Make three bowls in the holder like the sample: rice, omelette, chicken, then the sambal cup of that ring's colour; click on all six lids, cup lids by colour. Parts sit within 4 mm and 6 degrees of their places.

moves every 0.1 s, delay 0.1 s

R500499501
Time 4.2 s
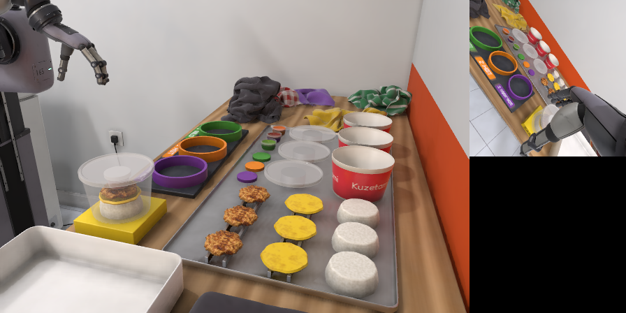C523 R421542461500600500599500484081t513490603i518589604m503590605r489590602e339527426

B503499501
B511498503
B523495506
B535493508
B545491511
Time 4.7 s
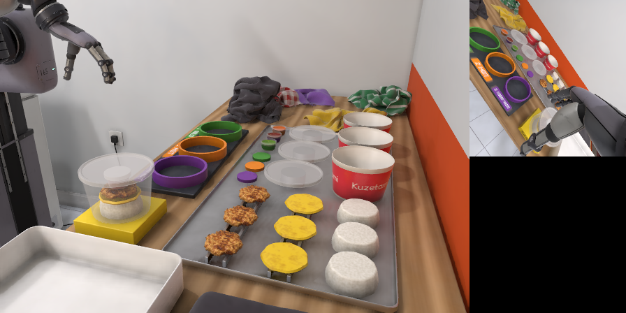C523 R427541460501600500599499485081t513490603i518589604m503590605r489590602e345527424

B553490513
B559489515
B563488516
B565488516
B565488516
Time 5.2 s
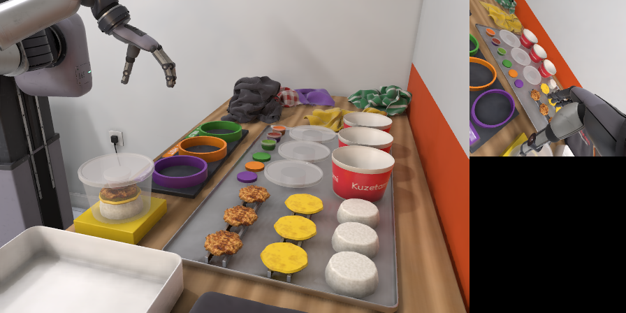C523 R461542454500600500600500490081t513490603i518589604m503590605r489590602e378527415

B562488516
B557489515
B550490513
R498499502 B542492510
B532494508
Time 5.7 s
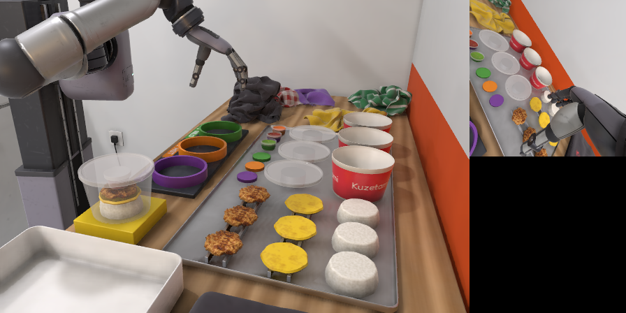C523 R495542450500600500600500495081t513490603i518589604m503590605r489590602e415527407

B520496505
B509498503
hold
hold
hold
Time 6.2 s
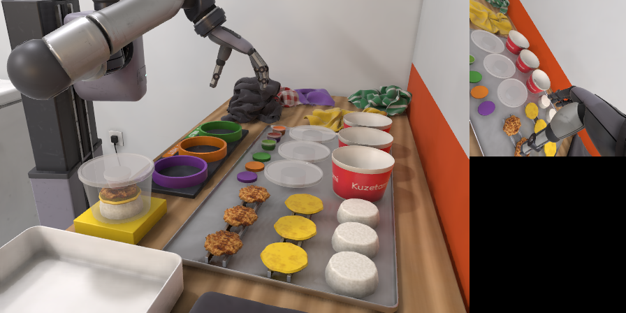C523 R503542450500600500600500497081t513490603i518589604m503590605r489590602e427527405

hold
R506500505500499500500t500503501i500497501m500497500r500497500
R512500512500498499500t500511501i500489501m500488500r500488500
R523503523500496498500t500512501i500488501m500488500r500488500
R534507533500495497500t500513500i500489500m500488500r500489500
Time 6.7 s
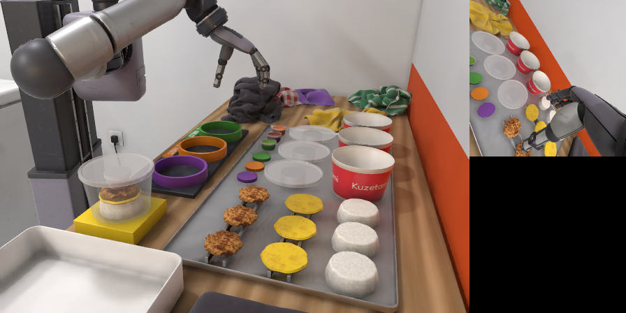C523 R505542452501600500600499498073t513496605i518581606m503582605r489582602e428527405

R543512542500493496500t500510500i500490500m500488500r500488500
R548516547500492495500t500512500i500489500m500488500r500488500
R550518549500492495500t500513500i500489500m500488500r500488500
R550519550501492495500t500511500i500489500m500488500r500488500
R550521550501492495500t500510500i500495500m500495500r500495500e554508524
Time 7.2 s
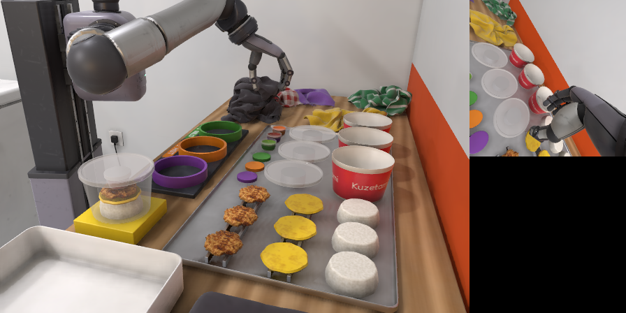C523 R522547468505600501600495507038t513514605i518565606m503564605r490565602e448526409

R550522550501492494500t500503500i500494500m500495500r500495500
R550522550500492494500t500503500i500496500m500497500r500497500
R550522549500491494500t500502499i500496499
R550523549500491494500t501508498i500494499m500497499
R550523549501491494500t500501500i500499500m500499500
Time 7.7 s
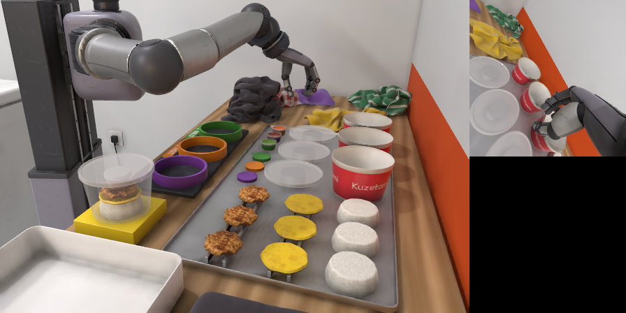C523 R542555487512599502598488518023t513521604i518557605m503557605r490557602e468528420

R550523549501492494500e537514540
R549524548501492495500e536515545
R549524548500492494500i500501500e533514547
R549524548500492494500e530513550
R547525547500492494500e526513551
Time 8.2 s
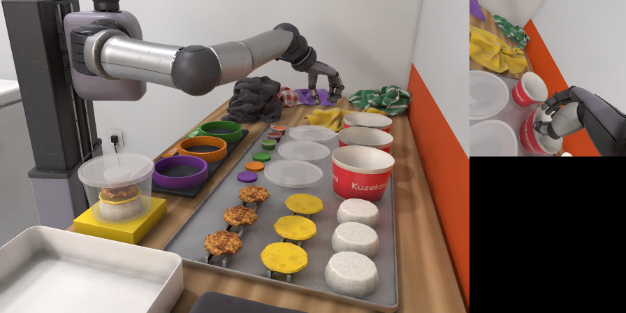C523 R562565505517598505594482529022t513522605i518556605m503556605r490557602e483533436

R544523543501492495500e523513552
R536519535501494496500
R526513525500496496500
R515507515500498497500
hold
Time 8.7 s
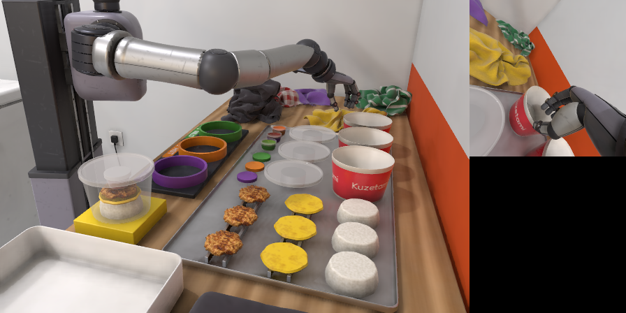C523 R577573520522597507590477537022t513522605i518556605m503556605r490557602e492537455

hold
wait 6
R498498501
hold
hold
hold
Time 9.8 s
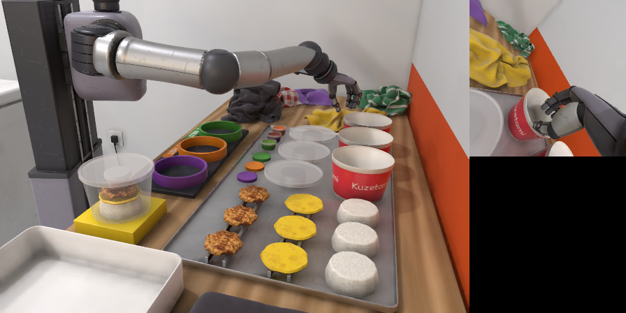C523 R578573521523597507590476537022t513522605i518556605m503556605r490557602e492537457

R500504501
R501510500
R503520501
R505527501
R506528502
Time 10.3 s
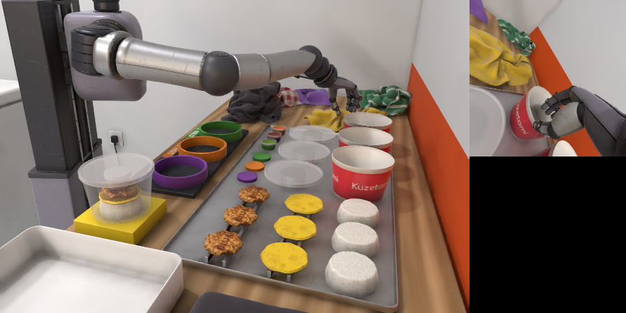C523 R579577521523597507590476537022t513522605i518556605m503556605r490557602e492538458

R505526503t500505500i500496500m500495500r500495500
R504521502i500495500
R503516502t500505500i500495500m500494500r500494500
Rt500505500i500495500m500494500r500494500
R500505501t500505500i500495500m500494500r500494500
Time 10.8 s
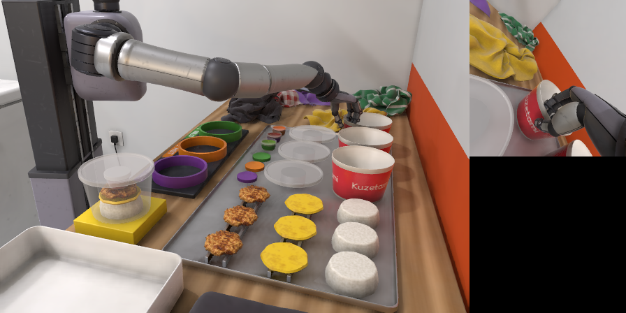C523 R581586521523597507590476537012t513527605i518551605m503551606r490551602e493542461

Rt500505500i500495500m500494500r500494500
Rt500505500i500494500m500494500r500494500
Rt500503499i500497499m500499499r500495500
Rt501509496i500495497m500499498r500497499
Rt502515493i499493496m500498497r500497498
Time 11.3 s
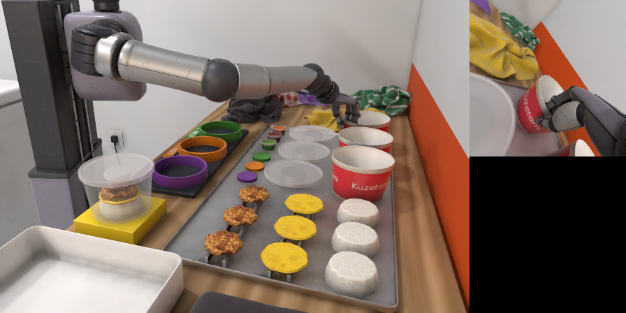C523 R581587521523597507590476537002t513531605i518546606m503544605r489544603e493543462

Rt501516493i499492496r501497498
Ri499491497m500497499
Rt500514495i500490496r501498499
Rt500513495
hold
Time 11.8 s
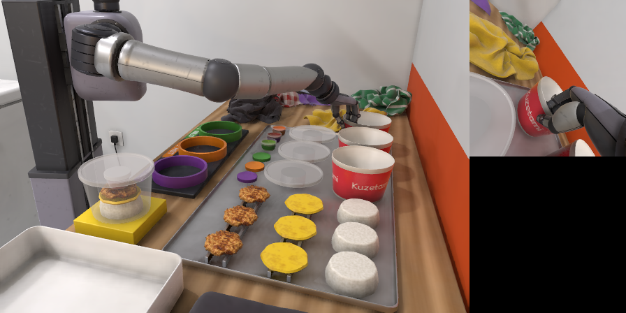C523 R581587521523597507590476537000t514533604i518546605m503543604r490543602e493543461

hold
R499499501500499500500e502492500
Re503482500
Re504474501
Re504469504
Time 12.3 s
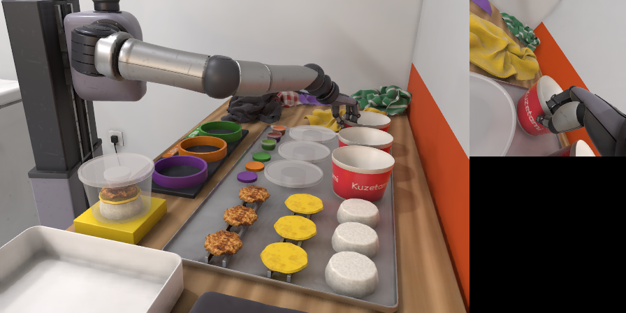C523 R581587522523597507589476538000t514533604i518546605m503543604r490543602e493541461

hold
hold
hold
hold
hold
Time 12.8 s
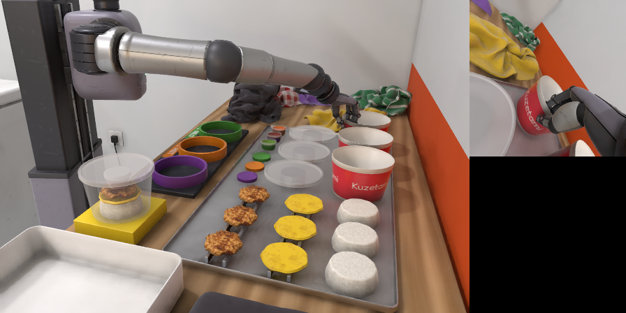C523 R581587521523597507589476538000t514533604i518546605m503543604r490543602e494533462

R499500501
Rt499514495i499492497m501497498r500498499
hold
R499499500
R499494500
R499486500e500439527
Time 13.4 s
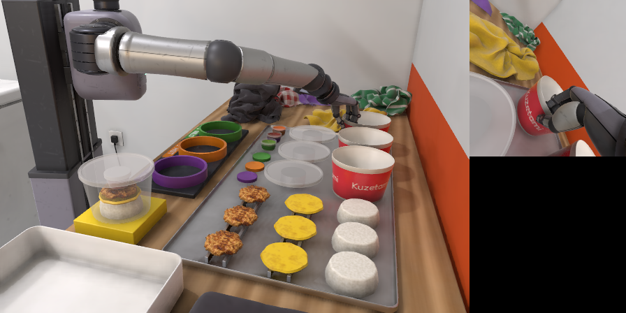C523 R581587522523597507589476538000t513533604i518546605m504543604r490544602e494533463

R497472499500499500500e494410546
R496456496500497499500e491410533
R492440483499497498500
R486426475499497498500
R467438476500494499500
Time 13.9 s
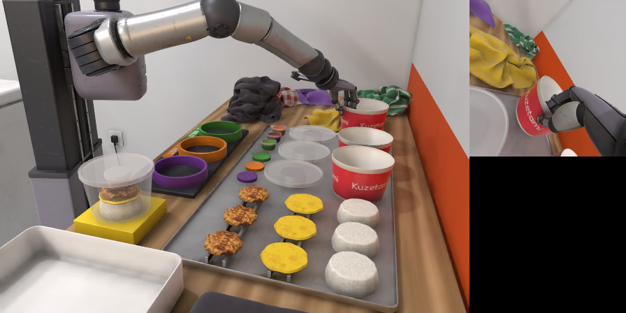C523 R579575522523597508587476543000t513533604i518547605m504543604r490544602e493511470

R452453477500492500500
R443473478500491500500
R439491478499492501500
R446502483499492501500
R455506490500492501500
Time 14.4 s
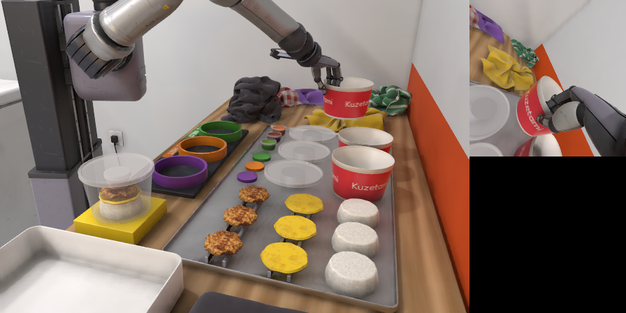C523 R561560513523597511582475551000t513533604i518547605m504543604r490544602e481491457

R458507499500488501500
R455506506500483500500
R449505512500479500500
R443506514500476500500
R441507515500475500500
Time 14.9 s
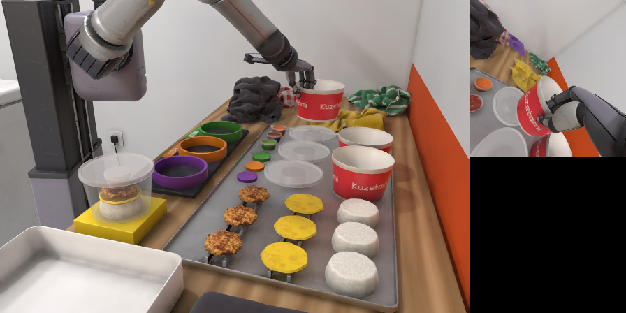C523 R544563513521597515571475566000t513533604i518547605m504543604r490544602e474488447

R440509514500474500500
R440510515500474500500e488490498
R441511515500473500500e490490501
R441510515500474500500e493492502
R441511515500474500500e495494502
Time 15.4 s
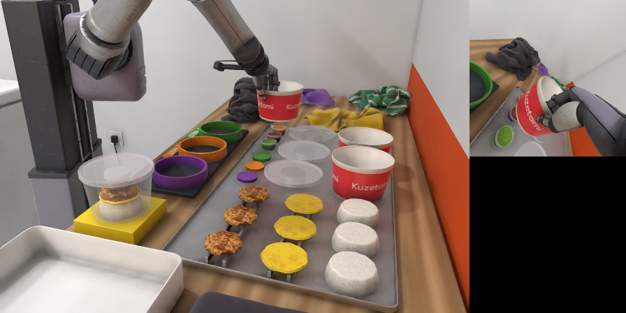C523 R520566518515597521544475586000t513533604i518547605m504543604r490544602e468484444

R441511515500474500500
R442512515500474500500
R443511514500474500500
R445511514500475500500
R454509511500479500500
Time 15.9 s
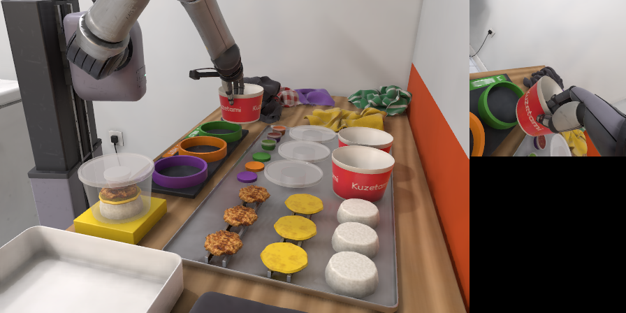C523 R498571524508597525511475596000t513533604i518547605m504543604r490544602e467483444

R465507509500484500500
R479504506
R489502504t498513495m500496498
hold
hold
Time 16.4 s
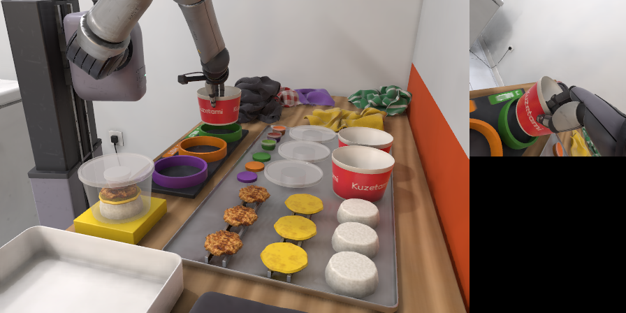C523 R487573527503597526495475597000t513533604i518546605m504543604r490544602e469484446

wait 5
R500500501
hold
hold
R503504501499499501500
R505509501499499502500
R505517501498500502500e513508509
R503523501498500502500
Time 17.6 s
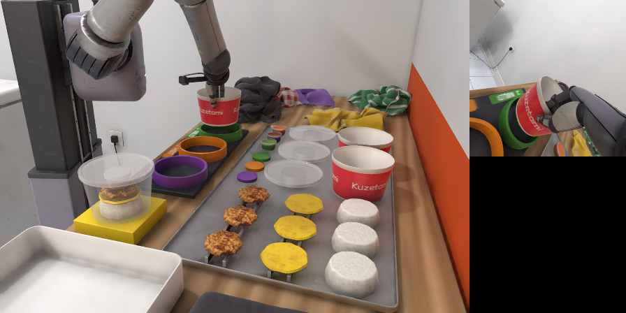C523 R487574527502597525494475597000t513533604i518546605m504543604r490544602e470484447

R501525501
R500524501
R500519501
R500515500
hold
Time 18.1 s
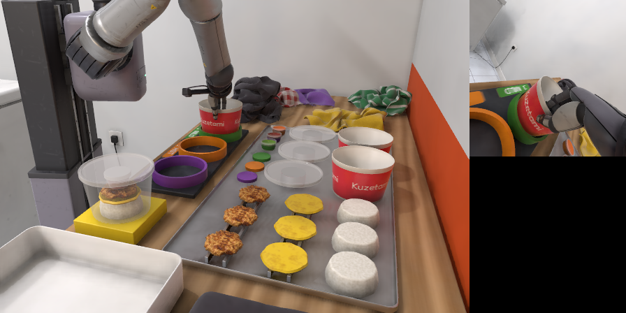C523 R488583527501597524495477597000t513533604i518546605m504543604r490544602e476491447

R499505501
hold
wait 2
Rt499510496i499493497
Rt500503499i500498499m500499499r500499500
R500499501t500499500i500501500m500501500r500501500
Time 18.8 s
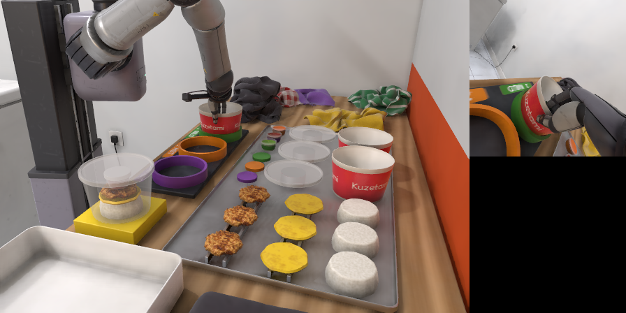C523 R488585527501597523495477597000t513533604i518546605m504543604r490543602e478494446

Rt500498500i500502500m500503500r500503500
Rt500497500i500503500m500504500r500504500
Rt500496500i500504500m500504500r500505500
Rt499492500i500508500m500509501r500507500
Rm500509501r500508500
Rr500508500
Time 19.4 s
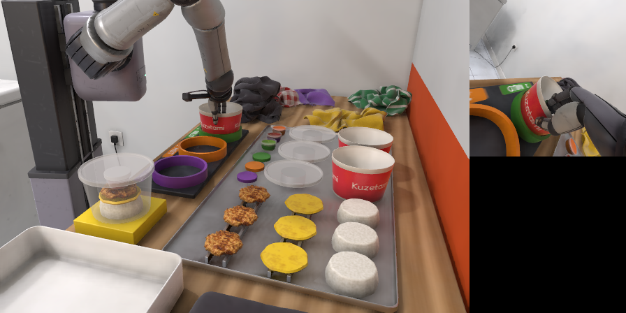C523 R488585527501597523495477597011t513527604i518552605m504549604r490549602e478494446

Rr500505500
Rt500499500
hold
hold
Rm499501500
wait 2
R499493499
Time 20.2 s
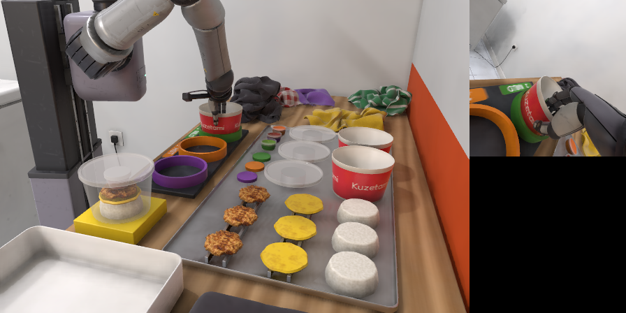C523 R488585527501597524495477597022t512522604i518557605m503557605r489557602e478494446

R499486497
R499476495
R500471493500501500500
R504473493500504500500
R509481493500508501500
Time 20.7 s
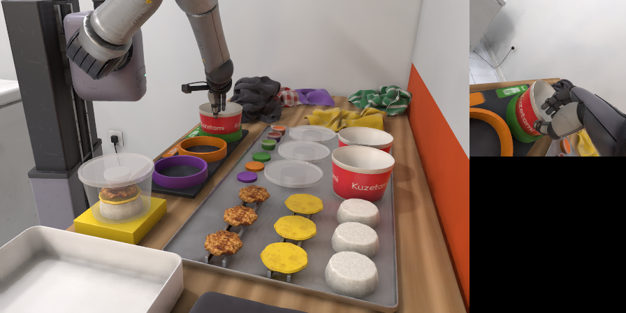C523 R488578525501597524495476597022t512522604i518557605m503557605r489557602e473487447

R519487493500514500500
R527491491500519500500
R533493490500523500500
R535494489499525500500
R536494489499526500500
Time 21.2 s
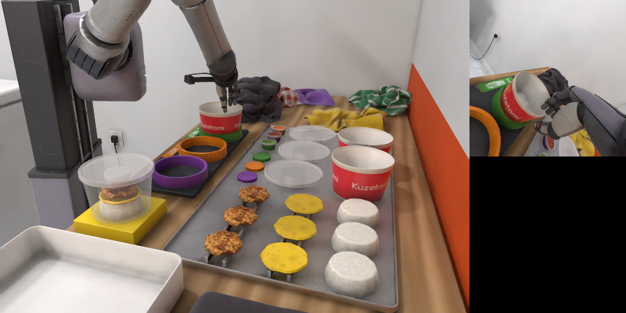C523 R497574521506597523516476596022t512522604i518557605m503557605r489557602e468485443

R537495489500526500500
R537495489500526500500e502541464
R538496488500526499500e503544467
R538496487500526499500e504541474
R538496487500526499500e505534484
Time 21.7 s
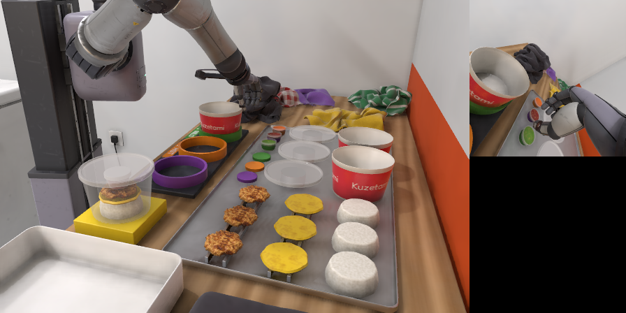C523 R511572517513597520548477585022t513522604i518557605m503557605r489557602e468496431

R538496488500526499500e507527492
R538497489500526500500
R538498489500526500500
R538498489500526499500
R537499489500526499500
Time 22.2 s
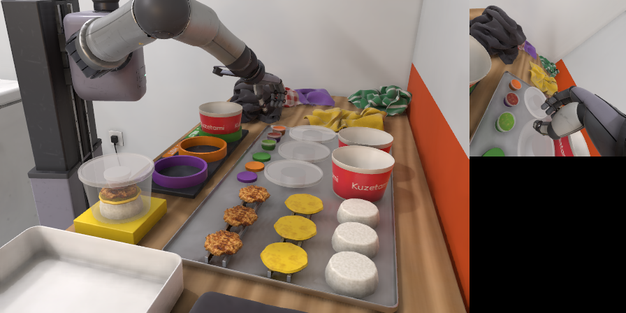C523 R527571512519597514574477563022t513522604i518557605m503557605r489557602e471506428

R537499490500526499500
R537499490499526499500
R538500490499526499500e517505517
R538500490500526499500
R538501489500526500500
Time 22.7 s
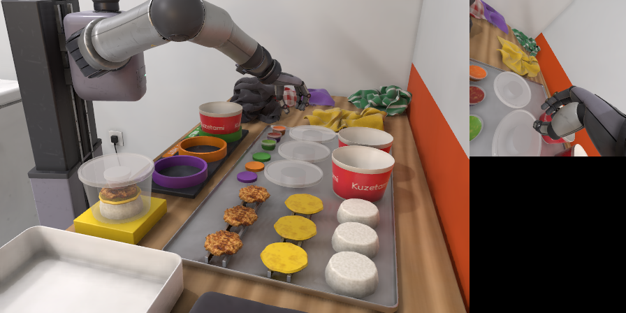C523 R542571507523597506591476534022t513522604i518557605m503557605r489557602e476508433

R537501490500526500500
R537502490500526499500
R537502490499526499500
R537503490499526499500
R536503490499525499500
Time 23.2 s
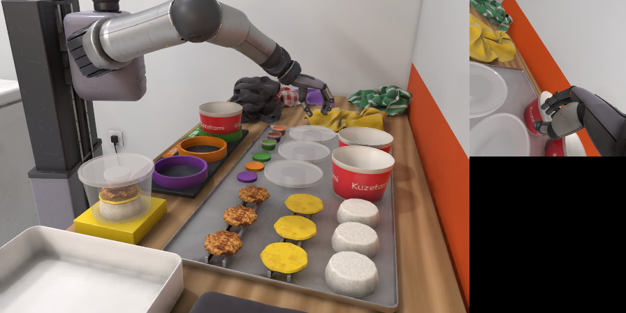C523 R557572502524597498597476500022t513522604i518557605m503557605r489557602e483509442

R534504490500523499500
R527503492500519499500
R519503495500514500500
R511501498
hold
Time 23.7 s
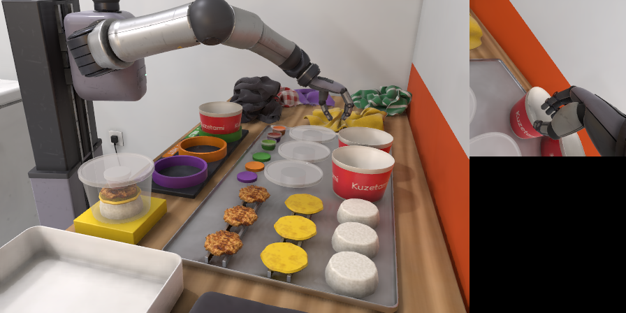C523 R568574498522597491594476474022t513522604i518557605m503557605r489557602e489512453

R501499500500502499500
hold
hold
hold
hold
hold
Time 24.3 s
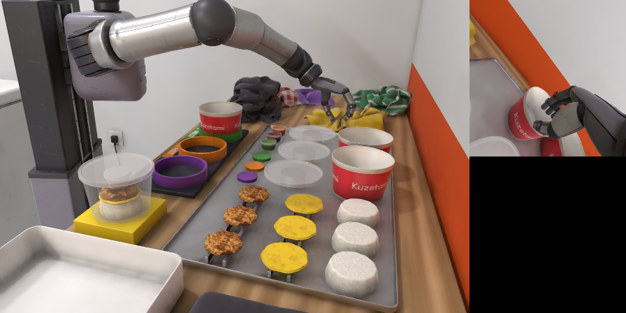C523 R569574498523597491593476472022t513522604i518557605m503557605r489557602e490513455

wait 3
R500504500
R501510500e503509501
R504520500e504515502
R506526499
R506528499
R505526499t500504500i500497500m500496500r500496500
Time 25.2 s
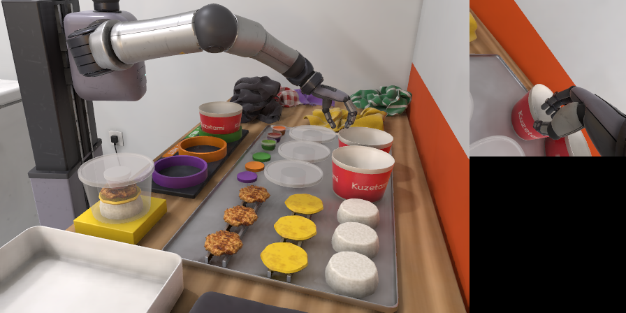C523 R571580498523597491593476471022t513522604i518557605m503557605r489557602e491516455

R504520499i500496500r500495500
R502516499t500504500i500496500m500496500r500495500
R501509499499500500500t500504500i500496500m500496500r500495500
Rt500504500i500496500m500496500r500495500
Rt500504500i500496500m500496500r500495500
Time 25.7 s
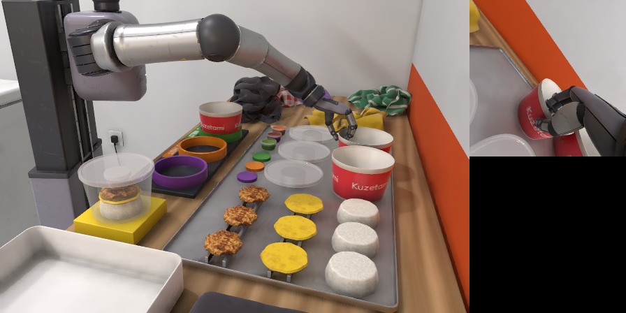C523 R572587497522597490593476472012t513528604i518552605m503552605r489551602e492521457

R500500501500500500500t500504500i500495500m500495500r500495500
Rt500504500i500495500m500495500r500495500
Rt500504500i500495500m500495500r500495500
R499499501t500499500i500500499m500495500
Rt500506498i500497498m501500499r500499499
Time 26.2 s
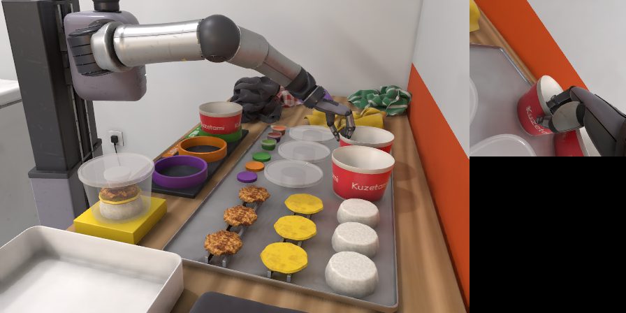C523 R573587497522597490593476472002t513531605i518546606m503545605r489544603e492521457

Rt501513495i499493497m501499498r500498499
Rt502518493i499491497m501498498r501497499
Rt502516494i499491497r501497499
Ri500490496
R499498501t501514494r500497499
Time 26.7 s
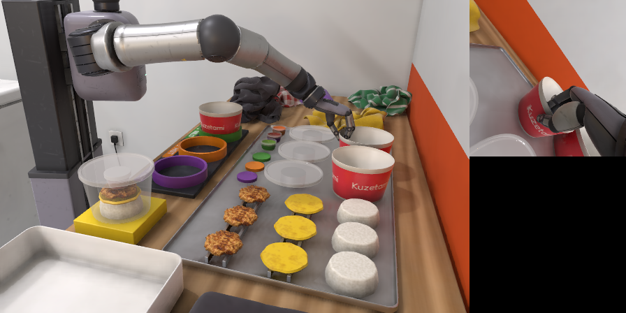C523 R572587497522597490593476472000t514534604i517546605m504544604r490542602e492521457

R500493501
R502485501500501500500t500514494
R509473502500506500500
R514462504500511500500
R512449505500516500500
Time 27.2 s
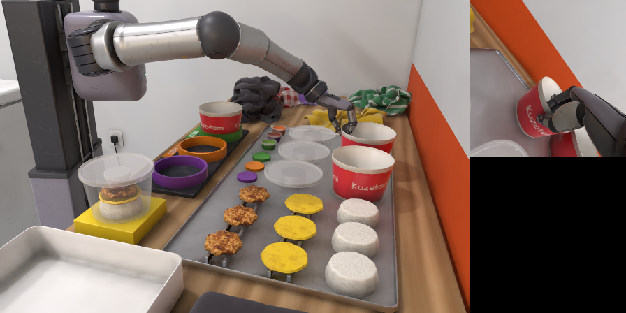C523 R574583497522597490592476469000t514533604i518546605m504544604r489542602e492520458

R504442505499519500500
R483443502499522500500
R462451498499523500500r501496498e492471500
R444463495499523500500e490473489
R435475493499524500500
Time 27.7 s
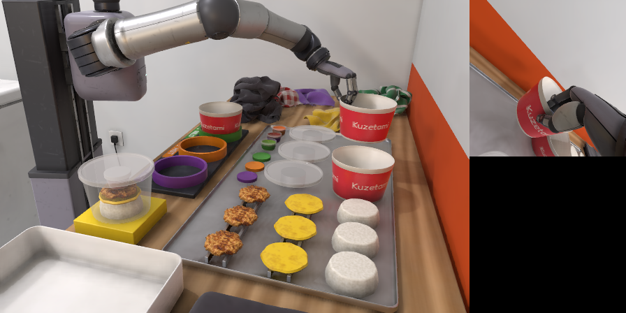C523 R570563498518597484580476446000t514533604i518546605m504544604r489542602e492511464

R430486491499524500500
R427493492499524500500e488479487
R426498491499524501500e486473495
R426502490499524501500e484466503
R426506490499524501500e481462510
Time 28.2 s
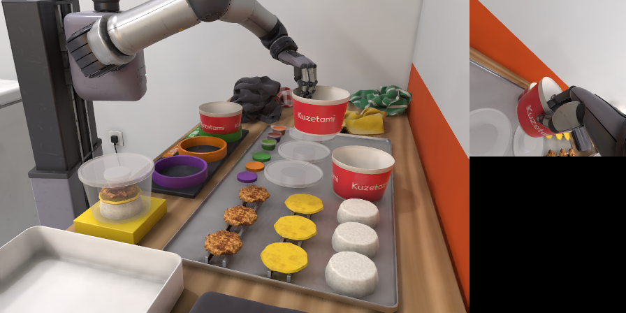C523 R543558494513597479560476423000t514533604i518546605m504544604r490542602e487502459

R426509489499524501500e479461515
R426512489499524501500e478461520
R426513488499525501500e480467519
R427515488499525501500e486478514
R427517489499525501500
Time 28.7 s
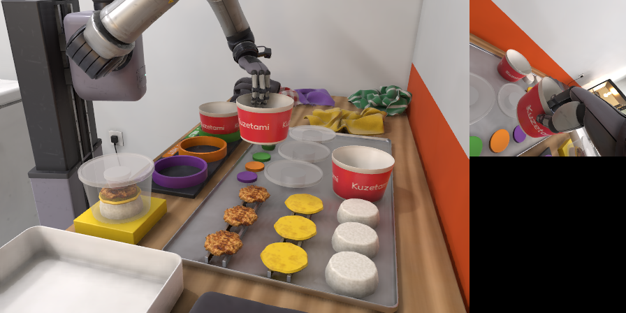C523 R515562490505597476533476409000t514533604i518546605m504544604r490542602e479487464

R428518489499525501500
R429519489499524501500
R431519489499524501500
R435519490499522501500
R447516492499518501500
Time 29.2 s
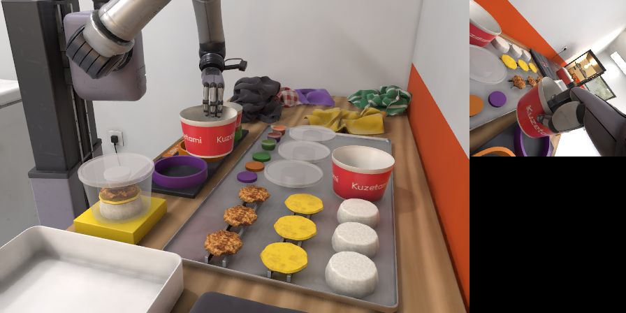C523 R488569486497597475503475403000t514533604i518546605m504544604r490542602e477484466

R461512495499513501500
R477507497500509501500
R488504499
hold
hold
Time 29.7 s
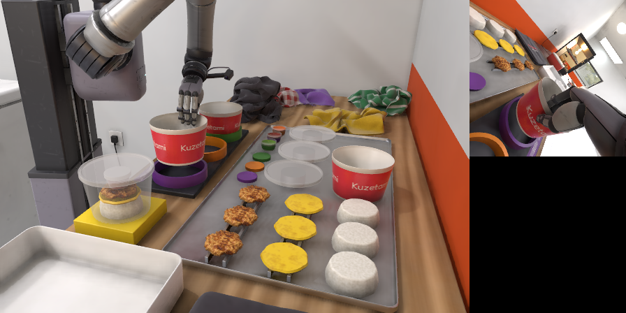C523 R475573484493597475489475404000t514533604i518546605m504544604r490542602e478485467

hold
Rt499514494
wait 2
R499504501
R499509501
R499517501
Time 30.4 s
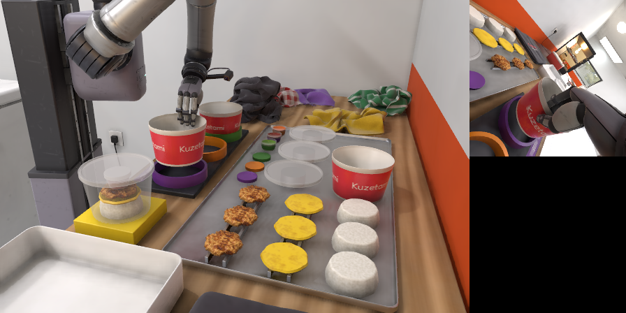C523 R475574484492597476488475404000t513533604i518546605m504543604r490542602e479485467

R500522501
R500524501
R500523501
R499519501
R499515500
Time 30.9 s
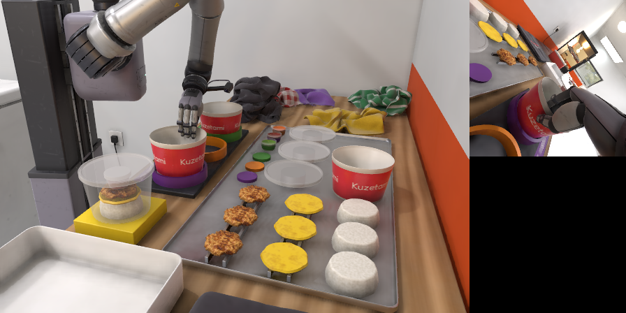C523 R475582484492597475488474404000t513533604i518546605m504543604r490542602e483490470

hold
hold
hold
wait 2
Rt499507497i499495498m500499499r500498499
Rt499500500i500499500m500499500r500499500
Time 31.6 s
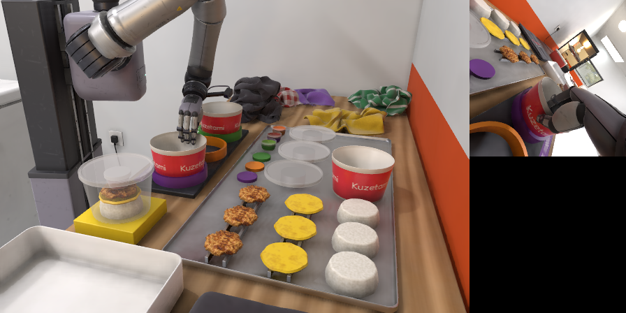C523 R475585484492597475488475404000t513533604i518546605m504543604r490542602e485493472

R500499501t500499500i500502500m500502500r500502500
Rt500498500i500503500m500503500r500503500
Rt500497500i500504500m500505500r500504500
Rt500492500i500508500m500509501r500508500
Rt500492500i500508500m500509501r500512500
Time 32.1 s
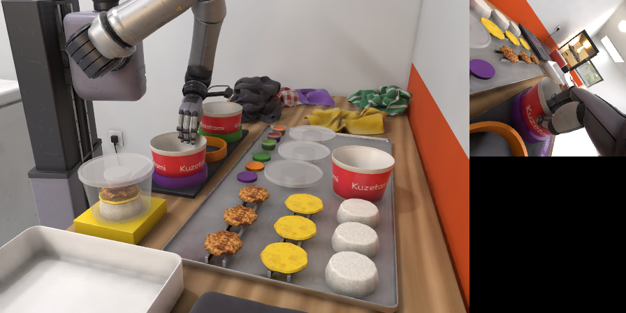C523 R475585484492597475488475404007t513529604i518550605m504547604r489545602e484493472

Rt499494500m500507501
Rr500507500
Rm499502500
Ri499500500r500501500
hold
hold
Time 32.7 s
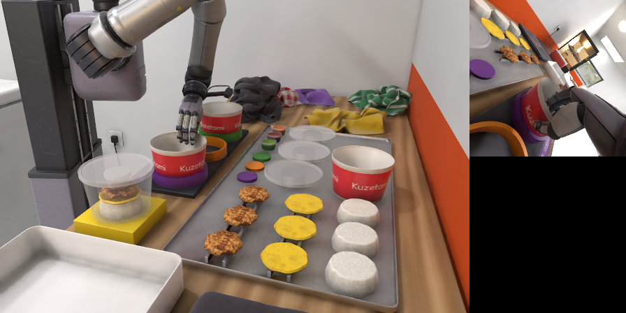C523 R475585484492597475488475404022t512522604i518557605m503556605r489557602e484493472

hold
R500493502
R501485504
R502475507500499500500
R506469508
R519472504500496500500
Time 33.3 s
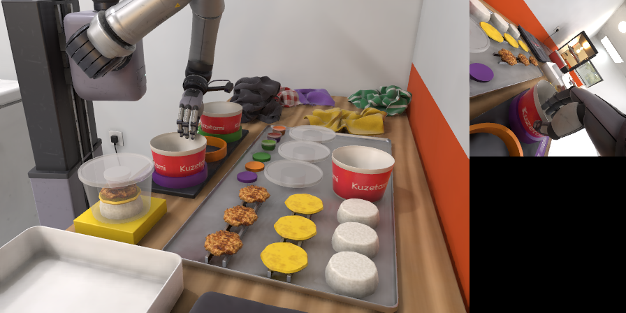C523 R476581485492597475489475404022t512522604i517557605m503556605r489557602e483491471

R534478499500494500500
R551485494500490500500
R563488491500488499500
R570491489500487499500
R573492488500486499500
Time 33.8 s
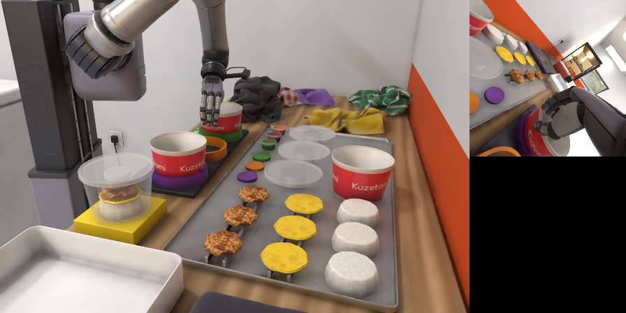C523 R492573484495597475499475403022t512522604i517557605m503556605r489557602e480487466

R574494488500486499500
R575495488500485499500
R575496488500485499500
R575498488500485499500
R575499488500485498500
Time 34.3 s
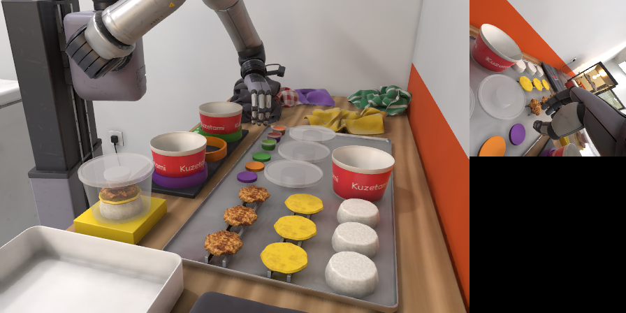C523 R521571480499597476517476404022t512522604i517557605m503556605r489557602e482490464

R575500488500485498500
R576502488500485498500
R575503488500485499500
R573505489500486499500
R568506489500487499500
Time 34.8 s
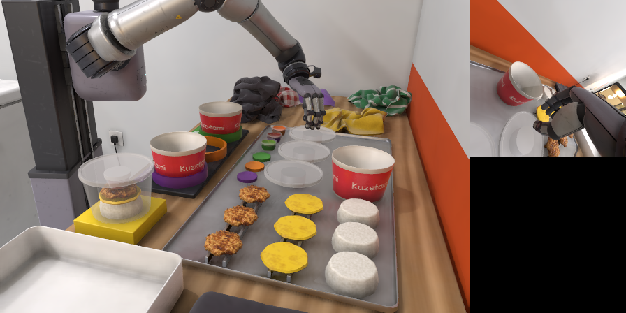C523 R551572475505597476535476409022t512522604i517557605m503556605r489557602e487498466

R555506491500489498500
R541505494500491498500
R524503497
hold
hold
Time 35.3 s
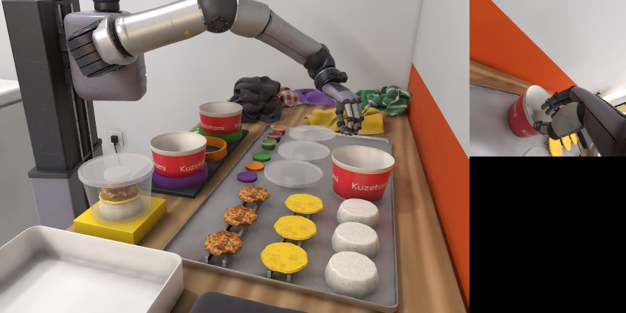C523 R569574472508597477545476414022t512522604i517557605m503556605r489557602e492508469

hold
hold
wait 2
R500504500
R500509499
R501519496
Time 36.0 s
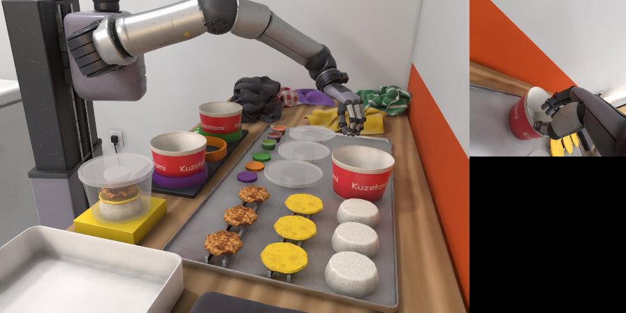C523 R570574471509597477545476414022t512522604i517557605m503556605r489557602e492509470

R502526494
R502528494
R502526495t500504500i500496500m500496500r500496500
R501521496t500505500i500495500m500495500r500495500
R500515497i500495500r500495500
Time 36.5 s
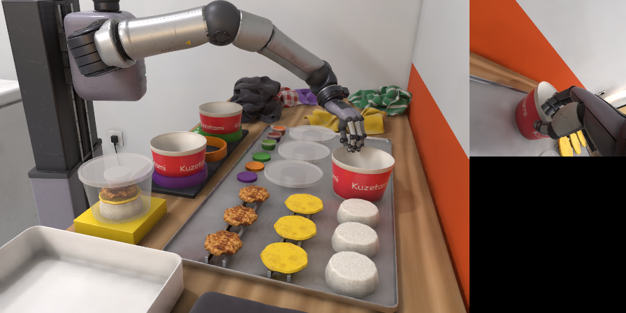C523 R571584469509597477545476414019t512524604i517555605m503555605r489555602e493515470

R499510498t500504500i500495500m500495500r500495500
Rt500504500i500495500m500495500r500495500
R499501500i500495500m500495500r500495500
Rt500504500i500495500m500495500r500495500
Rt500504500i500494500m500495500r500495500
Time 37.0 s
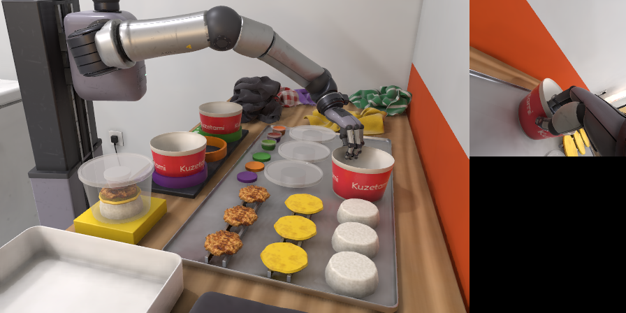C523 R571588468509597477545476414005t513530604i517548606m503547605r489548602e494517470

Rt500501500i500498500m500499500r500494500
Rt501505498i500496498m500500499
Rt501511495i500494496m501499498r500498499
Rt501514494i500493496m501498498r500498499
Rt501513495
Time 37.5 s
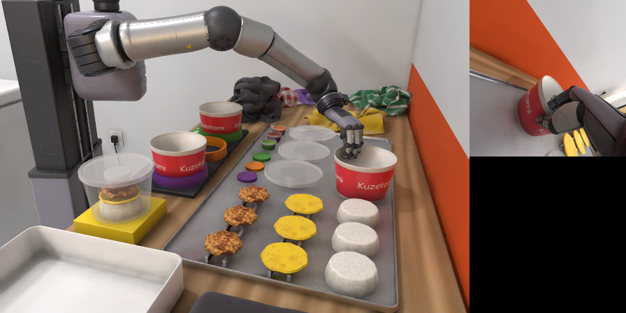C523 R571588468509597477545476414000t513532604i518545605m504544604r489543602e494517470

Ri499491497m500498500r501498499
Rr501497499
R499498501
R499493501m500498499r500498499
R498485501500501500500
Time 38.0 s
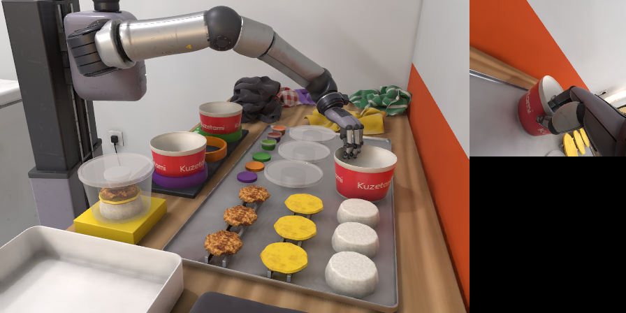C523 R571588468509597477545476414000t513533603i517545605m504543604r490542602e494517470

R494473504500506500500
R488462508500511500500
R476457515500517500500
R465455521500521500500
R454461528500524501500
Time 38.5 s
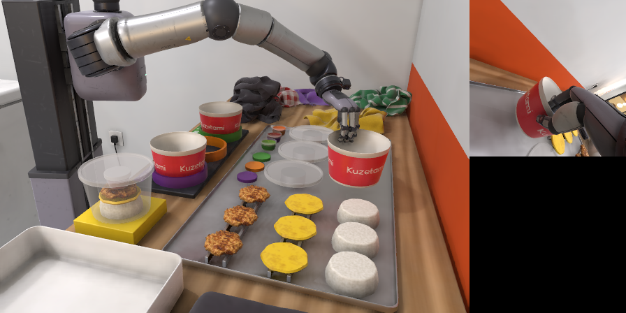C523 R567576471506597477535476409000t513533603i517545605m504543604r489542602e493512471

R447468532499525501500t500514495i499490496m500497499r501498499
R443476534499526501500
R440483535499526501500e490477519
R439490536499525501500m500497498e490478523
R438494536499526501500e490481522
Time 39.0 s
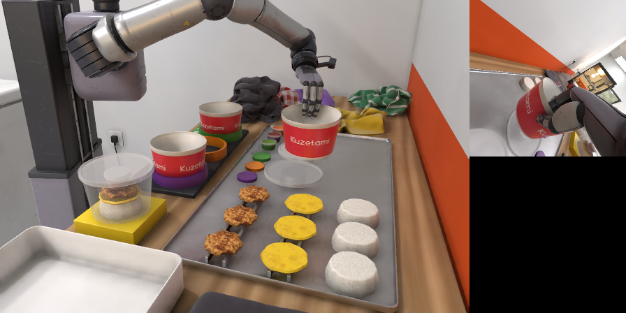C523 R546566483498597476503476403000t513533604i516545605m503543604r490542602e490502475

R437499536499526501500
R437502536499526502500
R437505535500526502500
R438507535500526502500
R438510535500526501500
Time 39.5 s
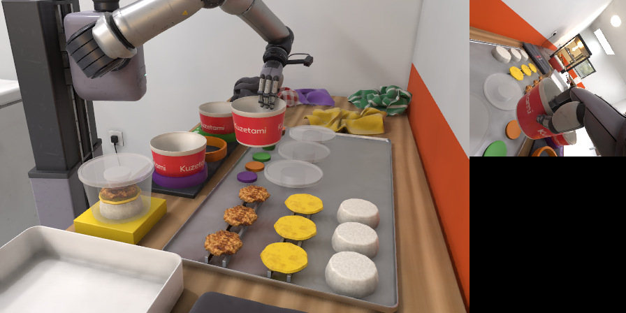C523 R522566497489597478471476407000t513533604i516545605m503543604r490542602e487497481

R439512535499525501500
R441514534499525501500
R444515532499523501500
R455514526500520501500
R467511519500515501500t499513495r500499499
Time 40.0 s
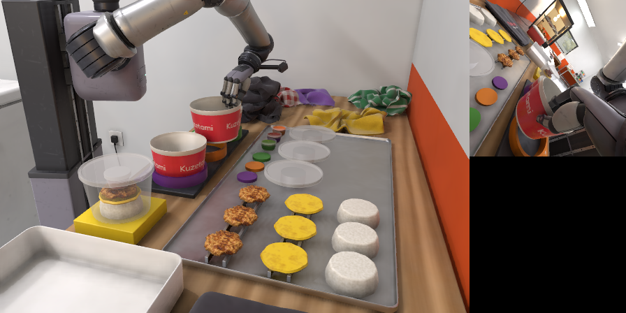C523 R500571510482597482443475422000t513533604i516545605m503543604r490542602e486497485

R480507511
R489504506
hold
hold
hold
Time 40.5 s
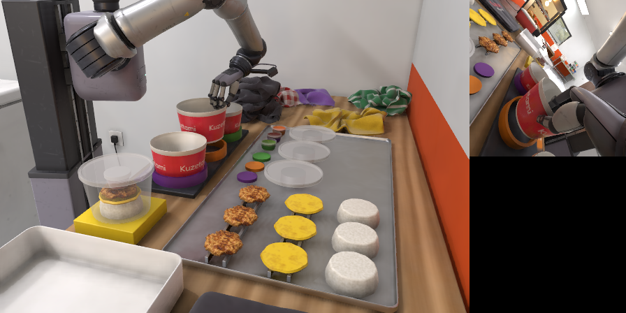C523 R493573514480597484436475428000t513533604i516545605m503543604r490542602e486497486

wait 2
R500504500499500501500
R500510501498500502500
R500518501
R500523501498500502500
R500525500t499513495m501496498r500499500
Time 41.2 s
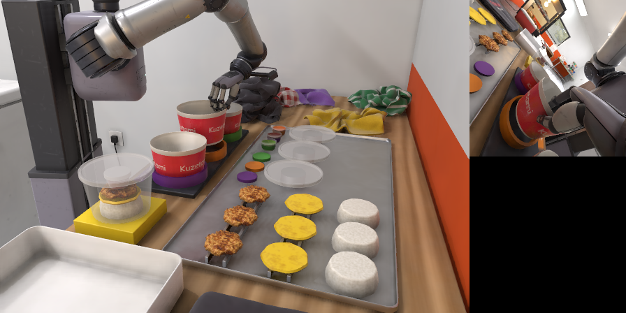C523 R493576514478596483436473428000t513533604i516545605m503543604r490542602e487500487

R499524500499500501500
R499520500
R499515500
R500509501
hold
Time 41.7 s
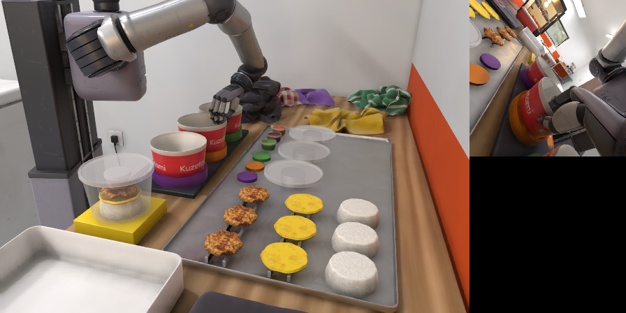C523 R493585514477595481436471429000t512533604i516545605m504543604r489543602e489506489

hold
R499500500
hold
hold
Rt499510497i500492497m500497498
Rt500503499i500497499m500499499r500499500
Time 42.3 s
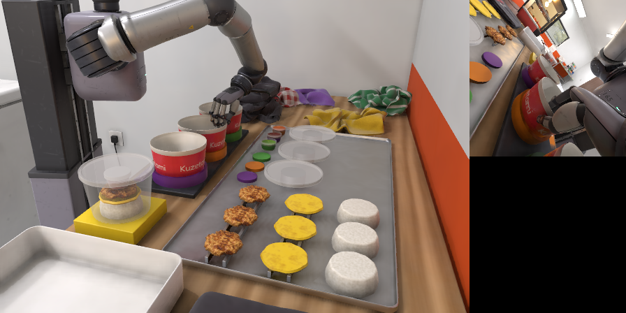C523 R493586514477596481436471429000t512533604i516545605m504543604r489543602e490507490

Rt500499500i500501500m500501500r500501500
Rt500498500i500502500m500502500r500503500
Rt500497500i500503500m500504500r500504500
Rt500496500i500504500m500504500r500505500
Rt500491500i500509500m500510501r500509500
Rt500493500i501508500m500509501
Rr500508500
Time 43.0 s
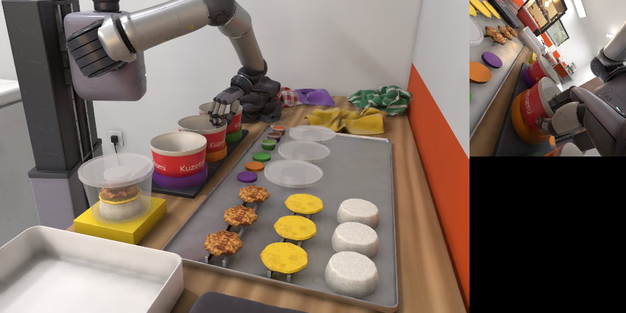C523 R493586514477596481436471429011t513527604i516551605m504549604r489549602e490507489

Rm499503500
hold
hold
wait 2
R501493502
R503486503
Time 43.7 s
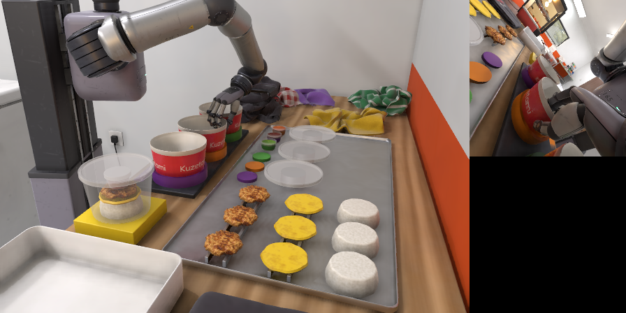C523 R493586514477596481436471429022t513522604i517556605m503556605r489557602e490507490

R505476504e494486502
R507470503t500495501i501504500m500505501r500505500e493484500
R509474493500497500500t500487501i501513500m500513501r500513500
R511481481501493500500t500479500i500521500m500521500r500520500
R516490462502488500500t500477500i500525500m500525500r500519500
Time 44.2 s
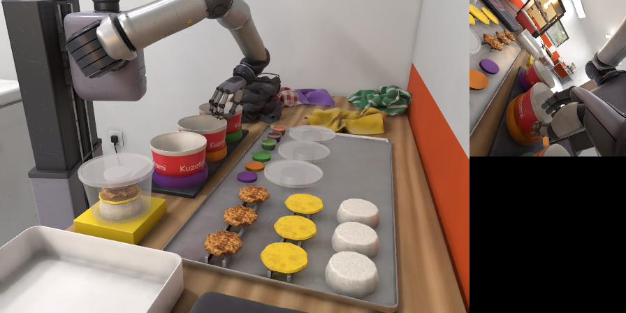C523 R495578514477596481437471428031t512518605i518561606m503561606r489562602e488502489

R520495448504484499500t500479498i500521498m500521499r500521500
R524498438504481499500t500486498m500513499
R525499434505479499500r500509499
R525500432504478499500
R525501432504478499500
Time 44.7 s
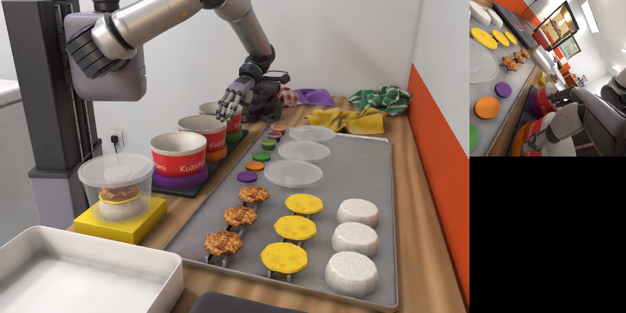C523 R504576495482597482453475416081t512490603i518586605m503589605r489589603e487496476

R525503432504478499500
R525504432504479499500
R526504432504479499500
R526504431504479499500
R526505431504478499500
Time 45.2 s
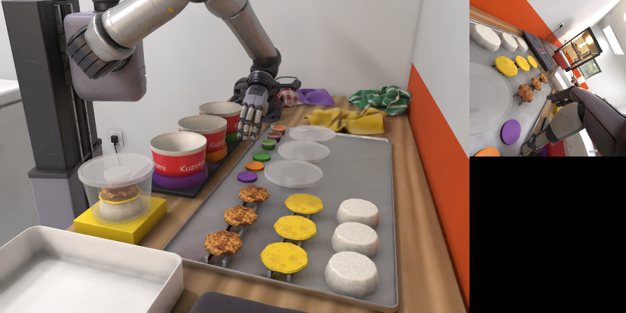C523 R514577469488598484479481404081t512489603i518586605m503589605r489590602e482493458

R525506431504478499500
R525506432504478499500
R525506432504478499500
R526506432505478499500
R526507432504479499500
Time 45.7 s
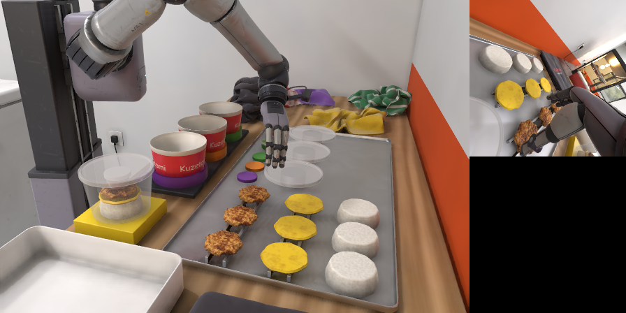C523 R525580442493599487507488401081t512489603i518586605m503589605r489590602e474494441

R526507431504479499500
R526508431504479499500
R526508431504478498500
R526508431504478498500
R526509431504479498500
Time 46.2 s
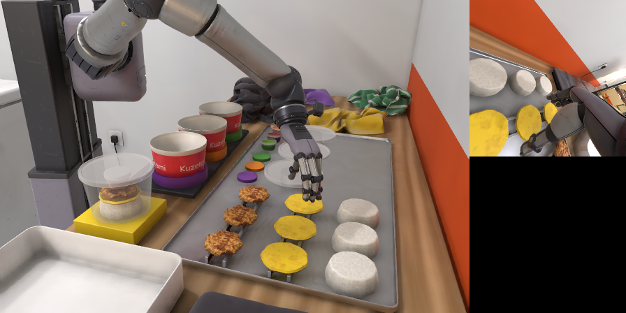C523 R535583415496600492535494407081t512489603i518586605m503589605r489590602e466499427

R526509431504479498500
R526509433504479498500
R524507436504481498500
R519505448503484498500
R514503461502489498500
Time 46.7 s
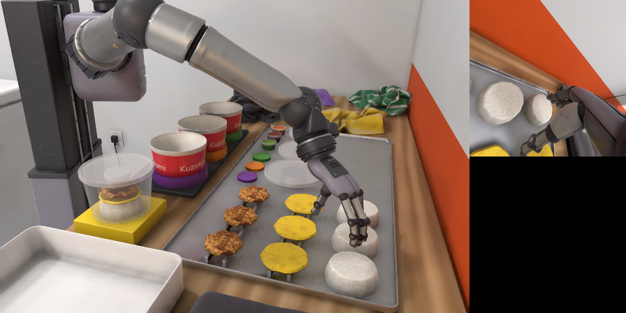C523 R545587389498600499560500420081t512489603i518586605m503589605r489590602e464511420

R508501477
R504499489500497498500
hold
hold
hold
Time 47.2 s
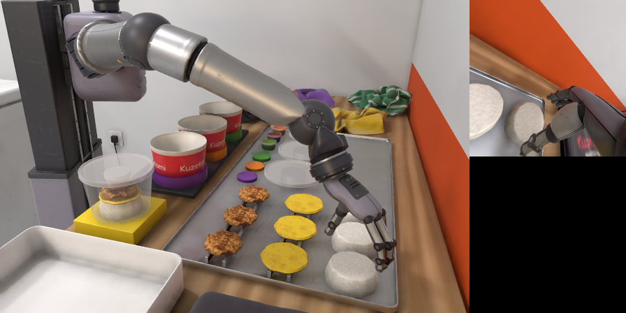C523 R549588379500600500568500427081t512489603i518586605m503589605r489590602e466518419

hold
hold
hold
R500499502
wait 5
Ri498503499m500487500r500493501
Ri497503499m501461488r500472498
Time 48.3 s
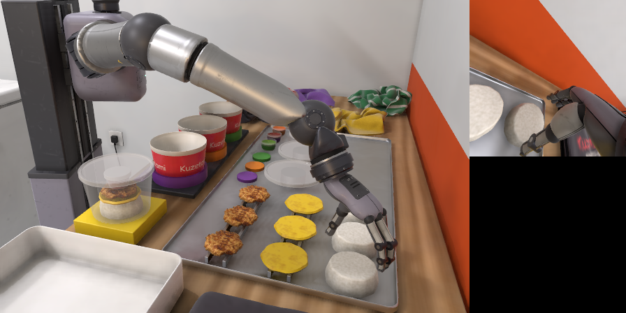C523 R549588379500600500568500427081t512489603i518586605m503589605r489590602e466518420

Ri496503499m501453471r501449479
Rm502464461r502453458
Rm501484469r499473460
Rr501493474
Rr501499490
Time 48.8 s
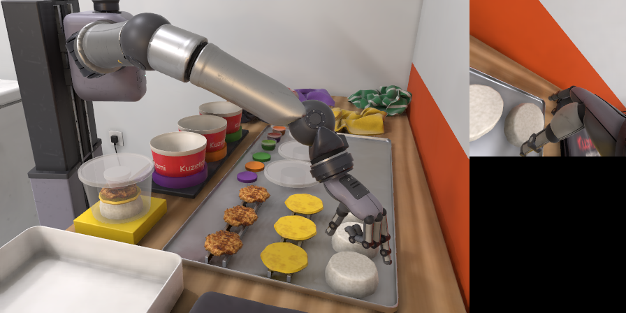C523 R549588379500600500568500427061t512489603i514588604m505537565r490534562e466518420

Rr501500496
R499502501
R498509501
R497517501
R497525501
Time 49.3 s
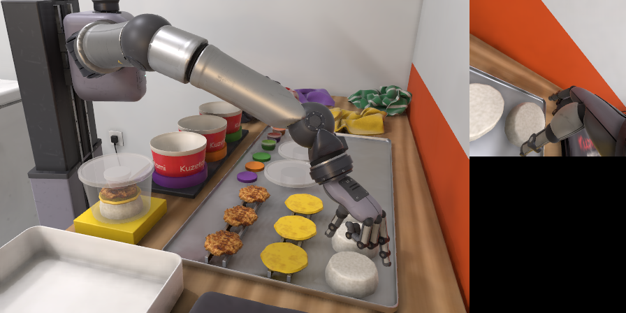C523 R549590379500600500568500427061t512489603i513588604m505537563r492534556e466518420

R498526501t500505501i499495501
R499524501
R499516501t500505501i499495501
R499509502t500507500i500499499
Rt500506500i500505499
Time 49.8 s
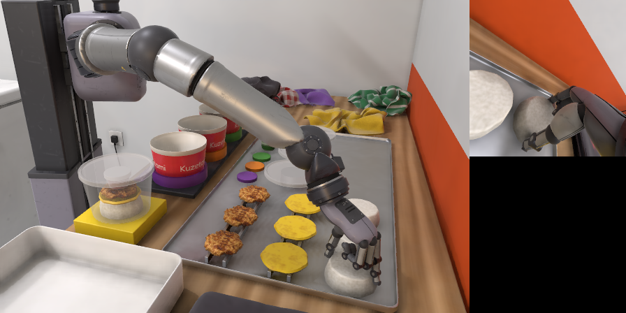C523 R549599379500600500568500427051t513494604i513580606m505537563r492534556e468523420

Rt500504501i500503500r500500499
Rt500506502i500496501m500500498r500500498
Rt500511502i500490502m500500497r500500497
hold
Rt501512501m500500497r500500498
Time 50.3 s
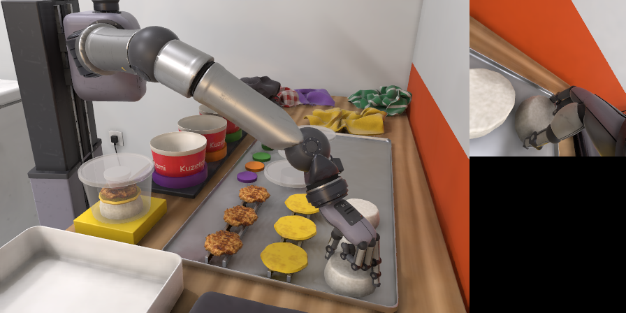C523 R549599380500600500568500427049t512497605i512581606m505537560r492534554e469523420

Rr500500498
Rm500500497r500500498
Rr500500498
R499497500
R500491500m500500498r500500498
R499479501500499501500
R499462504500498500500
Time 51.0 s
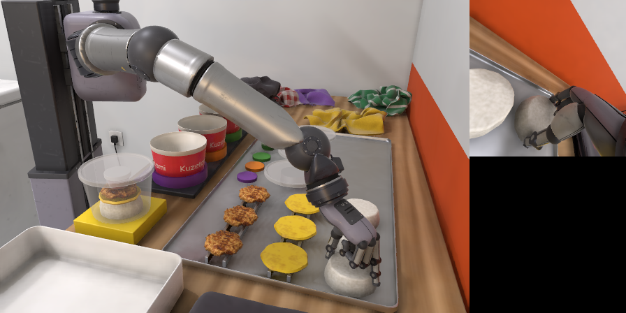C523 R549598379500600500568500427049t513498605i512581606m505537556r492534550e468523420

R496448509500497500500t500511501m500500498r500501498
R493437516500496500500
R491433525500496500500
R488434533499496500500m500501499r500501499
R485438541499496500500e468467494
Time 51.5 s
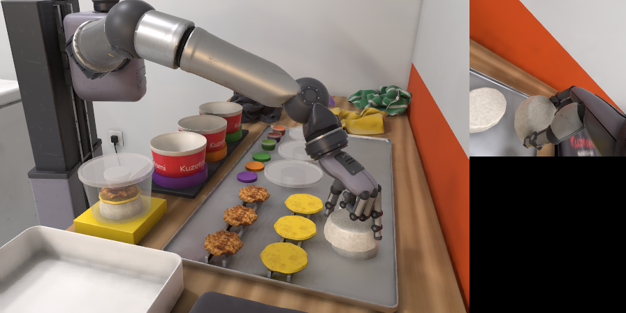C523 R547578384500600500571500430049t513498605i512581606m505537554r492535548e461513417

R482443548500495500500e468469496
R480448553500495500500e469474497
R478453558500496501500
R477459561500496501500
R476463564500496501500
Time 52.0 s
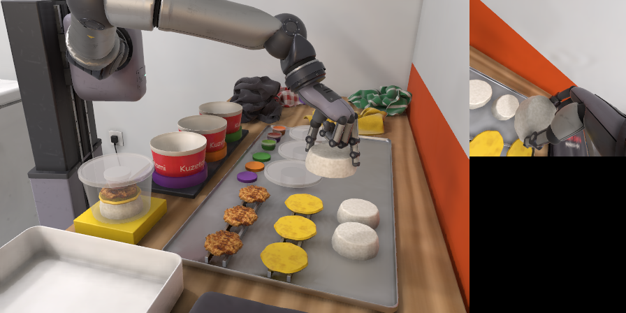C523 R540557403500600500575500434049t513498605i512581606m505538553r492535547e449501416

R476468566500495500500
R475471568500495500500e486493499
R475475569500495501500e493503496
R475478570500496501500e499508495
R475482570500496501500e506509497
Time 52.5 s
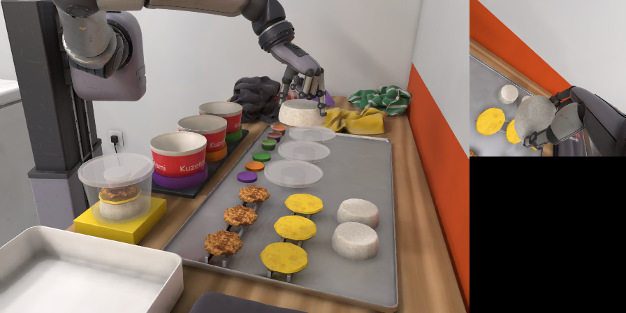C523 R531546429500600500579500439049t513498605i512581606m505538553r492535547e442497416

R475484571501496500500e511505501
R474487572501495500500e513495507
R474489572501495500500e515484514
R474492572500495500500e516476521
R474495573500496501500
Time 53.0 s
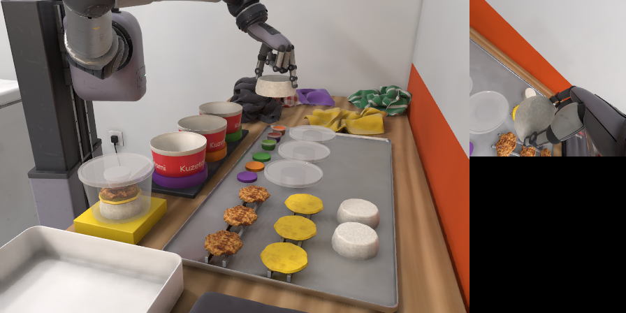C523 R522540456501600500583499444049t513498605i512581606m505538553r492535547e445497417

R474498573500496501500
R474500573501495501500
R474502573501495500500
R473504572501495500500
R473507572500496500500
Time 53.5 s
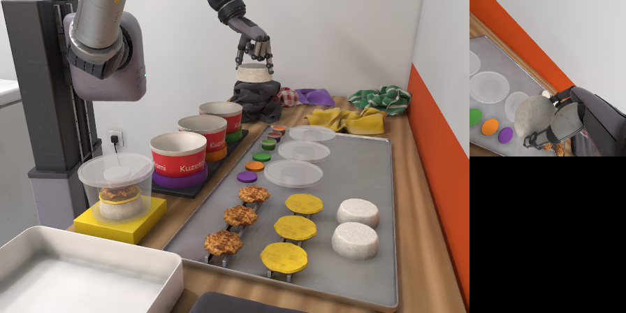C523 R512540484501600500586499449049t512498605i512581606m505538553r492535547e453485429

R474510572500496501500
R475513571500495501500
R475516571501495501500
R475520569501495500500
R475525568501495500500
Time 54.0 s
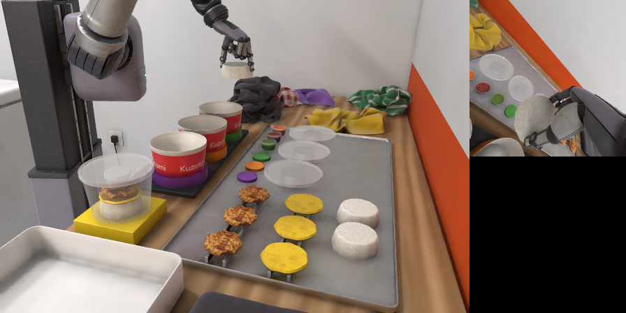C523 R502544511500600500589500454049t512498605i512581606m505538553r492535547e461475451

R476530565501495500500
R477537562501495500500
R480544555501496500500
R483550545500496500500
R487549533500496501500
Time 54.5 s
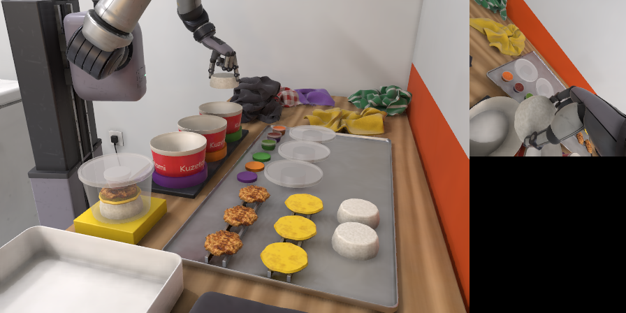C523 R493558535501600500591499459049t512498605i512581606m505538553r492535547e468475477

R491541520
R495529510501498500500
hold
hold
hold
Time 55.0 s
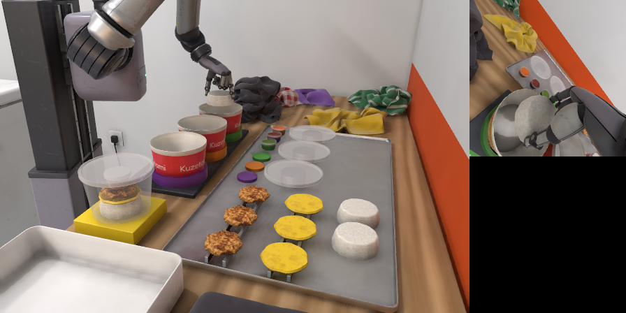C523 R491571542500600500593500462049t512498605i512581606m505538553r492535547e472481492

Rt499511501i501491501r500501500
hold
hold
hold
Rt501512501i500489502
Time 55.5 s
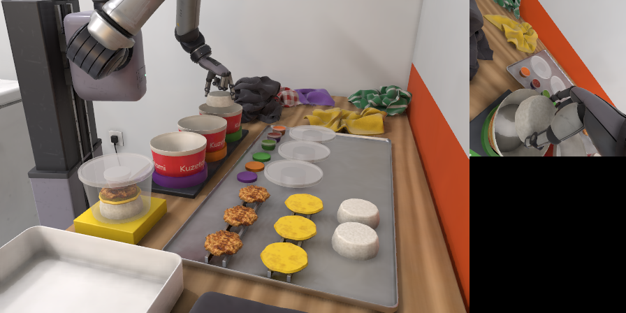C523 R491571542500600501593500462049t511498605i513581606m505538553r492536547e472481492

hold
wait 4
R500500499
hold
hold
hold
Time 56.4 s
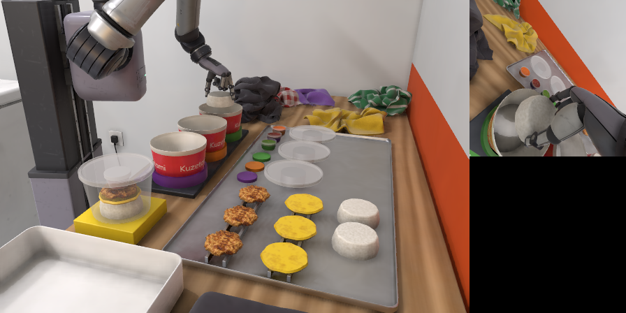C523 R491571542500600501593500462049t512499605i513581606m505538553r492536547e472481492

hold
R500505500t502511501
R500513500
R500525500t502510501i500490501
R500535501
R499543501e518528518
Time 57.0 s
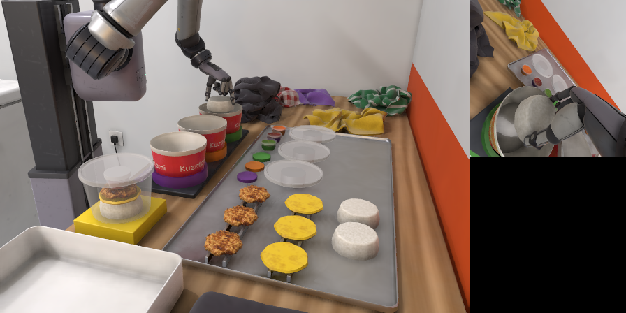C523 R491576542500600500593500462049t513498605i513581606m505538553r492536547e473482493

R499546501t500510501i500491501e525538513
R499541500e527541507
R499535499e524538503
R499525500e519531500
R499519500e514524499
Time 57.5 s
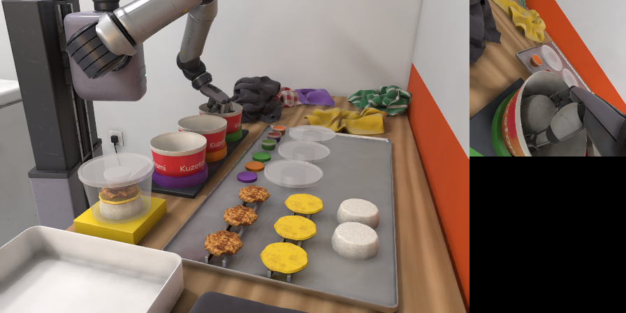C523 R491592542500600500593500462049t513498605i513581606m505538553r492536547e481495498

hold
hold
hold
hold
hold
Rt499505501i500495501
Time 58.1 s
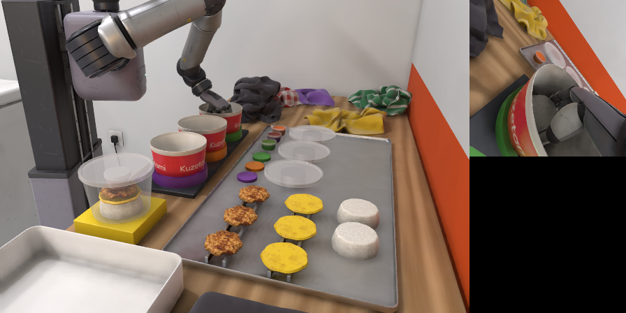C523 R491596542500600500593500462049t513498605i513581606m505538553r492536547e485501498

Rt499500500i500499500e503505497
Rt500499500i500502500
Rt500498500i500503500
hold
hold
Rt500498500m500499502r500499502e502503498
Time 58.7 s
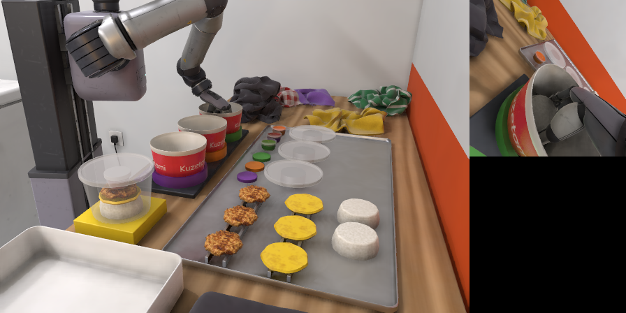C523 R491596542500600500593500462053t513495605i513584606m505538553r492536547e486503497

Re504506496
R500500500t500499500
Rm500500501
hold
R500499500
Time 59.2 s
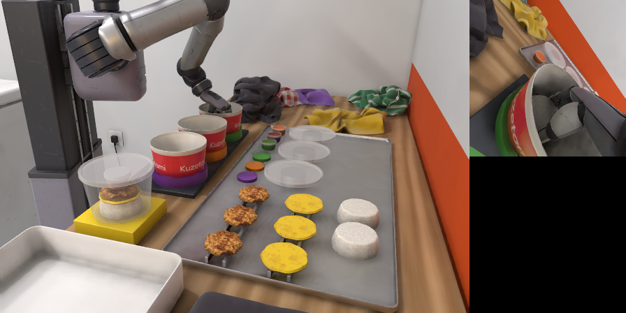C523 R491596542500600500593500462054t513494605i513583606m505537555r492535549e487504496

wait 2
R500494500m500500502r500499502
R500486500t500499500m500500504r500499504
R500473500m500500505r500499504
R500461500m500500504r500499504
R500453500i500502499m500500503
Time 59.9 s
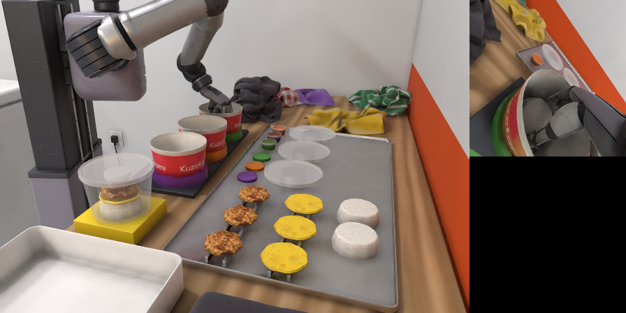C523 R491591542500600500593500462054t513493604i513583606m505537560r492534553e486502495

R501451497t500496499i500506498m500500502r500500502
R506459486500502500500i500506498
R513470472500504500500
R521480455500507500500
R527485443499509500500
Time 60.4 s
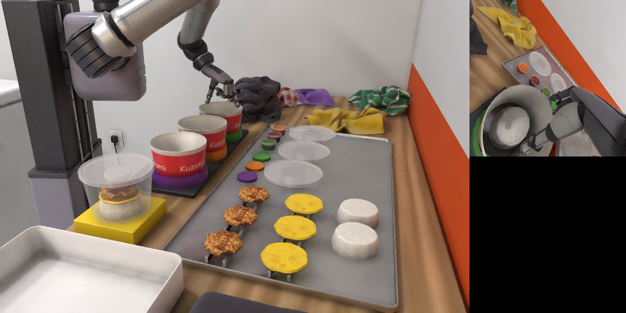C523 R494575537500600501592500460060t513490603i513587604m505537562r492534555e484493485

R530489435499511500500e494495436
R531491431499511500500
R531494430500511500500
R531495430500511500500
R531497430500512500500
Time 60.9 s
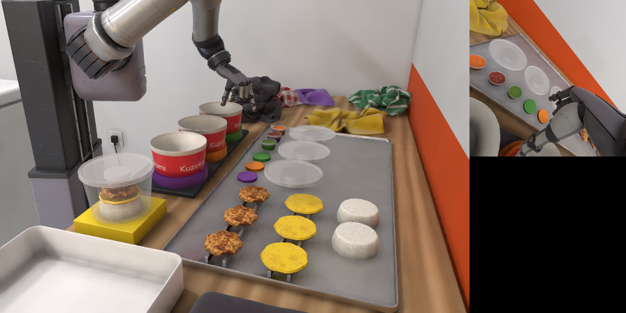C523 R506571511500600501585500448060t513489603i513588604m505537562r492534555e481490461

R531498430499512500500
R531500430499512500500
R532502430499511500500
R532503431500511500500
R532504431499511500500e480518462
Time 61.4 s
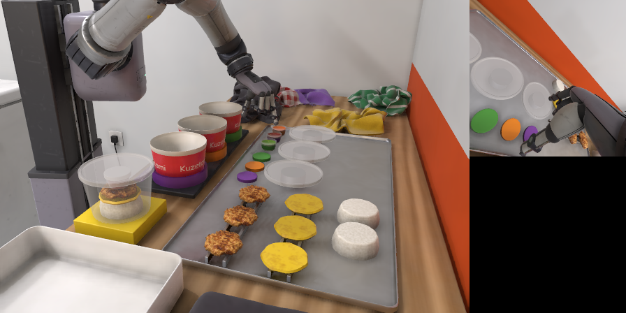C523 R518571484500600501576500435060t513489603i513588604m505537562r492534555e472493439

R532505431499511500500
R532507430499511500500
R531509430499511500500
R531510430499512500500
R531511431499512500500
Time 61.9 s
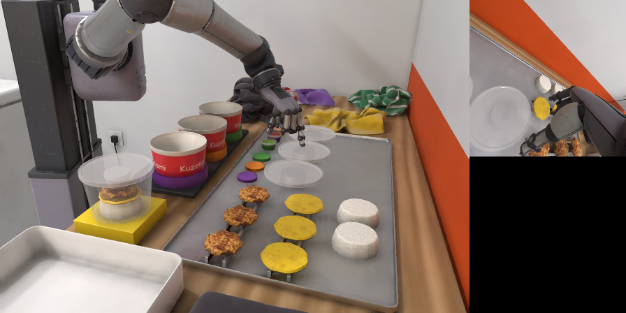C523 R531574456499600501566501425060t513489603i513588604m505537562r492534555e465500426

R531511431500511499500
R531512432500511499500
R531514431500511499500
R531516432499511499500
R531518433499511499500
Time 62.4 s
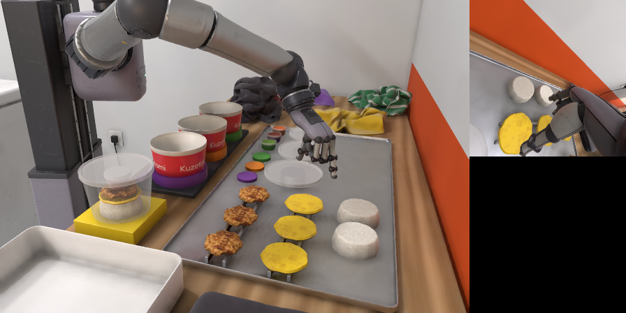C523 R544579429499600501553501415060t513489603i513588604m505537562r492534555e465506423

R530520435499511500500
R528520440499510500500
R523517452499508499500
R517513466499506499500
R510508481
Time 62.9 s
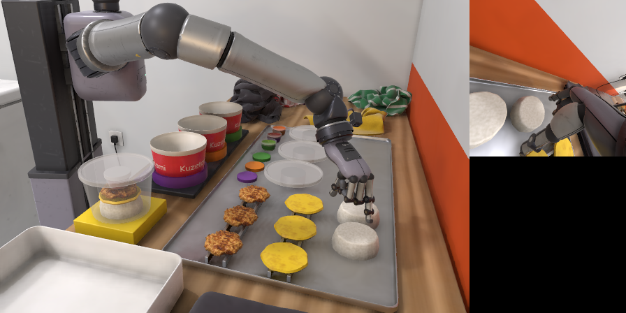C523 R555587405499600500541501409060t513489603i513588604m505537562r492534555e473515426

R505503491500502499500
hold
R500499500
hold
hold
hold
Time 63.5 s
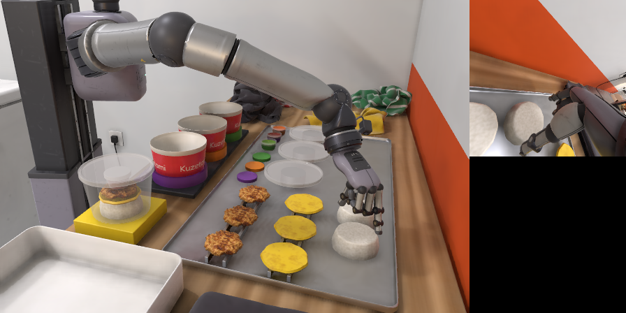C523 R557589401500600500539500408060t513489603i513588604m505537562r492534555e476518428

hold
hold
hold
R499498502
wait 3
R499505501
R499513501
R499522501
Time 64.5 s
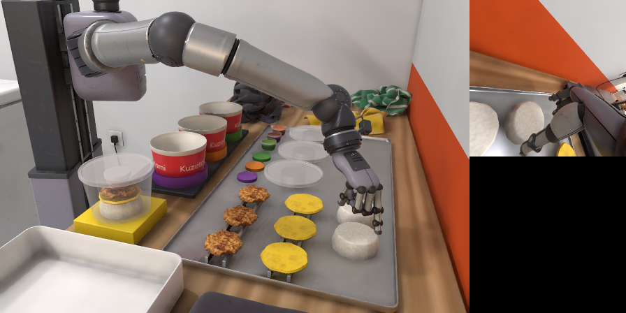C523 R556589402500600500539500408060t513489603i513588604m505537562r492534555e476518428

R499526501t500504501i500496501
R499525502i500495501
R499520502t500508501i500495501
R499513501t500507500i500498499
Ri500505499
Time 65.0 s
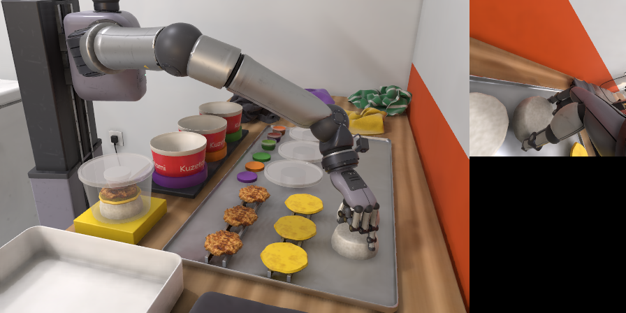C523 R556598402500600500539500408050t513495604i513580607m505537562r492534555e478522429

Rt500503501i500503500
Rt500507502i500497501m500500499r500500499
Rt500512502i500490502m500500497r500500497
hold
Rt500513501m500500497
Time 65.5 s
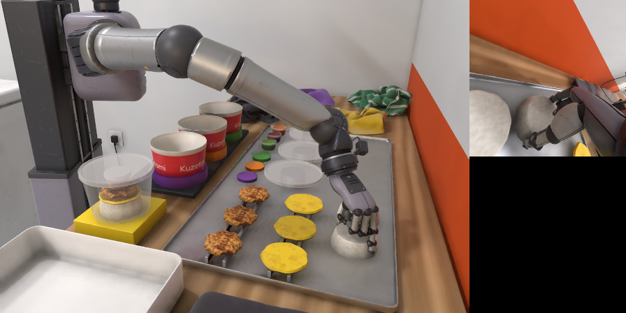C523 R556599402500600500539500408050t513497605i513581606m505537560r492534553e478523430

Rm500500497r500500498
Rr500500498
Rm500500497r500500498
R499499500r500500498
R500494500
R502487499499502500500m500500498r500500498
R509475497499506500500
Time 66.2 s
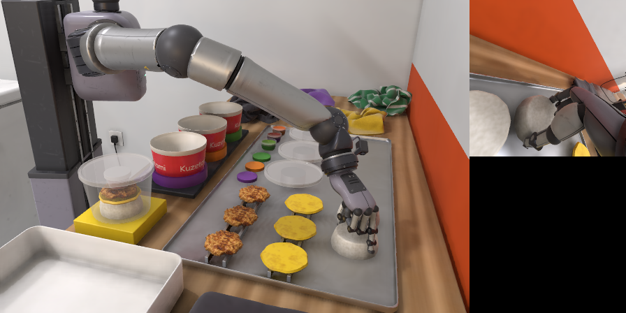C523 R556599402500600500539501408049t513497605i513581606m505537555r492534549e478523430

R516462497499512500500
R515450503500517500500m500501499r500501499
R506444512500520500500
R489446524500522500500
R472452534500523500500
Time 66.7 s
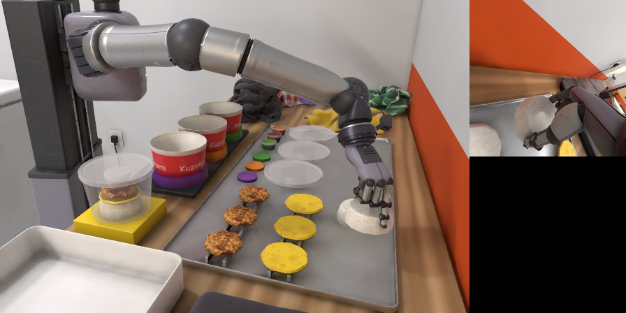C523 R561583402500600500521500402050t512497605i513581606m505538553r492535548e482521435

R458461541500524500500t501512501r499501499
R450470545500524500500
R445477546500525500500
R443482546500525500500
R441486546500525501500e479483488
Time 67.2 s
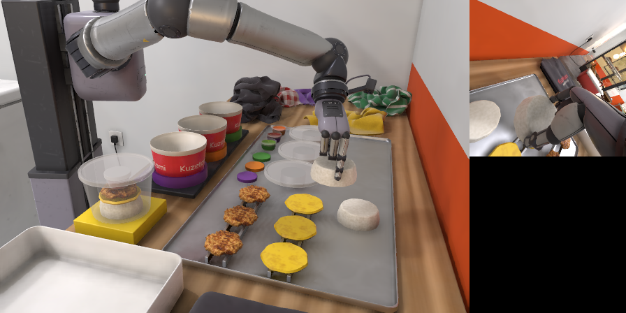C523 R545570418501600501489501401049t513498605i513581606m505538553r491536547e475506432

R440489546500524501500
R440492546500524501500
R439494545500524501500e485483497
R439496545500525501500e486477503
R438497544500525501500e487475506
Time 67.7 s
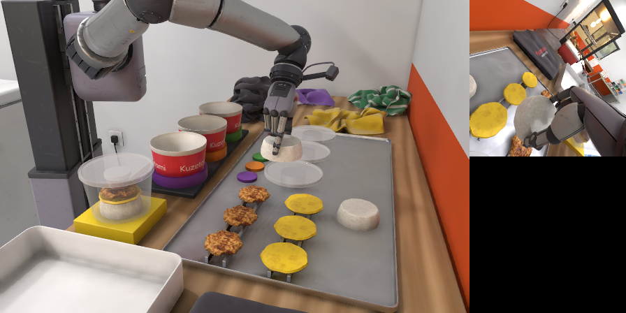C523 R522567435501600500458501409049t513498605i513581606m505538553r491536547e467500428

R437499544500525501500e487480504
R437500543500525501500
R437502542500525501500
R437503542500525501500
R437505542500525501500
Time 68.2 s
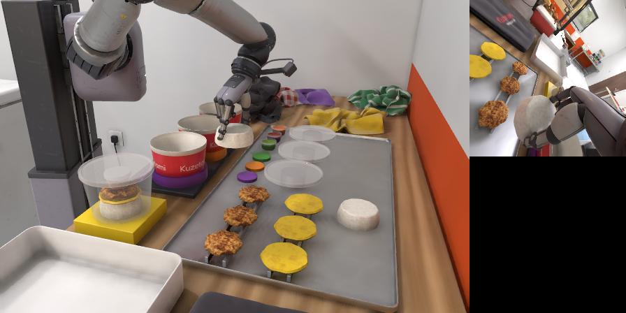C523 R499567452501600500431501428049t513498605i513581606m505538553r491536547e462492429

R436506541501525501500
R437508538501524501500
R441509534501522501500e493503492
R451508527500518501500e496505492
R464507520501514501500
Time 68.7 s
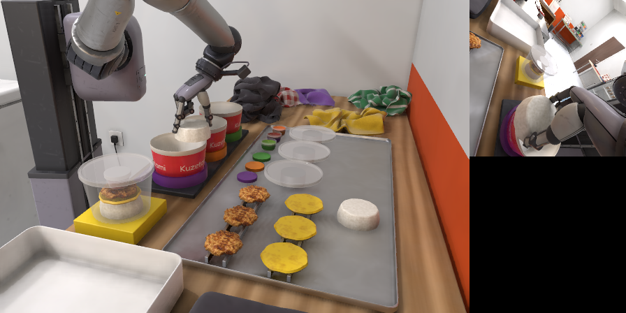C523 R475570466501600500412501452049t513498605i513581606m505538553r491536547e459490428

R478504512
R489502507
hold
hold
hold
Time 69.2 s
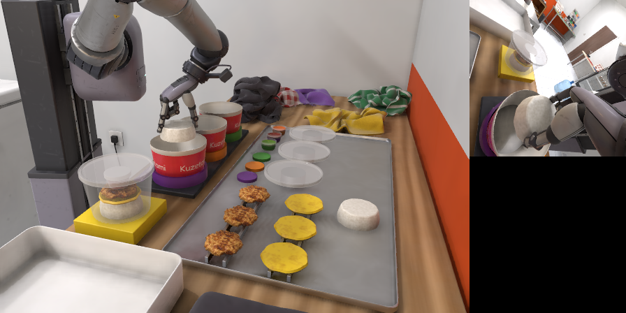C523 R468571470500600500408501461049t513498605i513581606m505538553r491536547e458492426

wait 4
R500500501
hold
hold
hold
R500505501
R500513501
R501525501t500511501i500492501
R501535501
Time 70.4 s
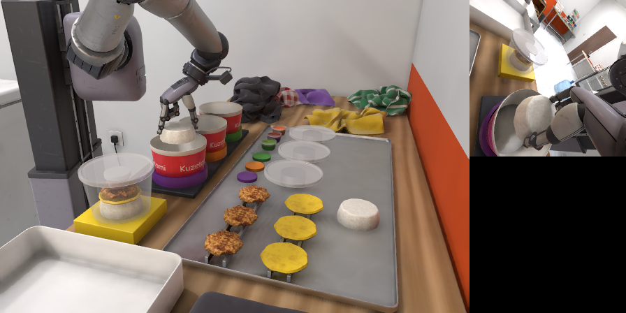C523 R468573470500600501408500461049t513498605i513581606m505538553r491536547e459492427

R501543501
R500545501t500511502i500494501
R499541501
R499534501i500495501
R499525501t501513502
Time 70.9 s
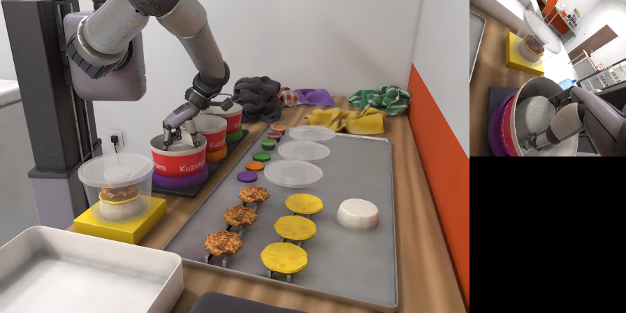C523 R469589470500600500408500461050t512496605i513579607m505538553r491536547e468498430

R499518501
R499510501
hold
hold
Rt500510501i500493501
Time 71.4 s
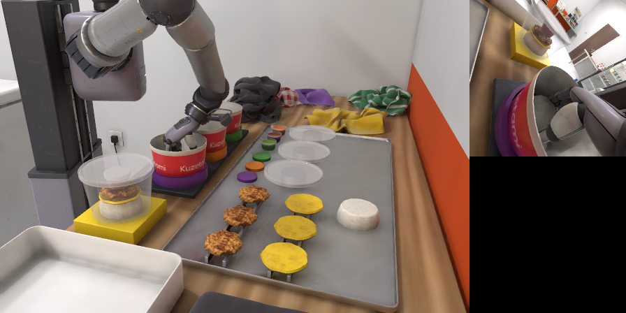C523 R469596470500600501408500461050t513497605i512581606m505538553r491536547e473502432

hold
hold
R500501501t500506501i500497501
Rt500501500i500501500
R500500501t500500501i500502499
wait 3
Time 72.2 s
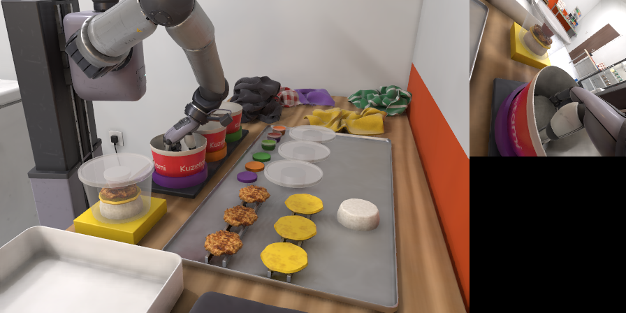C523 R468596470500600501408501461052t513495605i512581606m505538553r491536547e472502432

Rt500494498i500509497m500499507r501498506
Rt500493498i501510497
Ri501511496
Rt500498499i500505498m500500504r500500505
Rr500500503
Rt500497499i500505498
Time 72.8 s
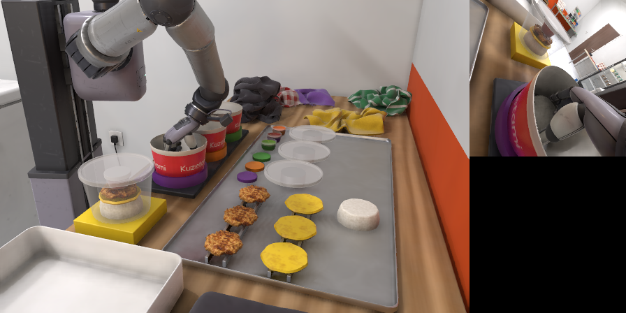C523 R469596470500600501408501461058t513491604i513586605m505537560r492534553e473502432

hold
Ri500506498
Rt500497499
Ri500507498
Rt500499499i500504498
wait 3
Rt500501500
Rt500502501
hold
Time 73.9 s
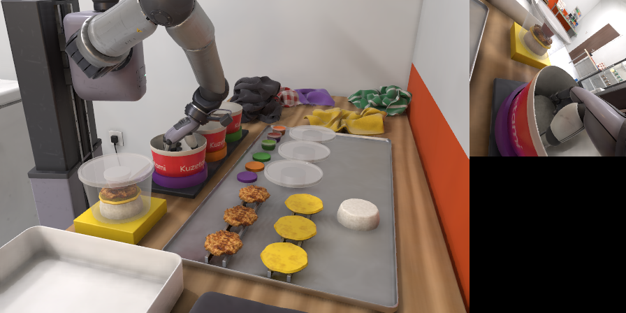C523 R469596470500600501408501461058t513491603i513587605m505537562r492534555e473502432

Rt500500501
Ri499504498
R500496501499500500500
R499491502
R499481502i500503499
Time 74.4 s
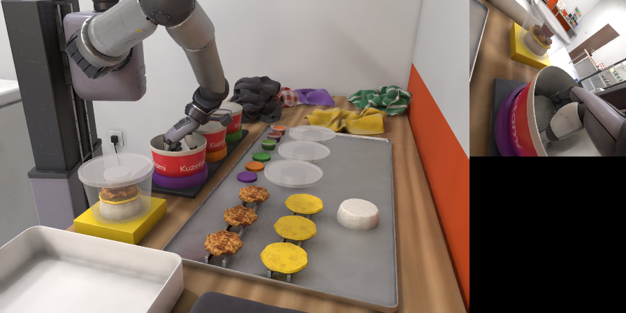C523 R469596470500600500408500461058t513492604i512587604m505537562r492534555e473502432

R500470502i500501500
R500460501i501500500
R500453501
R502455499500499500500t500498499i500501499
R507465497500497500500i500502499
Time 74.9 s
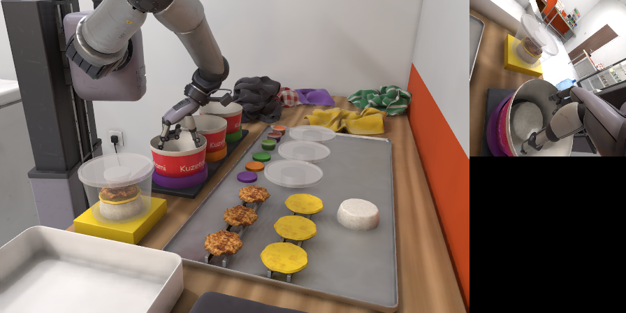C523 R469583470501600500408501461058t513492604i513587604m505537562r492534555e466496430

R517475492499492500500
R530483487499486500500i500501500
R541487482499481500500
R549490478500477500500
R552492476500476500500
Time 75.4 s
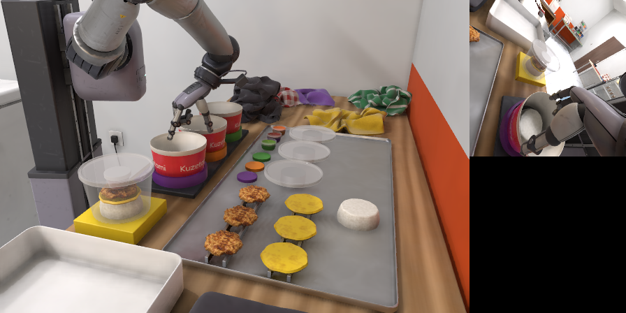C523 R478574466501600500415501448061t513490603i513589604m505537562r492534555e462492429

R554494475500475500500
R554496475499475500500
R555498475499474500500
R555500474499474500500
R555502474499474499500
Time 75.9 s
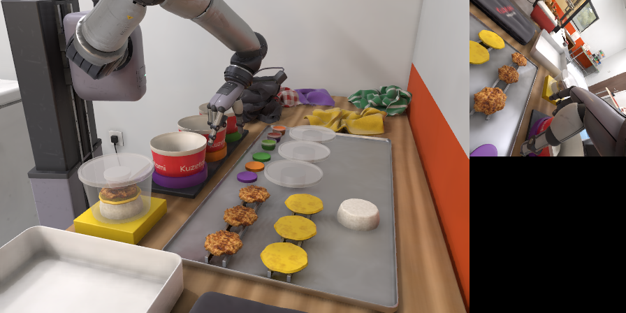C523 R499572455500600500437500422061t513490603i513589604m505537562r492534555e465493431

R554504474499475499500
R554505474499475499500
R554506475500474499500
R554508475500474499500
R554510475500474499500
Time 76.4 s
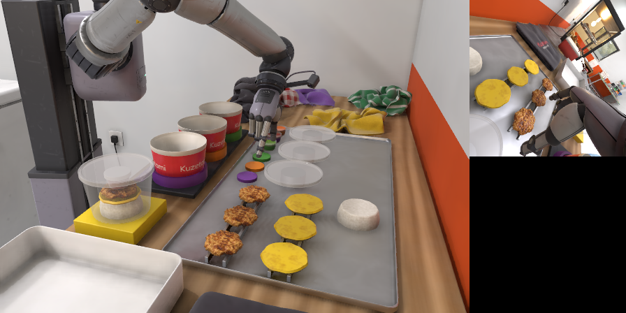C523 R520574445500600500466500406061t513490603i513589604m505537562r492534555e470496433

R554511475499474499500
R554513475499474499500
R553514475499474499500
R552516475500474499500
R552518475500474499500
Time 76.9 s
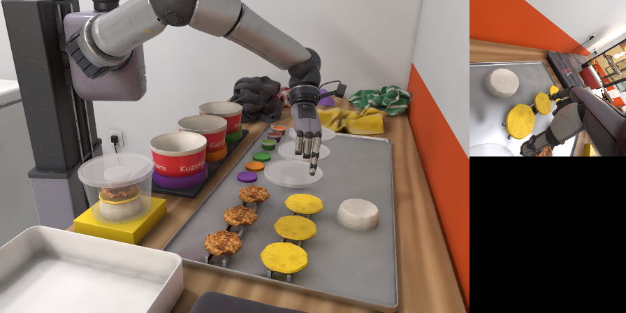C523 R541579435500600500500500400061t513490603i513589604m505537562r492534555e476502436

R551519476500475499500
R548521477499475499500
R542519481499478499500
R531516486499483499500
R520511491500489499500
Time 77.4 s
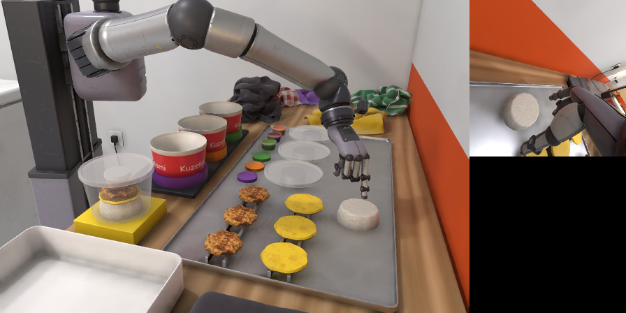C523 R560586426499600500531500405061t513490603i513589604m505537562r492534555e482512439

R511506496
R505502499500497499500
hold
hold
hold
hold
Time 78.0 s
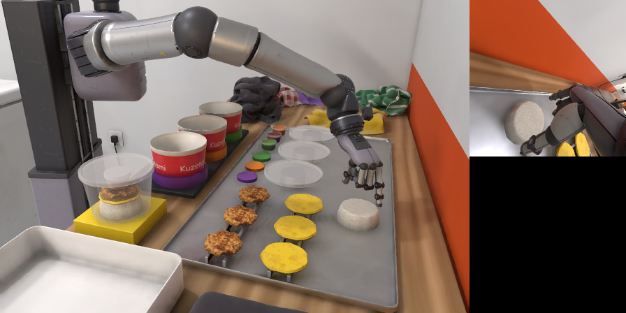C523 R564589424500600500538500408061t513490603i513589604m505537562r492534555e484516440

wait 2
R499506501
R499513501
R499521501
R499525501t500509502i500491502
R499525501t500510502i500490502
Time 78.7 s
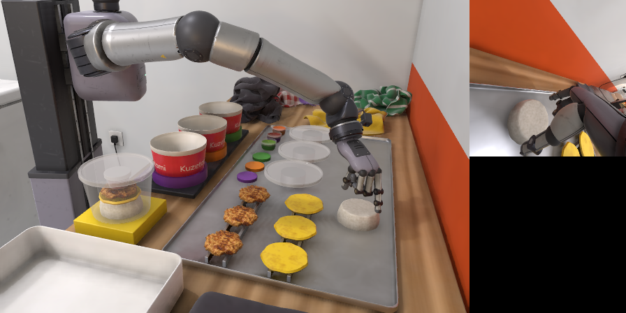C523 R564593424500600500538500408061t513490603i513589604m505537562r492534555e485518441

R499520501t500509501
R499513501t500505500i500495500
Rt500499500i500499500
Rt500504501i500494501
Rt500510502i500490502m500500497r500500498
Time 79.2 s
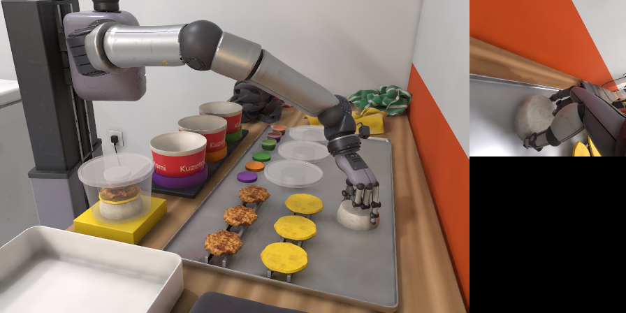C523 R564599424500600500538500408050t513497604i513582605m505537562r492534555e486522442

Rt500513502i500486502
Rt501513501r500500497
Rm500500497
Ri501487501r500500498
Rm500500497r500500498
hold
R499500501m500500498r500500498
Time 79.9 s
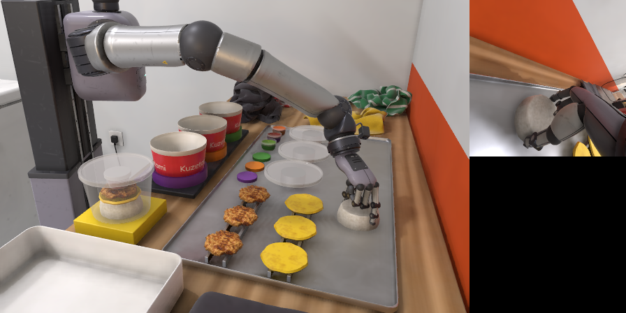C523 R564599424500600500538500408049t513498605i513581605m505537556r492534551e486523442

R499495502
R498489504m500500498r500500498
R492479512
R485469522
R476462534500501499500m500501499r500501499
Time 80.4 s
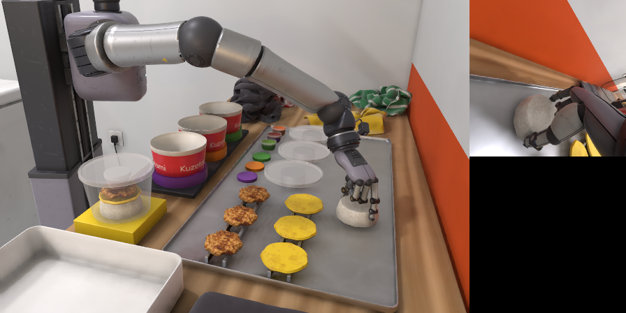C523 R563596426500600500538500408048t513498605i513580605m505537554r492534548e486521441

R468460542
R463461547500501500500
R458464549
R455467550500502501500r500501499
R453470551
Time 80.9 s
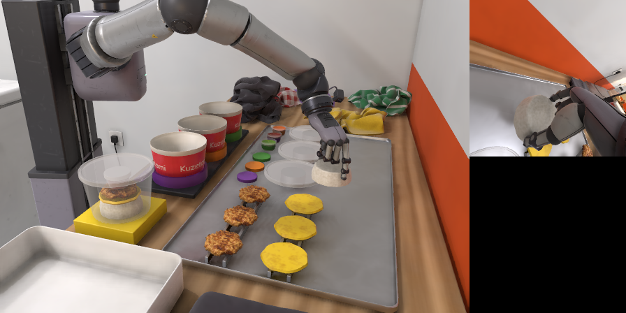C523 R551582442501600500537500407049t513498605i513580605m505538553r492535548e479505438

R452473551500502500500
R450476551
R449479551500502501500
R448481551500502501500e492481509
R447484551
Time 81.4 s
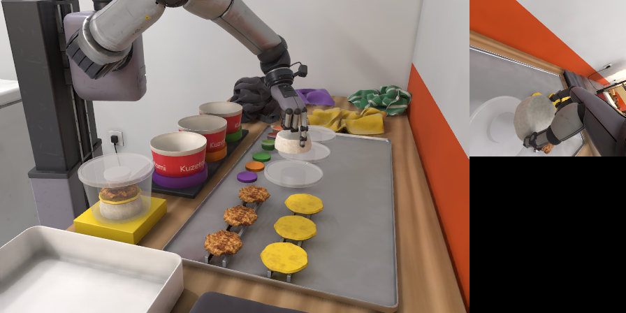C523 R532573462501600500535500406049t513498605i513580605m505538553r492536547e474494439

R446487551
R445490550500502501500
R444492550
R443495549
R443497548499502500500
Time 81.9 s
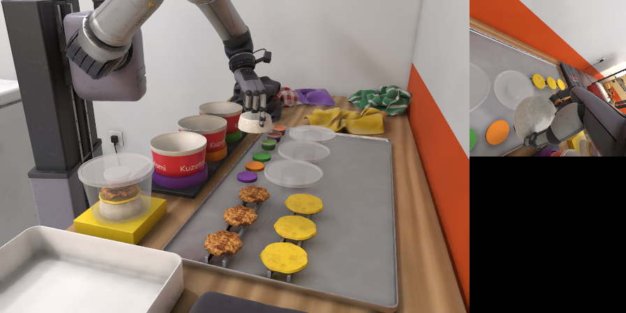C523 R512568481501600500533500406049t513498605i513580605m505538553r492536547e472488445

R442500548
R442503547
R443506544500502501500
R447509540
R456509532
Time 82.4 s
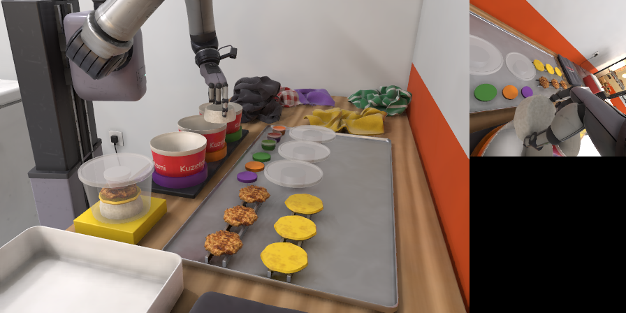C523 R490569499502600499532499405049t513498605i513580605m505538553r492536547e475483460

R468507524
R480504514
R490502507
hold
hold
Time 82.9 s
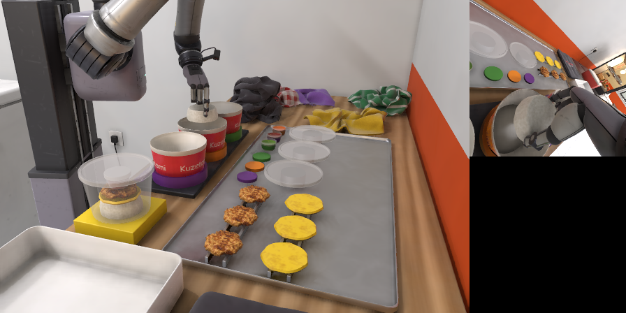C523 R480572506501600500531499405049t513498605i513580605m505538553r492536547e476483471

hold
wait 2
R499505501
R499513501
R500525501
R500535501t500511501i500489501
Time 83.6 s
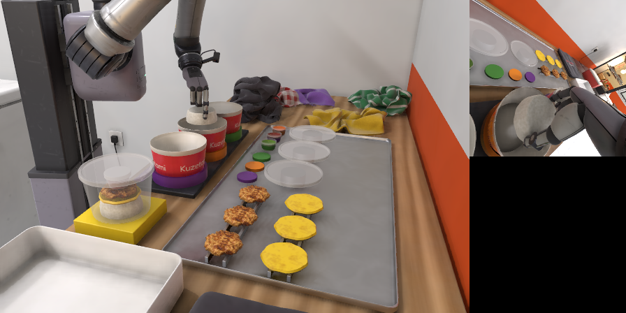C523 R479574506501600500531499405049t513498605i513580605m505538553r492536547e477483472

R500543501
R499545500
R499541500
R499534500
R499525500
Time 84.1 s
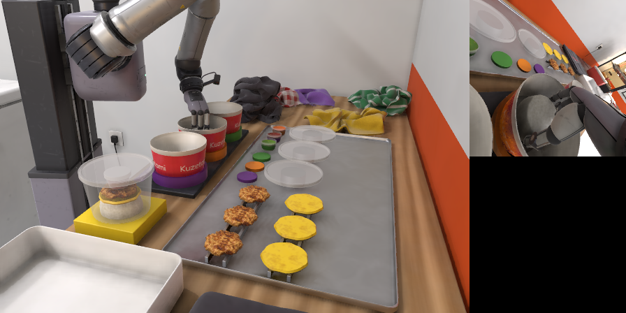C523 R480590506500600499531499405049t513498605i513580605m505538553r492536547e483491480

R499518501
R499511500
hold
hold
hold
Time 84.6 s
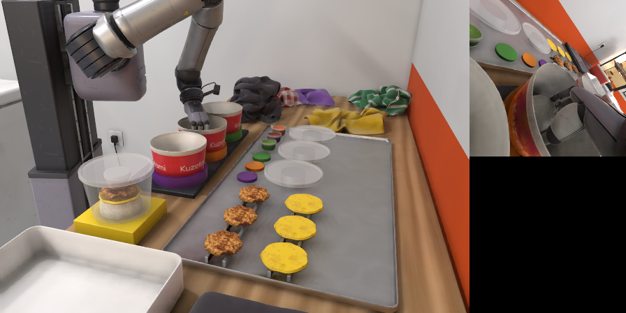C523 R479596506501600500531499405049t513498605i512581605m505538553r492536547e486496484

Rt500508501i500492501
Rt500503500i500497500
Rt500499500i500501500
R500499501t500498500i500502500
Rt500497500i500503500
Rt500497500i500503500
Rt500498500m500499502r500499502
Rm500499505r500499504
Rr500499504
R500500500
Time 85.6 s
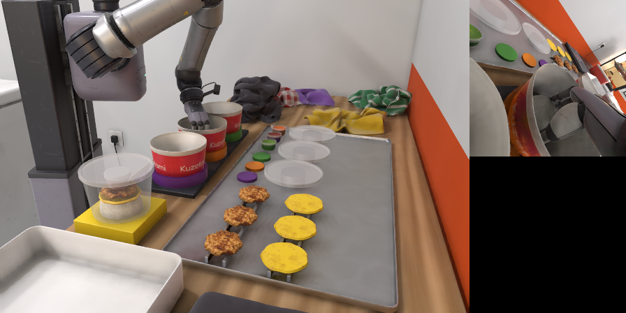C523 R480596506501600500531499405055t513494605i512586605m505537556r492535549e486496484

hold
Rt500498500
Rt500499500
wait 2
R499494500
R499487500
R500474500
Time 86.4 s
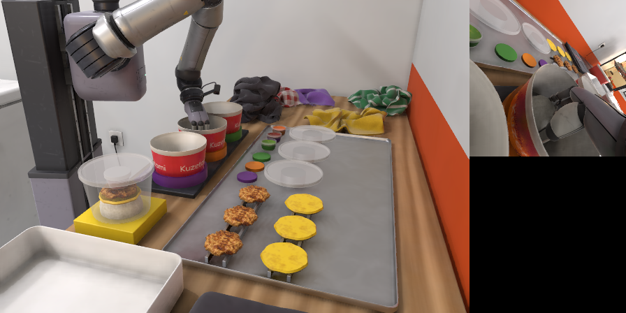C523 R480596506501600500531500405055t512493604i512586605m505537558r492535551e486496484

R500463500m500500501r500499502
R500453500m500500503r500499503
R501450498t500496499i500504499m500500503r500499503
R508457489m500500503r500500502
R516469478r500500502
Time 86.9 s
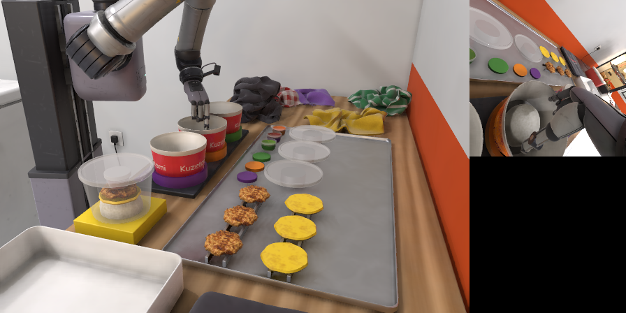C523 R480580506501600500531500405058t512491604i512587605m505537561r492534554e481488477

R525480462
R531488449500499500500
R533494439
R532498434500498500500
R530501432
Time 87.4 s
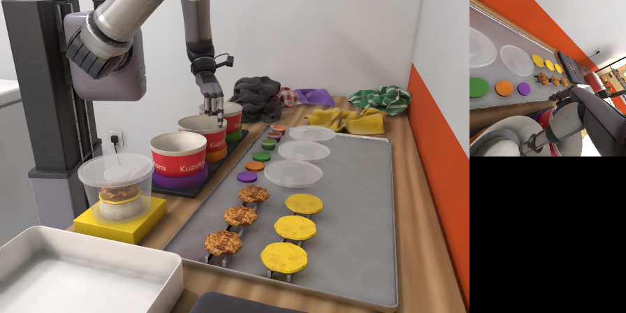C523 R491573489500600500531500405061t512489603i512588604m505537562r492534556e474483457

R529503431
R528505431499499500500
R527507430499498500500e468520448
R526508430e467522452
R525509429
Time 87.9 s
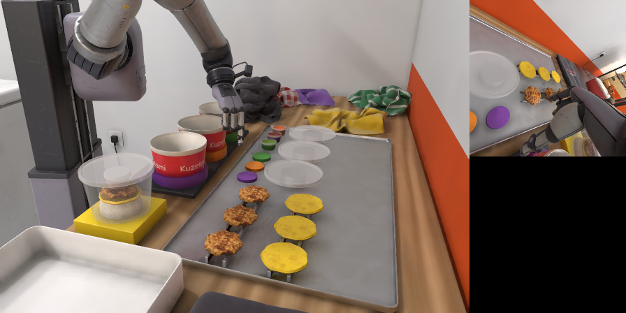C523 R502575462500600501533501406061t512489603i512588604m505537562r492534556e462488433

R525510429499499499500
R524511429499498499500
R523512429
R522512429
R522513429499498500500
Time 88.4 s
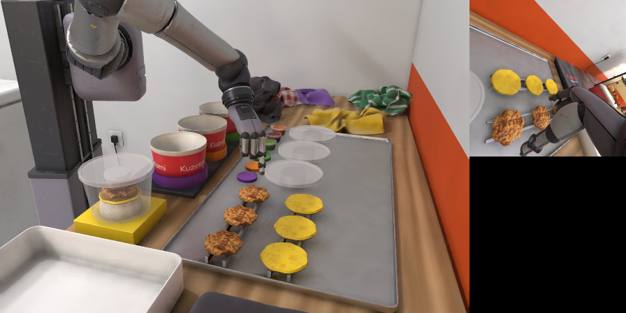C523 R512579434500600501535501406061t512489603i512588604m505537562r492534556e450497419

R521514428e486523484
R520516428e491522487
R518517428499499499500
R515519430499499499500
R513518435499498499500
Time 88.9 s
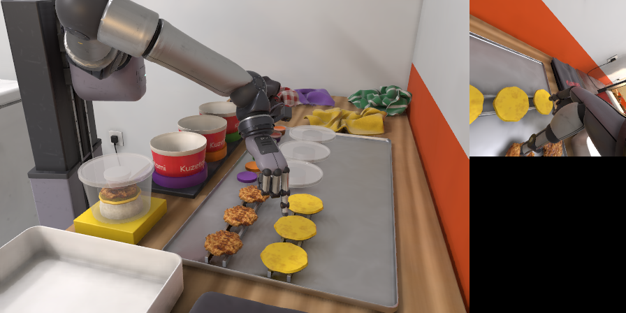C523 R520586407500600501537501407061t512489603i512588604m505537562r492534556e445505413

R509516447
R506512461
R503507477
hold
hold
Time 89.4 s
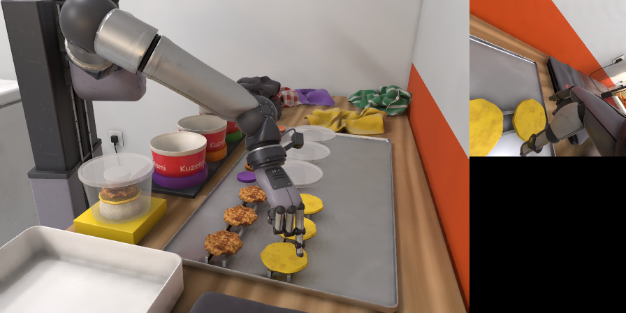C523 R523591389500600501538501408061t512489603i512588604m505537562r492534556e447510411

R500499499
hold
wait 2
R500506501
R500512501
R500520501
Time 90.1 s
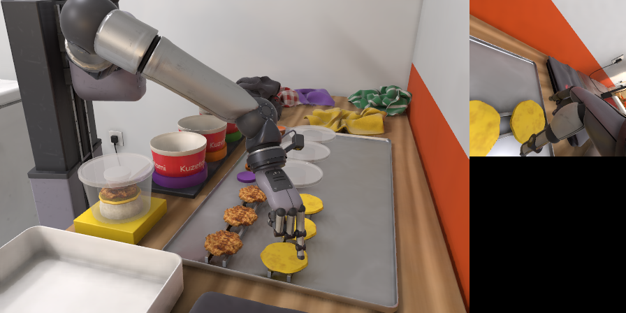C523 R523592388500600500538500408061t512489603i512588604m505537562r492534556e447510411

R500524501
R500523502
R499519501t500504501i500496501
R499512501t500505501i500495501
Rt500508501i500495501
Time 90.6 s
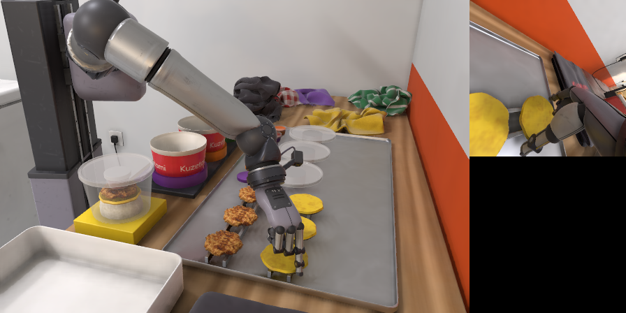C523 R523600388500600500538500408059t512490603i512587605m505537562r492534556e451513412

Rt500504501i500502500
Rt500508502i500498501r500500499
R500501501t500511503i500492502m500500497r500500498
Rt500513502i500489502r500500497
hold
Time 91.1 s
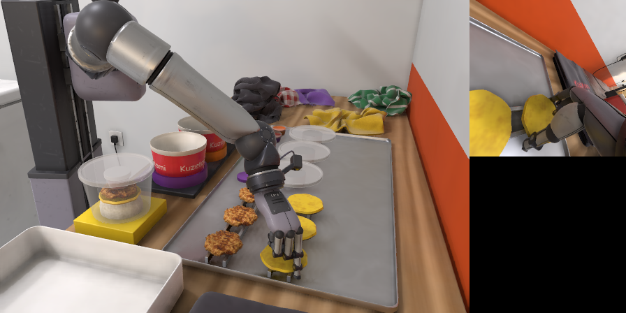C523 R523601388500600500538500408053t512494605i512582606m505537561r492534554e452513412

Rt501512502m500500497r500500498
Rr500500498
Rm500500497r500500498
Rm500500497r500500498
hold
R500500501m500500498r500500498
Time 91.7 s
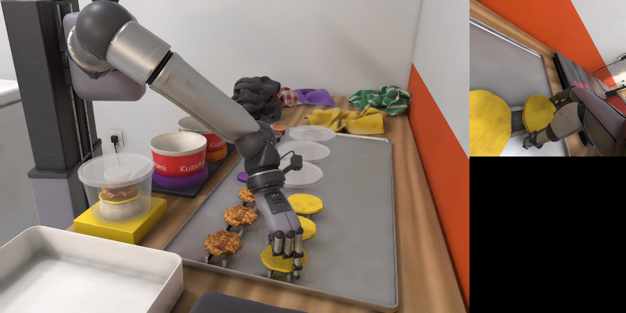C523 R523601388500600500538500408049t512497605i512581606m505537556r492534551e452513412

R500495501
R499487501t500509501i501491501m500501498r500501498
R500473501
R499458501
R499445501e477487496
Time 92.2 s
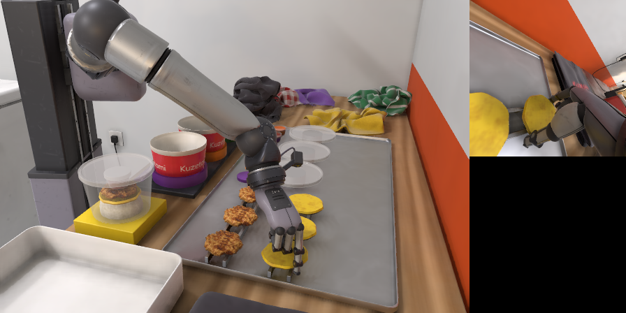C523 R523598388500600500538500408048t513498605i513579606m505538553r492534548e450512412

R499438501t500510501i500491501r499501499e476486497
R499437501e478486498
R499441501
R499452501
R499465501
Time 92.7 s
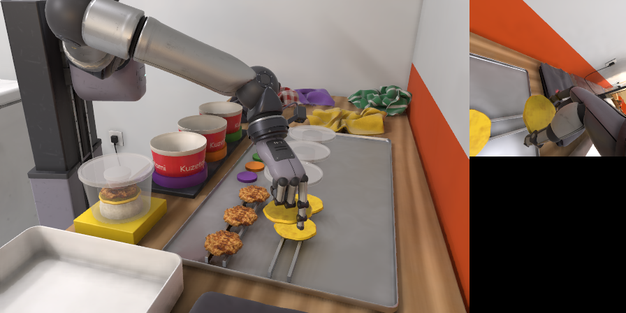C523 R523576388501600500538500408046t512500605i513578606m505538553r491536547e441507411

R500479501
hold
hold
hold
hold
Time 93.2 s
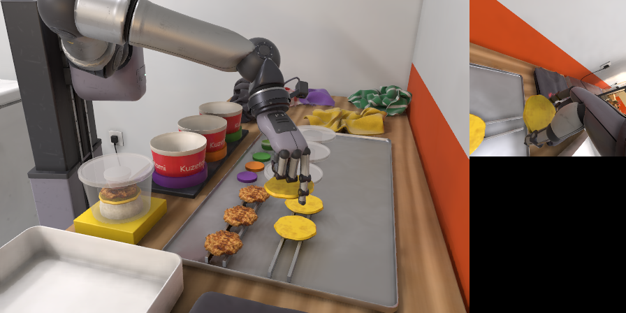C523 R523568388500600500538500408046t512500605i513578606m505538553r491536547e440504411

hold
B496501500
B484504500
B469508499
B457512499
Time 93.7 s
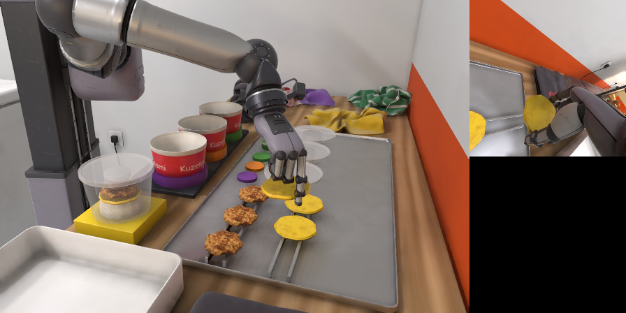C523 R520569389499600501538501408045t512500605i513578607m505538553r491536547e437504412

B453513499
B457511499
B469508499
Rt501508501r500501500 B486504499
hold
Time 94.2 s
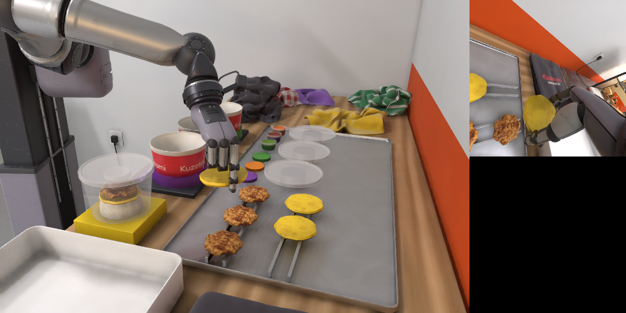C523 R496567395501600500538500408045t512500605i513578607m505538553r491536547e415504418

hold
hold
hold
hold
hold
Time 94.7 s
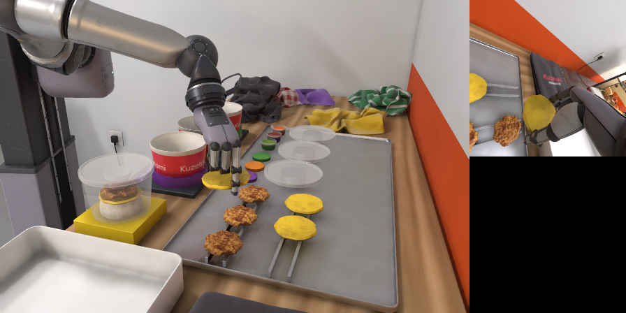C523 R498568395500600500538500407045t513500606i513578607m505538553r491536547e415504419

hold
R500494503
R499488507
R498487522500499500500
R498489538
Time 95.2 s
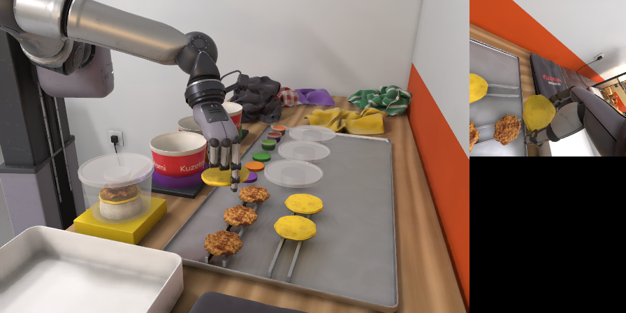C523 R498566396500600500538500407045t513501606i513578607m505538553r491537547e414504419

R497493556500498500500
R497496568500498500500
R496498575500497500500
R496500578500497500500
R496501579500497500500
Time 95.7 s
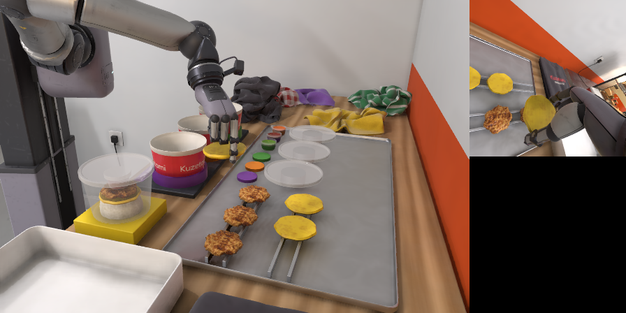C523 R497564419501600500541500409045t513501606i513578607m505538553r491537547e416498422

R496502579500497501500
R496503579500497501500
R495504579501497501500
R495505580501497500500e535484533
R495505580501497500500
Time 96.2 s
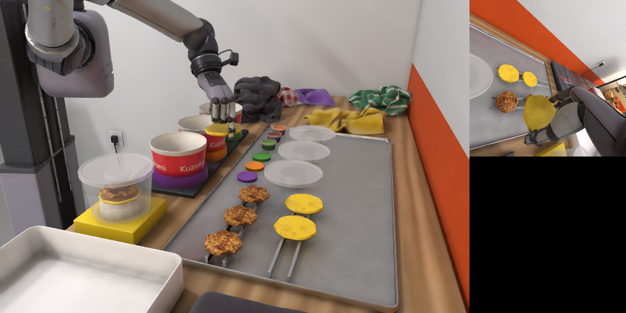C523 R495565449500600500544500410045t513501606i513578607m505538553r491537547e426489432

R496506579501497500500
R496506579501497500500
R496507579501497500500
R495508579501497500500
R495509579500497501500
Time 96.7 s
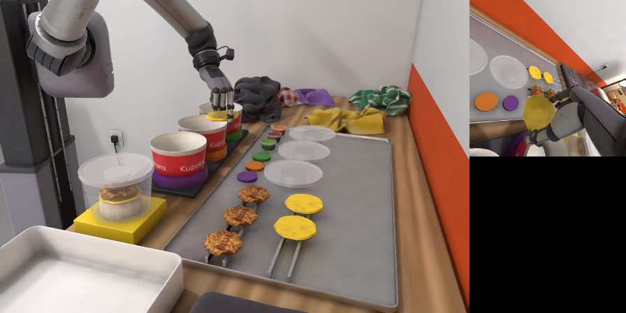C523 R494567480501600500547500412045t513501606i513578607m505538553r491537547e441484448

R495509579500497501500
R495510580501497500500
R495510579501497500500
R495511579501497500500
R495512578501497500500t500507500i501491501
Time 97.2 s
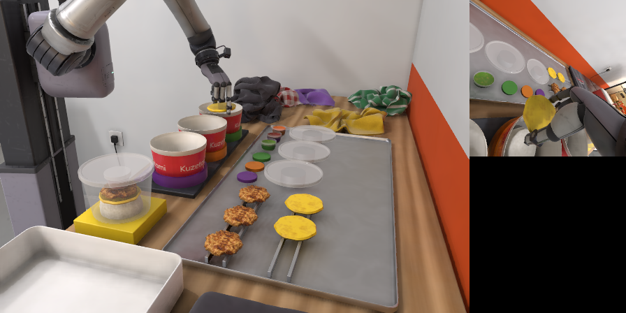C523 R493571510500600500550500414045t513501606i513578607m505538553r491537547e453485472

R495513576501497500500
R495513572501497500500
R496511559
R496509543500498500500
R497505525t500509500i499491500
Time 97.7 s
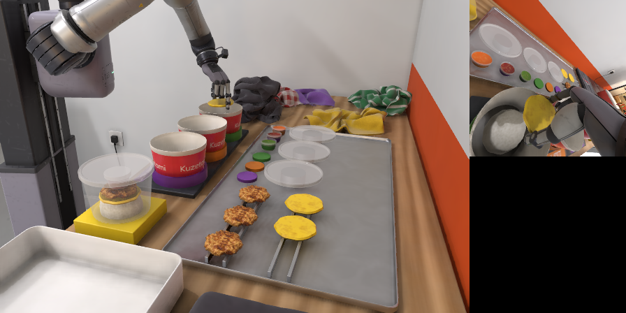C523 R491576537500600500553500415045t513500605i513577607m505538553r491537547e458492495

hold
hold
hold
R500500501
hold
hold
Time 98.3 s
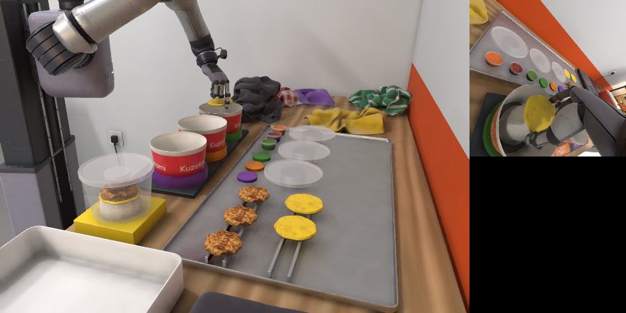C523 R491577542500600500554500416044t513501605i512576606m505538553r491537547e459495500

Rt500511500i501490500
hold
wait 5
R499499499
hold
hold
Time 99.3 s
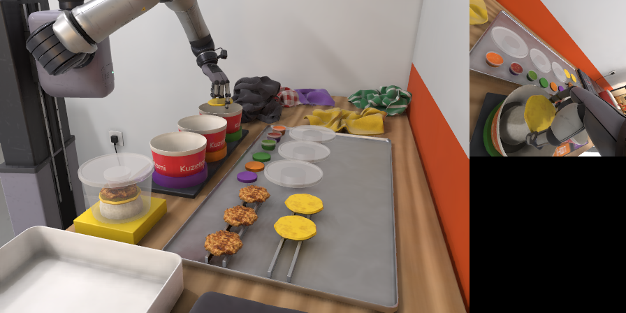C523 R491577542500600500554500416042t513502604i513575606m505538553r491537547e459495500

hold
R500499500
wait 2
R500505500t500508501i500493501
R500513500t500507501i500494501
R500526500t500506501i500495501
R500535500
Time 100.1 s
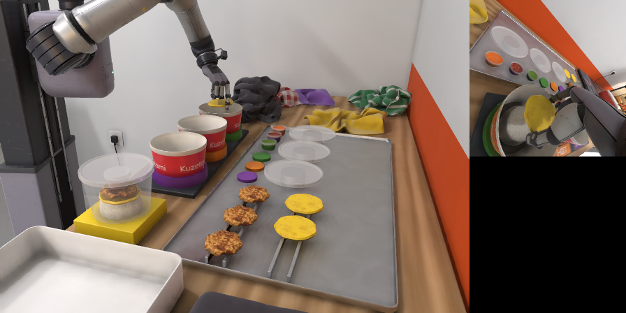C523 R491578542500600500554500416043t512502605i512576606m505538553r491537547e459495500

R499537501t500505500e511525505
R499533500i501494500m500500501e512526502
R499526500r500499501e510522500
R499519500i500495500
R499512500m500500501
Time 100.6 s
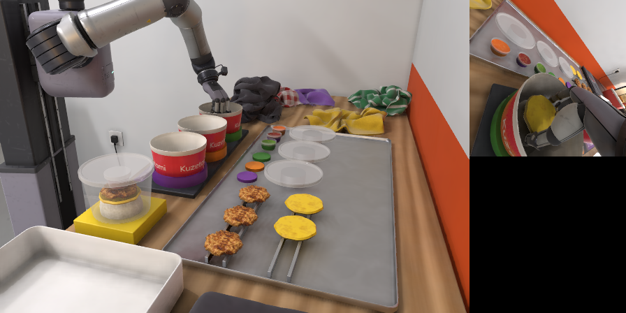C523 R491591542500600500554500416044t512501604i513576606m505538553r491536547e463504502

Rt501505501
Ri500496501
hold
hold
hold
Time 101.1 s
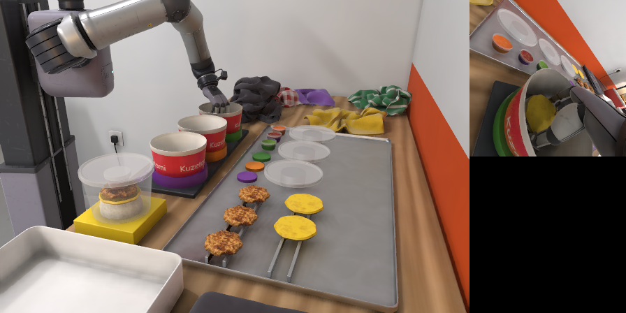C523 R491594542500600500554500416046t513500605i512578606m505538554r491536548e463506502

Rt500504500
Rt500502500i500498500
Rt500499500i500501500
Rt500498500i500502500
Rt500497501i500501501
Ri500503500
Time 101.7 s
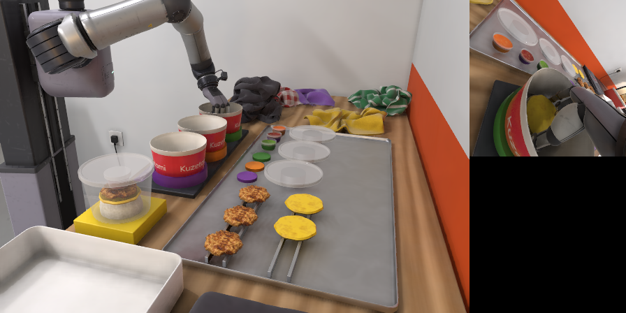C523 R491594541500600500554500416050t513497604i512580606m505538554r491536548e464506503

Rt500493499i500507499m500499504r500499503
Ri500508498m500500505r501498505
Rm500500505r501498505
Rm500500504r500499504
Rt500501500i501500500m500499503r500500503
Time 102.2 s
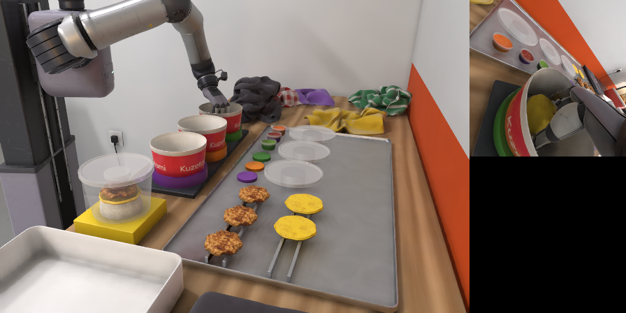C523 R491594542500600500554500416060t512490603i512588604m505537559r492533553e464506503

hold
R500499500m500500501
Rm500500501
hold
hold
hold
hold
R499499500
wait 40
R499494500
R499487501
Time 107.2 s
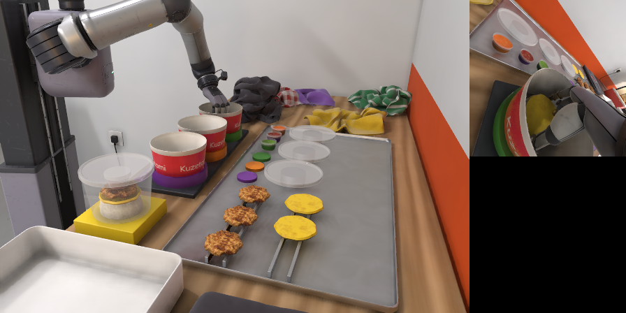C523 R491594541500600500554500416059t513491603i513588604m505536562r492534555e463506502

R499474501
R499464500
R500457499
R501457495
R505465483t500498500i499501500
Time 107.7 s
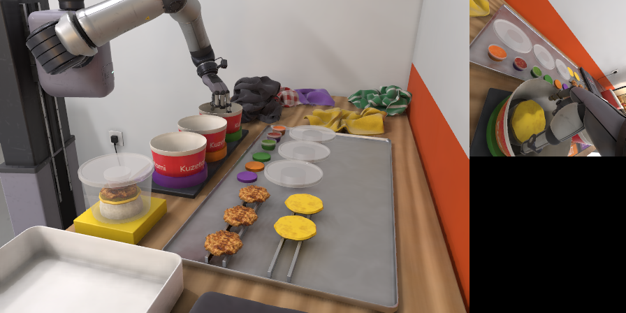C523 R491582541500600500554500416059t513491603i513588604m505536562r492534555e462501500

R508475469500501500500
R514483452i500501500
R517488440
R519491433500501500500
R520493430500502500500
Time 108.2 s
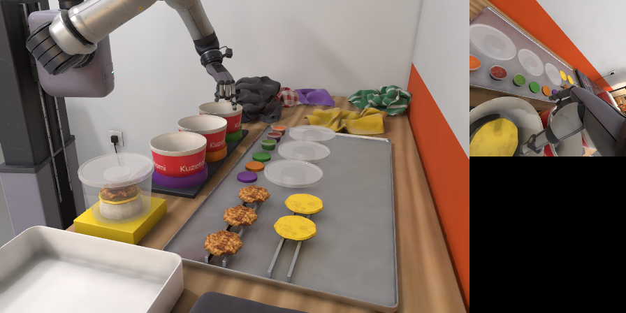C523 R496574526500600500553500416061t512489603i513589604m505536562r492534555e460493487

R520495430
R520498430
R520500430500501500500
R520502429500501500500
R520503429499502500500
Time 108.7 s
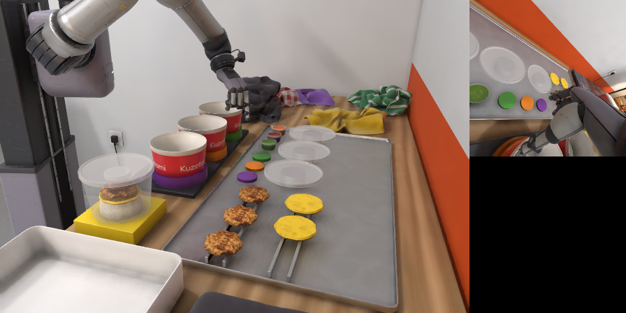C523 R504573499500600501552501415061t513489603i513589604m505536562r492534555e456491466

R520504429
R520506430
R520508430500501500500
R520509430500501500500
R520510430500502500500
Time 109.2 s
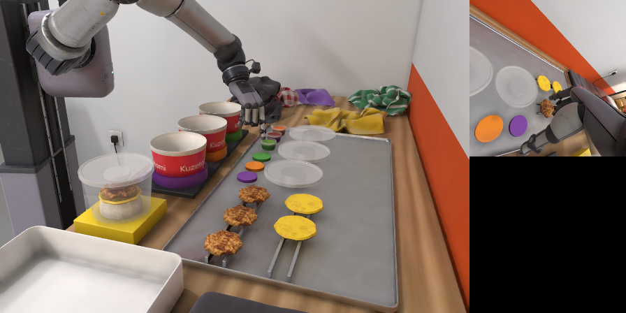C523 R513575471500600501550501414061t513489603i513589604m505536562r492534555e451494449

R520512430
R520513431
R520514431499501499500
R520515431499501499500
R519518432499502499500
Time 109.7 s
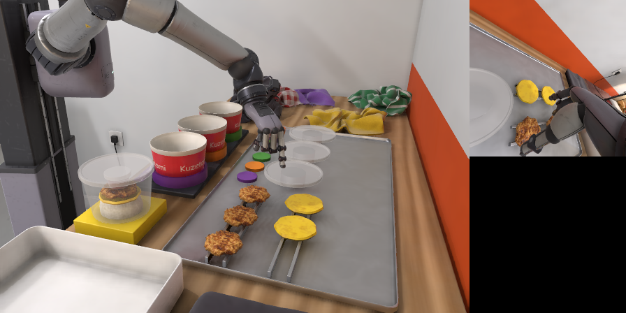C523 R521580443500600501549501413061t513489603i513589604m505536562r492534555e447500439

R519520432
R518521435
R517521440499501500500
R514518452
R510514466499501499500
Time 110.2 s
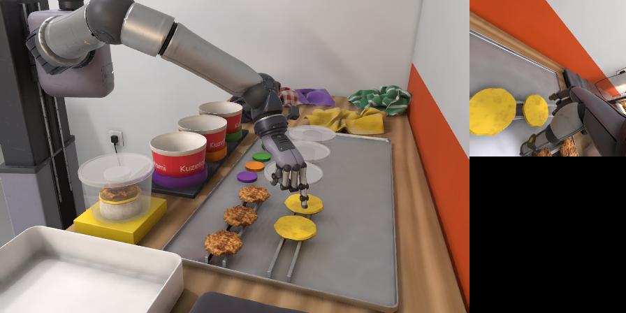C523 R528588418499600500547501412061t513489603i513589604m505536562r492534555e448510435

R506508481
R502503491
hold
hold
R499499501500500500500
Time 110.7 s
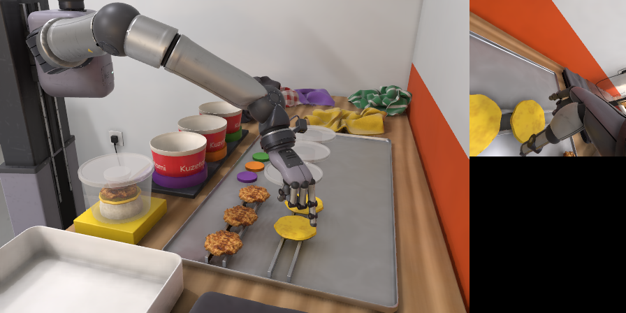C523 R530591411500600500547500412061t513489603i513589604m505536562r492534555e450515435

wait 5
R500498502
hold
hold
R499498501
hold
hold
hold
R499505501
R499512501
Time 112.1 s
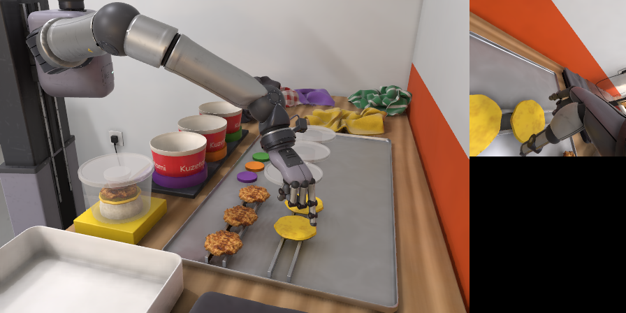C523 R530591411500600500547500412061t513489603i513589604m505536562r492534555e450515435

R499520501
R499525501
R499523501
R499519501t500509501i500496501
R499511501
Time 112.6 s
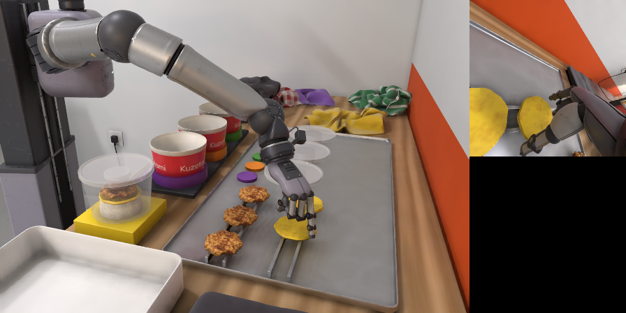C523 R530598411500600500547500412061t513489603i513589604m505536562r492534555e452518436

R499506501t500508501i500495501
Rt500502501i500495501
Rt500505501i499492502m500500499
Rt501510501i500489502m500500498r500500498
Rt500514501i500486502m500500497
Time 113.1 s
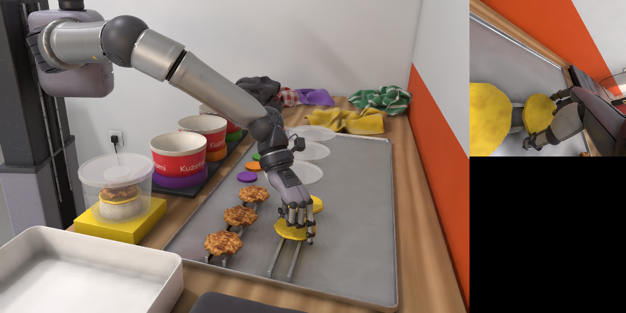C523 R530601411500600500547500412052t513496604i513584605m505536562r492534555e453520437

Rm500500497r500500497
Rt500513501m500500497
Rm500500497r500500498
Rr500500498
Rm500500497r500500498
hold
R500499501m500500498r500500498
R499494501i501489502m500500498
R497487503500501500500
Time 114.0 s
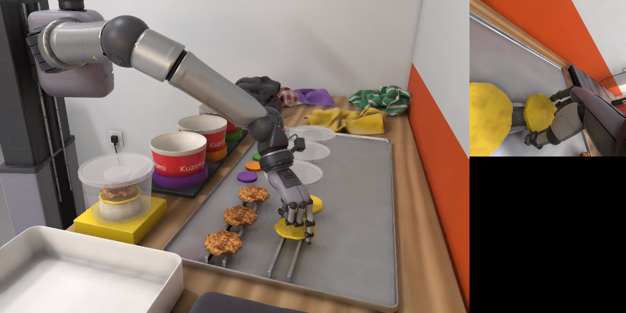C523 R530601411500600500547500412046t513501605i513581606m505537555r492534550e453520437

R489477511500504500500m500501499r500501499
R480468520500507500500
R469462530500510500500
R462459537500512500500
R456460542500514500500t501511501i500490501m500500499r500501499
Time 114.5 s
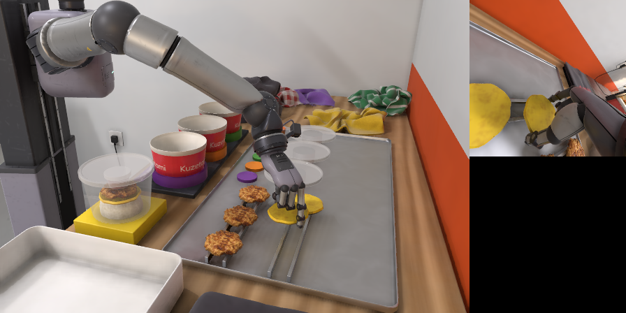C523 R526593416500600500542500409045t512501605i513579606m505537553r492535548e449513435

R453463544500514500500
R451466547500514500500
R449470548500514501500e479477497
R448474549500515501500e482480499
R447478550499515501500
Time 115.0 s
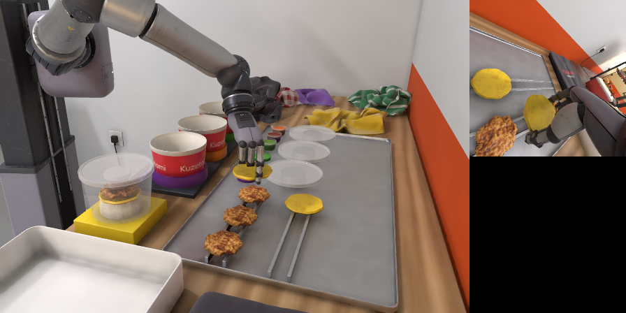C523 R508580432501600501524500403044t513502605i513579606m505537552r492536547e439500432

R446482551499515501500
R446486552500514501500
R446491552500514501500
R445497552500514501500
R447503550500514501500
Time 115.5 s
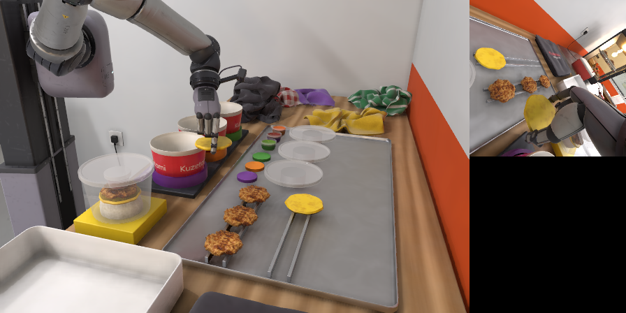C523 R488573452501600500505500400043t513503605i513579606m505537552r492536547e435493434

R451508547500513501500
R460510538500511501500
R471509528500508501500
R483507517
R491504509
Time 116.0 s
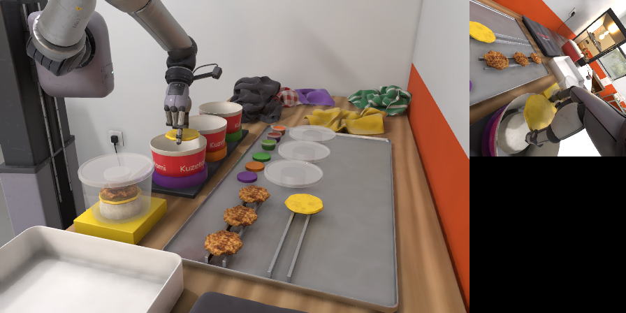C523 R470576468501600500489500401043t513503605i513578606m505537552r492536547e440490441

hold
hold
hold
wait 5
R500500501
hold
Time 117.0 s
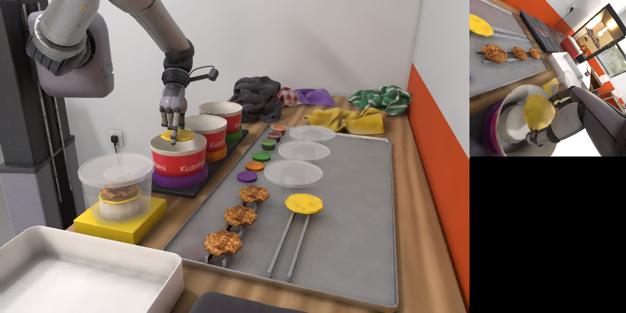C523 R468577470500600500487500401043t513503605i513578606m505537552r492536547e441490442

Rt499509500r500501500
hold
R500499501
hold
R500500501t501508500i500492500
R500505501t501506500i500493500
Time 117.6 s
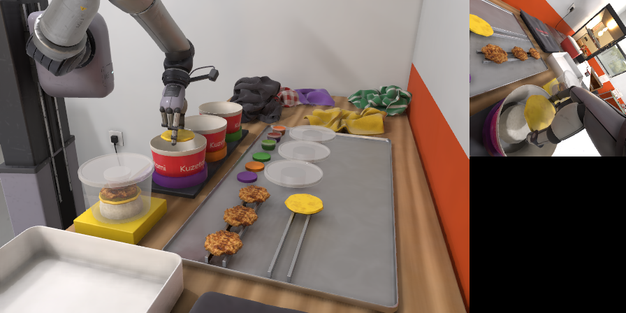C523 R468577470500600500487500401042t512503605i513578606m505537552r492536547e442490442

R500513501i499495500
R500525501t501505501
R500535502i500496501m500500501
R499537502t500504501
R499533502t500506500i501495501r500499501
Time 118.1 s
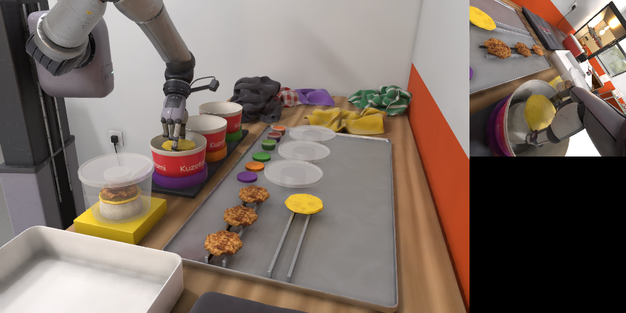C523 R469585470500600500487500401044t513502605i512579606m505537553r492536547e445492444

R499525501m500500501
R499519501
Rt500505500
R499506501
hold
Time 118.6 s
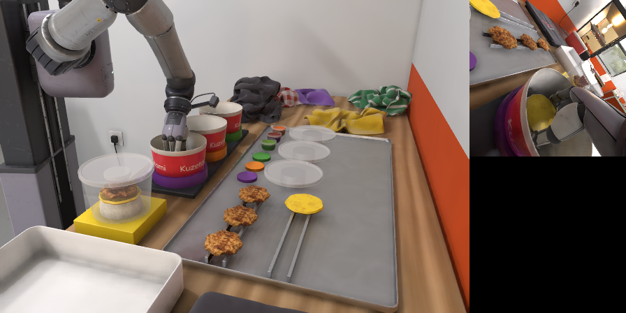C523 R468594470500600500487500401044t513502605i513580606m505537554r492536548e451498446

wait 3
Rt500503500i500497500
Rt500501500i500499500
Rt500499500i500501500
Rt500497500i500501500
Rt500496501i500500501
Rt500492500i500503500m500500502r500499502
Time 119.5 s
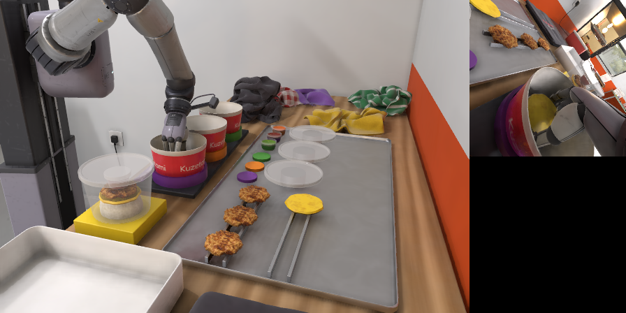C523 R468594470500600500487500401048t512500604i513582605m505537554r492536548e452498446

Rt500492499i500506499m500499505r500499504
Ri500507498m500499506r500499505
Ri500504499m500500505r500499505
Rt500499500i500501500m500500504
R500499501i500498501
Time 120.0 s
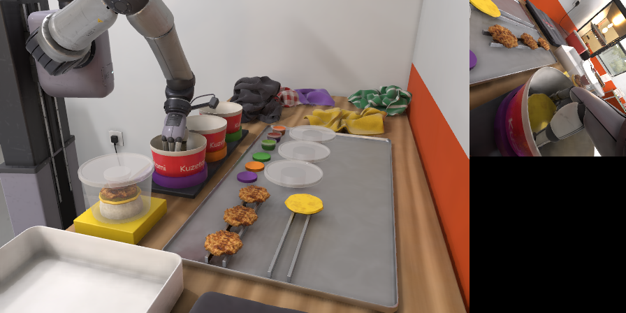C523 R468594470500600500487500401059t512491604i513589604m505536560r492534553e452498446

R500498500r500500501
hold
hold
hold
R499494501
R499487501
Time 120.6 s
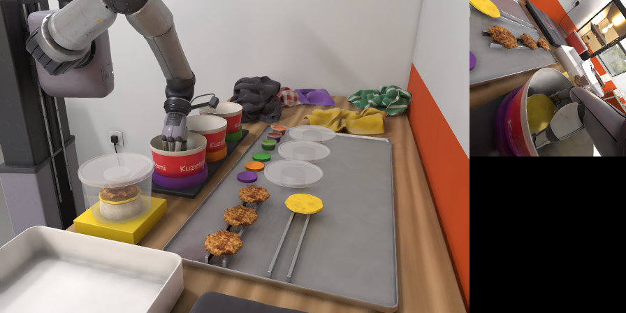C523 R468594470500600500487500401059t512491604i513587605m505536562r492534555e451498446

R499474501e486489492
R500464501
R501457500
R504456498t500499500i500502499
R516463492499497500500
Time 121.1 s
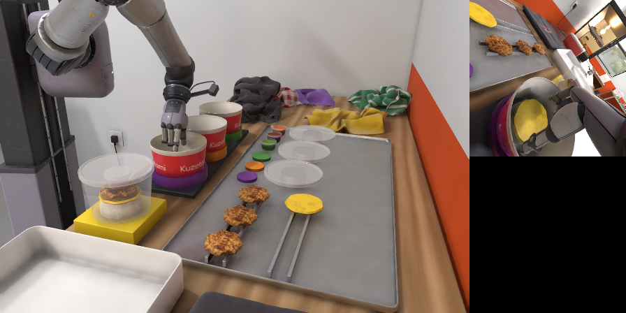C523 R469584470500600500487500401059t512491604i513587605m505536562r492534555e446493443

R530473485499493500500
R546483477499489500500
R556490471500486500500
R562496467500485500500
R565501466500484500500
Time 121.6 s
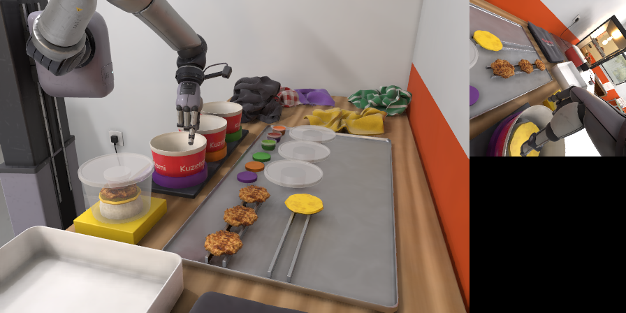C523 R481574464500600500497500400059t512490603i513585605m505536562r492534555e440490440

R566506465499484499500
R566510466499483499500
R565514466499483499500
R564517466500483499500
R563521466500484499500
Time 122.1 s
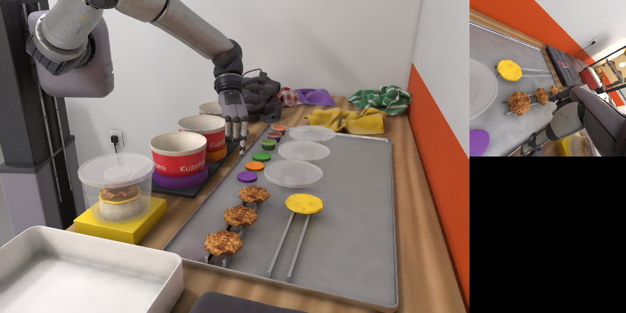C523 R506576450499600500518500402059t512490603i513585605m505536562r492534555e445496440

R562524467500484499500
R560528470499484499500
R555529473499484499500
R543526478499487499500
R531521484500491498500
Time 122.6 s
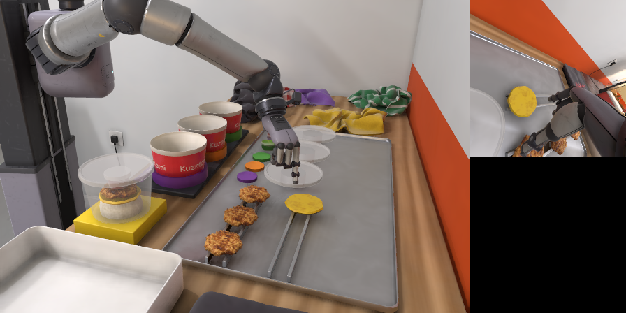C523 R530586437499600500538501408059t512490603i513585605m505536562r492534555e455508444

R518513492500494498500
hold
R503502500
hold
hold
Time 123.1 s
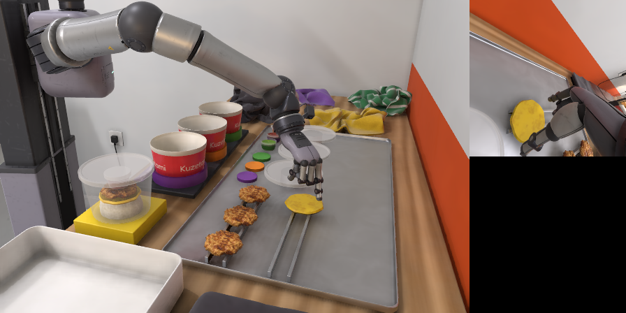C523 R538591433500600500546500411059t512490603i513585605m505536562r492534555e458515446

hold
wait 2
R499505501
R499512501
R499520501
R500524501
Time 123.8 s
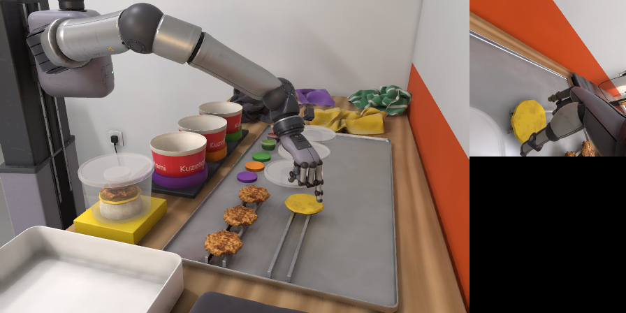C523 R538593433500600500546500411059t512490603i513585605m505536562r492534555e459516446

R500523502
R499518501t500505501i499496500
R499511501500500500500t500506501i499495500
R499506501i500499500
Rt500503501
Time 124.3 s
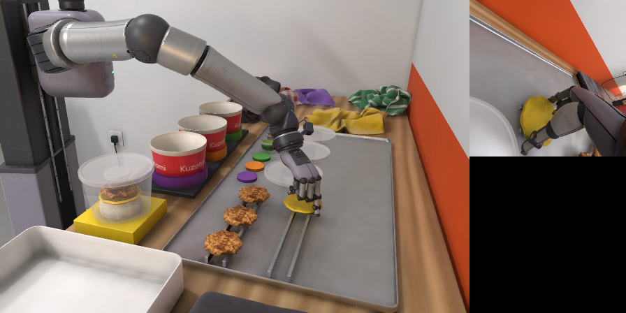C523 R538601433500600500546500411055t512491603i512581606m505536562r492534555e461520447

R499503501t500508503i500497501m500500499r500500499
Rt500512503i500492501m500500497r500500497
Ri500491502
Rm500500497
Rt501511502i501491501m500500497r500500498
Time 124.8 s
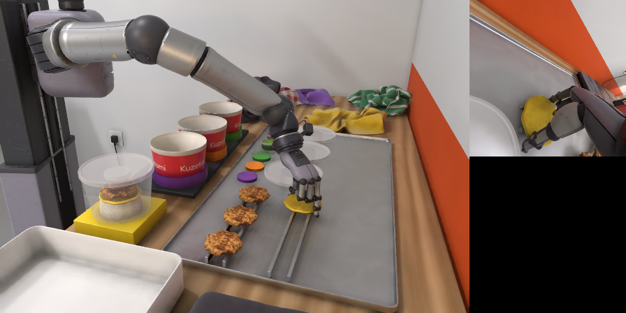C523 R538601433500600500546500411053t512494604i512581606m505536560r492534553e461521448

Rr500500498
Rm500500497r500500498
hold
Rt500510502m500500498r500500498
R499500501m500500498
R499494501t500512502i500491501r500501498
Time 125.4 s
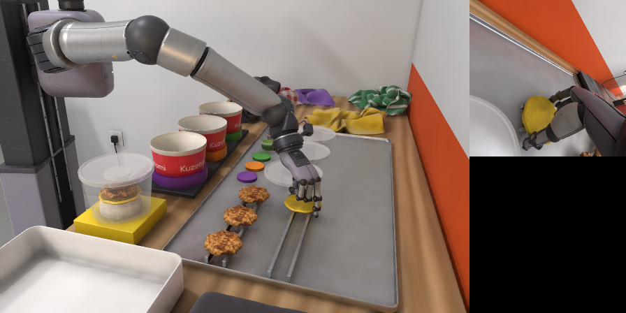C523 R538601433500600500546500411050t512495605i513578606m505537555r492534549e461521448

R499486501
R498471502m500501499
R497455504
R492441509t501509501m500501499r500501499
R488433515
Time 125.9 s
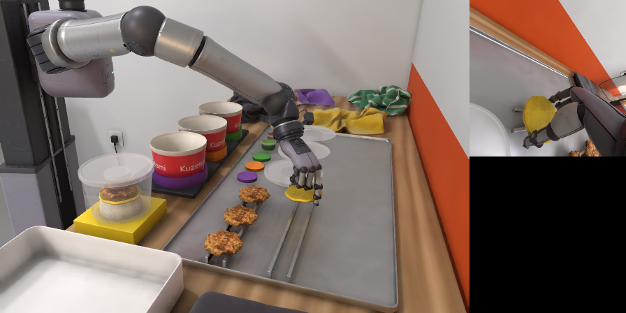C523 R538593434500600500546500411048t512498605i513578606m505537553r492535548e459517446

R482432522
R477434529
R471440536
R465445542
R461452547
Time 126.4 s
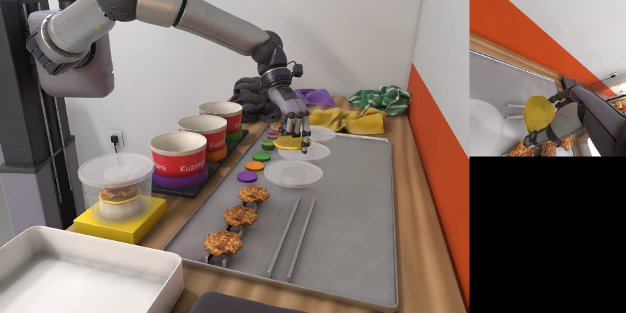C523 R530568443501600500546500411047t513499605i513577607m505538553r492536547e451501443

R458459551
R455467554
R454474557
R453482559
R452488559
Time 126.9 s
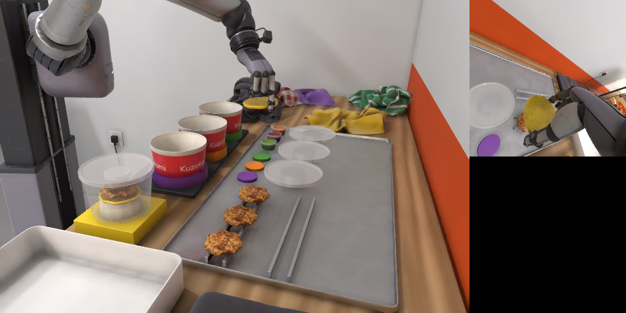C523 R514554463501600500546500411046t513499605i513577607m505538553r492536547e442488444

R451495560
R451502560
R451510559t499507501i500491500r500501500e506489525
R452518558
R455528556
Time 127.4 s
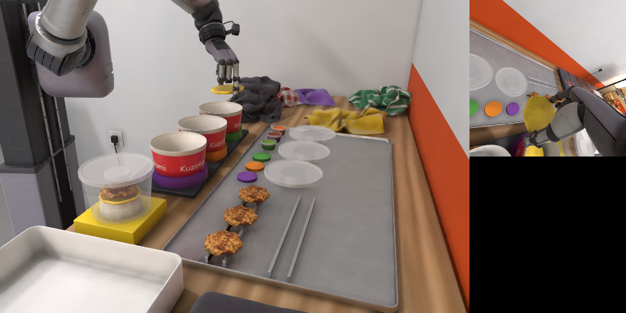C523 R496553486501600500546500411046t513498605i513576607m505538553r492536547e440481451

R459537551t500510501i501493500
R465546543
R472552534
R482547522i500491500
R489537513
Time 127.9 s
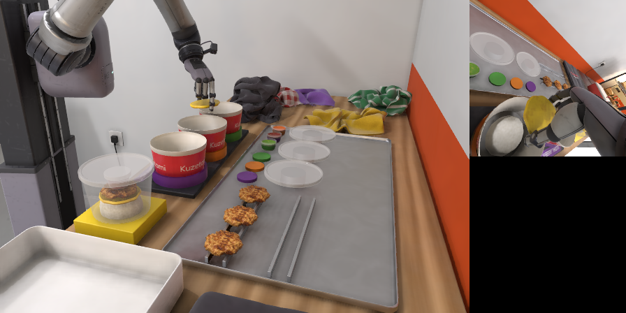C523 R482569503501600500546499411045t512499605i513576606m505538553r492537547e449482466

R495523506
hold
hold
hold
hold
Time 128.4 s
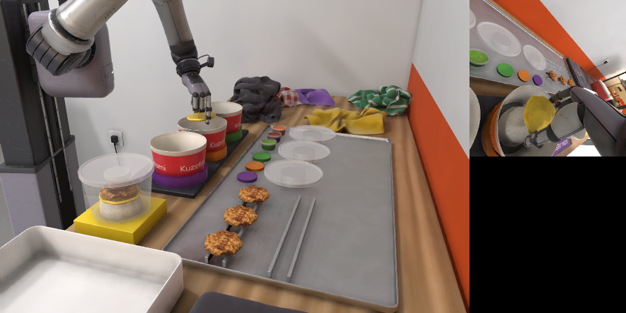C523 R480577505500600500546500411045t512499605i513574606m505538553r492537547e454485471

Rt501510500i500491500
hold
hold
hold
hold
R500505500i501493501
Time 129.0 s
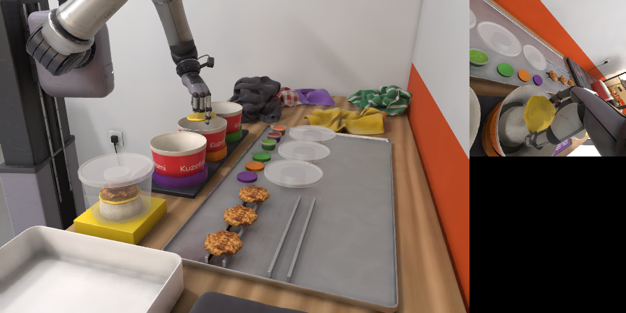C523 R480577505500600500546500411044t513500605i512574606m505538553r492537547e454485471

R500513501t500508501i501494501
R501525501t500507501i501495501
R501535501t500505501
R500537501i500495500
R499534501
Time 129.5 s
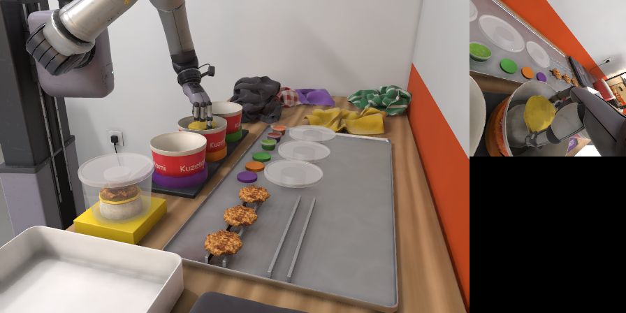C523 R480585506500600500546500411045t512499605i513575606m505538553r492537547e457489473

R499526500m500500501r500499501
R499519500t500505500
R499511500
hold
Rt501506501i500496500m500500501
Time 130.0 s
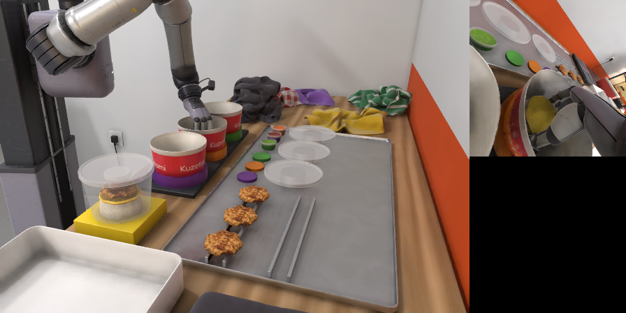C523 R480593505500600500546500411046t512498604i513575606m505538554r492536548e461494477

hold
hold
Rt500505501i500497501
Rt500502500i500499500
Rt500499500i500501500
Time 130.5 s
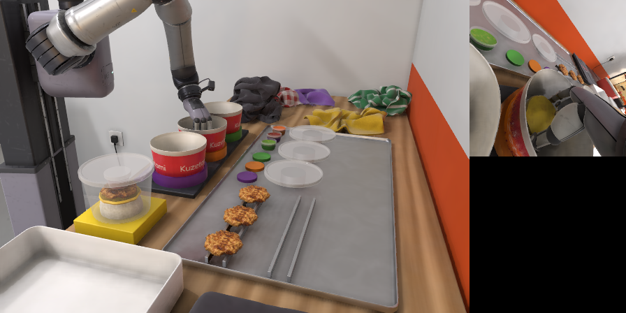C523 R480594506500600500546500411047t513498604i513576606m505538555r492536548e461495477

Rt500498500i500501500
Rt500497500i500503500
Rt500497500i500503500
Rt500494499i500507499m500499503r500499503
Ri500506499m500499505r500499505
Rt500497499i500506499m500499506
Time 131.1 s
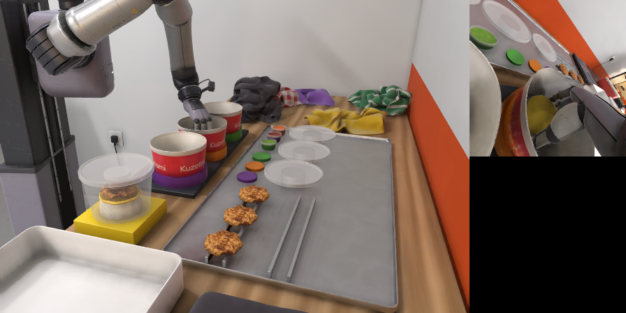C523 R480594505500600500546500411055t513492604i512581605m505537555r492535549e461495477

Ri500505499r500499504
Rt500501501i500501500m500500503r500499503
R500499502
hold
hold
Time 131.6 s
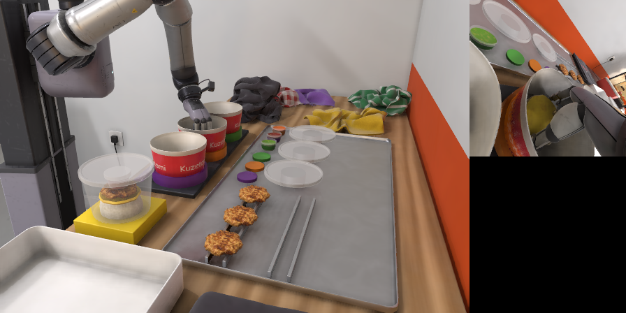C523 R480594506500600500546500411059t512490603i512587604m505536562r492534555e461495477

R499499501
hold
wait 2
R500494501
R500486501
R500473501
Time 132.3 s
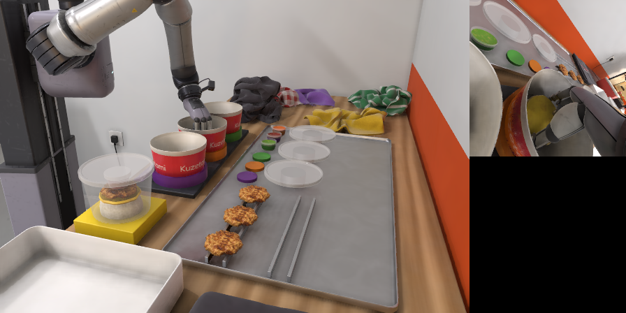C523 R480593506500600500546500411058t513491604i512587604m505537562r492534555e461495478

R499462500
R500456498
R503456494t500501500i500499500
R509464480
R517474465
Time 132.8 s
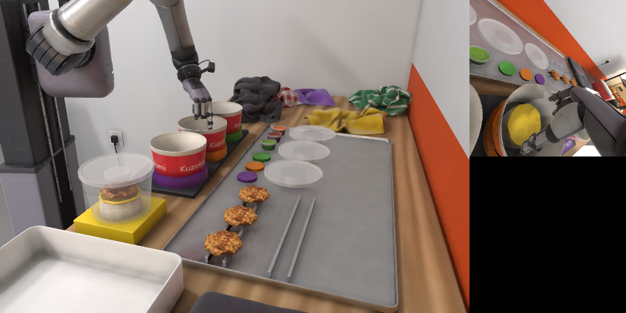C523 R481579505500600500546500411057t513492604i512586605m505537562r492534555e455487472

R525484449
R530491440
R532498434
R533504433
R533509432
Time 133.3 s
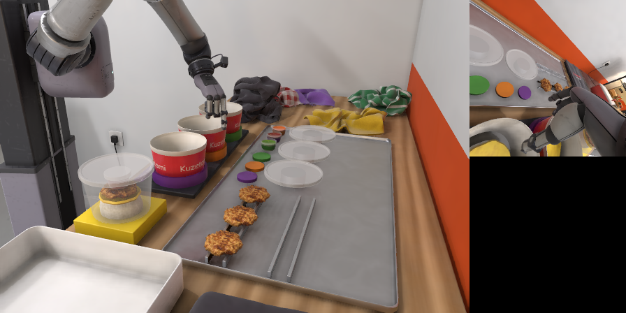C523 R491574484500600501546501411057t513492604i512586605m505537562r492534555e448485456

R533514433
R533519433
R532523435
R530527438
R528529443
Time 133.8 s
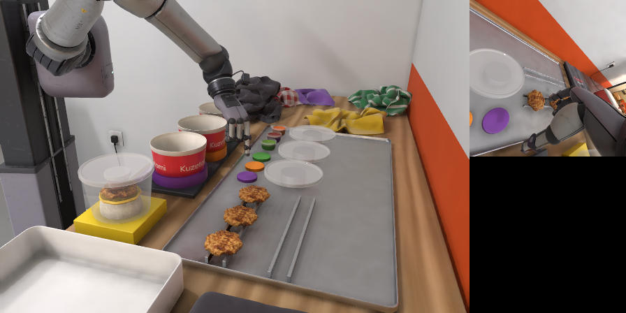C523 R504580458500600501546501411057t513492604i512586605m505537562r492534555e444492442

R522526454
R516521467
R509513482
R504506492
hold
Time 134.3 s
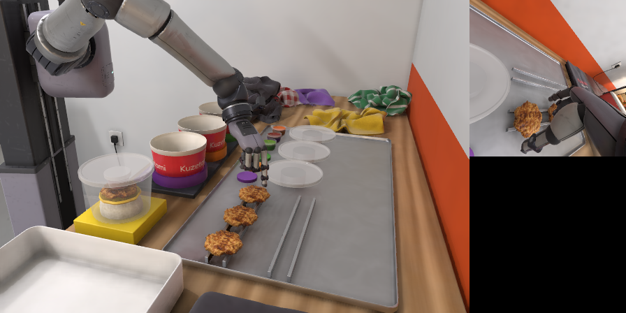C523 R512589443500600500546500411057t513492604i512586605m505537562r492534555e446499438

hold
hold
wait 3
R499505501
R499512501
R500520501
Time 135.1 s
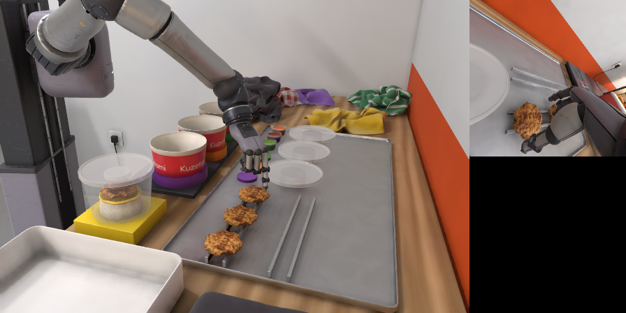C523 R512590442500600500546500411057t513492604i512586605m505537562r492534555e446500438

R500524501
R500522501
R499518501
R499511501
hold
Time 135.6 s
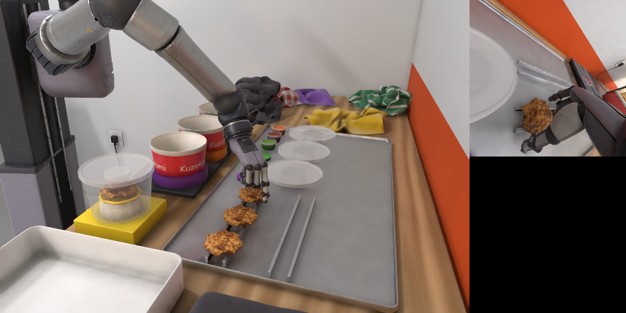C523 R512598442500600500546500411057t513492604i512586605m505537562r492534555e449504439

hold
Rt500507501i500494501
Rt500508501i500492501
hold
R499500501t500505500i500495500
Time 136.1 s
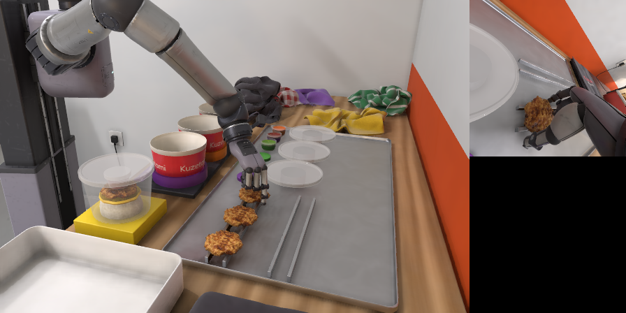C523 R512599442500600500546500411048t513498605i513580605m505537562r492534555e450505439

Rt500504500i500496500
Rt500501500i500499500
Rt500505501i500495501m500500499
Rt500510501i500490501m500500497r500500498
Rt500511501i501488501
Rt500511500m500500497r500500497
Rm500500497
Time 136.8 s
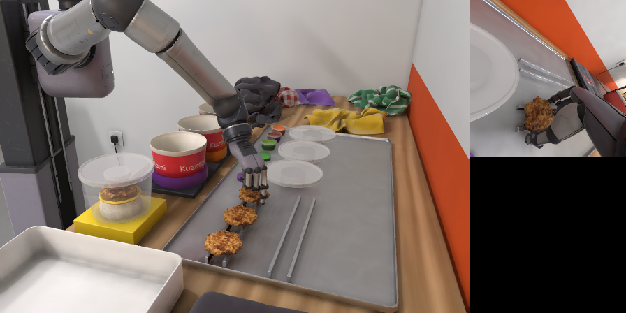C523 R512599442500600500546500411043t513502605i513577606m505537559r492534553e450505439

Rr500500498
Rm500500497r500500498
hold
Ri500489500m500500498r500500498
Rm500500498r500500498
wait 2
R499493501t501510501m500501499r500501499
R498486503
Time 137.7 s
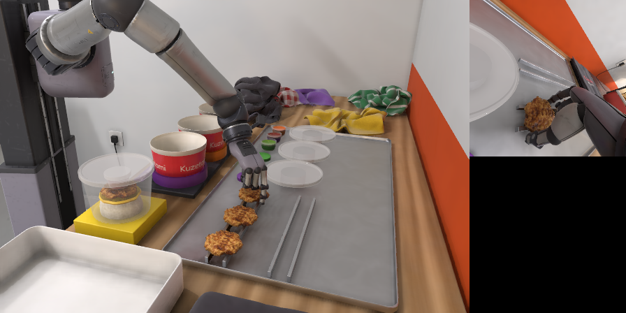C523 R512600442500600500546500411042t513502605i512576606m505537554r492534549e450505439

R494476512e491488497
R489468522
R483461535t500511500r500501499
R478457544
R474458551
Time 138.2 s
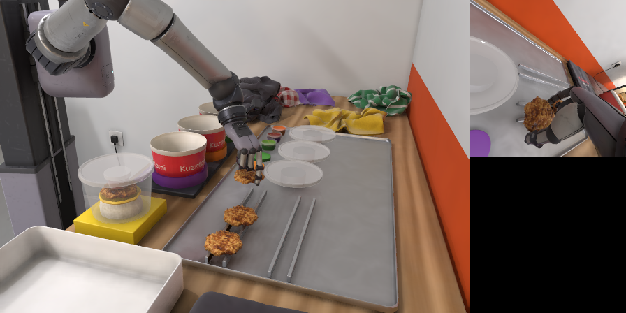C523 R509589449500600500546500411043t513502605i512576606m505538553r492535547e447500439

R471461555
R470465557
R469469559
R468475562
R467480563
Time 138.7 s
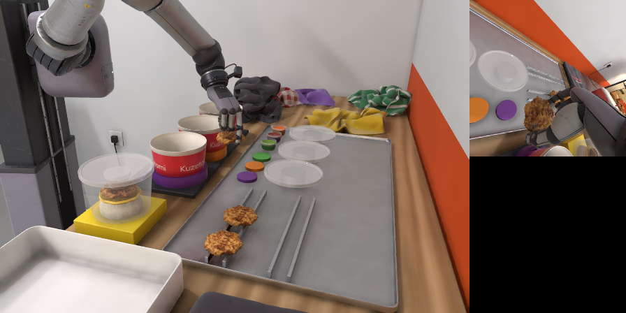C523 R498575470501600500546500411043t513502605i512576606m505538553r492535547e444489445

R466487565
R466493565
R467501563
R469507559
R475511547
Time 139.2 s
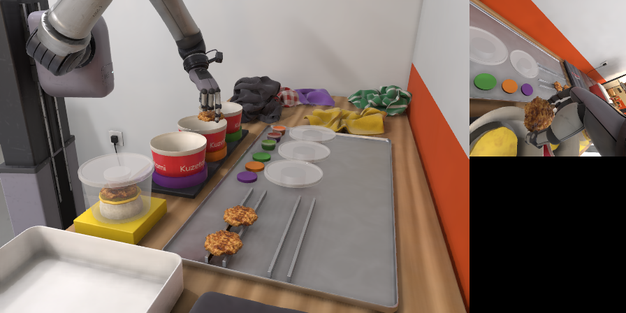C523 R485572495501600500546500411043t513502605i512576606m505538553r492535547e448483460

R482510534
R489508520
hold
hold
hold
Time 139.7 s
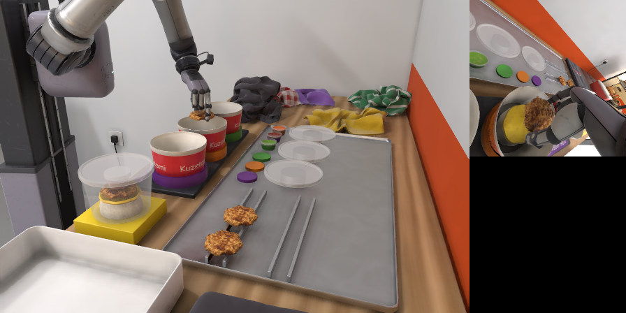C523 R480575506500600500546500411043t513502605i512576606m505538553r492535547e452484471

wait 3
R500504500t499509501i501492501r499501500
R501511500t499507501i501493501
R501523500t499507500
R501532501t500506500i501493500
R500533501i500494500
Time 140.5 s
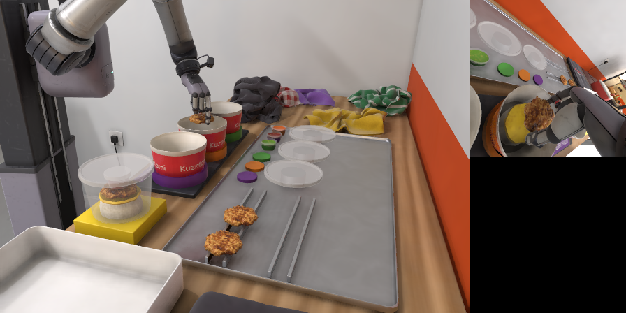C523 R480578506500600500546500411043t512502605i513576606m505538553r491536547e454485472

R499530501
R499523500i500495500m500500501
R499517500t501506501r501499501
R499510500
hold
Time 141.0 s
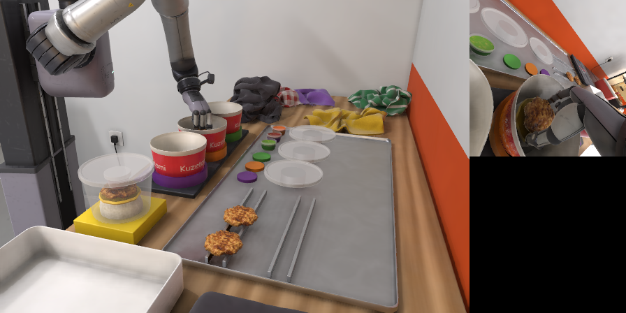C523 R480589506500600500546500411044t512501605i513577605m505538554r491536547e459491476

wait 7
Rt501503500i500497500
Rt499500500i500499500
Rt500498500i500502500
Rt500497500i500503500
Rt500496500i500504500
Rt500494499i500508499m500499502r500499502
Rm500499505r500499504
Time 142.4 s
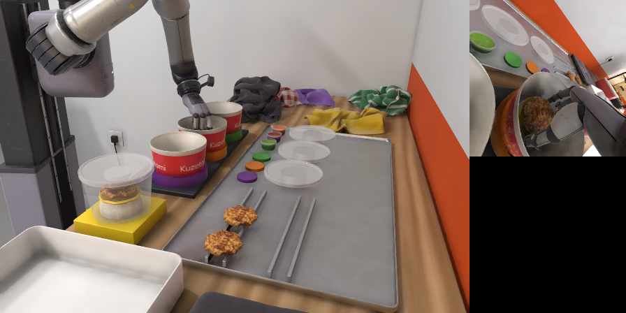C523 R480590506500600500546500411049t513498605i513580605m505538554r492535548e460492477

Ri500504500m500500505r500499505
Rm500500505r500499505
Rt500499500m500500504
hold
Rr500500501
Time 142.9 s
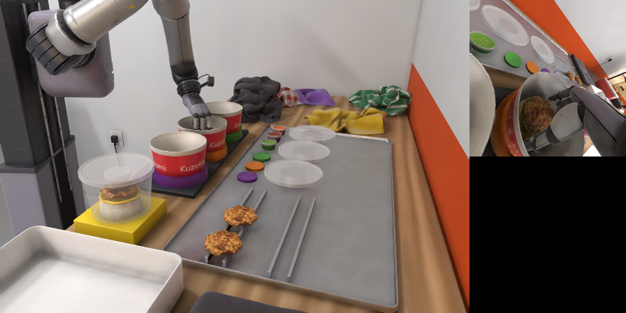C523 R480590506500600500546500411057t512493604i513587605m505537561r492534554e460492477

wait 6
R499494500
R499486500499499500500
R500473500
R500463499
R501461494500500500500
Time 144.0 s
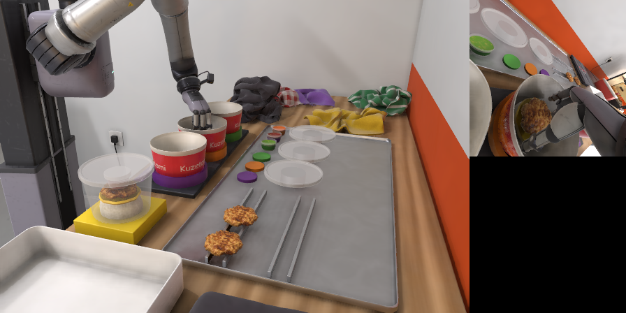C523 R480587505500600500547500412057t512492604i513586605m505537562r492534555e458490476

R504465485
R509473467
R514479450
R518486437
R519491430
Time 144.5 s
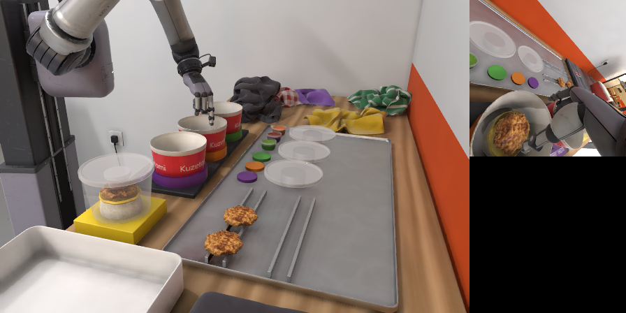C523 R482574497500600500547500412057t512492604i513586605m505537562r492534555e450483464

R520497427e471510443
R520501426
R520505425
R520509425
R520512426
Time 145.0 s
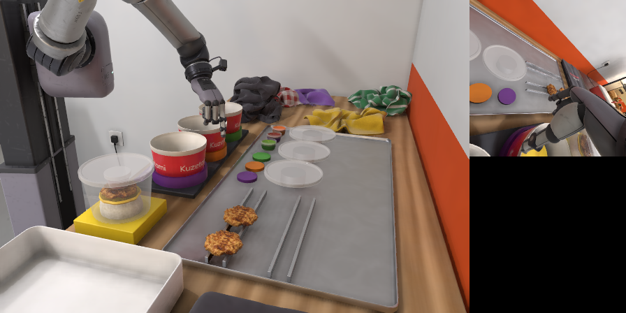C523 R490573469500600501547501412057t512492604i513586605m505537562r492534555e439487443

R520516427
R520520428
R519523428
R518527431
R517528436
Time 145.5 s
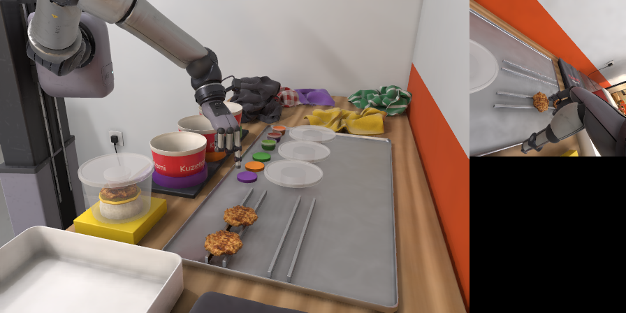C523 R499580440500600501547501412057t512492604i513586605m505537562r492534555e432495430

R514525449
R510519463
R506512479
hold
hold
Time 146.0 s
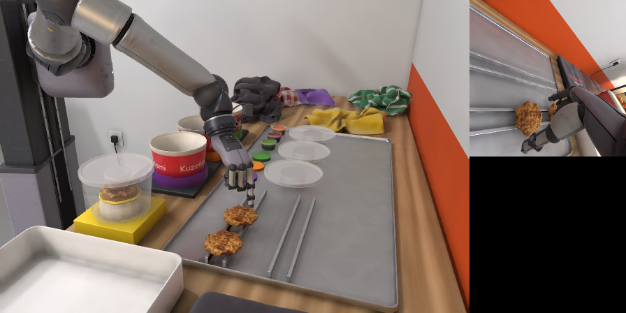C523 R504589421500600500547500412057t512492604i513586605m505537562r492534555e432502426

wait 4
R499499501
R499500501
R500505501
R500512501
R500519501e507511499
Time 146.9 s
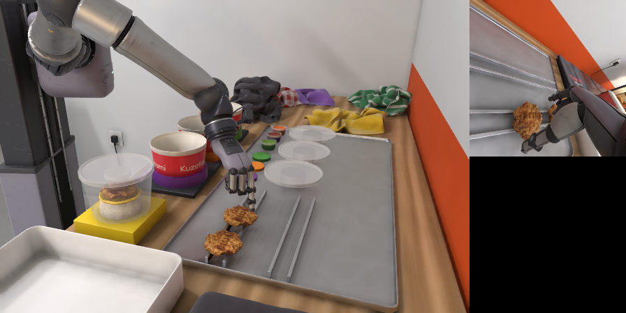C523 R504590420500600500547500412057t512492604i513586605m505537562r492534555e433502426

R500523501
R500522501
R500518500
R500511501
hold
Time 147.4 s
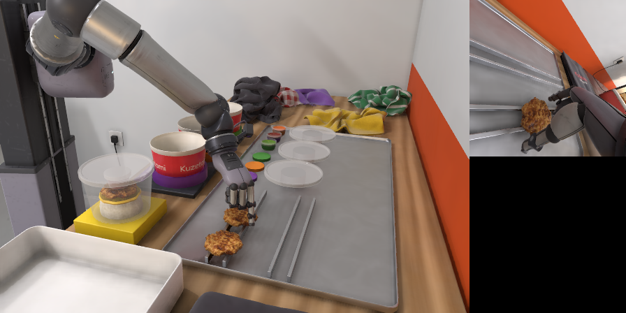C523 R504598420500600500547500412057t512492604i513586605m505537562r492534555e436506427

hold
Rt501506501i500494501
hold
R499500501t500506500i500495500
Rt500503500i500496500
Rt500503500i500496500
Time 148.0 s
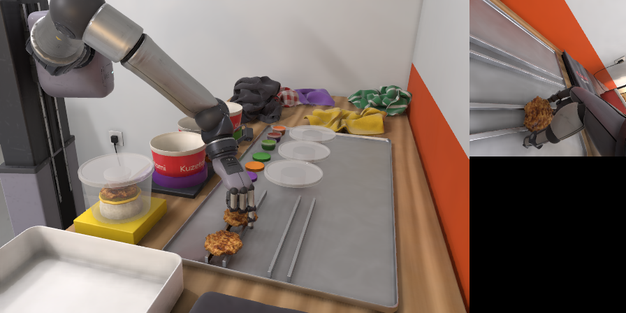C523 R504599420500600500547500412047t513499605i513580606m505537562r492534555e437507427

Rt500504500i500495500
Ri500501500
Rt500503500i500497500
Rt500507501i500492501m500500498r500500498
Rt500510501i500486501m500500497
Ri500488501r500500497
Rt500511500m500500497
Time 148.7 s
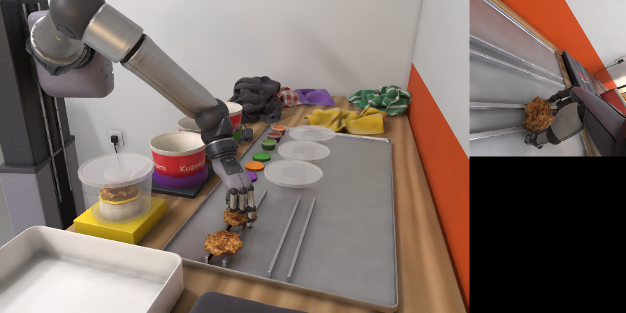C523 R504600420500600500547500412043t513501605i513577606m505537560r492534554e437507427

Rr500500498
Rm500500497r500500498
Ri501489500r500500498
hold
Rm500500498r500500498
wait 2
Rm500501498r500501499
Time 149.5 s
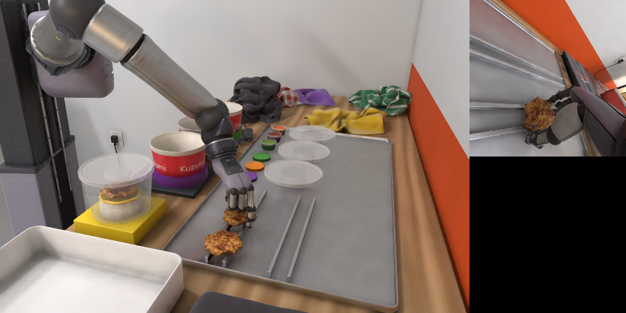C523 R504600420500600500547500412042t513502605i513576606m505537554r492534549e437507427

hold
R500498501
Rr499501499
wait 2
R499493502
R498485504500501500500
R492475511500505500500
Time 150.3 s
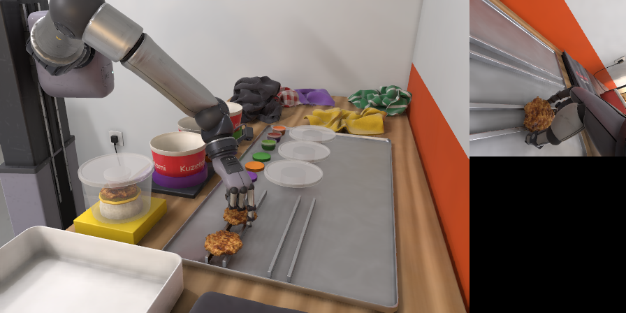C523 R504599420500600500547500412043t513502605i513576606m505538553r491535547e437507427

R485466520500509500500
R477459532500513500500
R471456540500516500500
R466457547500518501500
R463460551499519501500
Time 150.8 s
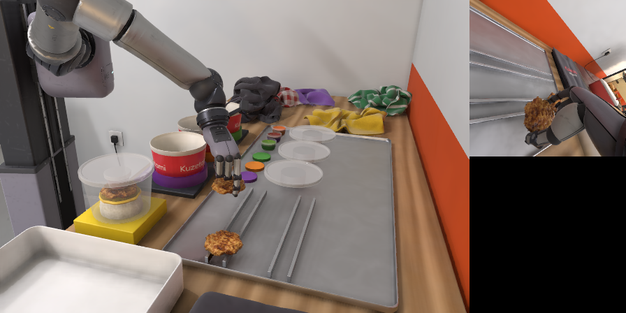C523 R497585430501600500534500406043t513502605i513576606m505538553r491535547e432500427

R461465554499519501500
R459470556499519501500
R458477558500519501500
R457484559500519501500
R458493558500518501500
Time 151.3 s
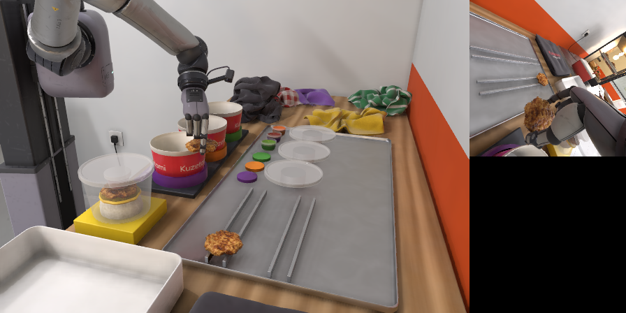C523 R482573451500600500509500400043t513502605i513575606m505538553r491535547e431490433

R460501555500517501500
R467507545500514501500
R476509533500511501500e520500518
R485507519
hold
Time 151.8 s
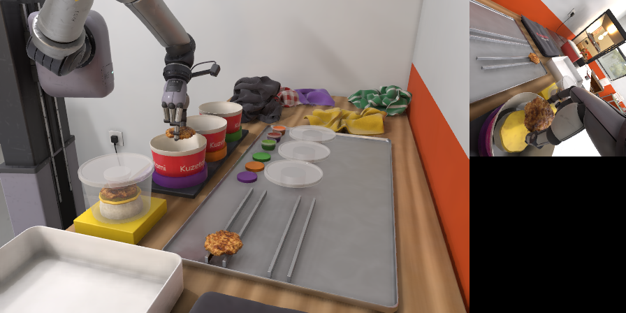C523 R469574468500600499489499401043t513502605i513575606m505538553r491535547e438485443

hold
hold
R500499502
hold
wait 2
R500505501i500491500r500501499
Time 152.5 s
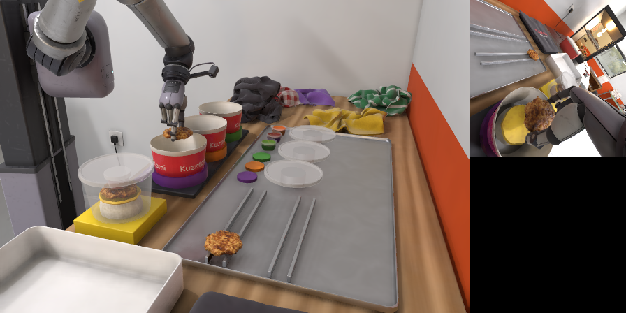C523 R468575470499600500488500401043t513502605i513575606m505538553r491535547e440486444

R500512501t501509500i500492500
R501523501t501508500i500493500
R501532501t500507501
R500533501500500499500i500494501r500500501
R500530502t499506501
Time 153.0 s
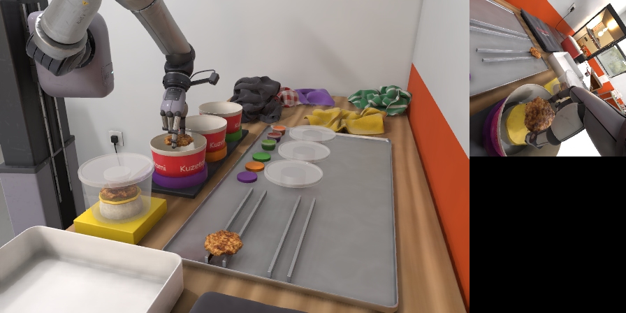C523 R469580470499600500488500401043t513502605i513576605m505538553r491536546e443488446

R499523502t500506500m500500501
R499517501
R499510501r500499501
hold
Ri501494500
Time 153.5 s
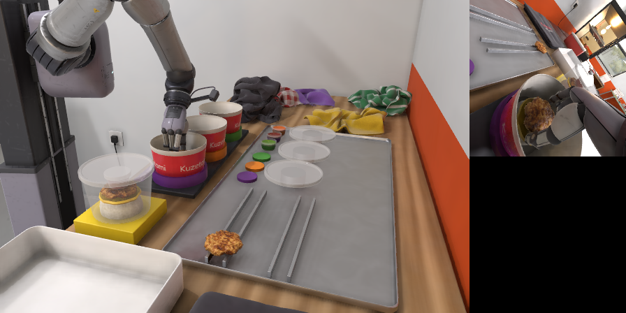C523 R469590470500600500488500401043t513501605i512577606m505538554r491536547e449493448

Rm500499501
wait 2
Rt500504500i500496500
R500499501t500501500i500499500
Rt500499500i500501500
Rt500498500i500502500
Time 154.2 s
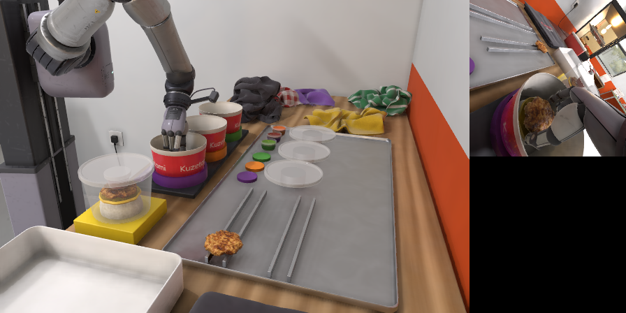C523 R469590470500600500488500401044t513501604i513577605m505537555r491535548e449493448

Rt500497500i500503500
Rt500496500i500504500
Rt500494500i500507500m500500503r500499503
Rt500495500m500500505r500499505
Rm500500505r501499505
Rm500500505r501499504
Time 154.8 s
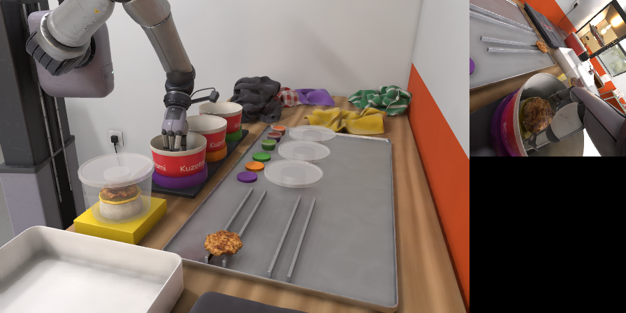C523 R469590470500600500488500401056t513493604i513585605m505537557r491534551e449493448

hold
Rr500500502
hold
hold
R500494501
R500487501
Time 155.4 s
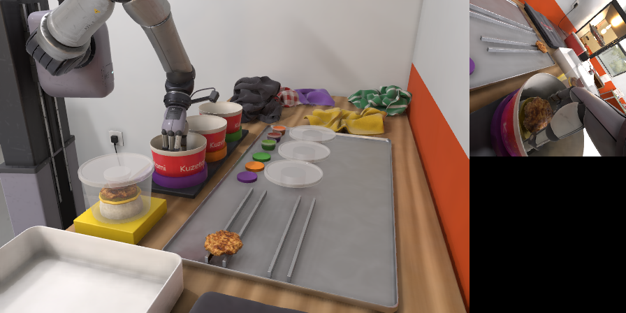C523 R469590470500600500488500401056t513492604i513586605m505537562r492534555e449493448

R500476501
R499467500
R500464497
R502466492499498500500
R508472479499495501500
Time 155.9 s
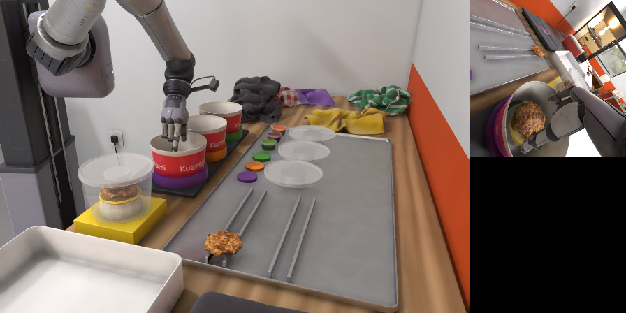C523 R469582470500600500488500401056t513492604i513586605m505537562r492534555e444488446

R514479464500491501500
R520486450500488500500
R522492441500486500500
R524497436499485500500
R525501435499485500500
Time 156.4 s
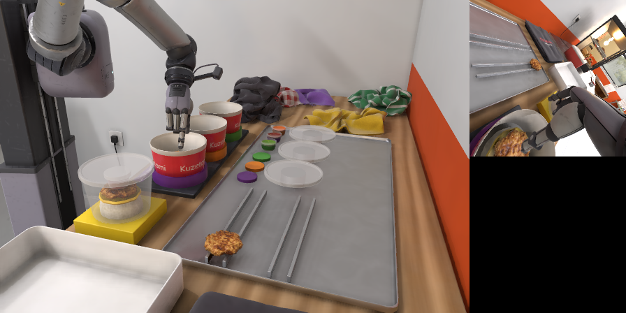C523 R474573456500600500499500400056t513492604i513586605m505537562r492534555e431488435

R525505434499484500500
R525509434499484499500
R524513434499484499500e478525477
R524516434499484499500e483525480
R524519435499484500500e488525483
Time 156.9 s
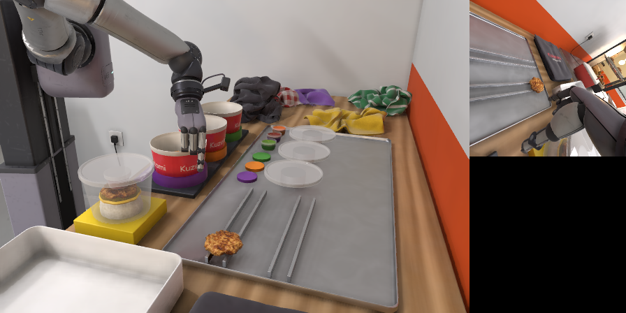C523 R484576430500600501520501402056t513492604i513586605m505537562r492534555e420495424

R524522437499484500500
R522525440499485500500
R520526445499486499500
R516523456499488499500
R511518469499491499500
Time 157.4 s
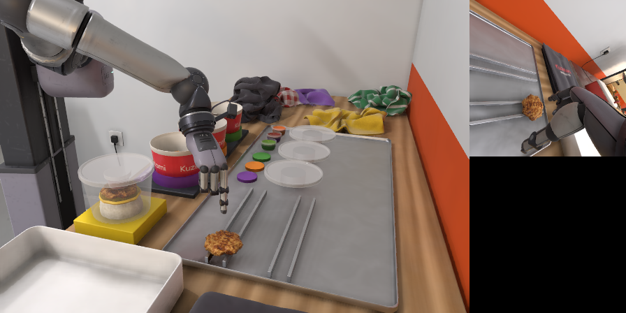C523 R493584406499600501539501408056t513492604i513586605m505537562r492534555e418504419

R507511482
hold
hold
hold
hold
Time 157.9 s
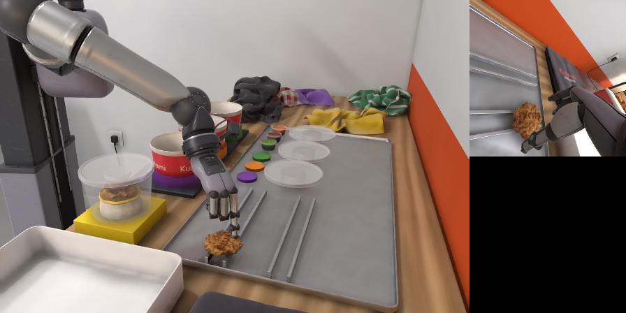C523 R496589398500600500546500411056t513492604i513586605m505537562r492534555e419508418

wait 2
R500505501
R500512501
R500519501
R500524501
R500522501
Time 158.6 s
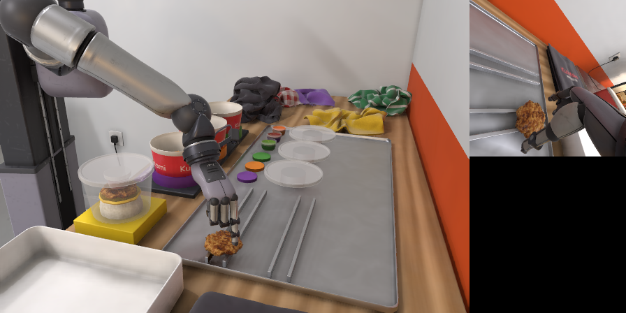C523 R497593398500600500546500411056t513492604i513586605m505537562r492534555e421509418

R500518501
R500511501
hold
hold
R499500501t500505500i500495500
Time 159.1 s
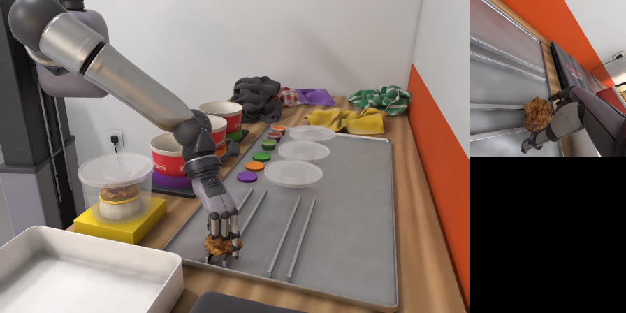C523 R497599398500600500546500411056t513492604i513586605m505537562r492534555e424511419

R499500501t500506500i500494500
Ri500494500
Rt500505500i500494500
Rt500505500i500493500
Rt500506500i500494500
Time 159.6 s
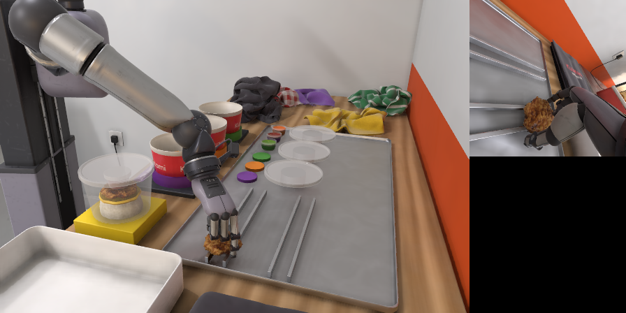C523 R497599398500600500546500411045t513499604i513578605m505537562r492534555e424511419

Rt500505501i500496501
R500499501t500509501i500492501m500500498r500500498
Rt500513501i500487501m500500497
Rr500500497
Rm500500497
Rr500500498
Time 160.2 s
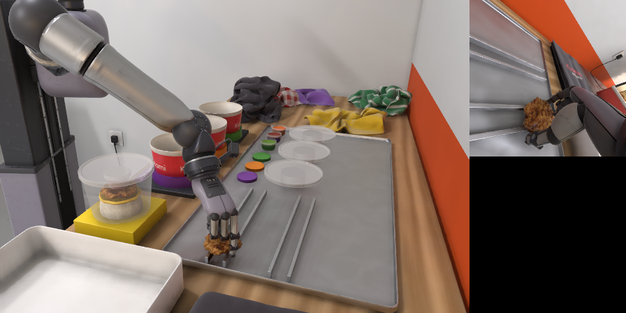C523 R497599398500600500546500411042t512501605i513575606m505537559r492534553e424511419

Rm500500497r500500498
hold
Rm500500497r500500498
hold
Rm500500498r500500498
hold
Rm500501498r500501498
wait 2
R499494502
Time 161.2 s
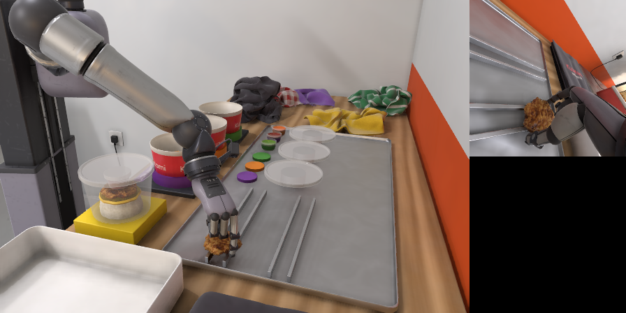C523 R497599398500600500546500411043t512501605i513575606m505538553r492535548e424511419

R499487505r500501499
R499479517e491493499
R499474531500499500500e491489501
R498471547e494485503
R498469557e498481506
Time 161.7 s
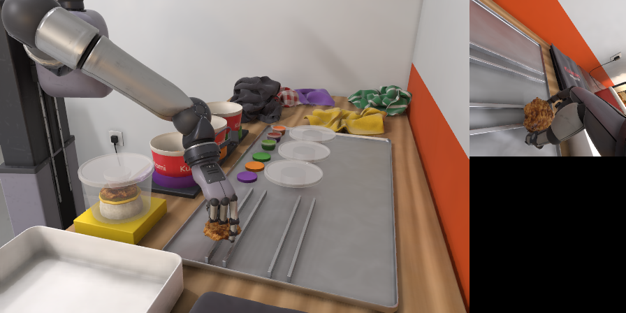C523 R496594403500600500547500412043t512501605i512575606m505538552r492536547e422509419

R497470564500499500500
R497471567
R497473569500498500500
R496475570
R496478571
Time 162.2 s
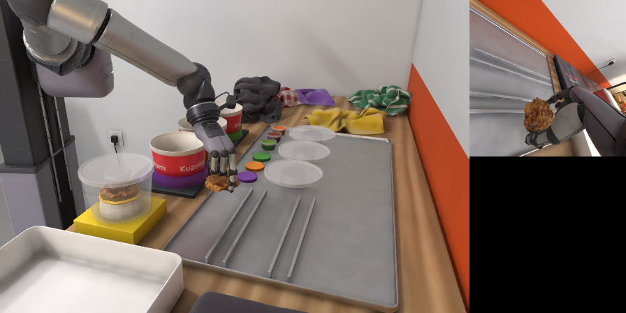C523 R496582428501600500548499412043t512501605i512575606m505538552r492536547e423501422

R496480572500499501500
R497482572500498501500
R497483573
R496485573
R496486574
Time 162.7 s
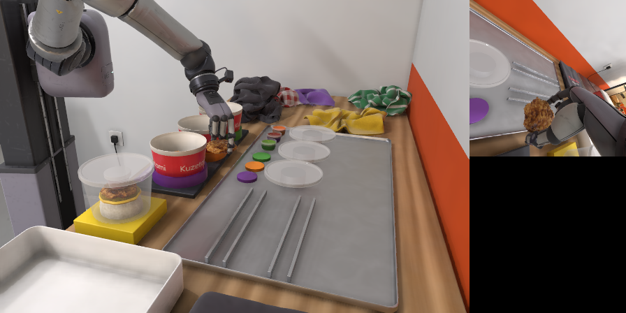C523 R495575455500600499550499413043t512501605i512575606m505538552r492536547e433491433

R496488574501498500500e530488541
R496490574
R496492574
R496493574
R496495575500499500500
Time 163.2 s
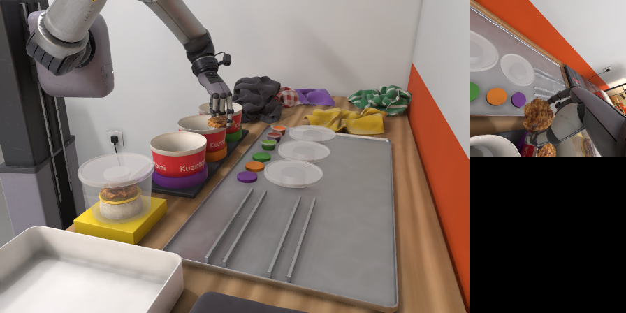C523 R493571484501600500551499414043t512501605i512575606m505538552r492536547e445486450

R496496575500498500500
R496499575
R496501575
R496504574501498500500
R496506574
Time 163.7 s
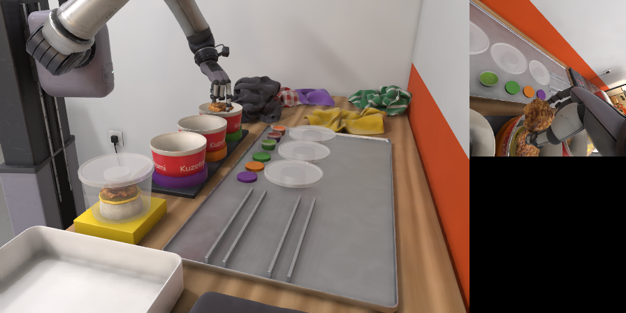C523 R492570512500600499552499415043t512501605i512575606m505538552r492536547e454485473

R496509571
R496511566
R496510553500499500500
R497508539
R497505523
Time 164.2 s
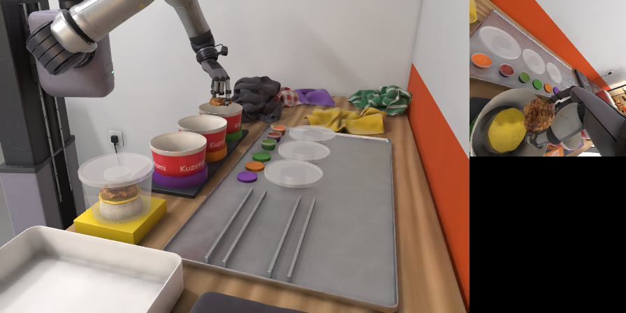C523 R491573538500600499553499415043t512501605i512575606m505538552r492536547e458492495

hold
hold
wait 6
R500500499
hold
hold
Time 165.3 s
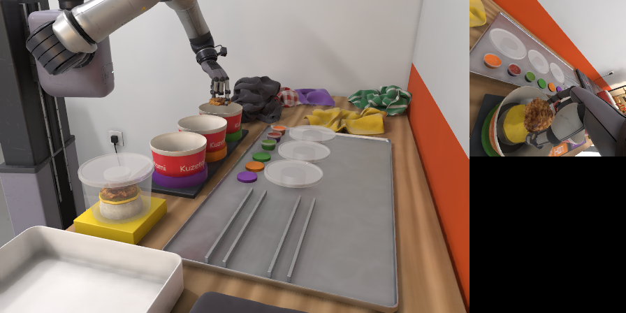C523 R491575542500600499554499416043t512501605i512575606m505538552r492536547e459494499

hold
R500505500
R500511500t499510500i501491500
R500523500t499509500i501492500
R500531500t500508500
R500533500i500493500
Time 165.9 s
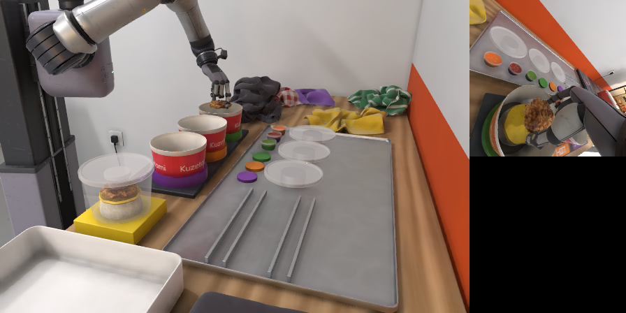C523 R491578541500600499554499416043t512502605i513576606m505538552r492536547e459496500

R500529500t501507500m500500501r500500501
R499523500
R499516500
R499510500t500507501m500500501
hold
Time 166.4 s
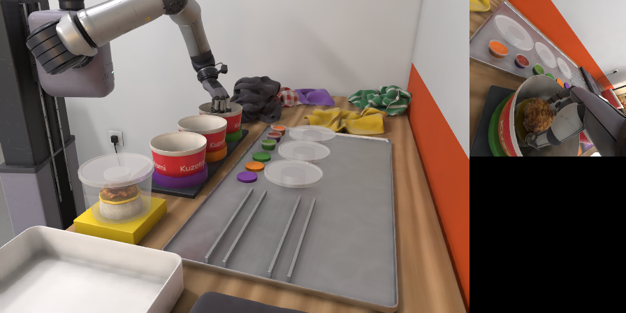C523 R491589541500600499554499416043t512501604i513576605m505538553r492536548e462502503

Ri500494501r500500501
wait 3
Rt500505500i500495500
Rt500502500i500498500
Rt500499500i500501500
Rt500498500i500502500
Rt500497500i500503500
Rt500496500i500504500
Rt500494500i500506500m500499504r500499503
Rt501495500i501505500m500499506r500498505
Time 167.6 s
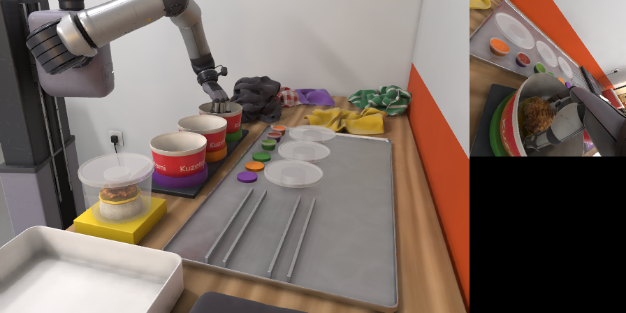C523 R491590541500600499554499416049t512497604i512580605m505538554r492536549e462503503

Rm500499506r500498505
Ri500501500m500500504r500499504
Rm500500503
hold
Ri500501500
hold
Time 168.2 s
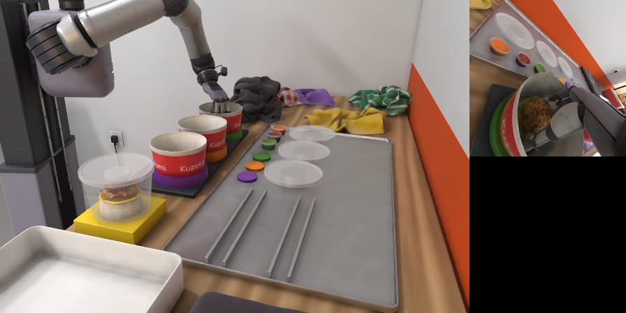C523 R491590541500600499554499416056t513492604i513586605m505537562r492534555e462503503

hold
R500493500
R500487501
R500475501
R500465500
R504459497
R511458492500501500500t500505500i500496500
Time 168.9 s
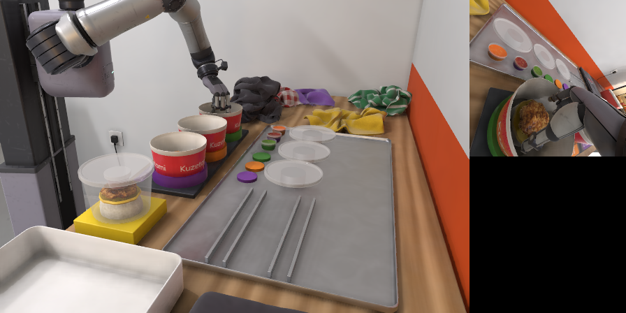C523 R491584542500600499554499416056t513492604i513585605m505537562r492534555e461499501

R524462484500503501500t500512500i500488500
R538469475501505501500t500505501i500497501m500500499
R550483468501507500500t500501500i500502499m500500501
R555499464500507500500t500504500i500501499m500500501
R555516464500507500500t500502499i500493499
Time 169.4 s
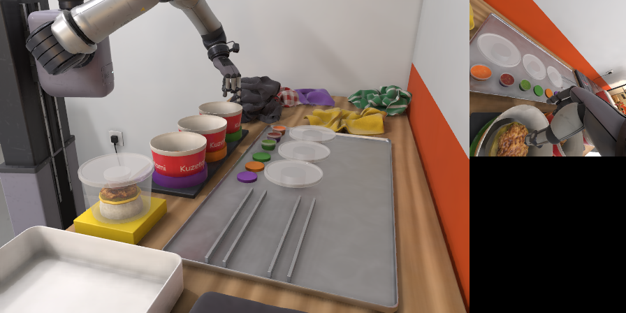C523 R501571535500600500550500413047t513499605i513581606m505537562r492534555e460495494

R552530466500507500500t500503500
R546540470500507499500t500499500i500501499m500500499
R539545474500506499500t500508500i500502500m500500498r500500499
R528540481500505499500t500502500i500500499m500500499r500500501
R518531488i500498500r500500501
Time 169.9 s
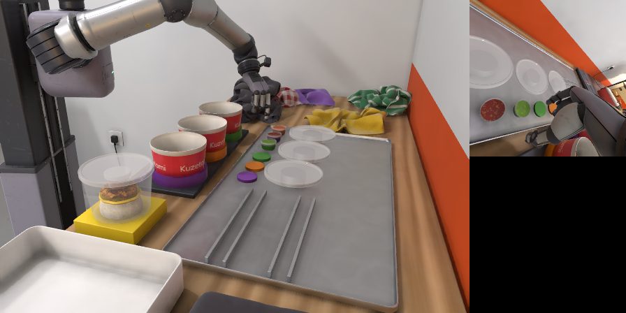C523 R521581522499600500542501409040t513504605i513576606m505537562r492534555e466507491

R509518494t500503500i500494500m500500498r500500498
Rt500499500i500501500m500500501r499500500
R501503499t500504500i500496500m500500499r500500499
Rt500498499i500502499m500500502r500500501
Rt500503500i500499500m500500501
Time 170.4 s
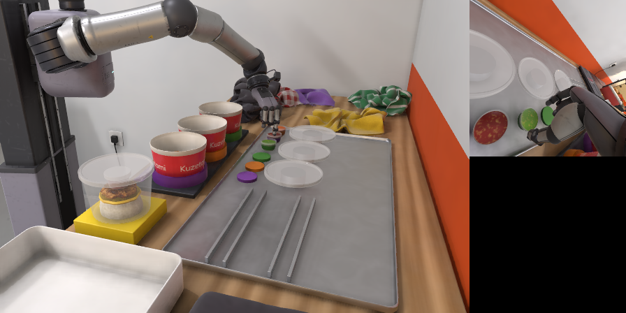C523 R526589519500600500539501408035t513507605i513573606m505536561r491534555e468513492

Rt500497500i500502500r500500501
hold
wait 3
R499505500
R498512500
R498520501
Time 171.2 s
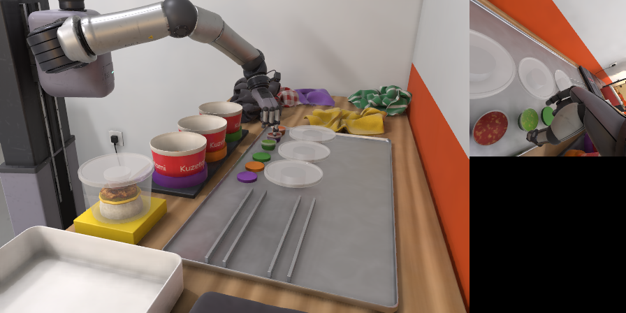C523 R526590519500600500539500408037t513505605i513573606m505536562r492534555e468514492

R499524501t500504500i500498500
R499523501i500497500
R499519500t500504500
R499512500t500504500i500497500
Ri500497500
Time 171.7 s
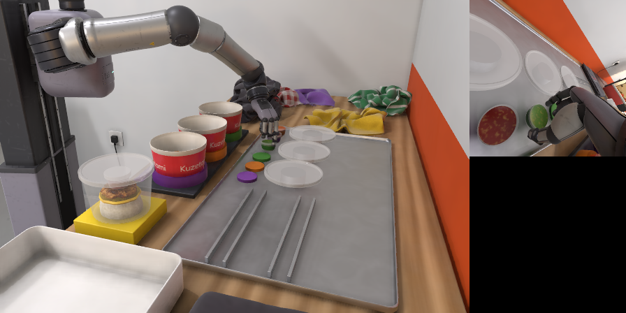C523 R526598519500600500539501408033t513508605i513571606m505536562r492534555e469519494

R499502501t500504500i500497500
Rt500504500i500496500
Rt500504500i500495500
Rt500504500i500495500
Rt500501500i500498500
Rt500506499i501494499m500500499r500500499
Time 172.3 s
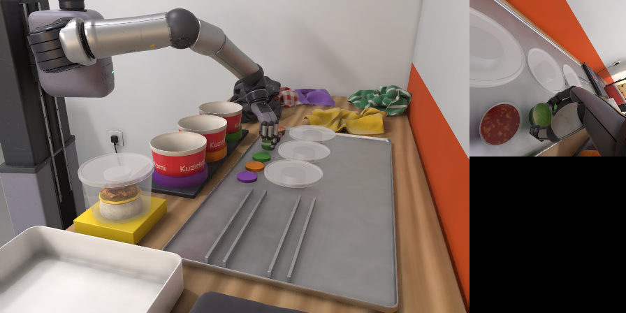C523 R526600519500600500539500408025t513513605i513565606m505536562r492534555e469520494

Rt500510498i501490498m500500497r500500497
Rt500512498i501489498
R499498500t501513498i501488498m500500497
R499493500m500500497r500500498
R498487501r500500498
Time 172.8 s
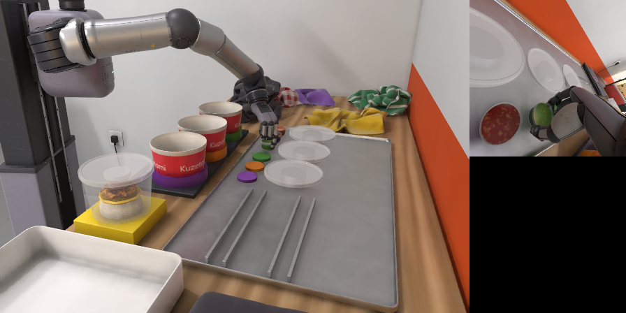C523 R526600519500600500539500408024t513514604i513564605m505537559r492534553e469520494

R494477503500496500500m500500497r500500498
R490469506500490500500
R484459510500484500500m500500497r500500498
R478452514500480500500e487453487
R471449518500477500500
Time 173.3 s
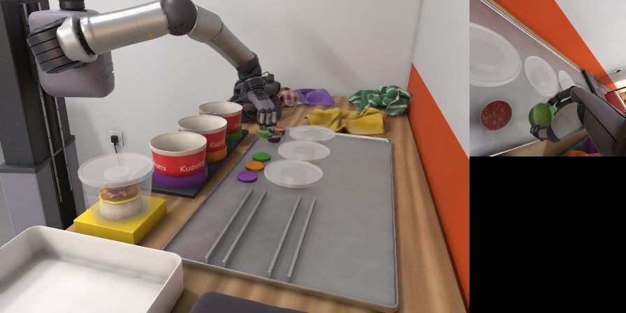C523 R523590521500600501549501413024t513514604i513564605m505537555r492534550e468512491

R467449521500476500500m500501498r500501498
R462453523499476500500
R459458526499476500500
R455467529500475501500
R452477531500475501500r500501499
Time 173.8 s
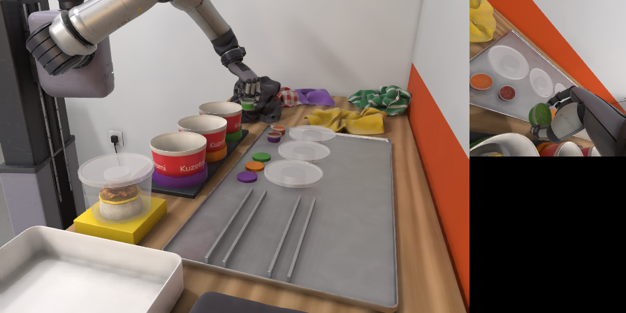C523 R510571529500600500574500433024t513514604i513564605m505538553r492535547e461494486

R452492530500476501500
R455505528500478500500
R465513522500482500500
R475514516500487501500
R486510509
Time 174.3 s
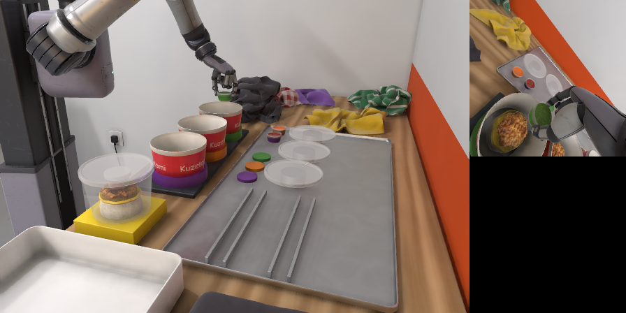C523 R493570540500600500591500458024t513514604i513564605m505538552r492536547e456487487

R493506504
hold
hold
hold
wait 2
R500507501t501510498i501490498
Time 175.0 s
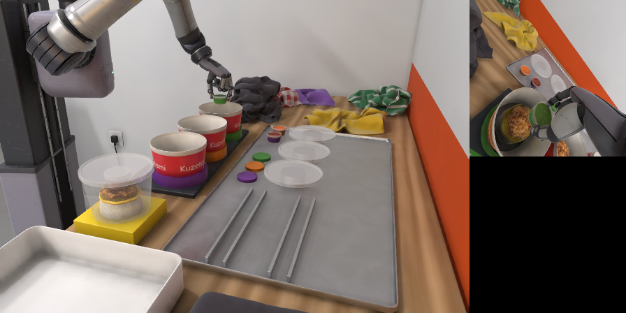C523 R491572542499600500592501461024t513514604i513564605m505538552r492536547e456488488

R499515501t501509499i500491499
R499524501500499500500t501508499i500492499
R499528500m500500501r500500501
R499526500t500507499i501493499
R499522500
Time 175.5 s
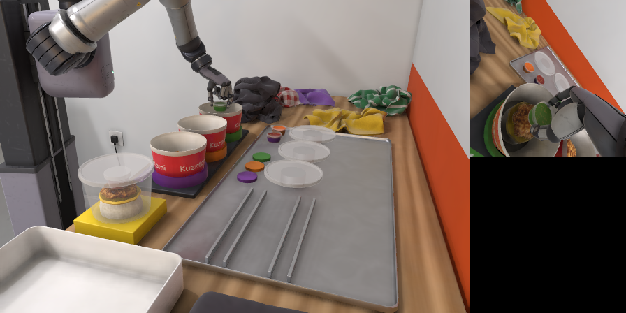C523 R491579542499600500593501462024t513514604i512565605m505538553r492536547e458491490

R499513501500500499500m500500501r500500501
Rm500500501
R500502500t500506499
Rm500500501r500500501
Ri501494499
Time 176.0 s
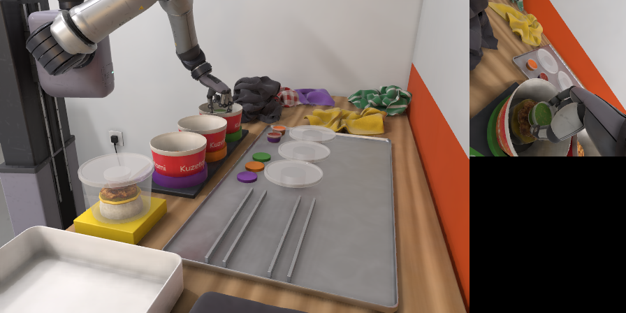C523 R491584542500600500593500462025t513514604i512565605m505538554r492536548e460493492

hold
Rt500505500i500496500
Rt500502500i500498500
Rt500499500i500501500
Rt500498500i500502500
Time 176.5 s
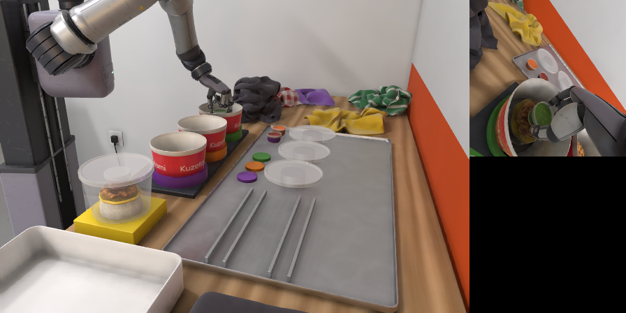C523 R491584542500600500593500462027t513513604i512566605m505538555r492536549e460493492

Rt500496500i500503500
Rt500495500i500504500
Rt500496500m500499503r500499503
Rm500500505r500499504
R500499501m500499506r500499504
Rr500499504
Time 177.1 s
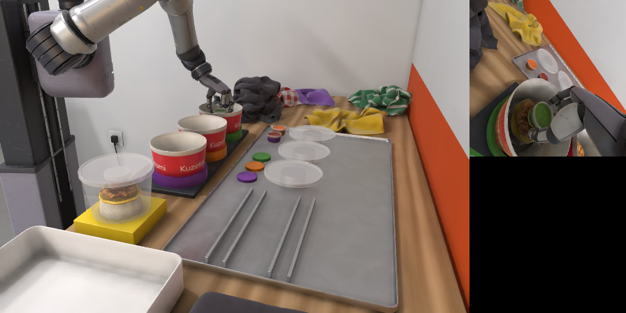C523 R491584542500600500593500462033t513508604i512570605m505537558r492535552e460493492

Rm500500503
R499499500
Rm500500501
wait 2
R500494500
R500489501
R501480501
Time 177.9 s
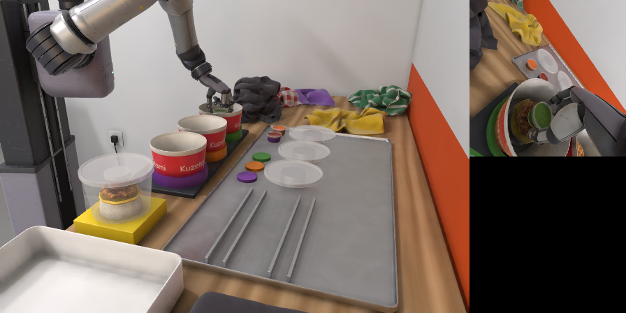C523 R491584542500600500593500462033t513508604i512570605m505536562r492534555e460493492

R503474501500499500500t500497500i500504500
R515471503500496500500
R530473506500492500500
R546480509500488500500
R557489511500486500500
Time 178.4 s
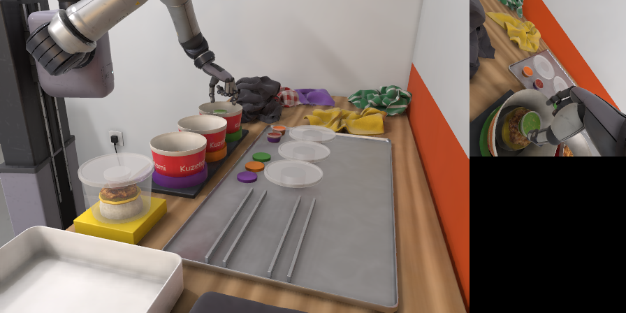C523 R495575542500600500594500465037t513505604i512574605m505536562r492534555e458490488

R563500511500485500500
R565509511500484500500
R563520511500484499500
R560528511500484499500
R554535510501484499500
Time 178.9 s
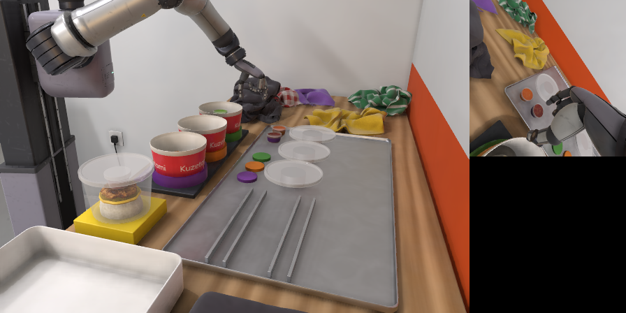C523 R518574547499600500599501484038t513505604i512574605m505536562r492534555e463499489

R547538508501485499500
R535534506501488498500
R524526504500492498500
R513516503500495499500
hold
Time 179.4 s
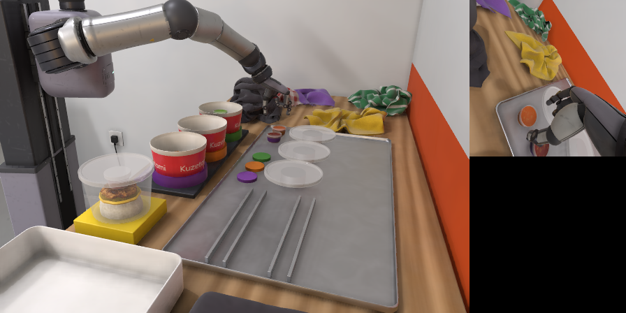C523 R536587550499600500600501502038t513505604i512574605m505536562r492534555e468516493

hold
hold
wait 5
R498499501
hold
hold
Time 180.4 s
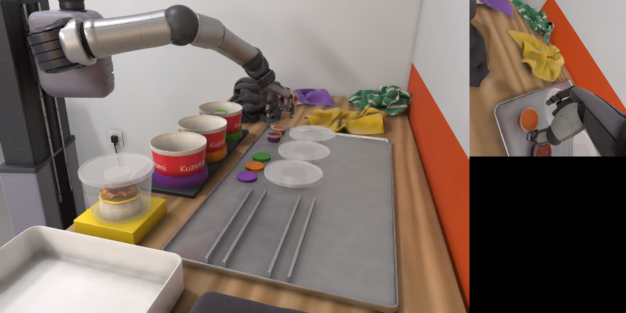C523 R537589550499600500600501505038t513505604i512574605m505536562r492534555e469518494

R499499501
hold
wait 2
R499505500
R500512500
R500520500
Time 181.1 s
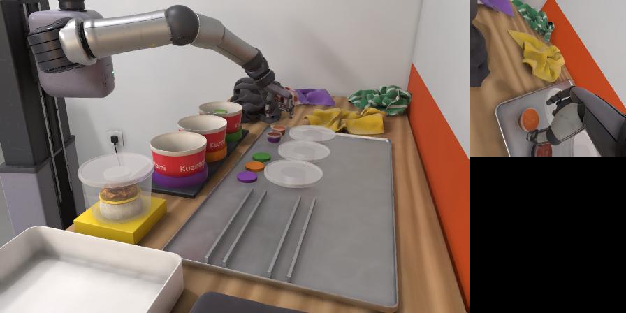C523 R537590550500600500600500505038t513505604i512574605m505536562r492534555e469518494

R499525500t500505500i500496500
R499524500500500499500i500495500
R499520500t500505500i500495500
Rt500504500i500495500
R499506501t500504500i500495500
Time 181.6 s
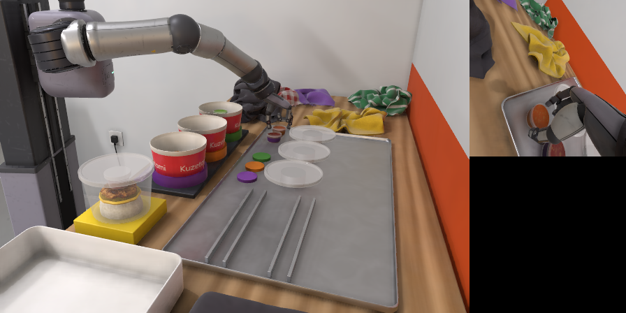C523 R537599550500600500600500505031t513510604i512569605m505536562r492534555e469523496

Rt500504500i500495500
Rt500504500i500495500
Rt500501500i501498500
Rt500505499i501494499m500500499r500500499
Rt500509499i501490499m500500497r500500497
Rt501511498i501489498
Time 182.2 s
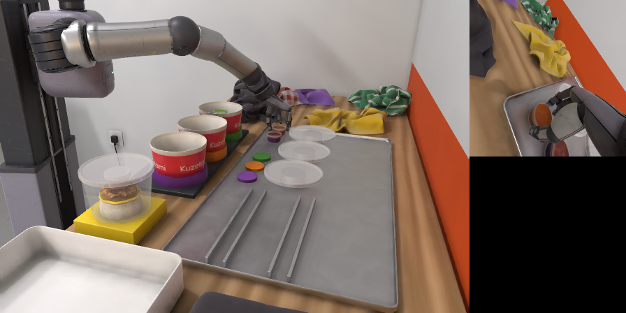C523 R537600550500600500600500505026t513512604i513565605m505536562r492534555e469524496

Rt501512498i501488498m500500497
Rt501513498m500500497r500500498
R499498500r500500498
R499492499m500500497r500500498
R498484498500501500500
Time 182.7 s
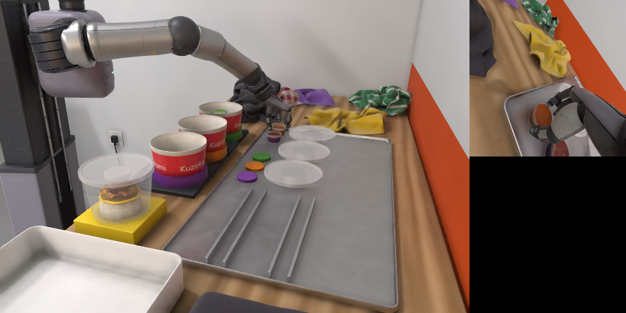C523 R537600550500600500600500505024t513514604i513564605m505537557r492534551e469524496

R494470493500505500500m500500498r500500498
R488457488500509500500m500500498
R479447480500513500500
R470443473500516500500m500501498r500501498
R461445466500517500500
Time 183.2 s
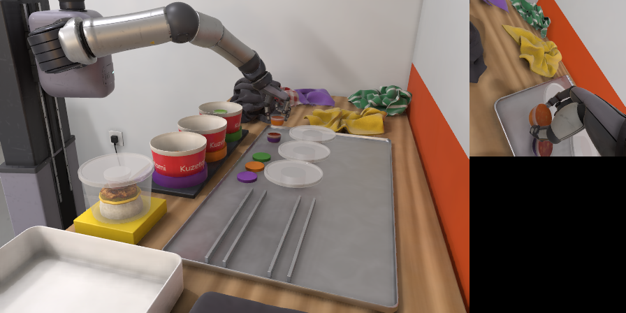C523 R535589547500600500600500497024t513514604i513564605m505537554r492534549e468515492

R454449461500518500500
R448457458500518500500
R443465457499519501500r500501500
R440474455499519501500
R438483455499519501500
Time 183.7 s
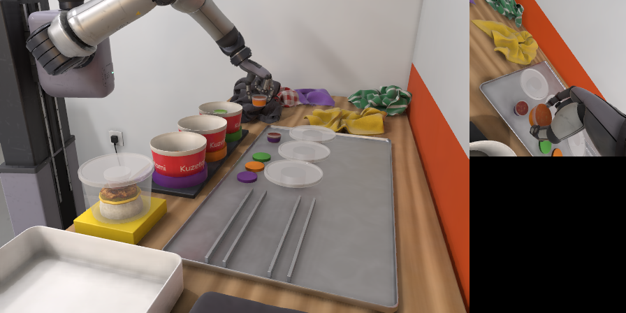C523 R518570533501600501597499474025t513514604i513564605m505538553r492535547e461494478

R436492454499518501500
R435500455499518501500
R437509457499518501500
R441515460499517501500
R452517468500515500500
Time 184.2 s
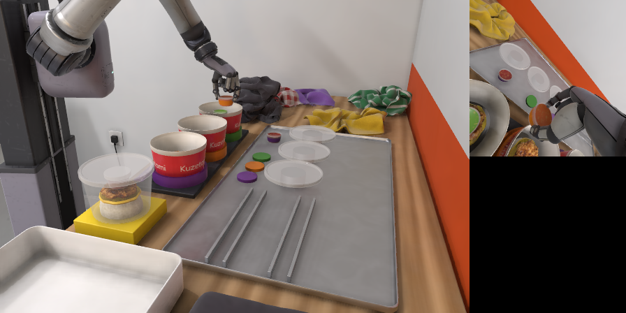C523 R493567515501600500587500452025t513514604i513564605m505538553r492536547e450483466

R465515477500511500500
R479510487
R489505494
hold
hold
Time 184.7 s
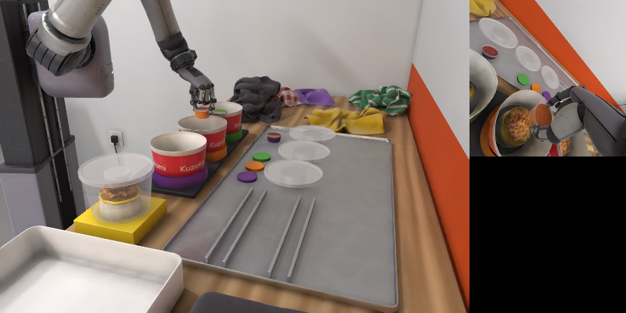C523 R480572506501600500580499440025t513514604i513564605m505538553r492536547e447482463

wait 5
R500500501
hold
hold
R500507501t502510499i501490499
R500515501t501509499i500491499
R500524501t501508499i501492499
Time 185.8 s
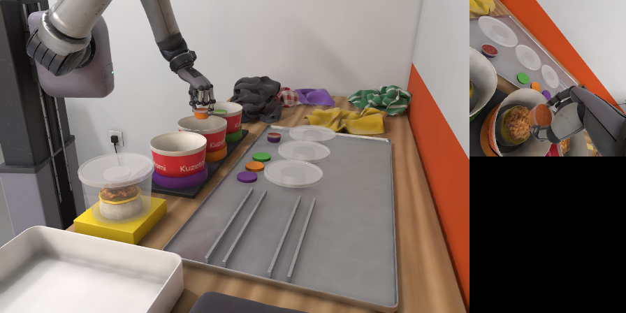C523 R480573506501600500580500440025t513513604i513564605m505538553r492536547e448482463

R500529501i501492499
R500527501t500507499i501493499m500500501
R500521501r500500501
R499513501
Rt500506500m500500501
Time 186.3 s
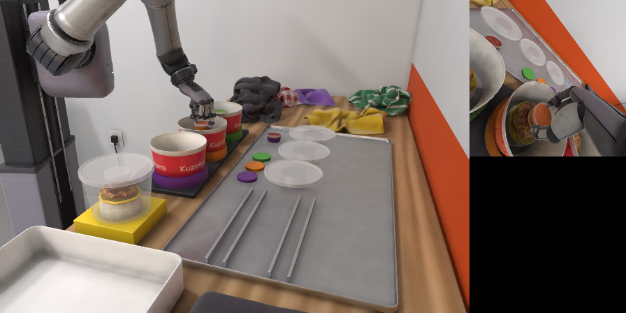C523 R480582506500600500580500439025t514513604i513564605m505538554r492536547e453486467

Ri501494499
hold
Rm500500501r500499501
hold
Rt500505499i500496499
Rt500502500i500498500r500501500
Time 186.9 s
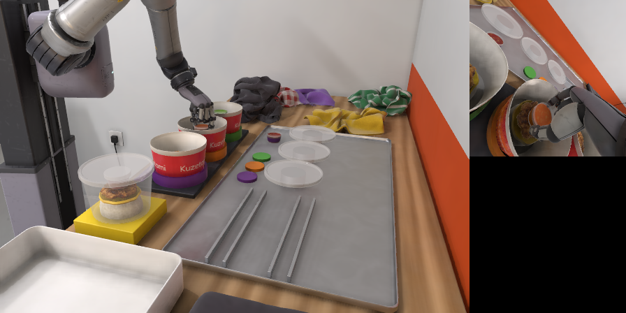C523 R480584506501600500580500440026t514513605i513564605m505538555r492535549e454487468

R500499501t500499500i500501500m500500499r500501499
Rt500498500i500502500
Rt500496500i500503500
Rt500495500i500504500
Rt500497500i500504500m500499504r500499503
Rm500499506r500499504
Rt499500500m500499506r500499505
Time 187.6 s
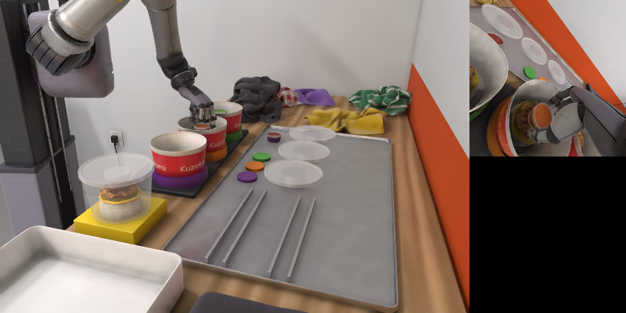C523 R480584506501600500580500440033t513508605i513570605m505537556r492535550e454487468

Rm500500504r500499504
Rr500499503
hold
Rm500500501r500500501
Rr500500501
hold
R500499500
R500494500
R500489500500500501500
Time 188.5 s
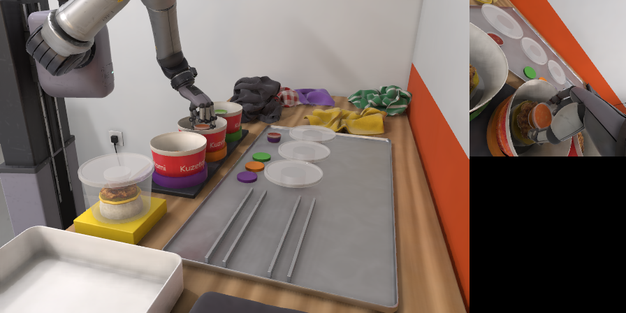C523 R480584506501600500580500440033t513508605i513570605m505536562r492534555e454487468

R501480501
R503474503t500497500i500503500
R514471509
R527472516i500503500
R541477524
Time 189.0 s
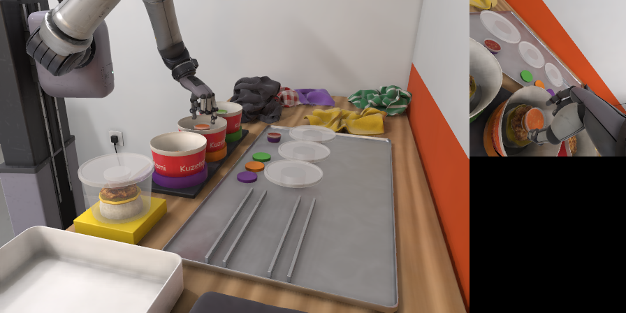C523 R481577507500600500580500440036t513506605i513572605m505536562r492534556e451484465

R551483529
R557492533
R560500534
R560509534
R559516533500500499500
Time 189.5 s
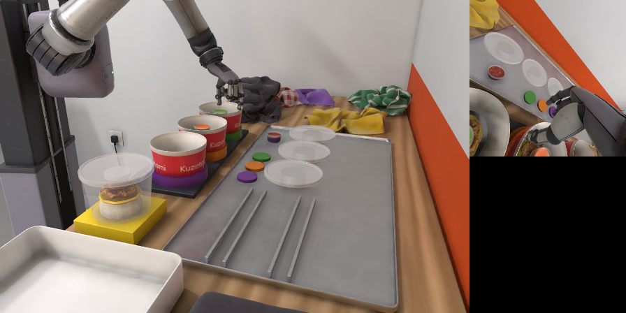C523 R500571517499600500580501439038t513505605i513574605m505536562r492534556e455487473

R556524532
R554530531
R549536529
R543538525
R532533519
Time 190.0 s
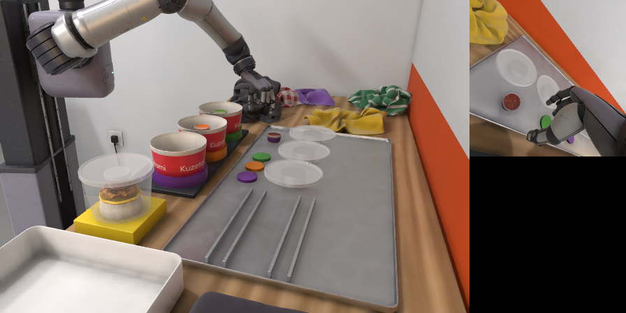C523 R522580529499600500579501439038t513505605i513574605m505536562r492534556e465502488

R522525513
R512515508
R505508504
hold
hold
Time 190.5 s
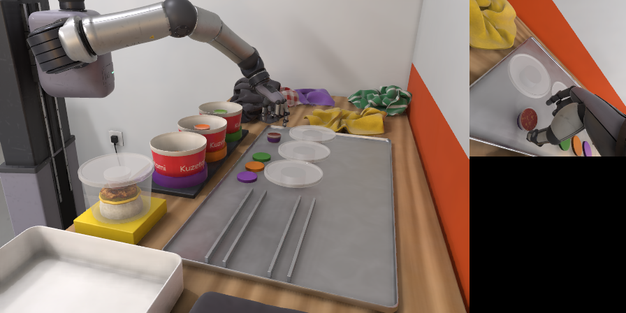C523 R532589535499600500579500439038t513505605i513574605m505536562r492534556e467514496

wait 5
R499498500
hold
hold
R499499500
hold
hold
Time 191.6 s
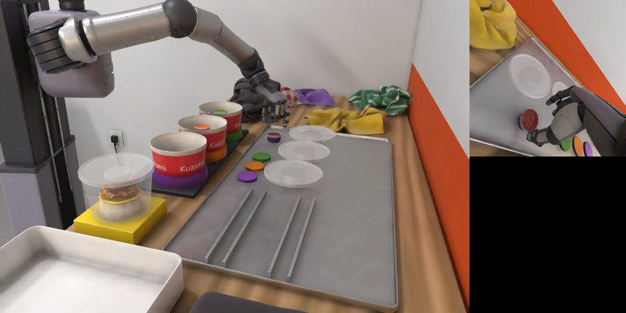C523 R532589535500600500580500439038t513505605i513574605m505536562r492534556e467514496

R499506500
R499512499
R499520500
R499524500t500503500i500495500
R499524500t500504500i500494500
R499519500t500504500
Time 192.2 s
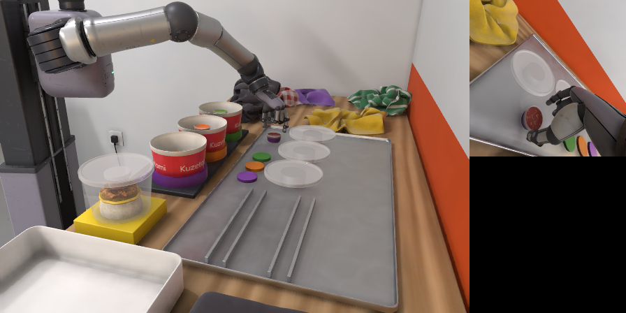C523 R532594534500600500580500439037t513505605i513573605m505536562r492534556e468517497

R499512500t500504500i500495500
Rt500503500i500495500
Rt500503500i500495500
Rt500504500i500495500
Rt500499500i500499500
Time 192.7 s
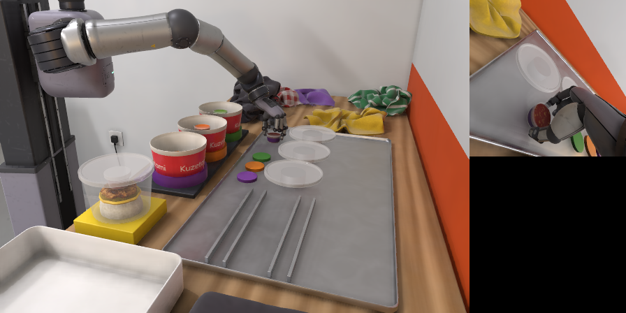C523 R532600534500600500580500439027t513511605i513564605m505536562r492534556e468521498

Rt500504500i500496500r500500499
Rt500509499i501492499m500500498r500500498
Rt501512498i502489498m500500497r500500497
hold
Rt501512498i501487497m500500497r500500498
Rr500500498
R498494500i501488498m500500497r500500498
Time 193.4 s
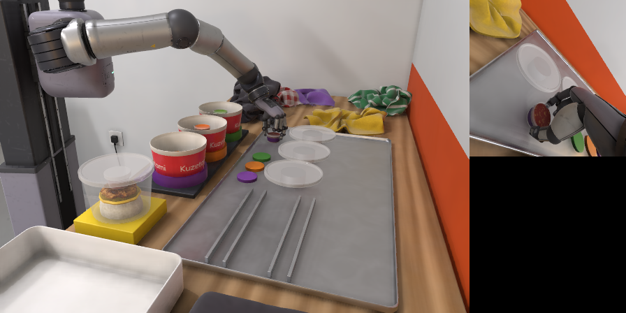C523 R532600534500600500580500439025t513512604i513562605m505536558r492534552e468521498

R497487498500501500500r500500498
R491477492500505500500
R483469484500510500500i501488498m500500498r500500498
R474462474500515500500
R467458467500519500500
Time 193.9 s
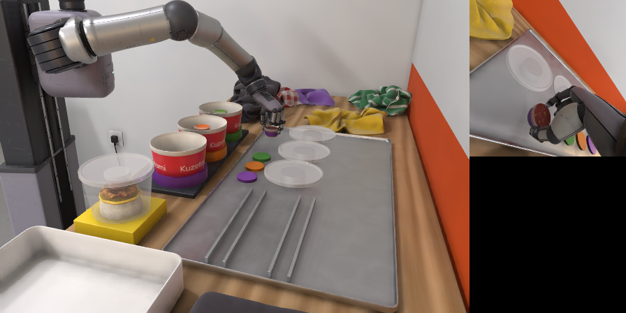C523 R529593532500600500576500435025t513512604i513563605m505537555r492534549e468516496

R462457461500521500500m500501498r500501499
R458459458500521500500
R455462456499522501500
R454466455499522501500
R453470454499522501500r500501499
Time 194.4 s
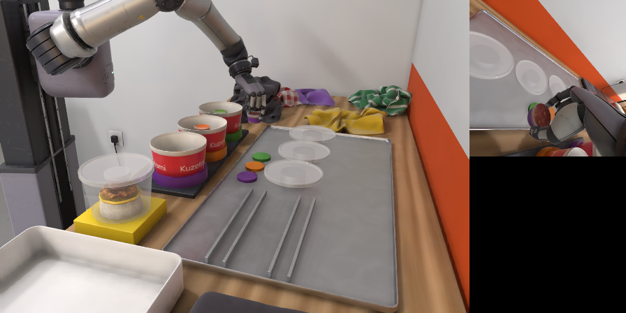C523 R514578516500600500555500417025t513512604i513562605m505537553r492535548e463499483

R452473452499522501500
R451477451499522501500
R450481450500522501500
R449486450500522501500e470479461
R448490449500522501500e469483461
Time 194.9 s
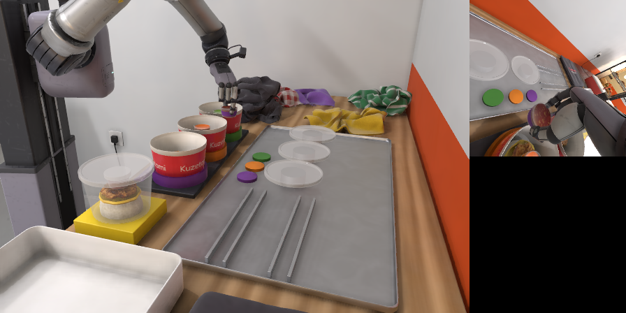C523 R496568497500600500529500404025t513512604i513562605m505537553r492536547e454487467

R448496449499523501500e470488461
R449502450499522501500
R451508452499522501500
R455513456499520500500
R464514466500516500500
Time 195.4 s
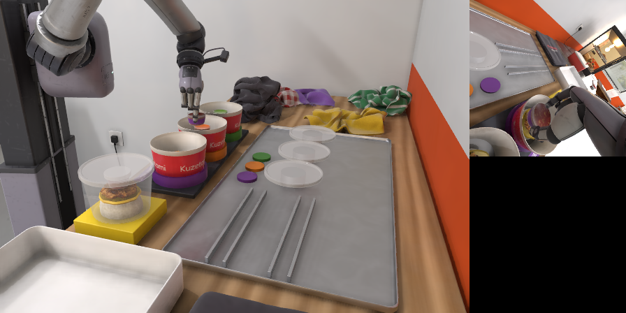C523 R477568477500600500500500400025t513512604i513562605m505537553r492536547e443483452

R474512476500512500500
R485508487
hold
hold
hold
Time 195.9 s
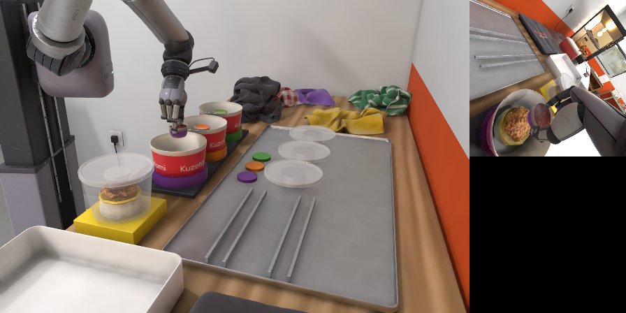C523 R468572469500600501487501401025t513512604i513563605m505537553r492536547e437484444

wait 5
R500500502
hold
hold
hold
hold
R499506502t502510499i501490498
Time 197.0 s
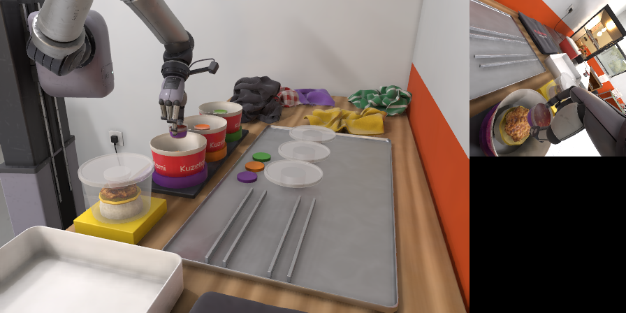C523 R468572470500600500487500401025t513512604i513563605m505537553r492536547e438484444

R499514502t501509499i500491498
R500524502i500492499
R500529501t500508500
R500527501i501493499
R500521501t500507500m500500501r500500501
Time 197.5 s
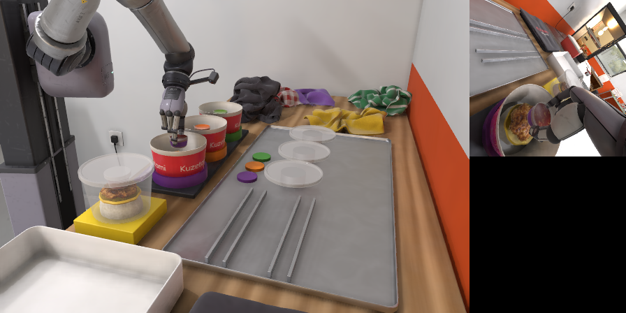C523 R468580470500600500487500401026t513512605i512563605m505537553r492536547e442487446

R499512501t500507499
R499506501
Rm500500501r500500501
Ri501494499
hold
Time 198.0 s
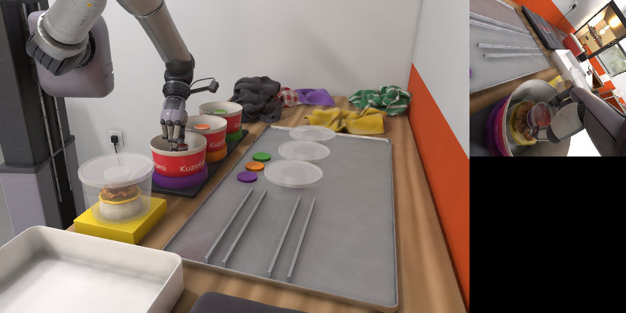C523 R468584470500600500487500401026t513512605i512563605m505537554r492536548e445489447

Rm500500501
Rt500505500i501495500
Rt500502500i500498500
Rt500499500i500501500m500500499
R500499501t500498500i500502500
Rt500497500i500503500
Rt500496500i500504500
Ri500505500m500499504r500499503
Rt500499500i500504500m500499506r500499504
Rm500499506r500499505
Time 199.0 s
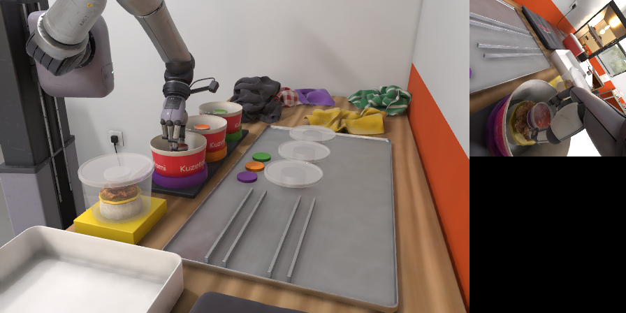C523 R468584470500600500487500401033t513507605i512568605m505537555r492535549e445489447

Rm500500504r500499504
Rt499501500
Rm500500502
hold
hold
R499494501
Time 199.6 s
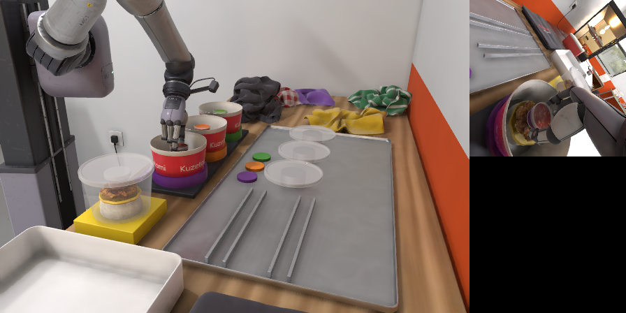C523 R468584470500600500487500401033t512508605i512570605m505536562r492534555e445489447

R499488502499500501500
R501479502
R505474503500499500500t500496500i500505500
R518473508500496500500t500495500
R532477513500493500500
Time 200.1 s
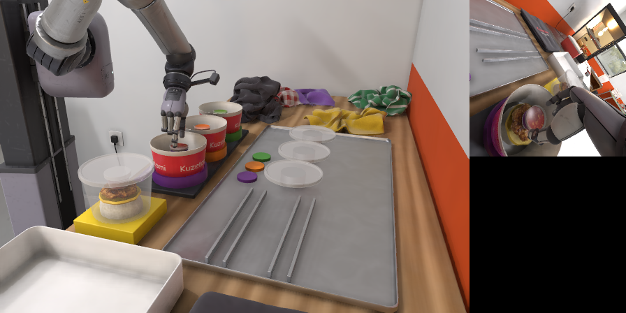C523 R469578470499600500488500401036t512507605i512573606m505536563r492534555e443487446

R548485518500491500500
R558495522500489500500
R563507524500488500500
R563517524500487499500
R561526523500487499500
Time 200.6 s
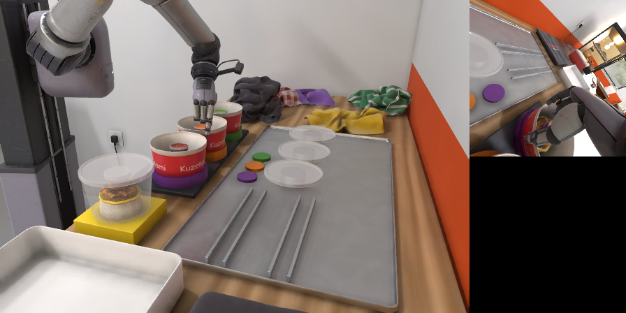C523 R489575477499600500500500400040t512503605i512575605m505536563r492534555e448487453

R558533522500487499500
R553539520500487499500
R547542518500488499500
R535537514500490499500
R524528510500493499500
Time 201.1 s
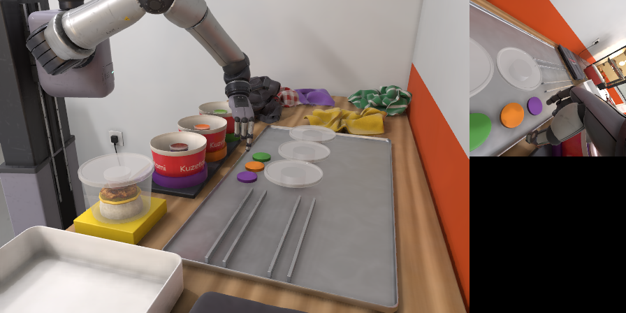C523 R510588485499600499517500401040t512503605i512575605m505536563r492534555e461499465

R513517506
hold
hold
hold
hold
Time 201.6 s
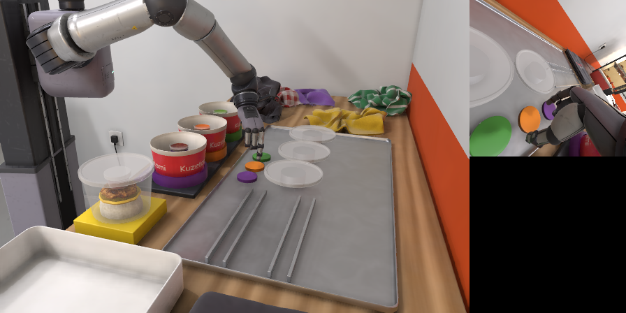C523 R515594486500600499521500402040t512503605i512575605m505536563r492534555e465505469

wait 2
R499505500
R499511500
R499518500
R500521501
R499520501
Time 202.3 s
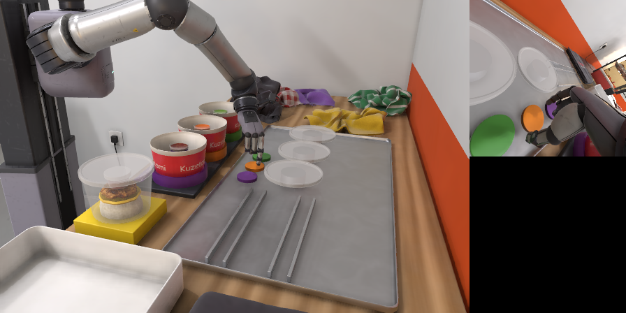C523 R515598486500600499522500402040t512503605i512575605m505536563r492534555e466507470

R499516501
R499510501
hold
hold
Rt500503500i500497500
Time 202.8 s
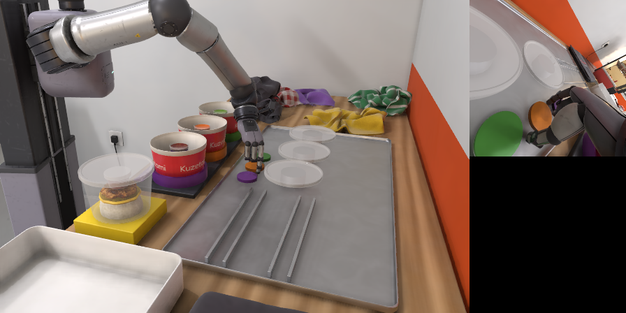C523 R515603486500600500521500402040t512503605i512575605m505536563r492534555e467511471

R499502501500499500500t500504500i500496500
hold
R499502500t500504500i500495500
Rt500504500
Ri500495500
Rt500499500i500495500
Ri501495500
Ri501495500
Ri501494500
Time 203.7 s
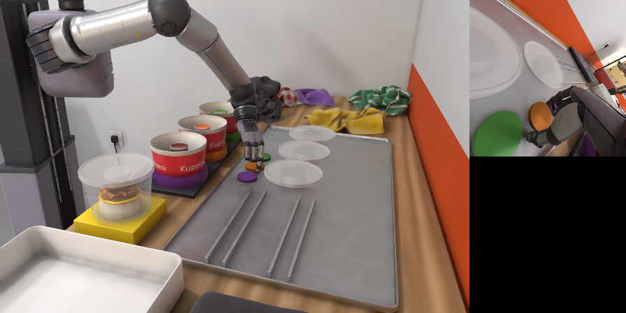C523 R515603486500600500522499403037t512504604i512571605m505536563r492534555e467511471

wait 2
Ri500495500
Ri500495500
Ri500495500
Ri500495500
hold
Ri501498500
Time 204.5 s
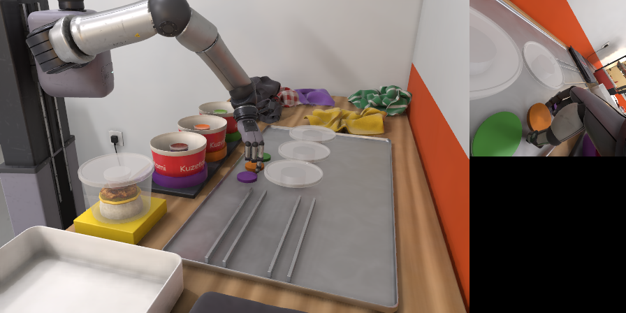C523 R515603486500600499522499403036t512503604i512567605m505536563r492534555e467511471

Rt500506500i501495500m500500499
Rt501511500i502490499m500500498r500500498
Rt501515499i502486498m500500497
Rm500500497r500500497
Rt501515499i501487498m500500497
Ri501486498m500500497r500500498
Rr500500498
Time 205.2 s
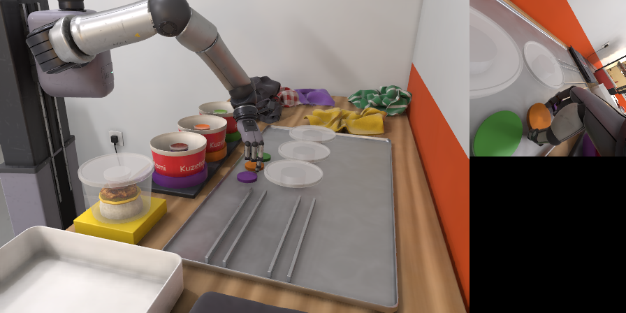C523 R515603486500600499522499403031t513507604i513565605m505536558r492534552e467511471

Rm500500497r500500498
hold
Rm500500497r500500498
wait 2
R499500501m500501499r500501499
R499496501
R499488502
R499478505
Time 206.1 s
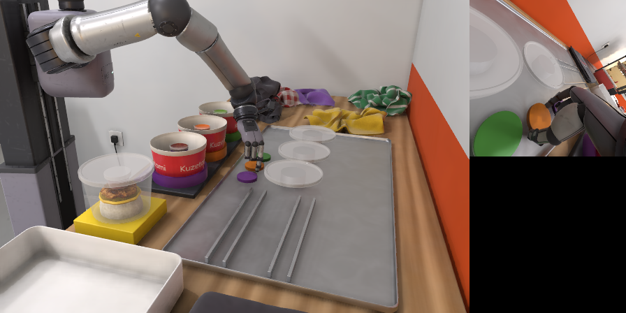C523 R515602486500600499522499403031t512507604i512564605m505537553r492535548e467510471

R497463510r500501499
R493452515
R486444519
R479441523
R468445525
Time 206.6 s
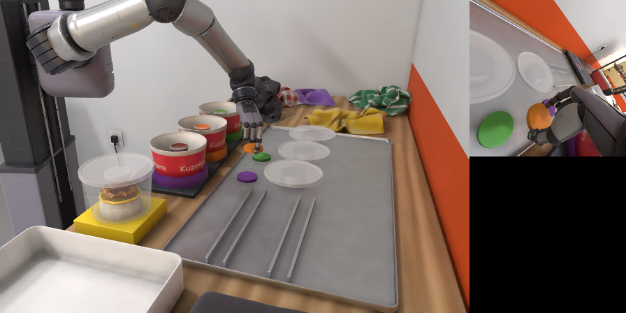C523 R513589490500600500522500403032t512507604i512564605m505537553r492536547e464502470

R459451527
R449463527
R443475526
R440490523
R442501519
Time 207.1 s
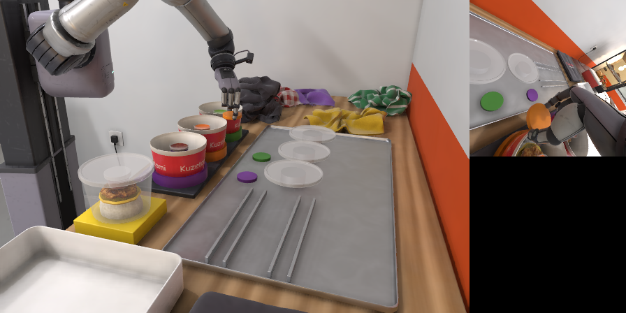C523 R498571500500600500522500403032t512507604i512564605m505537553r492536547e456489470

R452507514
R465509509
R480507505
hold
hold
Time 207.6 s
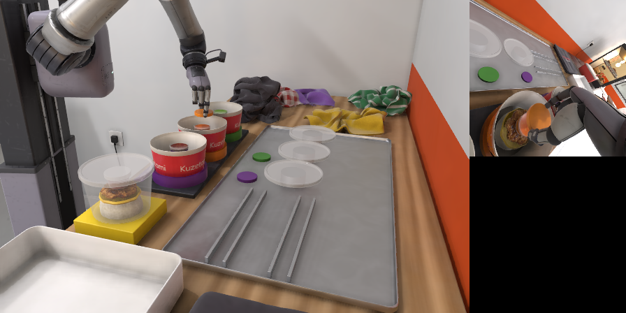C523 R481573505500600500522499403032t512507604i512564605m505537553r492536547e454485472

hold
hold
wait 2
R499505500t501513499i501488498
R499511500t501512499i501489498
R499516500t501511500
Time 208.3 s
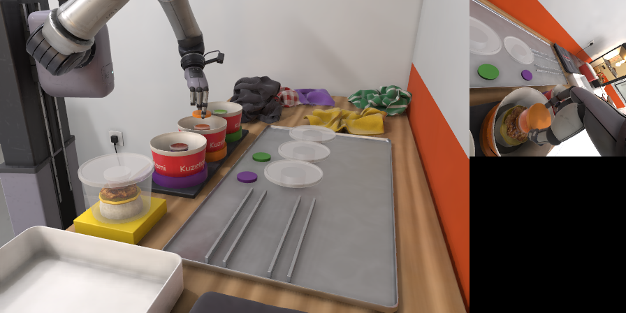C523 R480574505500600500522500403032t512507604i512564605m505537553r492536547e454486473

R499517501499500499500i501490499
R500516501t501510500
R500513501i501491499
hold
R499504500
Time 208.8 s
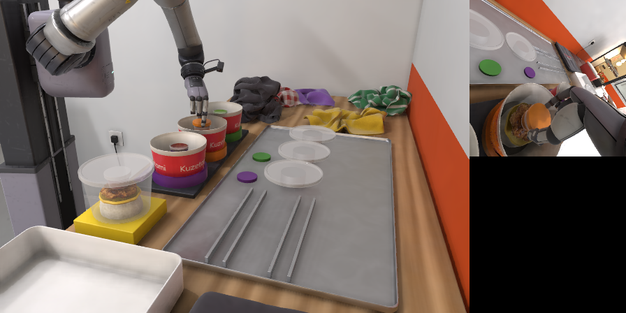C523 R480580505500600499522499403032t513507605i512565605m505537553r492536547e457489475

hold
Rt500510500
hold
hold
hold
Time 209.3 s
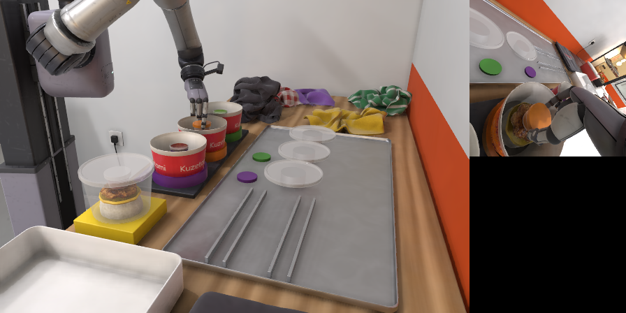C523 R480581505501600499522499403032t513507605i512564605m505537553r492536547e457489475

Rt500505500i501495500
R500500501t500500499i500499500
Rt500498500i500502500
Rt500497500i500503500
Rt500497501i500504500
Rt500497500i500504500
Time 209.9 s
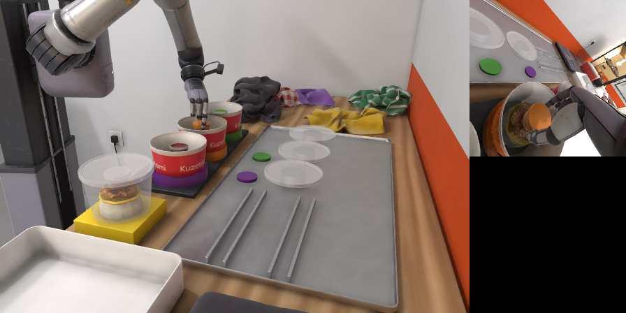C523 R480581505501600499522499403035t513504605i512566606m505537553r492536547e457489475

Rt500500499i500506500m500499504r500499504
Rt500503500m500500505r500498505
R499497500t500503500m500500505r500498506
R499494500m500500505r500499505
R499492501m500500504
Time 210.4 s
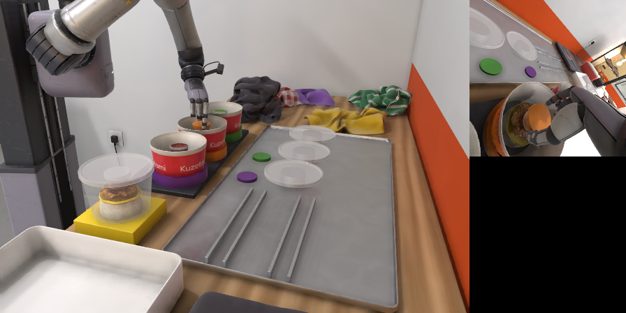C523 R480581505501600499522499403039t513504605i512573606m505537558r492534552e457489475

R500492501m500500503
R500494501
Rm500500501
hold
hold
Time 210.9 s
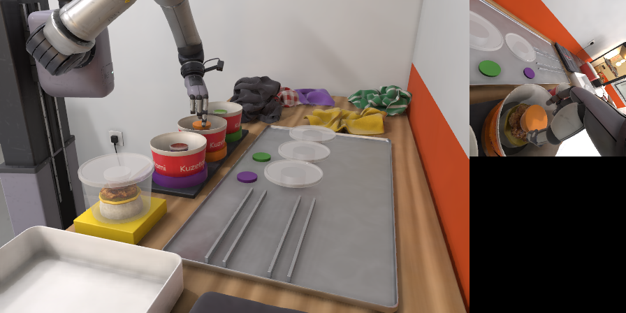C523 R480578505501600499522499403038t513505605i512573606m505537562r492534555e456488474

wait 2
R499499503t500507500i501493500
R499499505t500511500i501489500
Rt500510500i500489500
R499500504t500510500i500488500
R499502502t500509500i500494500
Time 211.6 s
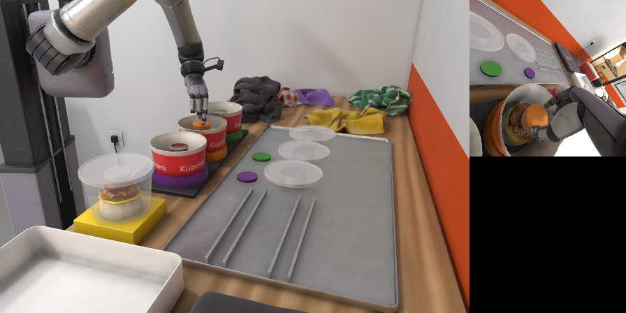C523 R480578506501600499522499403023t513514605i513563606m505537562r492534555e456488475

R499505501t500505500
R499507501t500502499i500495499m500500499
R499507501t500502500i500498500m500500501
R499508501t500503499i500496499m500500499
R500509500m500500499r500500499
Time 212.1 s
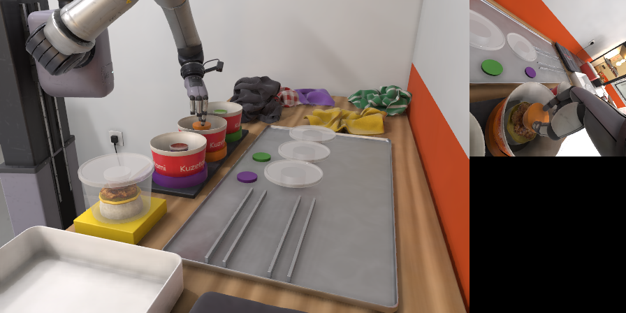C523 R479579507501600499522499403014t513521604i513557606m505537562r492534555e457488476

R500508500i500496499m500500498r500500498
Rm500500498
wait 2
R499504500
R499501500
R500498500
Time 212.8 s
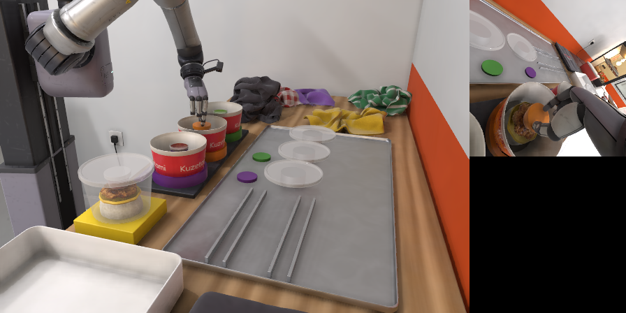C523 R480580507502600499522499402014t513520604i512557605m505537560r492534553e457489476

R500495501i501498500r500501499
R500495501t500498500i500503500r500501500
Rt500489501i500513501m500500502r500500502
Rt499483501i499518501
Rt500486500i500514500r500499502
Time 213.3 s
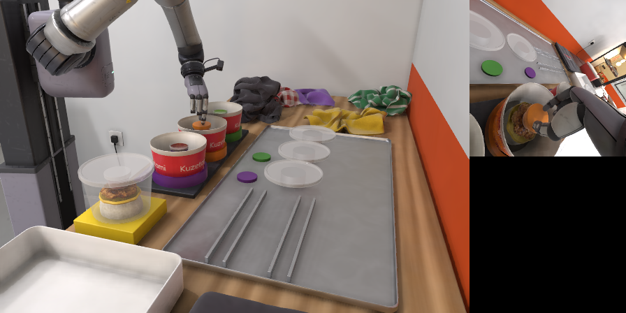C523 R480578507501600499522499403017t513519604i513559605m505537560r492534553e456488476

Rm500500502r500500501
hold
Ri500501500m500500501
Rt500499500
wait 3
R498503500
R498507500
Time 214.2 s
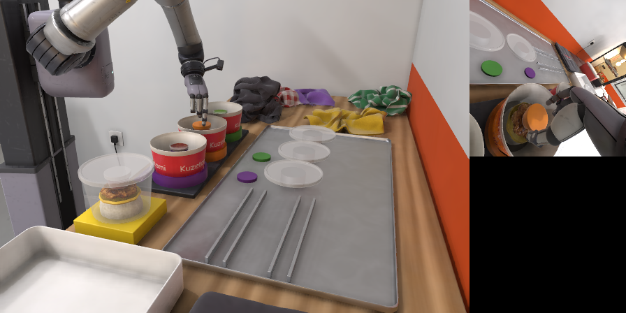C523 R480578507501600499522499403038t513505604i513574605m505536563r492534555e456488475

R498511500
R499511500
R499508500
hold
hold
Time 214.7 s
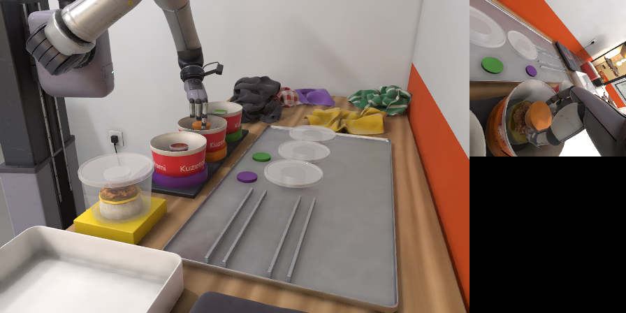C523 R479582506501600499522499402038t513505604i513574605m505536563r492534555e458490476

Rt500505500i500497500
Rt500506500i500496500
Ri500496500
Rt500504500i500496500
Rt500499500i500500499
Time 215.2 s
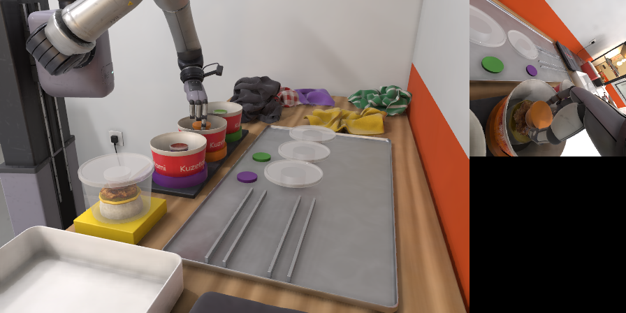C523 R479582506501600499522499403032t513509604i513570605m505536563r492534555e458490476

Rt500504500i500496500m500500499
Rt500507500i500493500m500500497r500500497
hold
Rt500508500i500493500m500500497
Ri501492499m500500497r500500498
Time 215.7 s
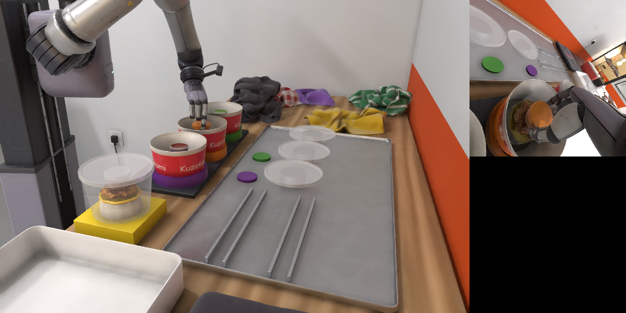C523 R479582506501600499522499403030t513510605i512569605m505537560r492534553e458490476

Rt500508499r500500498
Rm500500497r500500498
hold
Rm500500498r500501498
hold
hold
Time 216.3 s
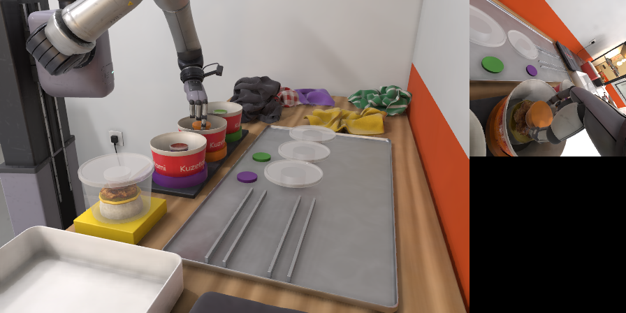C523 R479582506501600499522499403030t513511604i513569605m505537555r492535549e458490476

R501498500
R501496499t500507500i500494500m500501499r500501499
R501496498
hold
Rm500500501r500500501
Rt500506499
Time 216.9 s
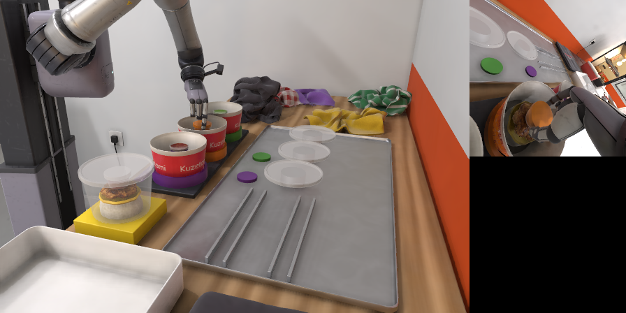C523 R480581506501600499522499403030t513511605i512569605m505538554r492536548e457489476

hold
hold
R500501501
R500503501
hold
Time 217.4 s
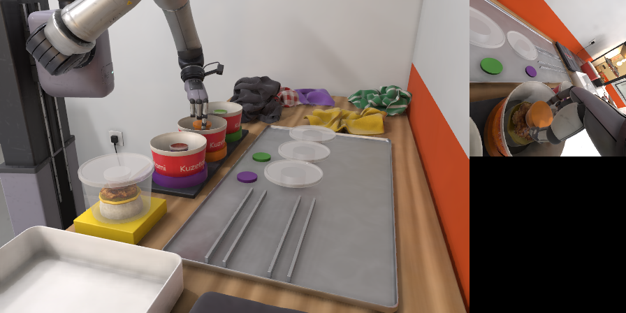C523 R480581506501600499522499403030t513511604i512569605m505537555r492536549e457489476

hold
R499501501
hold
hold
hold
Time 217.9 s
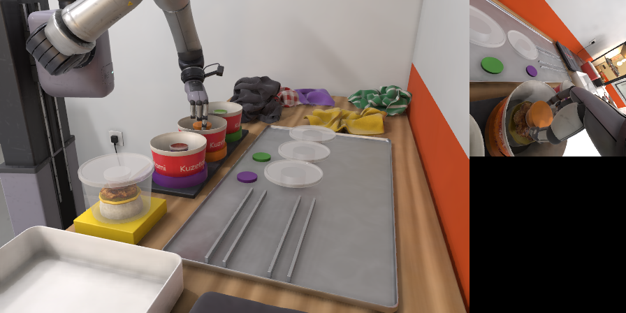C523 R480582506501600499522499403030t513511604i512569605m505537555r492536549e458490476

hold
hold
R499500500
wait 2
Rt500503500i500497500
Rt500501500i500501500
Rt500499500i500502500
Rt500497500i500503500
Rt500496500i500503500
Rt500496500
Rt500497500m500499503r500499503
Rt500498500m500500504r500499504
Rm500500505r500499504
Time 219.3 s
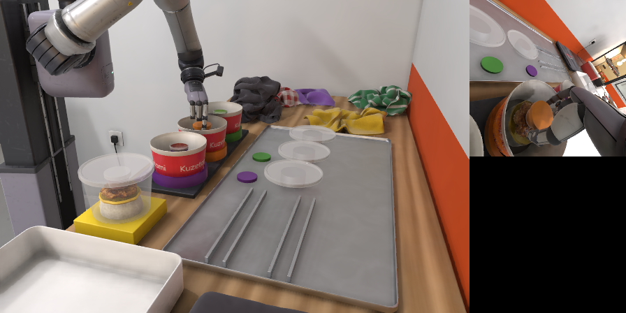C523 R479582506501600499522499403037t512506604i512574605m505537557r492535551e458490476

Rm500500504r500499503
Rr500499502
Rm500500502
Rr500500501
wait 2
R500493501
R500487501
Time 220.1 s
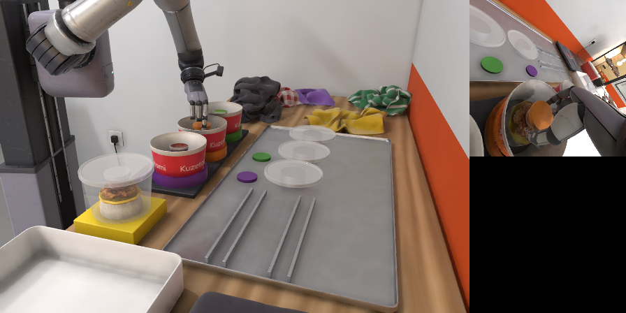C523 R479582506501600499522499403038t513505604i512574605m505537562r492534555e458490476

R503480500
R509476499t500498500i500502500
R525475498500499500500
R543479497501498500500
R557491495501497501500
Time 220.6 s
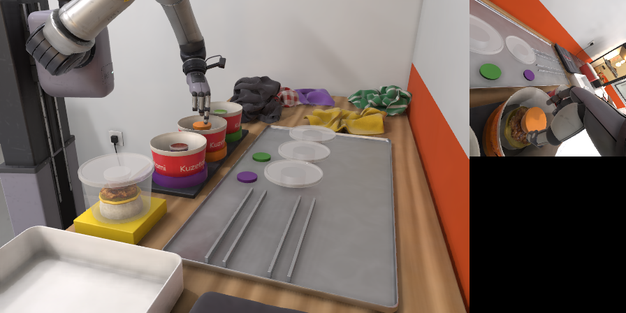C523 R482576505501600499522499403040t513504604i512575605m505537562r492534555e456487474

R565506494500497501500
R566522493500496500500
R562535494
R555544495500496499500
R547548495500496499500
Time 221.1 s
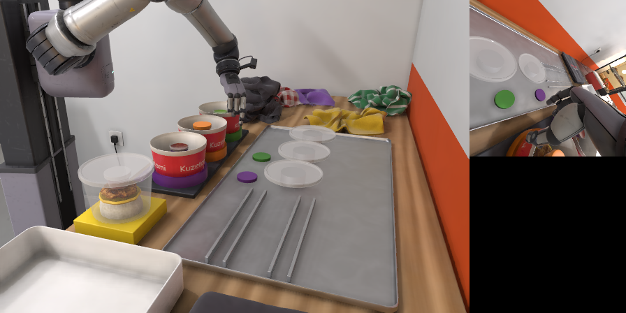C523 R506578503499600500526500403041t512503604i512575605m505537562r492534555e461495475

R535542497
R523533498
R512520500500498499500
R505510500
hold
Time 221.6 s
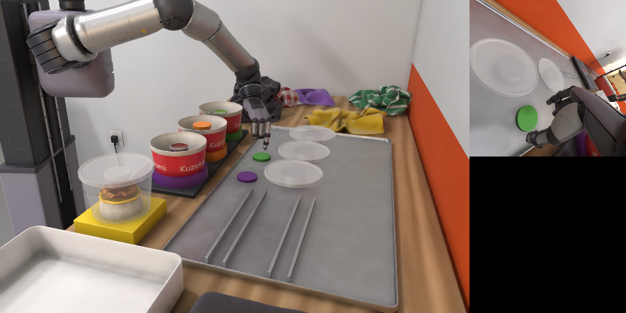C523 R520593502499600500529500404041t512503604i512575605m505537562r492534555e467509480

hold
hold
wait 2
R499505501
R499511501
R500518501
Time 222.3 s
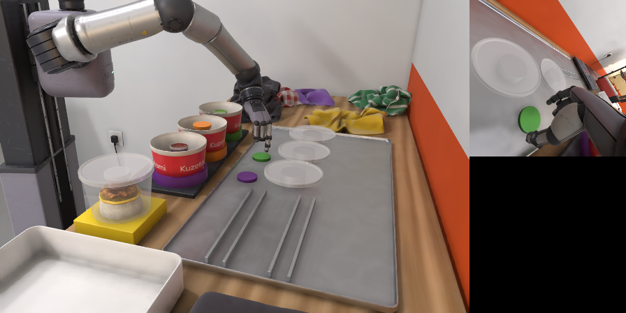C523 R520594502500600500530500405041t512503604i512575605m505537562r492534555e468510480

R500521500
R499520500
R499516500
R499511501
R499505501
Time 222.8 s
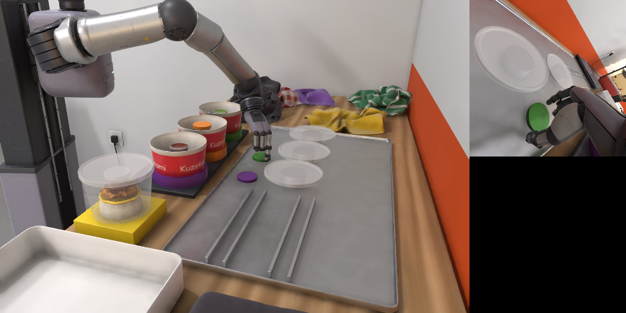C523 R520602502500600500530500405041t512503604i512575605m505537562r492534555e469514481

hold
Rt500504500i501496500
R499502500t500505500i501495500
hold
Rt500505500i500494500
R499503501t500505500i500494500
Ri500494500
Rt500505500i500494500
hold
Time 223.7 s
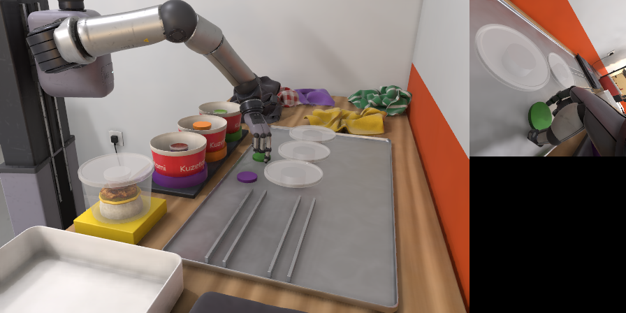C523 R520603502500600500530500405034t512507604i512571605m505537562r492534555e469515482

Rt500505500i500494500
Rt500505500
hold
Rt501502500i501498500
Rt501507500i501493500m500500499r500500499
Rt501512499i502488499m500500497r500500497
Rt501514499i502486499
Rt501514499i502486499m500500497
Ri501486499m500500497r500500498
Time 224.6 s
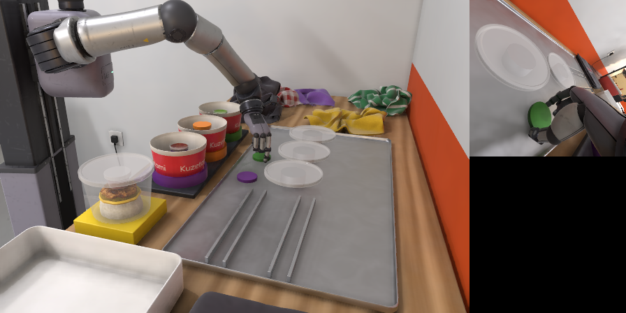C523 R520603502500600500530500405030t513510604i512568605m505537560r492534553e469515482

Rt500514499r500500498
hold
Rt501514498m500500497r500500498
R499503500
hold
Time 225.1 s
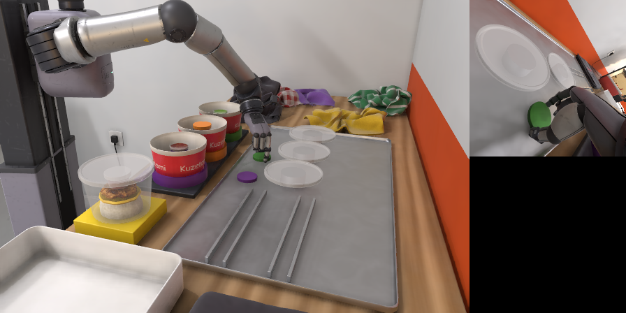C523 R520602502500600500530500405030t512510604i512568605m505537557r492534550e469515482

Rm500500498r500501498
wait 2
R499501500
R498497501i502486498m500501499r500501499
R497488503501499500500
R494476507501498500500
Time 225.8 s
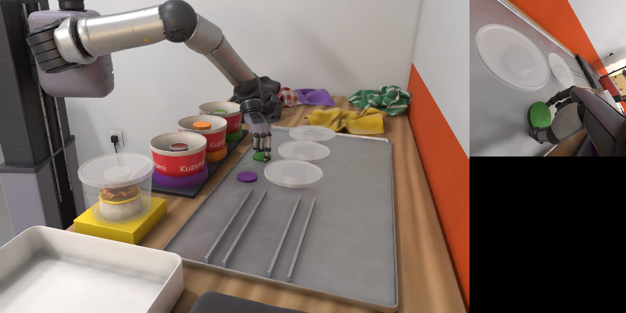C523 R520602502500600500530500405030t512511604i513568605m505538553r492535547e469515482

R488461515500495500500
R482451523500492500500
R476445532500490500500
R472445537500489500500
R468448542500488500500
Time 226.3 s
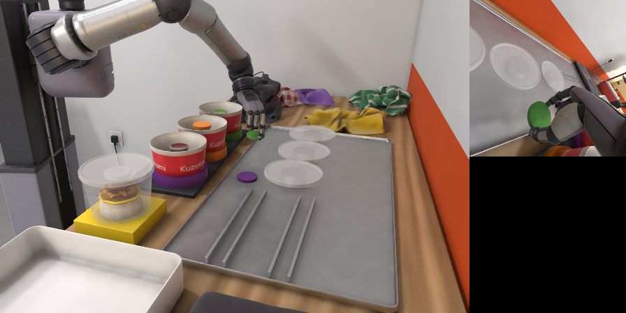C523 R515587509500600501538500408030t512510604i513568605m505538553r492536547e466504481

R465453546499488500500
R462461551499488500500
R460471554499489500500
R459486555500489500500
R461499552500490501500
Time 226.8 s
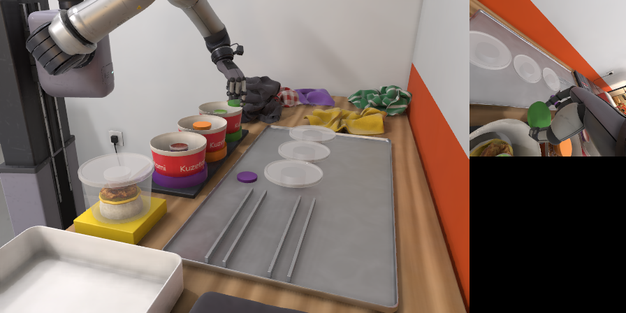C523 R501571528501600500553499415030t512510604i513568605m505538553r492536547e460493487

R468508541500491501500
R477511529
R487509517500496500500
hold
hold
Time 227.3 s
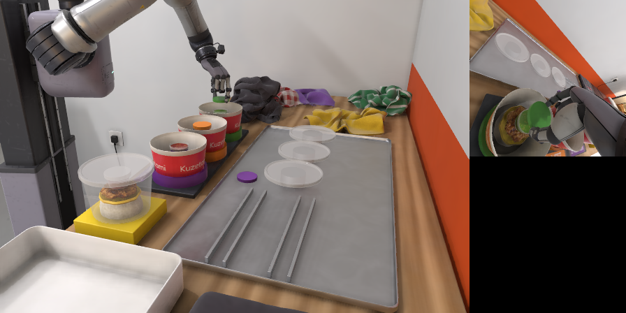C523 R491573541500600499560499420030t512510604i513568605m505538553r492536547e458493497

hold
R499500500
hold
Rt502514498
hold
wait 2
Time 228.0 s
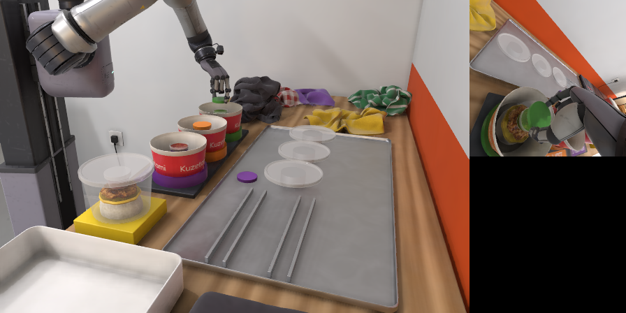C523 R491573542500600500561500421030t513510604i513568605m505538553r492536547e458493497

R499505500
R499511500t501512499i500488499
R499516500i500489499
R499517500t501511499
R500516500t500510499i501489499
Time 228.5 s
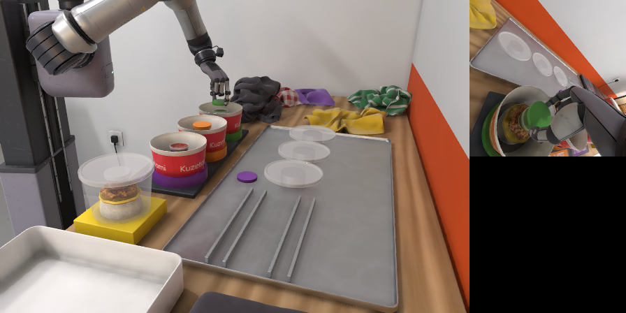C523 R491576542501600500561500421030t514510604i512568605m505538553r492536547e459494498

R500513500i501490499
hold
hold
hold
hold
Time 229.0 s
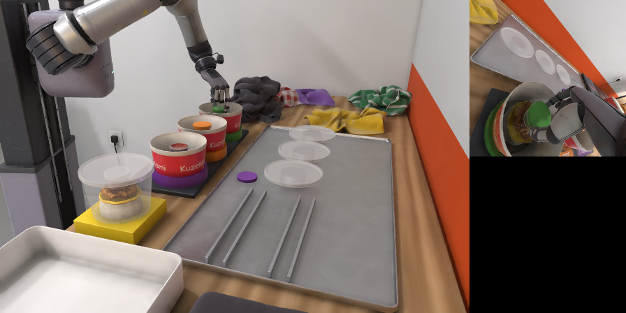C523 R491581542500600500561500421030t514510604i512568605m505538553r492536547e460497499

Rt499509499
hold
Rt499507500i501493500
Rt500503500i500498500
Rt501500500i500501500
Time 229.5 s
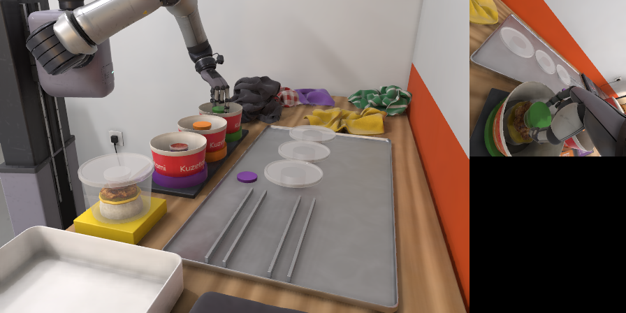C523 R491581542500600500561499421031t513510604i512568605m505538553r492536547e460497499

Rt501498500i500502500
Rt501497500i500503500
Rt500496500i500504500
Rt500496500m500500501r500500501
Rm500499504r500499504
R499499501t500499500m500498506
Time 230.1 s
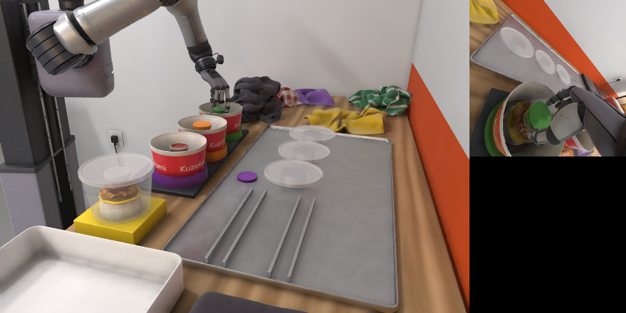C523 R491581542500600500561499421038t513506604i512573605m505538553r492536547e460497499

R499496501i501500500m500499506r500499505
R499493501m500500505r500499505
R499492500t499500500m500500504
R499493500
Rr500500501
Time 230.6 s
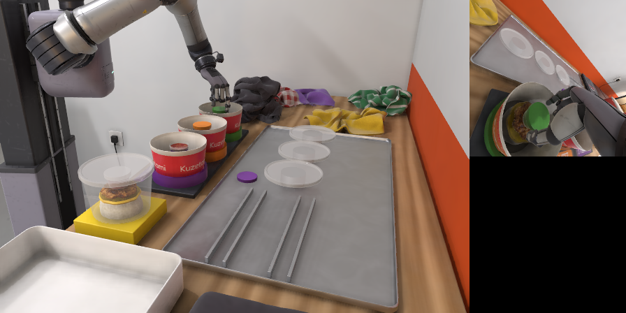C523 R491579542501600500561499421038t513504604i513574605m505536561r492534554e460496499

hold
hold
R500499500
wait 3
R500499501t500504500i500496500
R500499502t500512500i500488500
Ri500488500
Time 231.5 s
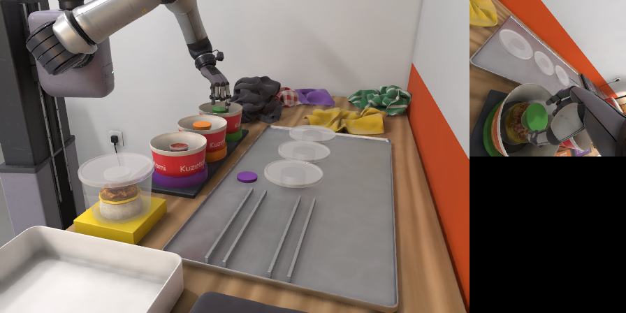C523 R491578542500600500561499421037t513505604i513573605m505536562r492534555e460496498

Rt500510500i500488500
R499502501t500509500i500495500
R499505500t500507500i500494500
R499507500t500501499i500496499
R500508500t500501500i500497500
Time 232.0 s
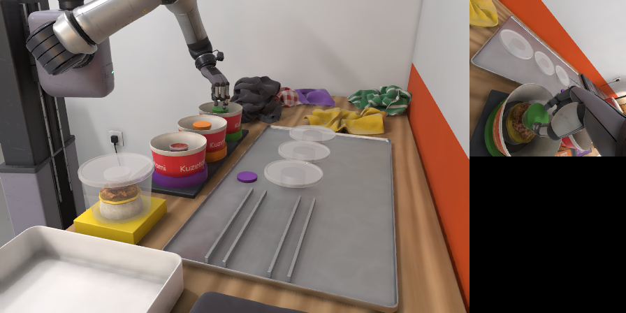C523 R491579542500600500561499421015t513520605i513559606m505536562r492534555e460496499

R499509501t500503499i500496499
R499509501t500503500m500500499r500500499
Rm500500498r500500498
hold
R499508500
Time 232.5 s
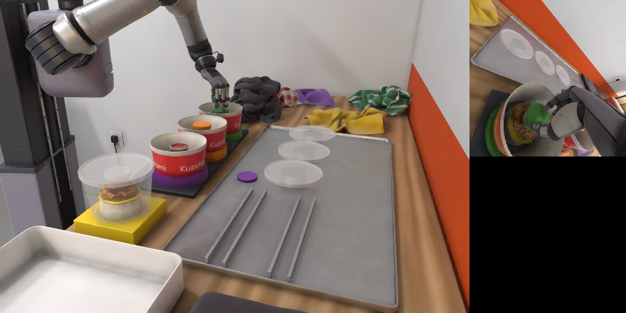C523 R491580542501600500561499421014t512520604i512557605m505536561r492534554e460497499

hold
hold
R499503500
R499498500
R500490497500501501500e496492497
R502483491500503501500i500498500m500500499r500500499
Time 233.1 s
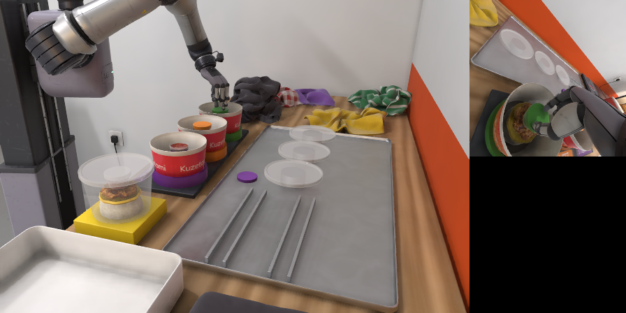C523 R491579542501600500561499421013t513520604i512556605m505536560r492534553e460496499

R506476476500508500500t500497500i500505501r499500500
R509475461500512500500t500487501i500514501m500500502r500500501
R513479446500516500500t500482500i500519500m500500502r500500503
R516485438500518500500t500485500i500515500
R517493433500519500500m500501502
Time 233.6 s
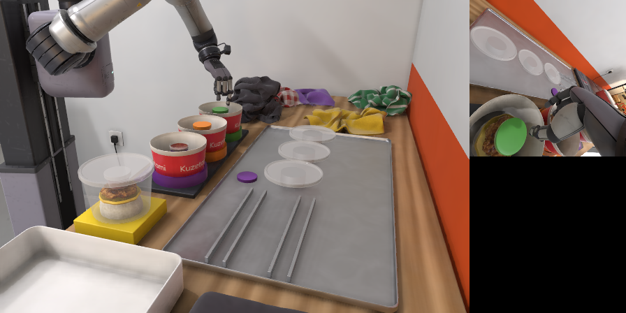C523 R494571530501600500550500413032t513509605i513570606m505536561r492534555e458491491

R517500432500520500500i500503500
R516508432500520501500m500500501
R516513432499520500500
R516520434499520500500
R516525435499520500500
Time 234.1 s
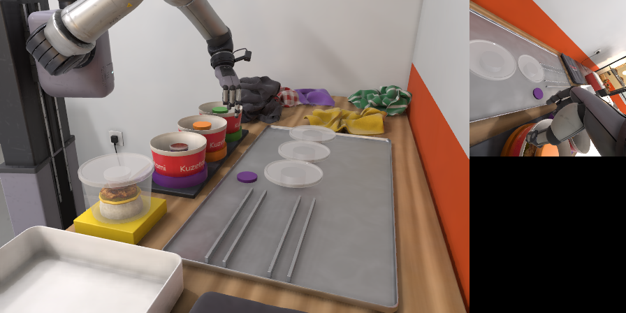C523 R501573503500600500525500403040t513503605i513575606m505536563r492534556e458490474

R515530438500520500500
R514535440500520500500
R513538445500519500500
R512539451499518500500
R509534462499514500500
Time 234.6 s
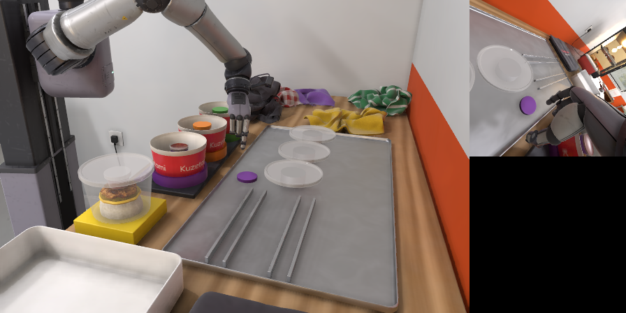C523 R507586479500600501499501400040t513503605i513575606m505536563r492534556e460498463

R506526474499510500500
R503515486
R500507494500503499500
hold
R499500500
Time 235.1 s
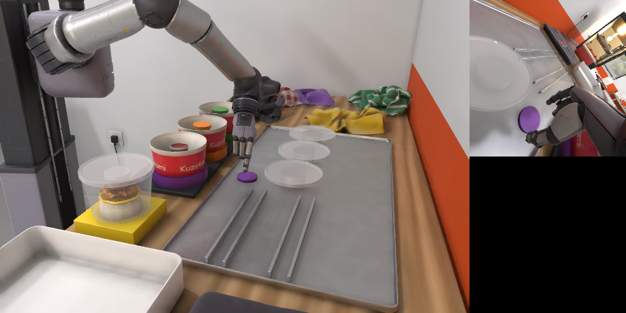C523 R509594471500600500487500401040t513503605i513575606m505536563r492534556e462505461

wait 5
R500498502
hold
hold
hold
R499499501
hold
hold
R499505501
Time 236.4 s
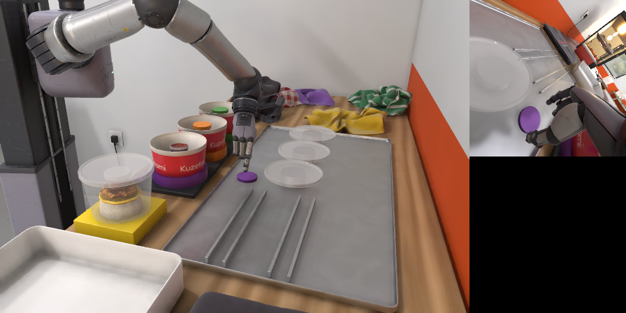C523 R509594471500600500487500401040t513503605i513575606m505536563r492534556e462505460

R499511501
R499518501
R499521501
R499520500
R499516500
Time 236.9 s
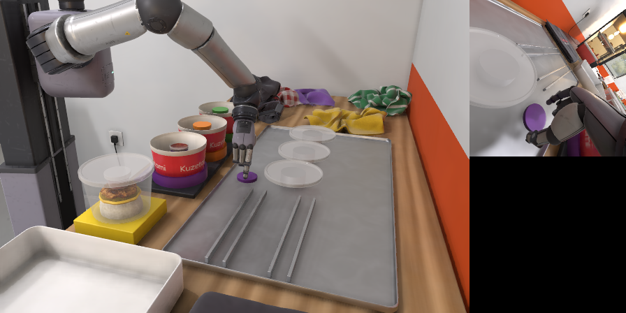C523 R509599471500600500487500401040t513503605i513575606m505536563r492534556e464508461

R499510501
R499505501
hold
Rt500504500i500497500
Ri500496500
Rt500504500
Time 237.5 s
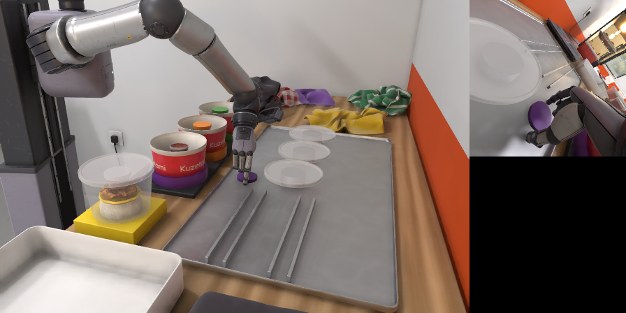C523 R509603471500600500487500401040t513504605i513575605m505536563r492534556e465511462

R499502501500500501500t500504500i500495500
Ri500495500
Rt500504500i500495500
Ri500495500
Rt500504500i501495500
Rt500504500i501495500
Rt500499500i501495500
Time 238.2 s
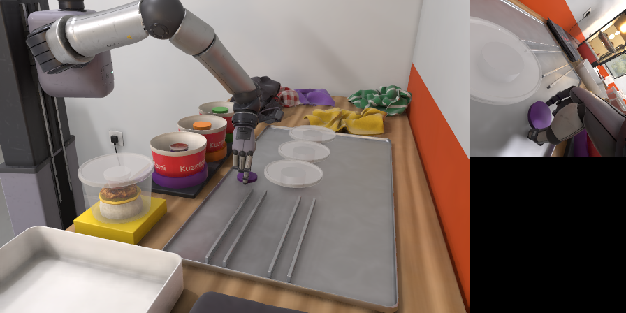C523 R509603471500600500487500401034t513508604i512571605m505536563r492534556e465511462

Ri500494500
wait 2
Ri500495500
hold
Ri500495500
Rt500505500i501496500
Rt500510499i501491499m500500498r500500498
Rt501515499i502486498m500500497
Rt501513499r500500497
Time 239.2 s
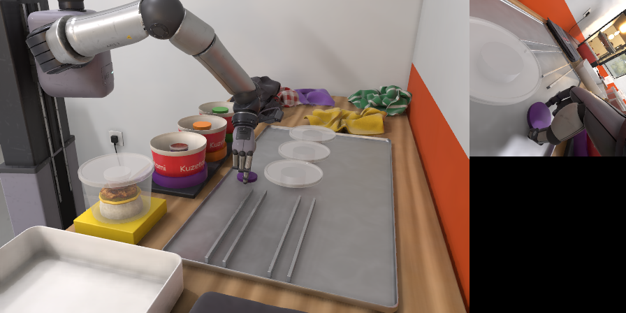C523 R509603471500600500487500401031t513509604i512567605m505536561r492534555e465511462

Rt501514499i502485498m500500497
Ri501486498m500500497r500500498
Rr500500498
Rm500500497r500500498
hold
Rm500500497r500500498
hold
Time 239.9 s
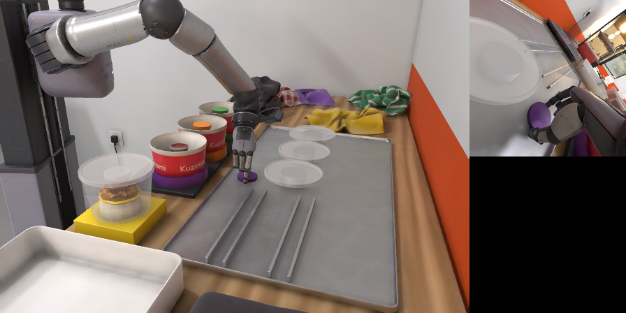C523 R509603471500600500487500401030t512509604i512567605m506537555r492534550e465511462

hold
R499499501m500501499r500501498
R499496501
R497488501
R494477501
R487463501m500500499r500501499
R479451500
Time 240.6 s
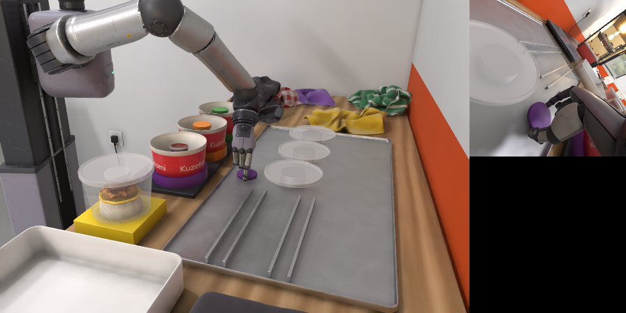C523 R509600471500600500487500401030t513509604i512566605m505537553r492535548e464509461

R471444500
R465441500
R458443500
R452447500
R445456500
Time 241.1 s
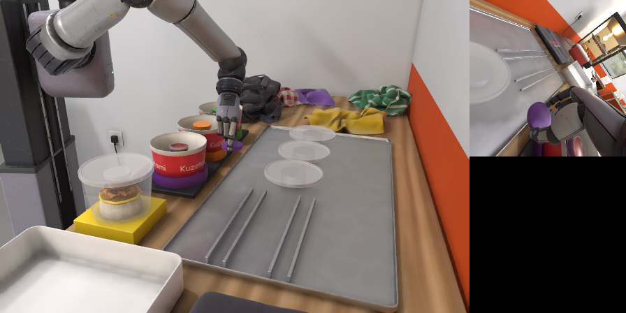C523 R498580470500600500487500401030t513509604i512566605m506537552r492536547e454494454

R440467500
R438486500
R442503500
R455513500
R469516500
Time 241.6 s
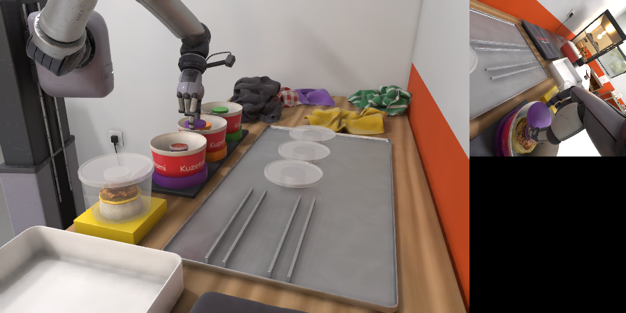C523 R476569470500600500487500401030t513509604i512566605m506537552r492536547e439485445

R483512501
hold
hold
R498500501
hold
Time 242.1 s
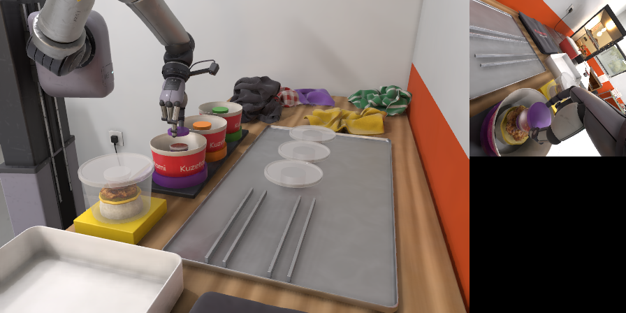C523 R468573470500600500487500401030t513509604i512566605m506537552r492536547e439485444

hold
hold
R500505501
R500511501t501512499i502488499
R500516501t501511499
R500517501t501510499i501489499
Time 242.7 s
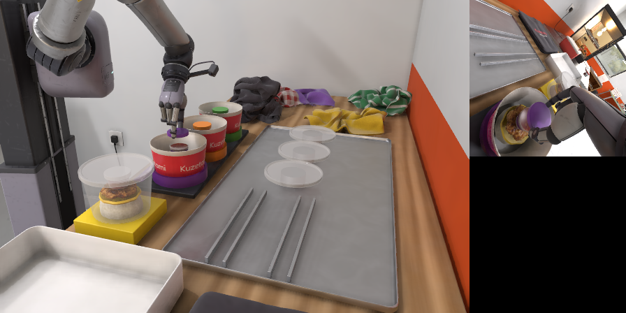C523 R468575470500600500487500401030t513509604i512567605m506537552r492536547e439486444

R500516501
R500513501i500490499
hold
R499504501500500499500t500510499
hold
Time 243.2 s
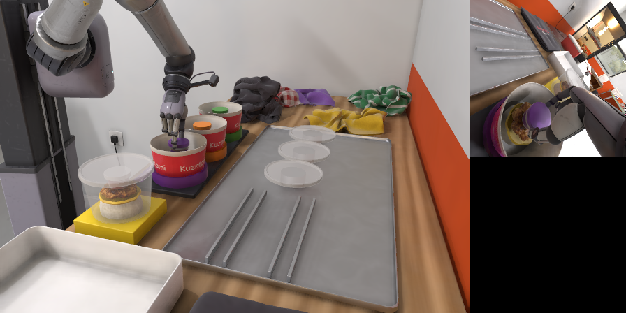C523 R468580470499600500487500401031t513509604i512567605m506537552r492536547e443488446

hold
hold
hold
Rt500505500i500495500
R500499501t501500500i500500501
Rt500498500i500501500
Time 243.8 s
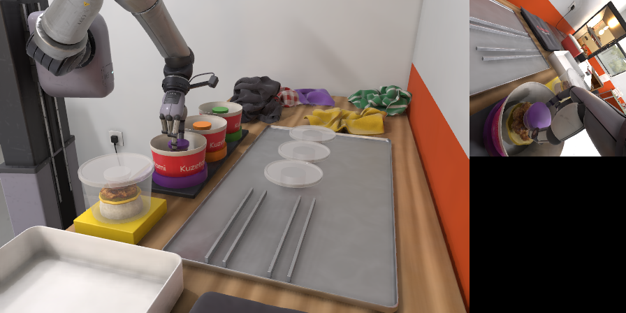C523 R468581470500600500487500401031t513509604i512567605m506537552r492536547e443488446

Rt500497500i500502500
Rt499496500i500503499
Rt500496500i501505500m500499502r500499502
Rt500498500m500499506r500499504
Rm500499507r500499504
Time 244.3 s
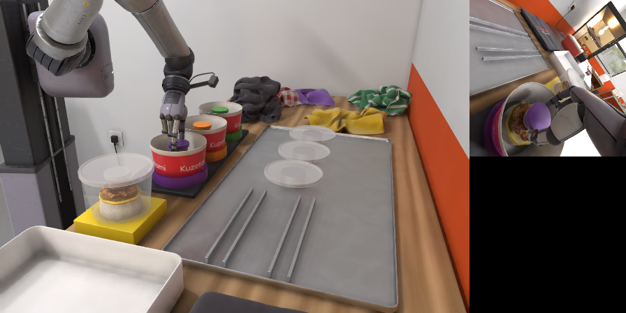C523 R468581470500600500487500401037t513505604i512571605m506537553r492536547e443488446

R500497501t500501500m500500507r500499505
R500494501r500499505
R500491501
R499492502m500500501
R499494502r500500501
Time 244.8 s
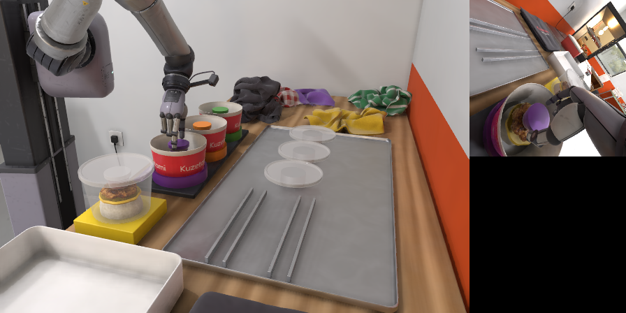C523 R468580470500600500487500401038t513505604i513573606m506536561r492534554e442487445

Rm500500501
R500498501
hold
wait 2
R500499502t500508500i500493500
R501499502t500512500i500489500
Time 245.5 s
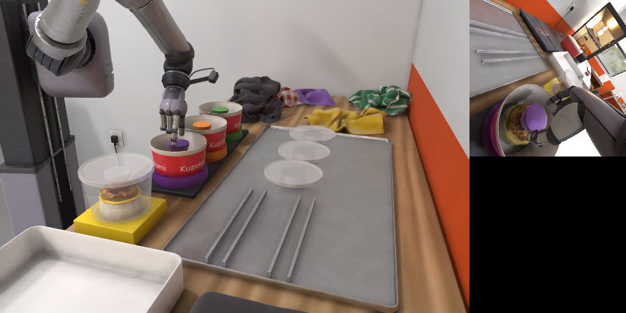C523 R468578470500600500487500401038t513505604i513573606m506536562r492534555e442487445

Rt500511500
R500500502t500510500i500488500
R500502502t500509500i500494500
R500505501t500502500i500494500
R500507501t500503500
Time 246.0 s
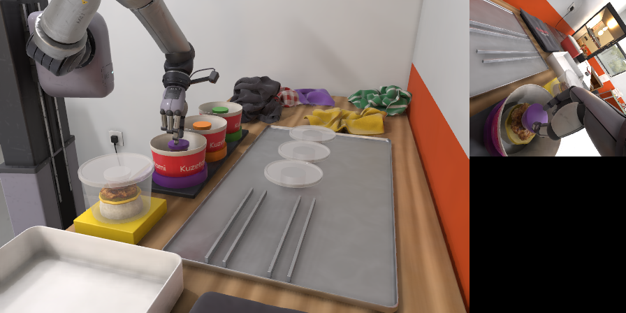C523 R469578470500600500487500401014t513520605i513558606m506536562r492534555e442487445

R500507501t500501499i500495499m500500499
R499508501t500502500m500500498r500500499
R499508501r500500498
Rt500503500m500500498
R500507501r500500498
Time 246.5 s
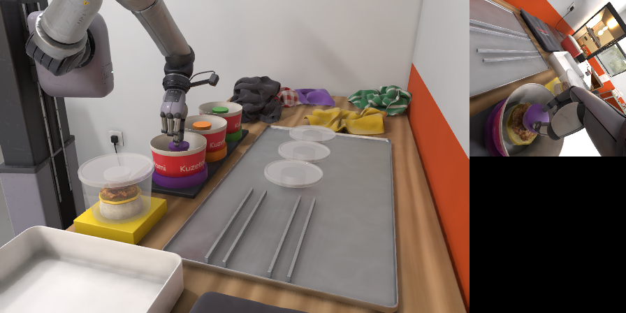C523 R469580470501600500487500401013t513521605i513555605m506536561r492534554e443488446

R500507501
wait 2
R500502501
R500497501t500501500i500499500m500500501r500500501
R500492501i500502500m500500502r500500503
R500488501
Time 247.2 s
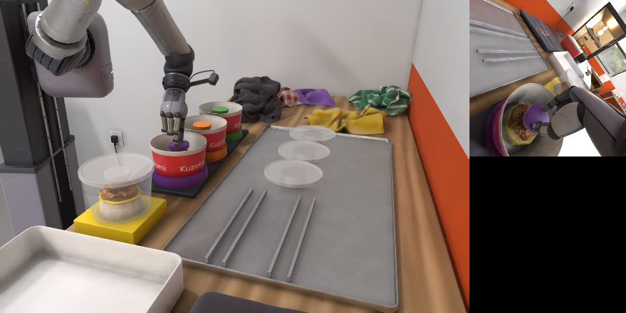C523 R469579470501600500487500401013t513521605i513555605m506536560r492534553e443487446

R499488501m500500502
hold
hold
Rt500499500
hold
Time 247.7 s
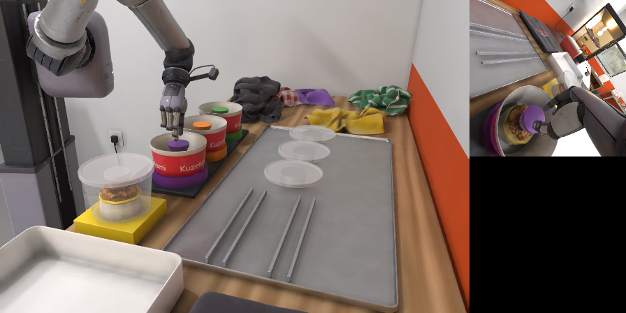C523 R468576470500600500487500401013t513522605i513557605m506536562r492534555e441486445

hold
Ri500502501
Rt499493501i500510502m499501509
Rt499482501i502519501m498510527
Rt500474500i505525499m498535540
Rt500475498i505519498m499545533
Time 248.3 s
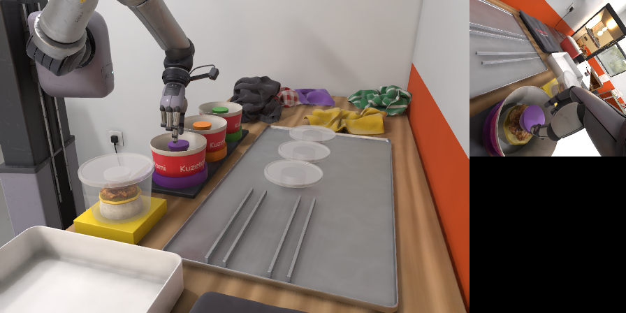C523 R469576470500600500487500401033t512510606i514571607m504540581r492534555e441486445

Ri505513498m501537516
Ri503507499m502522502
Rm502513499
hold
Rm500504500
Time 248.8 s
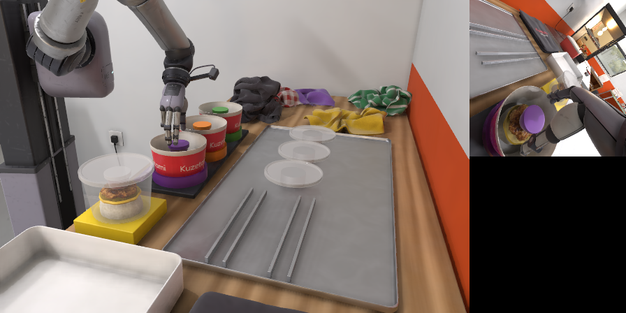C523 R469576470500600500487500401081t512490603i519588605m505587605r492534555e441486445

hold
hold
R504497499502501500500t500509501i500495500m500495500
R509493497504501499500t500516501i500488500m500488500
R518488492509503497500t500515501m500488500
R527485487514504495500t500512500i501493499m500488500
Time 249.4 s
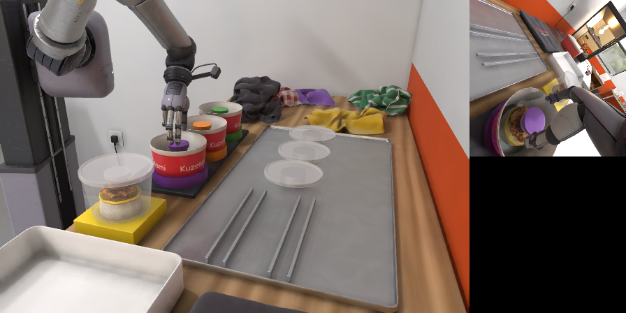C523 R470575470501600503486503401067t512501605i519578607m505582605r492534555e440486444

R536485482518506494500t500513500i501492499m500488500
R542488479520506494500t500514500i500488500m500488500
R546493478521507493500t500513500i500488500m500488500
R547498478521507493500t500510500i500488500m500488500
R547503478522507492500t500503500i500490500m500490500
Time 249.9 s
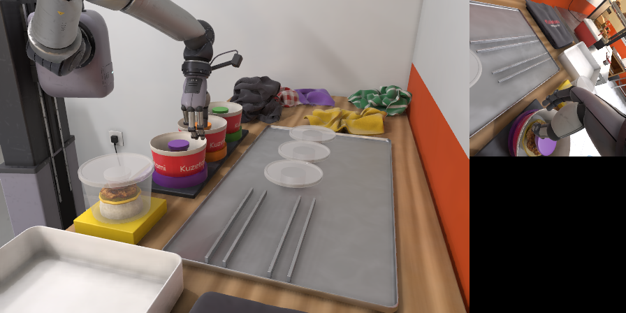C523 R485571463509596527480528406032t512519605i520563605m505564605r492534555e432491433

R547507477522507492500t500503500i500495500m500495500
R547511477522507492500t500501500i500499500m500499500
R546515478521507492500t501506498i500498499m500498499r500500499
R545519479521507493500t500501500i500499500m500499500r499500500
R543523479522507493500t501504499i500497500m500497499r500500499
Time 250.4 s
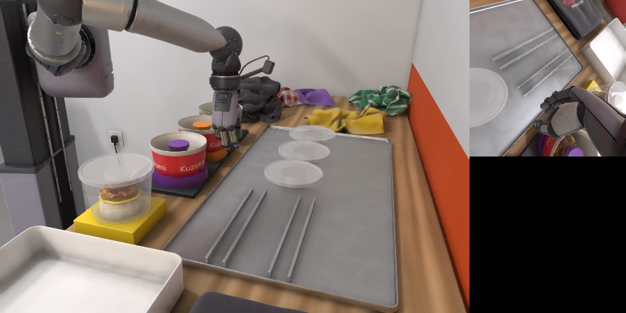C523 R504574455521582553475557421019t513525604i520556605m505556605r492534555e432501427

R541526480522507492500t500505499i499496500m500496499r500500497
R539530480522508492500t500499500i500499500m500499500r500500501
R536532482521508492500i500501500m500501501
R532532485519507493500r500500502
R525527489515505494500
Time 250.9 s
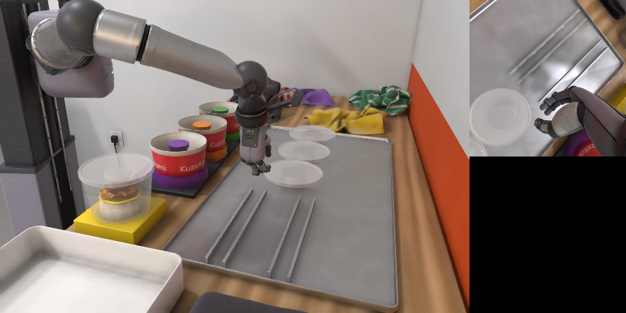C523 R520584448534561571475579444017t513525604i520554605m505554605r491534555e439513426

R517521493511504495500
R510512496507503497500
R504506499
hold
hold
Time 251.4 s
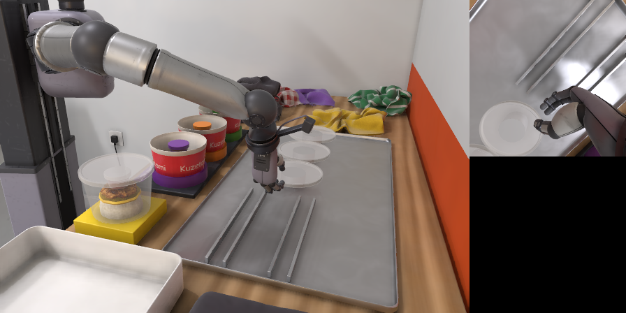C523 R526591445540550577477586455018t513524604i520555605m505555605r491534556e443522427

hold
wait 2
R499504501
R499509501
R500515503
R502517505
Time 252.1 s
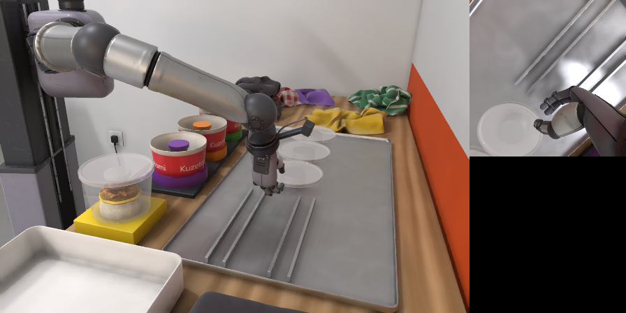C523 R526593445540550577477586456018t513524604i520555605m505555605r491534556e443522427

R504515509
R505510512
R505506512
R505502511
R504500510
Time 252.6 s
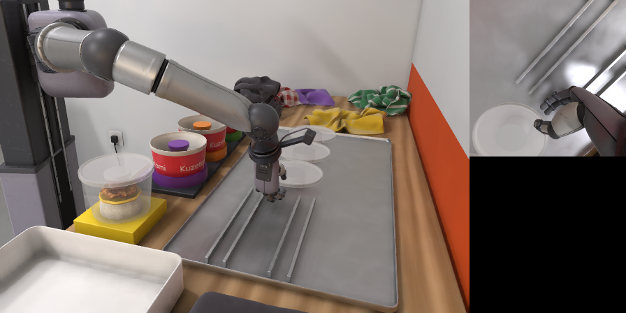C523 R528598449540550577477586456018t513524604i520555605m505555605r491534556e446525429

R504499509
R503499509
R503499508
R502500506
hold
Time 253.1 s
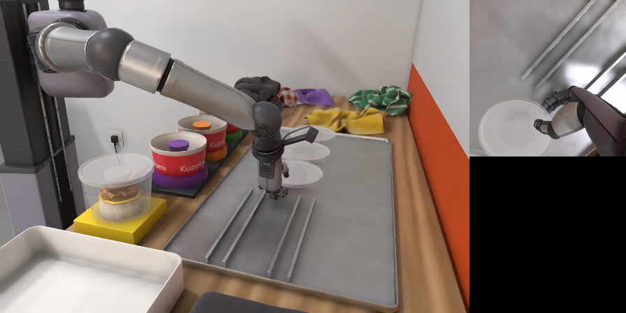C523 R530598452540550577477586455018t513524604i520555605m505555605r491534556e448525431

hold
R499499502t500503500i500496500m500495500
Rt500504500
R499498501i500495500m500494500
Rt500503501i500495500m500494500
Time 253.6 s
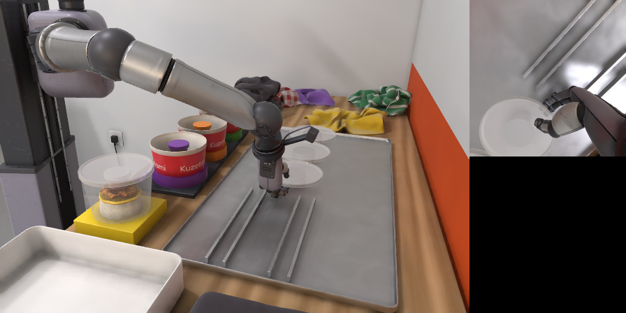C523 R530598452540550577477586456012t513527604i520552605m505551606r491534556e448525431

Rt500503501i500495500m500494500
Rt500499500i500499500m500494500
Rt500504499i500498499m500499499
Rt501509497i499497499m500498498r500500499
Rt501514495i499495498m500497497r500500497
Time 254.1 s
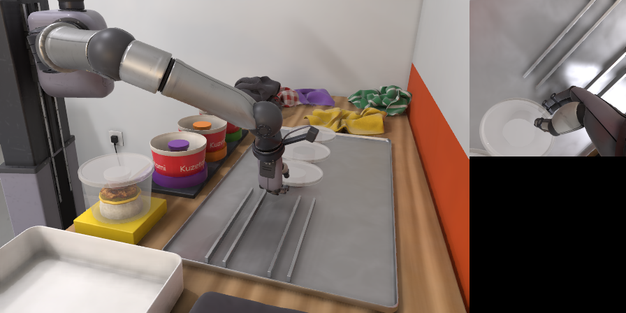C523 R530598452540550577477587456007t513527605i520548605m505545606r491534556e448525431

Ri499495498
Rt501512496i499494498m499495498
Rt501511497i499494498r500500498
Rr500500498
Rm500496498r500500498
hold
Rr500500498
hold
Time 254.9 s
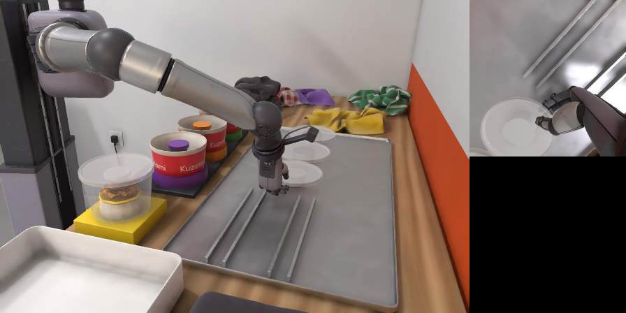C523 R530598452540550577477587456004t512530604i520548605m505545605r492534550e448525431

hold
R499498501502500499500r500501498
R499497501504500497500
R499495501510499495500
R499494501514499492500
R499492500518500490500r500501499
R499491499520500489500
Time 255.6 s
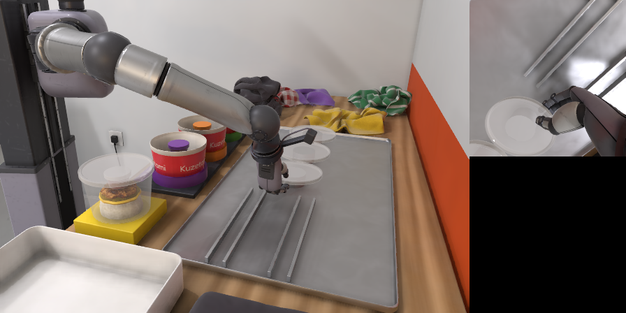C523 R530596452541541581481591463002t513531604i520547605m505544605r491535548e446527429

R499490499519500490500
R500490499516500491500e488518493
R500484500512500494500e488515493
R499476500508500496500e490505493
R499462500504498497500e491494493
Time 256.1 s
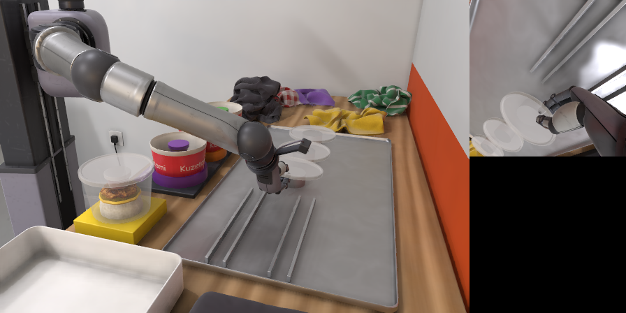C523 R530592452545516588493599486000t513532604i519545604m505544604r491536547e441534425

R497449501501495498500
R494438502498491499500
R489431502496489501500
R482429502495488501500
R474430503495488501500
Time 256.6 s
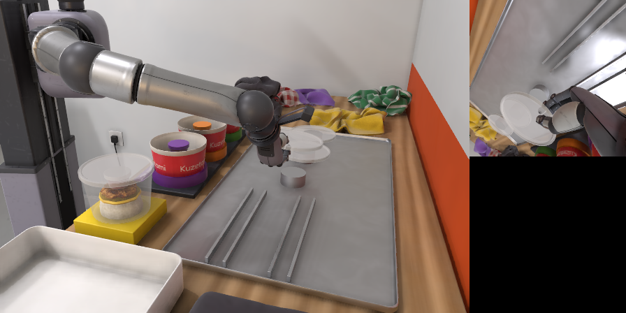C523 R529573452539514591496599487000t513532604i519545604m505544604r491536547e438528423

R465434504495488501500
R457440505495488501500
R449448506495487501500
R442457506495487501500
R435468507495487501500
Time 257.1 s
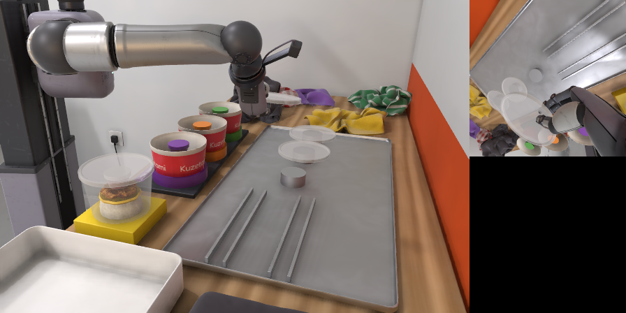C523 R515549454524520595497598480000t513532604i519545604m505544604r491536547e429520419

R431480508495487501500
R429495508495487501500
R430510509495487501500
R436526508495487501500t500510497
R443539508495487501500
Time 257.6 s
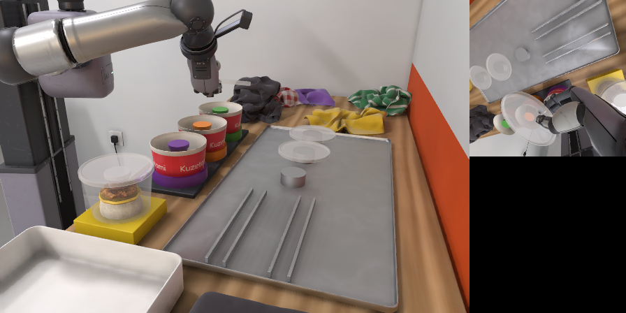C523 R489542456508527596500596473000t513532604i519545604m505544604r491536547e411524413

R455550507495488502500
R468554506496488502500
R481548504497490501500
R490537502497493501500
R496523501
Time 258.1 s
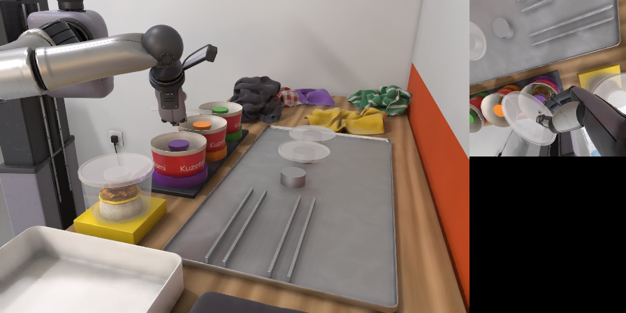C523 R471560458492533594503594467000t513532604i519545604m505544604r491536547e399532412

R498511501
hold
hold
hold
hold
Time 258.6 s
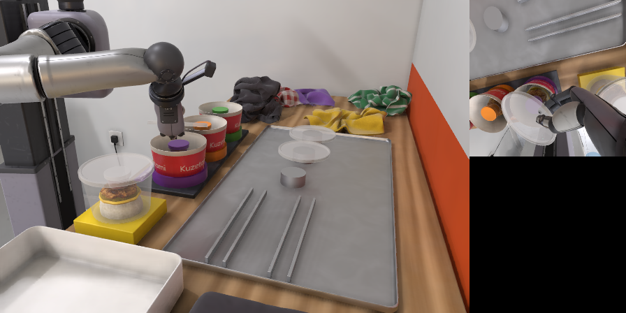C523 R470566458489535593504594466000t513532604i519545604m505544604r491536547e399533412

hold
Rt499510496i500497500
hold
R501500501
hold
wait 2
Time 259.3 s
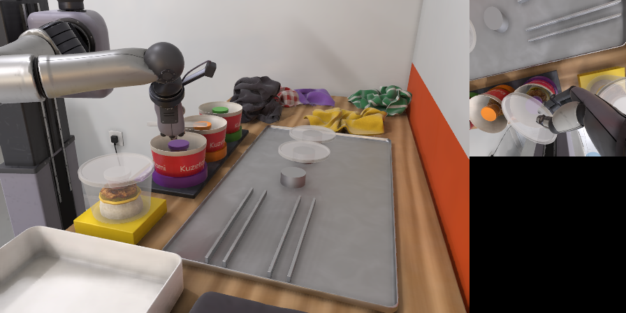C523 R470566458489535593504594466000t512532604i520545605m505544604r491536547e399533412

R501504502502499498500
R501509502504499497500
R501514502504499496500
R500516501503499497500
R500514501499500498500
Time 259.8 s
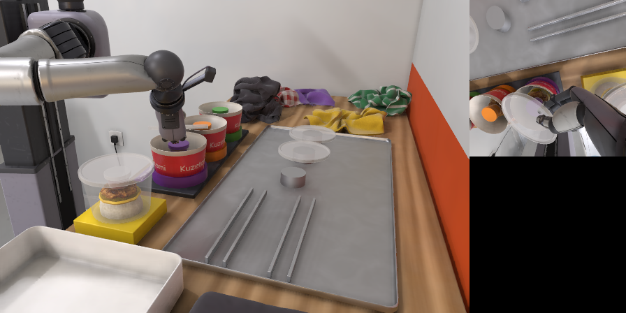C523 R470569458489532594507595469000t512532604i520545605m505544604r491536547e398533412

R500510500495500500500
R500507500488501501500
R501505500482501502500
R501505500478501501500
R501505500477501499500
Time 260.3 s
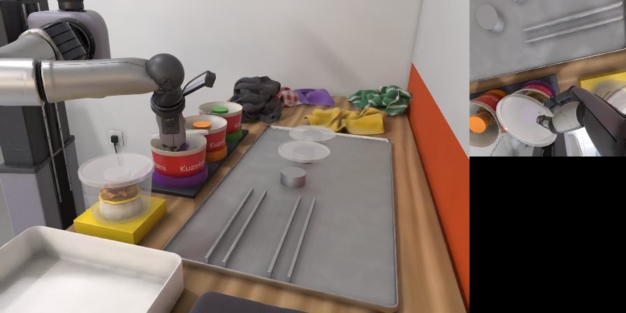C523 R470573458490543590506590458000t512532604i520545605m505544605r491536547e399533412

R501504500481501498500
R500503500486500498500t502511496i498495498m500497499
R500502500491500499500
hold
Rt502511496i499492497
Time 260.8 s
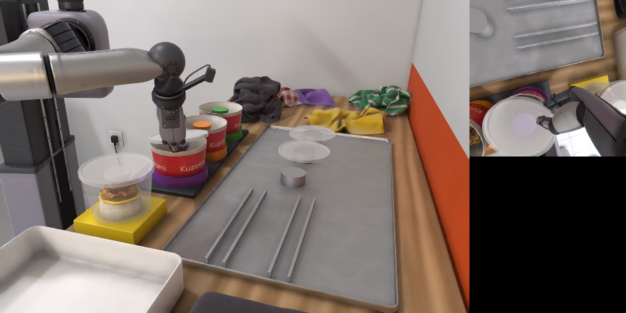C523 R471575457491561579507580440003t511532604i520549606m505545605r491536547e401532412

hold
hold
Rt502508497i498494498m500497499
R500499501t500503500i499498500m500499500
Rt500499500i500501500m500501500
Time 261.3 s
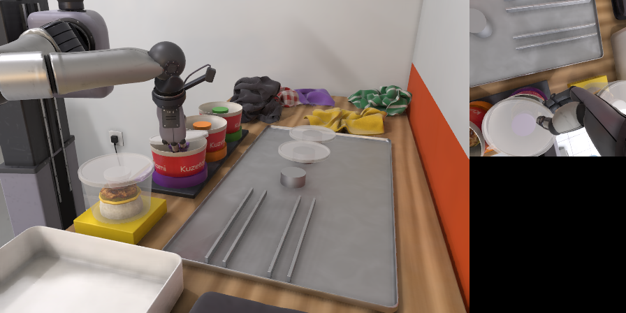C523 R471575457491561578507579439003t512531604i520548606m505545605r491536547e401532412

R500499500t500498500i500502500m500502500
R500499499t500497500i500503500m500504500
R501499497t500496500i500504500m500505500
R501500494t501493500i500505499m500508499r500499504
R501501491t501496500i500503499r500498505
R502502485m500503500r500498507
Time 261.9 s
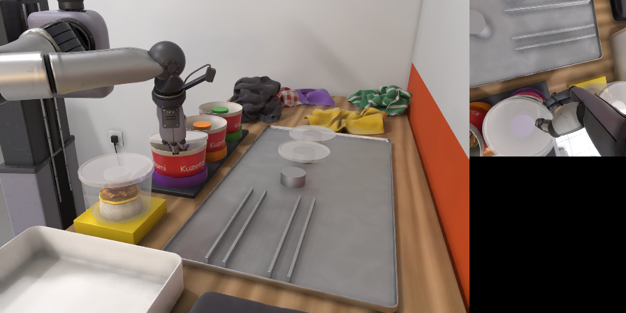C523 R471575456491562578507579439014t511526604i520553606m506551605r492535547e401532412

R502503480
R503502480r500500503
R502501483r500500502
hold
Ri499499500r500500501
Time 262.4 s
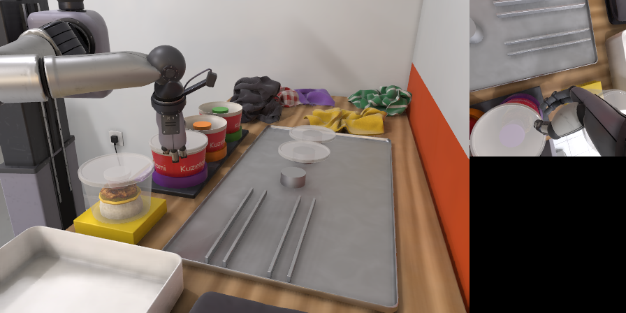C523 R472576449491562578507579439019t512524604i520555605m506554605r492534555e400533412

hold
hold
hold
R500493500
R500485500
R500469501497500500500
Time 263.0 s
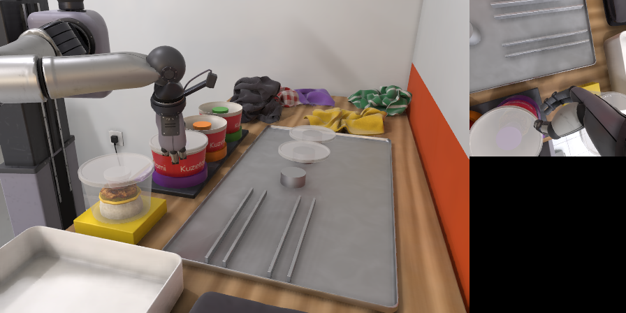C523 R472576448491562578507579439018t512524604i519554605m506554605r492534556e399533412

R500455504494500500500
R499444512489500499500
R497440522486500499500
R495448536484500498500
R493462549483500498500
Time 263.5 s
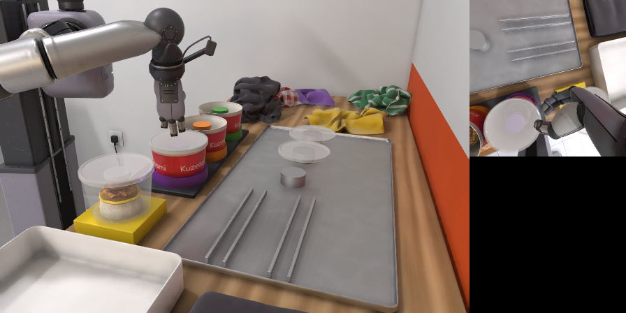C523 R472559450492569572508573432018t512524604i519554605m506554605r492534556e403529412

R492487556483500498500
R492512556483500498500
R493535547484500498500
R494549536485500499500
R496551523487500499500
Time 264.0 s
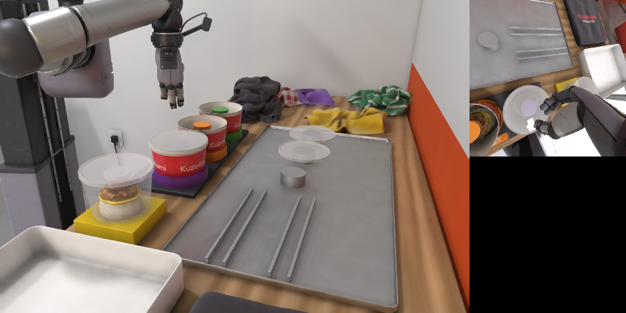C523 R469556469494584554509555417018t512524604i519554605m506554605r492534556e415520415

R497546514489500499500
R498535507
R499526504
R499519501
R500515501
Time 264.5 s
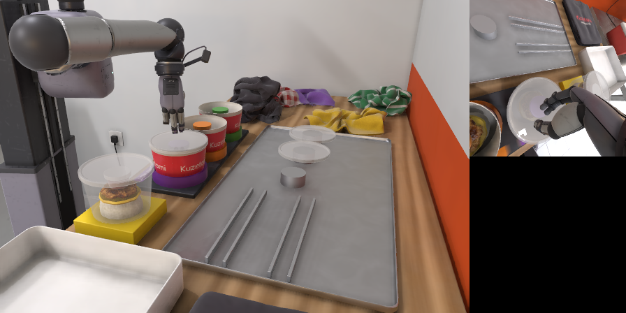C523 R468573474495590542510543410018t512524604i519554605m506554605r492534556e423519417

R500513500
R500511499
R500509500i501502501
Rm500504501
Ri501506502m500506502
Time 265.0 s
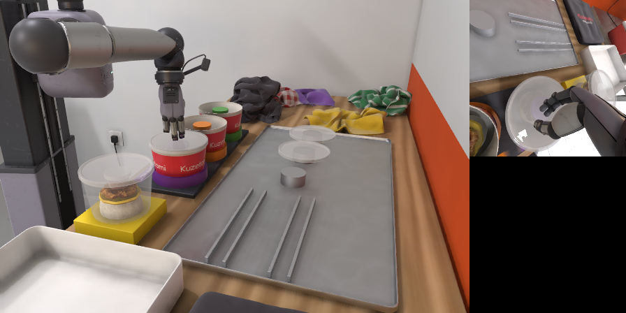C523 R468577473496591542510542410014t512524604i519550604m505550604r492534556e423520417

Ri502508503m500507503
Ri502509503m500508503
Ri502510503m500509503
Ri502511503m500510503
Ri502512503m500510504
R500505502i502513503m500510504
R500501503i502514503m501511504
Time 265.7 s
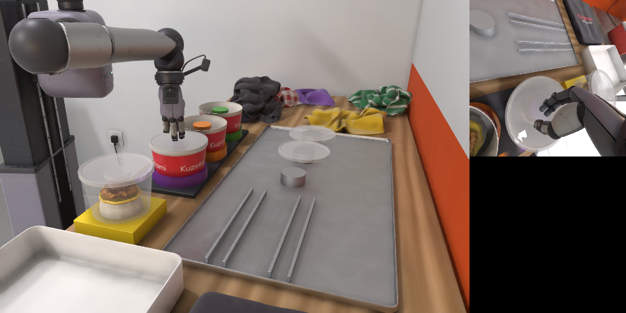C523 R468577473496591542510542410014t512524604i519550604m505551604r492534556e423520417

R500495503m501511504
R500487503i503514503m501511504
R501480502e499499499
R505479501501501499500m500505501e501496502
R511481502503504499500i499496499m500496498e503496502
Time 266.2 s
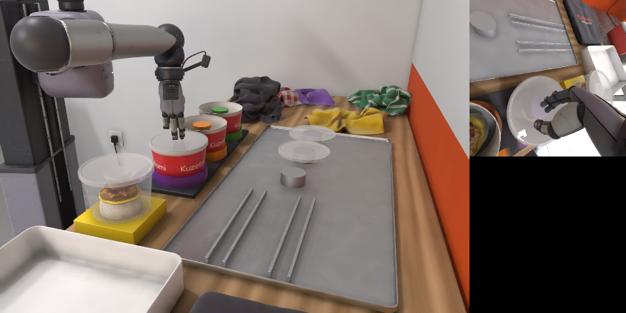C523 R468574474495591542510542410026t512524604i522563607m506562608r492534556e423519417

R524488504506508498500i498492498m499493497e508495504
R537494506509513497500i498492498e513497505
R548501507512517496500i499495499m500496499
R554506507514519495500
R556510507514520495500m500499500
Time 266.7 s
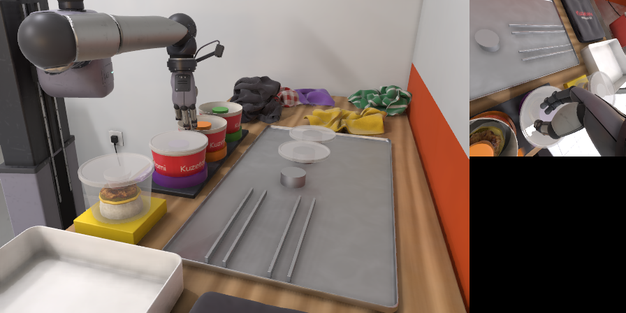C523 R478569475503587550501550413020t512524604i520556605m505556605r492534556e427518419

R557513507515521495500
R557516508515521495500
R556519508515521494500
R555522508515521494500
R554524507515521494500
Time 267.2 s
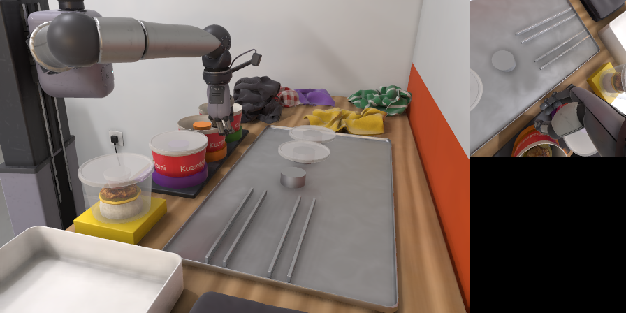C523 R501574479523575562482566427019t512524604i520555605m505555605r492534556e436518423

R553526507515521494500
R552528507514521494500
R549529508514521495500
R546529508513519495500
R536525506511516496500
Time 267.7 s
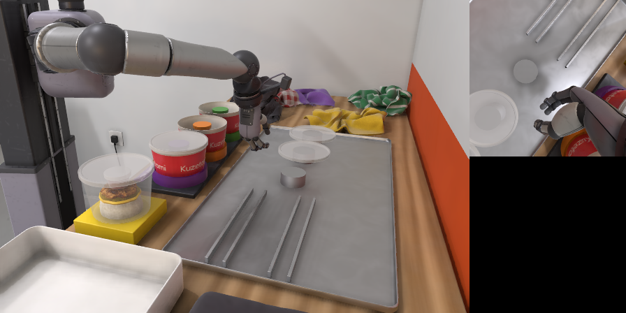C523 R523584481546560566470580449019t512524604i520555605m505555605r492534556e446523429

R526520504508512497500
hold
R507505502502504498500
hold
R500500501
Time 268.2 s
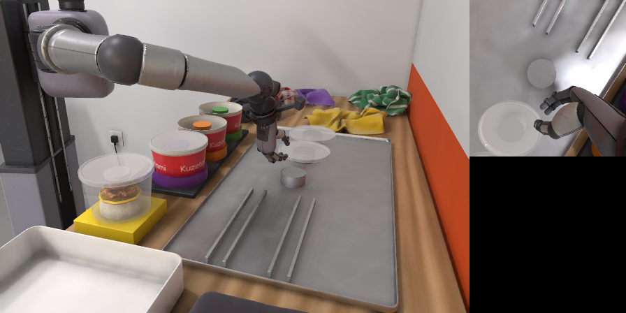C523 R533591483557551564466586462019t512524604i520555605m505555605r492534556e451528434

hold
R499500501500500500500
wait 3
R499504501
R499509501
R500515502
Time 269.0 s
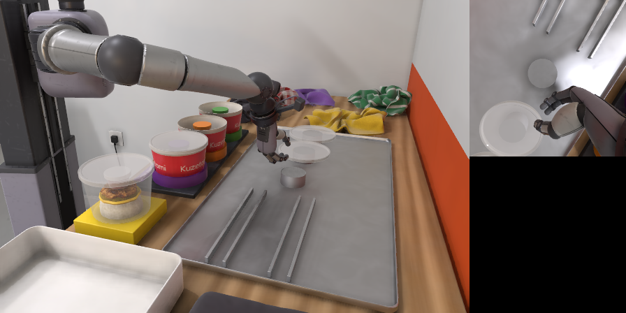C523 R534591483558550564466586463019t512524604i520555605m505555605r492534556e451528434

R502518504
R504516507
R507511510
R507505510
R507502510
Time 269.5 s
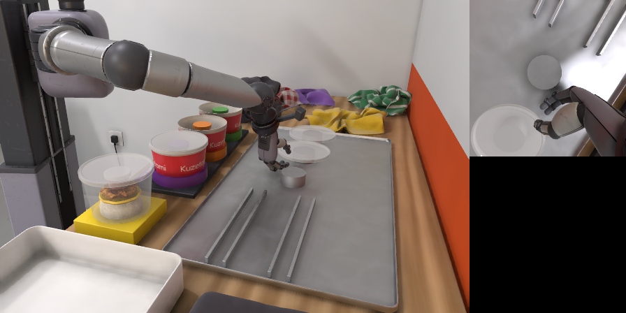C523 R535597484558550564466586463019t512524604i520555605m505555605r492534556e453531436

R506500509
R506499509
R506499508
R505499507
hold
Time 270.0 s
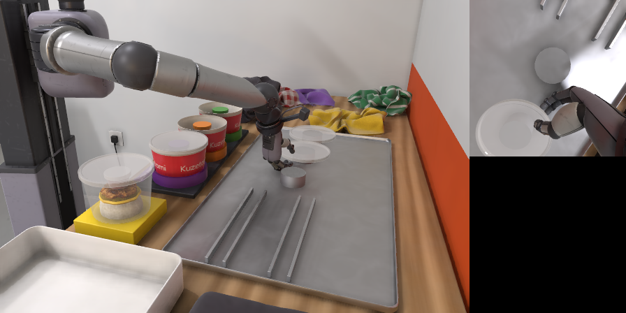C523 R538598488558550564466586463019t512524604i520555605m505555605r492534556e456532439

R501499503
hold
Rt501503500i500495500m500496500
Rt501504500m500495500
Ri500494500m500495500
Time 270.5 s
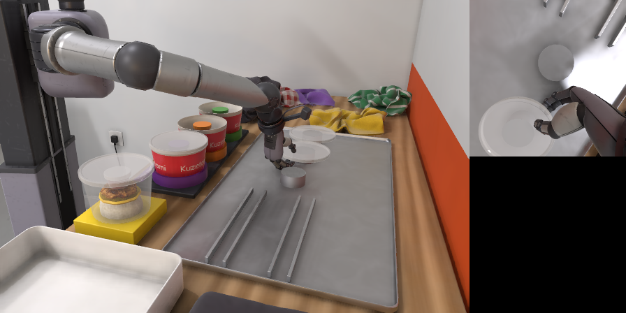C523 R539598489558550564466586463016t512525604i520553606m505553605r492534556e457532440

Rt500503501i500494500m500494500
Rt500503501i500494500m500495500
Rt500499500i500499500m500494500
Rm500494499
R500499501t501508498i499495499m500499499
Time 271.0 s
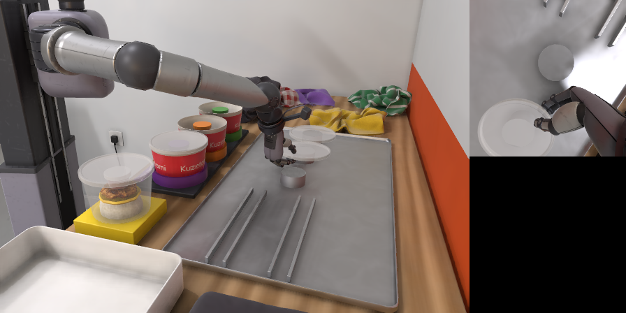C523 R539598489558550564466586463009t513526605i520548606m505546606r492534556e457532440

Rt501514496i499493498m500499498r500500498
Rt501517495i498492497m500498498
R499499501t501515496m500496498r500500497
R499499501500500500500t501513496
Rr500500498
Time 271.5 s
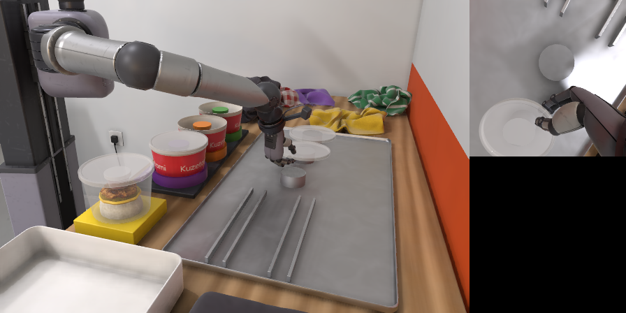C523 R539598489558550564466587463005t512529605i520547606m506545605r492534553e457532440

Rt502513496m499496498r500500498
hold
Rr500500498
hold
Rr500501498
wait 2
R499499500501500498500r500501498
R499498500504500496500
R499496500508500492500
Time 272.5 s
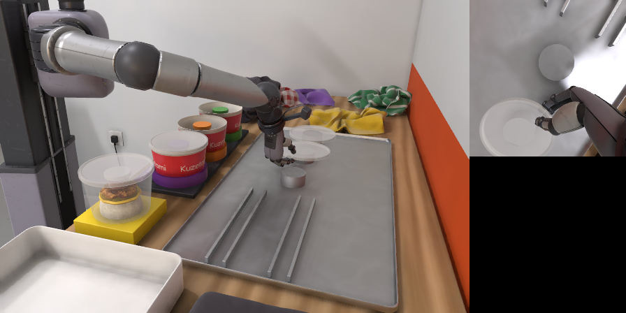C523 R539598489559549564467587464005t512529605i520547606m505545605r492535548e456532440

R498494500513500489500
R498492501516500486500
R498490500517500484500
R499490500515500485500
R499489500512500488500
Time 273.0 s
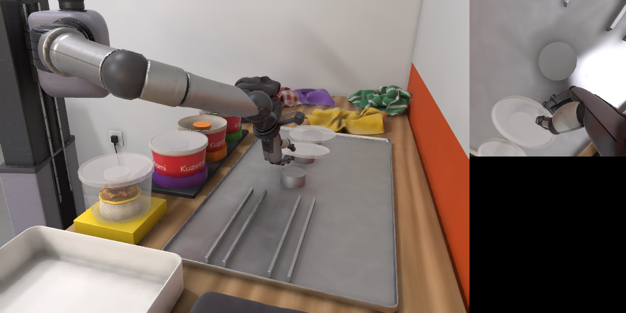C523 R539595489564529571480596479000t513531604i519544605m505544604r491535547e451535434

R499484500509500491500
R498478500507499494500
R495477501504496496500
R490478501501493498500
R483479502498487499500
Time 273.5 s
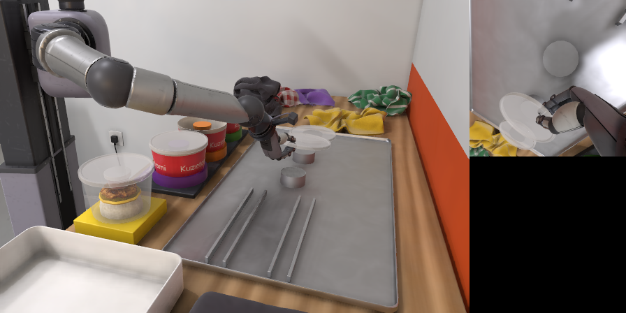C523 R538588489566512574492599491000t513531604i519544605m505544604r491535547e446537429

R476477503497482500500
R470476504496478500500t500510496i500496499r500501500
R466475504495475500500
R465476504494474500500
R464477504494474501500
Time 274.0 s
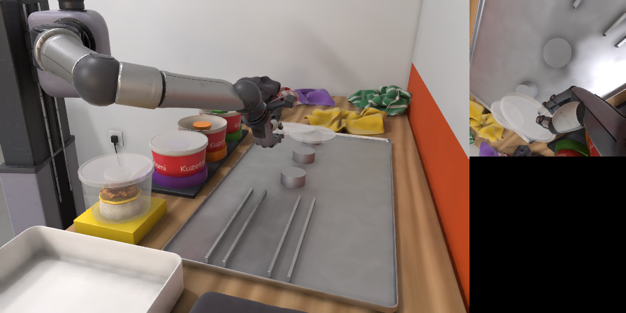C523 R529580490548515586495599486000t513531604i520543605m505544604r491536547e441535426

R464478505495474501500
R464478505495474501500
R463479505495474501500
R463481506494474501500
R462483506494474501500
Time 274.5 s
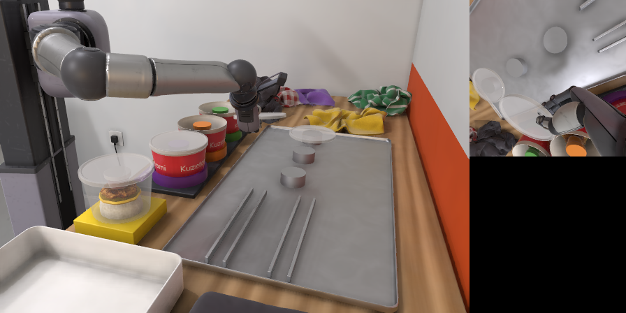C523 R514572491516522596500597477000t512531604i520543605m505544604r491536547e438532423

R462484506494474501500
R461486506495474501500
R461488506495475501500
R461491507495475501500
R463495507495477501500
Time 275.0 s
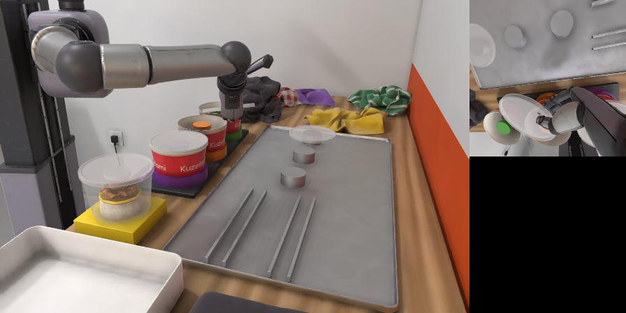C523 R498566493482530594508595471000t512531604i520543605m505544604r491536547e437529422

R469498506496481501500e501502500
R478500504497486500500
R487501503498491500500
R493501502
hold
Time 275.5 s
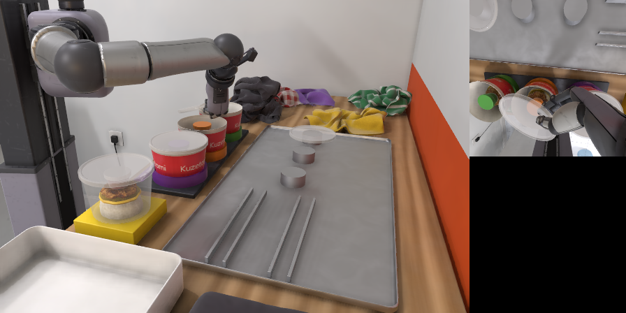C523 R486566495460534585515594469000t512531604i520543605m505544604r491536547e437529422

hold
hold
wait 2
R499503501501501502500
R499507501502501504500
R499512500503501506500
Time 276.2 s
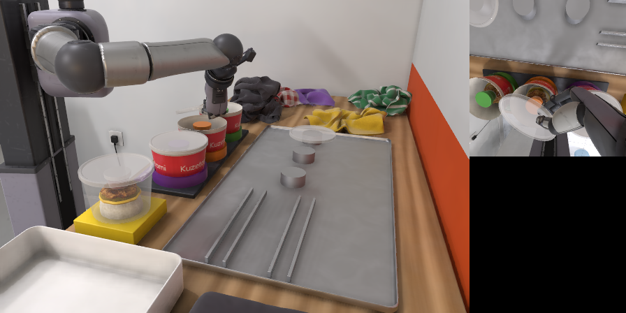C523 R485566495459534584515594469000t512531604i520543605m505544604r491536547e437529422

R499515500503501506500
R499515501501501504500
R499511501499500500500
R499508501495500496500
R499505500491499493500
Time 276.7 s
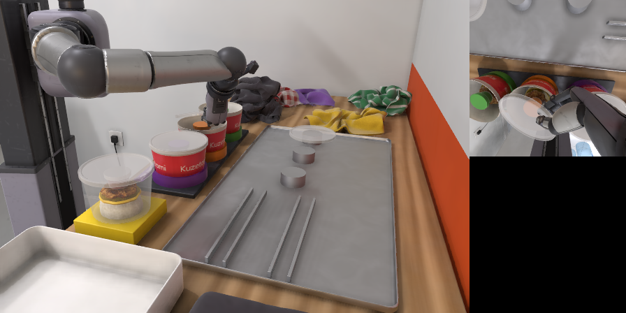C523 R485571495458530586509595472000t512531604i520543605m505544604r491536547e437531423

R500504500487499490500i499497499m500498500
R500504500484499488500
R500505500482499488500
R500505500482500490500
R500503500485500492500
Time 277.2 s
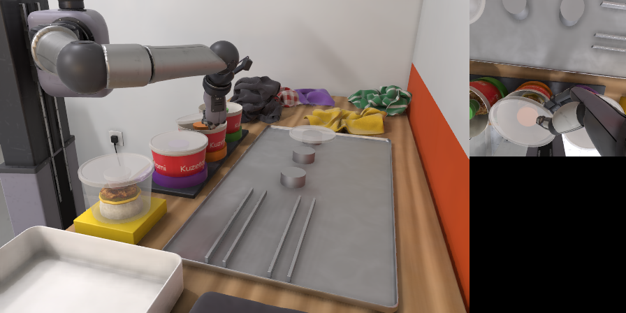C523 R485574494461548579521588457001t512531604i520545605m505544605r491536547e437529423

R500502500489500494500i498493498
hold
R500501501
Rt502511497i498490496m500497498
hold
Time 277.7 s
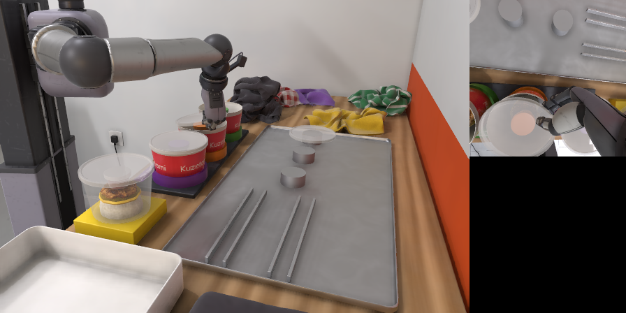C523 R485575494465561571527579445004t511530604i520548607m505545605r491536547e439527424

hold
R500499501499500500500t501506499i499496499m500499500
Rt500501500i500501501m500500501
R500499500t500499499i500502500m500502500
Rt500497500i499502500m500503500
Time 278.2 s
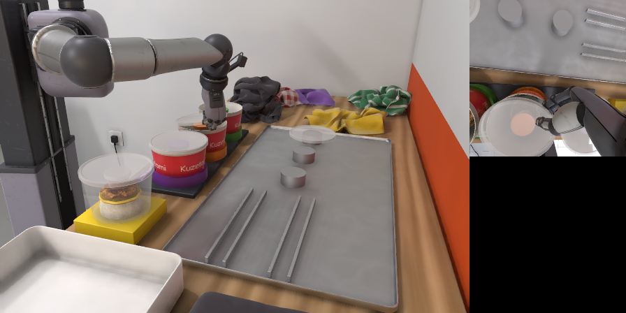C523 R486575494465561571527579445006t511529605i521550607m505546606r491536547e439527424

R500499499t500496499i500503499m500504499
R501499497t500493500i500508499m500509499r500499502
R502500495t501495500i500506499m500507499r500498505
R504501491t501499500i500503499r500498506
R506502486i500499500r500499505
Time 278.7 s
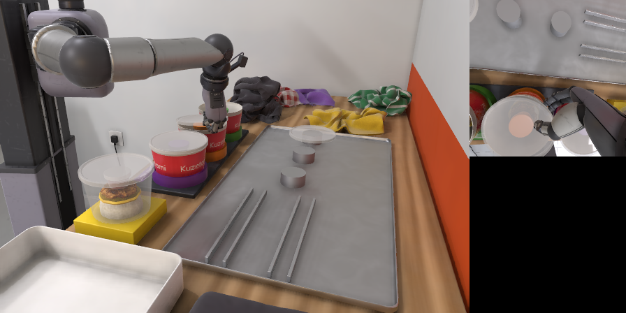C523 R486575492465562571527579445020t512523604i520556606m505554605r492535550e439527423

R509503482r500500504
R509502482t500501501i500499500r500500502
R507501486
R504500491r500500501
hold
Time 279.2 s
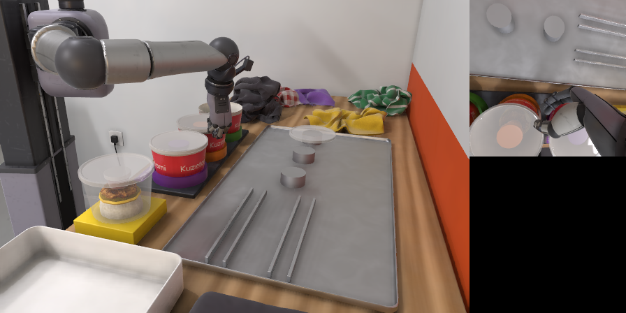C523 R489576486465562571527579445018t512524605i520554605m505555605r492534555e437527423

hold
hold
hold
R500492501
R500485501
R499480503499500499500
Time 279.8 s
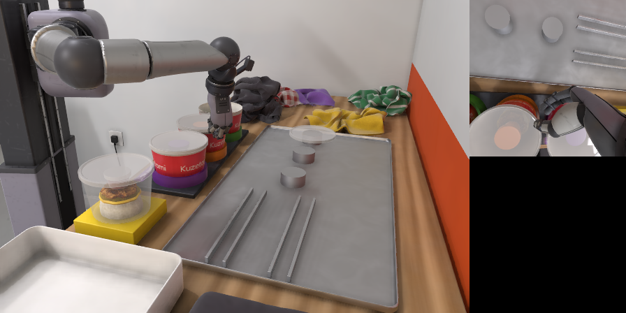C523 R490575485465562571527579445018t512524605i520555605m505555605r492534556e437527422

R497480507497500498500
R492483517492500496500
R488487527487500494500
R482492537482500492500
R480496544479500490500
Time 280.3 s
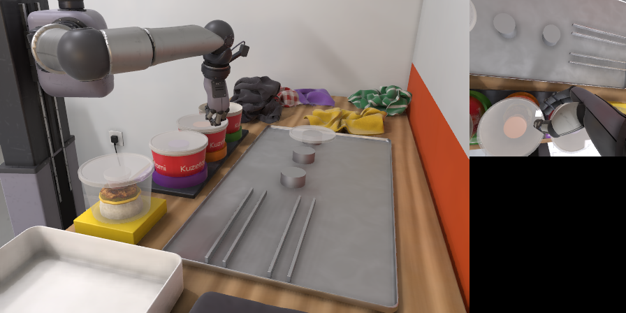C523 R487569490468569565530572438018t512524605i520555605m505555605r492534556e438524423

R478500547478500489500e534485530
R478503546479500489500e537487536
R481506539482499491500
R485508531486499493500
R490511520491500495500
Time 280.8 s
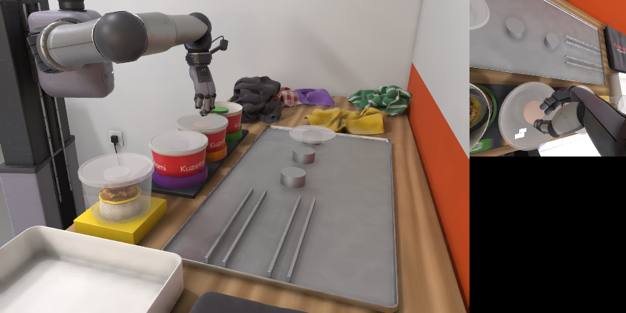C523 R480571506479588543538548421018t512524605i520555605m505555605r492534556e451518435

R494513511
R497514505498500499500
R499514502
R500513501
R501511500
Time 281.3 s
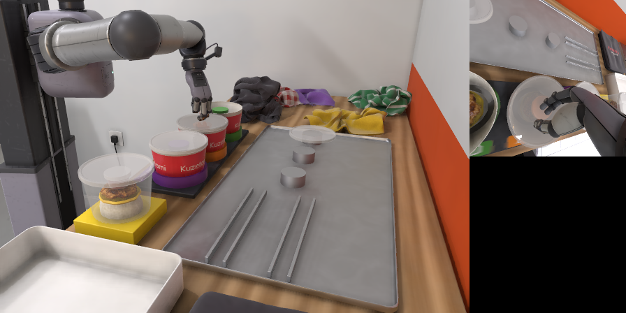C523 R478576509482591538540542419018t512524605i520554605m505555605r492534556e456518441

R500510500m500500501
Rm500502502
Ri501506502
Ri501507502m500505503
R498506503i501509503m500506504
Ri501510503m500507504
Ri502511503m501508504
Ri502512503m501508504
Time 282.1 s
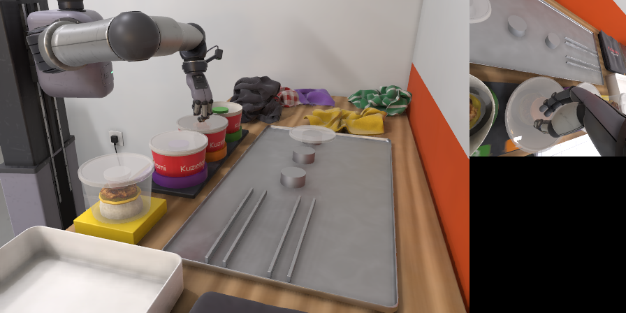C523 R479577508482591537540541418014t512524605i519550604m505551604r492534556e456519440

R498506503i502512503m501509504
R498502503i502513503m501509504
R498496503i502514503m501510504
R499489503
R500482502i502512501m500508502
R503479501501502500500
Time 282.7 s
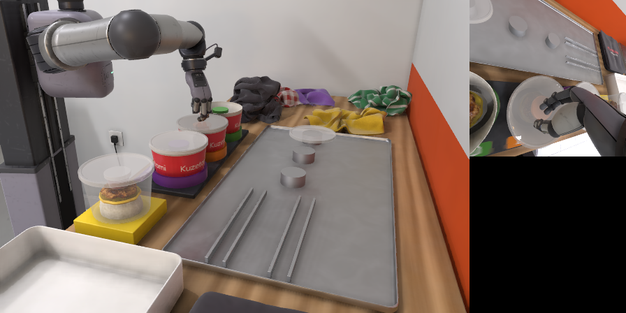C523 R478575509482591537540542418020t512524605i520557607m506557607r492534556e456518441

R506480502502504500500t500499500i500498499m499497498
R514485503504508499500i499492499m500494498
R524491504507513499500i498492499m500494498
R533496504509517498500i499494499
R538500505510520498500
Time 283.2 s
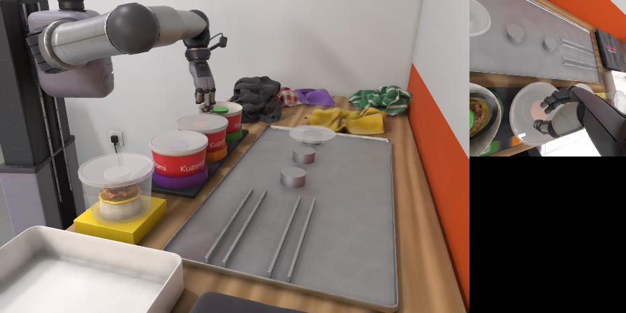C523 R482569510485589542534545417021t512524605i520557606m506557606r492534556e455515441

R540502505511521498500
R541505506511522498500e507512506
R541507506511523497500
R541509506511523497500
R541511506512523497500
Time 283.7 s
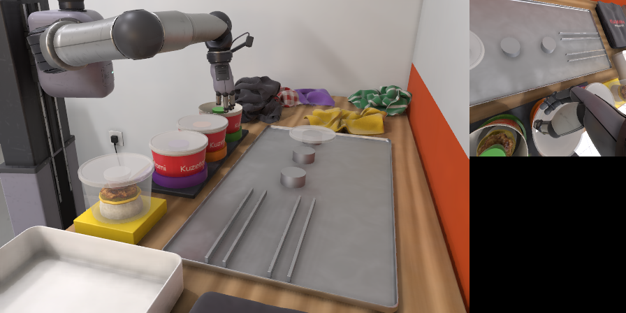C523 R498570512501582557512556418019t512524605i520555605m505555606r492534556e457518443

R540513506512522497500
R540514506512522497500
R539515506511522497500
R539516506511522497500
R538518506511523497500
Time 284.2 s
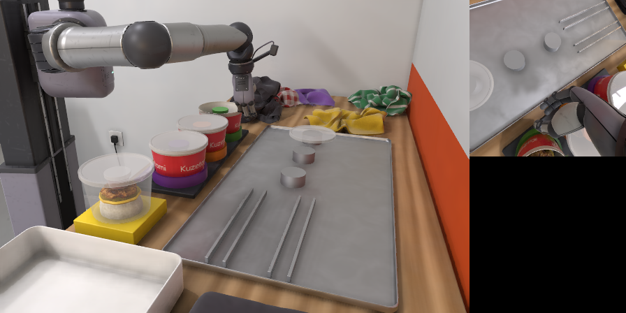C523 R515574515522572566491568428019t512524605i520555605m505555606r492534556e460523446

R537519506512523497500
R536521506512523498500
R536522507511522498500
R535523507511522497500
R533524507511521497500
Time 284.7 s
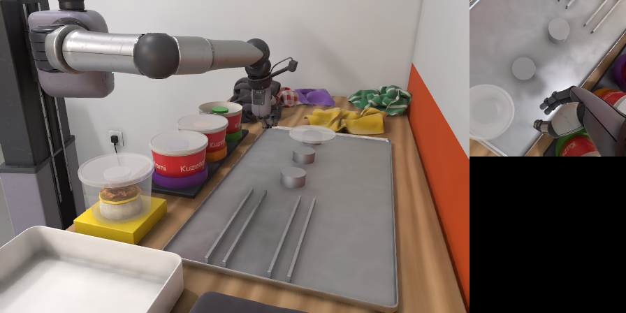C523 R531582517544561566473579445019t512524605i520555605m505555606r492534556e463529451

R530523506510520497500
R523519504508517498500
R516514503506512499500
R509509502504507499500
R504504502502504499500
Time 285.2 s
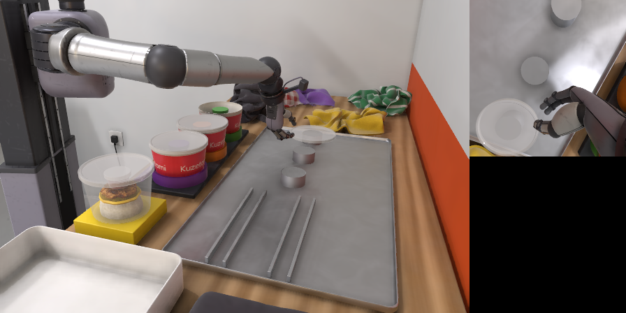C523 R543590518561552560464586463019t512524605i520555605m505555606r492534556e466535458

hold
hold
hold
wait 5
R498499500
hold
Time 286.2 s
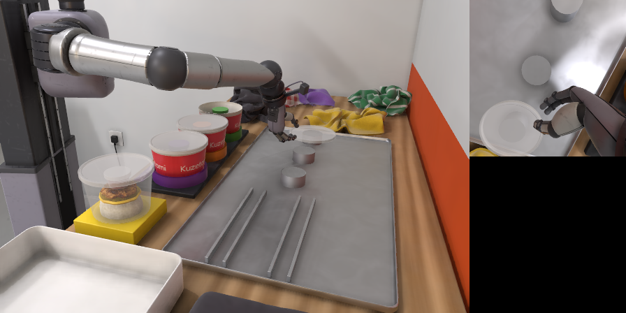C523 R544591519564550558463586466019t512524605i520555605m505555606r492534556e466536458

hold
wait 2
R499504501
R499509501
R500515502
R502518504
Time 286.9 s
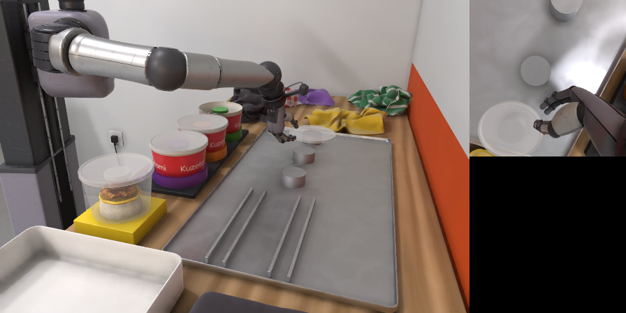C523 R544592518564550558463587466019t512524605i520555605m505555606r492534556e466537458

R505516507
R507510509
R508505509
R507502509
R507500508
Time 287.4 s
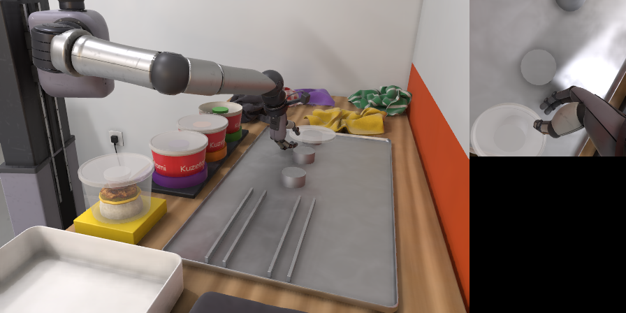C523 R546598521564550559463586466019t512524605i520555605m505555606r492534556e467540462

R506500508
R506499507
R505499507
hold
hold
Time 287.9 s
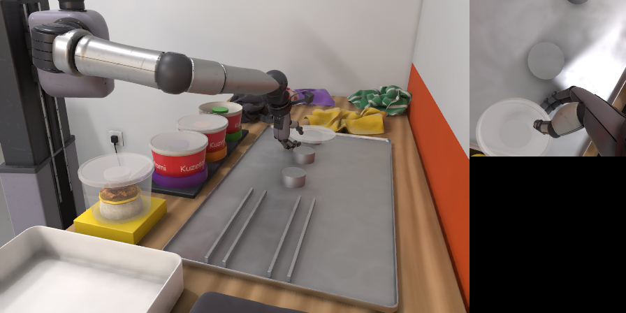C523 R549598523564550559463586466019t512524605i520555605m505555606r492534556e468540467

hold
Rt500505500i500496500m500495500
Rt500506500i500495500m500494500
Rt500506500i500495500m500494500
Rt500506500i500495500m500494500
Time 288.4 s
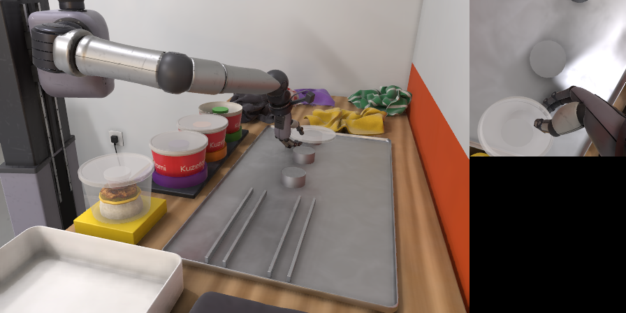C523 R549598524564550559463586466013t512527605i520552605m506552606r492534556e468540468

Rt500501500i500499500m500494500
Rt501504499i499498500m500498499
Rt501509497i499497499m499498498r500500499
R500499501t501514495i499495498m499497497r500500497
Rt501514495i499493497m499495497
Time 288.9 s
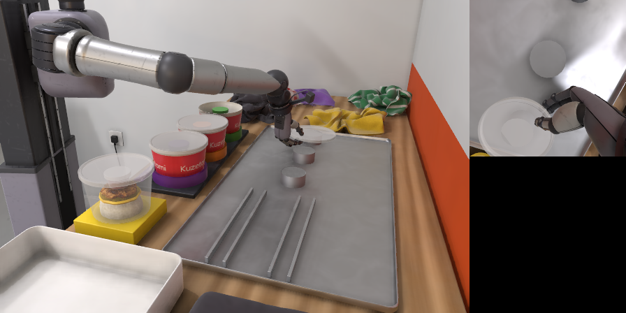C523 R549598524564550559463587466008t512529605i520550606m506548606r492534555e468540468

hold
Rt502511496r500500498
Rm500495498r500500498
hold
Rr500500498
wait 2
R499498500501500498500t501512496m500496498r500501498
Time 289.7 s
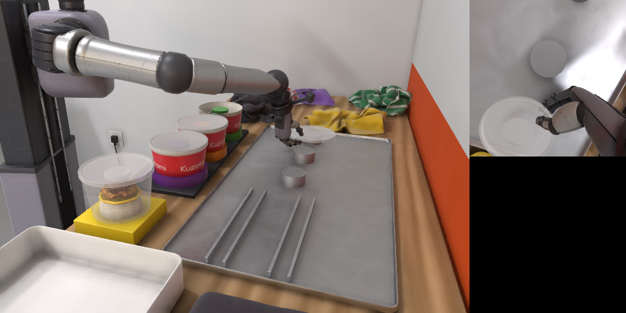C523 R549598524564550559463587466005t512530604i520549605m505547605r492534550e468540468

R499497500504500496500
R499495500508500492500
R498493500512500487500e491510473
R498492500514500484500r500501499
R498491499515500483500
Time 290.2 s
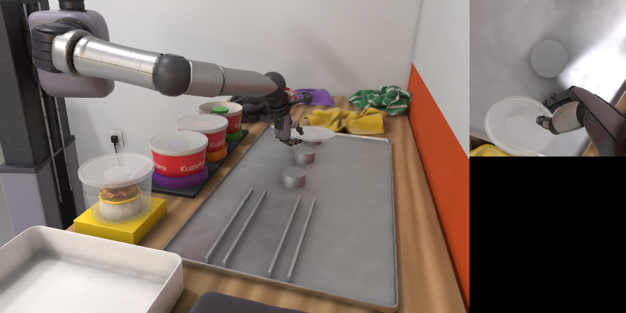C523 R549596524567541562470591472003t512532604i520548605m505546604r492535548e467541463

R498490500514500484500
R498489500512500487500
R498484501509499490500
R498478501506499493500
R495476501503496496500
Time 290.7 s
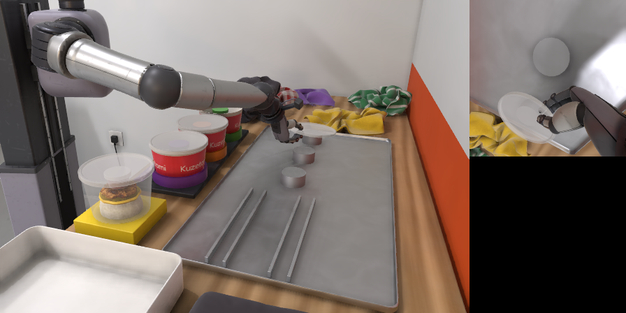C523 R549592524573516567488599489000t512533604i519546604m505546604r492536547e463545454

R491478501501492498500
R484480502499486499500
R478480503497481500500
R473478504496477500500
R471478504495475500500
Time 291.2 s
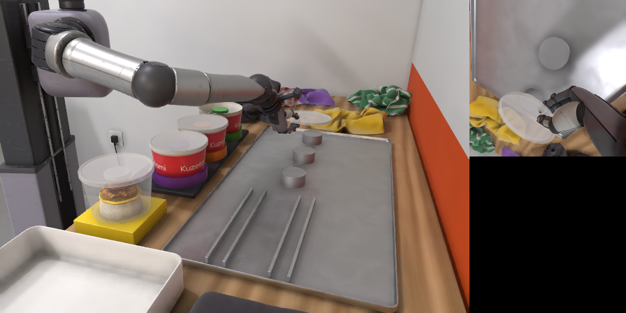C523 R545584524565513575493599490000t512533604i519546604m505546604r492536547e461542449

R469478504495474501500
R469479505495474501500
R469479505495474501500
R469480505495473501500
R468481505495473500500t500508497i500498499
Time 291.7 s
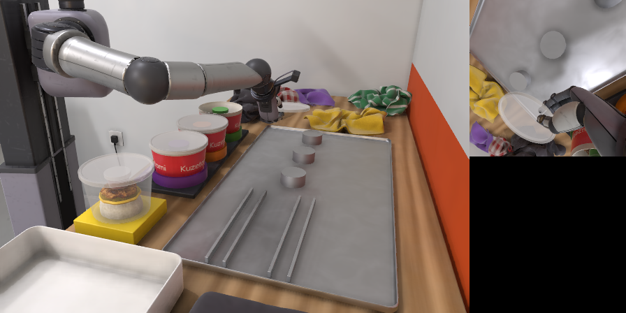C523 R533576526536519591497598481000t512533604i519546604m505546604r492536547e459539445

R468482506496473501500
R467483506496474501500
R467484506495474501500
R467485507495474500500
R466486507495474500500
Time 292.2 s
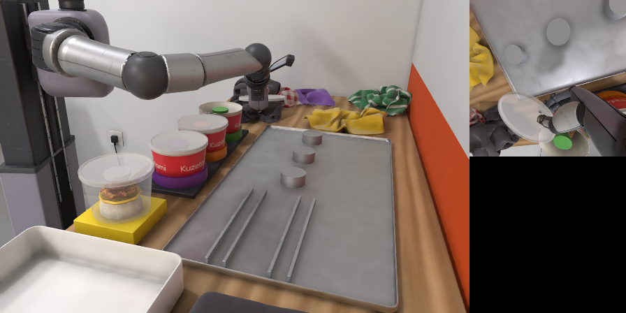C523 R519570528502525597504597475000t512533604i520546604m505546604r492536547e459537444

R465488507495474501500
R465490507495474501500
R466493508495474501500
R468496508495476501500
R473499506496480501500
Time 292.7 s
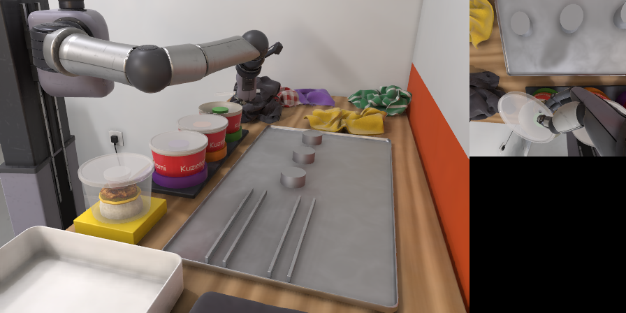C523 R505566530469531590513595471000t512533604i520546604m505546604r492536547e460534446

R480500505497486500500
R487501503499491500500
hold
R497500501
hold
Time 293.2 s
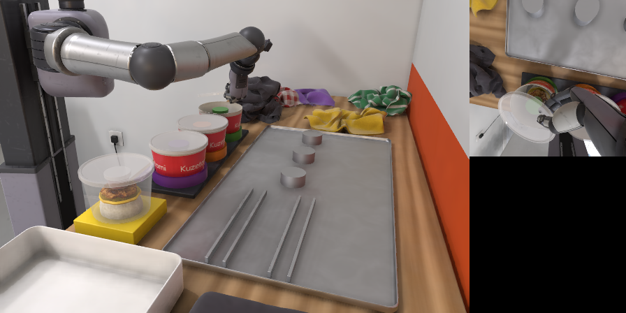C523 R497566531453534581518594471000t512533604i520546604m505546604r492536547e461533448

hold
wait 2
R498504501499500499500
R496509501499500498500
R496513501
R497515501498500498500
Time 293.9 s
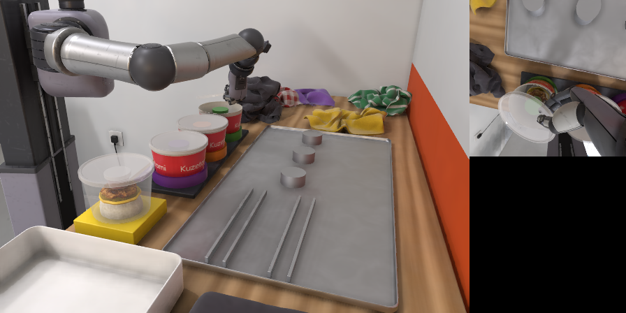C523 R497567531452535581519594470000t512533604i520546604m505546604r492536547e461534447

R499512500496500498500
R500509500494500497500e501502502
R500507500490501495500
R500507500487501493500
R500506500484501492500
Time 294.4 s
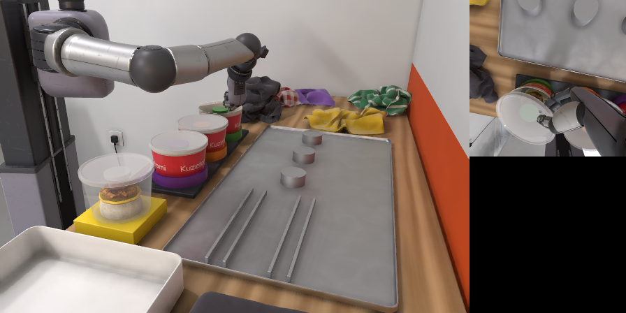C523 R497572531454543578522590464000t512533604i520546604m505546604r492536547e461534448

R500505500484500491500
R500504500486500492500
R500502500490500494500
R500501500494500496500
hold
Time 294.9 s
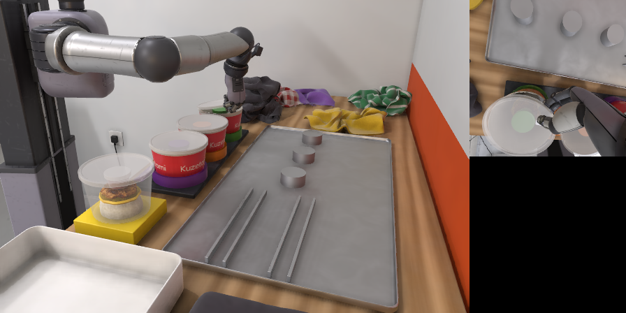C523 R497574530459560569530580448002t511533604i520548604m505546605r492536547e463530450

R500500501498500499500
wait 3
Rt501504499i499497499m500498499
R499499500t501500500i500499500m500499500
Rt500498500i500501500m500502500
R500499499t500497500i500503500m500503500
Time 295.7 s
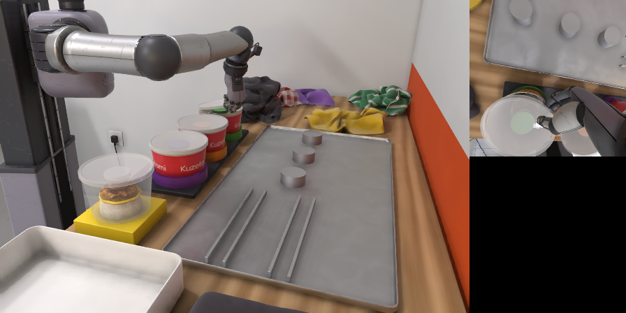C523 R497575530460562568531579447004t511532604i521549605m505547605r492536547e463529451

R501499499t500496500i500504500m500504500
R502499497i500504500m500504500
R503500495t500497500i500502500m500504500r500499501
R504501492r500499502
R507502487t501498500i500499500r500499503
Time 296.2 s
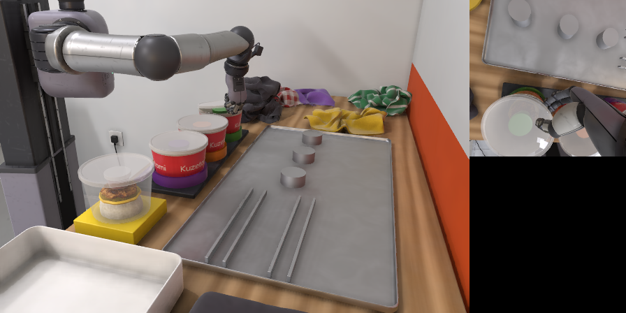C523 R498575529460562568531579447014t511527604i521554605m505553605r492536548e463529451

R509503483
R510502483r500499503
R508501486i500501500m500501500r500499504
R505500492t501499500r500499504
Ri499501500
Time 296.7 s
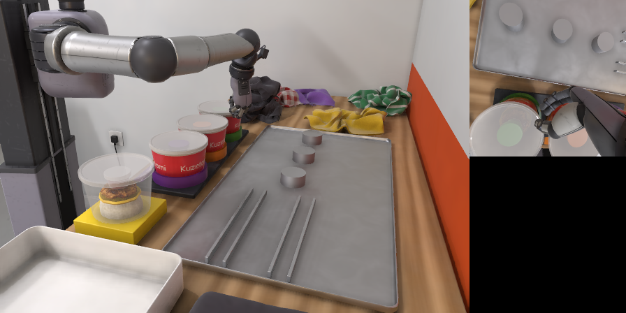C523 R501575523460562568531579447016t512526604i521554605m505554605r492534553e462530448

Rr500500502
hold
hold
R499492500
R499485500
R498480502499500499500
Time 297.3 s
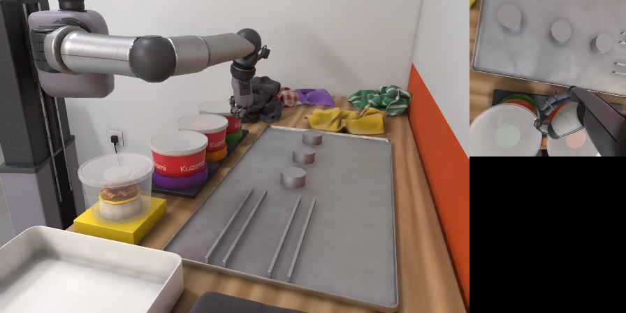C523 R502575522460562568531579447017t513525604i520554605m505554605r492534555e462530448

R496480506497500498500
R491483516493500496500
R485488526488500493500
R480493537483499490500
R477497543480500488500
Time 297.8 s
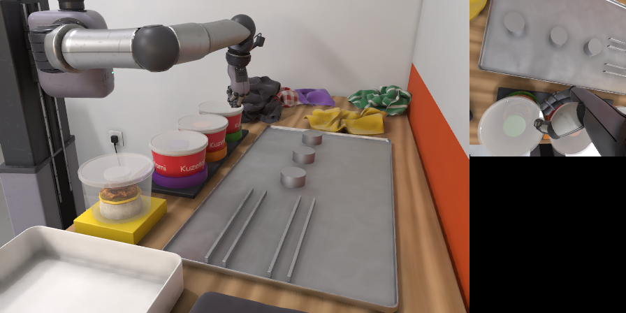C523 R499569526463569562535572440017t513525604i520554605m505554605r492534555e463525450

R475502545479500488500
R475505545480500488500e514484555
R478507538482500489500e510488549
R483508529486500491500e507494541
R489511518491500494500
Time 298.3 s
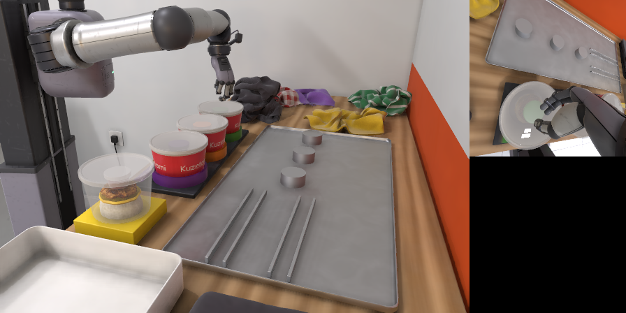C523 R491570542475588541544548424017t513525604i520554605m505554605r492534555e468517468

R494514510
R497515504
R498514502
R499512500
R500511499
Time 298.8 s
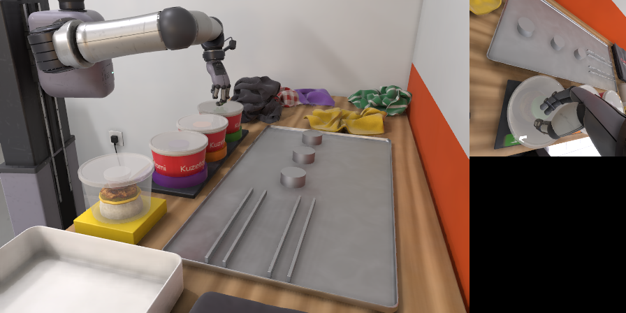C523 R489576545479591536546542422017t513525604i520554605m505554605r492534555e469518475

Rt500499501
Ri501503502m500503502
Ri501506503
Ri501507503m500506503
Ri501509503m500508503
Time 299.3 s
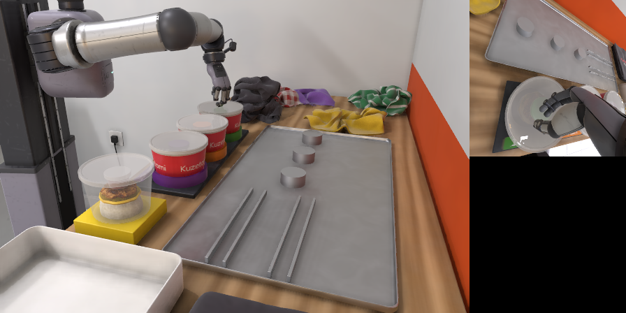C523 R489577544480591536546542422013t513524605i519549604m505550603r492534555e469519475

Ri502510503
Ri502511503m500509504
Ri502512503
Rm501510504
R498502502i502513502m501510503
R498496502i502513502
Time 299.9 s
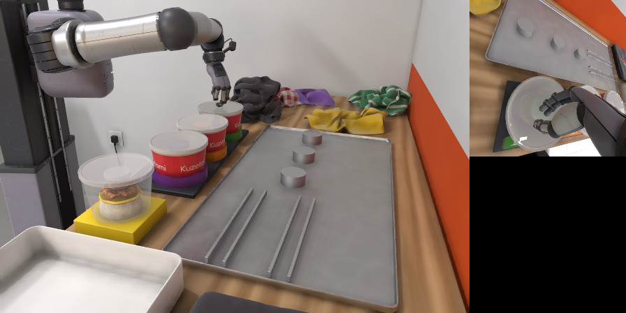C523 R489576545480591536547541422015t513524605i519551605m505552605r492534555e469519475

R498488502i502513502m500510503
R498479502t500497500i502515501m500511502
R495464502t500489500i501521499m500518499
R488452504t500481500i499516498m500515498
R477447508t500475500i498515499m500517498e492468504
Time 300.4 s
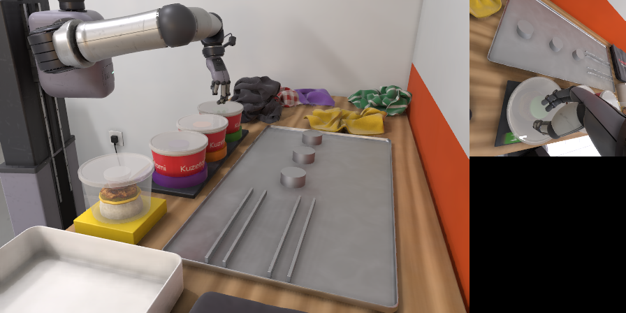C523 R489571545479591536546542422034t513521605i522569606m506566607r492534555e469516475

R467449511t500477499i499514499m500517499e489463506
R468459510t500483498i499510499
R474470508
R484483505
hold
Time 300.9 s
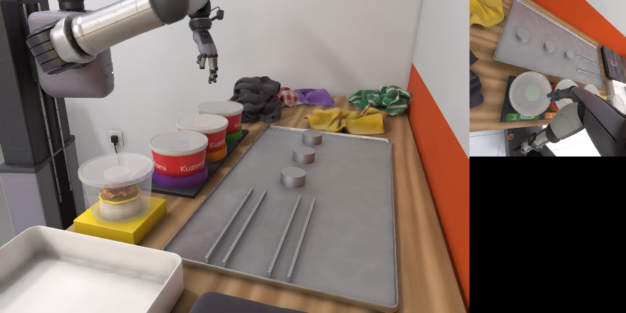C523 R479553548479591536546542422081t512491604i520589604m506589605r492534555e465504477

hold
hold
hold
hold
hold
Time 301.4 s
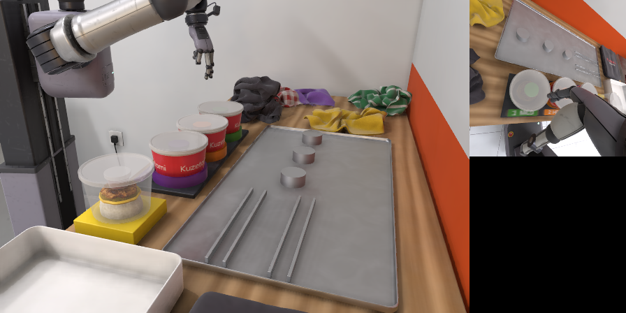C523 R477551549479591536546542422081t512490603i520589604m506590605r492534555e465503478

hold
hold
hold
hold
hold
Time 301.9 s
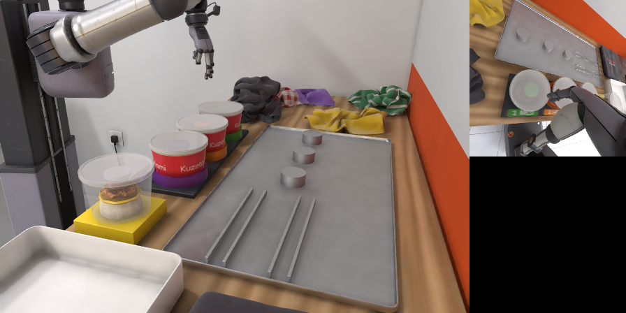C523 R477551549479591536546542422081t512490603i520589604m506590605r492534555e465503478

done
